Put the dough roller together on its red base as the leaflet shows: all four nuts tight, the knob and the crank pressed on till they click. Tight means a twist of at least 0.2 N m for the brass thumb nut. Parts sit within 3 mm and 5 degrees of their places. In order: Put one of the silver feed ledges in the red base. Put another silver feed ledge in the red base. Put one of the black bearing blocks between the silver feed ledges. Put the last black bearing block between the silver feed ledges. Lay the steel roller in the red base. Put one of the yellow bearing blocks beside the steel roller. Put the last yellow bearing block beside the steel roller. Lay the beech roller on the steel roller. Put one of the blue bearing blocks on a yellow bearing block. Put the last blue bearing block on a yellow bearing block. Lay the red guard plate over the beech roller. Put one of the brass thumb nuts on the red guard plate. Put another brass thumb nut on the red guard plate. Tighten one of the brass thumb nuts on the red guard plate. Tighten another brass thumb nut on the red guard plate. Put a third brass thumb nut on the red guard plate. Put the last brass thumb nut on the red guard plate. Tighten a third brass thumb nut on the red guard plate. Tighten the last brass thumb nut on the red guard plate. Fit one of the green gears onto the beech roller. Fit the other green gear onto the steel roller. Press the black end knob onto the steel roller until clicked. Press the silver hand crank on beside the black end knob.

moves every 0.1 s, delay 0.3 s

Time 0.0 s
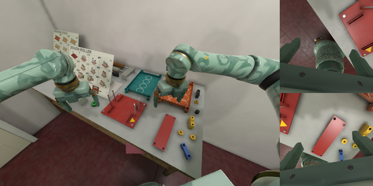C545 R530591325500600500597500526110e600541310 L432591319500600500596500527110e383546268

hold
R505499501
R513499503
R519500504
R521500505 L501499499
R515499504
R507499501
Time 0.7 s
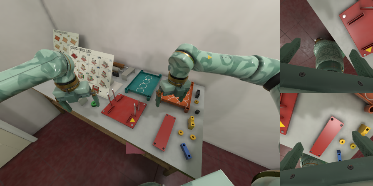C545 R533591326500600500597500526110e602541308 L432591319500600500596500527110e383546268

hold
hold
hold
R499500500
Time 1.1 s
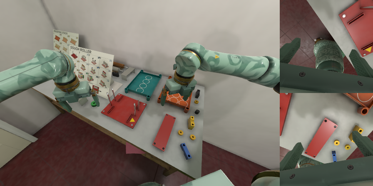C545 R538591327500600500597500526110e607541305 L433591319500600500596500527110e383546268

R496500499499502502500
R491499498497505505500
R484499496495508508500e499499501
R477498495493512511500e498497502
R470495494490516514500e496499503
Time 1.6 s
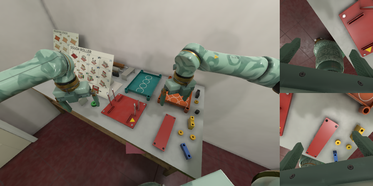C545 R537591327498600498597502524110e607541305 L433591319500600500596500527110e383546268

R463491494487520517500e497501503
R457486494483524520500e496500503
R453480496479528522500e496501503
R449472499475532523500e496501503
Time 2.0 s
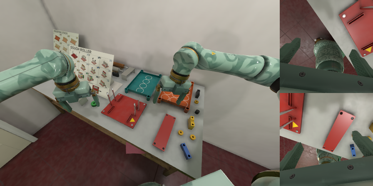C545 R527590325480597489598520503110e605541306 L433591319500600500596500527110e383546268

R447464505469536524500e495501504
R449456513465538525500e496501503
R453450522461540525500e496502503
R459446531456540524500e494502504
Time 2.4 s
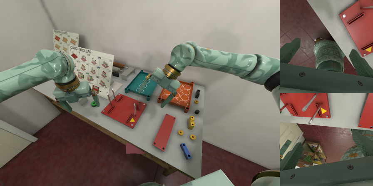C545 R506581324445580476579541454110e603541308 L432591319500600500596500527110e383546268

R467446541453538524500e494502504
R476448550452537524500e494502504
R486454556453535523500e494502504
R495461559454532523500e497502502
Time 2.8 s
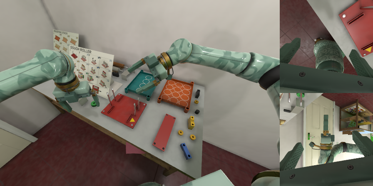C545 R488560335411542482526514404110e600541310 L433591319500600500596500527110e383546268

R503470557457529522500
R508479554460526520500
R511486547465522518500
R512492540472518516500
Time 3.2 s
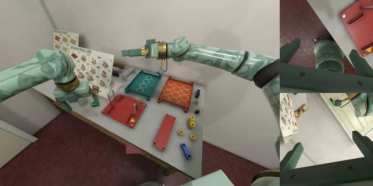C545 R483543358401508512485451414110e598541311 L433591319500600500596500527110e383546268

R511495531478515513500
R509498522484511509500
R505498512491506505500
hold
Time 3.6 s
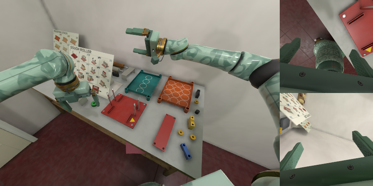C545 R487538377408497539482414452110e596541312 L433591319500600500596500527110e383546268

hold
R500500499500501500500
hold
hold
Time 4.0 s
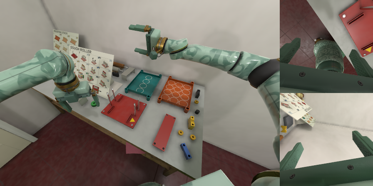C545 R489537381411496546485408464110e595541313 L433591319500600500596500527110e383546268

R501499501498500501500
R501498504494502503500
R500497509489504507500
R500498513483507510500
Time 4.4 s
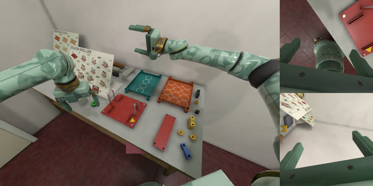C545 R489537381412496547485408464110e596541313 L433591319500600500596500527110e383546268

R501500518476509514500
R502502521470512517500
R502507522466514519500
R502513522461516521500
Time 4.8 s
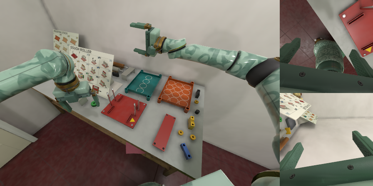C545 R489537385415496552492402480110e594541313 L433591319500600500596500527110e383546268

R502520521456518524500
R503528517453520524500
R504537511451522523500
R506544504449524522500e484498506
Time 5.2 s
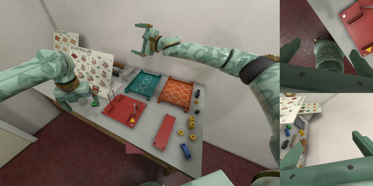C545 R490540394427504568520406527110e589540316 L433591319500600500596500527110e383546268

R513551499449528520500e486497505
R523554494450532516500
R536557489450537512500
R548556485452540509500
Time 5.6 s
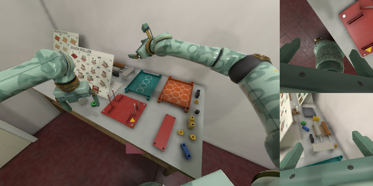C545 R492557400446539575566464566110e583541319 L433591319500600500596500527110e383546268

R556552481456541505500
R560545477460539501500e503502499
R558536474465536498500e503503499
R551526474470532497500e503503499
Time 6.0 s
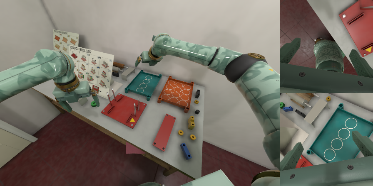C545 R508581395472579555595515527110e580541320 L433591319500600500596500527110e383546268

R543518475475527496500e503502499
R534513478480522496500e502502499
R526508483485517497500e501501500
R518504488489511498500
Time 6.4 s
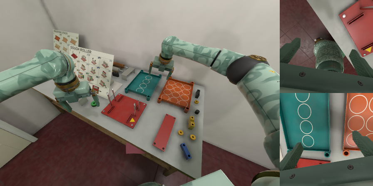C545 R530595384493598520595513470110e582542319 L432591319500600500596500527110e383546268

R511502492493506498500
R505500497497503499500
hold
L500499499
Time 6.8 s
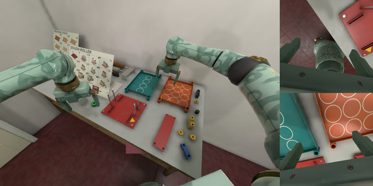C545 R540598378499600501586501449110e583542319 L432591319500600500596500527110e383546268

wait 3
R500499499
hold
hold
R501487499500500500480
R501474499501500500460
R500468498
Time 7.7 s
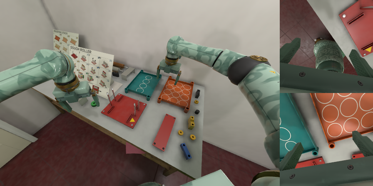C545 R541598377500600500585500448110e583542318 L432591319500600500596500527110e383546268

R500471498
R501482499
R500493500
R500499500
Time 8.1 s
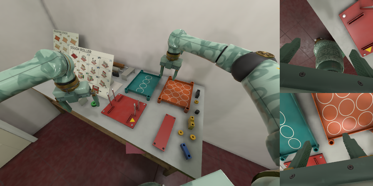C545 R541590377500600501585501448070e584538318 L432591319500600500596500527110e383546268

hold
hold
B501501500
B502502500
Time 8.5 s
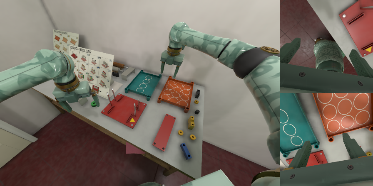C545 R541585377500600500585500448070e583536318 L432591319500600500596500527110e383546268

B504503500
B506505501
B508507501
B510508501
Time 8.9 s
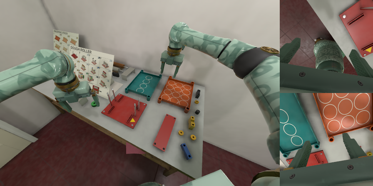C545 R541585377500600500585500448070e583536318 L432591319500600500596500527110e383546267

B512509501
B513511501
B515512501
B516513501
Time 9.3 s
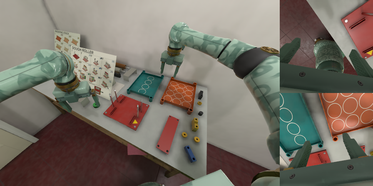C545 R541585377500600501585500448070e584536318 L432591319500600500596500527110e384546267

B518514501
B519515501
B520517501
B520517502
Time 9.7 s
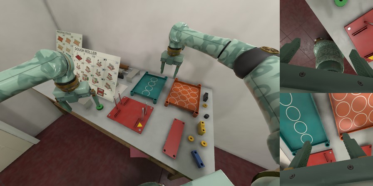C545 R541585377500600500585500448070e584536318 L432591319500600500596500527110e384546267

B522518502
B523519502
B524519501
B524519502
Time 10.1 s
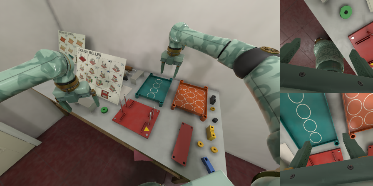C545 R541585377500600501585500448070e585536317 L433591319500600500596500527110e385546267

B524520502
B524520502
B524520502
B524520502
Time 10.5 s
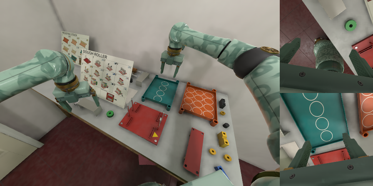C545 R541585377500600500585500448070e585536317 L432591319500600500596500527110e385546267

B524520502
B524520501
B524519501
B523518502
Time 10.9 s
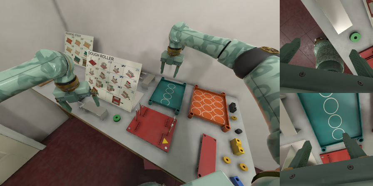C545 R541585377500600500585500448070e585536317 L432591319500600500596500527110e385546267

B522518502
B521517502
B520516501
B519516501
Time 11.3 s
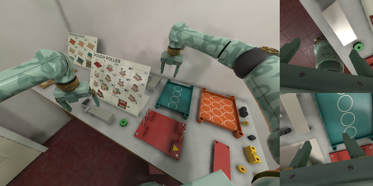C545 R541586377500600500585500448070e584536317 L432591319500600500596500527110e384546267

B517515501
B516513502
B515512501
B513511501
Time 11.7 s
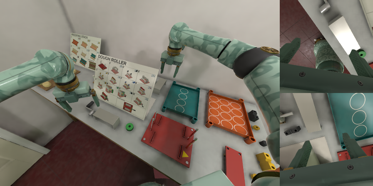C545 R541586377500600500585500448070e584536317 L432591319500600500596500527110e384546267

B511509501
B510508501
B508507501
B506505500
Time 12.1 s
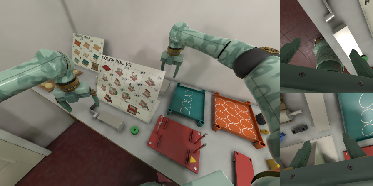C545 R541586377500600500585500448070e584536318 L432591319500600500596500527110e384546267

B505503500
hold
hold
hold
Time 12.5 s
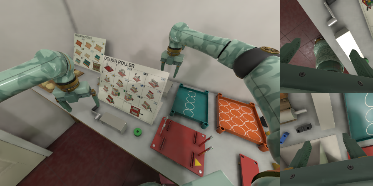C545 R541585377500600500585500448070e584536318 L433591319500600500596500527110e384546267

R502516499
R504534501
R504542501
R502537501
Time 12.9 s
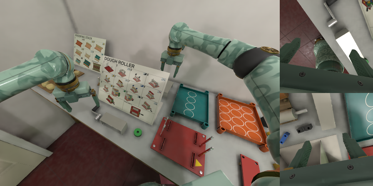C545 R541586377500600501585501448070e583536318 L432591319500600500596500527110e383546268

R500526499
R500516499
R500507499
hold
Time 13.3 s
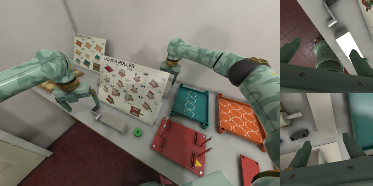C545 R542602377500600500585500448070e584544318 L432591319500600500596500527110e383546268

R500499500
hold
hold
R502505502
R505512506
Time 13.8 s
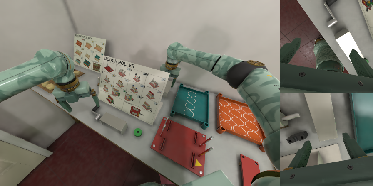C545 R542605377500600500585500448070e584546318 L432591319500600500596500527110e383546268

R507520509
R508525510
R505525507500500500500
R502522503
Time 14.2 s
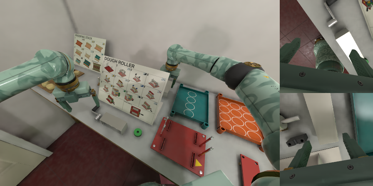C545 R543609379500600500585500448070e583547318 L432591319500600500596500527110e383546268

R500515500
R500509499
R501505499
hold
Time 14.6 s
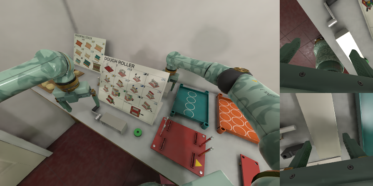C545 R545619382500600500585500448070e579552319 L432591319500600500596500527110e383546268

R500500500
hold
R500499500500500500460
R500499500500500500460
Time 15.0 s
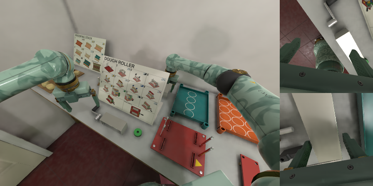C545 R545621382500600500585500448070e579554319 L432591319500600500596500527110e383546268

R500499499500500500460
R500499499500500500490
R500499499500500500490
R500499500500500500490
hold
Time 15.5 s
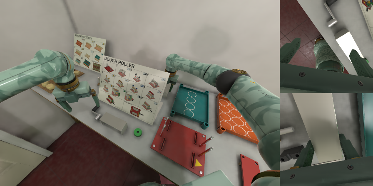C545 R545621382500600500585500448054e579554319 L432591319500600500596500527110e383546268

hold
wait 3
R500494499 L495501497500497500500
R500487499 L489503494500492500492
R498475499500498500500 L478505490500485500500
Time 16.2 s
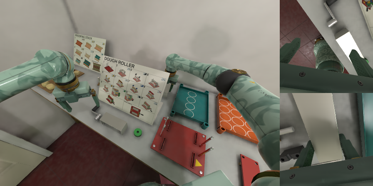C545 R545621382500600500585500448054e579554319 L432591319500600500596500527110e383546268

R496464500500496500500 L468508486500479500492
R492454502500493500500 L457511482500472500500
R488449502500489499500 L452512479500468500492
R485446503500487499500 L450513478500466500500
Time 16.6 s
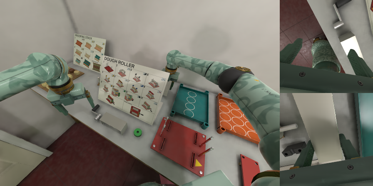C545 R545614382500600500586500449054e580552319 L426593316500600500591500542094e380546264

R485445503500487500500 L450513478500467500492
R485445503500486500500 L450513478500466500500
R485444503500486500500 L451512478500467500494
R485445503500486500500 L456511481500470500500
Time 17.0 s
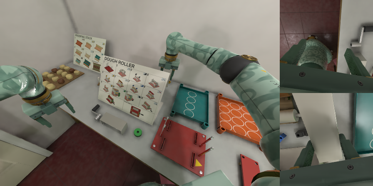C545 R540593383500600500593500463054e577542320 L406599308500600500563500578078e370546249

R484446502500486500500 L462510484499475500500
R482451500500486499500 L473507488499482501500
R479456496501484499500 L483504492500489501500
R474464490501482499500 L492501496
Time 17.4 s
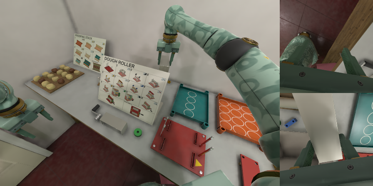C545 R533570385500600500599500483054e568531322 L387604300501600500521500598072e364546232

R470473484500481500500 L498499499500498500497
R465483478500480500500
R461490474500478500500 L501500500
R458495469500477500500
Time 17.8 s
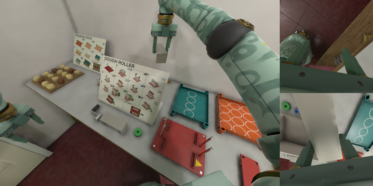C545 R523553382500600500600500508054e555521321 L380605297500600500508500600072e363546227

R455498466499476500500
R455500466499475500500
R455502466499475500500
R458505465500476500500
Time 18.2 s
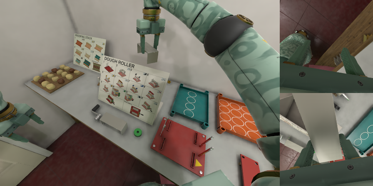C545 R506549371500600501592499539054e552519320 L380605297500600500507500600069e363546227

R461510464500477501500
R465516464500477501500
R469521464500478500500
R472527463500479500500
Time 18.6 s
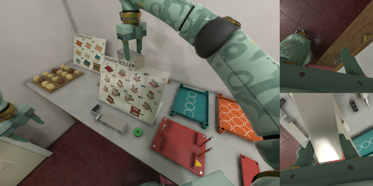C545 R488551357501600500572499569054e546519320 L380606297500600500507500600069e363546227

R476532463499479500500
R478534463499479500500
R479534464499480500500
R481531467500482501500e487531499
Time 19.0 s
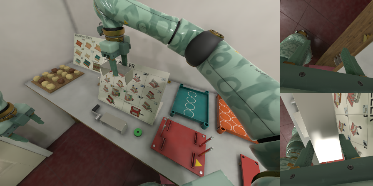C545 R476559344500600501550499586054e541526320 L380605297500600500507500600069e363546227

R484527471500485501500e487528498
R489518480500490500500e490519497
R493511487500493500500e493512497
Re497505499
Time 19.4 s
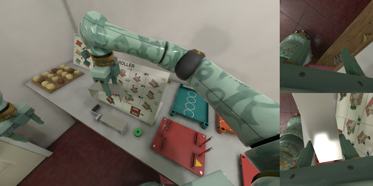C545 R467574327500600500520500598054e536538321 L380605297500600500507500600069e363546227

R499501497
hold
hold
hold
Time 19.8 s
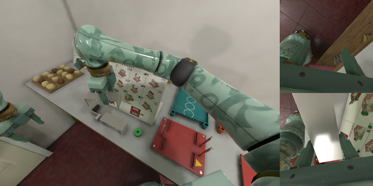C545 R464579323500600501512499599054e533544320 L380605297500600500507500600069e363546227

hold
B499498497
B495492490
B488482480
B482473469
B477466459
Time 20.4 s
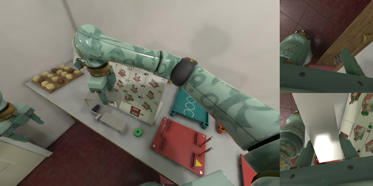C545 R464579323500600500512500599054e534544320 L380605297500600500507500600069e363546227

B473460452
B469455446
B468454444
B467454444
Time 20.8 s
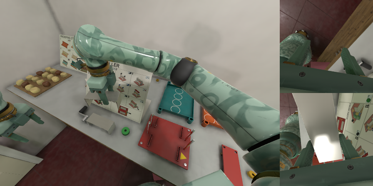C545 R464579323500600500512500599054e537544318 L380605297500600500507500600069e365546229

B469456448
B472460452
B477466459
B483473469
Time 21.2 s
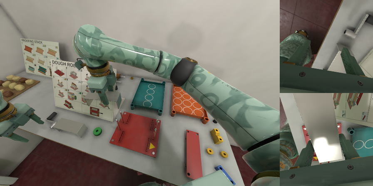C545 R464579323500600500512500599054e533544319 L380605297500600500507500600069e362546227

B489482480
R498500500 B494492490
hold
hold
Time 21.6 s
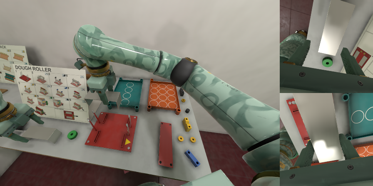C545 R464579323499600500512500599054e535544319 L380605297500600500507500600069e363546228

hold
hold
hold
hold
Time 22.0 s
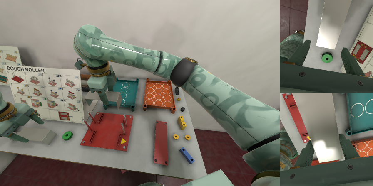C545 R464579323500600500512500599054e534544320 L380605297500600500507500600069e363546227

hold
hold
R501504499
R500510499
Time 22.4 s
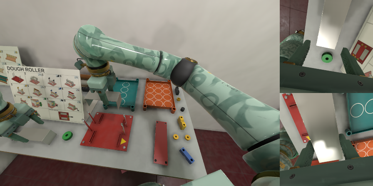C545 R464579323500600500512500599054e533544320 L380605297500600500507500600069e363546227

R500520500
R500529500
R501539501e502535495
R501545500e502540492
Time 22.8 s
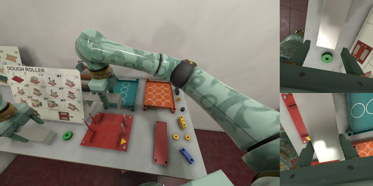C545 R464582323500600500512500599054e533546320 L380605297500600500507500600069e363546227

R501542500e502536491
R500536500
R500524500
R501515499500500500500
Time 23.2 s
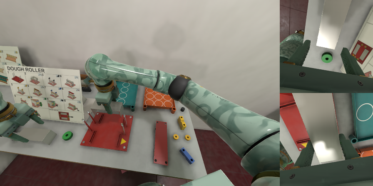C545 R464599323500600500512500599054e534559318 L380605297500600500507500600069e363546227

R501506500
hold
hold
hold
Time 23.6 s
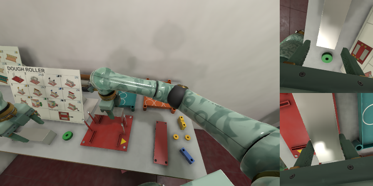C545 R464609323500600500512500599054e534568315 L380606297500600500507500600069e363546227

R500504499
R500510498500500501500
R500513498
R500513499500500501500
R500511499
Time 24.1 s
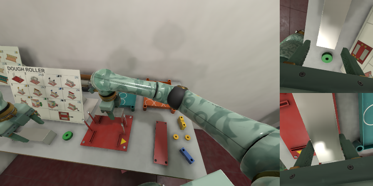C545 R464611323500600500512500599054e534569315 L380606297500600500507500600069e363546227

R500507499
R500505499
R500505500
R500504500
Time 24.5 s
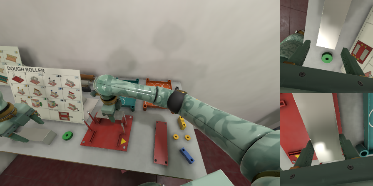C545 R464616323499600500512500599054e535573313 L380606297500600500507500600069e363546227

R500502500
hold
hold
R500501499500500501510
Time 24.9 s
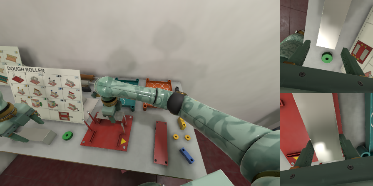C545 R464618323500600500512501599054e535574312 L380606297500600500507500600069e363546227

hold
hold
R501500500
R501497500
R500493500
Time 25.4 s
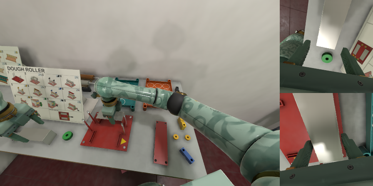C545 R464618322499600499512501599064e535574312 L380606297500600500507500600069e363546227

R500486500
R500478499e498488506
R501477499e498487506
R501482500e498488505
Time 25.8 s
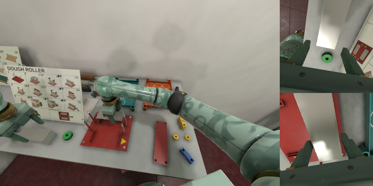C545 R464616323499600499512501599064e535574312 L380606297500600500507500600069e363546227

R501489500e499492503
R500495499
hold
hold
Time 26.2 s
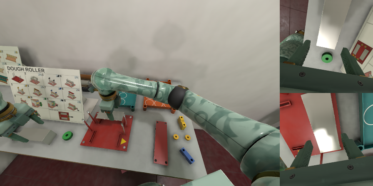C545 R464608323499600500512501599064e535569315 L380605297500600500507500600069e363546227

hold
L496505501
L492511502
L489519502
L488522502
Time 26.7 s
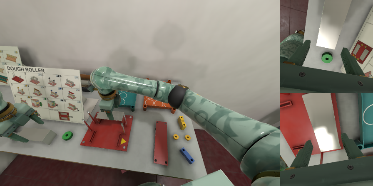C545 R464608322499600500512501599064e535568315 L380605297500600500507500600069e363546227

L492522501
L497519500
L500514500
L501509500
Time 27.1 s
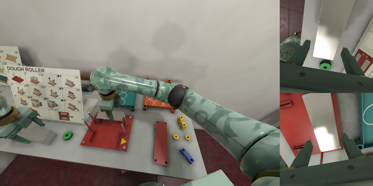C545 R464608322499600499512501599064e535568315 L375614298500600499507501600069e363549228

L501504500
hold
L500500499
L500500499500500500460
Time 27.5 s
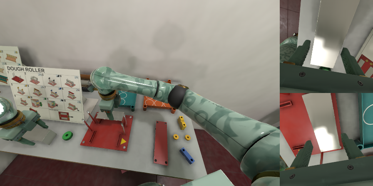C545 R464608322499600499512501599064e535568315 L375619298500600500507500600069e363551228

L500500499500500500460
L500500500500500500460
L500500500500500500490
L500500500500500500490
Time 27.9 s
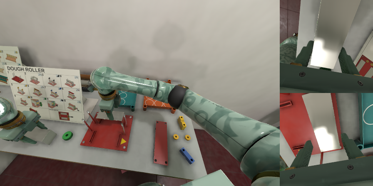C545 R464608322499600499512501599064e535568315 L375620298500600500507500600054e363551228

L500500500500500500490
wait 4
R501499508500500499503 L500494499
R502499517500500497510 L501487499500501500500
R504499530500500496500 L504477499500505500500
R509499540500500495503 L508468497500511500500
R520499541500500494500 L516462494500522500500
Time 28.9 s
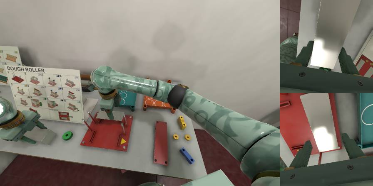C545 R464608325500600499512501599074e535568315 L375618298500600500507500600054e363551228

R532499536500501494500 L523460491500532500500
R543499530500501494500e521497508 L528459489500537500500
R549500526500500493500e527499508 L529459488500539500500
R552500523500500493500e530498507 L529459488499540500500
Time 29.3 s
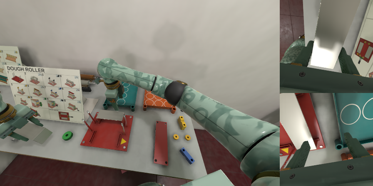C545 R470608340508600498512501599077e532564316 L380605296500600500530500595054e363547226

R552499523500500493500e531495507 L529459489499540500500
R552499522499500493500e530489507 L530461491499540500500
R552499523499500493500 L530465493499540500500
R552498523499501493500 L530472496499540500500
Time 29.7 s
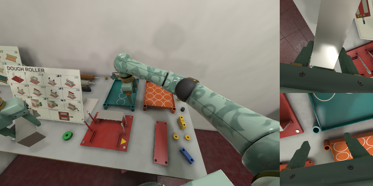C545 R490608351517598498513500599077e543563319 L392588292500600501576500565054e362543226

R552499523499501493500 L532477500500540499500
R552499523500500493500e522492502 L534484504500540500500
R552499523500500493500e520492501 L534490508500540500500
R552499523499500493500 L534495511500540500500
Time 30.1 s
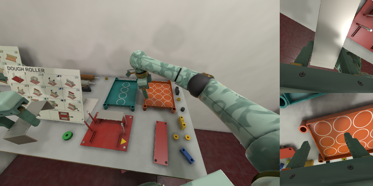C545 R509607359526597496513500599077e555559321 L402576290500600500598500520054e363538231

R551499522499500493500 L534498513500539499500
R551499522500500493500 L534499513500538499500e516502533
R552498523500500493500 L534499513500539500500e518499532
R551498523500500493500 L534499513500539500500e520497531
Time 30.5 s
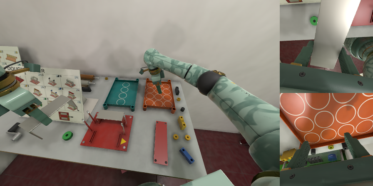C545 R531607369535594495513501599077e563557321 L416572293500600500592500462054e368537244

R549500522500500493500 L534500513500539500500e521501530
R537509516500500494500 L532502513501537499500e521502527
R524516511501500495500 L531504512501536499500
R511513505 L527511510501531499500
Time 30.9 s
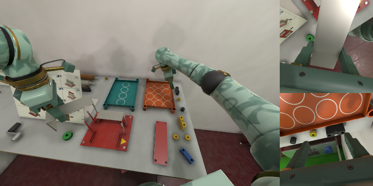C545 R555607380545589493513501599077e567556321 L432572299500600499551499414054e375537258

L522518508501525500500
R499500500 L516528506500518500500e511523510
L511537504500513500500e507528504
L506546502500507499500e505539498
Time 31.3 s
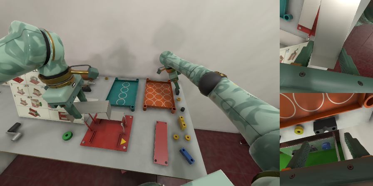C545 R565612384550587493514500599077e564557321 L445575304500600499504499400054e384540269

L502550500501503499500e504545493
L501548499e503543490
L500542499e504537489
L500530499
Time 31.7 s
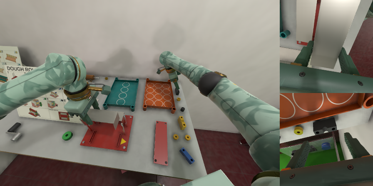C545 R564612384550587494514499599077e564558321 L449592306500600499488499401054e389552272

L500519498
L500508499
L500502499
hold
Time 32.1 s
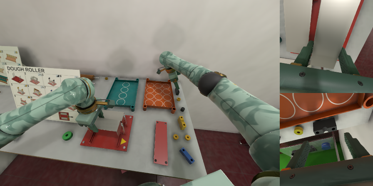C545 R564612384550587494514499599077e564558321 L449608306500600500487500401054e390568268

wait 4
L500498500
hold
hold
hold
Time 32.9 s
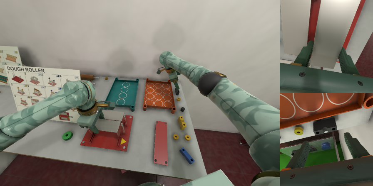C545 R564612384550587494514499599077e564558321 L449609306500600500487500401054e390569267

L499500494
L498502488500499500500
L496504482
L495506479500499499500
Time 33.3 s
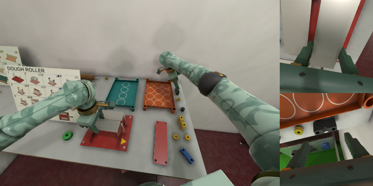C545 R564612384550587494514499599077e564558321 L449609306500600500487500401054e390569267

L497508485500499499500
L499510494
L500509499
L500507499
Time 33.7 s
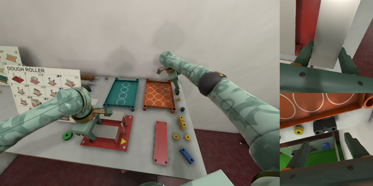C545 R564612384550587494514499599077e564558321 L447611299501600500489500401054e387570263

L500506499
L500506499
L500504500
L500502500
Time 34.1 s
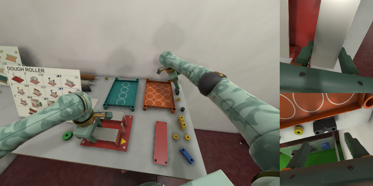C545 R564612384550587494514499599077e564558321 L447615298500600500489500401054e387573261

hold
L501500499
hold
hold
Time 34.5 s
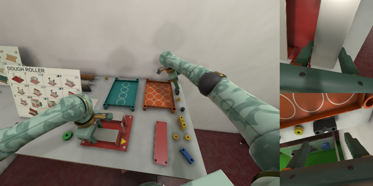C545 R564612384550587494514499599077e564558321 L447617299500600500489500401054e387575260

L500500499500500500510
hold
L500499500
L500495500
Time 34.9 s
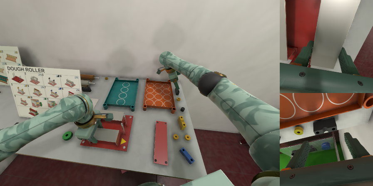C545 R564612384550587494514499599077e564558321 L447617298500600500489500401060e387575260

L500489500e499496503
L500482499
L500477499
L500479499
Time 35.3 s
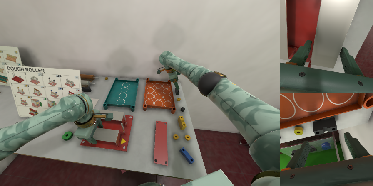C545 R564612384550587494514499599077e564558321 L447616298500600500489500401064e387574261

L500486499
L500493500
L500497500
hold
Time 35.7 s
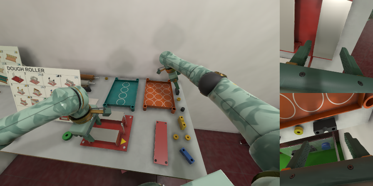C545 R564611384550587494514499599077e565558321 L447607298500600501489501401064e386568263

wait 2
B502500502
B505501504
B505501504
hold
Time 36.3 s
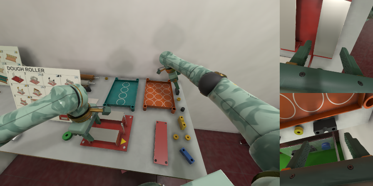C545 R564612384550587494514499599077e565558321 L447606298500600500489500401064e386567264

hold
R501499498
R502503498
R504508498
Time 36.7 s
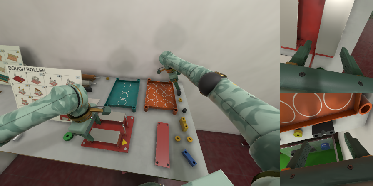C545 R565612384550586494513500599077e565558320 L447606298500600500489500401064e386567263

R509514496
R511519494
R511522494
R510521496
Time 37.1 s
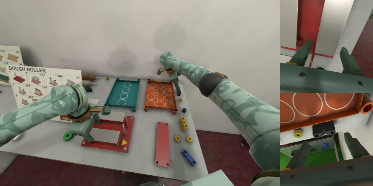C545 R565613383550587494514499599077e566558320 L447606298500600500489500401064e386567264

R507516498
R504511499
R501506499
hold
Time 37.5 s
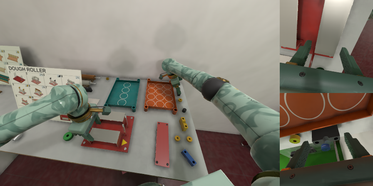C545 R570622382550587494514500599077e569563319 L447606298500600500489500401064e385567264

hold
R500499499500501500460
R501500499500501500460
R500500500500500501460
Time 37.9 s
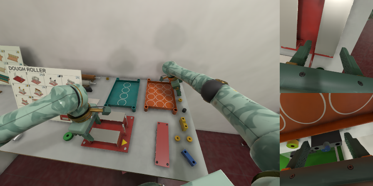C545 R571625381550587494514499599077e569564318 L447606298500600500489500401064e386567264

R500500500500500500490
R500500500500500500490
R500500500500500500490
hold
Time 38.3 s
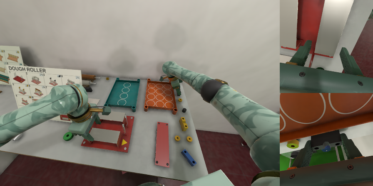C545 R571625381549587493514500599061e569564318 L447606298500600500489500401064e386567264

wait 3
R501495499
R500488498500499500500
R499480495500495500500
R496476490499490500500
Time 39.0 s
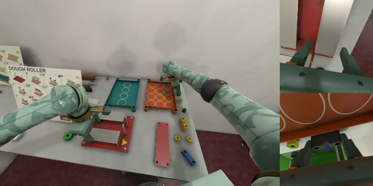C545 R571625382550587493514500599061e568564319 L447606298500600500489500401064e386567264

R493478480499482500500
R489483472500474500500
R485485465500468500500
R481485463499464500500
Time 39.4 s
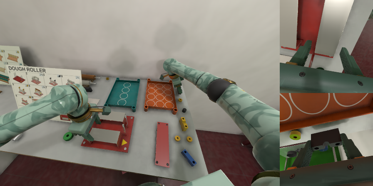C545 R570619380550587496509499600061e576563317 L447606298500600500489500401064e386567264

R475485464498462499500
R470486467498461499500
R465486469499461500500
R461486471499461500500
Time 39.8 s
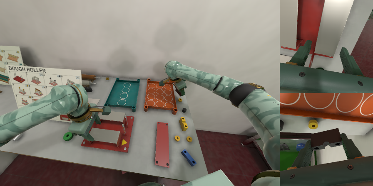C545 R564611367546587520463498593061e594563310 L447606298500600500489500401064e385567264

R459486472500461500500
R458486473500461500500
R457486472500461500500
R456485470500461500500
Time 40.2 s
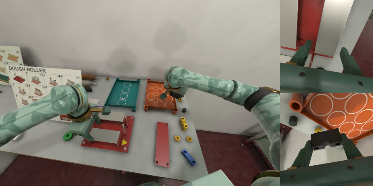C545 R550605354529587541419500559061e601563305 L447606298500600500489500401064e385567264

R456485470500461500500
R457485470499460500500
R457486469499460500500
R457486468500460501500
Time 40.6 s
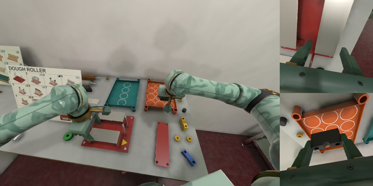C545 R532599342504586550400500507061e600564305 L447606298500600500489500401064e385567264

R456485467500460501500
R457485467500460501500
R457484466500460501500
R458485466500461500500
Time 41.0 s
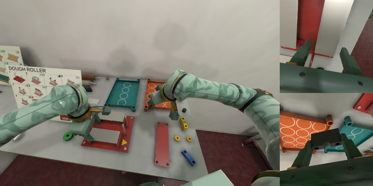C545 R514594330477587544412501452061e596566307 L447606298500600500489500401064e386567264

R462486468500464500500
R468488472500468501500e471506509
R476490478499476501500
R484494486499484501500
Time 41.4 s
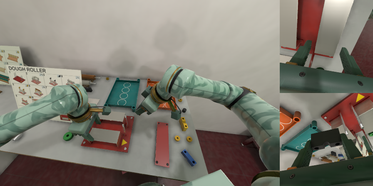C545 R497588316457587525452501413061e587567312 L447606298500600500489500401064e385567264

R492496492500492500500
R497498497500497500500
R500499499
hold
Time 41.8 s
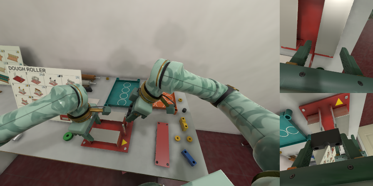C545 R487584307451587507486500401061e577568315 L447606298500600500489500401064e386566264

hold
R497502500
R492505501
R487510501
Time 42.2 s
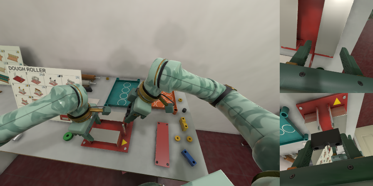C545 R486583306451587506488500401061e576568315 L447606298500600500489500401064e385566264

R484515501500501501500
R487515501
R494512501
R499510500
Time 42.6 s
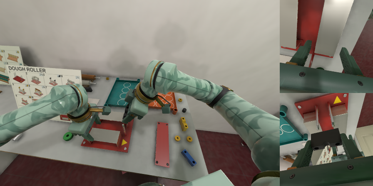C545 R483586306451587506488500401061e573570315 L447606298500600500489500401064e385566264

R500510499
R500513499
R500517500
R501521500e503519488
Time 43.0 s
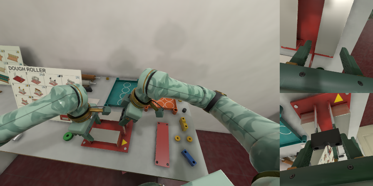C545 R479592307450587506487500401061e571575313 L447606298500600500489500401064e386566264

R501525500
R500535500
R499541500
R500525500
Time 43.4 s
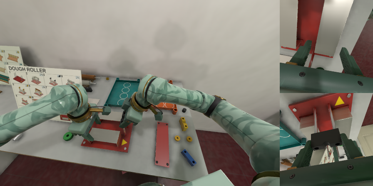C545 R479596307449586506487500401061e572580311 L447606298500600500489500401064e385567264

R500523500
R500523500
R500523501
R500520500
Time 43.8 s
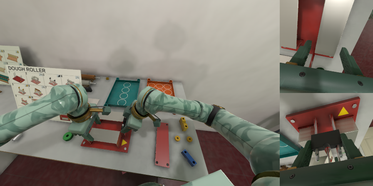C545 R479609307450587506488500401061e574588305 L447606298500600500489500401064e385566264

R500516500e501510489
R500511500
R500506500
hold
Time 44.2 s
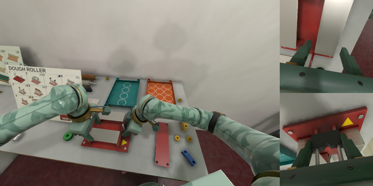C545 R479618307450587506488500401061e575592300 L447606298500600500489500401064e385566264

hold
R500500501
hold
R500500501500500500510
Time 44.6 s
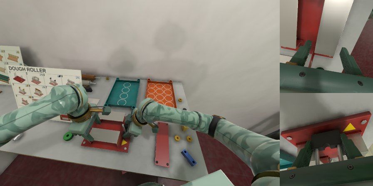C545 R479622307450587506488500401061e576595298 L447606298500600500489500401064e385567264

hold
hold
hold
hold
R501496499 L500495500
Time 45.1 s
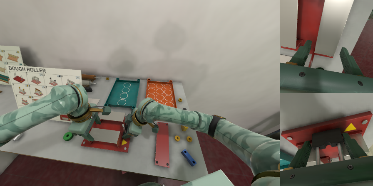C545 R479622307450587506488500401071e576595298 L447606298500600500489500401064e386567264

R502492499 L500489500
R506483499499501500500 L500477499
R510475499498502500504 L500465499
R515470500494509500500 L500457499
R519470501489517500504 L500456499e499464508
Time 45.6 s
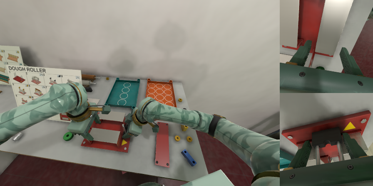C545 R480621307450587506487500401071e576594298 L447604298500600500489500401064e385565264

R524474504484525500500 L500464500
R527480506481531500500 L500476500
R530488506479533499500 L500488500
R531495506479534499500e528486494 L500495499
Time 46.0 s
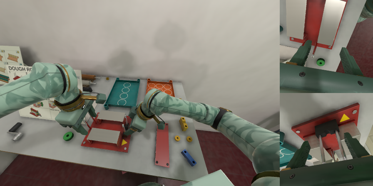C545 R486609307451587505475491404077e580587303 L447588298500600501489501401064e384551268

R532499507480534498500e528488490
R531500507480534498500
R531500506480534498500
R531501506480534498500
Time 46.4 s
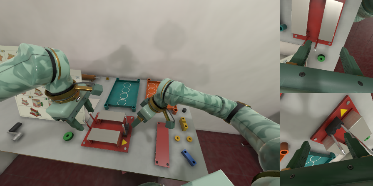C545 R496603310453588503440470426077e591579303 L447581298501600501489501401064e384545268

R531500507480533499500
R531500507480533499500
R531500506481533498500
R531500506481534497500
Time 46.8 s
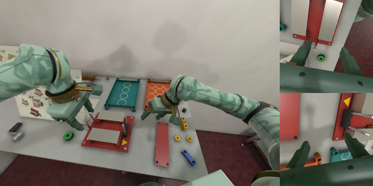C545 R511604313456590500412456482077e603573298 L447581298501600500489500401064e384545268

R531500507481534497500
R531500507481534496500
R532500507482534496500
R531500506483534495500
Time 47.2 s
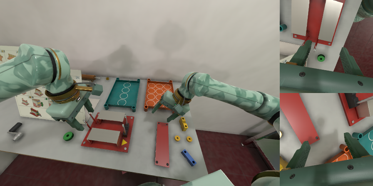C545 R524604316457590496416461538077e614565292 L447581298501600500489500401064e384545268

R531500506482534495500
R531499507482534495500
R531500507482534495500
R531500507482534494500
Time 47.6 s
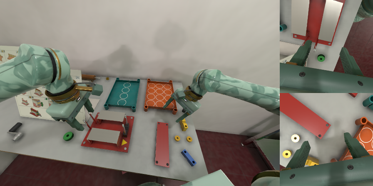C545 R537604319459591493446482582077e621556285 L447581298501600500489500401064e384545268

R531500506483534494500
R531500506483534494500
R531500506483534494500
R531499507483535494500
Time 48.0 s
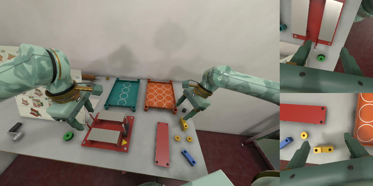C545 R549604321461591490486505599077e626550280 L447581298501600500489500401064e384545268

R531500507484535493500
R532500507484535492500
R531500506484534492500
R531500507484535491500
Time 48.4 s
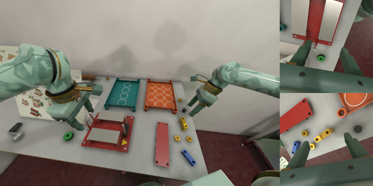C545 R563604325463592486542531585077e628545276 L447581298501600500489500401064e384545268

R531500507485535491500
R531500507485535491500
R531500506485534491500
R531500506484535491500
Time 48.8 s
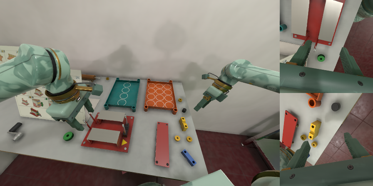C545 R577604328465592483581539544077e629543274 L447581298501600500489500401064e384545268

R531500506484535491500
R531500507484535490500
R530506507485534490500
R529514506486534490500
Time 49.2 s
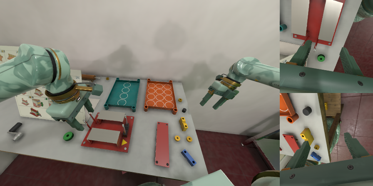C545 R590604330467592479595531490077e629543274 L447581298501600500489500401064e384545268

R523517504488529491500
R516515503491521493500
R509510502495512495500
hold
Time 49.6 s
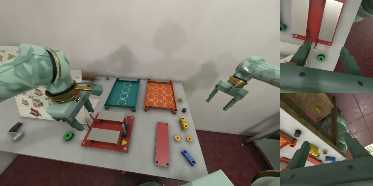C545 R602607333468591475579511440077e628546276 L447581298501600500489500401064e384545268

hold
hold
hold
B502503504
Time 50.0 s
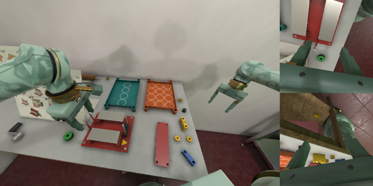C545 R607611334469591473565499424077e627548278 L447581298501600500489500401064e384545268

B506509512
B510517522
B514524533
B518531542
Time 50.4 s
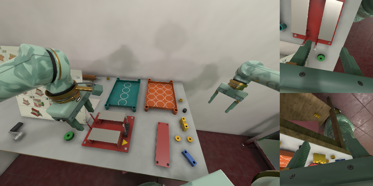C545 R607612334469591473566500425077e627548277 L447581298500600500489500401064e384545269

B521536548
B523540552
B524541555
B523541555
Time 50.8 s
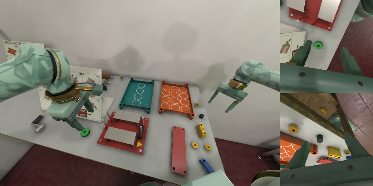C545 R607611334469591473566500425077e630548275 L447581298500600500489500401064e387545270

B522540552
B521536546
B518530539
B513522530
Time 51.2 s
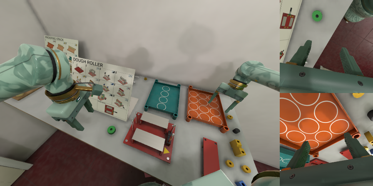C545 R607611334470591473566499425077e630548275 L447581298501600500489500401064e387545270

B509514520
B504506509
B503503505
B505504507
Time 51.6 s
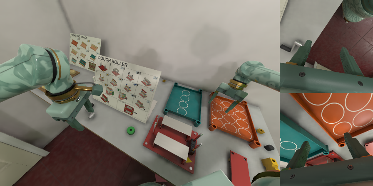C545 R607611334470591473566499425077e629548277 L447581298501600500489500401064e386545269

B509507512
B513509518
B516511523
B519514527
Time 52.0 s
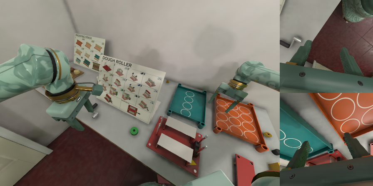C545 R607611334470591473566500425077e627548277 L447581298500600500489500401064e384545269

B522517530
B524518534
B526519537
B527520538
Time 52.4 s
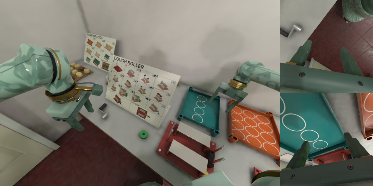C545 R607611334470591473566500425077e628548276 L447581298500600500489500401064e385545269

B528521538
B527520538
B526520538
B525519535
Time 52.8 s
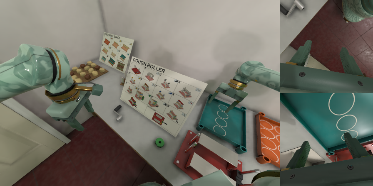C545 R607611334470591473566499425077e629548275 L447581298500600500489500401064e386545269

B523517532
B521515529
B518513525
B515511520
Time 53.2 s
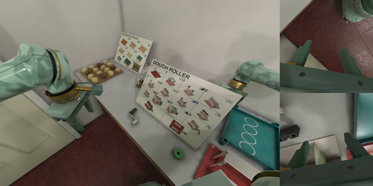C545 R607611334470591473566499425077e629548275 L447581298501600500489500401064e386545269

B511508515
B507505510
hold
hold
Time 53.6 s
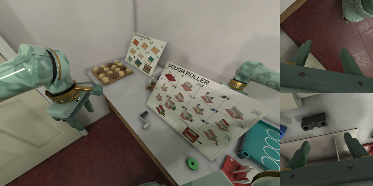C545 R607611334470591473566499425077e628548277 L447581298501600500489500401064e385545268

hold
R505499505
R509499510
R510500513
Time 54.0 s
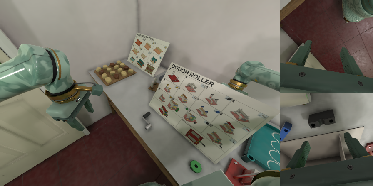C545 R607611334470591473566500425077e627548278 L447581298501600500489500401064e384545268

R510500512
R506499507
R502499502
hold
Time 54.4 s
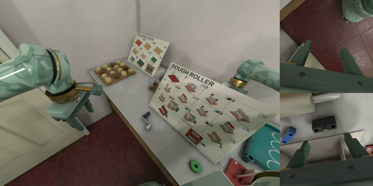C545 R611611338469591473566500425077e625550281 L447581298501600500489500401064e384545268

hold
R499509498501500500500
R498519497
R497527495
R496528495
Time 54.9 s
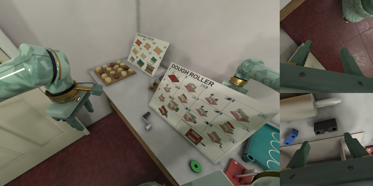C545 R612611340470591473566500425077e624551283 L447581298501600500489500401064e384545268

R496522496
R497513498
R498506499
R499502499
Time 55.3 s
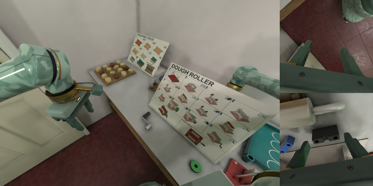C545 R610621338469591473566500425077e624554282 L447581298501600500489500401064e384545268

hold
hold
hold
R500500500500500500460
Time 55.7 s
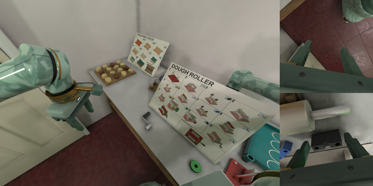C545 R610625337469591474566500425077e623555282 L447581298501600500489500401064e384545268

R500500500500500500460
R500500499500500501460
R500500499500500500490
R500500499500500500490
R500500500500500500490
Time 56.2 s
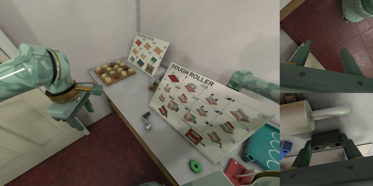C545 R610625337470592474566500425061e623555282 L447581298501600500489500401064e384545268

hold
hold
hold
hold
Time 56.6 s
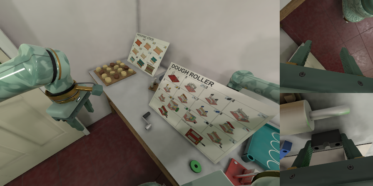C545 R610625337469591473566500425061e623555282 L447581298501600500489500401064e384545268

R500494499
R500487500501499500500
R499476501502495500500
R497469502503489500500
R495464505505478499500
R492463508508467498500
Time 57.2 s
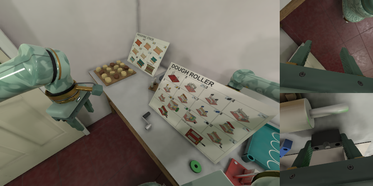C545 R610623337470592474566501425061e624554282 L447581298501600500489500401064e384545268

R491463509509462498500
R491462510510461498500
R491463510510462498500
R491463511509462498500
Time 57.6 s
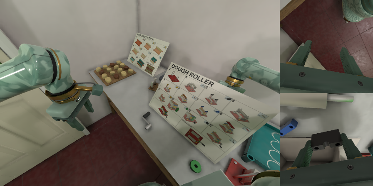C545 R608609340479594473585505448061e624551282 L447581298500600500489500401064e384545268

R491463511508461497500
R490462511507460497500e494490511
R490462510505461496500e493485513
R490462510503462495500e492480514
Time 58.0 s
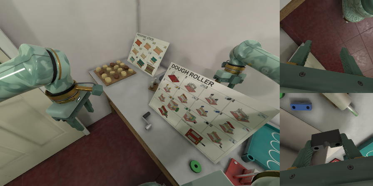C545 R604593344495598480600506503061e623549285 L447581298500600500489500401064e384545268

R491463511500462494500e490475515
R491462511498461492500e489471514
R491461510497461491500e488468513
R491460510496461491500e487467511 Le500501500
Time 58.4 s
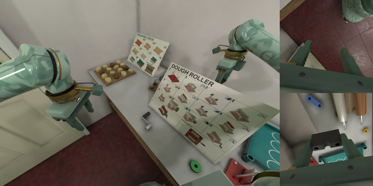C545 R600579348508599488586499552061e620543291 L447581298500600500489500401064e384545268

R491460510496462491500e486468508
R491461511497462491500e488471505
R491465510497465491500e489476504
R492470509497471492500e490480503
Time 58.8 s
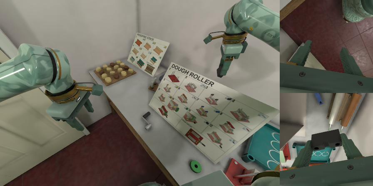C545 R596561354526596495536495593061e615530296 L447581298500600500489500401064e384545268

R494479506498479495500e493486502
R496486504499487497500
R499493501500493499500
R500497500
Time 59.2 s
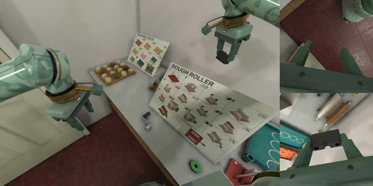C545 R592547358538592506487499599061e610520298 L447581298501600500489500401064e384545268

R500500500500500500500
hold
hold
R500499499 B501503496
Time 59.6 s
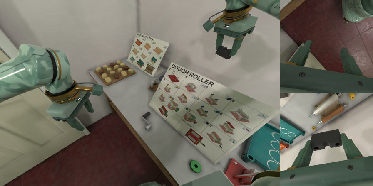C545 R591543359539592510474500597061e609518298 L447581298501600500489500401064e384545268

B503508488
B504513479
B506518470
B508524461
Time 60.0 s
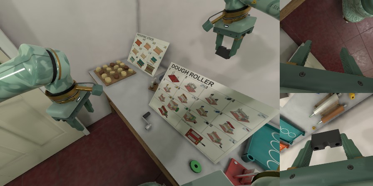C545 R591543360539592510474500597061e609518298 L447581298500600500489500401064e384545268

B509529453
B511533446
B513537439
B514541432
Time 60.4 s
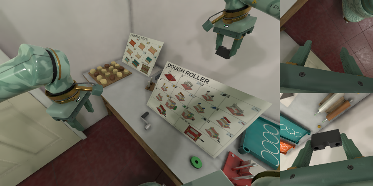C545 R591543359539592510474500597061e608518298 L447581298500600500489500401064e384545268

B516544427
B517547423
B518549420
B519550417
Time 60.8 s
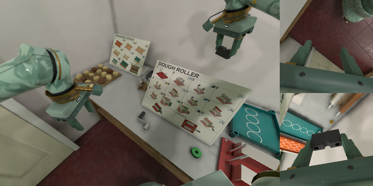C545 R591543359539592510474500597061e609518298 L447581298500600500489500401064e384545268

B519552415
B519552414
R500499499 B519551414
B519550417
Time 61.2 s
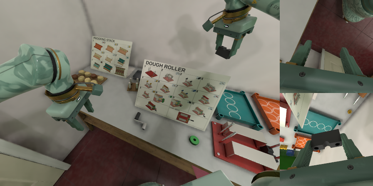C545 R591543359539592510474500597061e609518298 L447581298501600500489500401064e384545269

B518550419
B517547423
B516544427
B515542431
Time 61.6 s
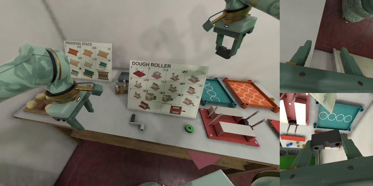C545 R591543359539592510474500597061e609518298 L447581298500600500489500401064e384545268

B513538438
B511533445
B510529452
B508525460
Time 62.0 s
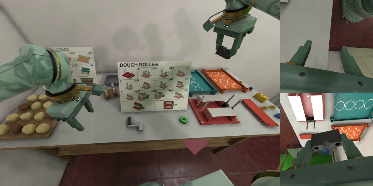C545 R591543359539592510474500597061e609518298 L447581298501600500489500401064e384545268

B506519469
B504514477
B503508487
hold
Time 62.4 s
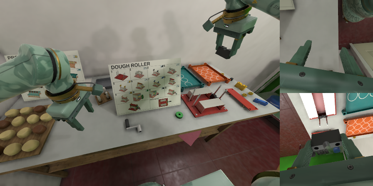C545 R591543359539592510474500597061e609518298 L447581298501600500489500401064e384545268

hold
hold
hold
hold
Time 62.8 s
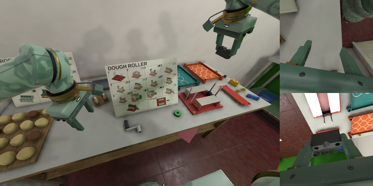C545 R591543359539592510474500597061e609518298 L447581298501600500489500401064e384545268

hold
hold
R500504499
R500510499
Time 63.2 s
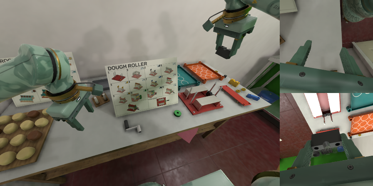C545 R591543359539592510474500597061e609518298 L447581298501600500489500401064e384545268

R500520500e504509500
R499529500e506511498
R499539501e507515498
R499546501e507519499
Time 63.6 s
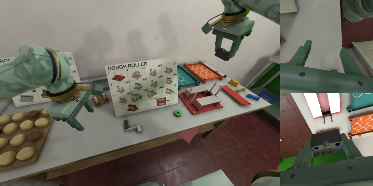C545 R591546359539592510474500597061e609519298 L447581298501600500489500401064e384545268

R499550501
R499548501501499500500
R499542500
R499534500
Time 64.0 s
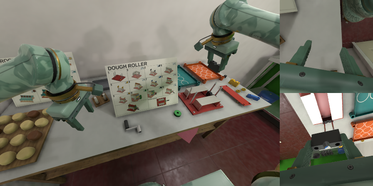C545 R591564360539591510474501597061e612525298 L447581298501600500489500401064e384545268

R499524500
R499515500
hold
R500501499
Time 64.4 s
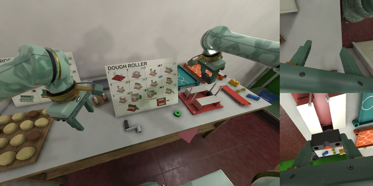C545 R590581360540591511474500596061e614533298 L447581298501600500489500401064e384545268

hold
hold
R496501498
R490504496
R482509494
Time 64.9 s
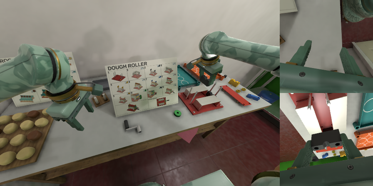C545 R590583360539591511474500596061e614535298 L447581298501600500489500401064e384545268

R476512492499500500500
R477514493
R483514495
R491512497
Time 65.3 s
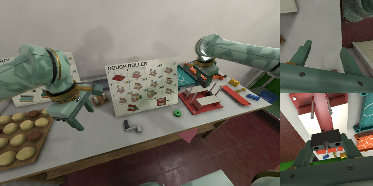C545 R585586359540591511474500596061e613535299 L447581298501600500489500401064e384545268

R497511498
R500512499
R500515500
R500519500
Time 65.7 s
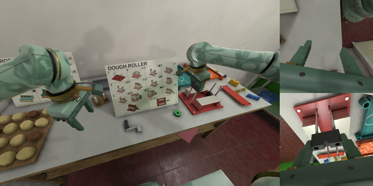C545 R579592357540591510474501596061e610536302 L447581298501600500489500401064e384545268

R500523499
R500525499
R500526499
R500525500
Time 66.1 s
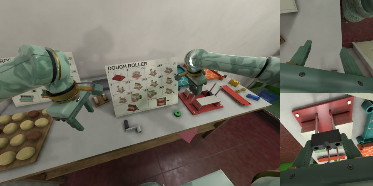C545 R579599357540591510474501596061e610539302 L447581298501600500489500401064e384545268

R500525500
R500525499
R500525499
R500522500
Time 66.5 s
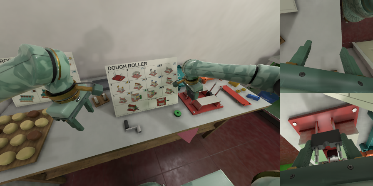C545 R579610357540591510474501596061e609544303 L447581298501600500489500401064e384545268

R499517500
R499510499
R500505499e498499502
hold
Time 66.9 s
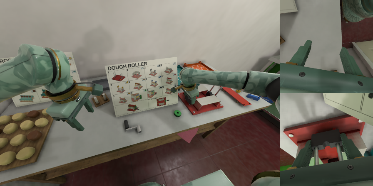C545 R579620357540591510474501596061e607548304 L447581298501600500489500401064e384545268

hold
hold
R500501499500500500510
hold
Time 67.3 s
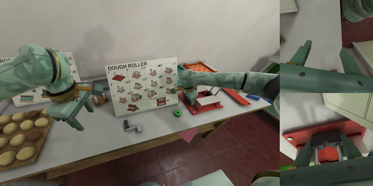C545 R579622357540591510474501596061e607548304 L447581298501600500489500401064e384545268

hold
hold
R499496500 L500493499500500500495
R498491499 L500481499
R496482499 L500473500500500500496
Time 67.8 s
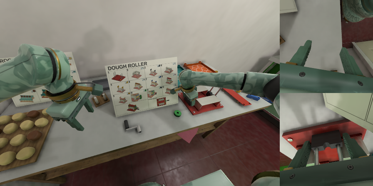C545 R579623357540591510474501596071e607548304 L447581298501600500489500401064e384545268

R495472498 L500470499
R495461498 L500477499
R496451498 L500488500
R498448499
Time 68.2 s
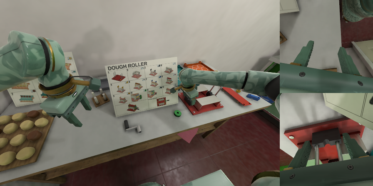C545 R578620357540591510474501596071e607547304 L447576298501600500489500401055e384539269

R500450500
R500459500
R500472499 L500499499
R500485499
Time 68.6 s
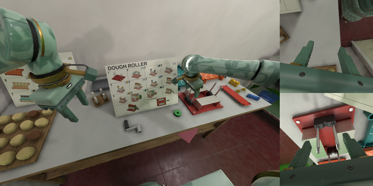C545 R576603356539591510474500596071e608540303 L447569298501600500489500401055e384534269

R500494500
R500498500
hold
hold
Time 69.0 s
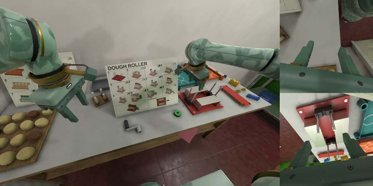C545 R576588356539591510474501596071e609534303 L447569298501600500489500401055e384534269

B501500498
B502499492
B505498483
B508497474
B510495466
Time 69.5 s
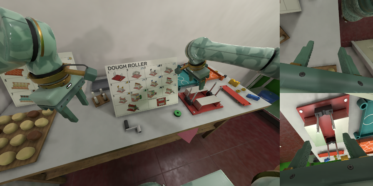C545 R576587356540591510474501596071e609534303 L447569298501600500489500401055e384534269

B512494457
B515493449
B517491442
B519490435
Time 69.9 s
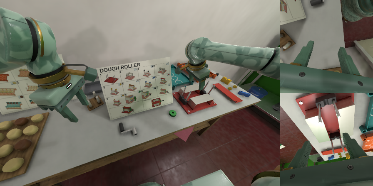C545 R576587356540591510474501597071e609534303 L447569298501600500489500401055e384534269

B521490429
B522489425
B523488420
B524487417
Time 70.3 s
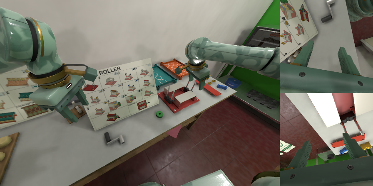C545 R576587356540591510474501597071e611534301 L447569298501600500489500401055e386534273

B524487415
B524487415
B525487415
B525488417
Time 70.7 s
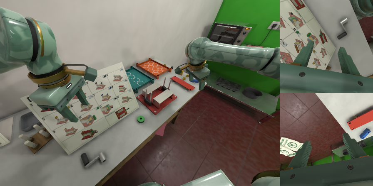C545 R576587356540591510474501597071e609534303 L447569298501600500489500401055e384534269

B524488417
B523488421
B521488426
B520489431
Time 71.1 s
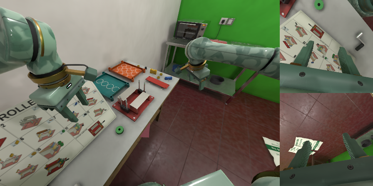C545 R576587356540591510474501597071e609534303 L447569298501600500489500401055e384534268

B519491436
R500499499 B517492443
B514493450
B512494458
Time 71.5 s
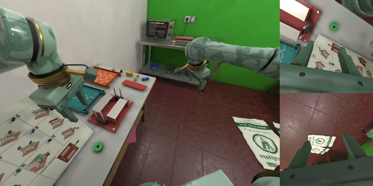C545 R576588356540591510474501596071e609534303 L447569298501600500489500401055e384534268

B510495466
B507497476
B505498485
B502499493
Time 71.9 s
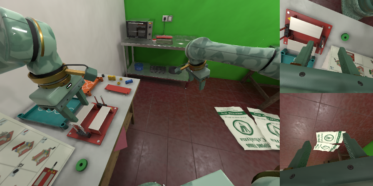C545 R576588356540591510474501596071e609534303 L447569298501600500489500401055e384534268

hold
hold
hold
hold
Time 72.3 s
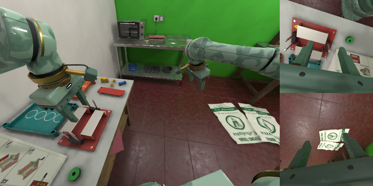C545 R576587356540591510474501596071e609534302 L447569298501600500489500401055e384534268

hold
hold
L481499508499494499500
L461500517498488497500
L450500521498485496500
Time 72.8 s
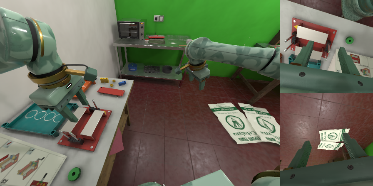C545 R576587356540591510474501597071e609534303 L447569298501600500489500401055e384534268

L449500520498484496500
L449499519498484497500
L449499518498484497500e488506483
L447500514498484497500e490506485
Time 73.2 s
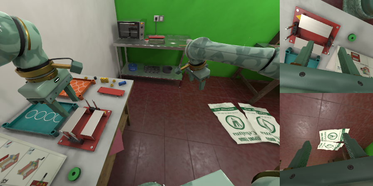C545 R577587356540591510474501596071e609534303 L434569304504600498503498400055e378536262

L446500510499484498500
L445499505499484498500
L446499501499484499500
L445500496499484499500
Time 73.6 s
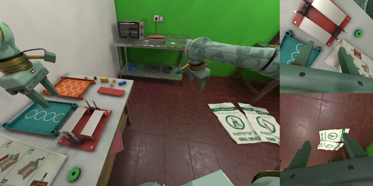C545 R576587356540591510474501596071e609534303 L412569311511599496526494404055e373538254

L445500491500484499500
L446499486500485500500
L448499481499485501500
L450499476499484501500
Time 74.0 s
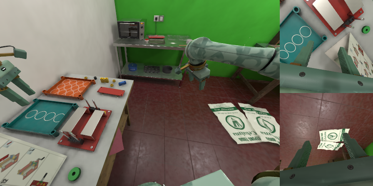C545 R576587356540591510474501596071e609534303 L389569312514599497547491412055e368538246

L452499473500485501500
L454499468500485502500
L457500464499486502500
L460500461499486502500
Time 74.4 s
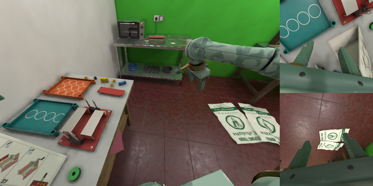C545 R577587356540591510474501596071e609534303 L367569304515599500566490425055e365538236

L463499458499486502500
L466499455499486503500
L468500454499487503500
L472502453498488503500
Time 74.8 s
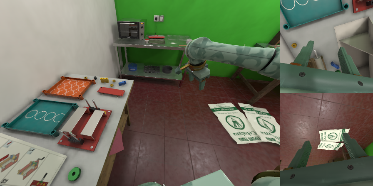C545 R577587356540591510474501597071e609534303 L351569292513599502578491439055e362538223

L475506453498488504500
L480514457498489504500
L484523461499491503500
L488534467499493502500
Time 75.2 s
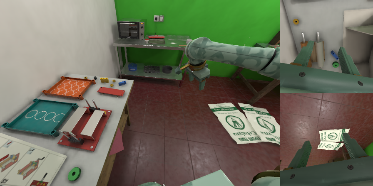C545 R577587356540591510474501597071e609534303 L335569270509600503590493458055e361538208

L490542471499494502500
L492547474499494502500
L494548475499495502500
L495544477499496502500
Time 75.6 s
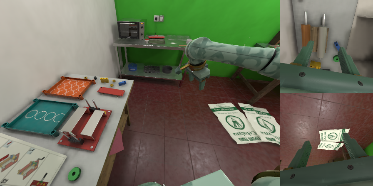C545 R576587356540591510474501597071e609534303 L328578254504600502596497471055e364538193

L495537481500496501500
L496526486500497501500
L498516491500498501500
L500507496
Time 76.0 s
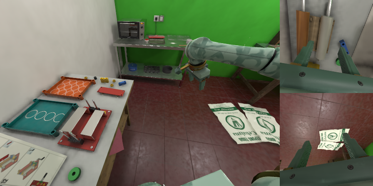C545 R577587356540591510474501597071e609534303 L325598243501600500597499478055e367538185

hold
hold
L500505500
L499512500
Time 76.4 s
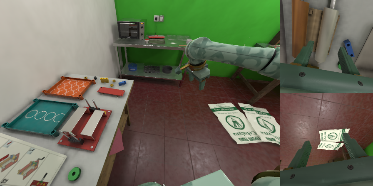C545 R577587356540591510474501597071e609534303 L324606239500600500598500481055e367538183

L499522500500499500500
L499529500
L499530499
L499525499500500500500
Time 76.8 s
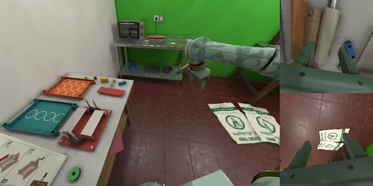C545 R576587356540591510474501596071e609534303 L324610239500600500598500481055e367538184

L500518500
L500511500
L500505500
L500502499
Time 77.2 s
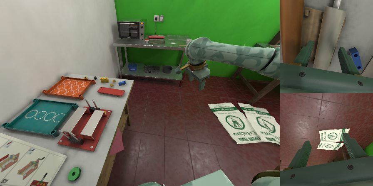C545 R576587356540591510474501596071e609534303 L323622239500600500598500482055e366540187

hold
hold
L500499500500500500460
L500500500500500500460
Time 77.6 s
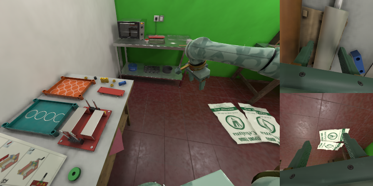C545 R577587356540591510474501597071e609534303 L323624239500600500598500482055e365540189

L500500500500500500461
hold
hold
hold
hold
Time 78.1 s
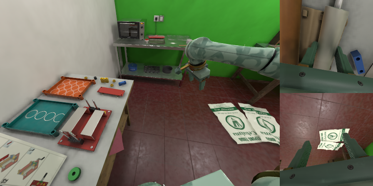C545 R576587356540591510474501597071e609534303 L323624239500600500598500482039e365540189

hold
L500501500
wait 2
R494500498500499502500 L500495500
R485500496499498504494 L500488500e501501494
R472499493498497507500 L502476502e503500492
R460500489496495511494 L506465504501501500500e504498489
R449500487495494514500 L513455506501503500500
R443500486495493515493 L518450509502504499500
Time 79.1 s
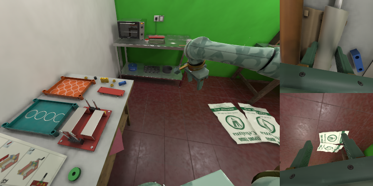C545 R572587355536593510472501596065e609534303 L323621239500600499598500482039e366540188

R439499484494492516500 L522448511502504499500
R439499483494492516494 L523449512502504499500
R439499484493493516500 L523449513502505499500
R439498484492493516494 L523449513502505499500
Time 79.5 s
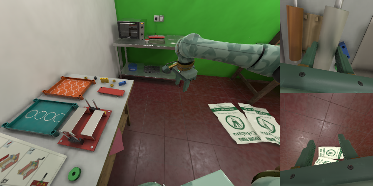C545 R550587350517598506463501593052e603534307 L329603242500600502598500478039e368539182

R439498483492493516500 L523448512502505499500e499499502
R439498483492493516494 L523448512502505499500
R439498483492492516500 L524449513503505499500
R441498483492493515495 L526453514502505499500
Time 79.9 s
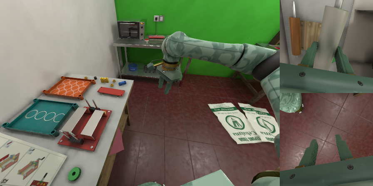C545 R524587343495600496453501588040e594536313 L338583248501600504596500472039e369536181

R446497485492494514500 L528458515502505499500
R453497486492494512500 L532464517503506499500
R466498490494496509500 L537472519503506498500e495496518
R480499494497498506500 L540480520503506498500e496495516
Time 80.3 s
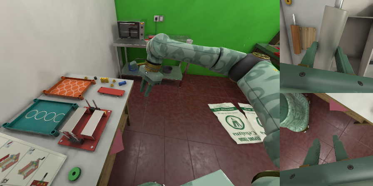C545 R499587336475595483444501583029e582540319 L348563253502600507594500465039e367535184

R491499497 L536489518502505498500e497495514
R497499499500500502497 L530494514502504498500e497498512
R500499500500500501497 L525496512502504498500e498500512
Re501500500 L524497511502504499500e498499510
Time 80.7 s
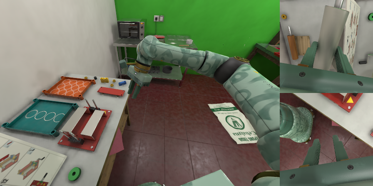C545 R487586333466591474440501580029e573544321 L363553261504599511591501458039e365533191

L525498511501503499500
L526498512501503498500
L526497513502504498500
L528497513503504499500
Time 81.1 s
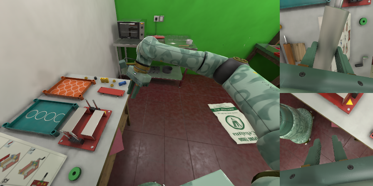C545 R486586333466590474440500580026e573545322 L372552266506599512588500453039e364533196

L535497518503505499500
L545497523503506498500
L550497526503507498500e509464523
L551497526504507498500e509470528
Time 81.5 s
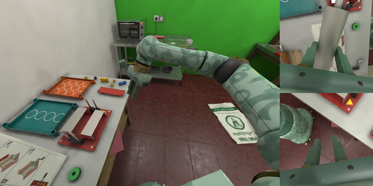C545 R486586333466590474440500580026e573544321 L383552272508599514586500449039e365523198

L551497525504507497500e510472530
L551497525504507497500e513472532
L550500525503507497500
L548503524503507497500
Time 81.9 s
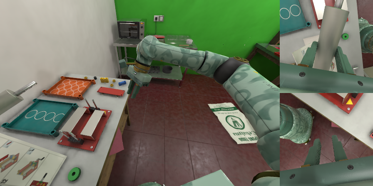C545 R486586333466590474440500580026e573544321 L405552283512598517580500440039e369508207

L546509523503507497500
L543514522503507497500
L540522520503506497500
L537528519502506497500e509508541
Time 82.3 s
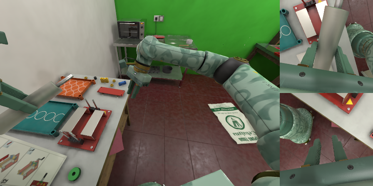C545 R486586333466590474440500580026e572544321 L426554294517597518573500432039e375497221

L535533517502505498500e506518544
L533536517502505498500e506522543
L530534515503505497500e508524539
L526529512502504498500e507520531
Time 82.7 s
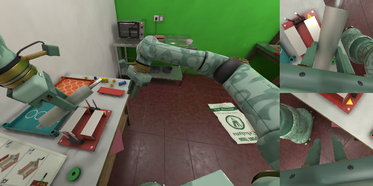C545 R486586333466590474440500580026e572544321 L442565303522596519566500425039e381494238

L518520508502503498500e508514522
L512512505
L505505502
hold
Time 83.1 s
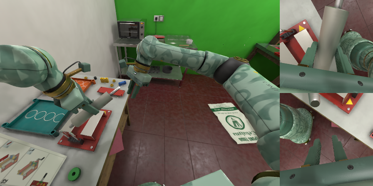C545 R486586333466590474440500580026e573544321 L453578308526595520562500421039e384504255

hold
hold
hold
hold
L500497499
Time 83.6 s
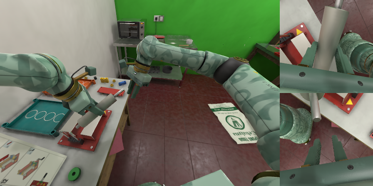C545 R486586333465590474440500580026e572544321 L456582310527594520561500421039e386505259

hold
L500497499
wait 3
B501498504
B504494511
L500498500 B508488521
B511483530
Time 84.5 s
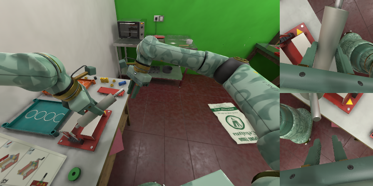C545 R486586333465590474440500580026e573544321 L456581310527594520561500421039e386505258

B514479538
B517475546
B520472553
B522469559
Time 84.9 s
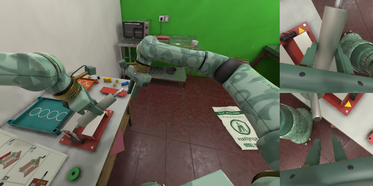C545 R486586333465590474440500580026e573544321 L456581310527594520561500421039e386505258

B524466564
B526464568
B527463570
B527463570
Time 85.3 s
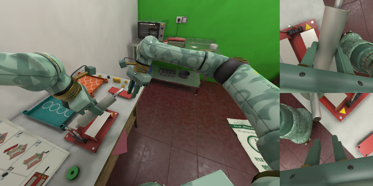C545 R486586333466590474440500580026e573544321 L456581310527594520561500421039e386505259

B527463570
B526463570
B525465566
B524466562
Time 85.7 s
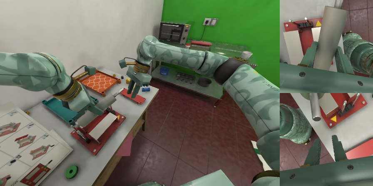C545 R486586333466590474440500580026e572544321 L456581310527594520561500421039e386505258

B521469557
B518473550
B516477543
B513481536
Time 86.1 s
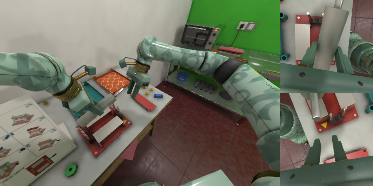C545 R486586333465590474440500580026e571544324 L456581310527594520561500421039e386505257

B510485528
B507490518
B503495508
hold
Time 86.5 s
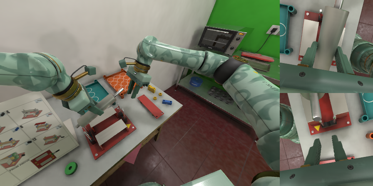C545 R486586333466590474440500580026e572544323 L456581310527594520561500421039e386505258

hold
hold
hold
L502510499500501500500
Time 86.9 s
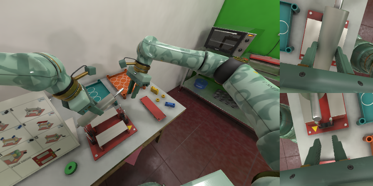C545 R486586333466590474440500580026e572544321 L456581310527594520561500421039e386505258

L503519498
L502515498500501500500
hold
L500499499
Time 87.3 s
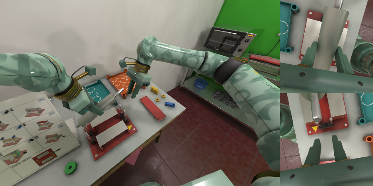C545 R486586333465590474440500580026e572544321 L456583310527594520560500420039e386506259

hold
hold
L500503499
L500510499
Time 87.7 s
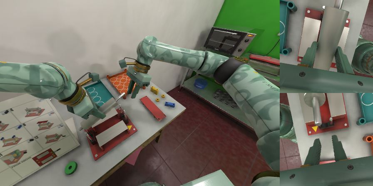C545 R486586333465590474440500580026e573544321 L457587310527594520560500420039e387508261

L500520499e500514508
L499527500e498523510
L499532500e496527510
R499501498e499500500 L499532499e497528510
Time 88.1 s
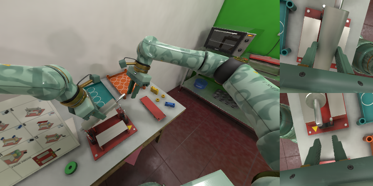C545 R486586333465590474440500580026e572544321 L457590310527594520560500420039e387509262

R495509494500501500500 L500527498e498523507
R490519488500501499500 L500521498e499519505
R486525486 L500513499e499514503
R484524487 L500506500e500509502
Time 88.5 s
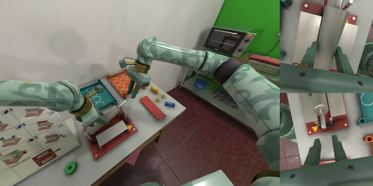C545 R486586333465590474440500580026e573544321 L457601310527594520560500420039e386519266

R486523489
R490519491
R493514494
R496508497
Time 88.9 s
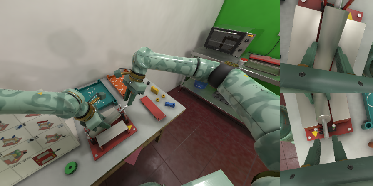C545 R481595328466590474440501580026e569549322 L457610310527594520560500420039e385525268

R498504498
R499503498500500500474
hold
R499500498
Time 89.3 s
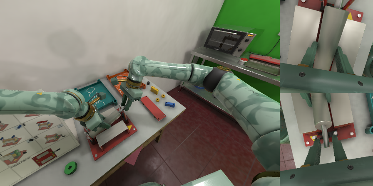C545 R478601326466590474441501581026e566553321 L457610310527594520560500420039e385525268

hold
hold
hold
L500499499500499501510
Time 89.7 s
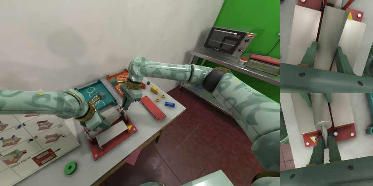C545 R478602325466590474441501581011e566553321 L457610310527594520559500420039e385525268

hold
hold
hold
R499500499500500500500 L499499499
R500503499499500502500 L499498499
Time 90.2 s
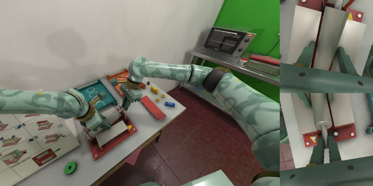C545 R477602325466590474441501581011e566553321 L457610310526594520560500420049e385525268

R501507500498500503500 L498495498
R501511500496500505500 L498491497
R501514501495500507500 L497488497
R501515500495500508500 L496486497
R501515500495500507500 L496486497
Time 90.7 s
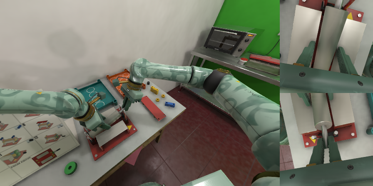C545 R478603325464589473441500581011e567555321 L456609310526594520560500420049e385524267

R500513500496501506500 L496487496
R499511499497501505500 L497490497
R499510499497500505500 L498493498
R499510499497500505500 L499496498
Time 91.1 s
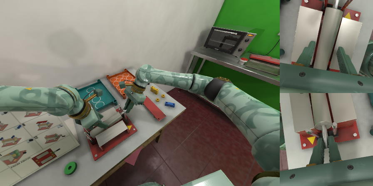C545 R479610326455583466441501580011e571563318 L455604309526594520560500420049e384521265

R499510499497500505500
R499509499497501505500 L499499499
R499509499497501504500
R499507500498500503500
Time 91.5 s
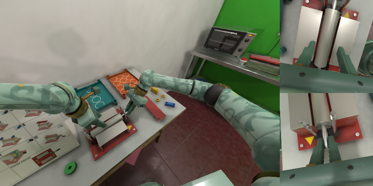C545 R480615327449577462440500580011e573568316 L454601308526594520560500420049e383519263

R499505500498500503500
hold
hold
L500494499
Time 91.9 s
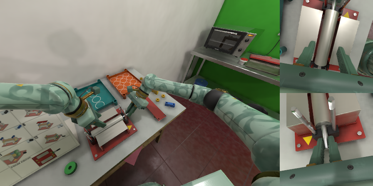C545 R480619327444572458441501580011e573573314 L454601308526594520560500420049e383519263

L500486499e498497496
L501474499
L500464500
L500453500
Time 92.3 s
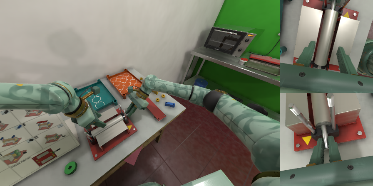C545 R480619327443571458441500580011e573574314 L454601308526594520560500420049e383518263

L500448500e500475484
L500449499e500479485
L500456499
L500469500500501500500
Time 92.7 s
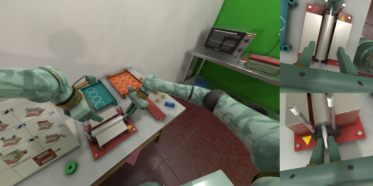C545 R480620327444571458440500580011e573574314 L454586308526594520560500420049e382511258

L501481500
L501491500
hold
hold
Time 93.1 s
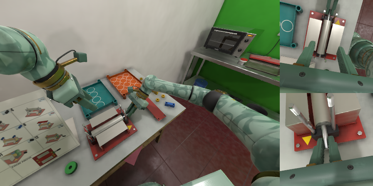C545 R480620327443571458441500580011e573574314 L454569308526594520560501420049e383504253

L499500499
hold
L497499500500499500500
L490496501501497501500
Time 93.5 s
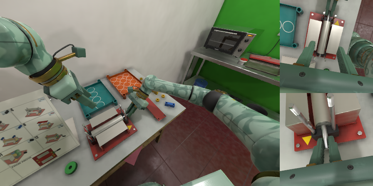C545 R480620327443571458441500580011e573574314 L454566308526594520560500420049e383503253

L479493502502495502500
L468490502502492503500e490493477
L458487501503489503500e489491469
L450483499503487503500e488491463
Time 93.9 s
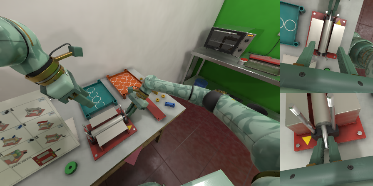C545 R480620327443571458440500580011e573574314 L452566309525594521561501421049e382502251

L444481495504486502500e486495457
L441481490504484500500e485500452
L441482485504483498500e485506449
L444484481503484496500e486512449
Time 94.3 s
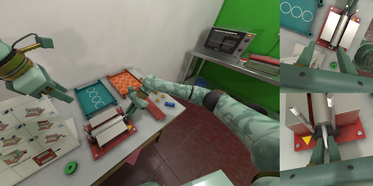C545 R480620327444571458440500580011e573574314 L432559309517594529574507433049e378500239

L451488478503486494500e487519452
L458493477503487492500e487527456
L467498478503490490500e489531462
L478503481503493488500e490536469
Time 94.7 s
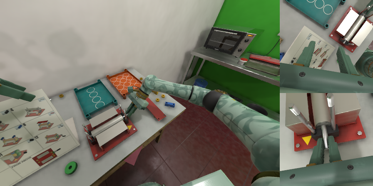C545 R480620327443571458440500580011e573574314 L408552303514591538587506452049e371502218

L488506485503496487500e491540478
L497508490502499488500e492539486
L504508494502502488500e494537495
L509507497502504489500e495534500
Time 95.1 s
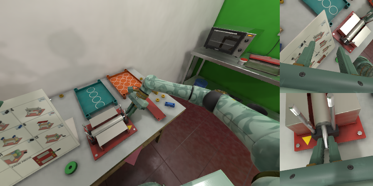C545 R480620327443571458441500580011e573574314 L396552294524586545593494464049e366516201

L513506499502505491500e496529503
L514505501502505493500e497525507
L514504501501505494500e497521509
L511502501501504495500e499516508
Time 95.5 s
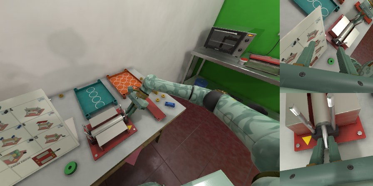C545 R480619327444571458440500580011e573574314 L398555292539579547589479460049e363532198

L507499501501503497500e499509504
L504501500e500503504
L501499500e500500501
hold
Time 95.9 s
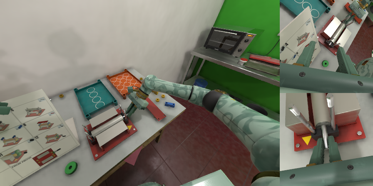C545 R480620327444571458440500580011e573573314 L403557293548575546585473454049e362541202

hold
hold
hold
L502501500500502500500
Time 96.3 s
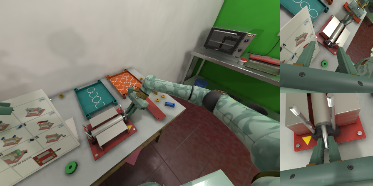C545 R480620327443571458441500580011e573574314 L403557293549574546584473454049e362543202

L504503501501504499500
L508506503501506498500e500511510
L512508505501508498500e500514516
L518509507502512499500e500519523
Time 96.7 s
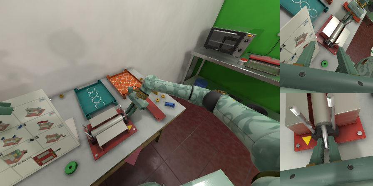C545 R480620327443571458441500580011e573574314 L404557293550574545583473452049e362544203

L524510509502515500500e501520530
L531509511502519501500e503519538
L538508512503522503500e506514546
L543507512503525505500e508507551
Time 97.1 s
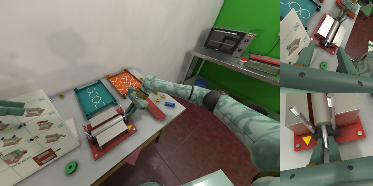C545 R480620327443571458441500580011e573574314 L410561296557572538575472440049e362550209

L546506510504527508500e512501556
L546504509505528512500e516492558
L545503507505529516500e519482558
L541502505505529518500e522473554
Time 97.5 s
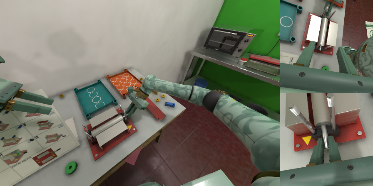C545 R480620327443571458441500580011e573574314 L426565301564575520552478418049e364556228

L535502503506528521500e525467549
L527502502506525522500e527463542
L519501502506522523500e526462534
L513500503505519522500e527461528
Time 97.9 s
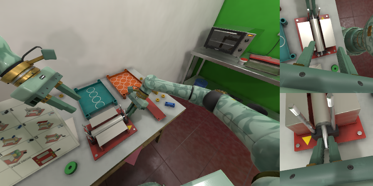C545 R480620327443571458441500580011e573574314 L444566304549587501516492402049e372549252

L508499503505516520500e523466520
L503499503504512517500e520471514
L501499502503509513500
L500498502502505508500
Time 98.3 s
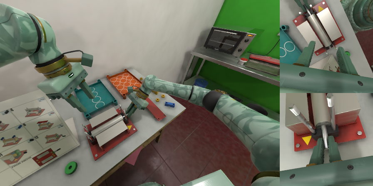C545 R480620327443571458441500580011e573574314 L452567306518598497486500401049e383534267

L500498501501502504500
hold
hold
L500500499
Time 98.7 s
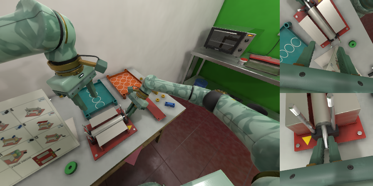C545 R480620327443571458441500580011e573574314 L452566307501600500475500403049e390525272

hold
L500500498
hold
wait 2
R500499499500500500513
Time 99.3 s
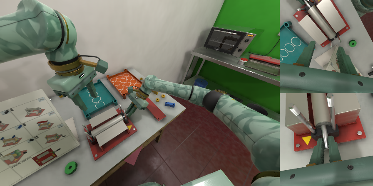C545 R480620327443571458441500580011e573574314 L452567307500600500475500403049e390524272

hold
hold
hold
R502498501
R504495503
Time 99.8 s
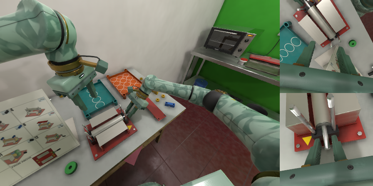C545 R480620327443571458441500580024e573574314 L452567307500600500475500403049e390524272

R509489507
R516484513502500498500
R523484522505499494510
R528488532509498488500 L500500499
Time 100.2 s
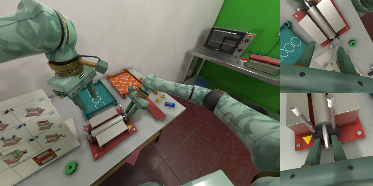C545 R480619328443571458441500580024e573573314 L452567307500600500475500403049e390524272

R532493541513497483520
R535496546516497480500
R537497549518496478511
R538496549518496478500
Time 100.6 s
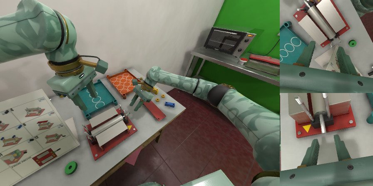C545 R489613337450578462440500580034e576566316 L452567307500600500475500403049e390524272

R537496550519496478511
R537495551519497478500e486481506
R535494548519497480508e487484505
R531494542517497482500
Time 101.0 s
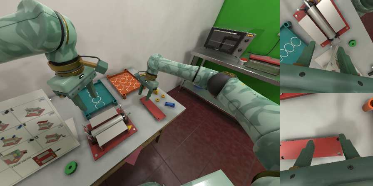C545 R503612354474594479436500577055e572556320 L452567307500600500475500403049e390524272

R524495533513497486503
R516497522509498490500
R509498512506499494500
hold
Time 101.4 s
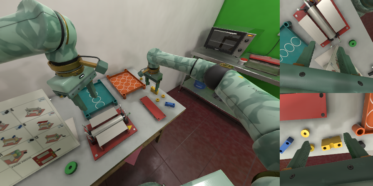C545 R519610376506600506432500573074e567550322 L452567307500600500475500403049e390524272

R501500501
R500500500
hold
hold
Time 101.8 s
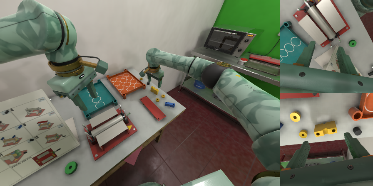C545 R524609383515598514431500572077e565549322 L452567307500600500475500403049e390524272

R501505500
R502512500
R502520501
R502525501
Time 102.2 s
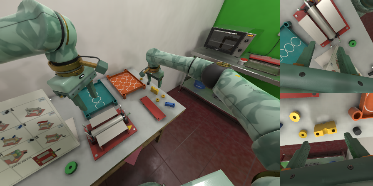C545 R524609383515598514431500572077e565549322 L452567307500600500475500403049e390524272

R503524501
R502521501
R501514501
R500508500
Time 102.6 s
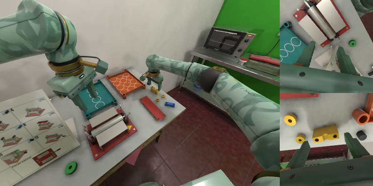C545 R525618383515598514431500572077e564553322 L452567307500600500475500403049e390524272

R501504500
hold
hold
R500499499500500500460
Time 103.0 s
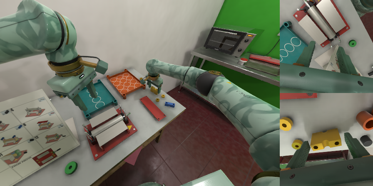C545 R525624384515598514431500572077e562557321 L452567307500600500475500403049e390524272

R500499499500500500460
R500500500500500500460
R500500500500500500490
R500500499500500500490
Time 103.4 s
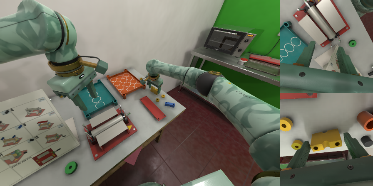C545 R525624384515598514431500572062e562557321 L452567307500600500475500403049e390524272

R500500499500500500490
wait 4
R501494499 L495500499
R500487498 L489500497
R496478495 L480501494
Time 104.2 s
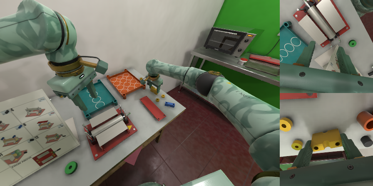C545 R525624384515598514431500572061e562557321 L452567307500600500475500403049e390524272

R489473488500501500500 L471503491
R480471476500502500500e507483502 L460504488
R472475466500502500500e504482502 L454504487
R468476460500502500500 L451505486
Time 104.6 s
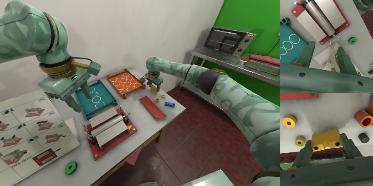C545 R524618382515598515431500572061e564555321 L446567305500600500475500403049e387525269

R466477458499503500500 L450505486
R466477457 L450505486
R465477458499502500500 L451505486
R465476458499503500500 L457504488
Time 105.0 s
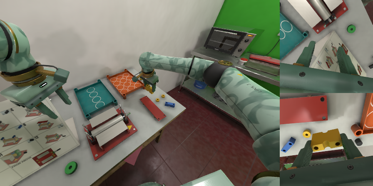C545 R514609371515598515433499574061e566548322 L430569301501600500475500403049e375529256

R465477458499503500500 L465503490
R466477458499502500500 L475502493
R466477458499502500500 L484501495
R466477458499503500500 L494500498
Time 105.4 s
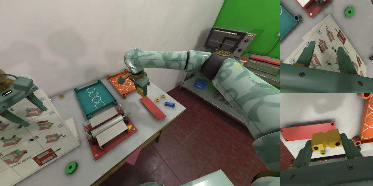C545 R498598352515598514436499577061e560540323 L408572295501600500475500403049e366534240

R466477459500503500500 L499500499
R469479463500502500500
R473482468500502500500
R481487476
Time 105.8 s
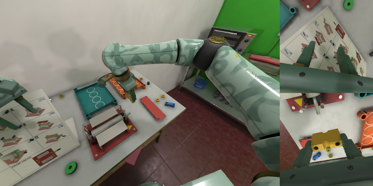C545 R484588334516598513439499579061e549530322 L402572293500600500475500403049e364535234

R489492486
R495496493
hold
hold
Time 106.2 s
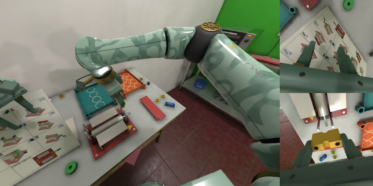C545 R474582323516598513440499580061e537522319 L402572293500600500475500403049e364535234

hold
hold
L500499500
hold
L501499500
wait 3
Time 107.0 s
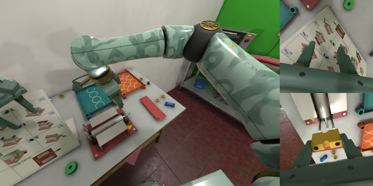C545 R473581322516598513440499580061e536521318 L402572293500600500475500403049e364535234

R503505502
R506511505
R507517506
R506518505499500499500
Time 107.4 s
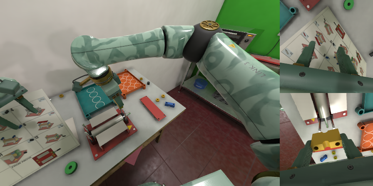C545 R473581322516598513440499580061e536521318 L402572293500600500475500403049e364535234

R504515503
R502511501500500500500
R500510500
R500512499
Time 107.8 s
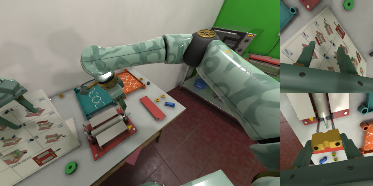C545 R475589324517598512440501580061e538526320 L402572293500600500475500403049e364535234

R500517499
R500521500
R500523500
R500523499
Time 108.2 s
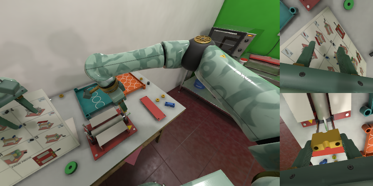C545 R475594324517598512440500580061e538529320 L402572293500600500475500403049e364535234

R500524499
R501523500
R501519500
R501514500
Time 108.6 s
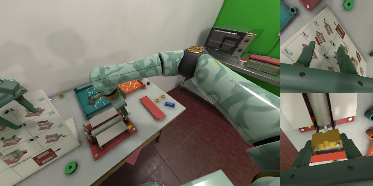C545 R475604324517598512440500580061e537536321 L402572293500600500475500403049e364535234

R500509499
R500504500
R500501500
hold
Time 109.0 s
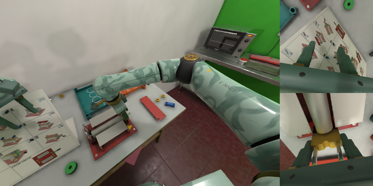C545 R476611324517598512440500580061e537542321 L402572293500600500475500403049e364535234

hold
R500500499500500500510
hold
hold
hold
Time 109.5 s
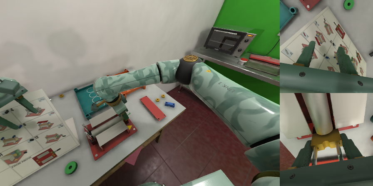C545 R475612324517598512440500580061e537543321 L402572293500600500475500403049e364535234

R500497500 L498496500500501500506
R500493499 L493491500500502501500
R499486499 L484483499501504501515
R498478498 L475473499501505501500
R498477497 L466469499500507502509
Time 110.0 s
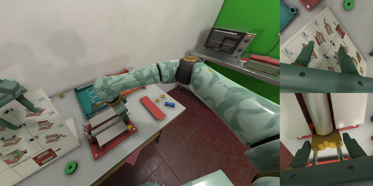C545 R475612324517598512440500580071e537543321 L402572293500600500475500403053e364535234

R499482497 L458473499500508503500e498487488
R499490499e500494500 L451481499501509503500e498489484
R499495500 L446490499501510503500e498494484
L443497499501511503500
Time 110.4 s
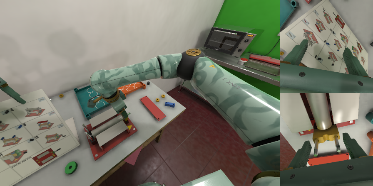C545 R475604324517598513440500580071e537537321 L392562293499600501468500405079e364531231

L442499500502511503500
L441500500502511503500
L442500499502511503500
L444502499502510503500
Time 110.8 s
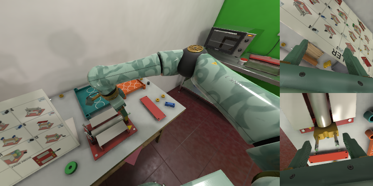C545 R474602323517598512440500580071e536535320 L373557293496600502456500410079e363529225

L445504499502510503500
L448510500502510503500
L452518501502510504500
L457526501502509504500
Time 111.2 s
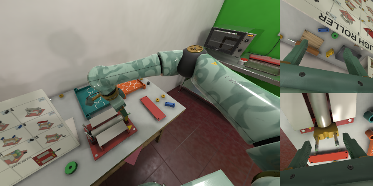C545 R474602323517598512440500580071e536536320 L346557292494600506441501419079e363532225

L461533500502508503500
L466540500502508502500
L469546500502507502500
L472546500502507503500
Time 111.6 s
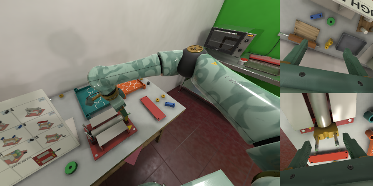C545 R474602323517598512440500580071e536536320 L326564292492599509430500429079e363536229

L475542500502506503500
L480533500502505502500
L487522501
L493512500501501502500
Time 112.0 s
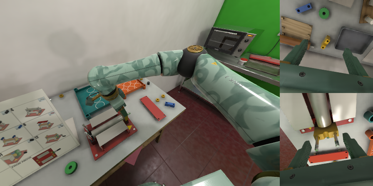C545 R474602323517598512440500580071e537536320 L312582292491599512423501437079e364543232

hold
hold
hold
hold
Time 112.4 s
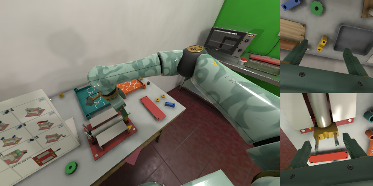C545 R474602323517598512440500580071e537536320 L306592292491599514420501440079e365546236

R501487499 L503499501500496499500
R501475499 L505497501499491499500
R500469500 L510494501499483499500
R500472500 L515492501498475498500
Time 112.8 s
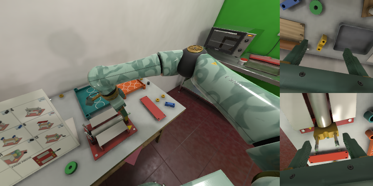C545 R474602323517598512440500580071e536536320 L306593292489598514420500440079e365546235

R501482499 L519490501498468497500
R501493500 L521489502498463497500
L522488502498461496500
L523488503499460495500
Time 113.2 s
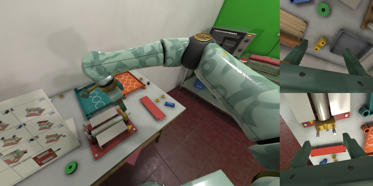C545 R474590323517598513440500580071e537528320 L311590293488599509440500420079e364546234

L524488503499460495500e501491502
L524487503500460496500
L524487503501461496500
L523488504501462495500
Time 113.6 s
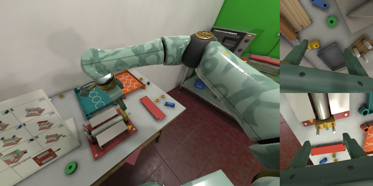C545 R474589323517598512440500580071e537527319 L320586294491600501493501400079e364544234

L521489504501465495500
L518490503501470497500
L513493501501478498500
L508495501501486498500
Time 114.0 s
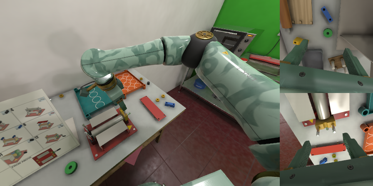C545 R474589324517598512440500580071e537527320 L330581296497600499547501412079e364541233

L504498501
L502499500
L501499499500500500500
L500499499
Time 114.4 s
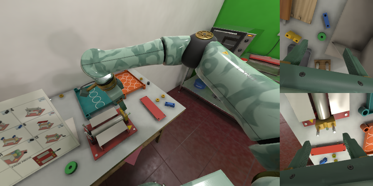C545 R474589324517598512440500580071e537527320 L334578297500600500570500429079e364539233

hold
B499502499
B497506496
B495511493
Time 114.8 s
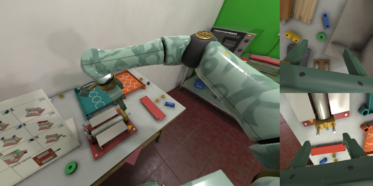C545 R474589324517598512440500580071e537527320 L334578297500600500570500429079e364539232

B493516490
B491521487
B489525484
B487530482
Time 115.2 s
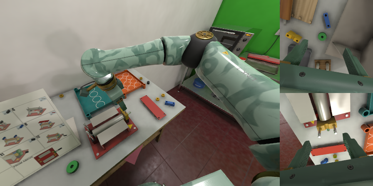C545 R474589323517598512440500580071e537527320 L334578297500600500570500429079e364539233

B485533480
B484536478
B483539476
B482542474
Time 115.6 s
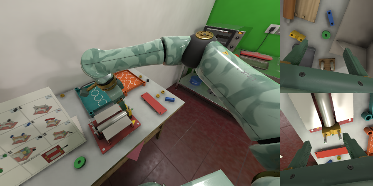C545 R474589323517598512440500580071e538527321 L334578297500600500570500429079e365539233

B481544472
B481545472
B481546472
B480546472
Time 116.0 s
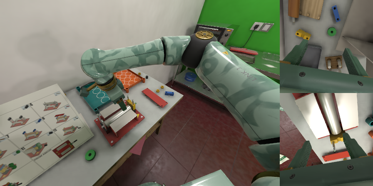C545 R474589323517598512440500580071e538527321 L334578297500600500570500429079e365539233

B480546472
B481545472
B481545472
B482542474
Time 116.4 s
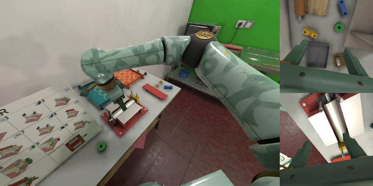C545 R475589324517598512440500580071e538527321 L334578297500600500570500429079e366539233

B483540475
B484537477
B485534479
B486530481
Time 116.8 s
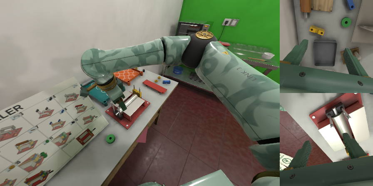C545 R475589324517598512440500580071e538527321 L334578297500600500570500429079e365539233

B488526484
B490522487
B492518489
B495513492
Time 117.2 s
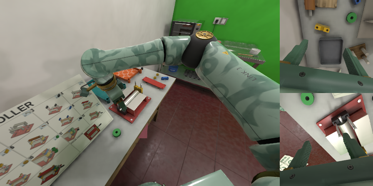C545 R475589324517598512440500580071e538527321 L334578297500600500570500429079e365539233

B497507495
hold
hold
hold
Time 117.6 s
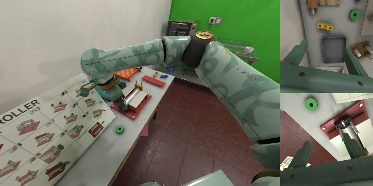C545 R475589324517598513440500580071e538527320 L334578297500600500570500429079e364539233

hold
L500504500
L501510500
L501520500
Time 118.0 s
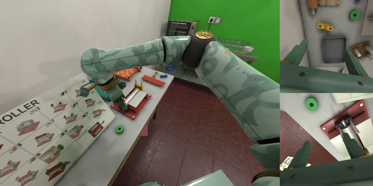C545 R474589324517598512440500580071e537527320 L334578297500600500570500429079e364539233

L500530501
L500540501
L501545502
L501543502
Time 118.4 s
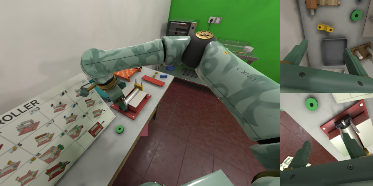C545 R474589324517598512440500580071e537527320 L334585297500600500570500429079e363541232

L501535501
L501524500
L501514500
L500506500
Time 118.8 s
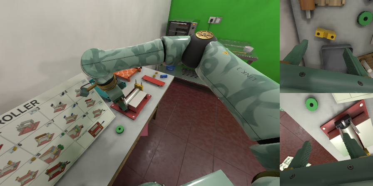C545 R474589323517598512440500580071e537527319 L335603298500600500570500429079e364547232

hold
L501499500500501500500
L501499500
hold
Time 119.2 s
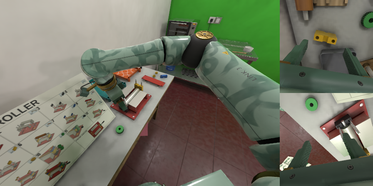C545 R474589324517598512440500580071e537527320 L335608298500600500570500429079e364550232

L500501499
L500509500
L500519502500500499500
L500526502
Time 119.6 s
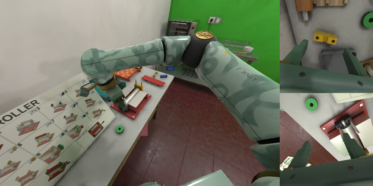C545 R474589324517598512440500580071e537527320 L335608298500600500570500428079e364550232

L500529501
L500523500
L500514500
L500506500
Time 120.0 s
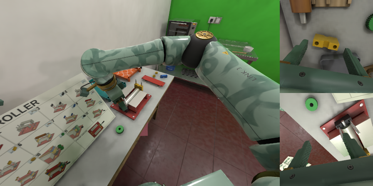C545 R474589323517598512440500580071e537527319 L334617299501600500570499428079e365553234

hold
hold
L501500499501500500460
L500500499501500500460
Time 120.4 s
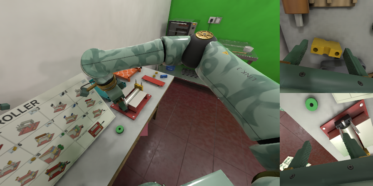C545 R474589324517598512440500580071e537527320 L334622299501600500570499428079e366556236

L500500500500500500460
L500499500500500500490
L501499500500500500490
L500499499500500500490
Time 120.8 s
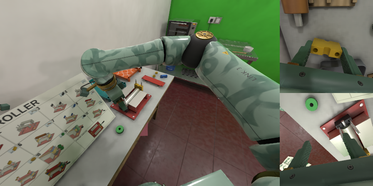C545 R474589324517598512440500580071e537527320 L334623299501600500570500428061e366556235

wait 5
R505499501 L501494500
R511498502 L501486500
R522497505 L503475500
R532497508 L507465502
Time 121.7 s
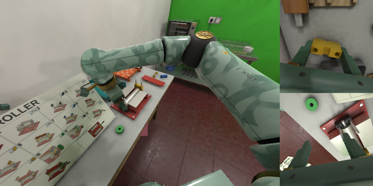C545 R474589324517598512440500580071e537527320 L334623299501600500570500428061e366556235

R542496511 L514456504500499500500e496481496
R548495512 L519451506500498500500
R551495512 L523449507
R551495512 L524449507499499500500
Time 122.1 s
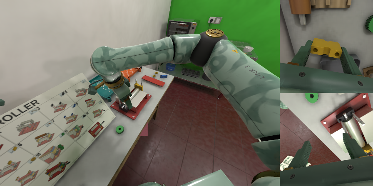C545 R483589326517598513440500580071e546526321 L336613300501600501570500428061e365552234

R551495513 L523448507499498500500
R552495514 L524448508
R552495514 L524448508500498500500
R552495513 L525448508
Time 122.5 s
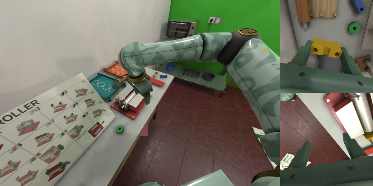C545 R503587331516598513440499580071e566526321 L344593302500600501571501430061e364545233

R551495512 L525451508499498500500
R550495512 L528454509
R545495512 L532460510500498499500
R537496510 L536468511500498500500
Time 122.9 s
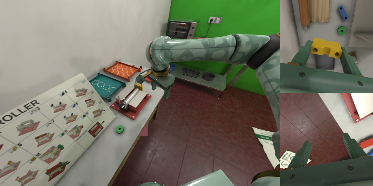C545 R525585337516598513440500580071e587527316 L354571306500600501573501432061e365536237

R526497507 L541477513500498500500
R515498504 L545485515500498500500
R507499502 L549492516500497499500
L552497517500497499500
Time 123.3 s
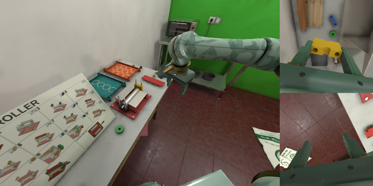C545 R544583342516598512440500580071e602529308 L367555310500600500575500434061e368526243

L553499517500498500500
L554499517500498500500
L555499517500497500500
L554500517500497499500
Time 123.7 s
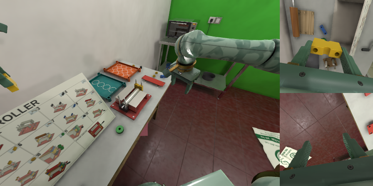C545 R548583343517598512440500580071e604530306 L388551317500600500578500437061e374520251

L554500518501498499500
L553500518501498499500
L553501517500497500500
L552504516500497500500
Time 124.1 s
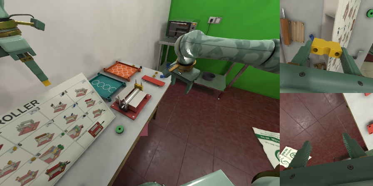C545 R548583343517598512440500580071e604530306 L410551325499600499580500440061e383516262

L550510516501498500500
L546517515501498499500e529510523
L543524514501498499500e528516522
L541531513501498500500
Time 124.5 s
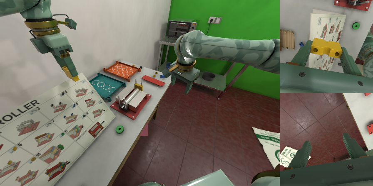C545 R548583343517598512440500580071e604530306 L432552332499600499582500443061e396513273

L538536512501498500500
L535539511501498499500
L531538511500498499500
L526532509
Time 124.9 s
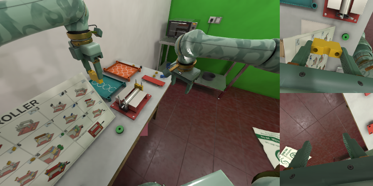C545 R548582343517598512440500580071e604530306 L451561338499600499584500445061e409518282

L519523506501499500500
L512514503
L504506501
L501502500
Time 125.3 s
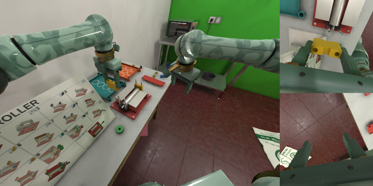C545 R548582343517598512440500580071e604530306 L465576343499600499585500448061e419527288

hold
hold
L503505498
L506511496500500499500
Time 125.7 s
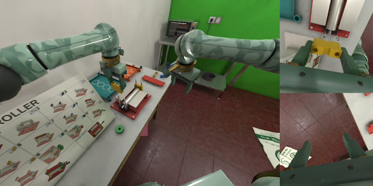C545 R548582343517598512440500580071e604530306 L468580344500600500586500448061e422529289

L508516494
L507518495501500499500
L504515496
L502511498
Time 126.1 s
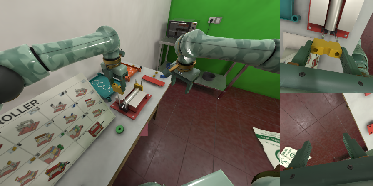C545 R548582343517598512440500580071e604530306 L469583343500600500586500448061e422531289

L500510499
L500513499
L500517500
L500520500
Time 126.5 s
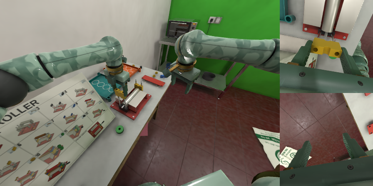C545 R548582343517598512440500580071e604530306 L471589342501600501586500448061e421534289

L500522499
L500523499
L500524499
L500523499
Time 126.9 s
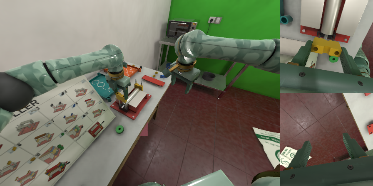C545 R548582343517598512440500580071e604530306 L471596342501600500586500448061e421539289

L500519500
L501515500
L501509500
L500505499
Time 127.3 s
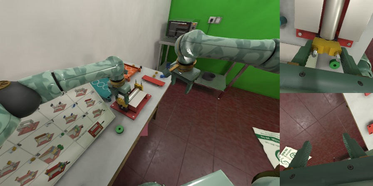C545 R548582343517598512440500580071e604530306 L471607342500600500586500448061e421545289

hold
hold
L500505499500499500510
hold
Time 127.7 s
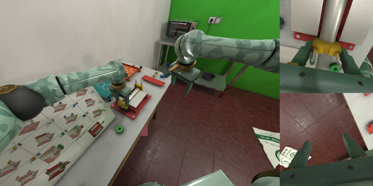C545 R548582343517598512440500580071e604530306 L471610343500600501586500448061e422547290

hold
hold
L500496499
L500492500
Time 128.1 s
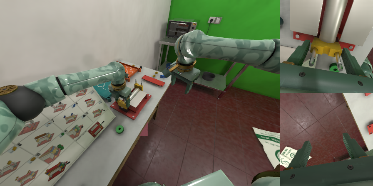C545 R548583343517598512440500580071e604530306 L471612342500600501586500449071e422548289

L500485500
L500477499
L500468499500500500488
L500460499
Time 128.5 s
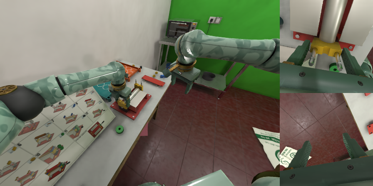C545 R548582343517598512440500580071e604530306 L471610342500600501586500449071e422547289

L500461500500500500483
L500468500
L500480499
L500490499
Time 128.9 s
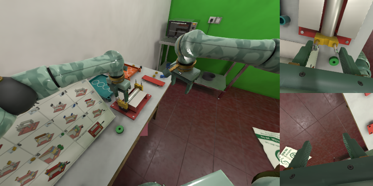C545 R548582343517598512440500580071e604530306 L471598342500600501586500449059e421540289

hold
hold
hold
B501500499
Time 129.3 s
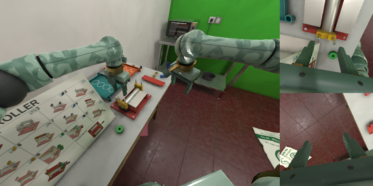C545 R548582343517598512440500580071e604530306 L471588342501600501586500449052e421534289

B503499495
B506496490
R501500500 B509494486
B512492481
B515491476
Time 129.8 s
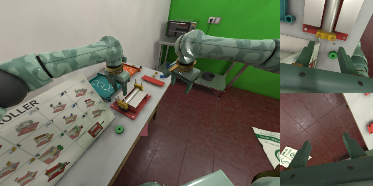C545 R548582343517598512440500580071e604530306 L471588342501600501586500449052e421534289

B518489472
L500500500 B520488469
B521487467
B522486465
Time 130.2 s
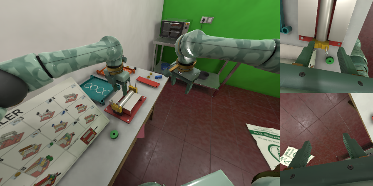C545 R548582343517598512440500580071e605530306 L471588342501600501586500449052e422534291

B523485464
B524485463
B523485463
B523485464
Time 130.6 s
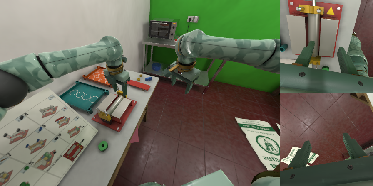C545 R548582343517598512440500580071e604530306 L471589342501600501586500449052e421534289

B522486466
B520488469
B518489472
B515490476
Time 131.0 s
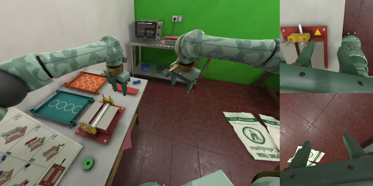C545 R548582343517598512440500580071e604530306 L471589342501600501586500449052e421534289

B512492480
B510494484
B507496489
hold
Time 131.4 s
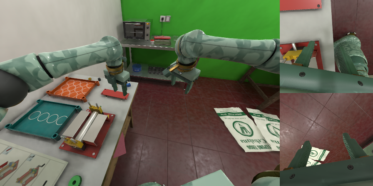C545 R548583343517598512440500580071e604530306 L471589342501600501586500449052e421534289

hold
hold
hold
hold
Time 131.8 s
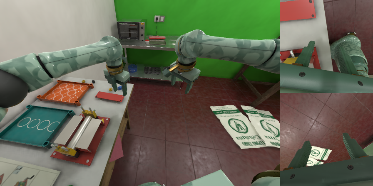C545 R548583343517598512440500580071e604530305 L471589342500600501586500449052e421534289

L495497501
L487494503
L474490507501499501500
L464487510501498501500
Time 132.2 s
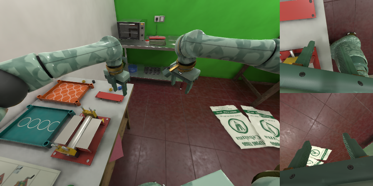C545 R548582343517598512440500580071e604530306 L471589342501600501586500449052e421534289

L456486507501497501500
L452487500500497502500
L451491489500498502500
L451495479501498502500
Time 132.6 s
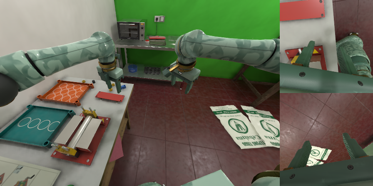C545 R548582343517598512440500580071e604530306 L461585345500600502587501450052e416533288

L452498472501497502500
L453498468500497501500
L454499468500497501500
L453500467500497502500
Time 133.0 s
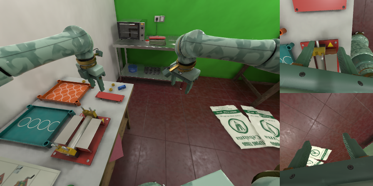C545 R548583343517598512440500580071e604530306 L441581341498600503588504453052e401530281

L453500467
L453499467499498502500
L453499467499497502500
L453500467500497502500
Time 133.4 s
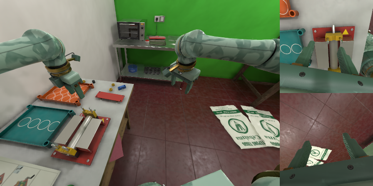C545 R548582343517598512440500580071e604530306 L421581328496600504590506457052e383530266

L453500468500497502500
L453500468500497502500
L453499467500497501500
L453499467500498501500
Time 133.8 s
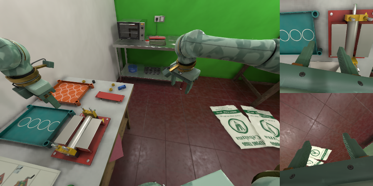C545 R548582343517598512440500580071e604530306 L402581314493600504592508460052e370531249

L453499468500498502500
L453500468500497502500
L453500468500497502500
L453500468500497502500
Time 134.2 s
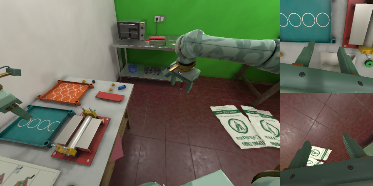C545 R548582343517598512440500580071e604530306 L385581303492600505593510464052e363534230

L453499468500497502500
L454499468500497502500
L454500468500497502500
L453500468500497502500
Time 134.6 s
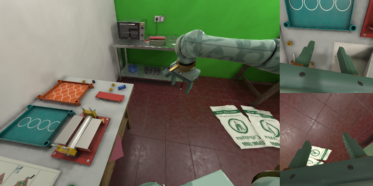C545 R548582343517598512440500580071e604530306 L362581287489599505594512468052e361537214

L453499468500497502500
L453499468500498502500
L455501468500498502500
L458505467500497503500
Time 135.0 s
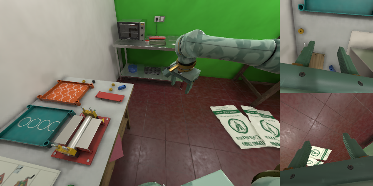C545 R548582343517598512440500580071e604530306 L343581274487599505595514472052e362539201

L463511467500497503500
L468516467500497502500e504506483
L474523466500498502500e505507482
L479530466501498502500e507507479
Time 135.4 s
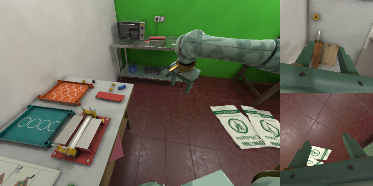C545 R548582343517598512440500580071e604530306 L324582260484599505595516475052e364540194

L484536465501498502500e508506478
L488539464500498502500e508506479
L491537468500498501500e507505483
L493531474e506505487
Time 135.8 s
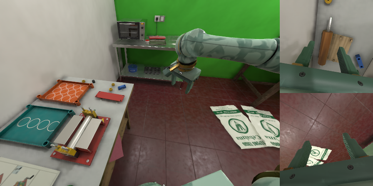C545 R548582343517598512440500580071e604529305 L313591246482598504596519478052e366541186

L495522481500499501500
L497513488500499501500
L499506494
hold
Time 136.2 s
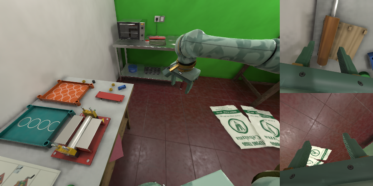C545 R548582343517598512440500580071e604530306 L308605234481598504596520480052e369544180

hold
hold
hold
hold
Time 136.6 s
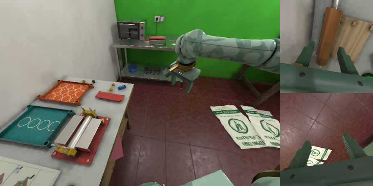C545 R548582343517598512440500580071e604530306 L307610229480598504596521481052e370545178

hold
L500500501
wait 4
Le500492501
Le499486502
Le499486502
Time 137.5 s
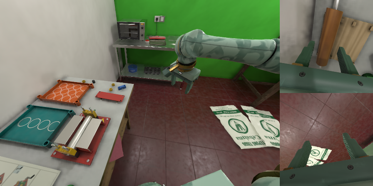C545 R548582343517598512440500580071e604530306 L307611230480598504596521481052e370545178

L501500500e498487504
Le499486503
L501500500e500487502
Le499487504
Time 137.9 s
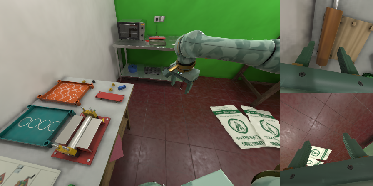C545 R548583343517598512440500580071e604530306 L307611230480598504596521481052e369541179

Le499486505
L500501500e499488505
Le499489505
L501500499
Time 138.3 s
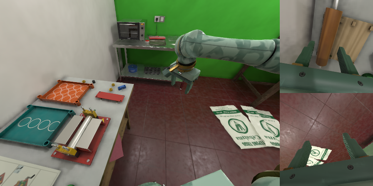C545 R548582343517598512440500580071e604530306 L307610230479598504596521481052e369535181

hold
hold
hold
L498510499501499499500
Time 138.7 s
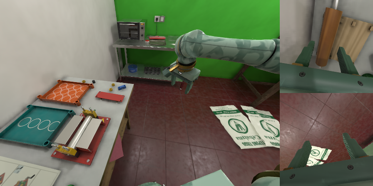C545 R548582343517598512440500580071e604530306 L307611230479598504596521481052e368531182

L496520498
L495527498
L495526499
L496520500
L497513500
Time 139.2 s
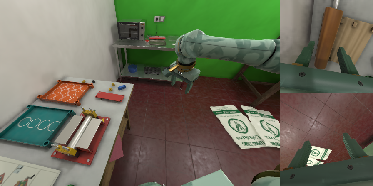C545 R548582343517598512440500580071e604530306 L306615230480598504596520482052e367532184

L499506500
L500502500
hold
hold
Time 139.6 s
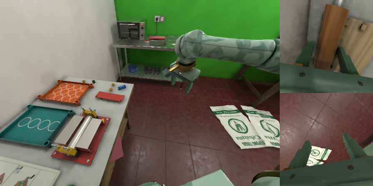C545 R548582343517598512440500580071e604530306 L305623229480598504596520482052e366536188

L500499499500499500460
L500500499500499500460
L500500500500500500461
hold
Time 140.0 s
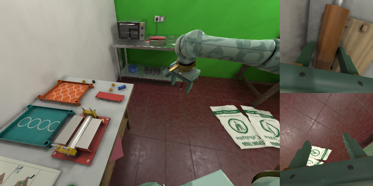C545 R548582343517598512440500580071e604530306 L305624229480598504596520482049e366536188

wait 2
L500494500
L500487500
L501475503
L504464509
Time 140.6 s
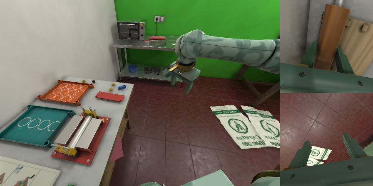C545 R548582343517598512440500580071e604530306 L305624229480598504596520483039e366536188

L507456519
L510454527
L511453532
L511452533
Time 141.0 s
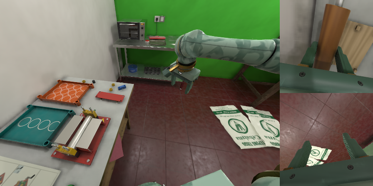C545 R548582343517598512440500580071e604530306 L306613232480598504596520483039e367533186

L511453533
L512452534
L512453534
L513455534
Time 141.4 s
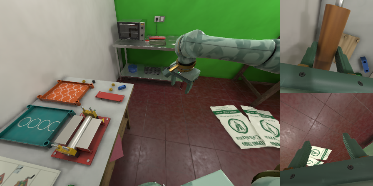C545 R548582343517598512440500580071e604530306 L310594245480598504596520483039e367532187

L516459535
L520464536
L524471537
L529478539500499501500
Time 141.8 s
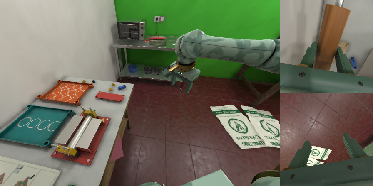C545 R548582343517598512440500580071e604530306 L315575259480598504596520483039e364536195

L535487540
L539493541
L540496541
L541497540e503494530
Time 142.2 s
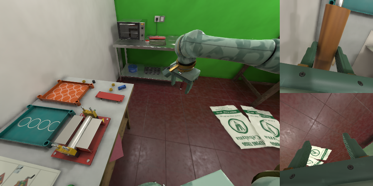C545 R548582343517598512440500580071e604530306 L326565275480598504596521484039e361542210

L542498540e504489529
L543498540e506488532
L542499540e508489534
L541498540e511490537
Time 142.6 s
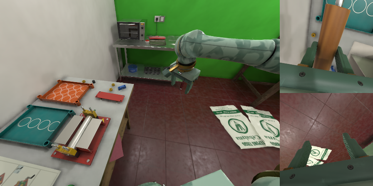C545 R548583343517598512440500580071e604530306 L342564292479598503596521484039e362542224

L541498540
L541498540
L541499540e520490540
L542499541e523489539
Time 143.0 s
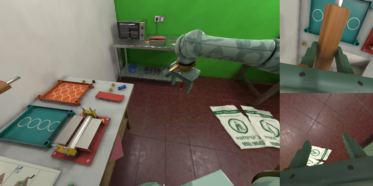C545 R548582343517598512440500580071e604530306 L360564309480598503597520484039e365538238

L542498540501500500500e526492538
L542498540
L541499539
L542501538501500500500
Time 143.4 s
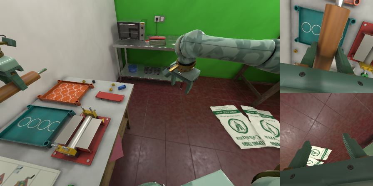C545 R548582343517598512440500580071e604530306 L377564326480598503597520484039e374534255

L542505534
L543509530
L543516524
L544521519
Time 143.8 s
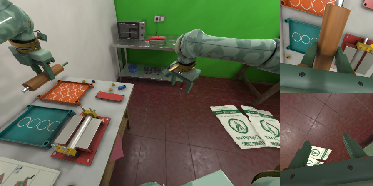C545 R548582343517598512440500580071e604530306 L394565343480598503597520485039e388531272

L544527513500500500500
L544530509
L540530506
L535526505
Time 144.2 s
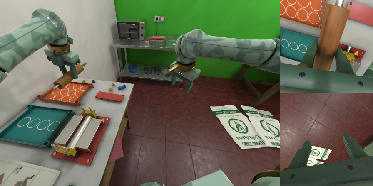C545 R548582343517598512440500580071e604530306 L412572353479598503597521485039e403534282

L525519503
L516511501
L507504500
hold
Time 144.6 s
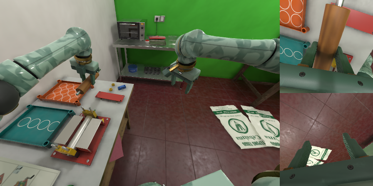C545 R548582343517598512440500580071e604530306 L428584356479598503597521485039e413540287

hold
hold
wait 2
L500498498
hold
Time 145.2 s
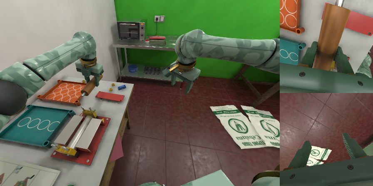C545 R548582343517598512440500580071e604530306 L430587356480598503597521485039e415541288

hold
L500498499500499500500
hold
B497501500
B488505499
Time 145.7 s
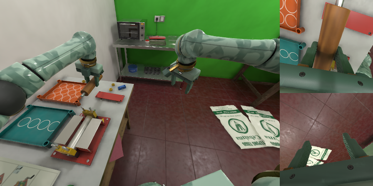C545 R548582343517598512440500580071e604530306 L430587356480598503597521485039e415541288

B476510499
B464515499
B454520499
L500497498501500500500 B446523498
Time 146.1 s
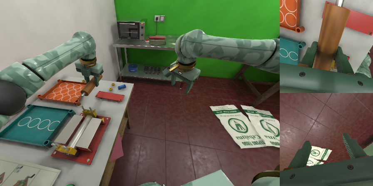C545 R548583343517598512440500580071e604530304 L430587356480598503597521485039e415541287

B442524498
B442523499
B446522499
B451521498
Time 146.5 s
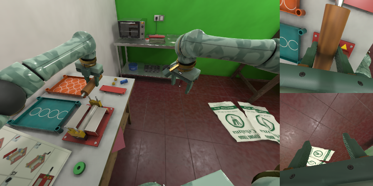C545 R548582343517598512440500580071e604530305 L430587356480598503597521486039e415541287

B460517498
B471512499
B485506500
hold
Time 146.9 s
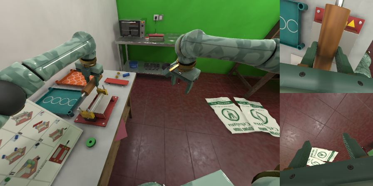C545 R548582343517598512440500580071e604530306 L430586356480598504597521486039e415541288

hold
hold
hold
hold
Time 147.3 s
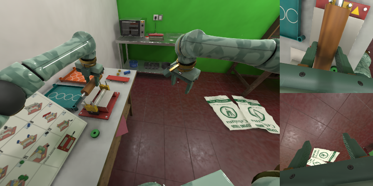C545 R548582343517598513440500580071e604530306 L430586356480598504597521486039e415541288

hold
hold
hold
L500500499
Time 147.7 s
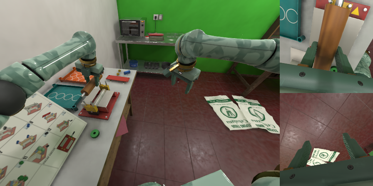C545 R548582343517598512440500580071e604530306 L430586356480598504597521486039e415541288

L499510499
L498519499
L498515499
hold
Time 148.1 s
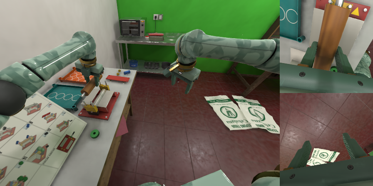C545 R548582343517598512440500580071e604530306 L430586356480598504597521486039e415541288

hold
L501498499
L500499499
L500502499
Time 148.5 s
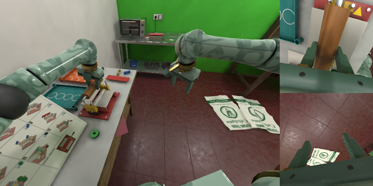C545 R548582343517598512440500580071e604530306 L430593356480598504597521486039e414545287

L501507499
L501514499
L501519499
L501519498501500501500
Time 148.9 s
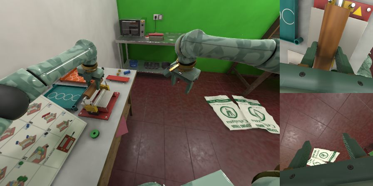C545 R548582343517598512440500580071e604530306 L430594356480598503597521486039e414545287

L501517498
L501512499
L501508499
L501505499
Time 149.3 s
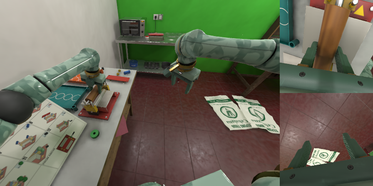C545 R548582343517598512440500580071e604530306 L430602356479598504597522486039e414549287

L500505499
L500505499
L500505499
L500505499
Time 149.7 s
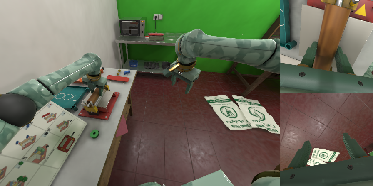C545 R548582343517598512440500580071e604530306 L430606356478598504597522486039e414552287

L500504499
L501503499
L501501499
hold
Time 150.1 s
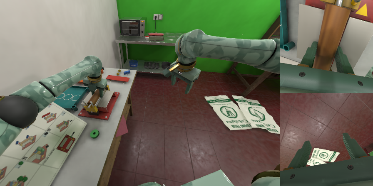C545 R548582343517598512440500580071e604530306 L430608356478598504597522486039e415553286

hold
L501502499500499499510
hold
L500501499500500500500
L499499500
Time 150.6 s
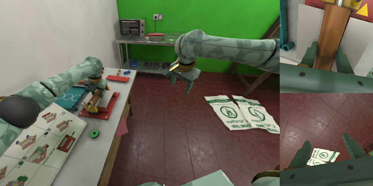C545 R548582343517598512440500580071e604530306 L430609356478598504597522486039e415554287

L500496500
L502492499
L503483499
L502474498
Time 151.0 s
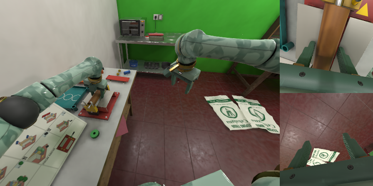C545 R548582343517598512440500580071e604530306 L430610356478598504597522486049e415554286

L497465497501502499505
L487460495501504499500
L477457494501506499507
L471454493502507498500
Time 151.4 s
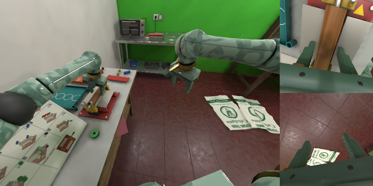C545 R548582343517598512440500580071e604530306 L431602355479598504597522486049e414551287

L468453493502508497506
L467453492502508498500
L467455492501508498506
L467456491501508498500
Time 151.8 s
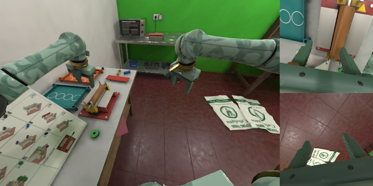C545 R548582343517598512440500580071e604530306 L421583353482598509595520478066e405543283

L466461487502508497503
L465466482502508497500
L464475477502509497500
L464482472502510497500
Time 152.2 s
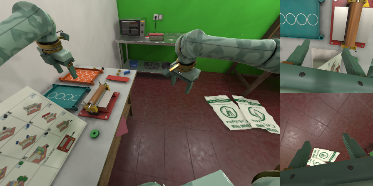C545 R548582343517598512440500580071e604530306 L408565349487598514593517467075e395534278

L462489467502510497500
L462495463501510496500
L462499460501511496500
L461501459501511496500
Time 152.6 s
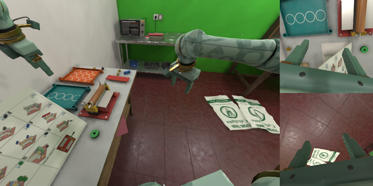C545 R548582343517598512440500580071e604530306 L393555339493598519588514455075e383531267

L461500458501511496500
L461500459500511496500
L462502459500511496500
L466506461500510495500
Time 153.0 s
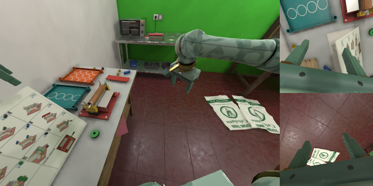C545 R548582343517598512440500580071e604530306 L378554325501598521582512443075e370535250

L470513461500509496500
L475520464500509496500
L480528466500509496500
L486536468500508497500
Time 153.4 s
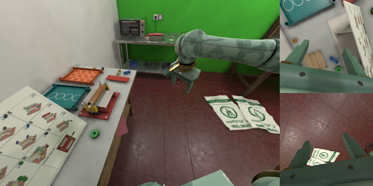C545 R548582343517598512440500580071e604530306 L361556306512597522571507430075e364538233

L491542470500507497500
L494546472500507497500
L496549472500508497500
L496550472500508497500
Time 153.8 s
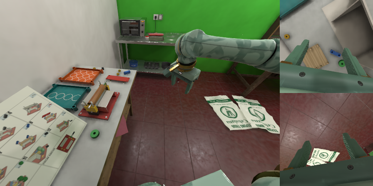C545 R548582343517598512440500580071e604530306 L354569292519596520562505422075e361542218

L496550472500507497500
L496550472500507497500
L496546474500506497500
L496541476500506498500
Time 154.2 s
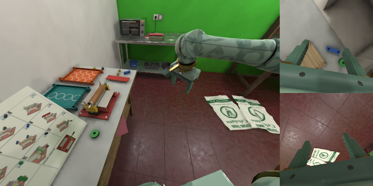C545 R548582343517598512440500580071e604530306 L352590280525595518553502415075e362542204

L497532481500505498500
L499522487500503499500
L500511493
L500504497
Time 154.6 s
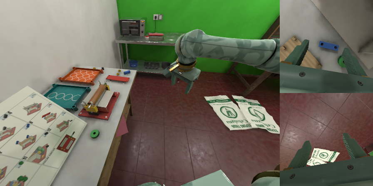C545 R548582343517598512440500580071e604530306 L350609270530594515545500411075e363540198

hold
hold
hold
L501509500
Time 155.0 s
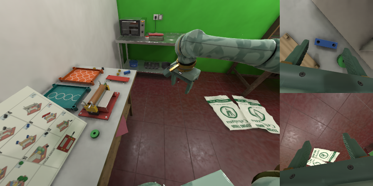C545 R548582343517598512440500580071e604530306 L350613267531594515544500410075e363540197

L503519500
L504526500
L504526501
L504520501
L503513500
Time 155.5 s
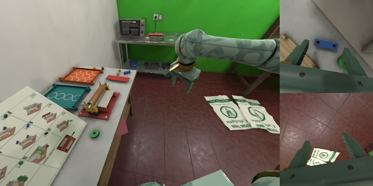C545 R548582343517598512440500580071e604530306 L350617268531594515544500410075e363541198

L501506500
hold
hold
L500500500500499500460
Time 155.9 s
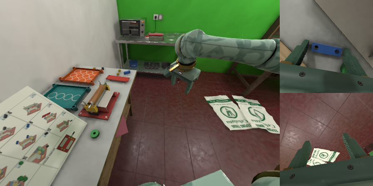C545 R548582343517598512440500580071e604530306 L352626268531594515544500410075e362544200

L501500500500499500460
L501500500500500500460
L500500500500500500490
L500500500500500500490
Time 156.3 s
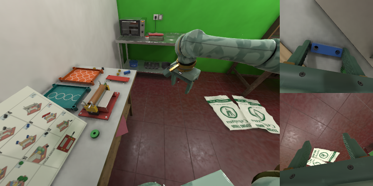C545 R548582343517598512440500580071e604530306 L352626268531594515544500410070e362545201

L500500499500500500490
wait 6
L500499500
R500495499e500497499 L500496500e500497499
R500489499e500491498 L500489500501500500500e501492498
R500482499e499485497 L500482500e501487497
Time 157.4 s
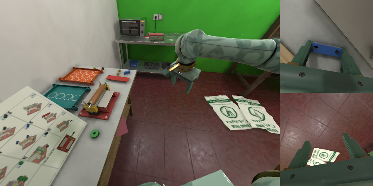C545 R548582343517598512440500580071e604530306 L352627268531594515544500410061e362545200

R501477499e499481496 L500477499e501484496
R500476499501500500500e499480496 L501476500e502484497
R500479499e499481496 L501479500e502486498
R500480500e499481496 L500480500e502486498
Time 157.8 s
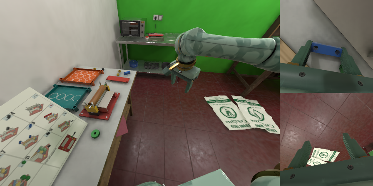C545 R548581344517598512440500580071e604529306 L351626269531594516544500410061e362545201

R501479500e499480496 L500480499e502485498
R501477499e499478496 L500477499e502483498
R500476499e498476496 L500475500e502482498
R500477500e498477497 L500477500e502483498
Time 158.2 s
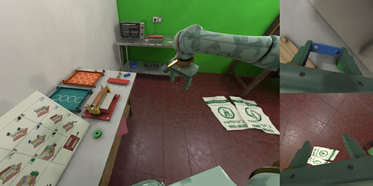C545 R547580347517598513441499580071e602529308 L351624273531594516544500410062e362547203

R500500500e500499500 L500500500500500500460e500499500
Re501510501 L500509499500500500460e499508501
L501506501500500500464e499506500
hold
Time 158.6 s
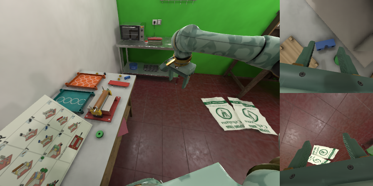C545 R546580351517598513440500580071e601530310 L350625276531594516544500410051e362549206

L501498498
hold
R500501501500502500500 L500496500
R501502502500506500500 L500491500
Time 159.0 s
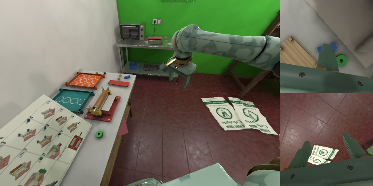C545 R546580350517598513440499580071e601530309 L350625275531594516544500410000e362549205

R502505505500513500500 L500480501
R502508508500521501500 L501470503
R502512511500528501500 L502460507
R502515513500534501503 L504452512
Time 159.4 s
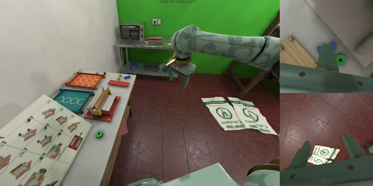C545 R546581350517598513444500583071e601530310 L350623275531594516545501410000e362548205

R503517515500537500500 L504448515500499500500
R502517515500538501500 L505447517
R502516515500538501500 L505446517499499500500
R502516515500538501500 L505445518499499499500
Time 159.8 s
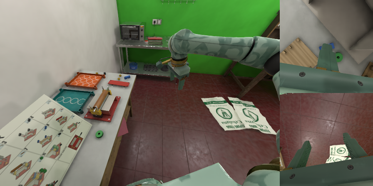C545 R547586355520598505479499598074e597530313 L351607278530594516545501411000e362544204

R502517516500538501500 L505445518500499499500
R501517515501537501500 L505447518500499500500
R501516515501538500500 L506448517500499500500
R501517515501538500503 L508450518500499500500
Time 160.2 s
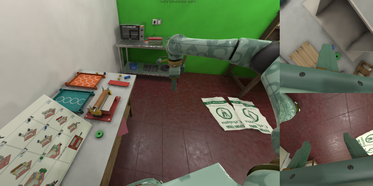C545 R548593361519598493534500594074e590531316 L353585285530594516546500411000e361546210

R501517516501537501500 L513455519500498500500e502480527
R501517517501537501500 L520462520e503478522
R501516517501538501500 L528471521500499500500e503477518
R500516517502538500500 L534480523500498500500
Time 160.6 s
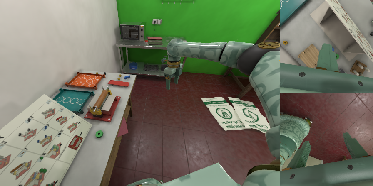C545 R548601368512598485579500561077e584533319 L355563293530594517548501412000e361544223

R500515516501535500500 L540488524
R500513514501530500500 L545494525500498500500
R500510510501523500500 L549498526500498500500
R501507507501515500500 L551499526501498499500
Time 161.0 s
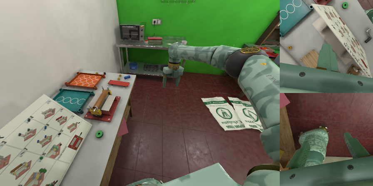C545 R548607374503598481599500517077e578538322 L364551300530594517550500413000e363535231

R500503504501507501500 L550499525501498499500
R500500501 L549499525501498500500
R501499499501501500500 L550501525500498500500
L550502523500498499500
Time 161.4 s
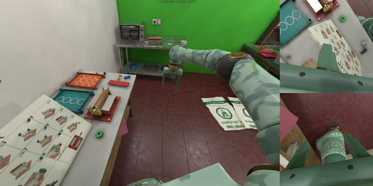C545 R549613380496598482597499475077e574541323 L385549313529594518553500415000e365534241

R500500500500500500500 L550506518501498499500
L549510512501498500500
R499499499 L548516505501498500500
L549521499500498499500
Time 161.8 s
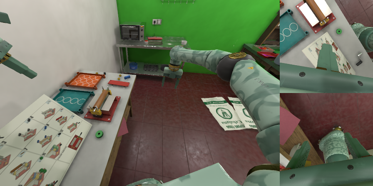C545 R549613380495599484596500472077e575541322 L406550324528594519555500417000e371533253

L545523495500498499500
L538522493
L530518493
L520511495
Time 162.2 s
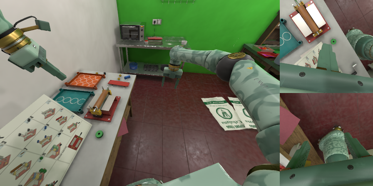C545 R548613380495598483596500473077e574541323 L427556327527594520558500419000e376535261

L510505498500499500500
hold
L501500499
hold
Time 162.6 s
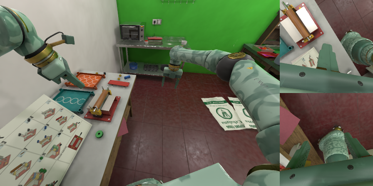C545 R548613380495598483596500473077e574541323 L440564325527594521559501419000e379539265

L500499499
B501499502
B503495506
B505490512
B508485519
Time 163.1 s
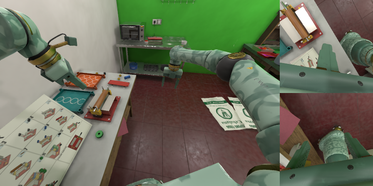C545 R548613380495598483596500473077e574541323 L441564325527594521560501420000e379539265

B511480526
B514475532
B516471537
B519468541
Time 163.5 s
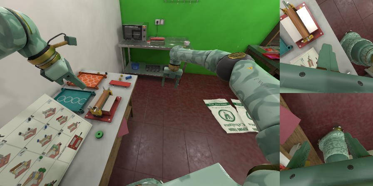C545 R549613380495598483596500473077e574541323 L441564325527594521560501420000e379539265

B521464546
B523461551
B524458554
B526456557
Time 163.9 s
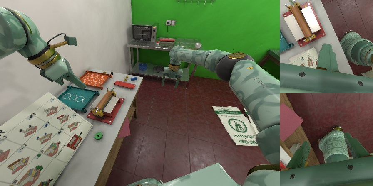C545 R549613380495598483596500473077e574541323 L441564325527594521560501420000e379539266

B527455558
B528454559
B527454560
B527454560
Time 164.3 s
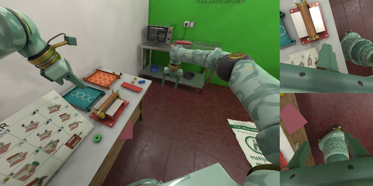C545 R548613380495598483596500473077e574541323 L441564325527594521560501420000e379539265

B527454559
B527455557
B525457555
B524459553
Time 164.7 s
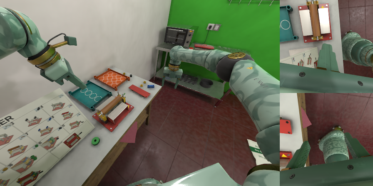C545 R548613380495598483596500473077e574541323 L441564325527594521560501420000e379539265

B522462549
B520466544
B517470539
B515474534
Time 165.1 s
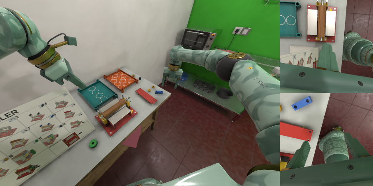C545 R548613380495598483596500473077e574541322 L441564325527594521560501420000e379539265

R500499499 B513478528
B510483522
B507487516
B504492509
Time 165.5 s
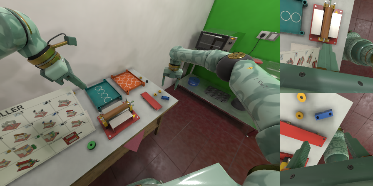C545 R548613380495598483596500473077e574541322 L441564325527594521560501420000e379539265

hold
hold
hold
hold
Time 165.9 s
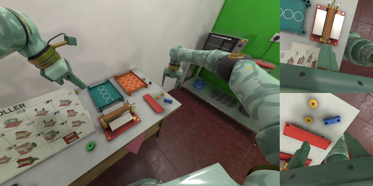C545 R549613380495598483596500473077e574541323 L441564325527594521560501420000e379539265

hold
R500501499 L500501500
R500507499e504516500 L500507500e498501499
R500517500e506531501 L500516500e496505499
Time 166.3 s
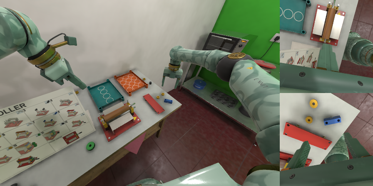C545 R549613380495598483596500473077e574541323 L441564325527594521560501420000e379539265

R501526500e507538502 L500524500e495511500
R500523500499500500500e507532502 L499523501499500500500e495514501
R500519500e508528503 L500520500e496515502
R500519500e509529503 L500519499e496516503
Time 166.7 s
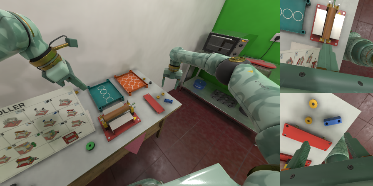C545 R549614379495598483596500473077e576546322 L441566324527594521560501420000e378538265

R500522499e510532502 L500521499e495518502
R500520499501500500500e510530502 L500519499e495517502
R500512499e510524502 L500512498501500500500e496512502
R500502499e506514501 L501503497e497503500
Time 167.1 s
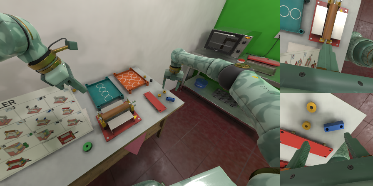C545 R550615376495598482596500473077e580551320 L442566322527594520560500420000e377536262

hold
hold
hold
hold
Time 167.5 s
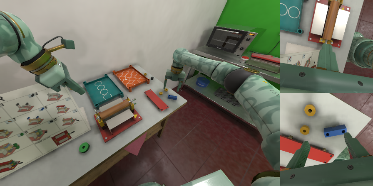C545 R550613373495598483596500473077e585552317 L443564318527594521560501420000e377532259

L491491501499503501540
L480482501498506503540
L466480502497509505540
L455486503496511507540
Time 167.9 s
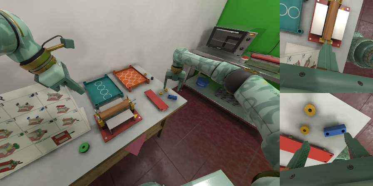C545 R551612373495598483596500473077e585552317 L443564317527594521560501420000e377532259

L446493504495513508540
L443499504496514509500
L442500505496515509500
L442500505497515510500
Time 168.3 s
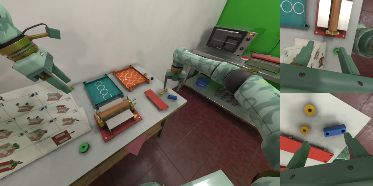C545 R550612373495598483596500473077e585552317 L430557318523596514550501413070e375528257

L442501505497514510500
L442501505498514510500
L441500506498514510500
L442500506499514510500
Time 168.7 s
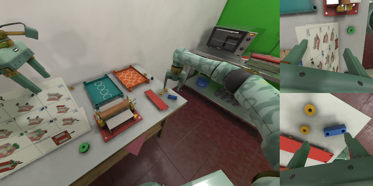C545 R551612373495598483596500473077e585552317 L406556320513599505530500405080e374527255

L442500506499514511500e503502505
L442501506500514511500e503504507
L444506507501514511500
L448513506501513510500
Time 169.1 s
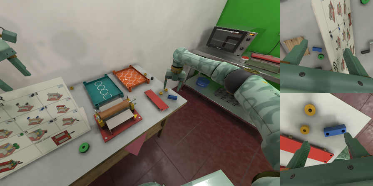C545 R551612373495598483596500473077e585552317 L384556322503600500513500401080e375527255

L461519505501510508500
L473520503501507506500
L486513501501504504500
L495505500
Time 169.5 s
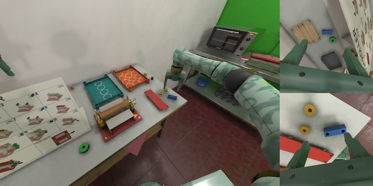C545 R551612373495598483596500473077e585552317 L358559325488599501490500400080e376531258

hold
hold
hold
L506491495500500500497
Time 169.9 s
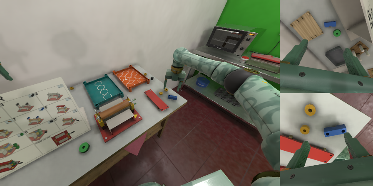C545 R551612373495598483596500473077e585552317 L351565326483599503483500401080e376536258

L514482489
L524478481
L531480475e487481474
L537485470e486480468
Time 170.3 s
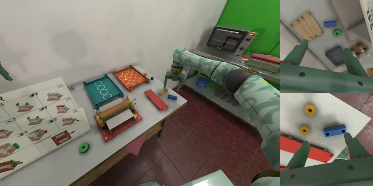C545 R551613372495598483596500473077e585552317 L352564325483598503483500401077e375535258

L540491467e488480469
Re500501500 L541495466e491483473
L541493467e495482476
L541494467e497481478
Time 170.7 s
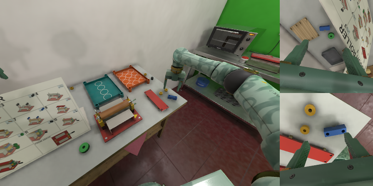C545 R550612373495598483596500473077e584552317 L364556316482598504483501401077e370529247

L540493468e499483483
L536494471e500487487
L529495476e501488490
L520497483e502488493
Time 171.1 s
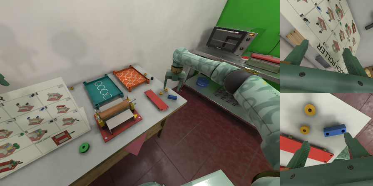C545 R551613373495598483596500473077e584552317 L381554303482598504483501401077e367522237

L513497489e502491496
Le501497499
L502499498499500500500
hold
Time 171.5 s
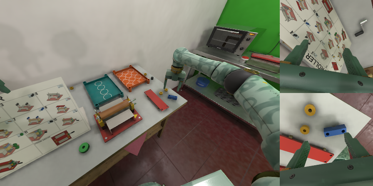C545 R550612373495598483596500473077e584552317 L393552293482598504483501401077e367517232

hold
hold
B499503499
B497508496
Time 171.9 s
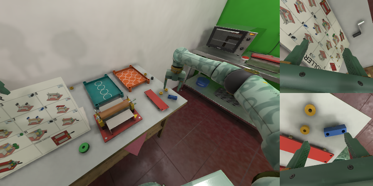C545 R551612372495598483596500473077e585552317 L395551292482598503483500401077e368515231

B496513492
B494519489
B492525487
B490530484
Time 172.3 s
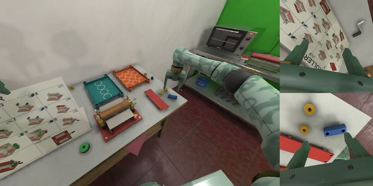C545 R550612372495598483596500473077e584552316 L395551292482598502483500401077e367515231

B488536481
B487540478
B486544476
B485547475
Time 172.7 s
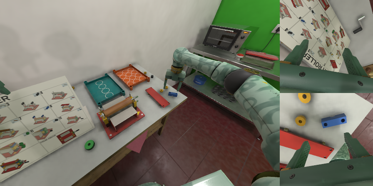C545 R550612372495598483596500473077e584552317 L395551292483598503483500401077e367515231

B484550473
B484554471
B483555470
B483555470
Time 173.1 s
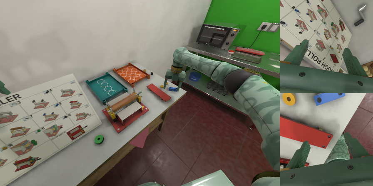C545 R550612372495598483596500473077e585552317 L395551292483598503483500401077e367515231

L501500500 B482557470
B482557470
B483555471
B484553471
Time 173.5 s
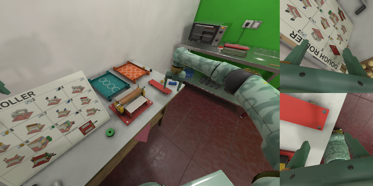C545 R551612372495598483596500473077e584552314 L395551292483598503483500401077e366515231

B484551472
B485549474
B485546476
B487541478
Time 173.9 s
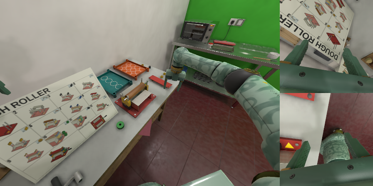C545 R551612373495598483596500473077e584552315 L395551292483598503483500401077e366515232

B488537480
B489533482
B491528485
B493522488
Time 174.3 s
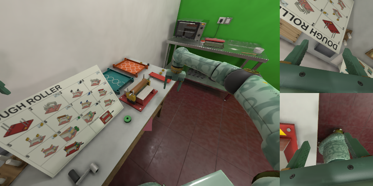C545 R551612373495598483596500473077e585552317 L395551292483598503483500401077e368515232

B495517491
B497510494
B498505497
hold
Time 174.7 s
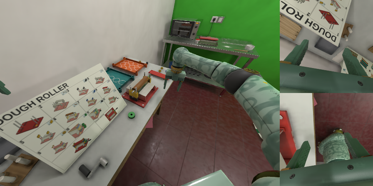C545 R551612373495598483596500473077e584552316 L395551292483598503483500401077e367515232

hold
hold
L499502505500498499500
L497504511500495497500
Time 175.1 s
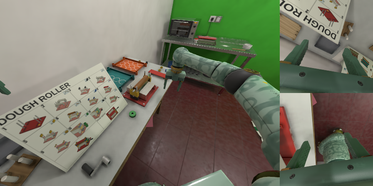C545 R551612372495598483596500473077e585552317 L395551292483598503483500401077e367515231

L495508522499491493500
L492512532499486490500
L491516541500483488500
L490521544502481487500
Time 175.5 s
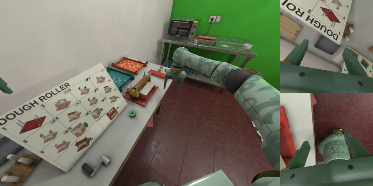C545 R551612373495598483596500473077e585552317 L394552294484599502487500401077e368516233

L491527540503482488500
L493534533503483489500
L496541525503485490500
L497548518504486491500
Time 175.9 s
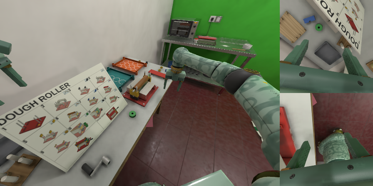C545 R551612372495598483596500473077e585552317 L391559310501600499510499400077e370520243

L498552513504487492500
L499554510504488493500
L499556509504488493500
L499555509505489493500e497525495
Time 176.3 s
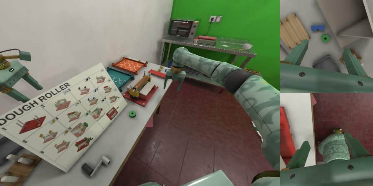C545 R551612372495598483596500473077e585552317 L388576321516599504532499405077e370530248

L499550508505490494500
L499542507504491495500
L500529505503493496500
L500518503502496498500
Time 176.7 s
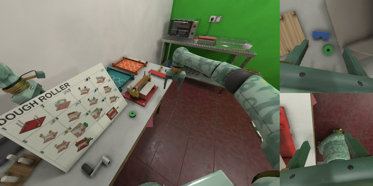C545 R551612372495598483596500473077e585552317 L388599326524596512547499412077e369541247

L500508501
hold
hold
hold
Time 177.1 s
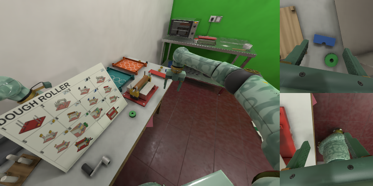C545 R551612372495598483596500473077e585552317 L387612328528594518556500417077e369548247

L502508501
L503518503501499499500
L504527504
L504528504
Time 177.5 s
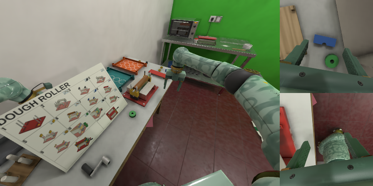C545 R551612372495598483596500473077e585552317 L387613328528594519556500417077e369548247

L504523503500500500500
L503515502
L501506501
L501502500
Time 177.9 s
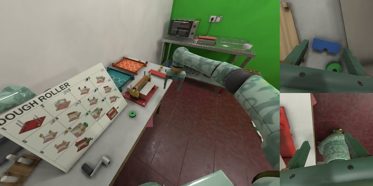C545 R551612372495598483596500473077e585552317 L389624330529594519556500417077e371553249

hold
hold
L500499499500500500460
L500499499500500500460
L500500499500500500460
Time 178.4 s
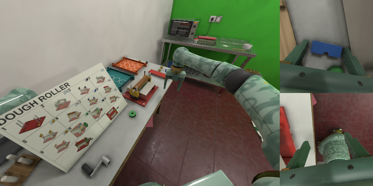C545 R551612372495598483596500473077e585552317 L390627331529594520556500417077e372555251

L500500500500500500490
L500500500500500500490
L500500499500500500490
L500500499
hold
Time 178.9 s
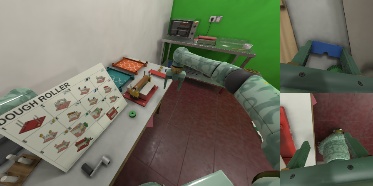C545 R551612372495598483596500473077e585552317 L389627331529594519556500417061e372555251

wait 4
L500494500
L500487500
L501474500e496485498
L501463500500501500500
L501453501500502500500
L502447502500503500500
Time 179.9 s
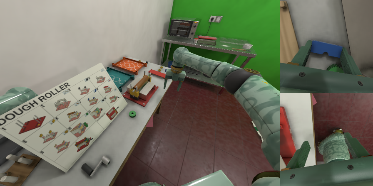C545 R551612372495598483596500473077e585552317 L389625331529594519556500417061e372554250

L503443502500503500500
L503442502499503500500
L503442502499503500500e503473505
L503441503500503500500
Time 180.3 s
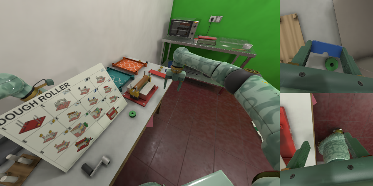C545 R551612372495598483596500473077e585552317 L390607331529594519555500416061e370546249

L504443502500503500500
L505445500500503500500
L509451496500504500500
L515458491500504500500
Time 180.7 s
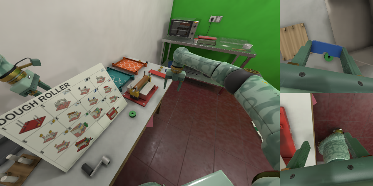C545 R551612372495598483596500473077e585552317 L391586332529594518552500414061e371535251

L522468485499504500500
L528477479499505499500
L535486472500505499500
L540493467500505499500e492494483
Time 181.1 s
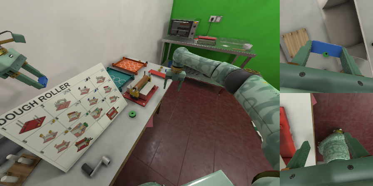C545 R551612372495598483596500473077e585552317 L395562331530594517547500412061e373527252

L544498463499506499500e495494485
L545499462499506499500
L545500463499506499500
L545500463499506500500
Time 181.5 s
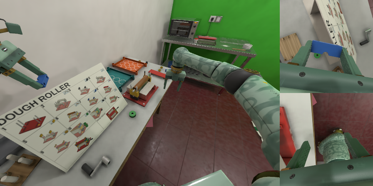C545 R551612372495598483596500473077e585552317 L407556322531594515542501409061e371523246

L545500462499506500500
L546500462500506499500
L544503464500506499500
L540507467499506499500
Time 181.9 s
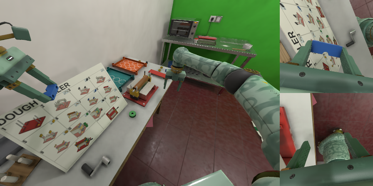C545 R551612372495598483596500473077e585552317 L428555305532594511533500406061e369521242

L534515472499506499500
L527523478499505499500
L519533484499504499500e500511509
L513542489500504499500e500517508
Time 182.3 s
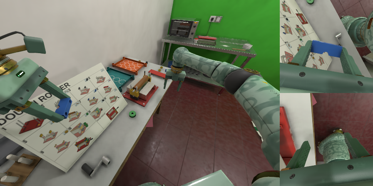C545 R551612372495598483596500473077e585552317 L445557291533594509525500403061e371519244

L507549494500504499500
L503554497500503499500
L500556499500503499500
L500556498
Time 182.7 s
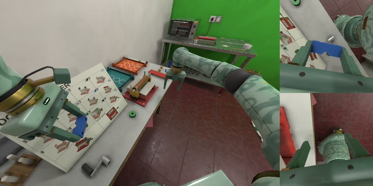C545 R550612372495598483596500473077e585552317 L454570284534594506519499402061e372523248

L500551499501502500500
L500543499501502500500
L500531499
L500519499500501500500
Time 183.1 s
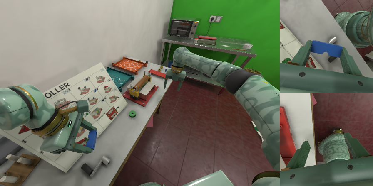C545 R551612372495598483596500473077e585552317 L455593283535594504515498401061e371537251

L500509499
hold
hold
hold
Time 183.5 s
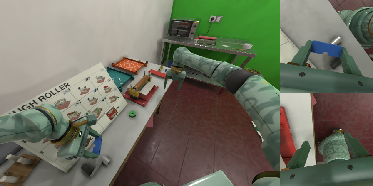C545 R551612372495598483596500473077e585552317 L455607283535594503513499401061e371545251

B500498502
B502490507
B505478516
B508466525
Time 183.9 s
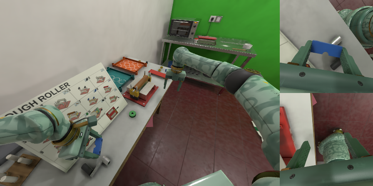C545 R551612372495598483596500473077e585552317 L455608283535594503512499401061e371546251

B510456532
B512448538
B514441544
B516437547
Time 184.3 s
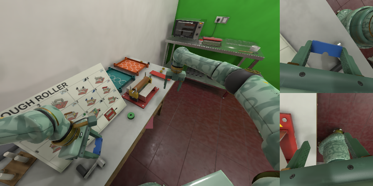C545 R551612372495598483596500473077e584552315 L455608283535594503512499401061e370546251

B517434548
B516435547
B515438545
B514442543
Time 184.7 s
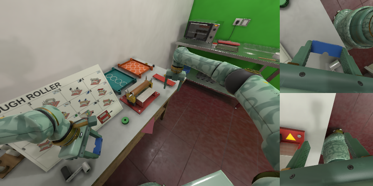C545 R551612372495598483596500473077e584552314 L455607283535594503512499401061e369546252

B512449537
B509458530
B507468523
L499499499 B504481514
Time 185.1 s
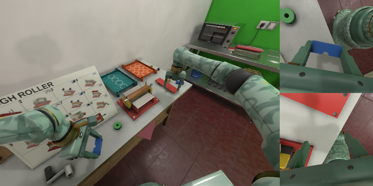C545 R550612372495598483596500473077e583552314 L455607283535594503512499401061e369546252

B502492506
hold
hold
hold
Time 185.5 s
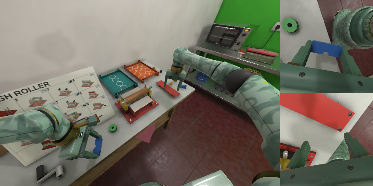C545 R550612372495598483596500473077e584552316 L455607283535594503512499401061e370546251

L500500500
L497503503
L494506507
L489512514
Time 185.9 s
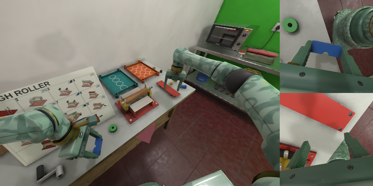C545 R551612372495598483596500473077e585552317 L455607283535594503512499401061e371546251

L484518521
L482521524501499500500
L482521524
L486515518
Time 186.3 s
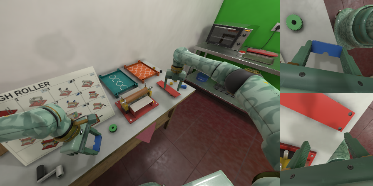C545 R551612372495598483596500473077e585552317 L451611288535594503512499401061e371547250

L492509511
L496504505
L499501501
hold
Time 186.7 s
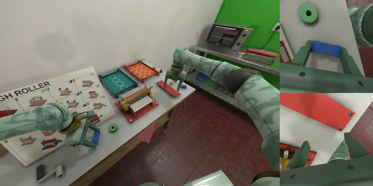C545 R551612372495598483596500473077e585552317 L445619296535594504513499401061e371552250

hold
L500502499
L500506499
L500511500
L500514500
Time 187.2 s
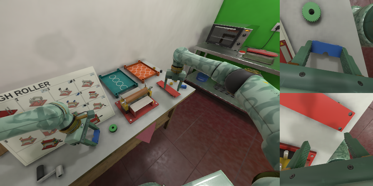C545 R551612372495598483596500473077e585552317 L444620297535594504513500401061e371552250

L500512500500499500500
L501509499
L500505499
L500503499
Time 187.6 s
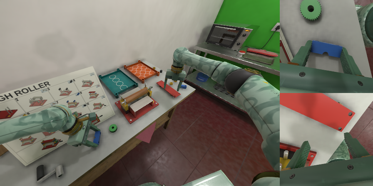C545 R551612372495598483596500473077e585552317 L444625297535594504513499401061e372554250

L500501500
hold
hold
L500501500499500500513
hold
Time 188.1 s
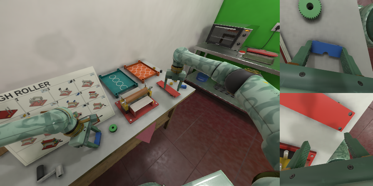C545 R551612372495598483596500473077e585552317 L444627297535594504514500401061e372556250

hold
hold
L500497499
L499492499
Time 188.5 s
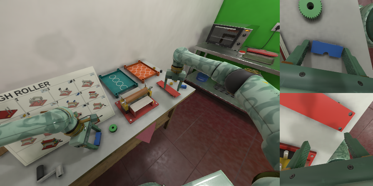C545 R551612372495598483596500473077e585552317 L444627297534594504514499401074e372556250

L497485499500500501500
L496477499500500503500
L498477499499501510500
L502484500497501520500
L506491500496500530500
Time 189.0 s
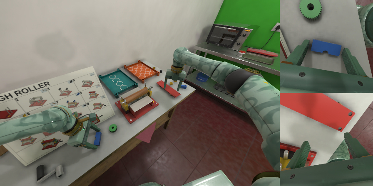C545 R551612372495598483596500473077e585552317 L443624297534594504514499401074e372554250

L508495501495500537500e557463567
L509495501495501541503
L509494502495501542500
L509493502496500539500
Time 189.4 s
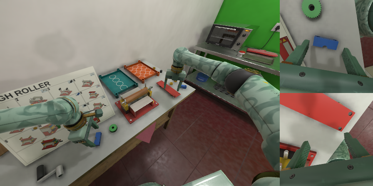C545 R551612372495598483596500473077e585552317 L444617297510600500514499401074e378546262

L509493501496500535500
L508493501497501528500
L506495500498501519500
L503497500499500510500
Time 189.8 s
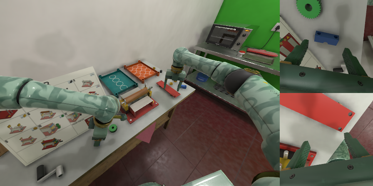C545 R551612372495598483596500473077e585552317 L448615298455589493514499401077e412531286

hold
L500499500500500501500
hold
hold
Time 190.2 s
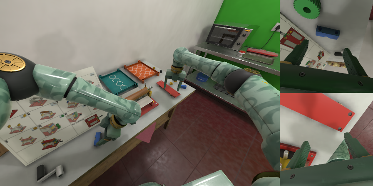C545 R550612372495598483596500473077e585552317 L450613298431571490514499401077e434528291

L496508498
L492517498
L489524498
L488525498501501500500
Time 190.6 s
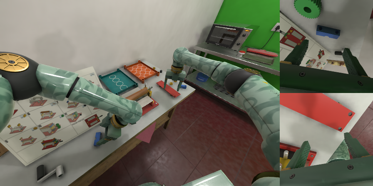C545 R551612372495598483596500473077e585552317 L450613298430571490514499401077e435528291

L490521498
L493513498
L497506499
hold
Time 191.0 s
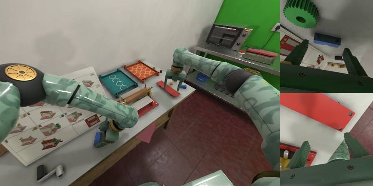C545 R551612372495598483596500473077e585552317 L447621298430570490514499401077e433535291

L500500500
L500499500500500500460
L500500500500500500460
L500500499500500500460
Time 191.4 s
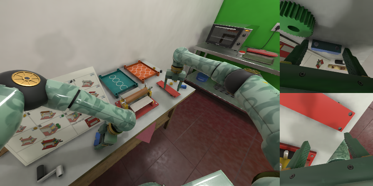C545 R551612372495598483596500473077e585552317 L444626297430571491513500401077e432538291

L500500499500500500490
L500500499500500500490
L500500500500500500490
Le496503500
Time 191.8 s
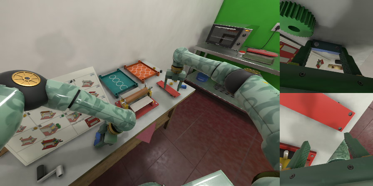C545 R551612372495598483596500473077e585552317 L444626297430570491513500401061e432538291

hold
hold
hold
hold
hold
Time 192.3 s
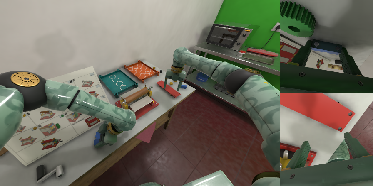C545 R551612372495598483596500473077e585552317 L444626297430570491513500401061e431538291

hold
hold
L500501499
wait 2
L499496499
L500490499500500499500
L502481502501499496500
L505475506501497492500
L511474515503493483500
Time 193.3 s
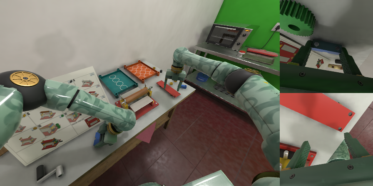C545 R551612372495598483596500473077e585552317 L444625297430571491513500401061e431538291

L518476523505491474500
L522477529507489468500
L523476531509488466500
L524475532511488465500
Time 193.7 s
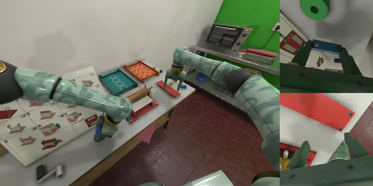C545 R551612372495598483596500473077e585552317 L448615302444582489519500402061e424530289

L525473534512488465500
L524472535514488466500
L523472535515488467500
L523471536517488467500
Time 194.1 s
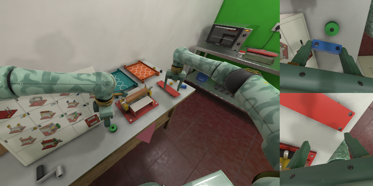C545 R551612372495598483596500473077e585552317 L458605315491600496536500407061e405530283

L522470535518489469500
L519471531517490473500
L516475526515491477500
L511483519511493483500
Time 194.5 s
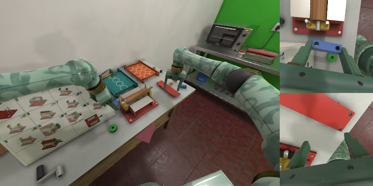C545 R551612372495598483596500473077e585552317 L466594328530594516549499413061e392538276

L507489511507496489500
L503495505504498495500
hold
hold
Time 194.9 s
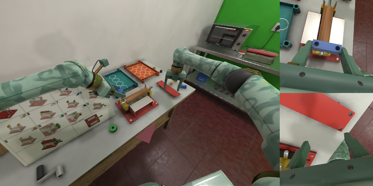C545 R551612372495598483596500473077e585552317 L473584340555573540560499420061e387546271

hold
L501503499
L501508499
L500515500
L500519500501499500500
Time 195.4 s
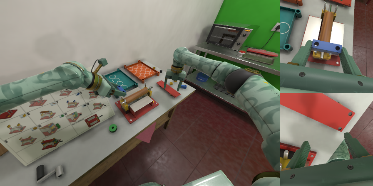C545 R551612372495598483596500473077e585552317 L473583340556571543561500421061e387548271

L500518499
L500513499
L500512500
L500514500500500501500
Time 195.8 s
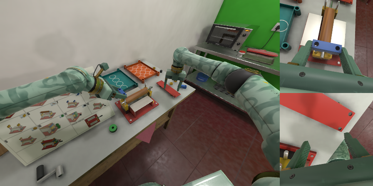C545 R551612372495598483596500473077e585552317 L473589341556571543561500421061e387551270

L500517499
L501519499
L500521499
L500526499
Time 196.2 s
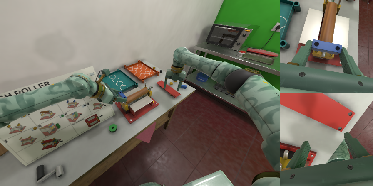C545 R551612372495598483596500473077e585552317 L473595341556571544561500421061e388555270

L500527500
L500501502500500500500
hold
hold
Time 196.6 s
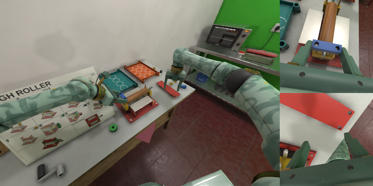C545 R551612373495598483596500473077e585552318 L473597342558567546562501421062e387558270

R501500499
hold
hold
L501498501
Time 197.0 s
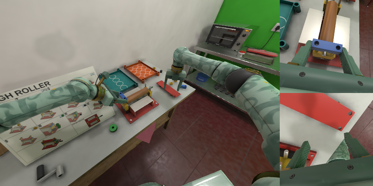C545 R551611372495598483596500473077e585552317 L473597341557568546562501421061e387558269

L501496501
L501491501
L501486501
L501484501
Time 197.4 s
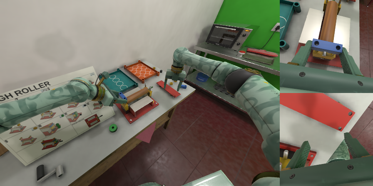C545 R551612372495598483596500473077e585552317 L473597341557568546562501421061e387558269

L501485501
L500489500
L500491500
hold
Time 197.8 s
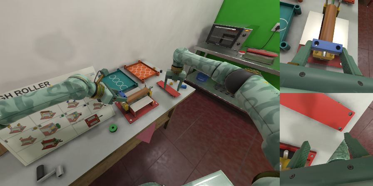C545 R551612372495598483596500473077e585552317 L473592341558568546562501421061e387555269

L500498499
L500499499
hold
hold
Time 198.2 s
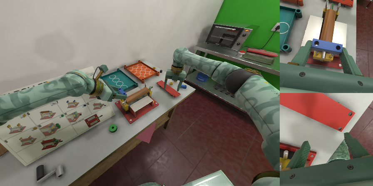C545 R551612372495598483596500473077e585552317 L473589341558567546562501421061e387553269

hold
L499501498501500498500
L499504497502501497500
L498507497503501496500
L498508497503501495500
L499510497503501496500
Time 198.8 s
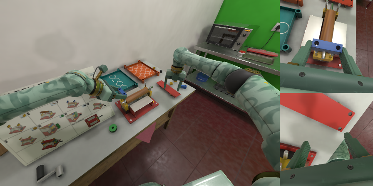C545 R551612372495598483596500473077e585552317 L473589341558567546562501421061e386554269

L499511498
L500515499
L500521499
L500528499
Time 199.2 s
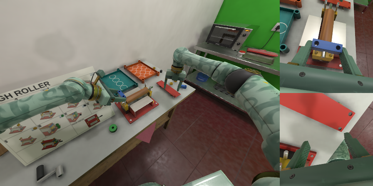C545 R551612372495598483596500473077e585552317 L472593340563561548560501420061e384559265

L500534499497500504500
L500527500
L500528501
hold
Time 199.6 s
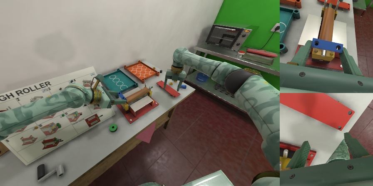C545 R551612373495598483596500473077e585552318 L472597341565557550561501420062e384563264

L500520500
hold
hold
L500518500
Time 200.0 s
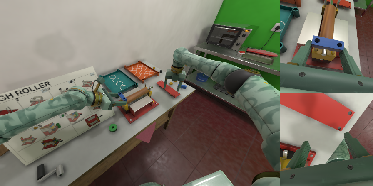C545 R550612372495598483596500473077e585552317 L472599341565557550561501420061e384565264

L500516500496500504500
L500512500495500505500
L500508499495500505500
L500504499496500505500
L500501499496500504500
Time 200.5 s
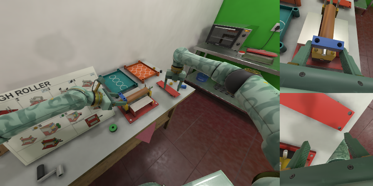C545 R551612372495598483596500473077e585552317 L472599341565558550561501420061e384564264

L500499499
L500497499
hold
hold
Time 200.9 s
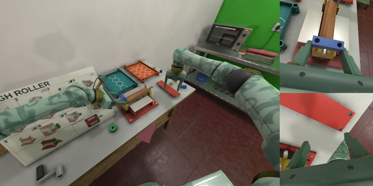C545 R551612372495598483596500473077e585552317 L472599340561564547561500420061e385561266

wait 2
L500500500
L500502500
L500503499
L500503499
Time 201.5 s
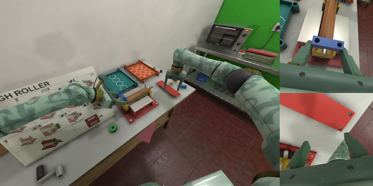C545 R551612372495598483596500473077e585552317 L472598340561564546561500420061e385561266

hold
hold
L500501499499500501500
hold
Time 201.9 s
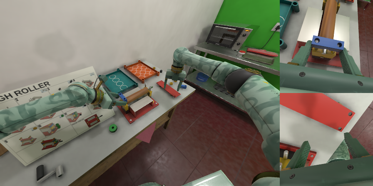C545 R551612372495598483596500473077e585552317 L472599340561564546561500420061e385561266

hold
L500500499
L500502499
L500505499
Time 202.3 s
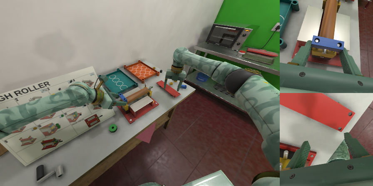C545 R551612372495598483596500473077e585552317 L472600340560565546561500420061e386561266

L500507499
L500510499
L500513499
L499514499
L499511499
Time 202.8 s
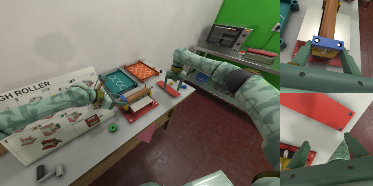C545 R551612372495598483596500473077e585552317 L472601340560565546561500420061e386562266

L500505499
L500504499
hold
hold
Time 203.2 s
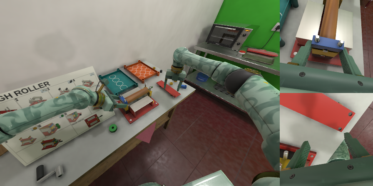C545 R551612372495598483596500473077e585552317 L472604340560565546561500420061e386564266

L500505499500500500510
hold
hold
hold
R504499499 L499496498
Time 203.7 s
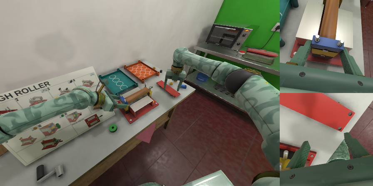C545 R551612372495598483596500473077e585552317 L472605340560565546561500420064e386564266

R512500498 L497493498
R524501497 L495487496
R538501495 L492479494
R540501494500499500500 L491470493e489479496
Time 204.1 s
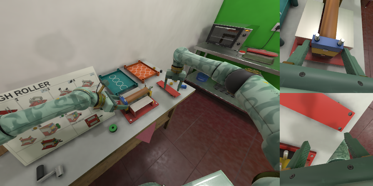C545 R551612372495598483596500473077e585552317 L472606340560565546561500420071e386564266

R531500495 L493461494
R518500497 L496460496499501500500
L498466498
L499477499
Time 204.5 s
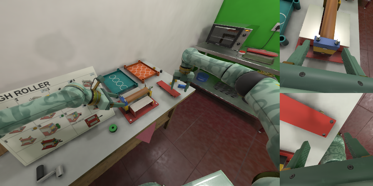C545 R562612371495598483596500473077e593552313 L470599338560565546561500421071e383559264

L500490500
hold
hold
hold
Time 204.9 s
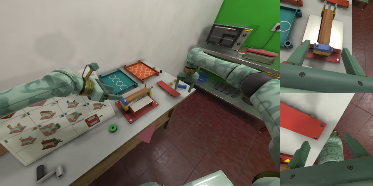C545 R569612370495598483597500474077e596552311 L468583337561566545560499420071e381551264

B501499500
B504497501
B508494501
B512490501
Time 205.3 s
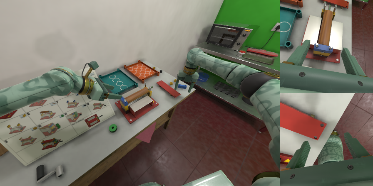C545 R569612370495598483597500474077e596552311 L468583337561566545560499420071e381551264

B515487501
B518484501
B520483502
B522482502
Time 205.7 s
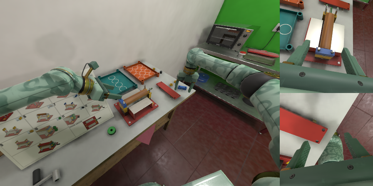C545 R569612370496598483597500474077e595552310 L468583337561565545560499420071e381551263

B522481502
B522481502
B521482502
B519484501
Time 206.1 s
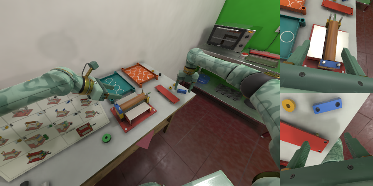C545 R569612370495598483597500474077e596552311 L468583337561566545560499420071e381551264

B516486501
B512489501
L500499498 B508493501
B504497500
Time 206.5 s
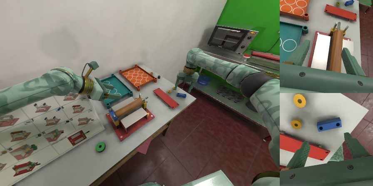C545 R569613370495598483597500474077e596552311 L468583337561566545560499420071e381551264

hold
R500499499
hold
hold
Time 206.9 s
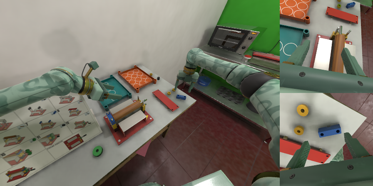C545 R569613370495598483597500474077e596552311 L468583337561566545560499420071e381551264

hold
R500502499
R501505498
R502510497
R503513496
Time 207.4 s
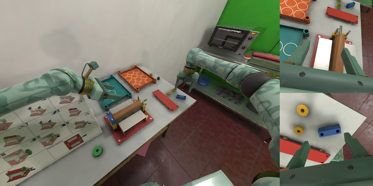C545 R569613370495598483597500474077e596552311 L468583337561566545560499420071e381551264

R503515495
R504517495501501500500
R502518496
R501518497
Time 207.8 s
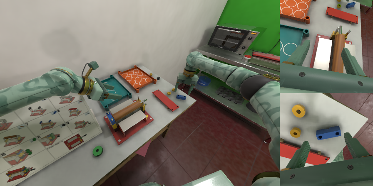C545 R570617369495598483597500474077e596554311 L468583337561566545560499420071e381551264

R500514498
R501510498
R500505499500500500500
R500502499
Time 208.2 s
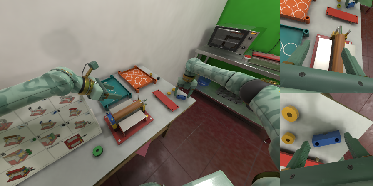C545 R570624367495599484596500473077e597557309 L468583337561566545560499420071e381551264

hold
R500500499500500500460
R500500499500500500460
R500500499500500500460
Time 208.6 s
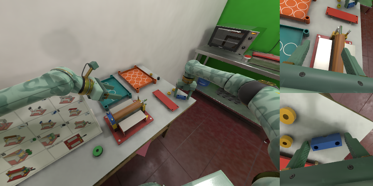C545 R571627367495599483596500473077e597559309 L468583337561566545560499420071e381551264

R500499500500500500490
R500499500500500500490
R500499500500500500490
hold
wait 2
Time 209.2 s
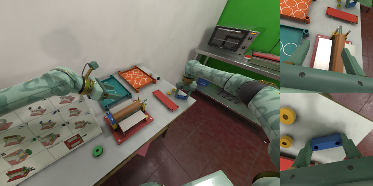C545 R571627367495598483596500473061e597559309 L468583337561566545560499420071e381551264

hold
R500494499 L497495498
R499487499500499500500 L494488496
R494478497500494500500 L488477494
R487473494500488500500 L483468491
R475474488500476500500 L477462489
R465477484500466500500 L473460487
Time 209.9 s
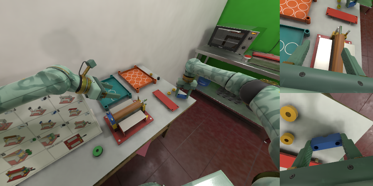C545 R570625367495599483596500474061e597558309 L467581336561566545560499420071e380549263

R459480482500461499500 L468464484
R457480482499460500500 L463471482
R457480482499459500500 L457481480
R458480483500459500500 L454490478
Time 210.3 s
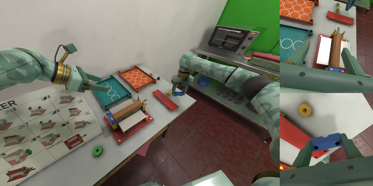C545 R559613362502599484599500512061e597554310 L456564331561565545560499420071e374542257

R457480483500459500500 L451496477
R456480483500459500500 L449499476
R456480483500459499500 L448500475
R457480483500459499500 L449501476
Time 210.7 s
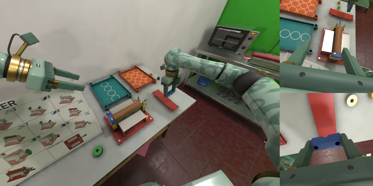C545 R541605355511599488575500566061e591552314 L438557322561565545560499420071e367540242

R457480483500460500500 L452504477
R457480483499460500500 L457510480
R456480484500459500500 L467522484
R456480484500460500500 L478533490
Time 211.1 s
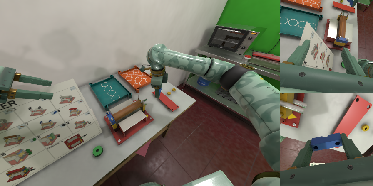C545 R522597348517598496524499597061e580549319 L417557312561565545560499420071e362541224

R460482485500464500500 L490540495
R465485488500469500500e474491503 L495547498
R473490493500477500500e482490502 L497546500
R500503504499502500500e502500500 L497503503500500500500
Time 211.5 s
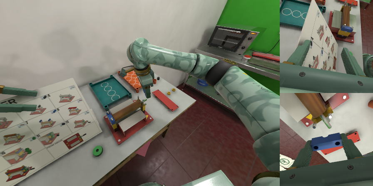C545 R504589342516598506466500594061e566547323 L405565307561564546560501420070e361542212

R508508509499511500500e510503499 L495499506
Re505501500
R501497498 L502501498
hold
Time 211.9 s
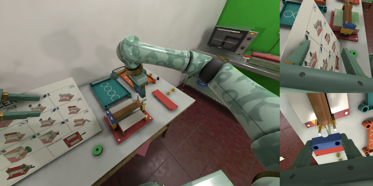C545 R499587340515598508451500587061e559544323 L405569307561561551559508420071e362542208

hold
hold
hold
hold
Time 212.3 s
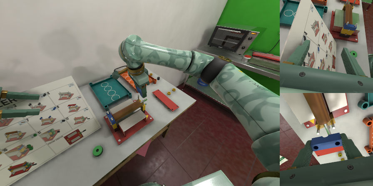C545 R499586340515598508452500588061e561544323 L405569307561562549559505420071e361542209

hold
L502500498
L505499495
L508498491
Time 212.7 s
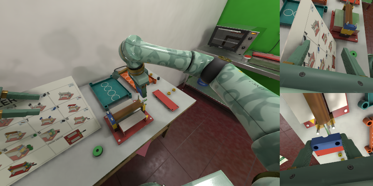C545 R499587340515598508452500588061e561544323 L405569307561562549559504420071e361542209

L511497488
L515499485497500503500
L518502483493500508500
L520507481487500517500
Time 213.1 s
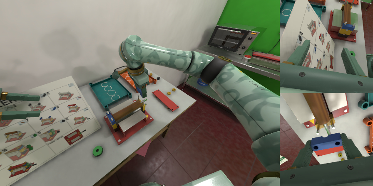C545 R499587340515598508452500588061e561544323 L407569305561562549559504420071e361542208

L522510479481500524500
L521512479477499528500
L520512479476499530500
L518509480478499528500e511482564
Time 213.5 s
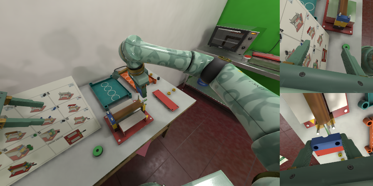C545 R499587340515598508452500588061e561544323 L415571297549578539559503419071e362541208

L515506483482499524500
L510504487487500517500
L506503492491500511500
L503501496495500505500
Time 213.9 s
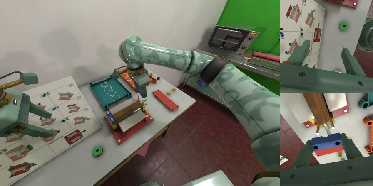C545 R499587340515598508452500588061e561545323 L423575289514598511560501420071e363538231

hold
hold
hold
R491495496500492500500
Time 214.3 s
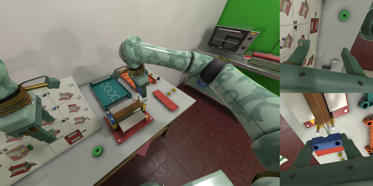C545 R499587340515598508452500588061e561545323 L425577286501600500560500420071e368532244

R484492493500485500500e488491501
R487493494501488499500
hold
R500500500500499500500
hold
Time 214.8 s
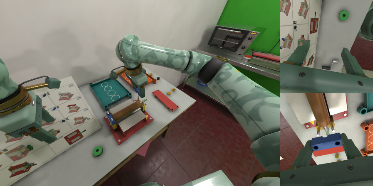C545 R496586339515598509443500582061e558543323 L425577286501600500560500420071e368532244

hold
R504504500
R508510502500500501500
R511516504
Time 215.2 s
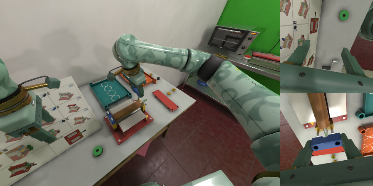C545 R494585338514598511440500580061e557542323 L425577286501600500560500420071e368532244

R511518504499500501500
R507516502
R503513500
R501511500
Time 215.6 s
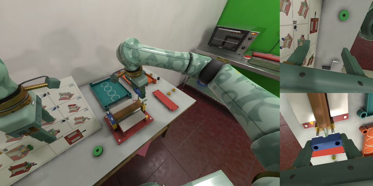C545 R497589339514598511440500580061e560546323 L425577286501600500560500420071e368532244

R500512500
R500516500
R500520499
R500519499
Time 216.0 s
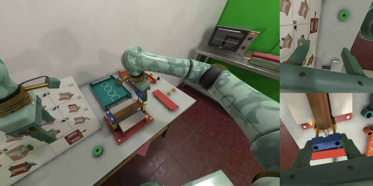C545 R499595340513599510440500580061e562551322 L425577286501600500560500420071e368532244

R500516500
R500510500
R501505500
hold
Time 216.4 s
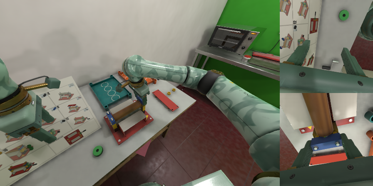C545 R499603340514599510440500580061e562557321 L425577286501600500560500420071e368532244

hold
R501501500500500500510
hold
hold
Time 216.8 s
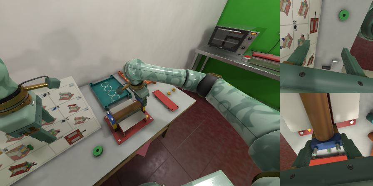C545 R499605340514599510440500580061e562559321 L425577286501600500560500420071e368532244

R500499499
R499496499
R499492499e499497501
R500485499500501500500e500492502
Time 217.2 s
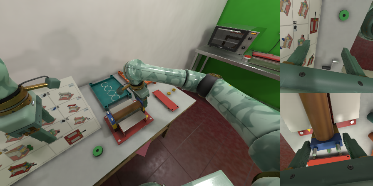C545 R499606340514599510440501580071e562559321 L425577286501600500560500420071e368532244

R501478498500503501500
R508479499499509502500
R519489501497519505500
R530500504496528508500
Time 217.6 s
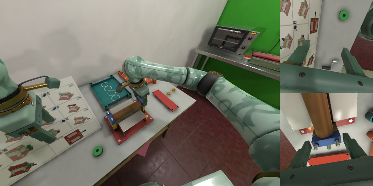C545 R499601340513599510441500581071e562557321 L425576286501600500560500420071e368532244

R536507506496534510500
R539510506497537511500
R539510507498538511500e548512481
R539511508500538511500
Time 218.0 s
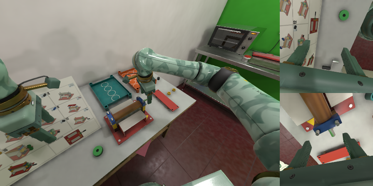C545 R508598341507600503468499595071e571553321 L425577286501600500560500420071e368532244

R539511509502538511500
R540510510504538511503
R541510510505537510500
R538510510506535509500
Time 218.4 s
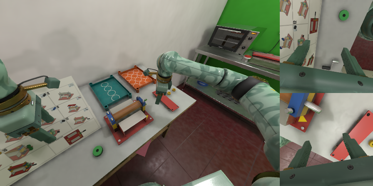C545 R522602343493600501516500599071e591557313 L425576286501600500560500420071e368532244

R534508510506531507500
R527506507505525505500
R518504505503516503500
R510502502502509502500
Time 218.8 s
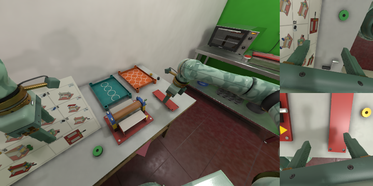C545 R540607348482597517570500572074e609558300 L425576286501600500560500420071e368532244

R504501501
hold
hold
hold
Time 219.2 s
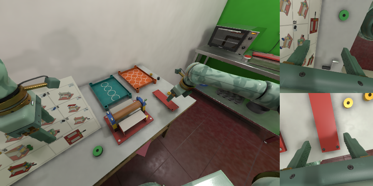C545 R547608350483595525583500555074e615557294 L425576286501600500560500420071e368532244

R497505503
R494511509
R490521516
R487527520
R488529518501500500500
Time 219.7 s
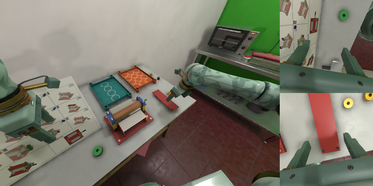C545 R547610351483595525583500555074e615557294 L425576286501600500560500420071e368532244

R491526513
R495520507
R498514503
R499507501
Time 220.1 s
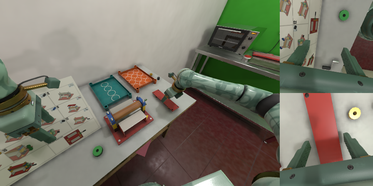C545 R542621359483595525583500555074e608563299 L425576286501600500560500420071e368532244

hold
hold
R500500500500500500460
R500500500500500500460
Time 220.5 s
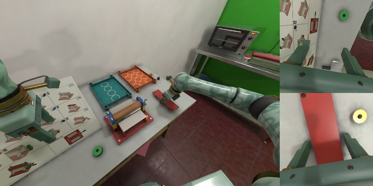C545 R541626360483595526583500555074e605567300 L425576286501600500560500420071e368532244

R500500499500500500460
R500500499500500500490
R500500499500500500490
R500500499500500500490
hold
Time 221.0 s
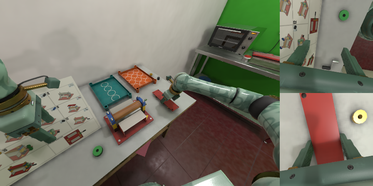C545 R541626360483595526583500555058e605567300 L425576286501600500560500420071e368532244

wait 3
R500494500
R500487500
R500475500500498500500
R500465499500495500500
R500454499501490500500
R498449499501485500500
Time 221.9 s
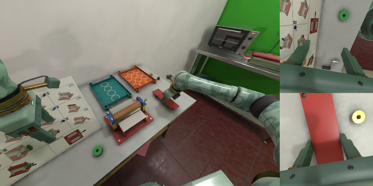C545 R541623360483595525583500556058e606566300 L425576286501600500560500420071e368532244

R494450496500481500500
R488456491500478500500
R478466485500473500500
R469477478500469500500
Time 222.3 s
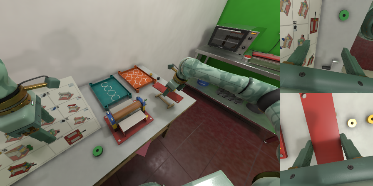C545 R541607360480595524575499566058e607559301 L425576286501600500560500420071e368532244

R460488472500466500500
R455495468500464500500
R453499466500463500500
R454499466500464500500
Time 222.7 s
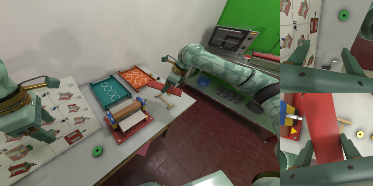C545 R530593353472595513540500592058e605555305 L425576286501600500560500420071e368532244

R455499465500464500500
R456499466500464500500
R460499470500468500500
R466499475500473501500
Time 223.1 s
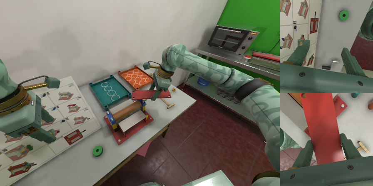C545 R511592339470595496487500599058e593558312 L425576286501600500560500420071e368532244

R477498482500481501500
R486499488500488500500
R494499494500495500500
hold
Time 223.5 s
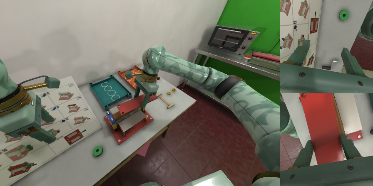C545 R495593327474595484446500584058e578559318 L425576286501600500560500420071e368532244

R500498500500500501500
hold
hold
R496500500
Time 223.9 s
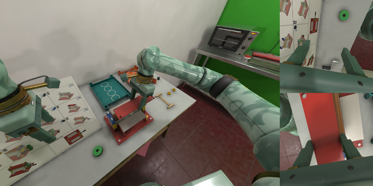C545 R493592325475595482440500580058e574559319 L425576286501600500560500420071e368532244

R490500501
R482501502
R476502504499500500500
R478505503
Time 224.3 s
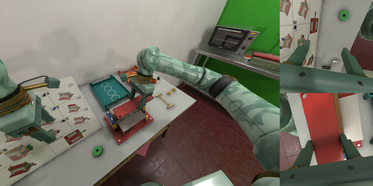C545 R491593325475595482440500580058e573559319 L425576286501600500560500420071e368532244

R486507502
R494508501e494510497
R498508500
R500507499
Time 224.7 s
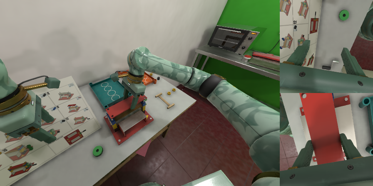C545 R483594327475595480440501580058e565560320 L426576286501600500560500420071e368532244

R500506499
R501506500
R501506500
R501506500
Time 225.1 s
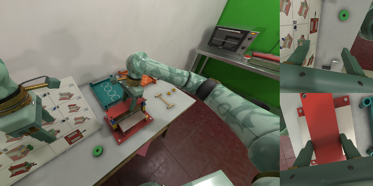C545 R482598327475595481440500580058e563564319 L425577286501600500560500420071e368532244

R500505499
R500504499
hold
R500504500
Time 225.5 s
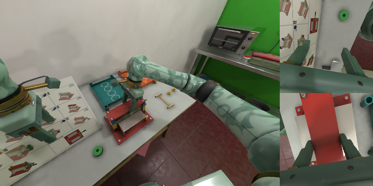C545 R482601327475595481440500580058e563566319 L425577286501600500560500420071e368532244

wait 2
R500503499
R501503499
R501502500
hold
R502502500
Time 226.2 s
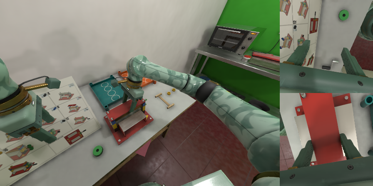C545 R482601327475595481440501580058e563566319 L425577286501600500560500420071e368532244

hold
R501502500
R500502499
hold
R499502498
R500502499
hold
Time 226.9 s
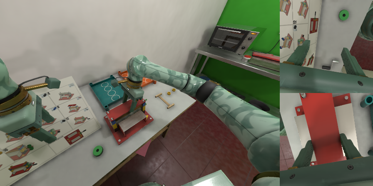C545 R482601327475595481440500580058e563566319 L425577286501600500560500420071e368532244

R500500501
R500499501
R500499500
R501499499
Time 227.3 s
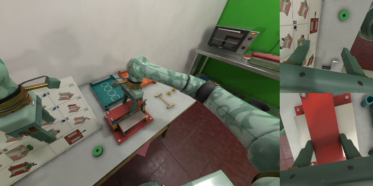C545 R482602327475595481440500580058e563566318 L425577286501600500560500420071e368532244

R502499498
hold
hold
R500499500
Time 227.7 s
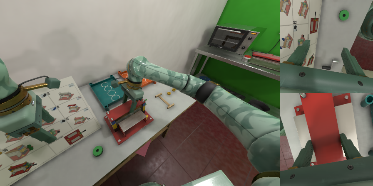C545 R482602327475595481440500580058e563566318 L425577286501600500560500420071e368532244

R500500500
hold
hold
R500501500500500500510
hold
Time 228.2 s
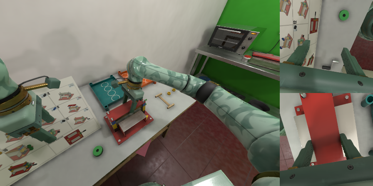C545 R482602327475595481440500580058e563566318 L425577286501600500560500420071e368532244

hold
hold
R501496499 L502500501500499500500
R502492500 L507500504500497500500
R505484502 L516501511500493501495
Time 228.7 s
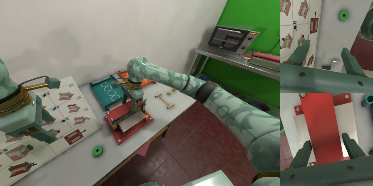C545 R482603327475595481440501580068e563566318 L425577286501600500560500420071e368532244

R509476504 L526502519500488501500
R519474506 L535504525500484500495
R533479508 L542504530501480500500
R546485510 L546505532501478500495
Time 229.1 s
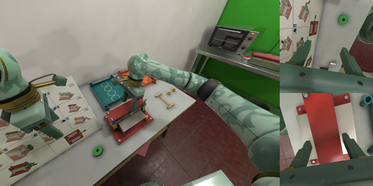C545 R483598328475595481440500580068e564564319 L430577290500600500566500425066e370531248

R554488511 L547505533500478500500
R557490511e544495487 L547504534500478499495e542497538
R557490512 L547504534501478499500
R557491512 L547505533501478500494
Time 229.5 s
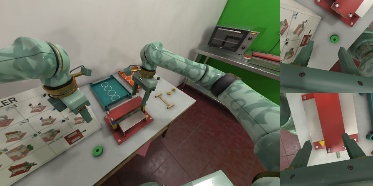C545 R495590331475595481440500580068e575558319 L445579301499600500582500443056e383528265

R558490512 L547505534501478500500
R555490511 L544504531501479500496
R549491510 L539504528501482499500
R538493508 L531503522501486499500
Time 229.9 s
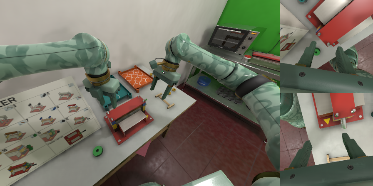C545 R522585336475595481440500580068e593555312 L467581317499600499597501476045e402525280

R526496505 L521502515501490499500
R514498502 L511500508502494500500
hold
hold
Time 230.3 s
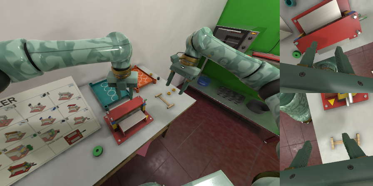C545 R540582340475595481440500580068e605551305 L481583328499600498600501500041e421524288

hold
B501498500
B503491500
R501499500 B507482500
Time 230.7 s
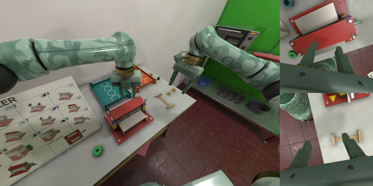C545 R543582341475595481440500580068e607550304 L483583329499600500600501503041e424524288

B511472500
L502500501499500500500 B514463500
B516455500
L501500500 B519449499
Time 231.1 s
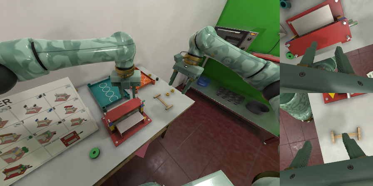C545 R543582341475595481440501580068e607550304 L483583329500600500600500503041e425524289

B521444499
B523439500
B524437500
B524437499
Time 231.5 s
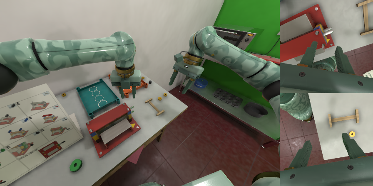C545 R543582341475595481440501580068e604550302 L483583329500600500600500503041e422524287

B523440499
B522442500
B520447500
B518453499
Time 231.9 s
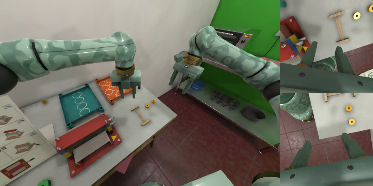C545 R543582341475595481440501580068e604550302 L483583329500600499600500503041e421524286

B515461499
B511470500
B508479500
B504489500
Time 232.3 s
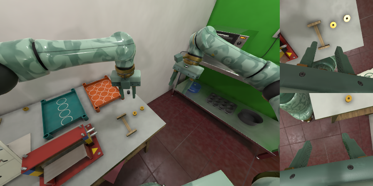C545 R543582341475595480440501580068e605550302 L483583329499600499600501503041e422524287

hold
hold
hold
hold
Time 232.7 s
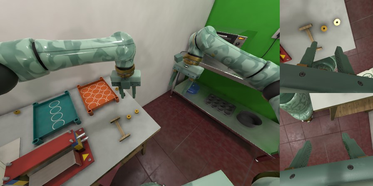C545 R543582341475595480440501580068e606550303 L483583329499600499600501503041e424524288

hold
hold
L500500499
L500504499
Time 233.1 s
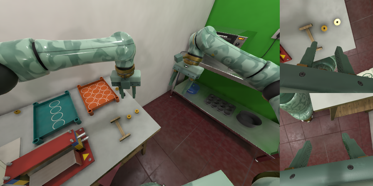C545 R543582341475595481440501580068e607550304 L483583329500600499600500503041e424524288

L499510499
L498520499
L498530499
L497539499
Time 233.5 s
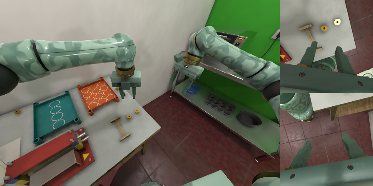C545 R543582341475595481440501580068e607550304 L483584329500600499600500503041e424525289

L497545499
L497543499501500499500
L498536499
L498524498
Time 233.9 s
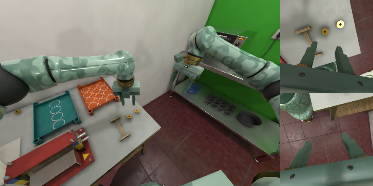C545 R543582341475595481440501580068e607550304 L482598329499600499600501503041e423532289

L499514499
L499506500
hold
hold
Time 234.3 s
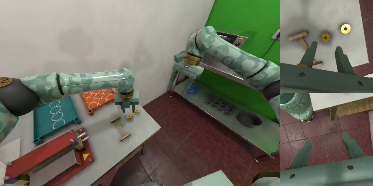C545 R543582341475595481440501580068e607550304 L481612329500600500600500503041e422542290

L500499499
L500501499
L500508499500499500500
L500517500500498500500
L499525500500497500500
L499529500500497500500
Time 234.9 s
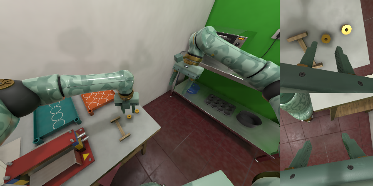C545 R543582341475595481440501580068e607550304 L481613329500600500600500503041e422543290

L499524500
L500515500
L500507499
L500502500
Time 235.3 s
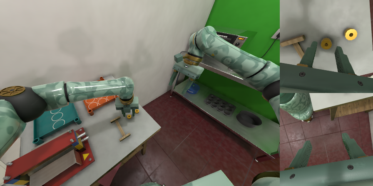C545 R543582341475595481440501580068e607550304 L481623329500600499600500507041e423549289

hold
hold
L500500499500500500460
hold
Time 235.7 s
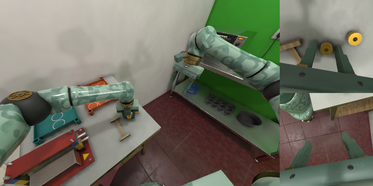C545 R543582341475595481440501580068e607550304 L480627329500600500600500507041e424552289

hold
hold
hold
hold
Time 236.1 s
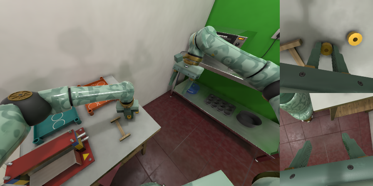C545 R543582341475595481440501580068e607550304 L480627329500600500600500507024e424552289

R503502501 L500494500
R508506504501501498494 L500487499
R515512508503502497500 L500476500
R522518512504503496495 L500466499
R530524516504504494500 L500456500
R534529519505505493494 L500451500
R537531520506505492500 L500452500
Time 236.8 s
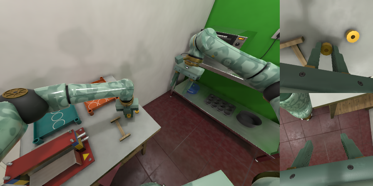C545 R545584342477595482441501580062e608551303 L480624329500600500600500507024e423549289

R538531520506505492494 L500459499
R538531520505505492500 L500470499500500501500
R536530520505505492496 L500482499
R532526517505504492500 L500491499
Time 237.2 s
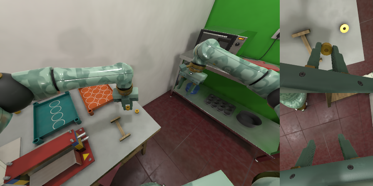C545 R560596350485598490446500584051e611554299 L481603329500600500600500507023e421537289

R527521514504504494500
R518514510503503496500
R511509506502502497500 L500500500
R505504503
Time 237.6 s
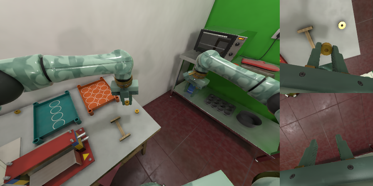C545 R575609358496600497452501588041e612558297 L481594329500600500600500507023e421531289

R502501501501500499500
R500499500
hold
hold
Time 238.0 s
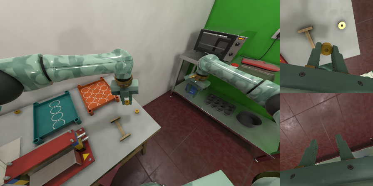C545 R580613361500600499455501589041e612560296 L481594329500600500600500507023e421531289

B501499506
B502498516
B504497528
B506496539
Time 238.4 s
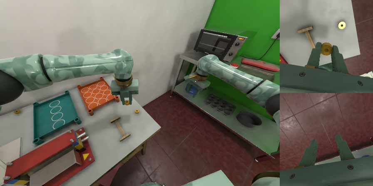C545 R580613361500600500454500589041e612560296 L481594329500600500600500507023e421531289

B507495550
B508494559
B510493567
B511492574
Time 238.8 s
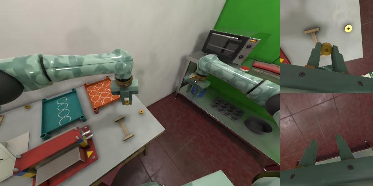C545 R580613361500600500454500589041e612560296 L481594329499600500600501507023e421531289

B511492578
B512492580
B512492582
B512492580
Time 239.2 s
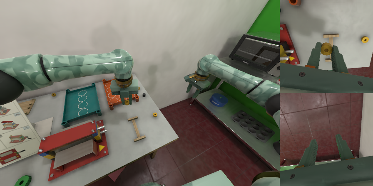C545 R580613361500600500454500589041e612560296 L481594329500600500600500507023e421531289

B511493576
B510493572
B509493565
B509494557
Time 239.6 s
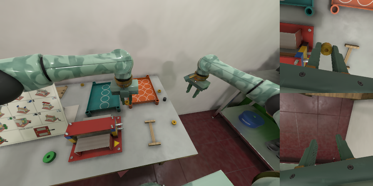C545 R580613361500600500454501589041e612560296 L481594329500600500600500507023e421531289

B507495549
B505496538
B504497527
B502499514
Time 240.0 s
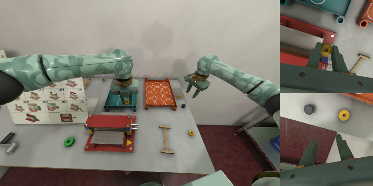C545 R580613361500600500454500589041e612560296 L481594329500600500600500507023e421531289

hold
hold
hold
hold
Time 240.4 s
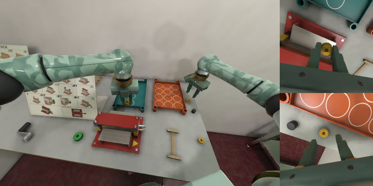C545 R580613361500600500454500589041e612560296 L481594329500600500600500507023e421531289

hold
R500502499
R501505498
R502510497
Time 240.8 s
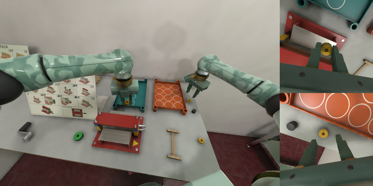C545 R580613361500600500454500589041e612560296 L481594329500600500600500507023e421531289

R502513497500501500500
R503515496
R503516496500501500500
R502517497
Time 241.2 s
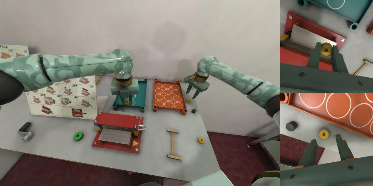C545 R581616361500600500454500589041e612561296 L481594329500600500600500507023e421531289

R501518498501501500500
R500515499
R500511499
R500506500
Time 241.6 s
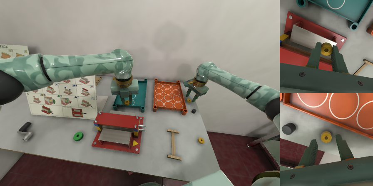C545 R582623360500600500456501590041e612563294 L481594329500600500600500507023e421531289

hold
hold
R500499499500500500460
hold
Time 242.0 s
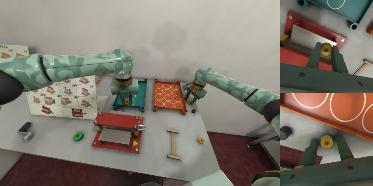C545 R582628359500600500456500590041e612565294 L481594329500600500600500507023e421531289

hold
hold
hold
hold
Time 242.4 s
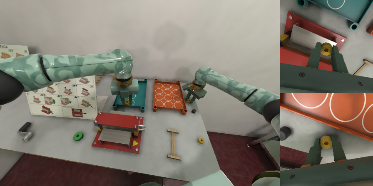C545 R582628359500600500456500590023e612565294 L481594329500600500600500507023e421531289

R500497500 L496498497500499500500
R500492499 L491497493
R500485499 L483496487500497500500
R500481499 L475494482500495500500
R500484500 L467492477500494500500
R500488500 L462490473499493500500
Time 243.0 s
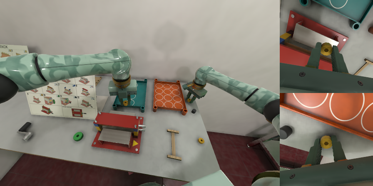C545 R582626359500600500456500590023e612565294 L478594327500600500600500509023e419530288

R500494499 L459490471499492500500
L459490471499492500500
L463491474499493501500
L471493479499495501500
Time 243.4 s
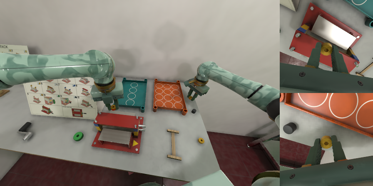C545 R582620359500600500456500590023e613562294 L464590317500600501598500518023e405526282

L480495485499496501500
L487497490
L494498495
L498499498500500500500
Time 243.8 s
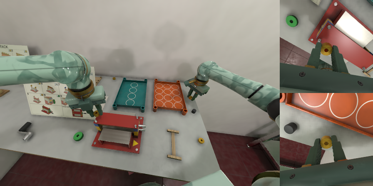C545 R582620359500600500456500590023e613562294 L451587308500600501596500527023e390522272

hold
L500499500
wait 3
L499499500
hold
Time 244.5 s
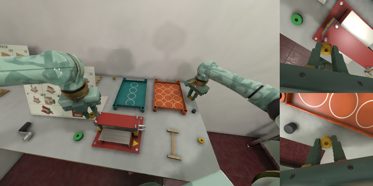C545 R582620359500600500456500590023e613562294 L448587306500600500596500528023e388521269

L500499499
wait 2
R498497495500496500500
R494495489500490500500
R489492479500481500500
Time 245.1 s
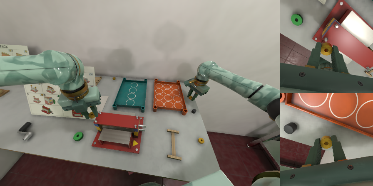C545 R582620359500600500456500590023e613562294 L448587306500600500596500528023e387521269

R485489470500473500500
R479486464499466500500
R474484462499462500500
R468484465499460500500
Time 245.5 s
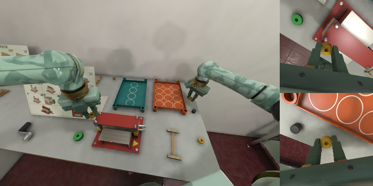C545 R580619357500600500448500585023e615561292 L448587306500600500596500528023e387521269

R463483470499459501500
R458483476499459500500
R454484480499459500500
R452484482500459500500
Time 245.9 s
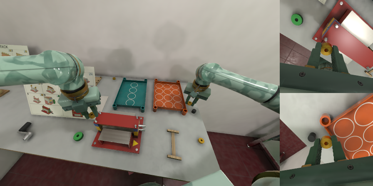C545 R569612341500600501410500543023e619558288 L448587306500600500596500528023e387521269

R453484482500459500500
R454483482500459500500
R453484482499459500500
R453484482500460500500
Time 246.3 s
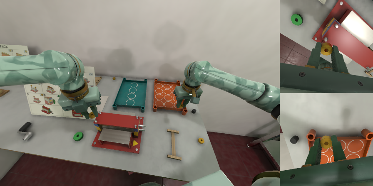C545 R551606332500600500401500485023e612561295 L448587306500600500596500528023e388521269

R453484483500460500500
R454483483500460500500
R453483482499459501500e456490524
R453484482499460501500e456484521
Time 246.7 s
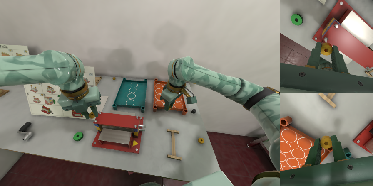C545 R531599324501600500427500432023e598562307 L448587306500600500596500528023e388521269

R454484483500461500500e456482518
R458485483500464500500e457485514
R464488486500469501500e464489509
R474491490500478501500e475489506
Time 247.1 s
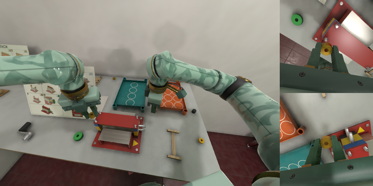C545 R511592317501600500478500403023e580558317 L448587306500600500596500528023e388521269

R485494494500487501500e485492503
R493497497500494501500
R498498499
R500499499500500500500
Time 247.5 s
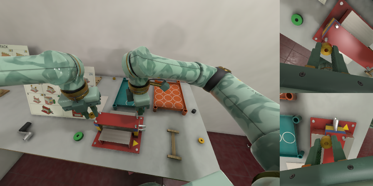C545 R496588312501600500523500403023e564552322 L448587306500600500596500528023e388521269

hold
hold
R501501500500498500500 L500500500500498500500
R501502500500495500500 L500501500500495500500
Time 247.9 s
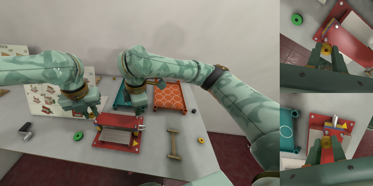C545 R494587311500600500528500404023e563551322 L448587306500600500596500528023e388521269

R500504500500491501500 L500503500500490500500
R500506499500487501500 L500505500500486500500
R500507499501485501500 L499507500500484500500
R500508499501484501500 L499507499500484500500
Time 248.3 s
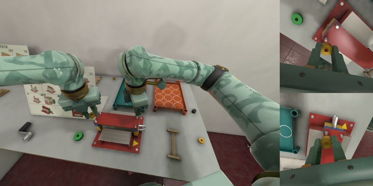C545 R494587311500600500531500405023e563552322 L448587306500600500595500531023e388521269

R501508499501483500500 L500506499500483500500
R501508499500483500500 L500506500500483500500e500503501
R500508500500485501500 L500506500500484500500e500503501
R500508500500488501500 L499507499500487499500
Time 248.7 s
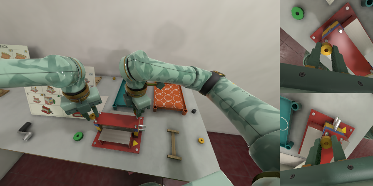C545 R494590311499600501550501414023e563558321 L448590306500600500586500551023e388521269

R500507499501492500500 L500507499500492500500
R500506499501496500500 L500506500500496500500
R500506499 L500506500
R501506500 L500506499
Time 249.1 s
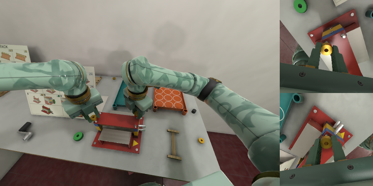C545 R494594311498600500568502427023e563564319 L448593306500600499572500569023e388521269

R500505499 L500505499
R500503499500504500500 L500503499500503500500
R500502499499523500500e502496501 L500501499500523500500
R500502499499544500500 L500501500500544500500
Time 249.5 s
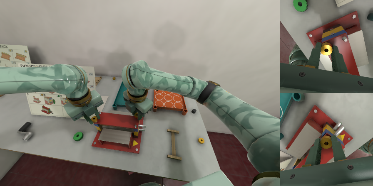C545 R494597311498600501571502429023e563567318 L448596306501600499570500572023e388523270

R501502499499555501500e506486504 L500501500500555499500
R501502499498558501500 L501501500500558499500
R501502499498558500500 L501501500501558499500
R501502499498559500500 L501501500501559499500
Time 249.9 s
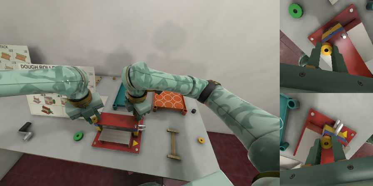C545 R494597311498600501545502411023e563564319 L447597306500600499588500547023e387526270

R501502499498559500500e503483503 L501501500500559499500
R501502499498558500500 L501501500500558499500
R501502499498559501500 L501500500500558499500
R501502499497558501500 L501500500500558499500
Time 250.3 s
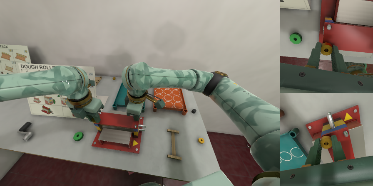C545 R494597311498600501464500407023e566556321 L448596306500600500594500466023e386533270

R501501499497559501500 L501500500500559499500e499522499
R501501499497558501500 L501500500500558498500
R501501499498559501500e500486500 L501500500500559498500
R501501499498559501500 L501500500500558499500
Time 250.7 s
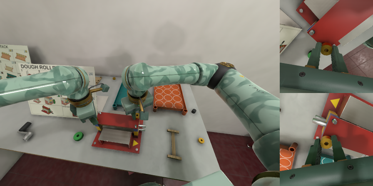C545 R494597311498600501407498464023e567548322 L448597306500600499537500407023e386540270

R501501499498558501500 L501500500500558499500
R501501499498558501500 L501500500500558499500
R501501499498558501500 L501500500501558499500
R501501499498558501500 L501500500501557499500e504522499
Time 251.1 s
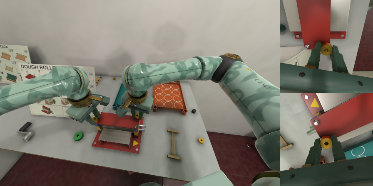C545 R494598311498600501411498545023e567541322 L447597306500600499456499410023e386548270

R501501499498559500500 L501500500500557499500
R501501499498558500500 L501500500501557499500
R501501499498558500500 L501500500501557499500
R501501499498558501500 L501500500500558499500
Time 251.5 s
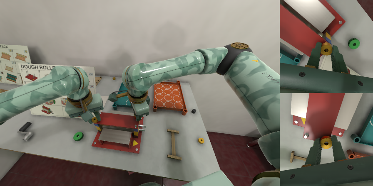C545 R494598311497600501474498597023e567533322 L447597306500600499404500473023e387555270

R501501499498558501500e498486498 L501500500500558498500e504513498
R501501499498558501500 L501500500500557498500e502508498
R501501499497557501500 L501500500500557499500e501504499
R501501499497554501500 L501500500500553499500
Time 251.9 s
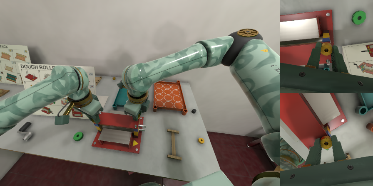C545 R494598311498600501555500584023e565525321 L447597306499600499416500554023e389562270

R501501499498535501500 L501500500500534499500
L501500500500514499500
hold
hold
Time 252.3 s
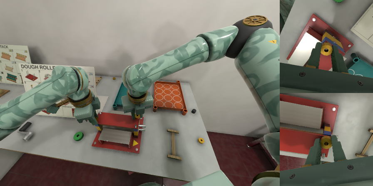C545 R494598311498600501598502517023e563518320 L448597306500600499481501598023e391565269

R501500499499477499510 L501500500500476499510
R501499500499454498508 L501500500500453500508
R501498501500443499500 L500500500500442500500
R500498500500442500500 L500499500500442500500
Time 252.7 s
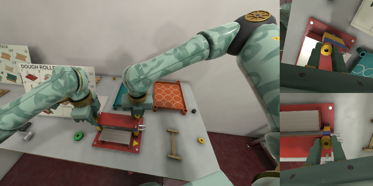C545 R494598311498600501600502505023e563517319 L448597306500600499494501600023e391566269

R500499499500442500500 L500499499500442500500
R500500499500442500500 L500499499499443500500e495484500
R500500499501443500500 L500500499499443500500
R500500499501443500500 L500500499500443500500
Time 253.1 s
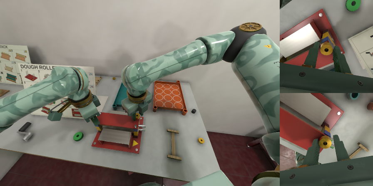C545 R495597311500600500577500563031e564524321 L448597306500600500435500576031e388558269

R500500500500442500500 L500499500500442500500
R500500500500443500500e502522502 L500499499500443500500
R500500500501443500500 L500499500499443501500
R500500499501442500500 L500500499499443501500
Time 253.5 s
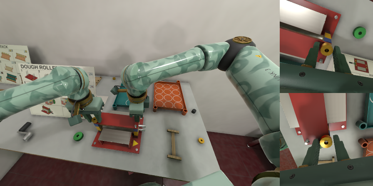C545 R495597311500600500494500600031e565531322 L448597306500600499400500492031e386551270

R500499499500442500500 L500499499500443500500
R500499499500442500500 L500499499500442500500
R500500500501443500500e499520499 L500499500500442500500e501486500
R500500500501443500500 L501500500499443501500
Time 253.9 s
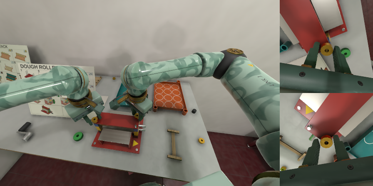C545 R495597311500600500422500562031e566539322 L448597306500600499439499421031e386542270

R500500499500443500500 L501500499499443500500
R500500499500443500500 L500499499500443500500
R500500499501442500500e497522497 L499499499500443500500
R500500500501442500500 L500499499499443501500
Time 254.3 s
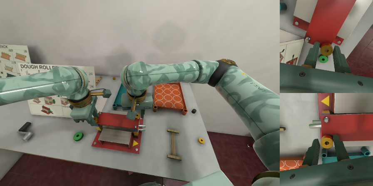C545 R495597311500600500401500483031e566547322 L448597306500600500519500402031e386536270

R500500500500443500500 L500500500499442501500
R500500500500443500500 L500500500500442501500
R500499499500443500500e495521495 L500499499500442500500
R500499499501442500500e496515496 L500499499500442500500
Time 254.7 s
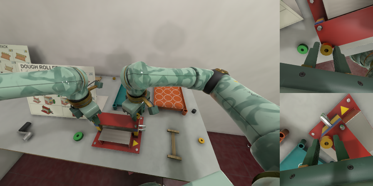C545 R495597311500600500447500415031e565556321 L448597306500600500585499447031e387528270

R500500499501443500500 L500499499500443500500
R500500500500450500484 L500499500500451501484
R500500500500489500500 L500499500500489500500
R500500499500531500500 L500500500500531499500
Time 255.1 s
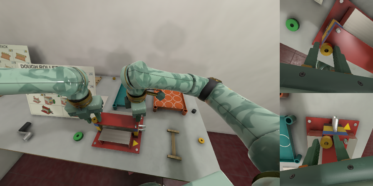C545 R495597311500600500527500404031e563563319 L448597306500600500596500529031e389521270

R500500499500554500500 L500500499500554499500
R500500499500558500500e505480505 L500500500500558499500
R501500499500558500500 L500500500501558499500
R501500500500558499500 L500499500501558499500
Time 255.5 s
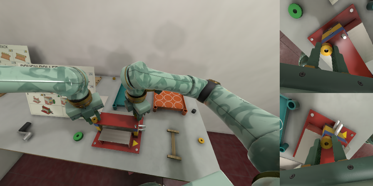C545 R494597311500600500554500416024e563564319 L447597306500600499583500555024e390519270

R501500500500558499500e502479504 L500499500500558499500
R501500500500557500500 L500499500500558499500
R501500500500557500500 L500499500500557499500
R501500500500558500500 L500499500500557499500
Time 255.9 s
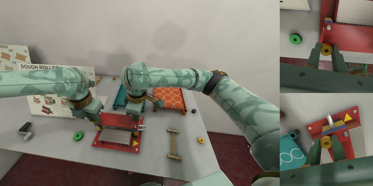C545 R494597311500600500463500407024e565555321 L448597306500600500594500465024e387527270

R501500500500558499500e501482501 L500499500500557500500
R501500500500557499500 L500499500500557500500e499520500
R501499500500557500500 L500499500501558499500
R501499500500557500500 L501499500501557499500
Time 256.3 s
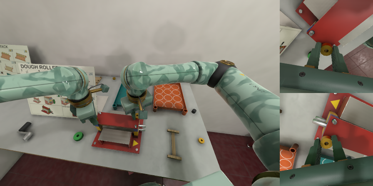C545 R494597311499600500406499465024e566547322 L448597306501600499536499407024e386534270

R501499500499558499500 L501499500501557500500
R501499500499558500500 L501499500500558500500
R501500500500558500500 L501499500500558499500
R501500500500558500500 L501499500501558499500
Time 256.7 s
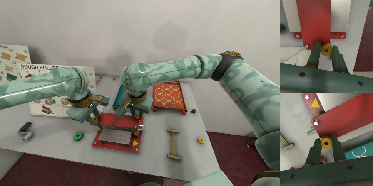C545 R494598311499600500411499545023e566539323 L448597306501600499456500410024e385542270

R501500500500558499500 L501499500501558499500
R501500500500557499500e497483498 L501499500501558499500e503520499
R501500500500558500500 L501499500500558499500
R501500500500558500500 L501499500500558499500
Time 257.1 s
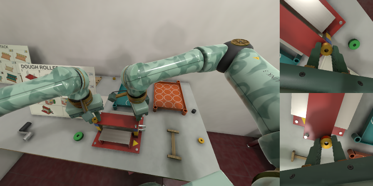C545 R494598311499600500465500594023e565531322 L447597306500600499407500463024e386549270

R501500500500558500500 L501499500501558499500
R501500500500557500500 L501499500501557499500e506521499
R501500499500557500500 L501499500500557499500
R501500500500550500510 L500499500500550500510
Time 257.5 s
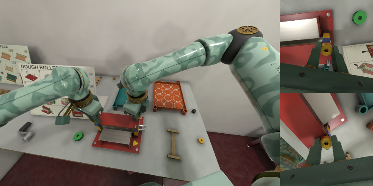C545 R494598311500600500555500583023e564523321 L448598306500600499416500554024e388556270

R501500499500511500508 L500499500500511500508
R501499499500469500500 L501500499500469500500
R501499499500446500500 L500500499500446500500e494485500
R500499500500442500500 L500500499499442500500
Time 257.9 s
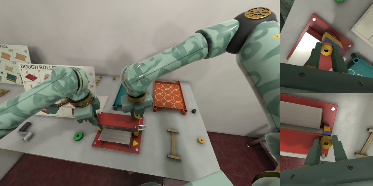C545 R494598311500600500598500519033e561515319 L447597306500600500479500598032e390564269

R500500500500442500500 L500500499499442500500
R500500500500443500500 L500499500500443500500
R500500500500443500500 L501499500500443500500
R500499499500442500500 L500499499500442500500e498484501
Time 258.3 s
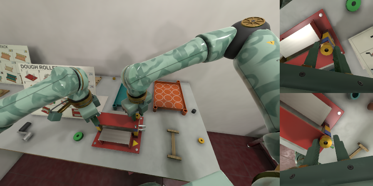C545 R495598311500600500570500572031e563521320 L447597306500600499427501569031e388558269

R500499499500443500500 L500500499499443500500
R500500499501443500500 L500500499499443500500
R500500500501443500500 L500499500500443501500
R500500500500442500500e501522501 L500499500500443501500
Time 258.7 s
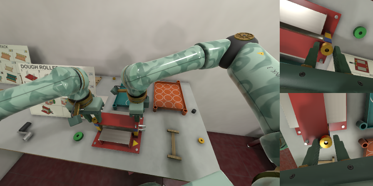C545 R495598311500600499494501600031e565529322 L448597306501600500400500492031e386550270

R500500500500442500500 L500499499499443500500
R500500499500443500500 L500499499499443500500
R500499499501443500500 L500499499500443501500
R500499499501443500500 L500499499500443501500
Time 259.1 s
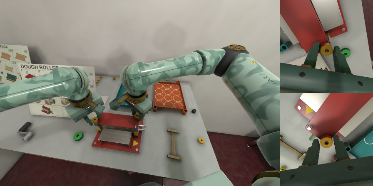C545 R495598311500600500428500570031e566537322 L448597306500600500431500427031e385543270

R500500499500443500500 L500499500500443500500e501487500
R500500500500443500500 L500500500500442500500
R500500500500442500500e499523498 L500500500499442500500
R500499499500443500500 L500499499499443500500
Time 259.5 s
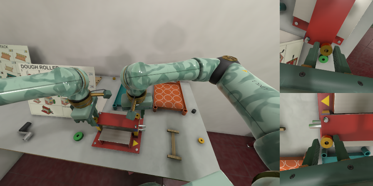C545 R495598311500600500401500483031e566545322 L448597306500600500518500402031e386535270

R500500499500443500500 L500499499500443501500
R500500500501443500500 L500499499500443501500
R501500499500443500500 L501499499500443500500
R500500499500442500500e496522494 L500499500500442500500
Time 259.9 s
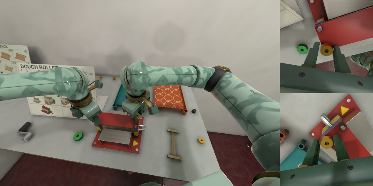C545 R495597311500600499447500415031e565553321 L448597306501600499585499448031e387529270

R500500500500443500500 L500500499500443500500
R500500500500447500500 L500500499500447500500
R500500499500466500500 L500500499499466500500
L500499500
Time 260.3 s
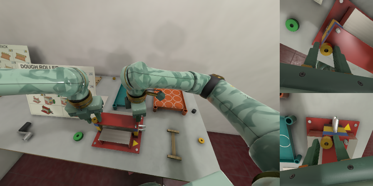C545 R495598311500600500527500404031e564561320 L448597306500600500596500529031e389521270

L500499500500498500500
hold
hold
R500499500500523500484e502495502 L500499499500524500484
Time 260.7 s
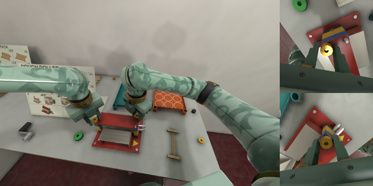C545 R494598311500600500571500430031e562566318 L448598306501600499569500572031e391517270

R500499500500546500500 L500500499500547500500
R500500500500558500500 L500500500500557499500
R501500499500558500500 L500500500500558499500
R501500500500558500500e504481504 L500500500501558499500
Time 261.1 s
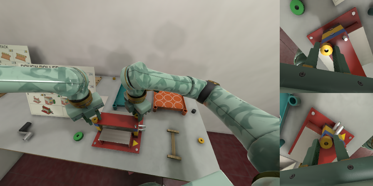C545 R494598311500600500554500416025e562566319 L448597306500600499583500555025e390518270

R500500500500557500500 L500500500501558499500
R500500500500557500500 L500500500500557499500
R500500500500557500500 L501500500500557499500
R501500500500558500500e502482502 L501500500500558499500
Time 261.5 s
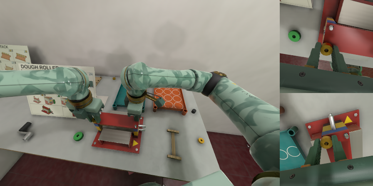C545 R494598311500600500483500401025e565557321 L447597306500600500599500485025e388525270

R501500500500558500500 L501500500500557499500
R501500500499558500500 L501500500500557499500
R501500500499557500500 L501500500500557499500
R501500500500557500500 L501500500500557499500
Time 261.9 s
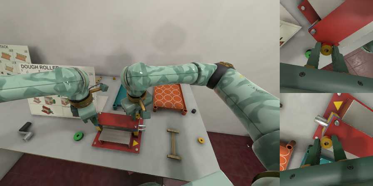C545 R494598311500600500416500446025e566549322 L448597306500600500555500417025e386532270

R501500500500557500500 L501500500500557499500e499521499
R501500500500557500500 L501500500500558499500
R501500500500557500500e500485500 L501500500500557499500
R501500500500558500500 L501500500500557499500
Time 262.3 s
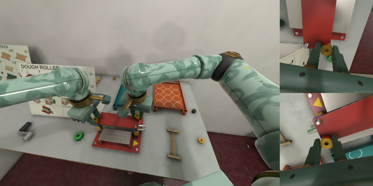C545 R494598311500600500407500537025e566541323 L448598306500600500465500406025e386539270

R502500500499558500500 L501500500500558499500
R502500500499558500500 L501500500501558499500
R502500500500557499500 L501500500501557499500
R502500500500557499500 L501499500501558499500
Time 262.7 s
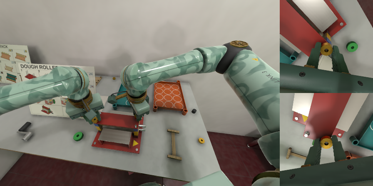C545 R494597311499600500465500594025e565533322 L448597306500600499407500463025e386547270

R502500499499557499500 L501499500500558499500e504521498
R502500499499558500500 L501499500500558499500
R502500499500558500500 L501499500500557499500
R502500499500557500500 L501499500500557499500
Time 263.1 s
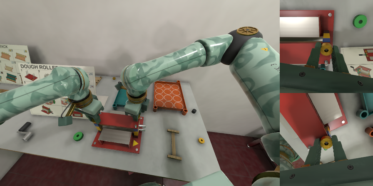C545 R494598311499600500536500593025e564525321 L448597306500600499406500535025e387554270

R502500499499550500510 L501499500500550498510
R502500499499511499506 L501499500500511499506
R501499499500469499500e505514504 L501500500500468500500e497494500
R500499499500447500500 L500500500500447500500
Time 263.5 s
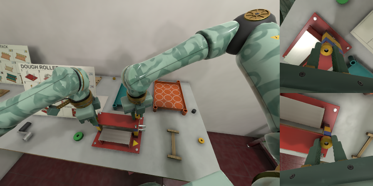C545 R494598311499600501597500526025e562516319 L448598306499600499473500596025e389562269

R500500500500442500500 L500500499499443500500
R500500500500442500500 L500499499500442500500
R500500499500442500500 L500499499500442500500
R500500499500442500500 L500499499500442500500e496484500
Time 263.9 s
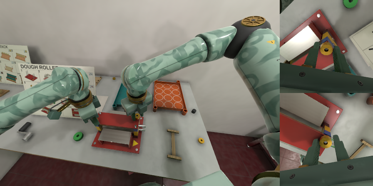C545 R495598311500600500577500563031e563520320 L448598306500600500435500576031e388560269

R500500499500442500500 L500500499499442500500
R500500500501442500500 L500500499499442500500
R500500500501443500500 L500499500500443501500
R500499499500443500500 L500499500500443501500
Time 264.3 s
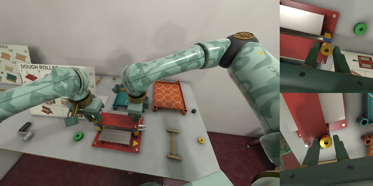C545 R495598311500600499504501600031e565528322 L448598306500600500400500503031e386552270

R500499499500443500500 L500499499500443500500
R500500499500443500500 L500499499499443500500
R500500499500442500500 L500500499499443500500e501486501
R500500500500442500500 L501500500500443500500
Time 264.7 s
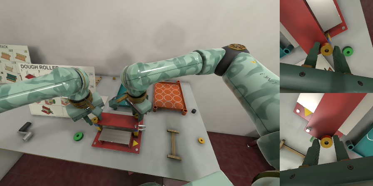C545 R494598311500600499429500570031e566535322 L448598306500600500431500427031e386545270

R500500500501443500500 L500499500500443501500
R500500499501442500500e501522499 L500499499500442501500
R500500499500443500500 L500499499500442500500
R500500499500443500500 L500499499500443500500
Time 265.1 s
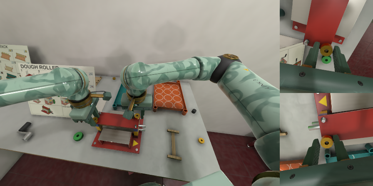C545 R495598311500600499400500494031e566543322 L448598306501600500507500400031e385538270

R500499500500442500500 L500499500499442500500
R500499499500442500500 L500500500499442500500
R500500500500443500500e497522496 L500499500500442500500
R500500500500443500500 L500499499500443501500
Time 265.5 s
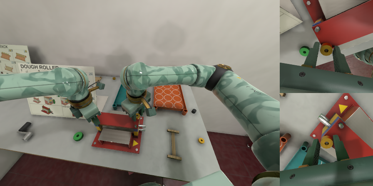C545 R495598311500600500430500429031e565551322 L448597306500600500572500431031e386530270

R500500499500442500500 L500499499500443501500
R500500499501443500500 L500500499500443500500
R500500499501451500484e496519494 L500499499500450500484e504488499
R500500500500489500500 L500499499500489500500
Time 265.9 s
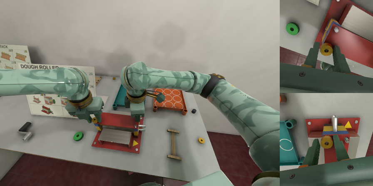C545 R495598311500600500517500401031e564559320 L448597306500600500598500519031e389523270

R500500499499531500500 L501499500500532500500
R500500499500554500500 L501500499500554499500
R500500499500558500500 L501500499500558499500
R500500499500559500500e504482505 L501500499500559499500
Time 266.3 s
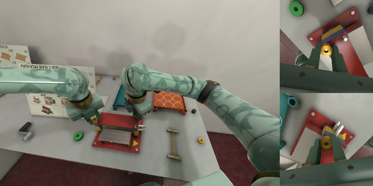C545 R494598311500600500554500416023e562566319 L447598306500600500584500555023e390519270

R500500500500558500500 L501500499500559499500
R500500500500558500500 L500499499500560499500
R500500500500557500500 L500499499500559499500
R501500500500557500500 L500499499500559499500
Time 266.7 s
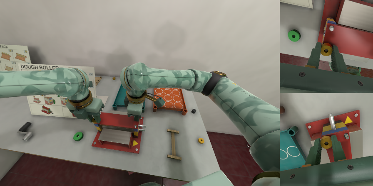C545 R494598311500600500474500404023e564557321 L448597306500600500597500477023e388525270

R501500500500558500500e503484501 L500499499500559499500
R501500500500558500500 L500499499500559499500
R501500500500558500500 L500499499500558499500
R501500500500558500500 L500499500500558499500
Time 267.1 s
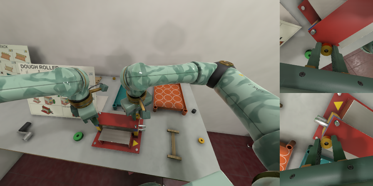C545 R494598311500600500411500455023e565548322 L448598306500600500547500412023e386533270

R501500500500558500500 L500499500500558499500
R501500500500557500500 L500499500500557499500
R501500500500558500500 L500499500500558499500
R501500500500557500500e499485499 L500499500501557499500
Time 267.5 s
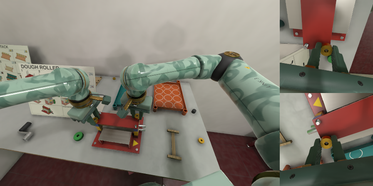C545 R494598311500600500407500537023e566541323 L448598306500600499465500406023e386540270

R502500500500558500500 L500499500501558499500e501521499
R502500500500558500500 L500499500501558499500
R502500500500558500500 L501499500501558499500
R502500500500557500500 L501499500501557499500
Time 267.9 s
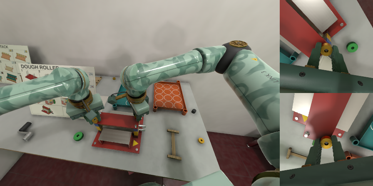C545 R494598311500600500455500589023e565533322 L448598306500600499412500453023e386547270

R502500499500557500500 L501499500501557499500
R502500499500557500500 L501499500501558499500e505521498
R502500499500558500500 L501499500501558499500
R502500499500558500500 L501499500500558498500
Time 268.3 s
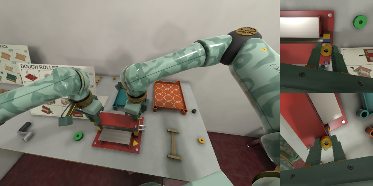C545 R494598311500600500536500593023e564525321 L448598306500600499406500535023e387554270

R502500499500554500500 L501499500500554498500
R502500499500534500500 L501499500500534499500
R501500499500513500500 L501499500500513499500
hold
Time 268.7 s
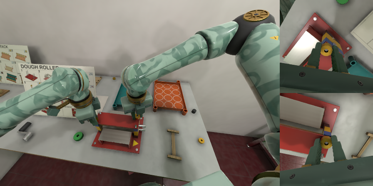C545 R494598311500600500597500526023e562517319 L447598306500600499473501596023e389562269

hold
R501500499500476500510 L501499500500476500510
R501500499500453500508 L501499500500453500508e496488501
R501500499500442500500 L501499500500442500500
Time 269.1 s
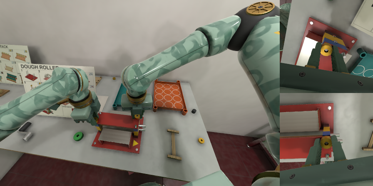C545 R494598311500600500600500505023e560514318 L447598306500600499493501600023e390565269

R500499499500442500500 L501500499500442500500
R500499500500442500500 L500500499500442500500
R500500500500443500500 L500500499499443500500
R500500500500442500500 L500499499499443500500e496484500
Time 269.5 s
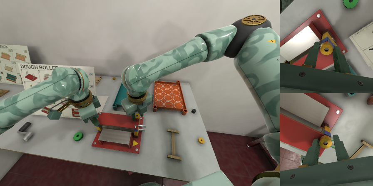C545 R495598311500600500583500555031e562519320 L448598306500600499444500583031e388560269

R500500499501442500500 L500499499500442500500
R500499499501443500500e503522503 L500499499500442500500
R500499499501442500500 L500499500500442501500
R500500500500443500500 L500500500499443501500
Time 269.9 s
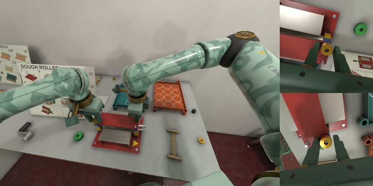C545 R494598311499600499515501599031e565527321 L448598306500600499401500513031e386552270

R500500500500443500500 L500499500499443500500
R500500499501443500500 L500499499500443500500
R500500499501442500500 L500499499500443500500
R500500500501442500500 L500500499500443500500
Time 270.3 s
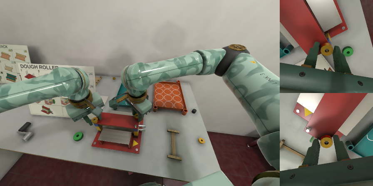C545 R494598311499600499429500570031e566536322 L448598306500600499431500427031e386544270

R500499500500442500500 L500500499499442501500e501486500
R500499499500443500500 L500499499499442501500
R500500499500443500500e498521498 L501499500500443500500
R500500499501443500500 L500499500500443500500
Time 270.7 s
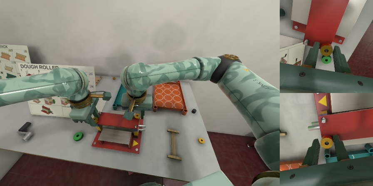C545 R495598311500600500400500493031e566543322 L447598306501600500508500400031e385537270

R500500500501442500500 L500499500499442500500
R500500500501442500500 L500499499499442501500
R500500499500443500500e497521496 L500500499500443501500
R500499499500443500500 L500500499500443500500
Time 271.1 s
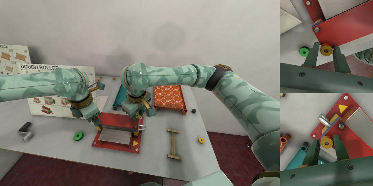C545 R494598311500600500438500422031e566551322 L448598306501600500579499439031e386531270

R500500500500442500500 L500499499500442500500
R500500500500443500500e495520495 L500499499500443501500
R500500499500451500484 L500499500500451501484
R500500499501489500500 L500499500500489500500
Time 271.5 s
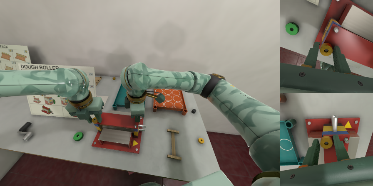C545 R494598311500600500517500401031e564559320 L448598306501600500598499519031e388524270

R501500499501531500500 L500499499500531499500
R501500499500554500500e504484504 L500499499500553499500
R501500499500559500500 L500499499500558499500
R501500500500560500500 L500499499500559499500
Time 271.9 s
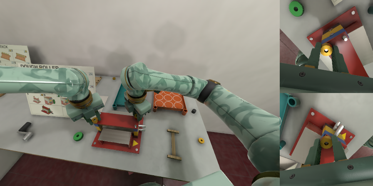C545 R494598311500600500554500416025e563565319 L447598306500600500583500555024e390518270

R501500500500559499500 L500499499500558499500
R501500500499558499500 L500499499500557499500
R501500500500558500500e502481503 L500499499500558499500
R501500500500558500500 L501499500500557499500
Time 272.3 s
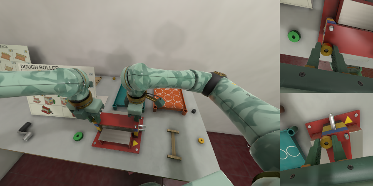C545 R494598311499600500474500403024e565557321 L447598306500600500597500475024e388525270

R501500500500558500500 L501499500500557500500
R501500500500559500500 L501499500500558500500
R501500500500559500500 L500499500501558499500
R501500500500559500500e500483500 L500499500501558499500
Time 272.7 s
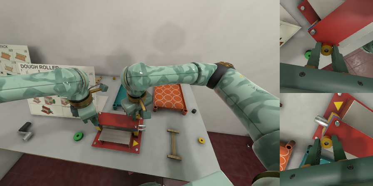C545 R494598311500600500417500445024e566549322 L448598306501600499555499417024e386533270

R501500500500559500500 L500499500501557499500
R501500500500559500500 L500499500501557500500e500519499
R501500500499558500500 L500499500501557500500
R501500500499559500500 L500499500501558499500
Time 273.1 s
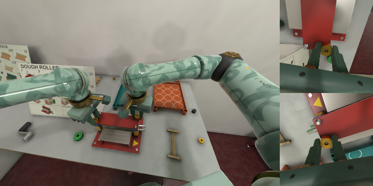C545 R494598311500600500407500536024e566541323 L448598306501600499465499407023e385540270

R502500500500559500500 L501499500501558499500
R502500500500558499500 L501499500501557499500
R502500500499558499500 L501499500501558499500
R502500500499558499500 L501499500500557499500e503521499
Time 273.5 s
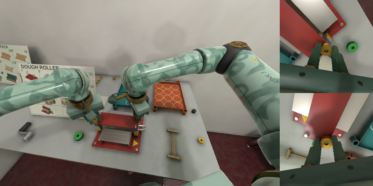C545 R494598311499600500464500593024e565534322 L447598306500600499407500463023e386547270

R502500500500559500500 L501499500500558499500
R502500499500560500500 L501499500500559499500
R501500500500560500500 L501499500501559499500
R500500500500559500500e494482496 L500499500500559499500
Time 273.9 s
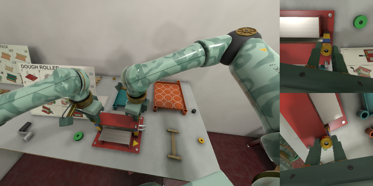C545 R494598311500600500545500590024e564525321 L448598306500600499410500544023e387554270

R501499501500550500510 L500499500500551499505
R501499501500512500507 L501500500500511500500
R500499501500470500500 L501500499500470500500e498492499
R500500499500447500500 L500500499500447500500
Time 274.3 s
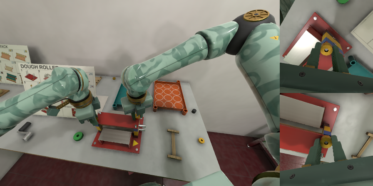C545 R494598311500600500593500536024e562517319 L448598306500600500463500593025e389562269

R500500499500442500500 L500499499499442500500
R500500499500443500500 L500500499499442500500
R500499500500443500500 L500500500500443500500
R500499500501442500500 L500499499500443501500e497484501
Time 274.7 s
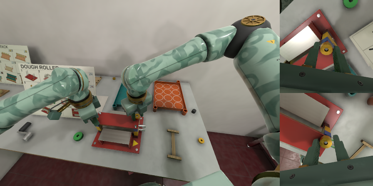C545 R494598311500600500577500564031e562519320 L448598306500600500435500576031e388560269

R500500500501442500500 L500499499499443501500
R500500499500442500500 L500499499499442500500
R500500499500451500484 L500499500500450500484
R500500499500489500500 L500499500500489500500
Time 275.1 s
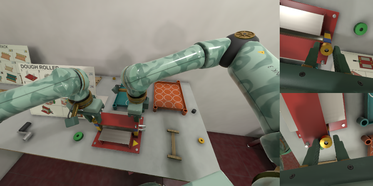C545 R494598311500600500515500599031e564527321 L448598306500600500401500514031e386552269

R501500499500531500500 L501499500500531500500
R501500499500553500500e498484498 L501499499500553499500
R500499499500558500500 L501500499501558499500
R500499500500559500500 L501500500501559499500e504521499
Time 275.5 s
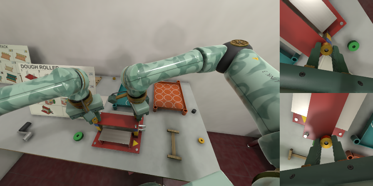C545 R494598311500600500465500594024e565532322 L447598306500600499407500464024e386547270

R500499500500556500500 L501500500501555500500
R501499500500536500500 L501500500500535500500
L500500499500514500500
L500500499
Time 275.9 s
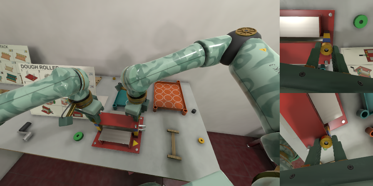C545 R494599311500600500545500589024e564525321 L448598306500600499410500543025e387554270

hold
R500499501500505500500 L500500499500505499500
R500499501500525500500 L500500499500524499500
R500499501501546500500 L500500499500545500500
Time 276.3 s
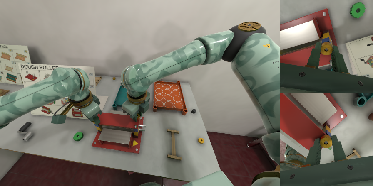C545 R495598311500600500562500579024e563522321 L448598306500600500421500561024e387557269

R501499500501556500500e495483495 L501500500500557500500e507520500
R501499500500555500500 L501500500500555500500
R501499500500535500500 L500500500500535500500
L500500500
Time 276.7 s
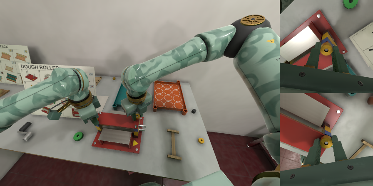C545 R494599311500600500584500555025e562519320 L448598306500600500443500583025e388559269

hold
hold
R501499501500501500510 L500500500500502500510
R501499501500501500507 L500500500500502500507
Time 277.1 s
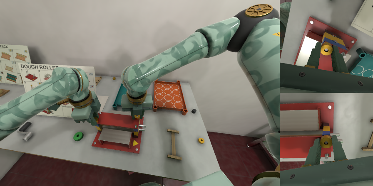C545 R494598311500600500600500507024e561514319 L448598306500600500492500600024e390564269

L500500500500501500500
hold
L500495499
L500488499
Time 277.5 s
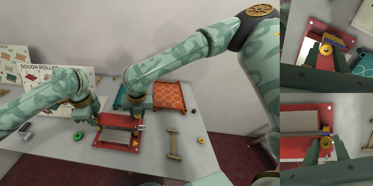C545 R494598311500600500600500506031e561514318 L447598306500600499493501600031e390564269

L501477500
L500464500
L500458500
L500463499
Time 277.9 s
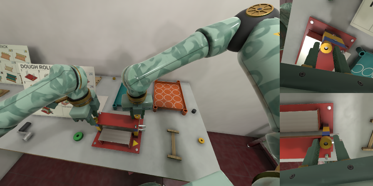C545 R495598311500600500600500506031e561514318 L447595306500600500493500600031e389562269

L500475499
L500488499
R500496499
R500489499
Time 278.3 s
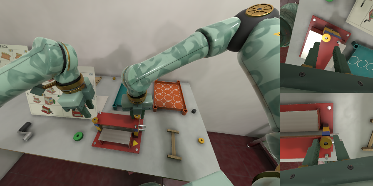C545 R494598311500600500600500506031e561514318 L448581306500600500493500600031e388549272

R505484504501501500500
R514485511502501500500
R525492521503502500500
R535502531504503500500 L501500500
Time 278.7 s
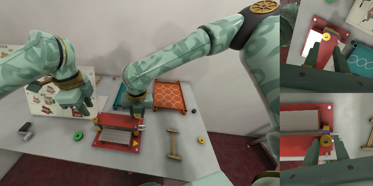C545 R495595311500600500600500506031e561513318 L448578306500600500493500600031e388546272

R541509537504503500503
R544511538505503500500
R544511538506503500500
R544510538506503499500
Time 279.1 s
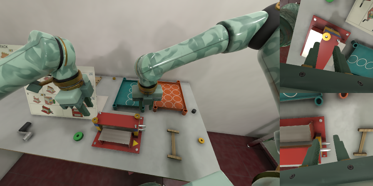C545 R504593319499600504600500503031e572512316 L448578306500600500493500600031e388546272

R543510539505504499500
R543511539505504499500
R543511538506503500503
R544510538506503500500
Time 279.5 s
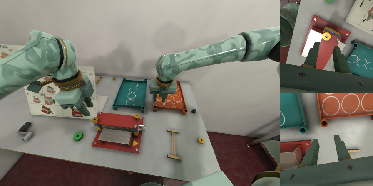C545 R524598337500599512600500498034e589519313 L448578306500600500493500600031e388546272

R544510538506504499500
R544510539506504499500
R543511539506503499500
R543510539506503499500
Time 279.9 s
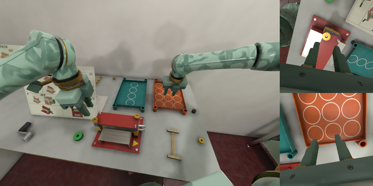C545 R543603353501598519600501493037e600526308 L448578306500600500493500600031e388546272

R543510539506504499500
R543510539506504499500e501507500
R541509537505503499503
R537507534505503499500
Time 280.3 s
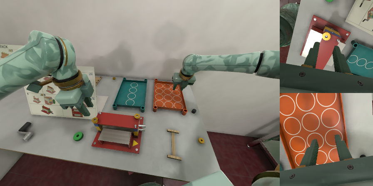C545 R561608370503597526599500488037e606531305 L448578306500600500493500600031e388546272

R529506526505502500500
R519504518504501500500
R510501510
hold
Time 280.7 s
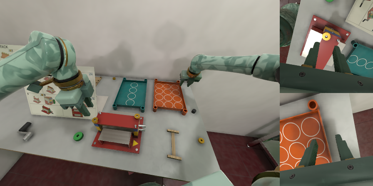C545 R578612384506595531599500483040e605535306 L448578306500600500493500600031e388546272

hold
R500500500
hold
hold
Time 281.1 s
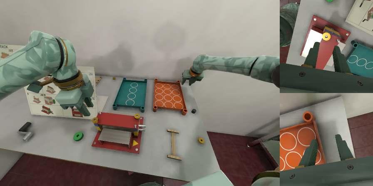C545 R582613388505594534599500483040e605537306 L448578306500600500493500600031e388546272

hold
hold
R498499500
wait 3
B501501501
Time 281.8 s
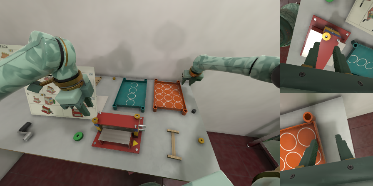C545 R581613388506594534599500483040e605537306 L448578306500600500493500600031e388546272

B503504505
B506509509
B509514513
B512519517
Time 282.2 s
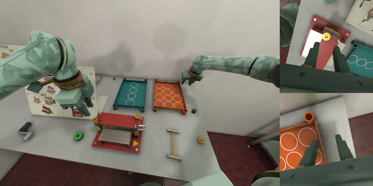C545 R581613388505594534599501483040e604537306 L448578306500600500493500600031e388546272

B514523522
B517527525
B519531528
B521534531
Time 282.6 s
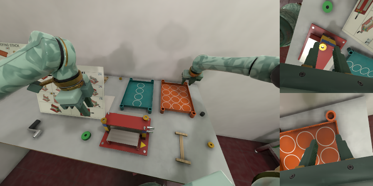C545 R581613388505594534599501483040e606537305 L448578306500600500493500600031e390546273

B522536533
B523537535
B523538535
B523538535
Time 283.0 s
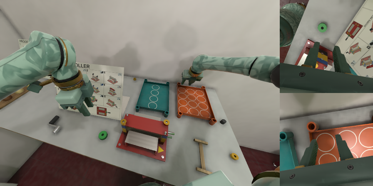C545 R581613388505594534599500483040e608537304 L448578306500600500493500600031e391546273

B523538535
B522536534
B521534531
B520531529
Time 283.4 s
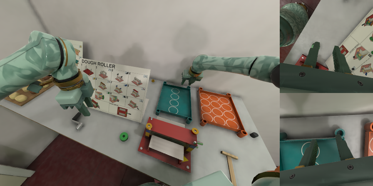C545 R581613388506594534599500483040e608537304 L448578306500600500493501600031e391546273

B518528526
B516525523
B513521519
B510516515
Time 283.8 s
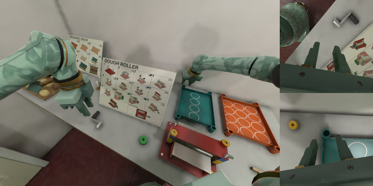C545 R581613388506594534598500483040e607537305 L448578306500600500493500600031e391546273

B507511510
B504506506
hold
hold
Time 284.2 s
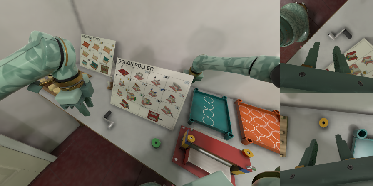C545 R581613388506594534598500483040e606537306 L448578306501600500493501600031e390546273

hold
hold
hold
R505499506
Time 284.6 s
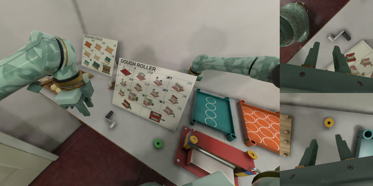C545 R581613388506594534598500483040e604537306 L448578306500600500493500600031e388546272

R510499513
R511500516
R510500515
R507499509
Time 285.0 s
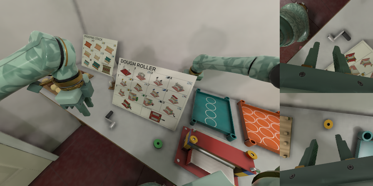C545 R583613390506594534599500483040e604537307 L448578306500600500493500600031e388546272

hold
hold
hold
hold
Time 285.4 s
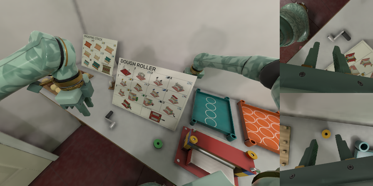C545 R586613395505594534599500483040e600539309 L448578306500600500493500600031e388546272

hold
R501500500
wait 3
R500507501
R499517504500499500500
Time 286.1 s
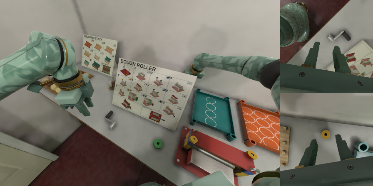C545 R586613395506594534598500483040e600540309 L448578306500600500493500600031e388546272

R499526506
R500530506500499499500
R500525505
R500516503
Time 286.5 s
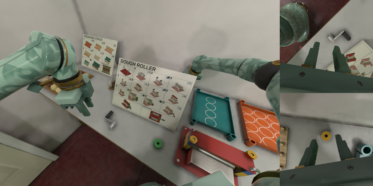C545 R586618396505594534599500484040e599542311 L448578306500600500493500600031e388546272

R500507501
hold
hold
R500499500
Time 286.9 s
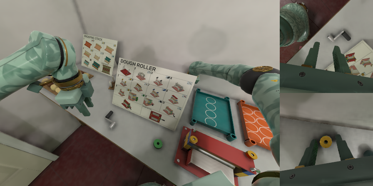C545 R586627398506594533599500484040e594548313 L448578306500600500493500600031e388546272

hold
R500500500500499500460
hold
hold
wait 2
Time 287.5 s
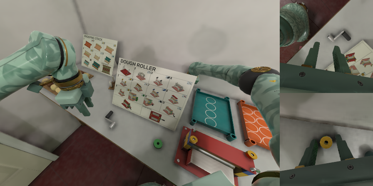C545 R586628398506594534599499485038e593549313 L448578306500600500493500600031e388546272

hold
R500494499 L501500500500496500500
R500488499 L503500501500491500500
R501479496 L506500503500483500500
R502472491e516479492 L508500504500476500503
R506466480 L510501505500468500500
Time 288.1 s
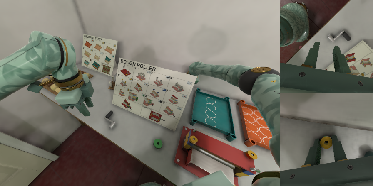C545 R586627398506594534599499485025e593548313 L448578306500600499491501600031e388546272

R508464470 L511501506501464500500
R510463463 L512501506501462500500
R510463461 L512501506500461500500
R510464462 L512502507500461500500
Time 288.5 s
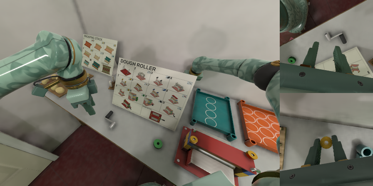C545 R587616394506594534599499485025e601540309 L451578308500600499458501591034e390542274

R510463462 L512502507500461500500
R510464461 L512501507501462500500
R510464461 L512501507501461500503
R509468466 L512501507500461500500
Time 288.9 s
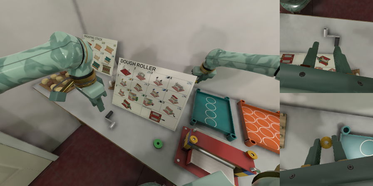C545 R591601379506594535599500485025e616534295 L456579311500600500416500554034e394536277

R508473472 L512501507500462500500
R505481481 L511501507500462500500
R503488488 L512502507500461500500
R502494494 L512502507500461500500
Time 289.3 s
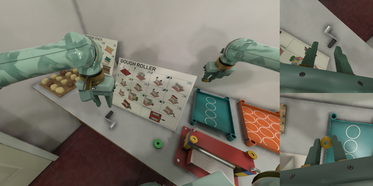C545 R595586364505594535599500485025e626536281 L461580315500600500400500500037e398530279

L512501507501461500500
L512501507501462500503
L511501507500463500500
L510501506500465500500
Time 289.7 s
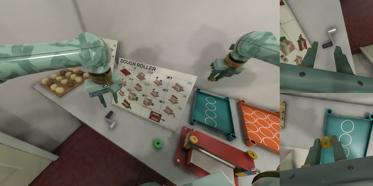C545 R597581359506594534599500485025e628537276 L466581318500600500415500447037e404524281

L509501504500471500500
L506500503500479500500
L504500502500487500500
hold
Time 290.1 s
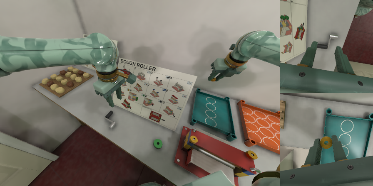C545 R597581358506594534599500485025e628537276 L471582321500600500455500411040e410519283

hold
L500500499500500500500
hold
hold
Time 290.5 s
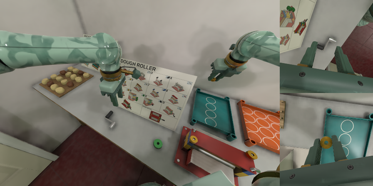C545 R597581358505594534599500485025e628537276 L473582322500600500476500403040e413517283

hold
B498497493
B494492481
B489487467
B485482454
B481477442
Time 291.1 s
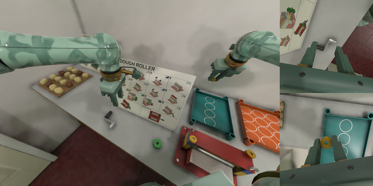C545 R597580358506594534599499485025e628537277 L473582322500600500476500403040e413517283

B478474433
B476472427
B475471424
B474470424
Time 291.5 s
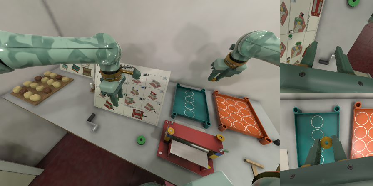C545 R597581358506594534599499485025e628537276 L473582322500600500476500403040e413517283

R499499499 L499499499 B475471426
B477473430
B480476438
B483480450
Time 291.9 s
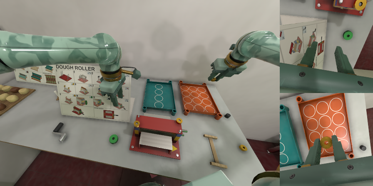C545 R597581358505594534599500485025e624537280 L473582322500600499476499403040e409517281

B487484461
B492490475
B497495488
B499495491
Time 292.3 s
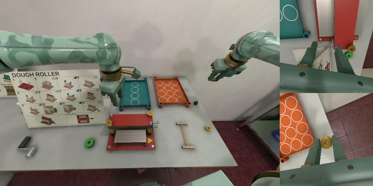C545 R597581358505594534599500485025e625537279 L472582322500600500476499403040e411517282

B499490481
B498484467
B498477454
B497470443
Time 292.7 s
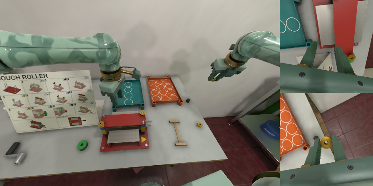C545 R597580358506594534599499485025e628537277 L473582322500600500476500403040e413517282

B496466434
B495463427
B495462424
B495461423
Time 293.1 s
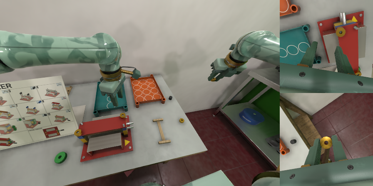C545 R597581358506594534599499485025e625537279 L473582322500600500476500403040e410517280

B495462425
B495465431
B496468438
B497473449
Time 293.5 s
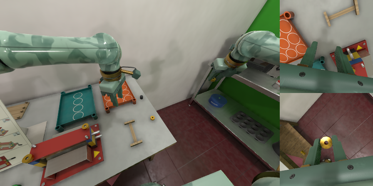C545 R597581358505594534599500485025e624537279 L473582322500600499476499403040e409517280

B498480462
B499487474
hold
hold
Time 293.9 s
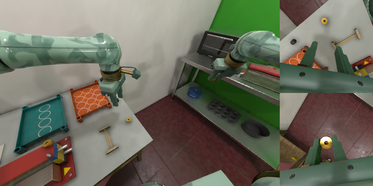C545 R597581358505594534599500485025e627537276 L472582322500600499476499403040e412517283

hold
L500504499 B500500500
L501510499
L500521499
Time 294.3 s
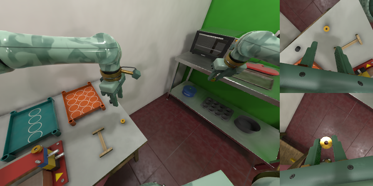C545 R597581358505594534599500485025e628537276 L473582322500600500476500403040e413517283

L499530499
L499540498
L500545498
L500543499
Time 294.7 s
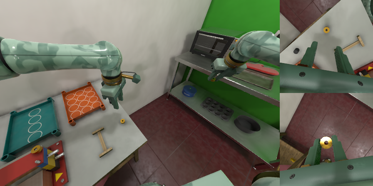C545 R597581359505594534599500485025e628537276 L472589322500600499476499403040e413520284

L499536499501500499500
L499525499
L500515499
L500506499
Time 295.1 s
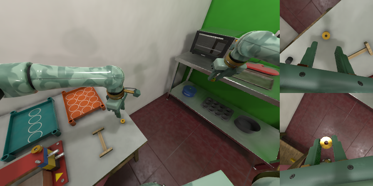C545 R597581358505594534599500485025e628537276 L472606322500600499475499403040e413531286

hold
hold
hold
L500508500
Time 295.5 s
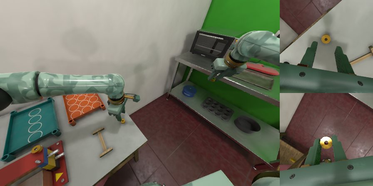C545 R597581358505594534599500485025e628537276 L472612321500600500475500403040e412537287

L500518500
L500528500500499501500
L500531500
L501525500
L501516500
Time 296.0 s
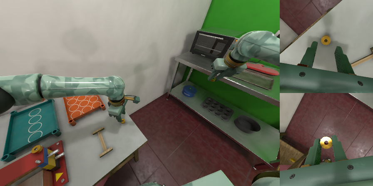C545 R597581358505594534599500485025e628537276 L472616322500600500476500403040e413539287

L500508500
hold
hold
L500499499500500500460
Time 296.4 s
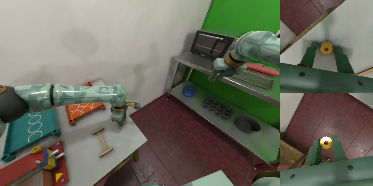C545 R597581358505594534599500485025e628537276 L472626322499600500476500403040e415546287

hold
L500500499
hold
hold
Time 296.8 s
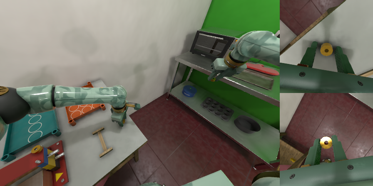C545 R597581358505594534599500485025e628537276 L472627322499600500476500403034e415547287

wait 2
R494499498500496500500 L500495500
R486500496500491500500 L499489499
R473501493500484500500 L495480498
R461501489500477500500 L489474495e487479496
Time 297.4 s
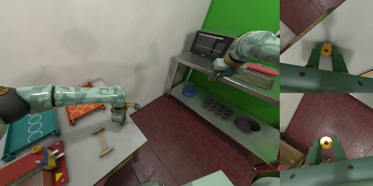C545 R597581358505594534599500485025e628537276 L472627322499600500476500403023e415547287

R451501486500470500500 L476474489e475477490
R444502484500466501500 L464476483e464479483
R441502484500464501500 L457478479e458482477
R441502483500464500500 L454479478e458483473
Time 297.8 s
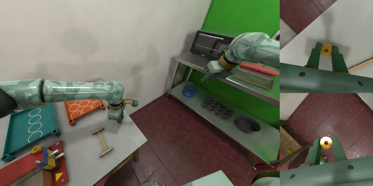C545 R584581355496594534599499512025e627536277 L469619320500600500476500403024e411541286

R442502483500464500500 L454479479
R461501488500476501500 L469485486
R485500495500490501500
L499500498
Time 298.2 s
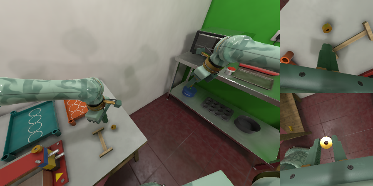C545 R563582350482594529584499554025e624534283 L454611313500600501476501403000e395533277

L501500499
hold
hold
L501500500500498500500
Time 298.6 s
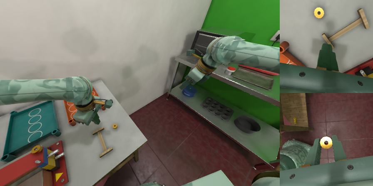C545 R553583347475594524570500571025e621533287 L446607309500600500476500403000e388531272

L503501500500494500510
L506501501500487500509
L509502502500479500509
L512503503500471500500
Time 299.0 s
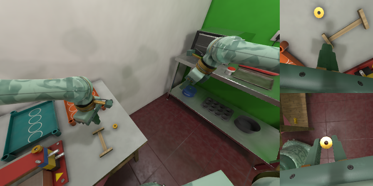C545 R553583347476594524570500571025e622533287 L446607309500600500479500402000e388531272

L514504504500465500511
L516504504501462500500
L516505504501462500508
L516504504500462500500
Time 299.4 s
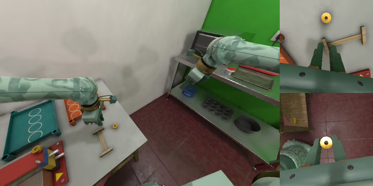C545 R553583347476594524570500571025e622533287 L450608310500600500513500401024e392529275

L516504504500461500506
L515504504500464500500
L513504503500469500500
L510502502500477500500
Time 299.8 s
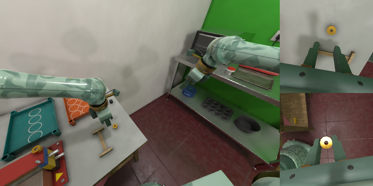C545 R553583347476594524570500571025e622533287 L457610313500600500563500423038e399526279

L507501501501484500500
L503500501501492500500
L501500500500497500500
hold
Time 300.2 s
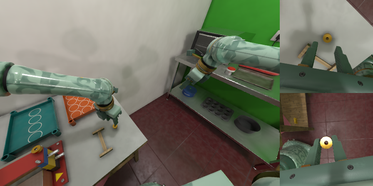C545 R553583347476594524570500571025e622533287 L462612314500600500589500454038e406524282

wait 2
L500501499
L500508499
L500517499500500499500
L500526499500499499500
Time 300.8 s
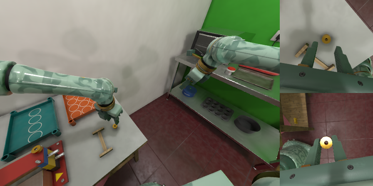C545 R553583347476594524570500571025e622533287 L463612314500600500591500459038e407524283

L499531499
L500525500
L500516499
L500508499
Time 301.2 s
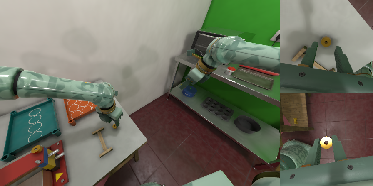C545 R553583347476594524570500571025e622533287 L463619314500600500591500459038e408528284

hold
L500500500
L500499500500500500462
hold
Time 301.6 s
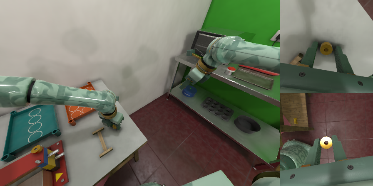C545 R553583347476594524570500571025e622533287 L463627314500600500592500460038e409534285

hold
L500500500
hold
hold
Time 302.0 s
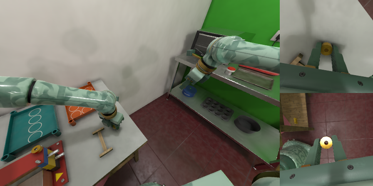C545 R553583347476594524570500571025e622533287 L463627314500600500592500460023e409534285

hold
hold
L501500499
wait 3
R495500498500497500500 L500495500e501493500
R488500496500492500500 L499489499
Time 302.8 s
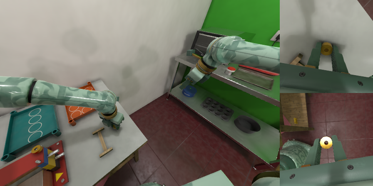C545 R553583347476594524570500571025e622533287 L463627314500600500592500460023e409534285

R477500492500486500500 L495480498
R467501489500480500500 L489474495
R457502486500473500500 L476473489
R450502484500469500500 L464474484
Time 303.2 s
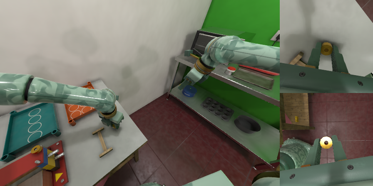C545 R549583346474594522564500576025e621532288 L462624314500600500592500460023e409531285

R447502483500467501500e470492530 L457475482
R447502483500467501500 L455476480
R449502483500467501500 L455476480
R449502483501467500500 L454476480
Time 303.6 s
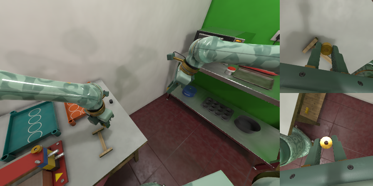C545 R531584340468594510529500596025e613530297 L451613309501600501592500460023e399523278

R449502483501467500500 L453476480
R450502483500468501500 L453476480e466503453
R456502485500471501500 L454476480
R463501488500476501500 L454476480
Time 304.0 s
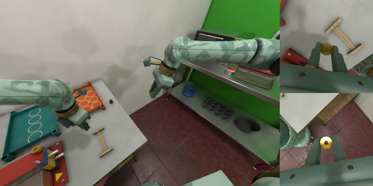C545 R509585333467594494481500598025e597528310 L433603301501600501591499460023e383518262

R475500491500484500500 L455476480e477511450
R485500494500490500500 L455476480
R494500497 L454476480
L455476481
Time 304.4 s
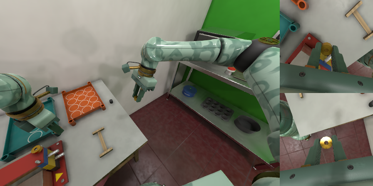C545 R492586327471594480445501583025e579530319 L414593292501600501591499460023e370519241

L459479482
L465482485
R500499500500499500500 L475487490
L485492494
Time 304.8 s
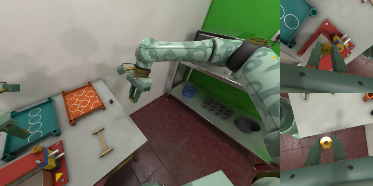C545 R489587326473594479440500580025e574531320 L395583285501600501591499460023e363524221

L493496497
hold
hold
hold
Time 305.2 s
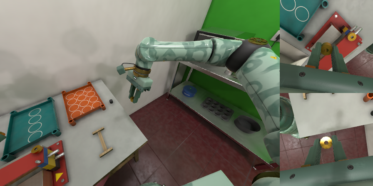C545 R489586326473594479439500579025e574531320 L386578281501600500591499460023e362528213

hold
hold
R501500500
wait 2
R501499499
hold
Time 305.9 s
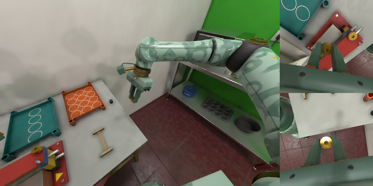C545 R489587327473594479439500579025e574531320 L386578281501600500592499460023e362528213

hold
B499503500
B497507500
B494513500
L499500498 B492519500
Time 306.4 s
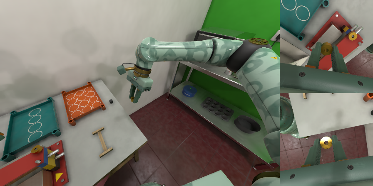C545 R489586326473594479439500580025e574531320 L386578281501600500592499460023e362528213

L499500498501500500500 B490524500
B488528500
B486532499
B484537499
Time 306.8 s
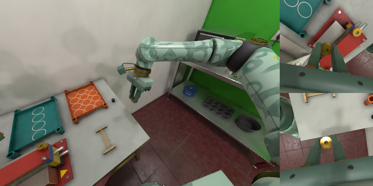C545 R489586326473594479439500579025e574531320 L386578280501600500592499460023e362528212

B483541500
B482544500
B481546500
B480548500
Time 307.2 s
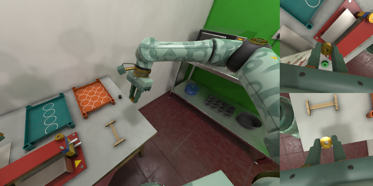C545 R489586326473594479439500579025e574531320 L386578280500600500592500460023e362528212

B479548500
B479548500
B479549500
B480548499
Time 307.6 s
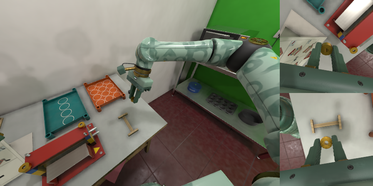C545 R489587326473594479439500579025e574531320 L386578280500600500592500460023e362528212

B481547499
B481544500
L501499500 B482541500
B484538500
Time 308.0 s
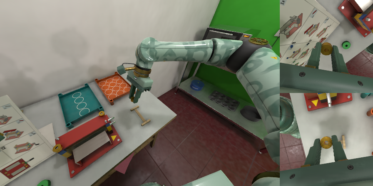C545 R489586326473594479439500579025e574531320 L386579280501600500592500460023e362528212

B486534500
B488529500
B490524500
B492519500
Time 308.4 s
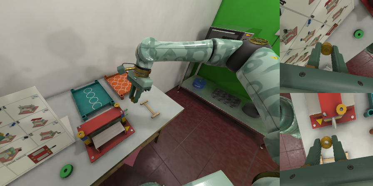C545 R489586327473594479439500579025e574531321 L386578281501600501592500460023e362528212

B494514500
B496509500
hold
hold
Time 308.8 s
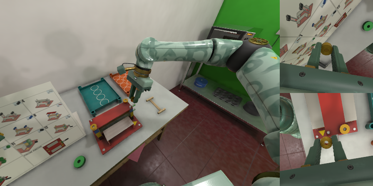C545 R489586326473594479439500579025e574531320 L386578281501600500591500460023e362528212

hold
hold
hold
R499504500
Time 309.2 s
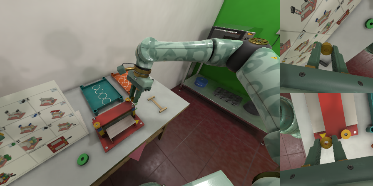C545 R489586326473594479439500579025e574531320 L386578280501600500591500460023e362528212

R498509500
R496515500500501500500
R495519500
R496517500
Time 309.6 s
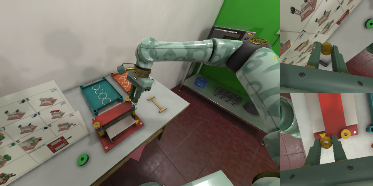C545 R489587327473594479439500579025e574531321 L386578281501600500591500460023e362528212

R498512500501500499500
R500508500
R500507499
R500506499
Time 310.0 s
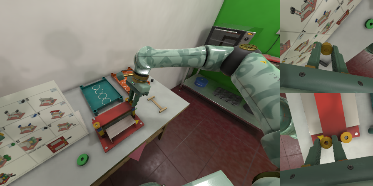C545 R487593327473594479440501580025e572535321 L386578280501600500592500460023e362528212

R499503499
hold
hold
hold
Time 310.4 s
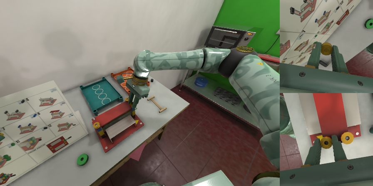C545 R487597327474594480440501580025e572537321 L386578280500600500592500460023e362528212

R499503499500500501510
R499503499500500501506
hold
R500500500500500500500
R501496500 L503499500
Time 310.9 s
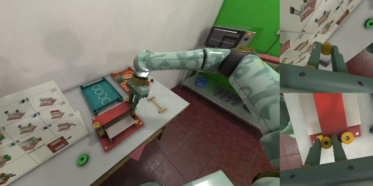C545 R487597327474594480440500580025e572537322 L386578281500600500592500460023e362528212

R502492500 L507500503
R503485502500499500500 L515502507
R504477502500497500500 L525503511
R504478502501490499500 L535504515500501500500
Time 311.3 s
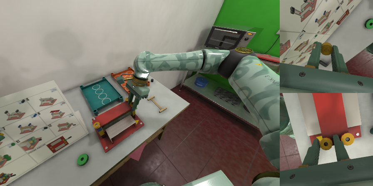C545 R487597327473594479440501580031e572537321 L386578281501600500592500460023e362528212

R504484500502480498500 L543505519
R503493499503470497500 L547506522500501499500
R502499499504464497500 L549506523
R501501498505462497500 L549506522501501499500e521482546
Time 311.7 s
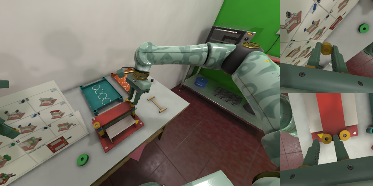C545 R488590328475594478435500576031e572533321 L396580285500600500591500459023e363524221

R501502498505461498500 L549505522501501499500
R501502499505460499500e484500501 L549505522
R501502499506460500500 L550506522500501499500
R501501500506461500500 L545506521
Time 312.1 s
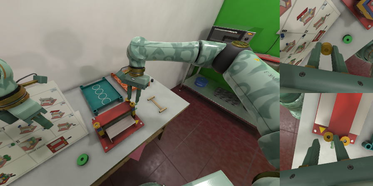C545 R489588327490596475407500536031e565533322 L416583295500600499591500458023e370516240

R500501500506460501500 L540504518
R499501500505460502503 L530503514
R499501500505460503500 L521502509
R499502500504461503500 L511500505
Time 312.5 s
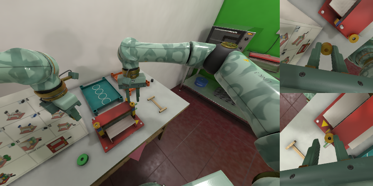C545 R490589327503598480401500486031e558534323 L433585303500600499590499457023e383512259

R498502500504461504500 L504499501
R497502499503460504500 L501499499500501500500
R497501499502460504500 L500500499
R498501499502463505500
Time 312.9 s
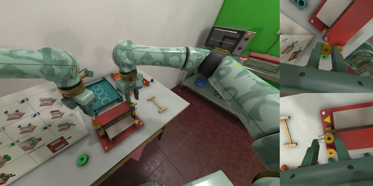C545 R489590327508599492430500429034e556539323 L445586309501600499590499457023e390511266

R498501499501466505500
R499501499500474503500
R499500499500483502500
R499500499500491501500
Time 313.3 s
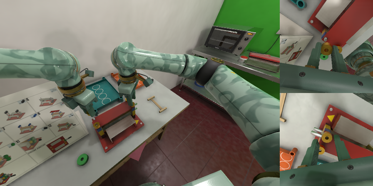C545 R488590327504600499480500402034e557547323 L445586309501600499590499456023e390512266

hold
R500500500500499500500
hold
hold
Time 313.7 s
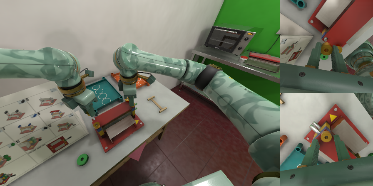C545 R488591327501600500508500400034e557551322 L445586309501600499590499456023e390512266

R500500499500498500500 L500500500500498500500
R500501499500496500500 L500502500500495500500
R501502499500491501500 L500506500500491500500
R501503500500487501500 L500508500500487500500
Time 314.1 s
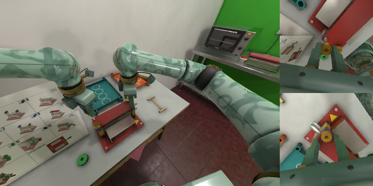C545 R487591327501600500509500400034e557552322 L445586309501600499590499456023e390512267

R501503500500485501500 L500510500501485500500
R501504499500483500500 L499510500501484500500
R501504499500483500500 L500510500500485499500
R501505499500484500500 L500509500500487499500
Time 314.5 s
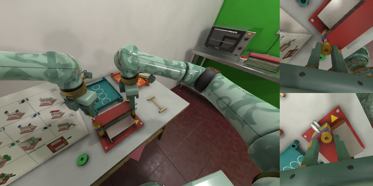C545 R488592327500600500524500403034e558554322 L445589309501600499596499471023e390512267

R501507500500489501500e499514497 L500508500500492500500
R500508500500494501500e499514496 L500507500
R500508500501497500500 L500507500500499500500
R500506499 L500507499
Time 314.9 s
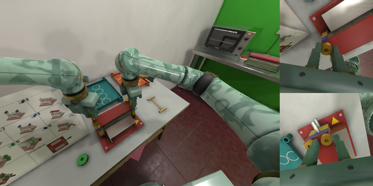C545 R488594327500600499546500411034e558558321 L445594309502600500600498490023e391512268

L500508500
R500501500500504500481 L500503500500504500500
R500499500499524500500 L500503501501523500500
R500500500499545500500 L500503501501545500500
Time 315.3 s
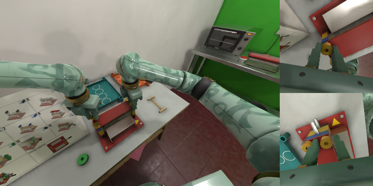C545 R488598327499600500549500413034e557562320 L445597309501600500600499492023e391514269

R500500500500555500500 L501503501501556499500
R500500500500557500500 L501503501501558499500
R500500500499557500500e503483504 L501503500501558499500
R500500500499558500500 L501503500500559499500
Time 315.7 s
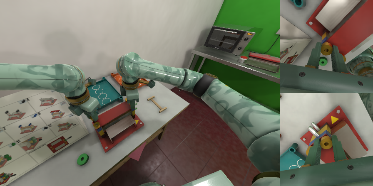C545 R488598328499600500519500402025e558559321 L444597309501600500592499461023e390517269

R501500500499557500500 L501503500500558499500
R501500501499558500500 L502503500500559499500
R501500501499557500500 L502503500500558499500
R501500501500558500500 L502503500500558498500
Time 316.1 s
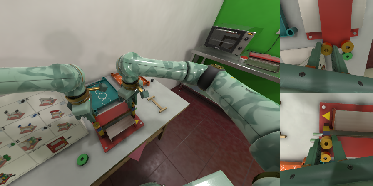C545 R488597327499600500432500427025e560551322 L444596309501600500523499403023e387524269

R501500501500558500500 L501502500500558498500e497516499
R501500501499558500500e499485500 L501502500500559499500
R501500501499557500500 L501502499501559499500
R501500501500558499500 L501502499501559499500
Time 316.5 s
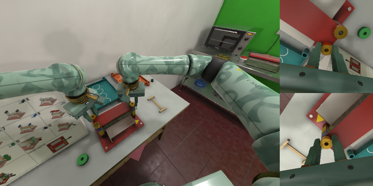C545 R488597327499600500400499502025e561543323 L445596309501600499444500417023e385532269

R501500501500558499500 L501502499501559499500
R502500500500558499500 L501502499501559499500
R502500500500557499500 L501502500501558499500
R502500500499557499500 L501502500500558499500
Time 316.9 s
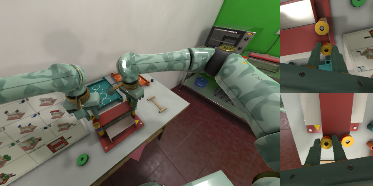C545 R488597327500600500435500576024e560536323 L444597309500600499401500487023e385538269

R502500500499557499500 L501502500500558499500
R502500500499553499500 L501502500501555499500
R501500500500534499500 L500502500500536499500
R501500500500513500500 L500502500500514499500
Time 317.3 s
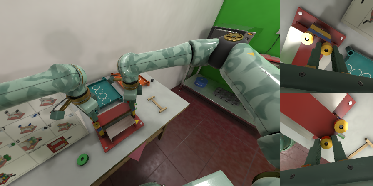C545 R488597327499600499512501599024e559529322 L445597309500600499424500565023e385545270

hold
hold
R501499500500476499510 L500501500500477500510
R501498500500453499507 L500499501500454501508
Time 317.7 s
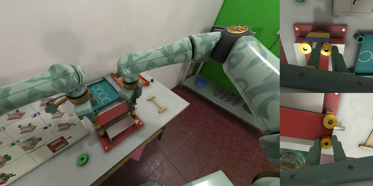C545 R488598327499600500551501586024e558524321 L445597309500600500457500590023e385550269

R501498500500442500500 L500498501500443501500
R501499499500442500500 L501498499500443500500
R500499499501443500500 L500499499500443500500
R500499500501443500500 L500499499500443500500
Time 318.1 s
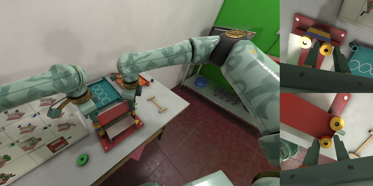C545 R488597327500600499511501599031e559527322 L445597309499600500423500564031e385547269

R500500500500442500500 L500499500500442500500
R500500499500442500500 L500499499500442500500
R500500499501442500500 L500499499500442501500
R500500500501443500500 L500500499500443501500
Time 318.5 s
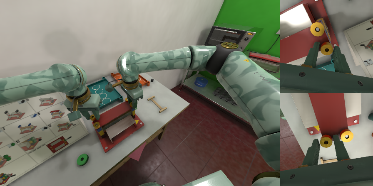C545 R488597327500600500434500575031e560534323 L445597309500600499401500487031e385539269

R500500500500443500500 L501500500500443500500
R500500499500442500500 L500499500500443500500
R500500499501442501500 L500499500500442500500
R500500499501443501500 L500499499500442500500
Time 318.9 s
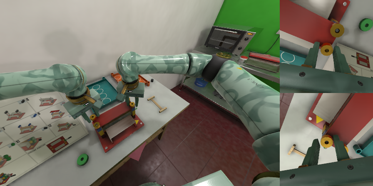C545 R488597327500600500400500501031e560542323 L445597309500600500444500417031e386532270

R500500499500443500500 L500499499500443500500
R500500499500443500500 L500500499500443500500
R500500500501442500500 L500500499500443500500
R500500500501442500500e496521496 L500499500500443501500
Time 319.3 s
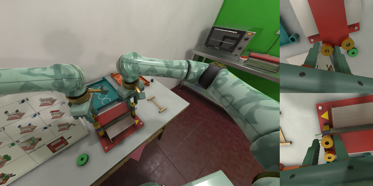C545 R488597327499600500426500433031e560550322 L445597309500600500514500401031e387525269

R500499499501443500500 L500499500500442501500
R500500499500451500484 L500500500500450500484
R500500499500489500500 L500499499500489499500
R500500500500531500500 L500499499500531499500
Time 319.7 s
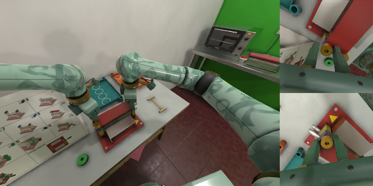C545 R488597327499600500510500401031e559557321 L445597309500600500588500453031e389518269

R500500500500553500500e504485503 L500499499500553499500e493515500
R500500500500558499500 L500499499500558500500
R500500500500559499500 L500499499500559500500
R500500500499559500500 L500499500499558500500
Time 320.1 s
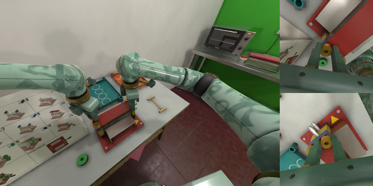C545 R488597327499600500510500400024e558559321 L445597309500600500588500452023e390517269

R501500500500558500500 L499499500500557500500
R501500500500558500500 L499499500500557499500
R500500501500558500500 L499499500500558499500
R501500501500557500490 L499499501500558500500
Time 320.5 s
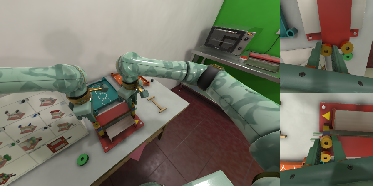C545 R488597327500600500440500420024e560551322 L445597309500600500532500405023e388524270

R501500501500557500500e500485501 L499499501500557500500
R501500501499558500500 L499499501500557500500
R501500501499558500500 L499499502500558500500
R501500501499558500500 L500499502500558500500
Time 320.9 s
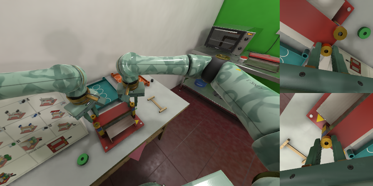C545 R488597327500600500400500501023e560543323 L445597309500600499442500418023e386532270

R501500501500558499500 L500499502500558499500
R501500500499558499500 L500499502500557499500
R501500500499558500500 L501499502500557499500
R502500500500556499500 L501499503501557499500
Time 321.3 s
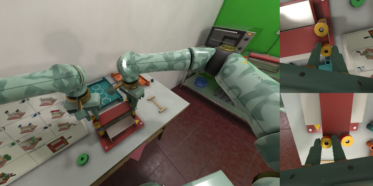C545 R488597327499600500434500575023e560536323 L445597309499600499401499488023e385538270

R503500500501552495500 L501499503501558499500
R504500500502540492510 L502499502501550499510
R503500500501508497508 L502499502501511499508
R500500500499476505500 L502500501500469499500
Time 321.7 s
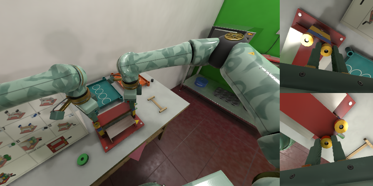C545 R488597327500600500511500599023e559528322 L444597309499600499425500566023e385545270

R500500500498455506500 L501499500500447500500
R500500499499446502500 L500499499500442500500
R499499499500443500500 L500499499500442500500
R499499499500443500500 L500499499500442500500
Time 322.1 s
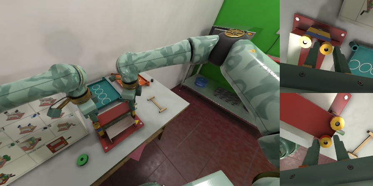C545 R488597327500600500510500600031e558526322 L445597309499600499424500565031e385547269

R500500500501442500500 L501499499500442501500
R501500500501443500500 L500500499500443501500
R500500499501443500500 L500500500500443500500
R500500499500442500500 L500499500500443500500
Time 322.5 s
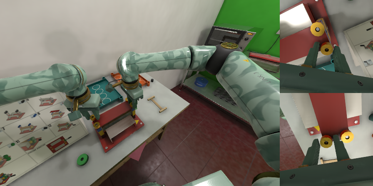C545 R488597327500600499433501575031e560534323 L445597309500600499401500486031e385540269

R500500499500442500500 L500499499500443500500
R500499500500443500500 L500499499500443501500
R500499499501443501500 L500499499500443501500
R500500499501442501500 L500499499500442500500
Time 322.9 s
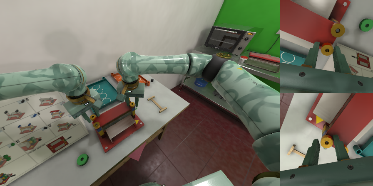C545 R488597327500600499400500500031e560542323 L445597309500600499444500417031e386533269

R500500500501443500500 L500500499500443500500
R500500500501443500500 L500500500500442500500
R500500499500443500500e496520496 L500499500500442500500e508479500
R500500499500443500500 L501499500500443500500
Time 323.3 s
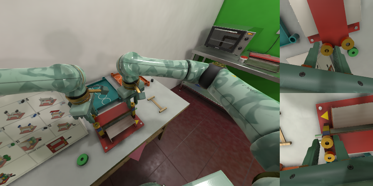C545 R488597327499600500433500426031e560549322 L445597309500600500524500403031e387526269

R500499499501443500500 L500499499500443501500
R500500500501450500484 L500500499500451500484
R500500500500489500500 L500499499500490500500
R500500499500531500500 L500499499500531500500
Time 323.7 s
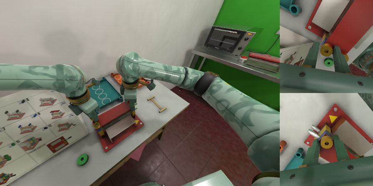C545 R488597327499600500510500401031e559558321 L445597310500600500588500453031e390518269

R500499500500554500500e504485504 L500499499500553500500
R500500500500559500500 L500499500500558499500
R500500500500559500500 L500499500500559500500
R500500500500559500500 L500499500500558500500
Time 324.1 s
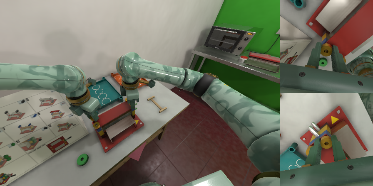C545 R488597327499600500510500400023e558559321 L445597309500600500588500452023e390516269

R500500501499559500500 L500499500500558499500
R501500501499558500500 L500499500500557500500
R501500501499558500500 L500499500500558500500
R501500501500557499500 L500499501500557500500
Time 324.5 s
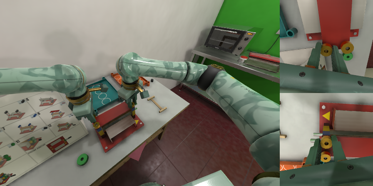C545 R488597327499600500432500427023e560551322 L445597309500600500523500403023e387524270

R501500501500558499500 L500499501500557500500
R501500501500559500500 L500499501500558499500
R501500501500558500500 L500499501500558499500
R501500501499558499500 L500499502500558500500
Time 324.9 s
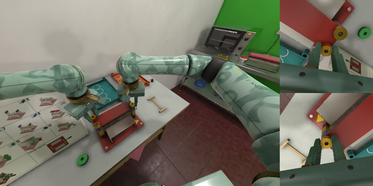C545 R488597327500600500400500501023e560543323 L445597309500600500443500418023e386532270

R501500501499558499500e498485499 L500499502500558500500
R501500500499558500500 L500499502500558499500
R502500500499558500500 L501499502500557499500
R502500500500557499500 L501499502501557499500
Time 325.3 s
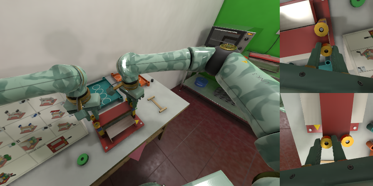C545 R488597327500600500434500575023e560536323 L445597309499600499401499488023e385539270

R503500500501551495500 L501499502501557499500
R504500500502543491500 L501499502501553499500
R504500501502526492500 L502499502501534499500
L502498502500513499500
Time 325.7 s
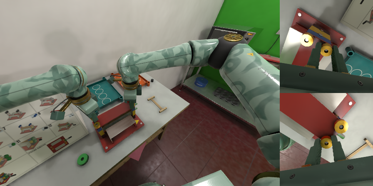C545 R488598327500600500510500599023e559529322 L444597309499600499425500566023e385546270

hold
hold
R503500501502477498510 L502499501501477500510
R503500501502453499508 L502499501501453500508
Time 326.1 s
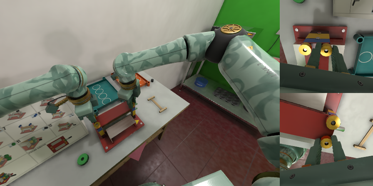C545 R488598327507600500541498591023e554524321 L445597309499600499457500590023e386550270

R501499501501442499500 L501499500500442500500
R500499501501443499500 L500499499500442500500
R499500500501443500500 L500499499500443500500
R499500500501443500500 L501500499500443500500
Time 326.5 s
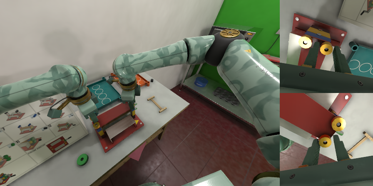C545 R489598328507600504499496600031e555526322 L444597309499600500424499564031e385548269

R499500500501443500500 L501500500500442500500
R499500499500442500500 L500499500500442500500
R499500499500442500500 L500499499500443500500
R499499499500443500500 L500499499500443500500
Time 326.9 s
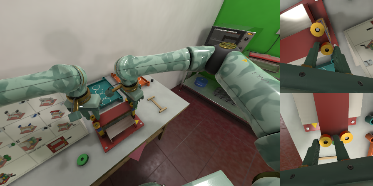C545 R488597328501600509425495566031e559534323 L445597309500600500401500486031e385540269

R499499499501443501500 L500499499500443500500
R499500499501443501500 L500499499500443500500
R499500498501443500500 L500500499499443501500
R499499498500443500500 L500500500499442501500
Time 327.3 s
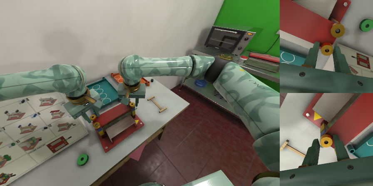C545 R488597328494600507401495488031e563543323 L445597309500600500444500417031e385533269

R500499498500442500500 L500499500500442500500e506479500
R500500498501442500500 L500499499501443500500
R500500498501442500500 L500499499500443500500
R500500498500443500500 L500500499500443500500
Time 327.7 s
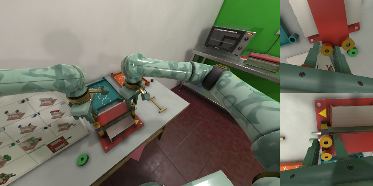C545 R487597327491600500442495419031e564551322 L445597309500600499524499403031e387526270

R501500499500443500500 L500499500500443500500
R501499499500450501484 L500499500500450500484
R501499499500488500500 L500499500500488500500
R500500500500531500500e505496501 L500500499500531500500
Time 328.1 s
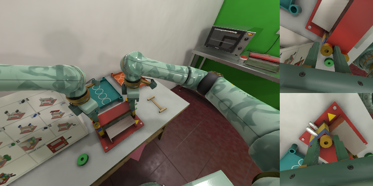C545 R488597327493600493521495402031e562557321 L445597309500600500588500453031e389518269

R500500500500554500500 L500500499500554500500
R500500500499558499500 L500499499500558500500
R500500500499558499500 L500499500500558500500
R500500500499559500500 L500499500500558499500
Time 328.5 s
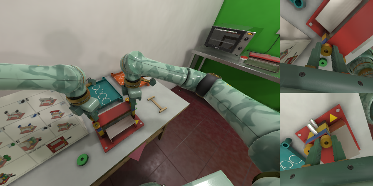C545 R487597327493600493531495405024e561559321 L445597309500600500592500461023e390517269

R500500501499559500500 L500499500500558499500
R500500501498557500500 L500499500500557500500
R500500501498557500500e498484502 L500499501500557500500
R500500501499557501500 L500499501500557499500
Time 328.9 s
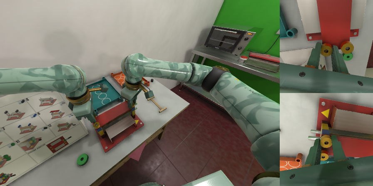C545 R487597327490600502441496420023e564552322 L445597309500600500522500402023e387525270

R500500501499558501500 L500499501500558499500
R501500501499558501500 L500499501500557499500
R501500501500558501500 L500499502500557500500e499512500
R501500501500557501500 L500499502500557500500
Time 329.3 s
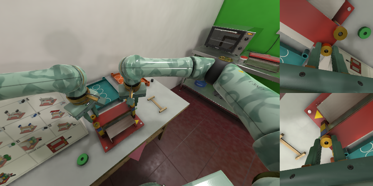C545 R488597328494600507402496480023e563545323 L445597309500600499451500413023e386532270

R501500501500557500500 L500499502500557500500
R502500501500558500500 L500499502500558499500
R502500501500558500500 L501499502501558499500
R502500501500557500500 L501499502501557499500
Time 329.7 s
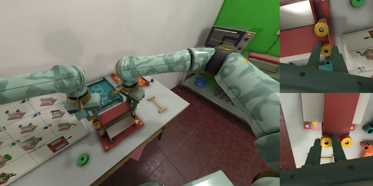C545 R488598328502600508426496567023e560536323 L445597309499600499401499488023e385538270

R502500500501558500500 L501499502501558499500
R502500500501550500510 L502499502501550499510
R502500501501512500508 L502499502501511499508
R500499501501469500500 L502500501500469500500
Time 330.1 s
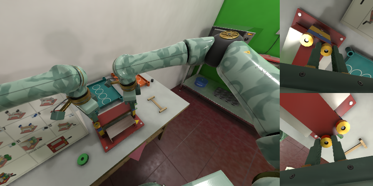C545 R488598327507600503500497600023e555527322 L444597309499600499424500565023e385545270

R499499500501446500500 L500500499500447500500
R499500500501442500500 L500499499500442500500
R499500501500442500500 L500499499500442500500
R499500500500442500500 L501499499500442500500
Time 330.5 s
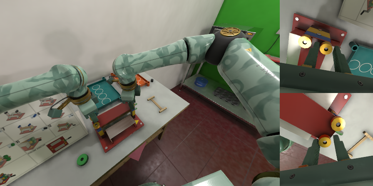C545 R488598328507600504500496600031e555525321 L445597310499600500424499565031e385547269

R499499500501442500500 L500500499500442500500
R499499499501443500500 L500499499500443500500
R499500499501443500500 L500499499500443501500
R499500499500442500500 L500499500500442501500
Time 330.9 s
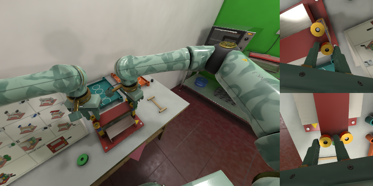C545 R488598328501600508425496566031e559534323 L445597309500600499401500486031e385540269

R499500499500442500500 L501500500500443500500
R499500499500443501500 L500500499500443500500
R499500498501443501500 L500499499500442500500
R500499498501443500500 L500499499500442500500
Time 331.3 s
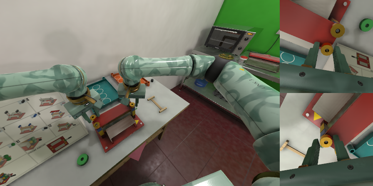C545 R488598328494600507401495489031e563543323 L445597309500600500444500417031e386533270

R500499498501442500500e498521497 L500499499500442500500
R500500498500442500500 L500499500500443500500
R501500499500443500500 L500499500500443501500
R501500499501443500500 L500500500500443501500
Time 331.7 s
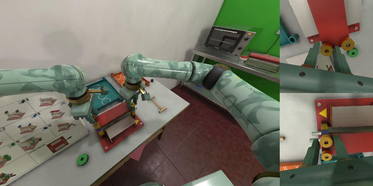C545 R487598327491600500442495419031e564551322 L445597309501600500525500403031e387526269

R501500498501442500500 L500500499500443500500
R500500498500450500484 L500499499500451500484
R500499499500489500500 L500499499500489500500
R500500500500532500500 L501499500500531500500
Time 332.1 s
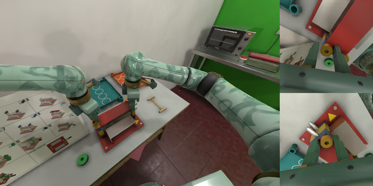C545 R488598327493600494522495402031e562558321 L445598310500600500588500453031e389519270

R500500500499554500500 L500499500500553499500
R499500500499559500500 L500499500500559499500e492516499
R499500500499559500500 L500499500500559499500
R500500500499557500500 L500499500500558500500
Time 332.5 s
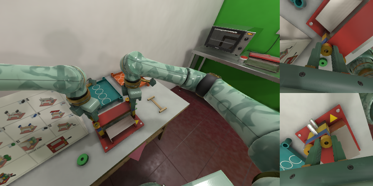C545 R488598327493600494521496402023e561559321 L445597309500600500588500453023e390517270

R500500501499557500500e502486502 L500499500500558500490
R500500501499558500500 L500499500500558499500
R500500501499557500500 L500499501500557499500
R500500501499558501500 L500499501500557500500
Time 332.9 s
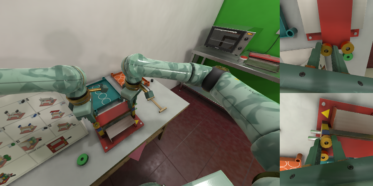C545 R487598327491600501441496419023e564552322 L445597309500600500522500402023e387524269

R500500501499558501500 L500499501500558500500
R501500501499558501500 L500499501500558499500
R501500501499558501500 L500499501500558499500
R501500501500558501500 L500499501500557500500
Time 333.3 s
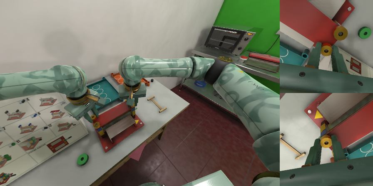C545 R488598328494600507402496479023e563545323 L445598309500600500452500413023e386532270

R502500501500558500500 L500499501500557500500
R502500501500558500500 L501499502500558500500
R502500501500558500500 L501499502500558499500
R502500501500558500500 L501499502500558499500
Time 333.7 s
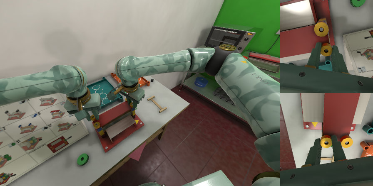C545 R488598328502600508426496567023e560536323 L445598309499600499401499487023e385539270

R502500500500558499490 L501499502500557499500
R502500500500553499500 L501499502500553499500
R502500500500534499500 L501499502500534499500
R502500501501513499500 L501499502500513499500
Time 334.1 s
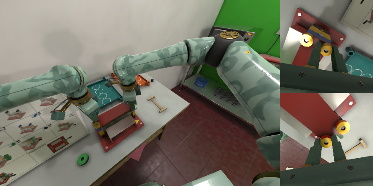C545 R488598327507600504501496600023e556527322 L444598309499600499425500566023e385546270

hold
hold
hold
hold
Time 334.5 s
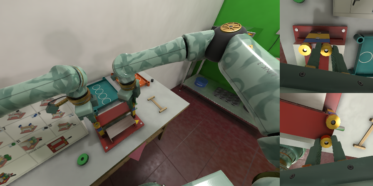C545 R488598327508600500541496591023e553523321 L444598309499600499457500590023e386550270

R502500501501476500510 L501499501500476500510
R502500502501453500508 L502499501500453500508
R501500502501443499500 L502499501500443500500
R500499501501442499500 L500499500500442500500
R499499500501442500500 L499499499500442500500
R499500499501442500500 L500499499500442500500
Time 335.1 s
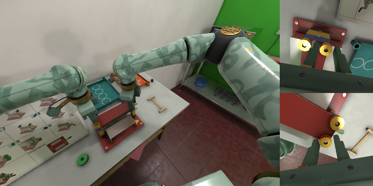C545 R489598328507600503510496599031e555526322 L445598309499600499431500572031e385547269

R499500500500443500500 L501499499500443501500
R499500500500443500500 L500499499500443501500
R499499500501443501500 L500500499500443500500
R499499498501442501500 L500500499500443500500
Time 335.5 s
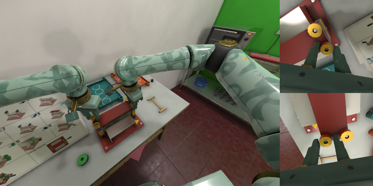C545 R488598328502600509432495573031e559534323 L445597309500600499400500496031e385540269

R499500498501443500500 L500499499500443501500
R499500499500442500500 L501499500500442501500
R499500499500442500500 L501500500500442500500
R500500498501443500500e500523497 L500500499500443500500
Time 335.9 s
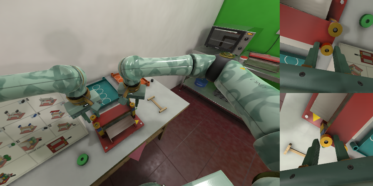C545 R488598328495600508401495510031e563543323 L445598309500600499428500431031e385533269

R500500498501443500500 L500499499500443500500
R500499498500443500500 L500499499500443500500
R500500498500442500500 L500499500500442500500
R500500498501443501500 L500499500500443500500
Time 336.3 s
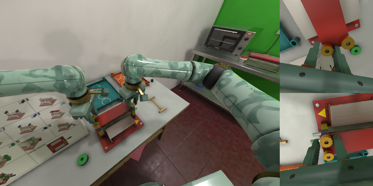C545 R487598327491600501434495425031e564552322 L445598309500600500514500401031e387526269

R501500499501443500500 L500499499500443500500
R501499499500449500484 L500499499500450501484
R500499499500489500500 L500499499500489500500
R499500499500531500500 L500499500500531500500e497508501
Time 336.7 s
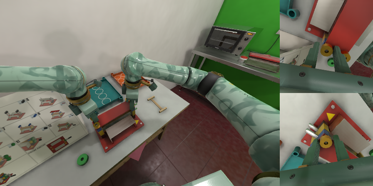C545 R488598327492600494511495401031e562558321 L445598310500600500583500444031e389519269

R499500499500553500500 L500499500500553500500
R499500500499558500500 L500499500500558499500
R499500500499558500500 L500499500500558499500
R499500500499558500500 L500499500500559499500
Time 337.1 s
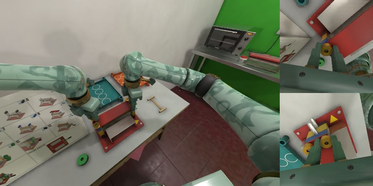C545 R488598327494600493540495408023e561559321 L445598309500600500595500470023e390517269

R499500501499558500500 L500499500500558499500
R500500501499558500500e500486502 L500499500499557499500
R500500501499558501500 L500499501499557499500
R500500502499557501500 L500499501500557499500
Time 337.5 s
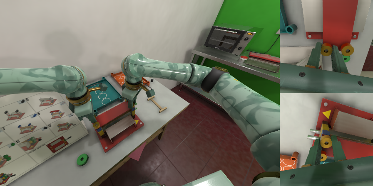C545 R487598327491600501450496414023e564552322 L444597309500600500532500405023e387525270

R500500502499558501500 L500499501500558500500
R500500502499558501500 L500499501500557500500
R501500502500557501500 L500499501500557499500
R501500502500558501500 L500499501500558499500
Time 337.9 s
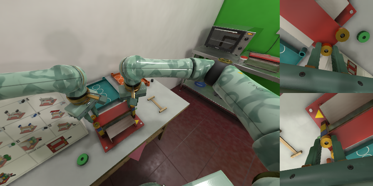C545 R488598328494600507402496480023e563545323 L445597309500600499451499413023e386532270

R502500502500558500500 L500499501500558499500
R502500501500557500500 L501499502501557499500
R502500501501558500500 L501499502500558499500
R503500501500558499500 L501499502500558499500
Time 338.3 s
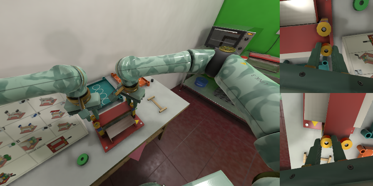C545 R488598328500600508414496550023e560536323 L445598309500600499405499468023e385539270

R503500501500558499500 L501499502501558499500
R503500500501551499510 L501499502501550499510
R502500501501512499508 L501499502501511499508
R501500501501469500500 L502500500500469500500
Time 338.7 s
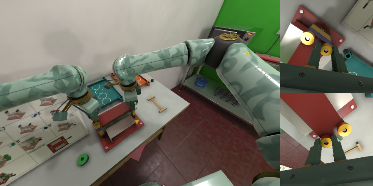C545 R488598327507600504490496599023e556527322 L445598309499600499418500557023e386546270

R500499501500446500500 L501500499500447500500
R500499500500442500500 L500499498500442500500
R499500500501443500500 L500499499500443500500
R499500500501442500500 L500499499500442500500
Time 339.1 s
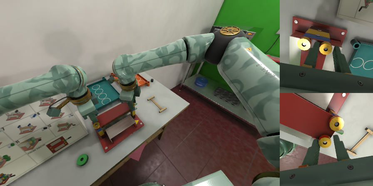C545 R489598327508600503510496599031e555526321 L445598309499600500431500572031e385548269

R499500500501443500500 L501500499500443500500
R499500500500443500500 L500500499500443500500
R499499499500443500500 L500499500500443500500
R499499499500442500500 L500499500500442501500
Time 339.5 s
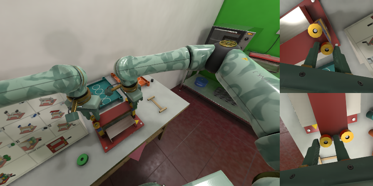C545 R488598328503600508440496580031e559534323 L445597309500600499400500507031e385541269

R499500499501443501500 L500499499500443501500
R499500499501443501500 L500499499500443500500
R499500498501442500500 L500499499500443500500
R499500498501443500500 L500500500500443500500
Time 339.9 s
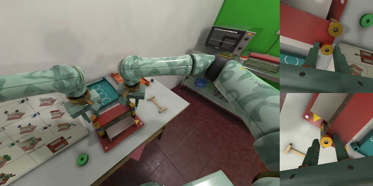C545 R488598328496600507401495510031e563543323 L445597309500600500428500431031e385534269

R500500498500442500500 L500500500500442500500e507480501
R500499498500442500500 L500499499500442500500
R500499498500442500500 L500499499500442500500
R501500498501443500500 L500500499500443500500
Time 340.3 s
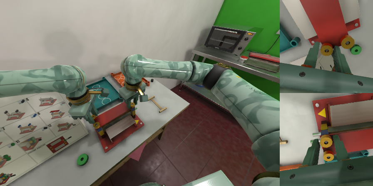C545 R487598327491600502434495425031e564551322 L445598309500600500513500401031e387527269

R501500499501442500500e491516497 L500499500500442500500
R501500499500450500484 L500499500500450500484
R500500499500489500500 L500499499500489500500
R499499499500531500500 L500500499499531500500
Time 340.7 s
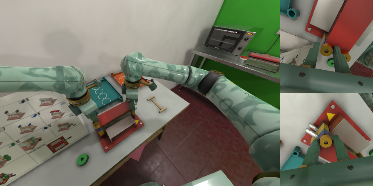C545 R488598327493600494511495401031e562557321 L445598309500600501583500444031e389519269

R499499499499554500500 L500499499500554500500
R499499500499558500500 L500499499500558500500
R499500500499558500500 L500499500500558500500
R499500501499557500500 L500499500500557499490
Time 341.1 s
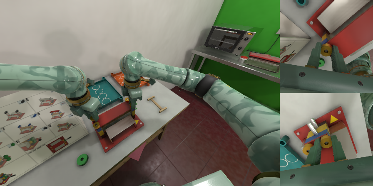C545 R488598327494600493531496405024e561559321 L445598309500600500592500461023e390517269

R499500501499558500500 L500499500500558499500
R500500501499558501500e501486502 L500499500500558499500
R500500501499558501500 L499499500500558499500
R500500502499557501500 L499499501500557500500
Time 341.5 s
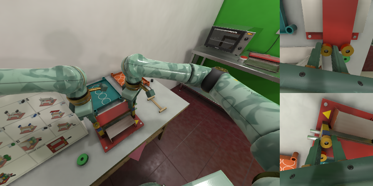C545 R487598327491600500450496414023e564552322 L445598309500600500533500405023e387525270

R500500502500557501500 L499499501500557500500
R501500502500558501500 L499499501500558500500
R501500502500558501500 L500499502500558500500
R501500502500559500500 L501499501500560500490e499513500
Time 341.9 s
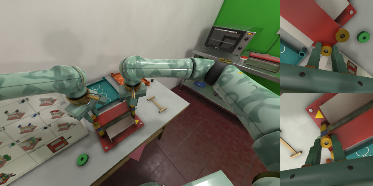C545 R488598327494600506402495479023e563545323 L445598309500600500452500412023e385533270

R501500501500560500500 L501499500500560499500
R501499500500560501500 L501500499500559499500
R501499500501559501500 L501500499500559499500
R500499500501558501500 L501500499500559500500
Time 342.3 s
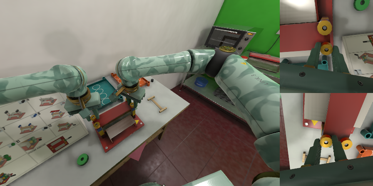C545 R488598328501600508418496558025e560536323 L444598309499600499403499476025e385539270

R500499500501559501500 L500500500500559500500
R500499500501556501500 L500500500500555499500
R500499501501536500500 L500500500500535500500
R500499502501514500500 L500500500500515500500
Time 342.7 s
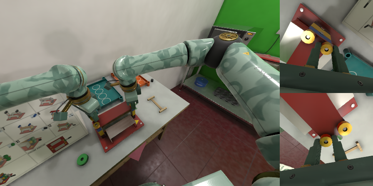C545 R489598327508600505488496599026e555527322 L445597309499600499417500556025e385545270

R500499502
hold
R500499502501497500510 L499500500500497500510
R500499502501477500507 L499500500500477500506
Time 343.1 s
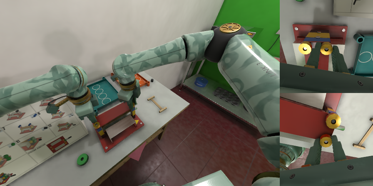C545 R489598327509600500540497592024e553523321 L445597309499600500456500590025e386550270

R500499503502456501500 L500500500500455500500
R500499501501445501500 L501500500500445500500
R500499500501443500500 L501499499500443501500
R499500500501442500500 L500499499500443501500
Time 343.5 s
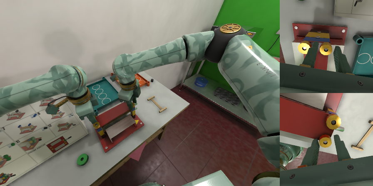C545 R489598327509600501528496596031e554524321 L444598309500600500446500584031e385549269

R498500500501442500500 L500499499500443500500
R499500500500442500500 L500499499500442500500
R499499499500451500484 L500499500500450500484
R500500500500489500500 L501499500500489500500
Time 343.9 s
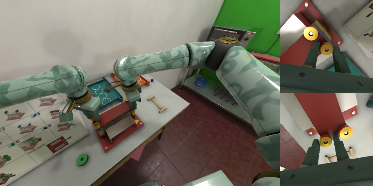C545 R488598328504600508449495586031e558532323 L445598309499600499402499518031e385542270

R501500499500531500500 L501500499500532500500
R501500500500554500500 L501500500500554500500
R501500500500556500500 L501500500500555500500
R500500500501536501500 L501500500500536499500
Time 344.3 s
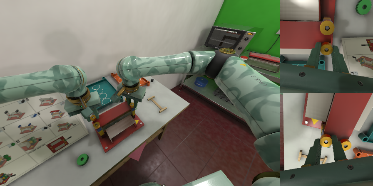C545 R488598328499600508410496544025e561538323 L444598309500600499408500461025e385537270

R499499500501515501500
L501500500500504500500
R500499501
R500499501501505501500 L501500500500505500500
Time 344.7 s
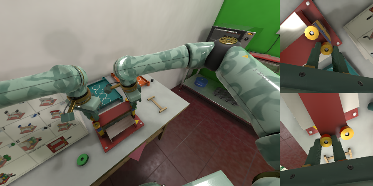C545 R489598328505600507456496590024e557531323 L445598309499600499403500525025e385542270

R500499500501524501500 L501500500500524500500
R500499500500546501500 L500500500500546499500
R500499500500558500500 L500500499500557499500
R500499500501556500500 L500500500500554499500
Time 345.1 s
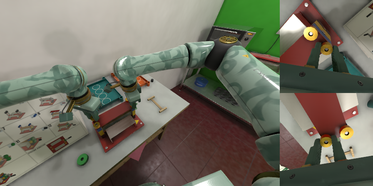C545 R489598328506600507459496591024e557530322 L445598309499600499404500529025e385543270

R501499501502537500500 L500500500500535500500
hold
R500499502501504500500 L499500500501503500500
R500499502
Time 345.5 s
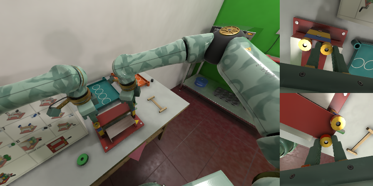C545 R489598327509600501528497596024e553524321 L445598309500600499446500584025e386549270

hold
R500499502501501500510 L500500501500501500510
R500499502501501500507 L500500501500501500506
L500500500
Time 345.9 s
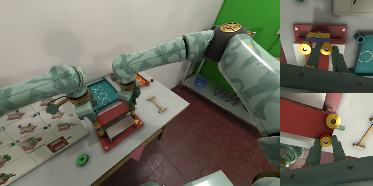C545 R489598327509600500539497592024e553523321 L445598309500600500457500590025e385550269

hold
R501499499
R501494499
R502487500
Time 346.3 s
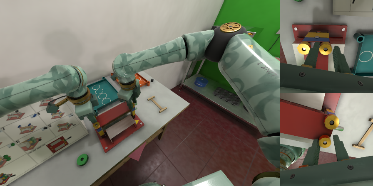C545 R489598327509600500540496591031e553523321 L445598309500600500457500590031e386550269

R508481501
R517479504
R532483507
R544488510500500500500
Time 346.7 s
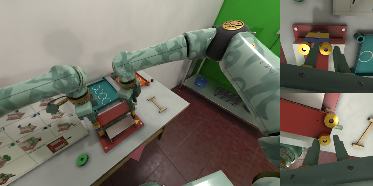C545 R489596327509600500540496591031e554521320 L445598309500600500457500590031e386550269

R550491512
R552492512
R552492512
R552492512
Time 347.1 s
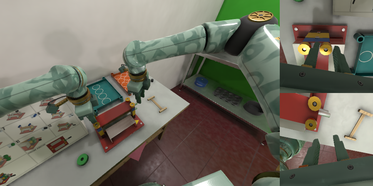C545 R498589330509600501540496591031e566517319 L445598309500600500457500590031e386550269

R551492512
R551492512
R545493511
R537494509
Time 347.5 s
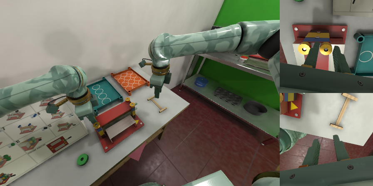C545 R522585336508600501540496591031e586518314 L445598309500600500457500590031e385550269

R526495506
R517497503
R508499501
L500498500
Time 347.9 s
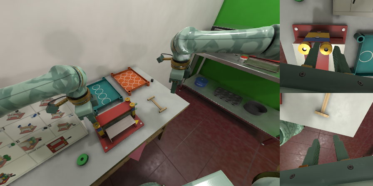C545 R541582340508600501540496591031e600520306 L445598309500600500457500590031e385550269

L500492500
L500483499500500500513
R500499500 L500470499
L500460499500500501523
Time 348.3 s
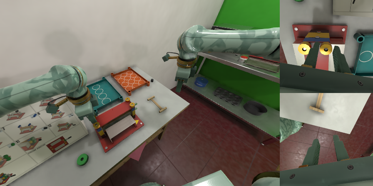C545 R546582341509600501540496591031e603521304 L445597309500600500457500590031e385550269

L500460500
L500468500
L500483499
L500494499
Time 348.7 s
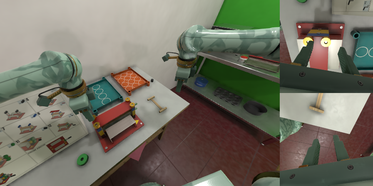C545 R546582341509600501540496591031e603521304 L445586309500600500457500590056e385541270

hold
L500499500
hold
B499503498
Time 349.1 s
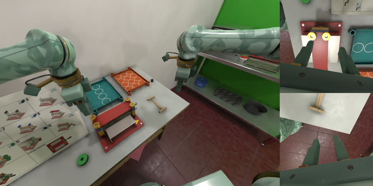C545 R546582341509600501540496591031e603521305 L445578309499600500457500590056e386535270

B496508496
L499500499 B493514493
B491520489
B489526486
B486531483
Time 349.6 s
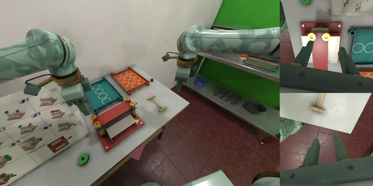C545 R546582341509600500540496591031e603521305 L445578309499600500457500590056e386535270

B484535481
B482540479
B480544477
B478547475
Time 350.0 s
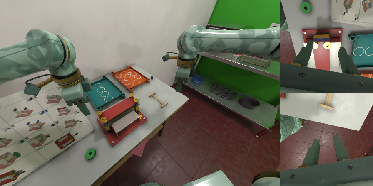C545 R546582341509600501540496591031e604521306 L445578309499600500457500590056e387535270

B477550473
B477553472
B476555471
B476556470
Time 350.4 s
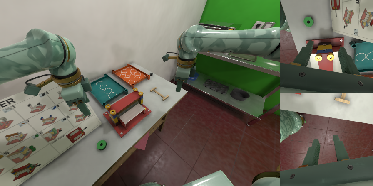C545 R546582341509600501540496591031e604521307 L445578309499600500457500590056e387535271

B476554471
B476554471
B476553472
B477551473
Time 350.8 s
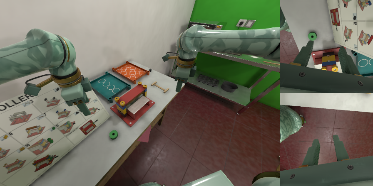C545 R546582342509600501540496591031e605521308 L445578309499600500457500590056e388535271

B478548474
B480545476
B482542478
B483538480
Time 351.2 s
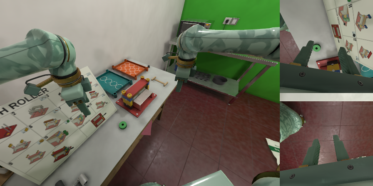C545 R546582342509600501540496591031e604521307 L445578309499600500457500590056e388535271

B485532483
B488527486
B490522488
B492516491
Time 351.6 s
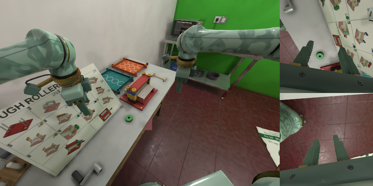C545 R546582341509600501540496591031e604521306 L445578309499600500457500590056e387535271

B495510494
hold
hold
hold
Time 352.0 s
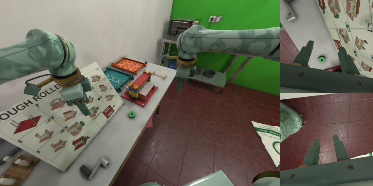C545 R546582341509600501540496591031e604521305 L445578309499600500457500590056e387535270

hold
hold
L499497499500496499500
L497494500500491499500
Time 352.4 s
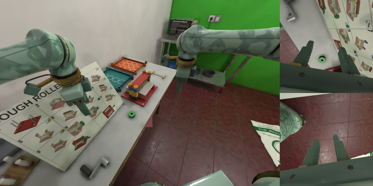C545 R546582341509600501540496591031e603521304 L445578309499600500457500590056e386535270

L492488500499482498500
L489484499499474497500
L486479499499466496500
L485476499498462495500
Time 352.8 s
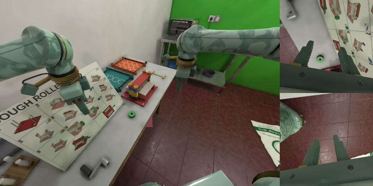C545 R546582341509600501540496591031e603521304 L444576309500600500449500586056e385534269

L484475500498460495500
L484475500499460495500
L483477501498460495500
L483480500497461495500
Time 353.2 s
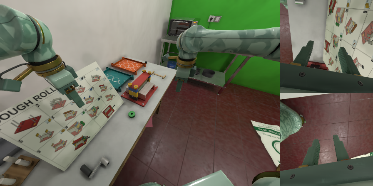C545 R546582341509600501540496591031e603521304 L438567309507600499414507551056e381526264

L483483500496461495500
L482486500495460495500
L482491500494461495500
L480495500493461494500
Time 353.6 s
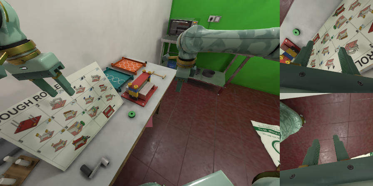C545 R546582341509600501540496591031e603521304 L431558310515599503401515495056e377519256

L480498500493461494500e493496484
L480499500492461494500e493496483
L480499500492461493500e494497485
L480499500492462493500e494498485
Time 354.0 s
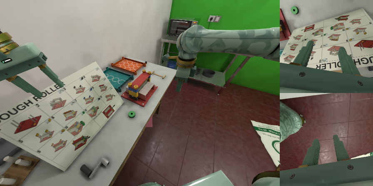C545 R546582341509600501540496591031e603521304 L423555310522598504422520441056e374516249

L480499500491462493500
L480499500490462493500
L480499500489463493500
L480499500488463493500
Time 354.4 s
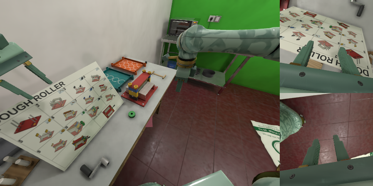C545 R546582341509600501540496591031e603521304 L414555310529596507469516406056e371515242

L480499500487463493500
L481499500487463492500e498497490
L480499500486463491500
L480499500486464491500e497503494
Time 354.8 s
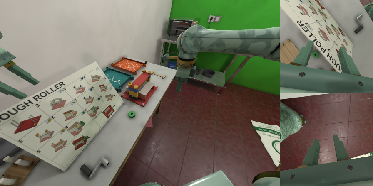C545 R546582341509600501540496591031e603521304 L407555310534594508517502401056e369515237

L481501501486464491500e495510495
L482505501485464492500e495512495
L484511500484464491500e495512495
L485517500484465491500e495512495
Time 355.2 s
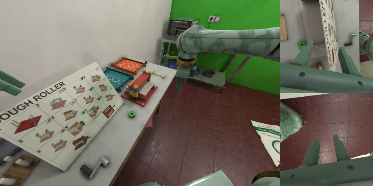C545 R546582342509600501540496591031e603521305 L397554310543590511568476431056e368515234

L487523500483465490500e496511496
L489528500482465490500e495516497
L490532500481466490500e495518497
L491535500481466489500e495519497
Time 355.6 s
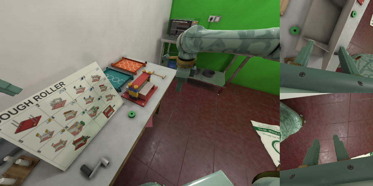C545 R546582342509600501540496591031e603521305 L390560311548587514587455481056e366520232

L491536499481467489500e497520499
L491536500480468489500e497521500
L491536500479468489500
L491537500479468489500e499518502
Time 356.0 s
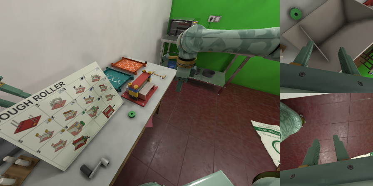C545 R546581341509600501540496591031e603521304 L387572311554583515577444530056e364527231

L491536500478469489500e500520503
L491536500478469489500e500525504
L491536500477469488500e501528504
L491536500477470488500e502529504
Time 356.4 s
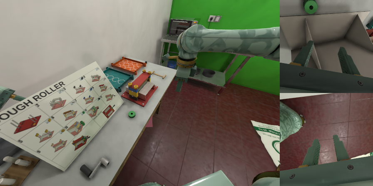C545 R546582341509600501540496591031e603521304 L382590311560578518537453580056e364535231

L492532500479473489500e503527504
L494527500482477491500e503524504
L495519500488483494500e503518500
L497512500493489497500e501512501
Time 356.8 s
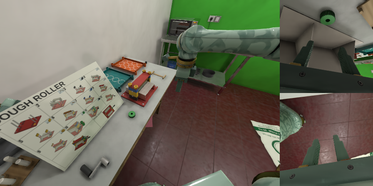C545 R546582341509600501540496591031e603521304 L379603311565573519496478597056e364546233

L499505500497495498500
hold
L500499500500500500500
hold
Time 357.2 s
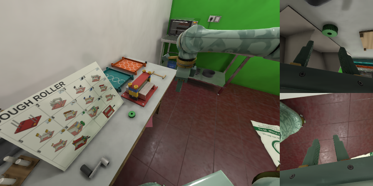C545 R546582341509600501540496591031e603521305 L377612311567571522469500595056e365554234

L500500500
L502503501
L504508502
L506515503e504512504
L508521504e506517505
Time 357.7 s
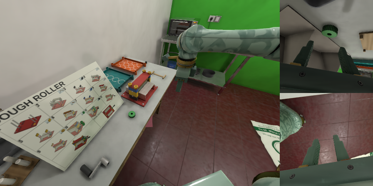C545 R546581341509600501540496591031e603521304 L377613311567571522468500595056e365554235

L509523505e507518506
L509520504500500501500e505516506
L508515503e504513503
L505509501e503509501
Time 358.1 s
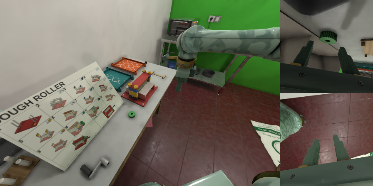C545 R546582342509600501540496591031e603521305 L379620313567570522469500595056e367559236

L502504501e502506500
L501501500e501504500
hold
hold
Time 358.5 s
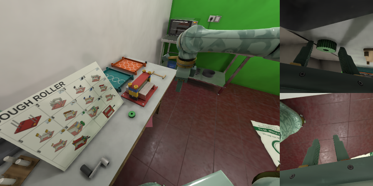C545 R546582341509600501540496591031e603521304 L382626314567571522469500595056e369564238

L500500499
L500500499500500500460
L500500499500500500460
L500500499500500500460
L500500500500500500490
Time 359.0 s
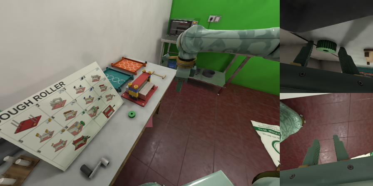C545 R546582341509600501540496591031e603521305 L382626314567571522469500595056e369565238

L500500500500500500490
L500500500500500500490
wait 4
R497502499500504499500 L500496499
R494504499499508498503 L500492499
R488508498497515496500 L500486500
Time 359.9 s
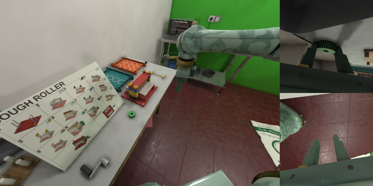C545 R546582341509600501540496591031e603521305 L382626314567571522469500595039e369565238

R482512496495523494506 L500482500
R476516495493530492500 L500483500
R472518494491534492504 L500488500
R469519493490536493500
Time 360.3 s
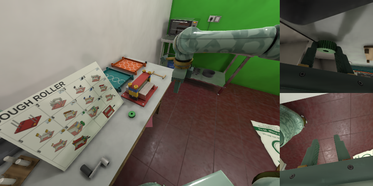C545 R544583341511599499548496588034e599520307 L382624314567571522468500595039e369564237

R469518493490536495503e465511516 L501498500
R468518494489536497500e475523514
R467519494488537498503e480528512
R466519494488537500500e487533510
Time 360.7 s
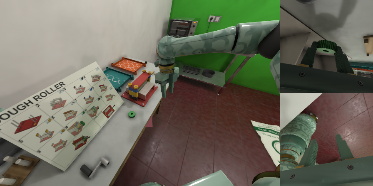C545 R532591339518596478584497554041e582517315 L382618314567571522469500595039e368562236

R464518494488536501503e494536506
R464518495488536503500e501541503
R464518496489536505503e507544500 L500499499
R464519497490537506500e513544496
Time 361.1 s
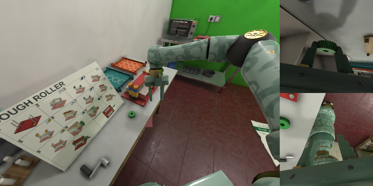C545 R518599336504590456600498504047e572528320 L382618314567571522469500595039e368562236

R465517499491536508500e515537494
R468515500492533508500
R473512501494528508503
R482508501497520506500
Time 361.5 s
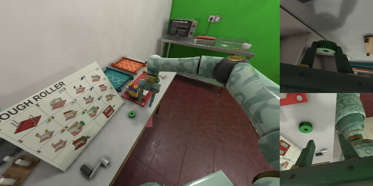C545 R502607334474581447588498453053e573545321 L382618314567571522469500595039e368562236

R489504501499513504500
R495501501500506503500
R499500500500502502500
hold
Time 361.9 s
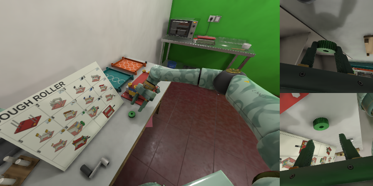C545 R490613334447572455563499423056e577554319 L382618314567571522469500595039e368562236

hold
R498507499
R496516497501501500500
R493525495
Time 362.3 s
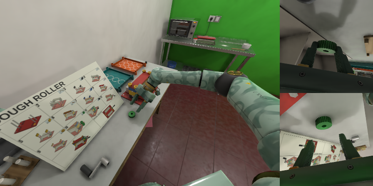C545 R489613335443570458559500419056e579555318 L382618314567571522469500595039e368562236

R492528494501501500500
R493522495
R495514496
R498507498
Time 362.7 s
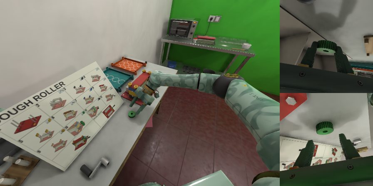C545 R488620334442571459558500419056e577559318 L382618314567571522469500595039e368562236

hold
R500500500
R500499499500500500460
R500499499500500500460
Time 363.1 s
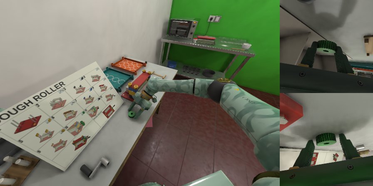C545 R485627332442571460558501418056e574563317 L382618314567571522469500595039e368562236

R500500500500500500460
R500500500500500500490
R500500499500500500490
R500500499500500500490
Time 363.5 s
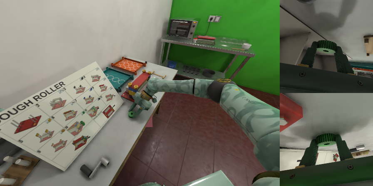C545 R485627332442571460557501418039e574563317 L382618314567571522469500595039e368562236

hold
R501500500
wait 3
R500494499 L501494499500504502500
R500488499 L501486497499509505500
R499481498503497501500 L501474495498516509500
R497478494507493504500 L501464493498523513500
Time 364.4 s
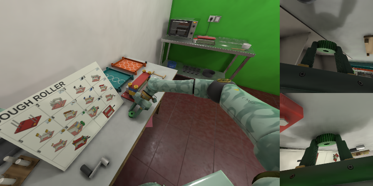C545 R485627332442571460558500418039e574563317 L382618314567571522469500595039e368562236

R493482488514486508500 L501454493499530517500
R489487483520480512500 L501448493501534519500
R487491479523476513500e502501499 L500445494503535520500
R486492479524475514500e501502499 L499444494505535520500
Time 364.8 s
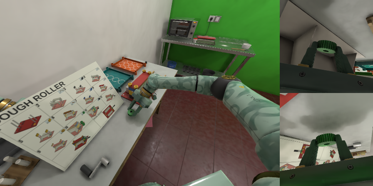C545 R484619331442572461563509423039e576560318 L383606312559581504495499600039e368556240

R486492478525474514500 L499444495507536518500
R486492478525474515500 L500444497510536517500
R486492478525474515500 L502446498513536516500e500468497
R486492478525475514500 L505451497514536514500e498470489
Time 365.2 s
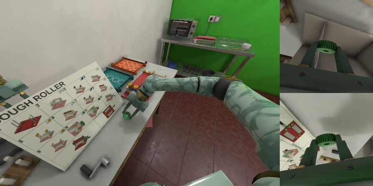C545 R479616322441573465579543457039e577560318 L382583310530594486544499590039e369544246

R486492479525475514500 L509458495515535511500e496476483
R486492479526475513500 L513466495517535509500
R486492479526475512500 L517473494518535507500
R487492478526474511500 L521479493518535505500
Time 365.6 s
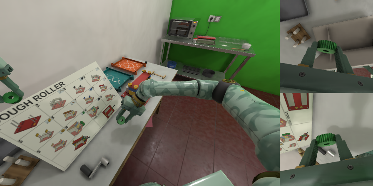C545 R472612313438572469574567509039e577563317 L384562309503600497583499555039e368531245

R487492478527474511500 L525483492519535502500
R487492479527474510500 L527485491519534499500
R486492479527475510500 L526486490517531496500
R486492479527475510500 L523488491515527495500
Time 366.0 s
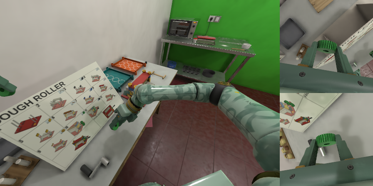C545 R467609305436572473549565559039e574566316 L392551307498597524600501507039e366530237

R486493478526475510500 L516492494511520496500
R486493479526475510500 L511495496506512497500
R488493481524477509500 L505497498502506498500
R490493484520481508500 L502498499501502499500
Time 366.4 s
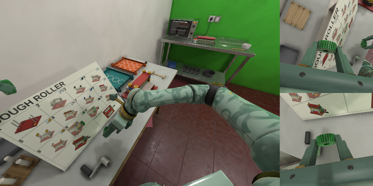C545 R461606296435572478512539591039e569567317 L402546303515589544594501465039e363537228

R493495488515487506500
R496497492509492503500
R499499497504496501500
hold
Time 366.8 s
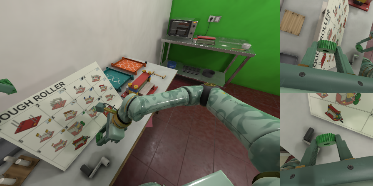C545 R456604289432571481482510598039e563568318 L403545303521587545590500457039e362538226

hold
R500499499
hold
hold
B501498501
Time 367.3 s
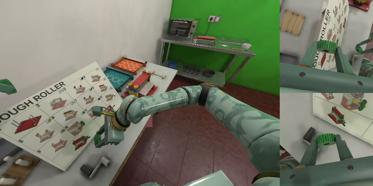C545 R455603288432571481474501597039e562568318 L403545303521587545591500458039e362538226

B502493504
L501500500 B504488507
B506483509
B508477512
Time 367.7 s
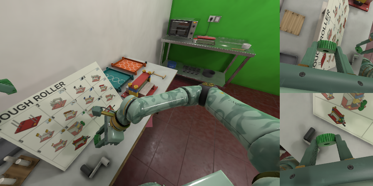C545 R455603287432571481474501597039e562568318 L403545303521587545591500458039e362538226

B510472515
B511468518
B513463520
B514458523
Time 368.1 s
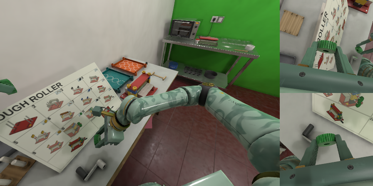C545 R455603287432571481474501597039e562568318 L403545303521587546591500458039e363538226

B516454525
B518450527
B519447529
B521443531
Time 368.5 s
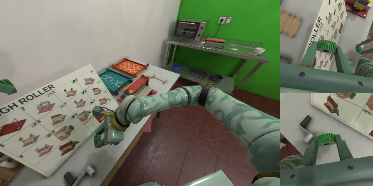C545 R455603287432571481474501597039e562568318 L403545303521587546591500458039e362538226

B522440533
B523438534
R500500500 B524435535
B525433537
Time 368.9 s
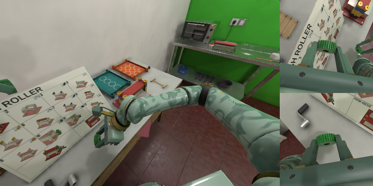C545 R455603288432571481474501597039e562568318 L403545303521587546591500458039e363538226

B525430539
B525430538
B526429539
B527428539
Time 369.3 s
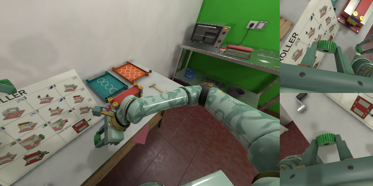C545 R455603288432571481474501597039e562568318 L403545303521587546591500458039e363538226

B527427540
B527427540
B527428539
B526430538
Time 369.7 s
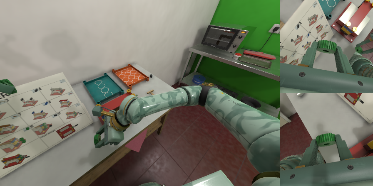C545 R455603288432571481474501597039e562568318 L403545303521587546591500458039e362538226

B525431538
B525432538
B524434536
B524436535
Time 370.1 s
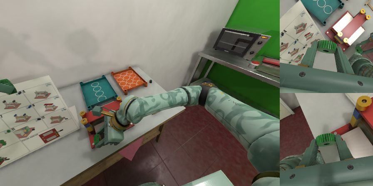C545 R455603287432570481474501597039e562568318 L403545303521587545591500458039e362538225

B522439533
B521442531
B520445530
B519448528
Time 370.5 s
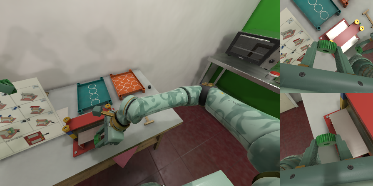C545 R455603287432570481474501597039e562568318 L403545303521587545591500458039e362538226

B517452526
B515457523
B513462521
B512466519
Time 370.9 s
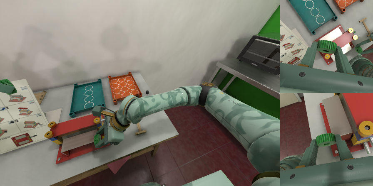C545 R455603287432571481474501597039e562568318 L403545303521587545591500458039e362538225

B510471516
B509475513
B507481510
B505486508
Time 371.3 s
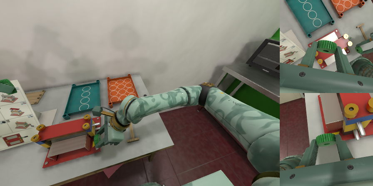C545 R455603287432570481474501597039e562568319 L403545303521587545591500458039e363538226

B503491505
hold
hold
hold
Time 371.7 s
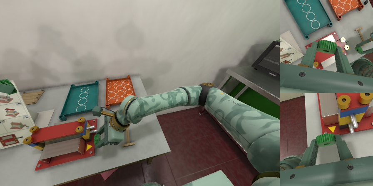C545 R455603287432570481474501597039e562568318 L403545302521587545591500458039e362538225

hold
hold
R500501506
R498502514500501500500
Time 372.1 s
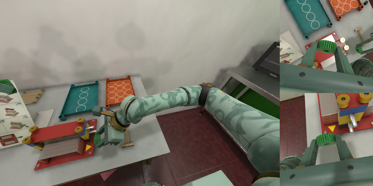C545 R455603287432571481474501597039e562568318 L403545303521587545591500458039e362538226

R497504526
R496505533501502500500
R497505529
R498503520
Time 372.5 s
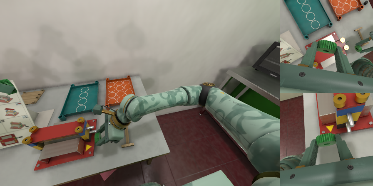C545 R455604290432571481475501597039e562568318 L403545303521587545591500458039e362538226

R499501510
hold
hold
hold
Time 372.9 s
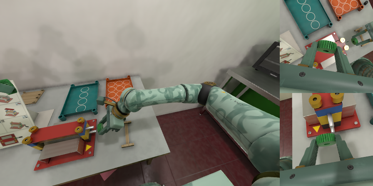C545 R453606301431571483476500597039e563567318 L403545303521587545591500458039e362538225

R499504500
R497510502
R494520504
R491526504
R489524502500501501500
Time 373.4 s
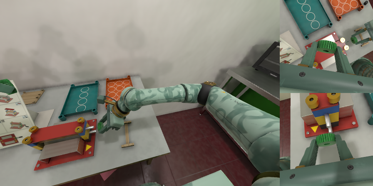C545 R453607303431571483476500597039e563567318 L403545303521587545591500458039e362538226

R489516501
R490507499
R490502498
R487500497
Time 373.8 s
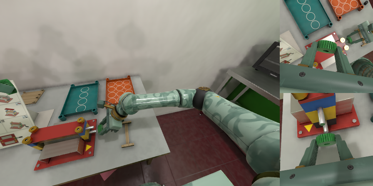C545 R449616304431571483477500597039e559573316 L403545303521587545591500458039e362538225

R485499496
R482500496
R484500496
R489500498
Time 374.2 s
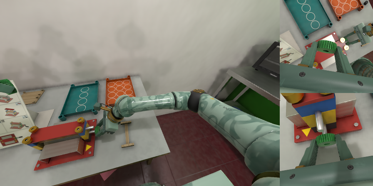C545 R445618303431570483477500597039e555575315 L403545303521587545591500458039e362538226

R494500499
hold
hold
hold
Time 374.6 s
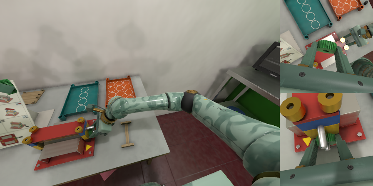C545 R438618302431570484477500597039e548575315 L403545303521587545591500458039e362538226

R498500500500500500511
hold
hold
hold
R501496498 L501500499500502501500
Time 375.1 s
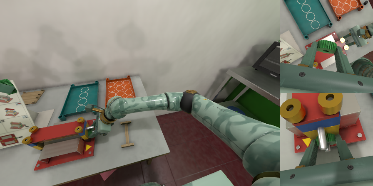C545 R438618302431571483477500597045e548575315 L403545303521587545591500458039e362538226

R503492499 L502502499500505503500
R508486501 L505505500500510508500
R514479503 L509509500500516513500
R524476506 L513512500499522517500
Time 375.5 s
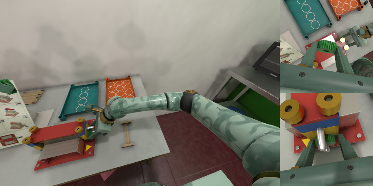C545 R438618302431571484477500597050e548575315 L403545303521587545590501457039e362538226

R535477508 L514515500499527521500
R543480511 L515515500499530523500
R550482513 L516516500499531523500
R553484514 L516516500499531523500
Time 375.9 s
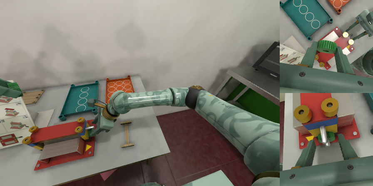C545 R444610303431571484477500597050e554570317 L407549303515590541577515438039e363538231

R554484514 L515516501499531523500
R554484513 L515515501498531523500
R554484514 L516515501496531522500
R553485514 L516515501494531521500
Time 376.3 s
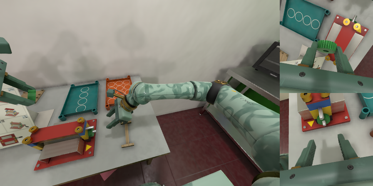C545 R461603308431570484477500597050e574564317 L412555303503593536541531414039e366539240

R554485514 L515516500492532520500e511491520
R554484514 L515515500491531520500e511486519
R554484514 L516515499489531519500e515482521
R553484514 L516515500487531519500e516483522
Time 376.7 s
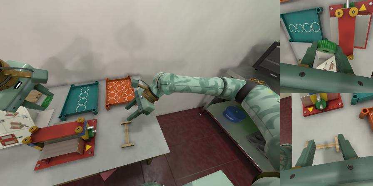C545 R483597314431570484477500597050e595558311 L419562304488594533488532406039e371540251

R553485514 L515515500486530518500e519481522
R554484515 L515515500486530519500e521482523
R554484515 L515514500486531519500e524482523
R551485514 L515514501485531518500e525484522
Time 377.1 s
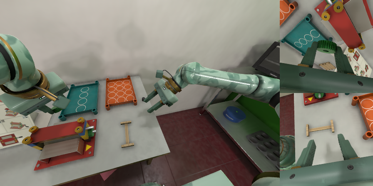C545 R508589321431570484477500597050e611552299 L426570304473593527436504423039e377533259

R545487512 L515515500483530517500e526489522
R535489509 L516514500481529516500e529490522
R524493506 L516514500480528515500e530493521
R513496503 L516514500478527514500e532494520
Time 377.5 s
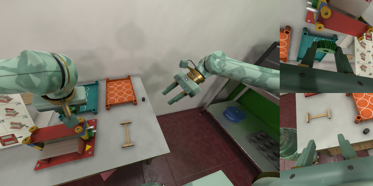C545 R530583327431570484477500597050e622546287 L432576304459588522413469461039e386526269

R505498501 L515515500476527513500e532495518
L516515500475527512500e534497517
L516514500475526512500e537498516
L516514499475526513500e537497514
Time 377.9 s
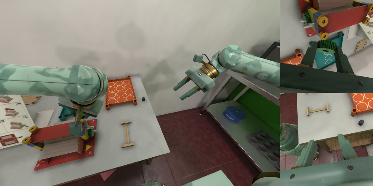C545 R541580330431570483477500597050e624544283 L438582305448584517415447504039e399522278

L515514500475526513500e539500513
L514512501476524512500e536505511
L513511501479521510500e532504508
L510508500484516508500
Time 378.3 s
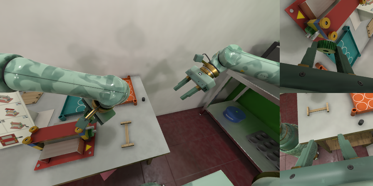C545 R541580330431571483477500597050e625544283 L445589305436577508442445560039e415521285

L507506500489511505500
L504503500494506503500e510503502
L501501500498503501500e505497500
hold
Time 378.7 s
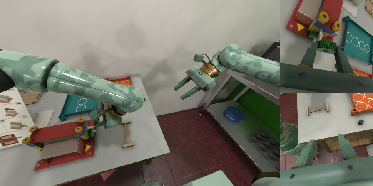C545 R541580330431571483477500597050e624544283 L451594306427568506472461588039e429523289

hold
hold
hold
L499504499
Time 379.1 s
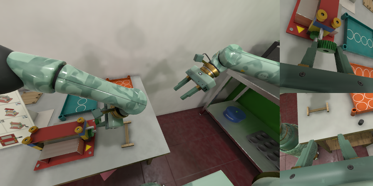C545 R541580330431571483477500597050e625544283 L452595306426566507478466591039e431523289

L497510498
L495520498501499500500
L493526498502499500500
L490524497
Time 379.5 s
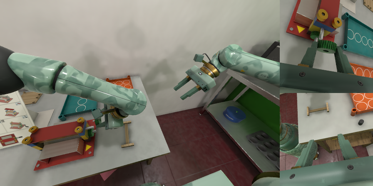C545 R541580330431571483477500597050e625544283 L451596306426566507478466591039e431523289

L489516496501500500500
L490508497
L490502497
L487499497
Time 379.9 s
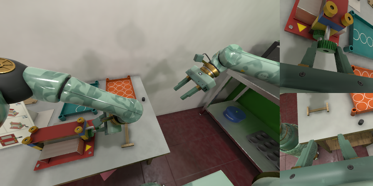C545 R541580330431571483477500597050e625544283 L448605305425566508477464591039e429531290

L484499496e483502497
L483500495
L484500496
L488499497
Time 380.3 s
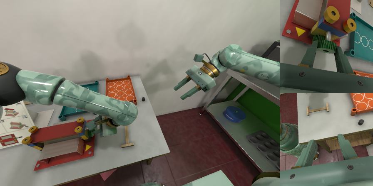C545 R541580330431570483477500597050e624544283 L443607303425566508477464590039e425532290

L494499498
L498500499
hold
hold
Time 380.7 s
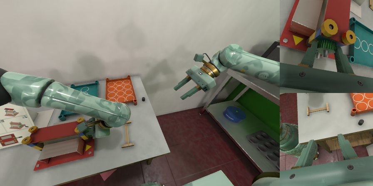C545 R541579330431570483477500597050e625544283 L437607302425566508477464590039e418532288

hold
L499500499500500500511
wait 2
L500499500
R500502501501500498500 L501497499
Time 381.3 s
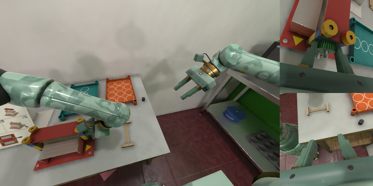C545 R541579330431570483477500597050e625544283 L437607302425566508477464590048e418532288

R499505504502499495500 L504493498
R496510509503497489497 L508485497
R495517516505495482500 L512475495
R493523523507494475497 L511464495
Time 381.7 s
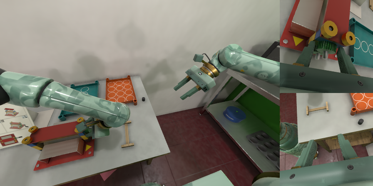C545 R541580330433572484477500597050e624544283 L437606302425566508477464590050e418532288

R491527529510493469500e461501545 L508453496
R490529532513492466500e455497545 L503449498
R491529534515492464500 L500450499e502454482
R491528535515492465495 L499461499e504464484
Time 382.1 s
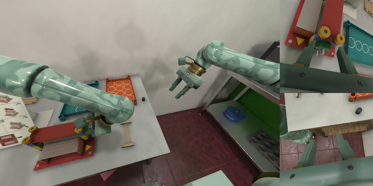C545 R539588338456589485469500595046e617546294 L442594300426566508477464590050e421522287

R491526536517492465500 L500472500
R491525536518492466500 L500484500
R490524536519491467500
R490521534518492469497
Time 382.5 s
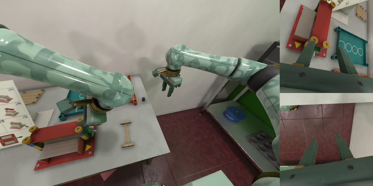C545 R535600352506600502458501591041e596545312 L442576300426566508477464590050e422505281

R491517530517493474500
R492513523514494480500
R495509514510495487500
R497504507506497493500
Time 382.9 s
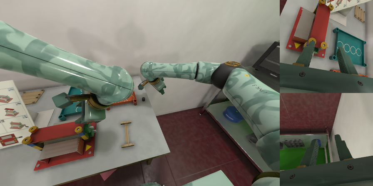C545 R531610367547584528448501585038e572548321 L442573300426566508477464590050e423502279

hold
hold
hold
B500503500
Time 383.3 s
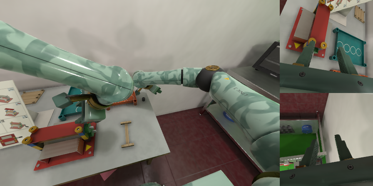C545 R529613373558571540443500582038e560552322 L442573300426566508477464590050e422502279

B499513499
B499527497
R497498499500500499500 B498540495
B497549494
R499499499 B497552494
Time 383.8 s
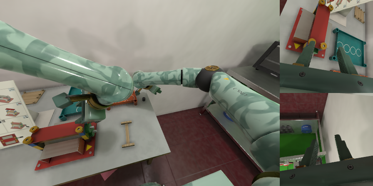C545 R528614372558571540443500582038e559552322 L442573300425566508477464590050e421502279

B498552494
B498547495
B498538496
B498526497
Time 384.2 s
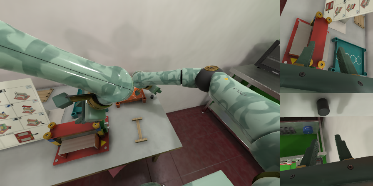C545 R529613373558571540443500582038e560553322 L442573300426566508477464590050e423502279

hold
hold
hold
hold
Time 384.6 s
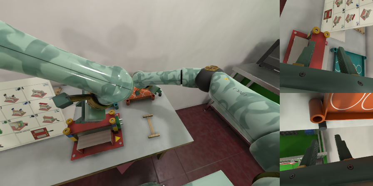C545 R529613373558570540443500582038e561553322 L443573300426567508477464590050e423502280

hold
L500499499
hold
hold
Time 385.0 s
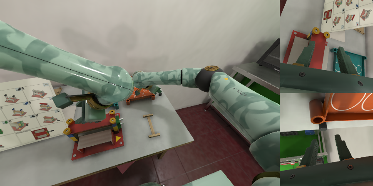C545 R529613373558571540443500582038e560553322 L442573300426566508477464590050e422502279

hold
R502503500
R504508501
R508514502
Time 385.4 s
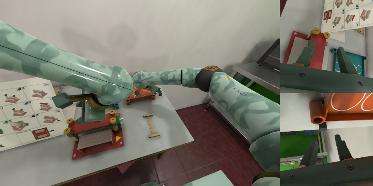C545 R529613373558571540443500582038e560553322 L442573300426566508477464590050e422502279

R510519503
R511521504
R510520504
R508516503
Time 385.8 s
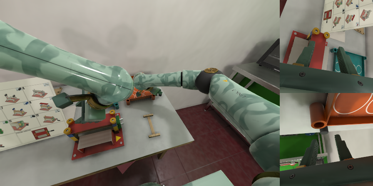C545 R531617373558571540443500582038e561555322 L442573300426566508477464590050e423502279

R505511502
R502506501
hold
hold
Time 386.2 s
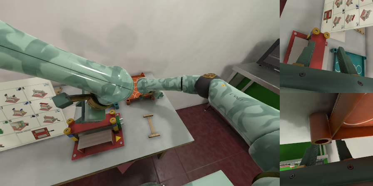C545 R535626375558571540443500582038e562559320 L442573300426566508477464590050e422502279

R500499499500500500462
hold
R501500500
hold
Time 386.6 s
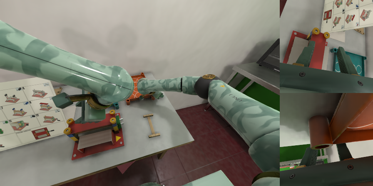C545 R535627375558571540443500582038e562560320 L442573300426566508477464590050e423502279

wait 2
R500494499 L495501497500498499500
R500488499500500501500 L488504494500495497500
R497478497499501502500 L477508488500491495500
R493472492497501505500 L467511483500487492497
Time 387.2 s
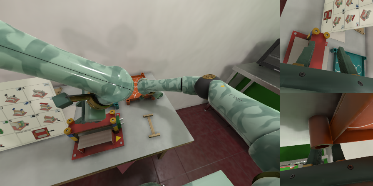C545 R536627375558571540443500582020e562560320 L442573300426566508477464590050e423502279

R484471481492503513500 L458513479500483490500
R475476469486506520500 L453515476501481489500
R465486460482507527500 L451516476502480489500
R460495455481507530500 L451517477502480489500
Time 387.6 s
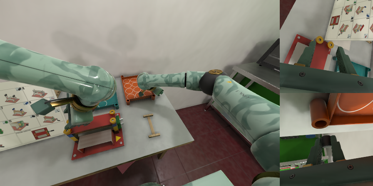C545 R534619374556573539443499582020e565556321 L433576296430572499464466587047e411503276

R458499452482508532500 L452517477503479490500
R457499452482508533500 L452516477504480490497
R456498452483508534500 L452515478505480490500
R455496452484508535500 L451515478506480491496
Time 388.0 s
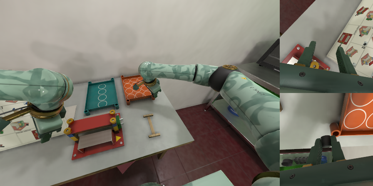C545 R521613359528595517451499587020e571551321 L413583286446582483436473572047e385511262

R455495453485508536500 L451516479507480492500
R457494455487508535500 L452516480507480492500
R462494460489507532500 L451515481508480492500
R468494468491506527500 L451514481509480493497
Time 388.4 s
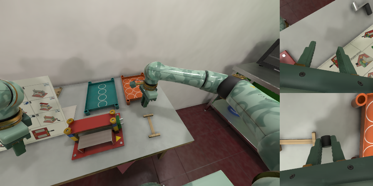C545 R501612337476597491463499593020e580558317 L390591275468591476412481544045e367523236

R477495477494504520500 L450515481509480494500
R486496486497502513500 L449515482509480495500
R494498493498501506500 L449514483510480496500
L449514483511481496500
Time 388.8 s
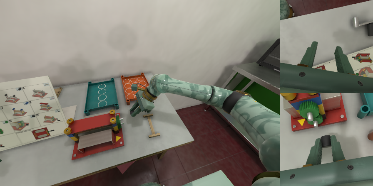C545 R486609322438576482473500596020e588571310 L370598267486597480402489514040e361536211

L454512485510483497500
L460511487509485498497
L471507491507489499500e504507490
L481504495504493500500e503508494
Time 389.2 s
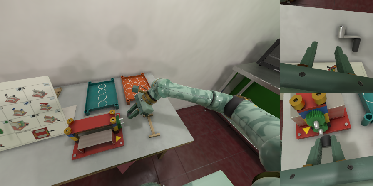C545 R483609319432571482474500597020e589575307 L349605259498600492401497485040e364543195

L491501499502497501500e501504498
hold
L500499500
hold
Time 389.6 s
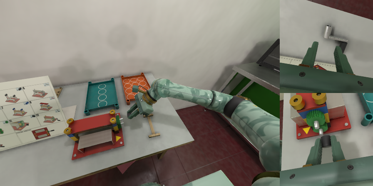C545 R483609319432571482474500597020e589575307 L339608256501600500405500470037e365547189

hold
hold
L500499500
L500499501
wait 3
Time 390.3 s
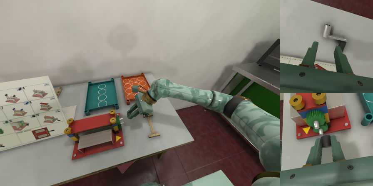C545 R483609319432571482474500597020e589575307 L338608256500600500405500470037e365547189

R500504498
R499509495
R498516492500500501500
R497521490
R495518490
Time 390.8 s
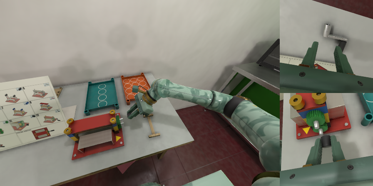C545 R483610319432571482474500597020e589575307 L338608256500600500405500470037e365547190

R493511492
R492505495
R492502497
R493500498
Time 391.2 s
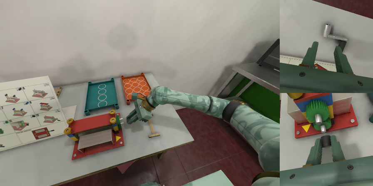C545 R482617316431570481474500597020e588579305 L338608256500600500405500470037e365547190

R493499498
R493499498
R493500498
R494500498
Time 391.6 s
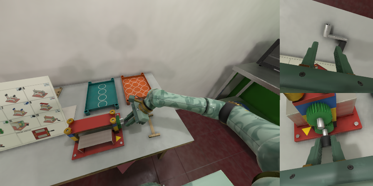C545 R478618314431570481474500597020e586581305 L338608256500600500405500470037e365547190

R493501498
R493502497
R493502497
R492503497
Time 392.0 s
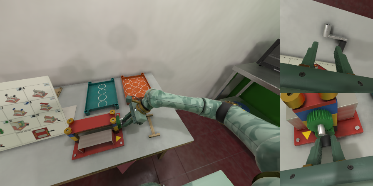C545 R476618313431570482474500597020e583582306 L338608256500600500405500470037e365547190

R491503497
hold
hold
R492503497
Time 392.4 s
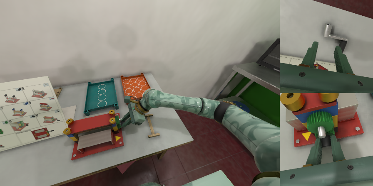C545 R474618313432571482474500597020e581582306 L338608256500600500405499470037e365547190

R494503498
R496502498
R499501499
R501500500
R503500500
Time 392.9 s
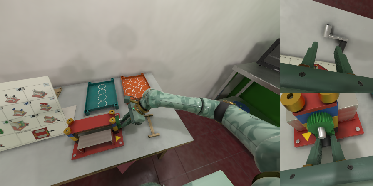C545 R474618313432571482474500597020e581582306 L338608256500600500405500470037e365547190

R504499501
R504499501
hold
hold
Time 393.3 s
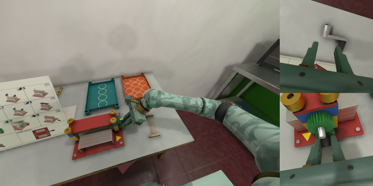C545 R475618313432571482474500597020e583581306 L338608256500600500405500470037e365547190

R504499501500500500511
hold
hold
hold
R500498499
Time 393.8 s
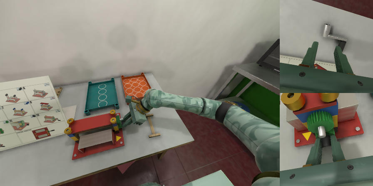C545 R476618313431570482474500597026e584582306 L338608256500600500405500470037e366547190

R502494500
R505488501
R508481502
R508480501
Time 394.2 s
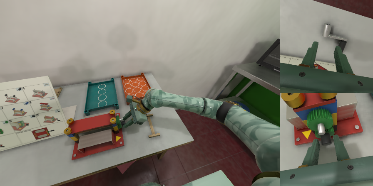C545 R477618314431570482474500597031e584581306 L338608256500600500405500470037e365547189

R506484501500500501500
R503490501
hold
hold
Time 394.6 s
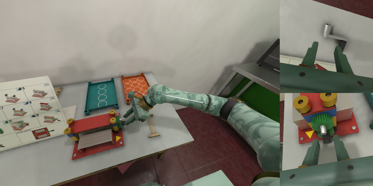C545 R479611314431570482474500597031e587577307 L338608256500600500405500470037e365547190

R500500499
hold
L501502498
L502509496
L504519492
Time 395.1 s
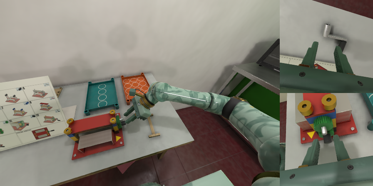C545 R480609315431570482474500597031e588576307 L338608256500600500405500470037e365547190

L505529489
L505533488501499499500
L504532491
L503525495
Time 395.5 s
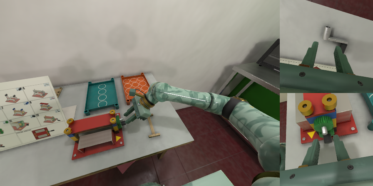C545 R480609314431570482474500597031e588576307 L339612254500600500405500470037e366547188

L502516498
L501509499e498496503
L500504500e498494503
L500501500
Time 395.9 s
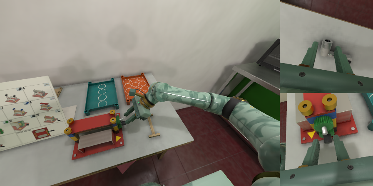C545 R480609314431570482474500597031e588576307 L341625251501600500405501469037e366548187

hold
hold
L500500499500500500463
hold
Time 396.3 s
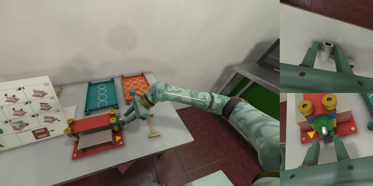C545 R480609314431570482474500597031e588576307 L341627251500600500405501469037e366546188

hold
hold
hold
hold
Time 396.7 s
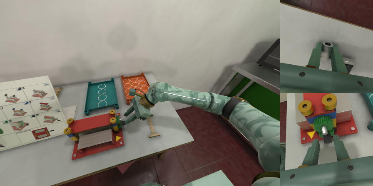C545 R480609314431570482474500597031e588576307 L340627251500600500405501469021e366546188

hold
hold
L500501499
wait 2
R505497501 L500495499
R512494503 L501488499
R523489506 L504477502500501500500
R533485508 L509469504500503501500
R542481511 L518463508500507501500
R548478512 L527459512500510500500
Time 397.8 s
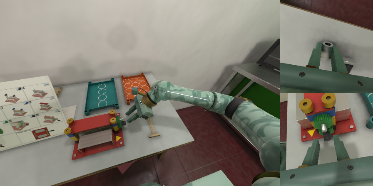C545 R482608315431570482474500597031e590575306 L341625250501600500405501469021e366546187

R551476513 L533457515500511499500
R551476513 L534457516499511500500
R550477513 L534459516499512500500
R551477514 L535460517499512500500
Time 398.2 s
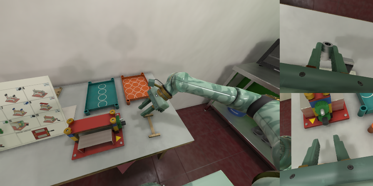C545 R501599320431570482475499597031e603568301 L349609254500600501402500480021e367546184

R551476514 L538464518500512499500
R550477513 L540470518500513499500
R545479512 L542477519500514499500
R538482510 L544484521500514500500
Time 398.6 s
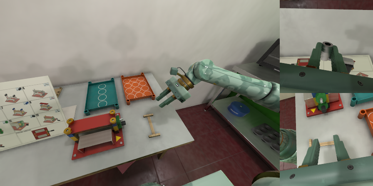C545 R522589326431570482474499597031e616557292 L363592261499600500400499496021e365543188

R527487507 L548491522500515500500
R517492505 L550495523500515500500e495486541
R509496502 L551498524500515499500e498484545
L550498524500515499500e500482547
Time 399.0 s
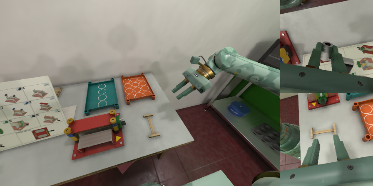C545 R540581330431570482474499597031e623550285 L381583270500600500401500516021e363539199

L551500523500515499500
L551499523501515500500
L552499523501515499500
L552499523501515499500
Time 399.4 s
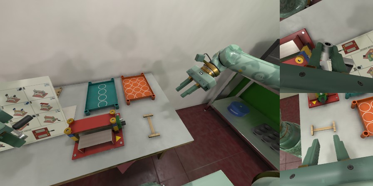C545 R543580331431570482474500597031e624549284 L399583279500600499406500535021e362533218

L551499524501515499500
L551500524501516499500
L552499524501516499500
L552499524501515500500
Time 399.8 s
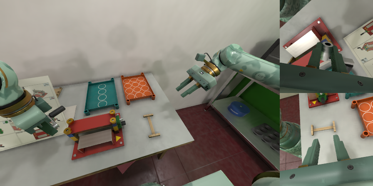C545 R543580331431570482474500597031e624548283 L423583290499600499417500556021e367528241

L551499524501515500500
L551500524500515499500e540499540
L550502523501515499500e542501536
L549505523501514499500
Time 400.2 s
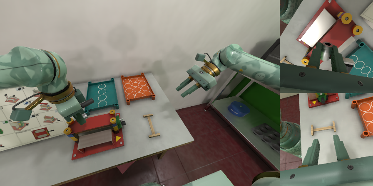C545 R543580331431570482474500597031e624548283 L444583300499600499432500574021e380526262

L546512521501514499500
L543519520501514499500
L540528518501513499500
L536533517501512499500
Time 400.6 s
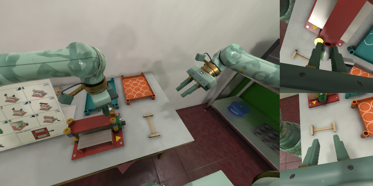C545 R543580331431570482474500597031e624548283 L465584310499600499449501586021e398527278

L531534515502510499500
L526531512502509499500
L518522508501506500500
L511513505501504500500
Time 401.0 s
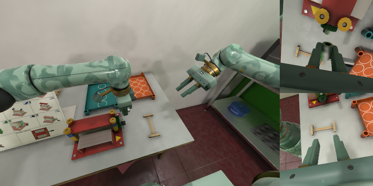C545 R543580331431570482474500597031e624548283 L481596317499600499466501594021e414537287

L505506503
hold
hold
hold
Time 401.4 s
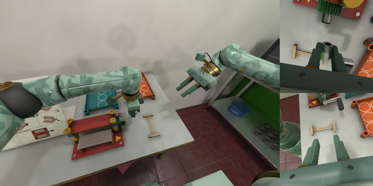C545 R543579331431570482474500597031e624548283 L487605320499600500474500597021e423545290

hold
hold
R499500499 L500498500
hold
L500499500
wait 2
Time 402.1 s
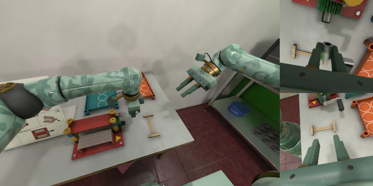C545 R543580331431570482474500597031e624548283 L488605320499600500474500597021e423546290

R495502498500500501497
R488506497500500503492
R477514494499500505500e496506505
R467520491498500507492
R458524489497500509500
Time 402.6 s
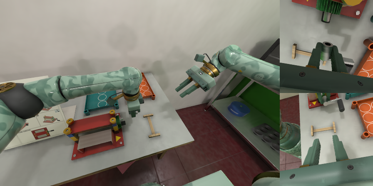C545 R541580331430569481474500597023e624549283 L488605321499600500474500597021e423546290

R454528488497500510493
R452529487497500511500
R452529487498500512493
R456527488498500511500
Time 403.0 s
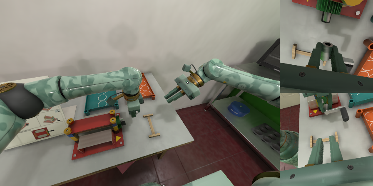C545 R527590327423560479474500596007e621554287 L488605321499600500474500597021e423546290

R462523489498501509500
R473516492498501506500
R483510495499501504500e491510503
R492505498
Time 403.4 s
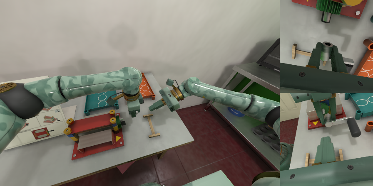C545 R508601322415547476473500596000e613568291 L488605321499600500474500597021e423546290

hold
hold
hold
R498500499 L495501495
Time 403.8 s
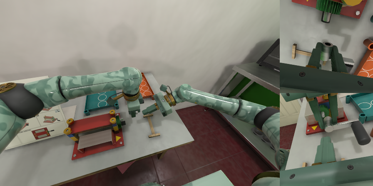C545 R501605321412542476474500597000e609573293 L488605321499600500474500597021e423546290

R496500498 L490504491501500499500
R491501497 L485507487
R488502496 L483507486
R486504496 L485504490
R486504495 L488501495
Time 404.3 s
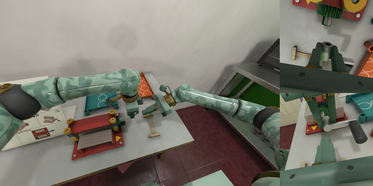C545 R501606320412542477474500597000e608574293 L486606320499600500474499597021e420547289

R486504495 L491499497
R486503496 L492499498
R485503496 L492499498
R486502496 L493499498
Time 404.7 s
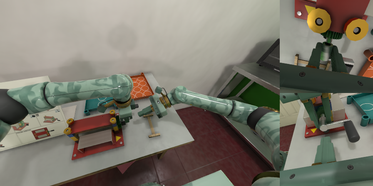C545 R495607319412542476474500597000e605576295 L480608315500600501474499597021e413548287

R487501496 L495499498
R488500496 L497499499
R489500496
R490500496 L499499499500500500500
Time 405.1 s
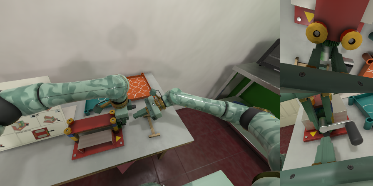C545 R489609317412542476474500597000e601579296 L476608314500600501474499597021e410548285

R492500497
R494499498
R495499498 L498499499
R495500498 L496499498
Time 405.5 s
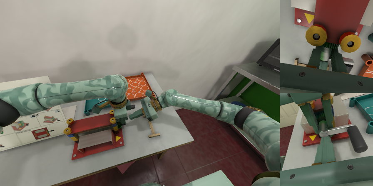C545 R484609316412542477474500597000e597580298 L476608314500600501473500596021e409548285

R493500497500499500500 L495499498
R492500497 L494499498
R492499496
hold
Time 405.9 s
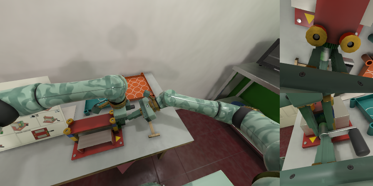C545 R482609315412542477474500597000e596581299 L475608314500600501473500596021e408548285

hold
R498499498
R504499500 L497499499
R515500504 L499499499
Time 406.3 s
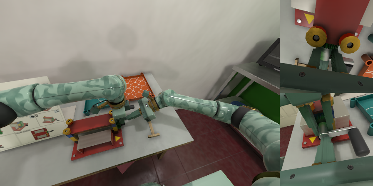C545 R482609315413543476474500596000e595581299 L474608314501600501473500596021e407548284

R527500507 L501499500
R533500508 L502499500
R531499509 L503499500
R524500507
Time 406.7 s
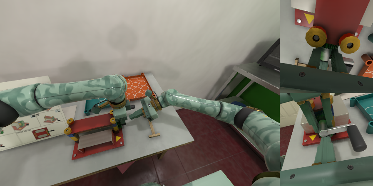C545 R487609317413542476473500596000e598580298 L475608314501600501474500596021e409548285

R516500504500500500500
R508499501
hold
hold
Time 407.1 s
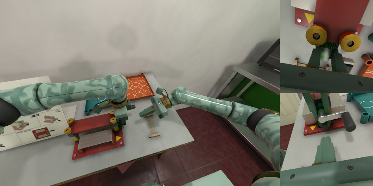C545 R498609320413542476474500596000e605577293 L476608314500600501473500596021e410548285

hold
L502500500500500500510
hold
hold
hold
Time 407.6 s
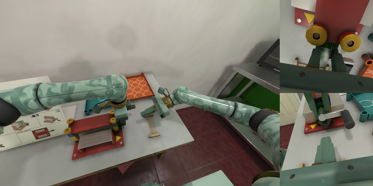C545 R500609320413542476474500596000e607577293 L476608314500600501473500596021e410548285

R504496501500500500520 L499497499
R512489503e509488499 L499493499
R518484504500500500533 L500487499
R520482505 L500479499
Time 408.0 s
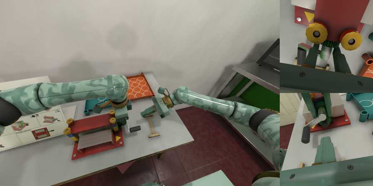C545 R499609320413542476474500596000e606577293 L476608314500600500473500596031e410548286

R516485504 L504472501500500500505
R508492502 L512469503
L518471505500500500504
L519477505
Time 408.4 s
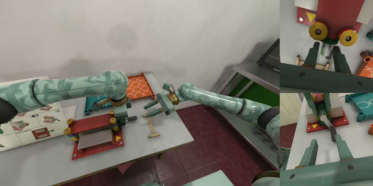C545 R506604322413542476474500596040e611571292 L476603314500600501473499596031e410544286

L514485503
L507494501
hold
hold
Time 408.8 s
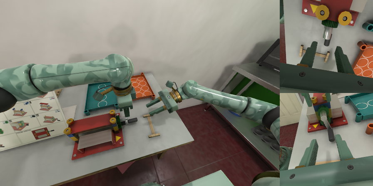C545 R508602323413542476474500596040e612570291 L482592316500600501473500596040e416536288

hold
hold
hold
hold
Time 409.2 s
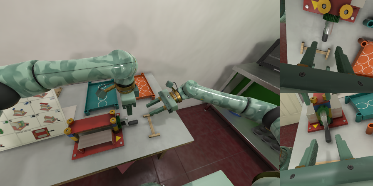C545 R508602323413542476474500596040e612570291 L484590316500600501473500596040e418535288

hold
hold
hold
hold
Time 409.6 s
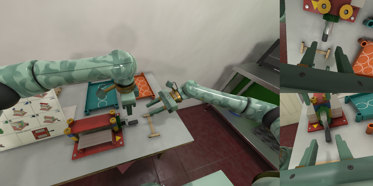C545 R508602323413542476474500596040e612570291 L484590316500600501473500596040e417535288

hold
hold
hold
hold
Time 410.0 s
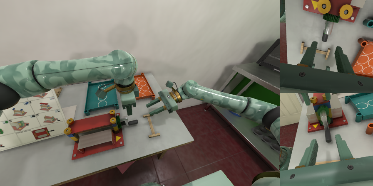C545 R508602323413542476474500596040e612570291 L484590316500600501473500596040e417535288

done
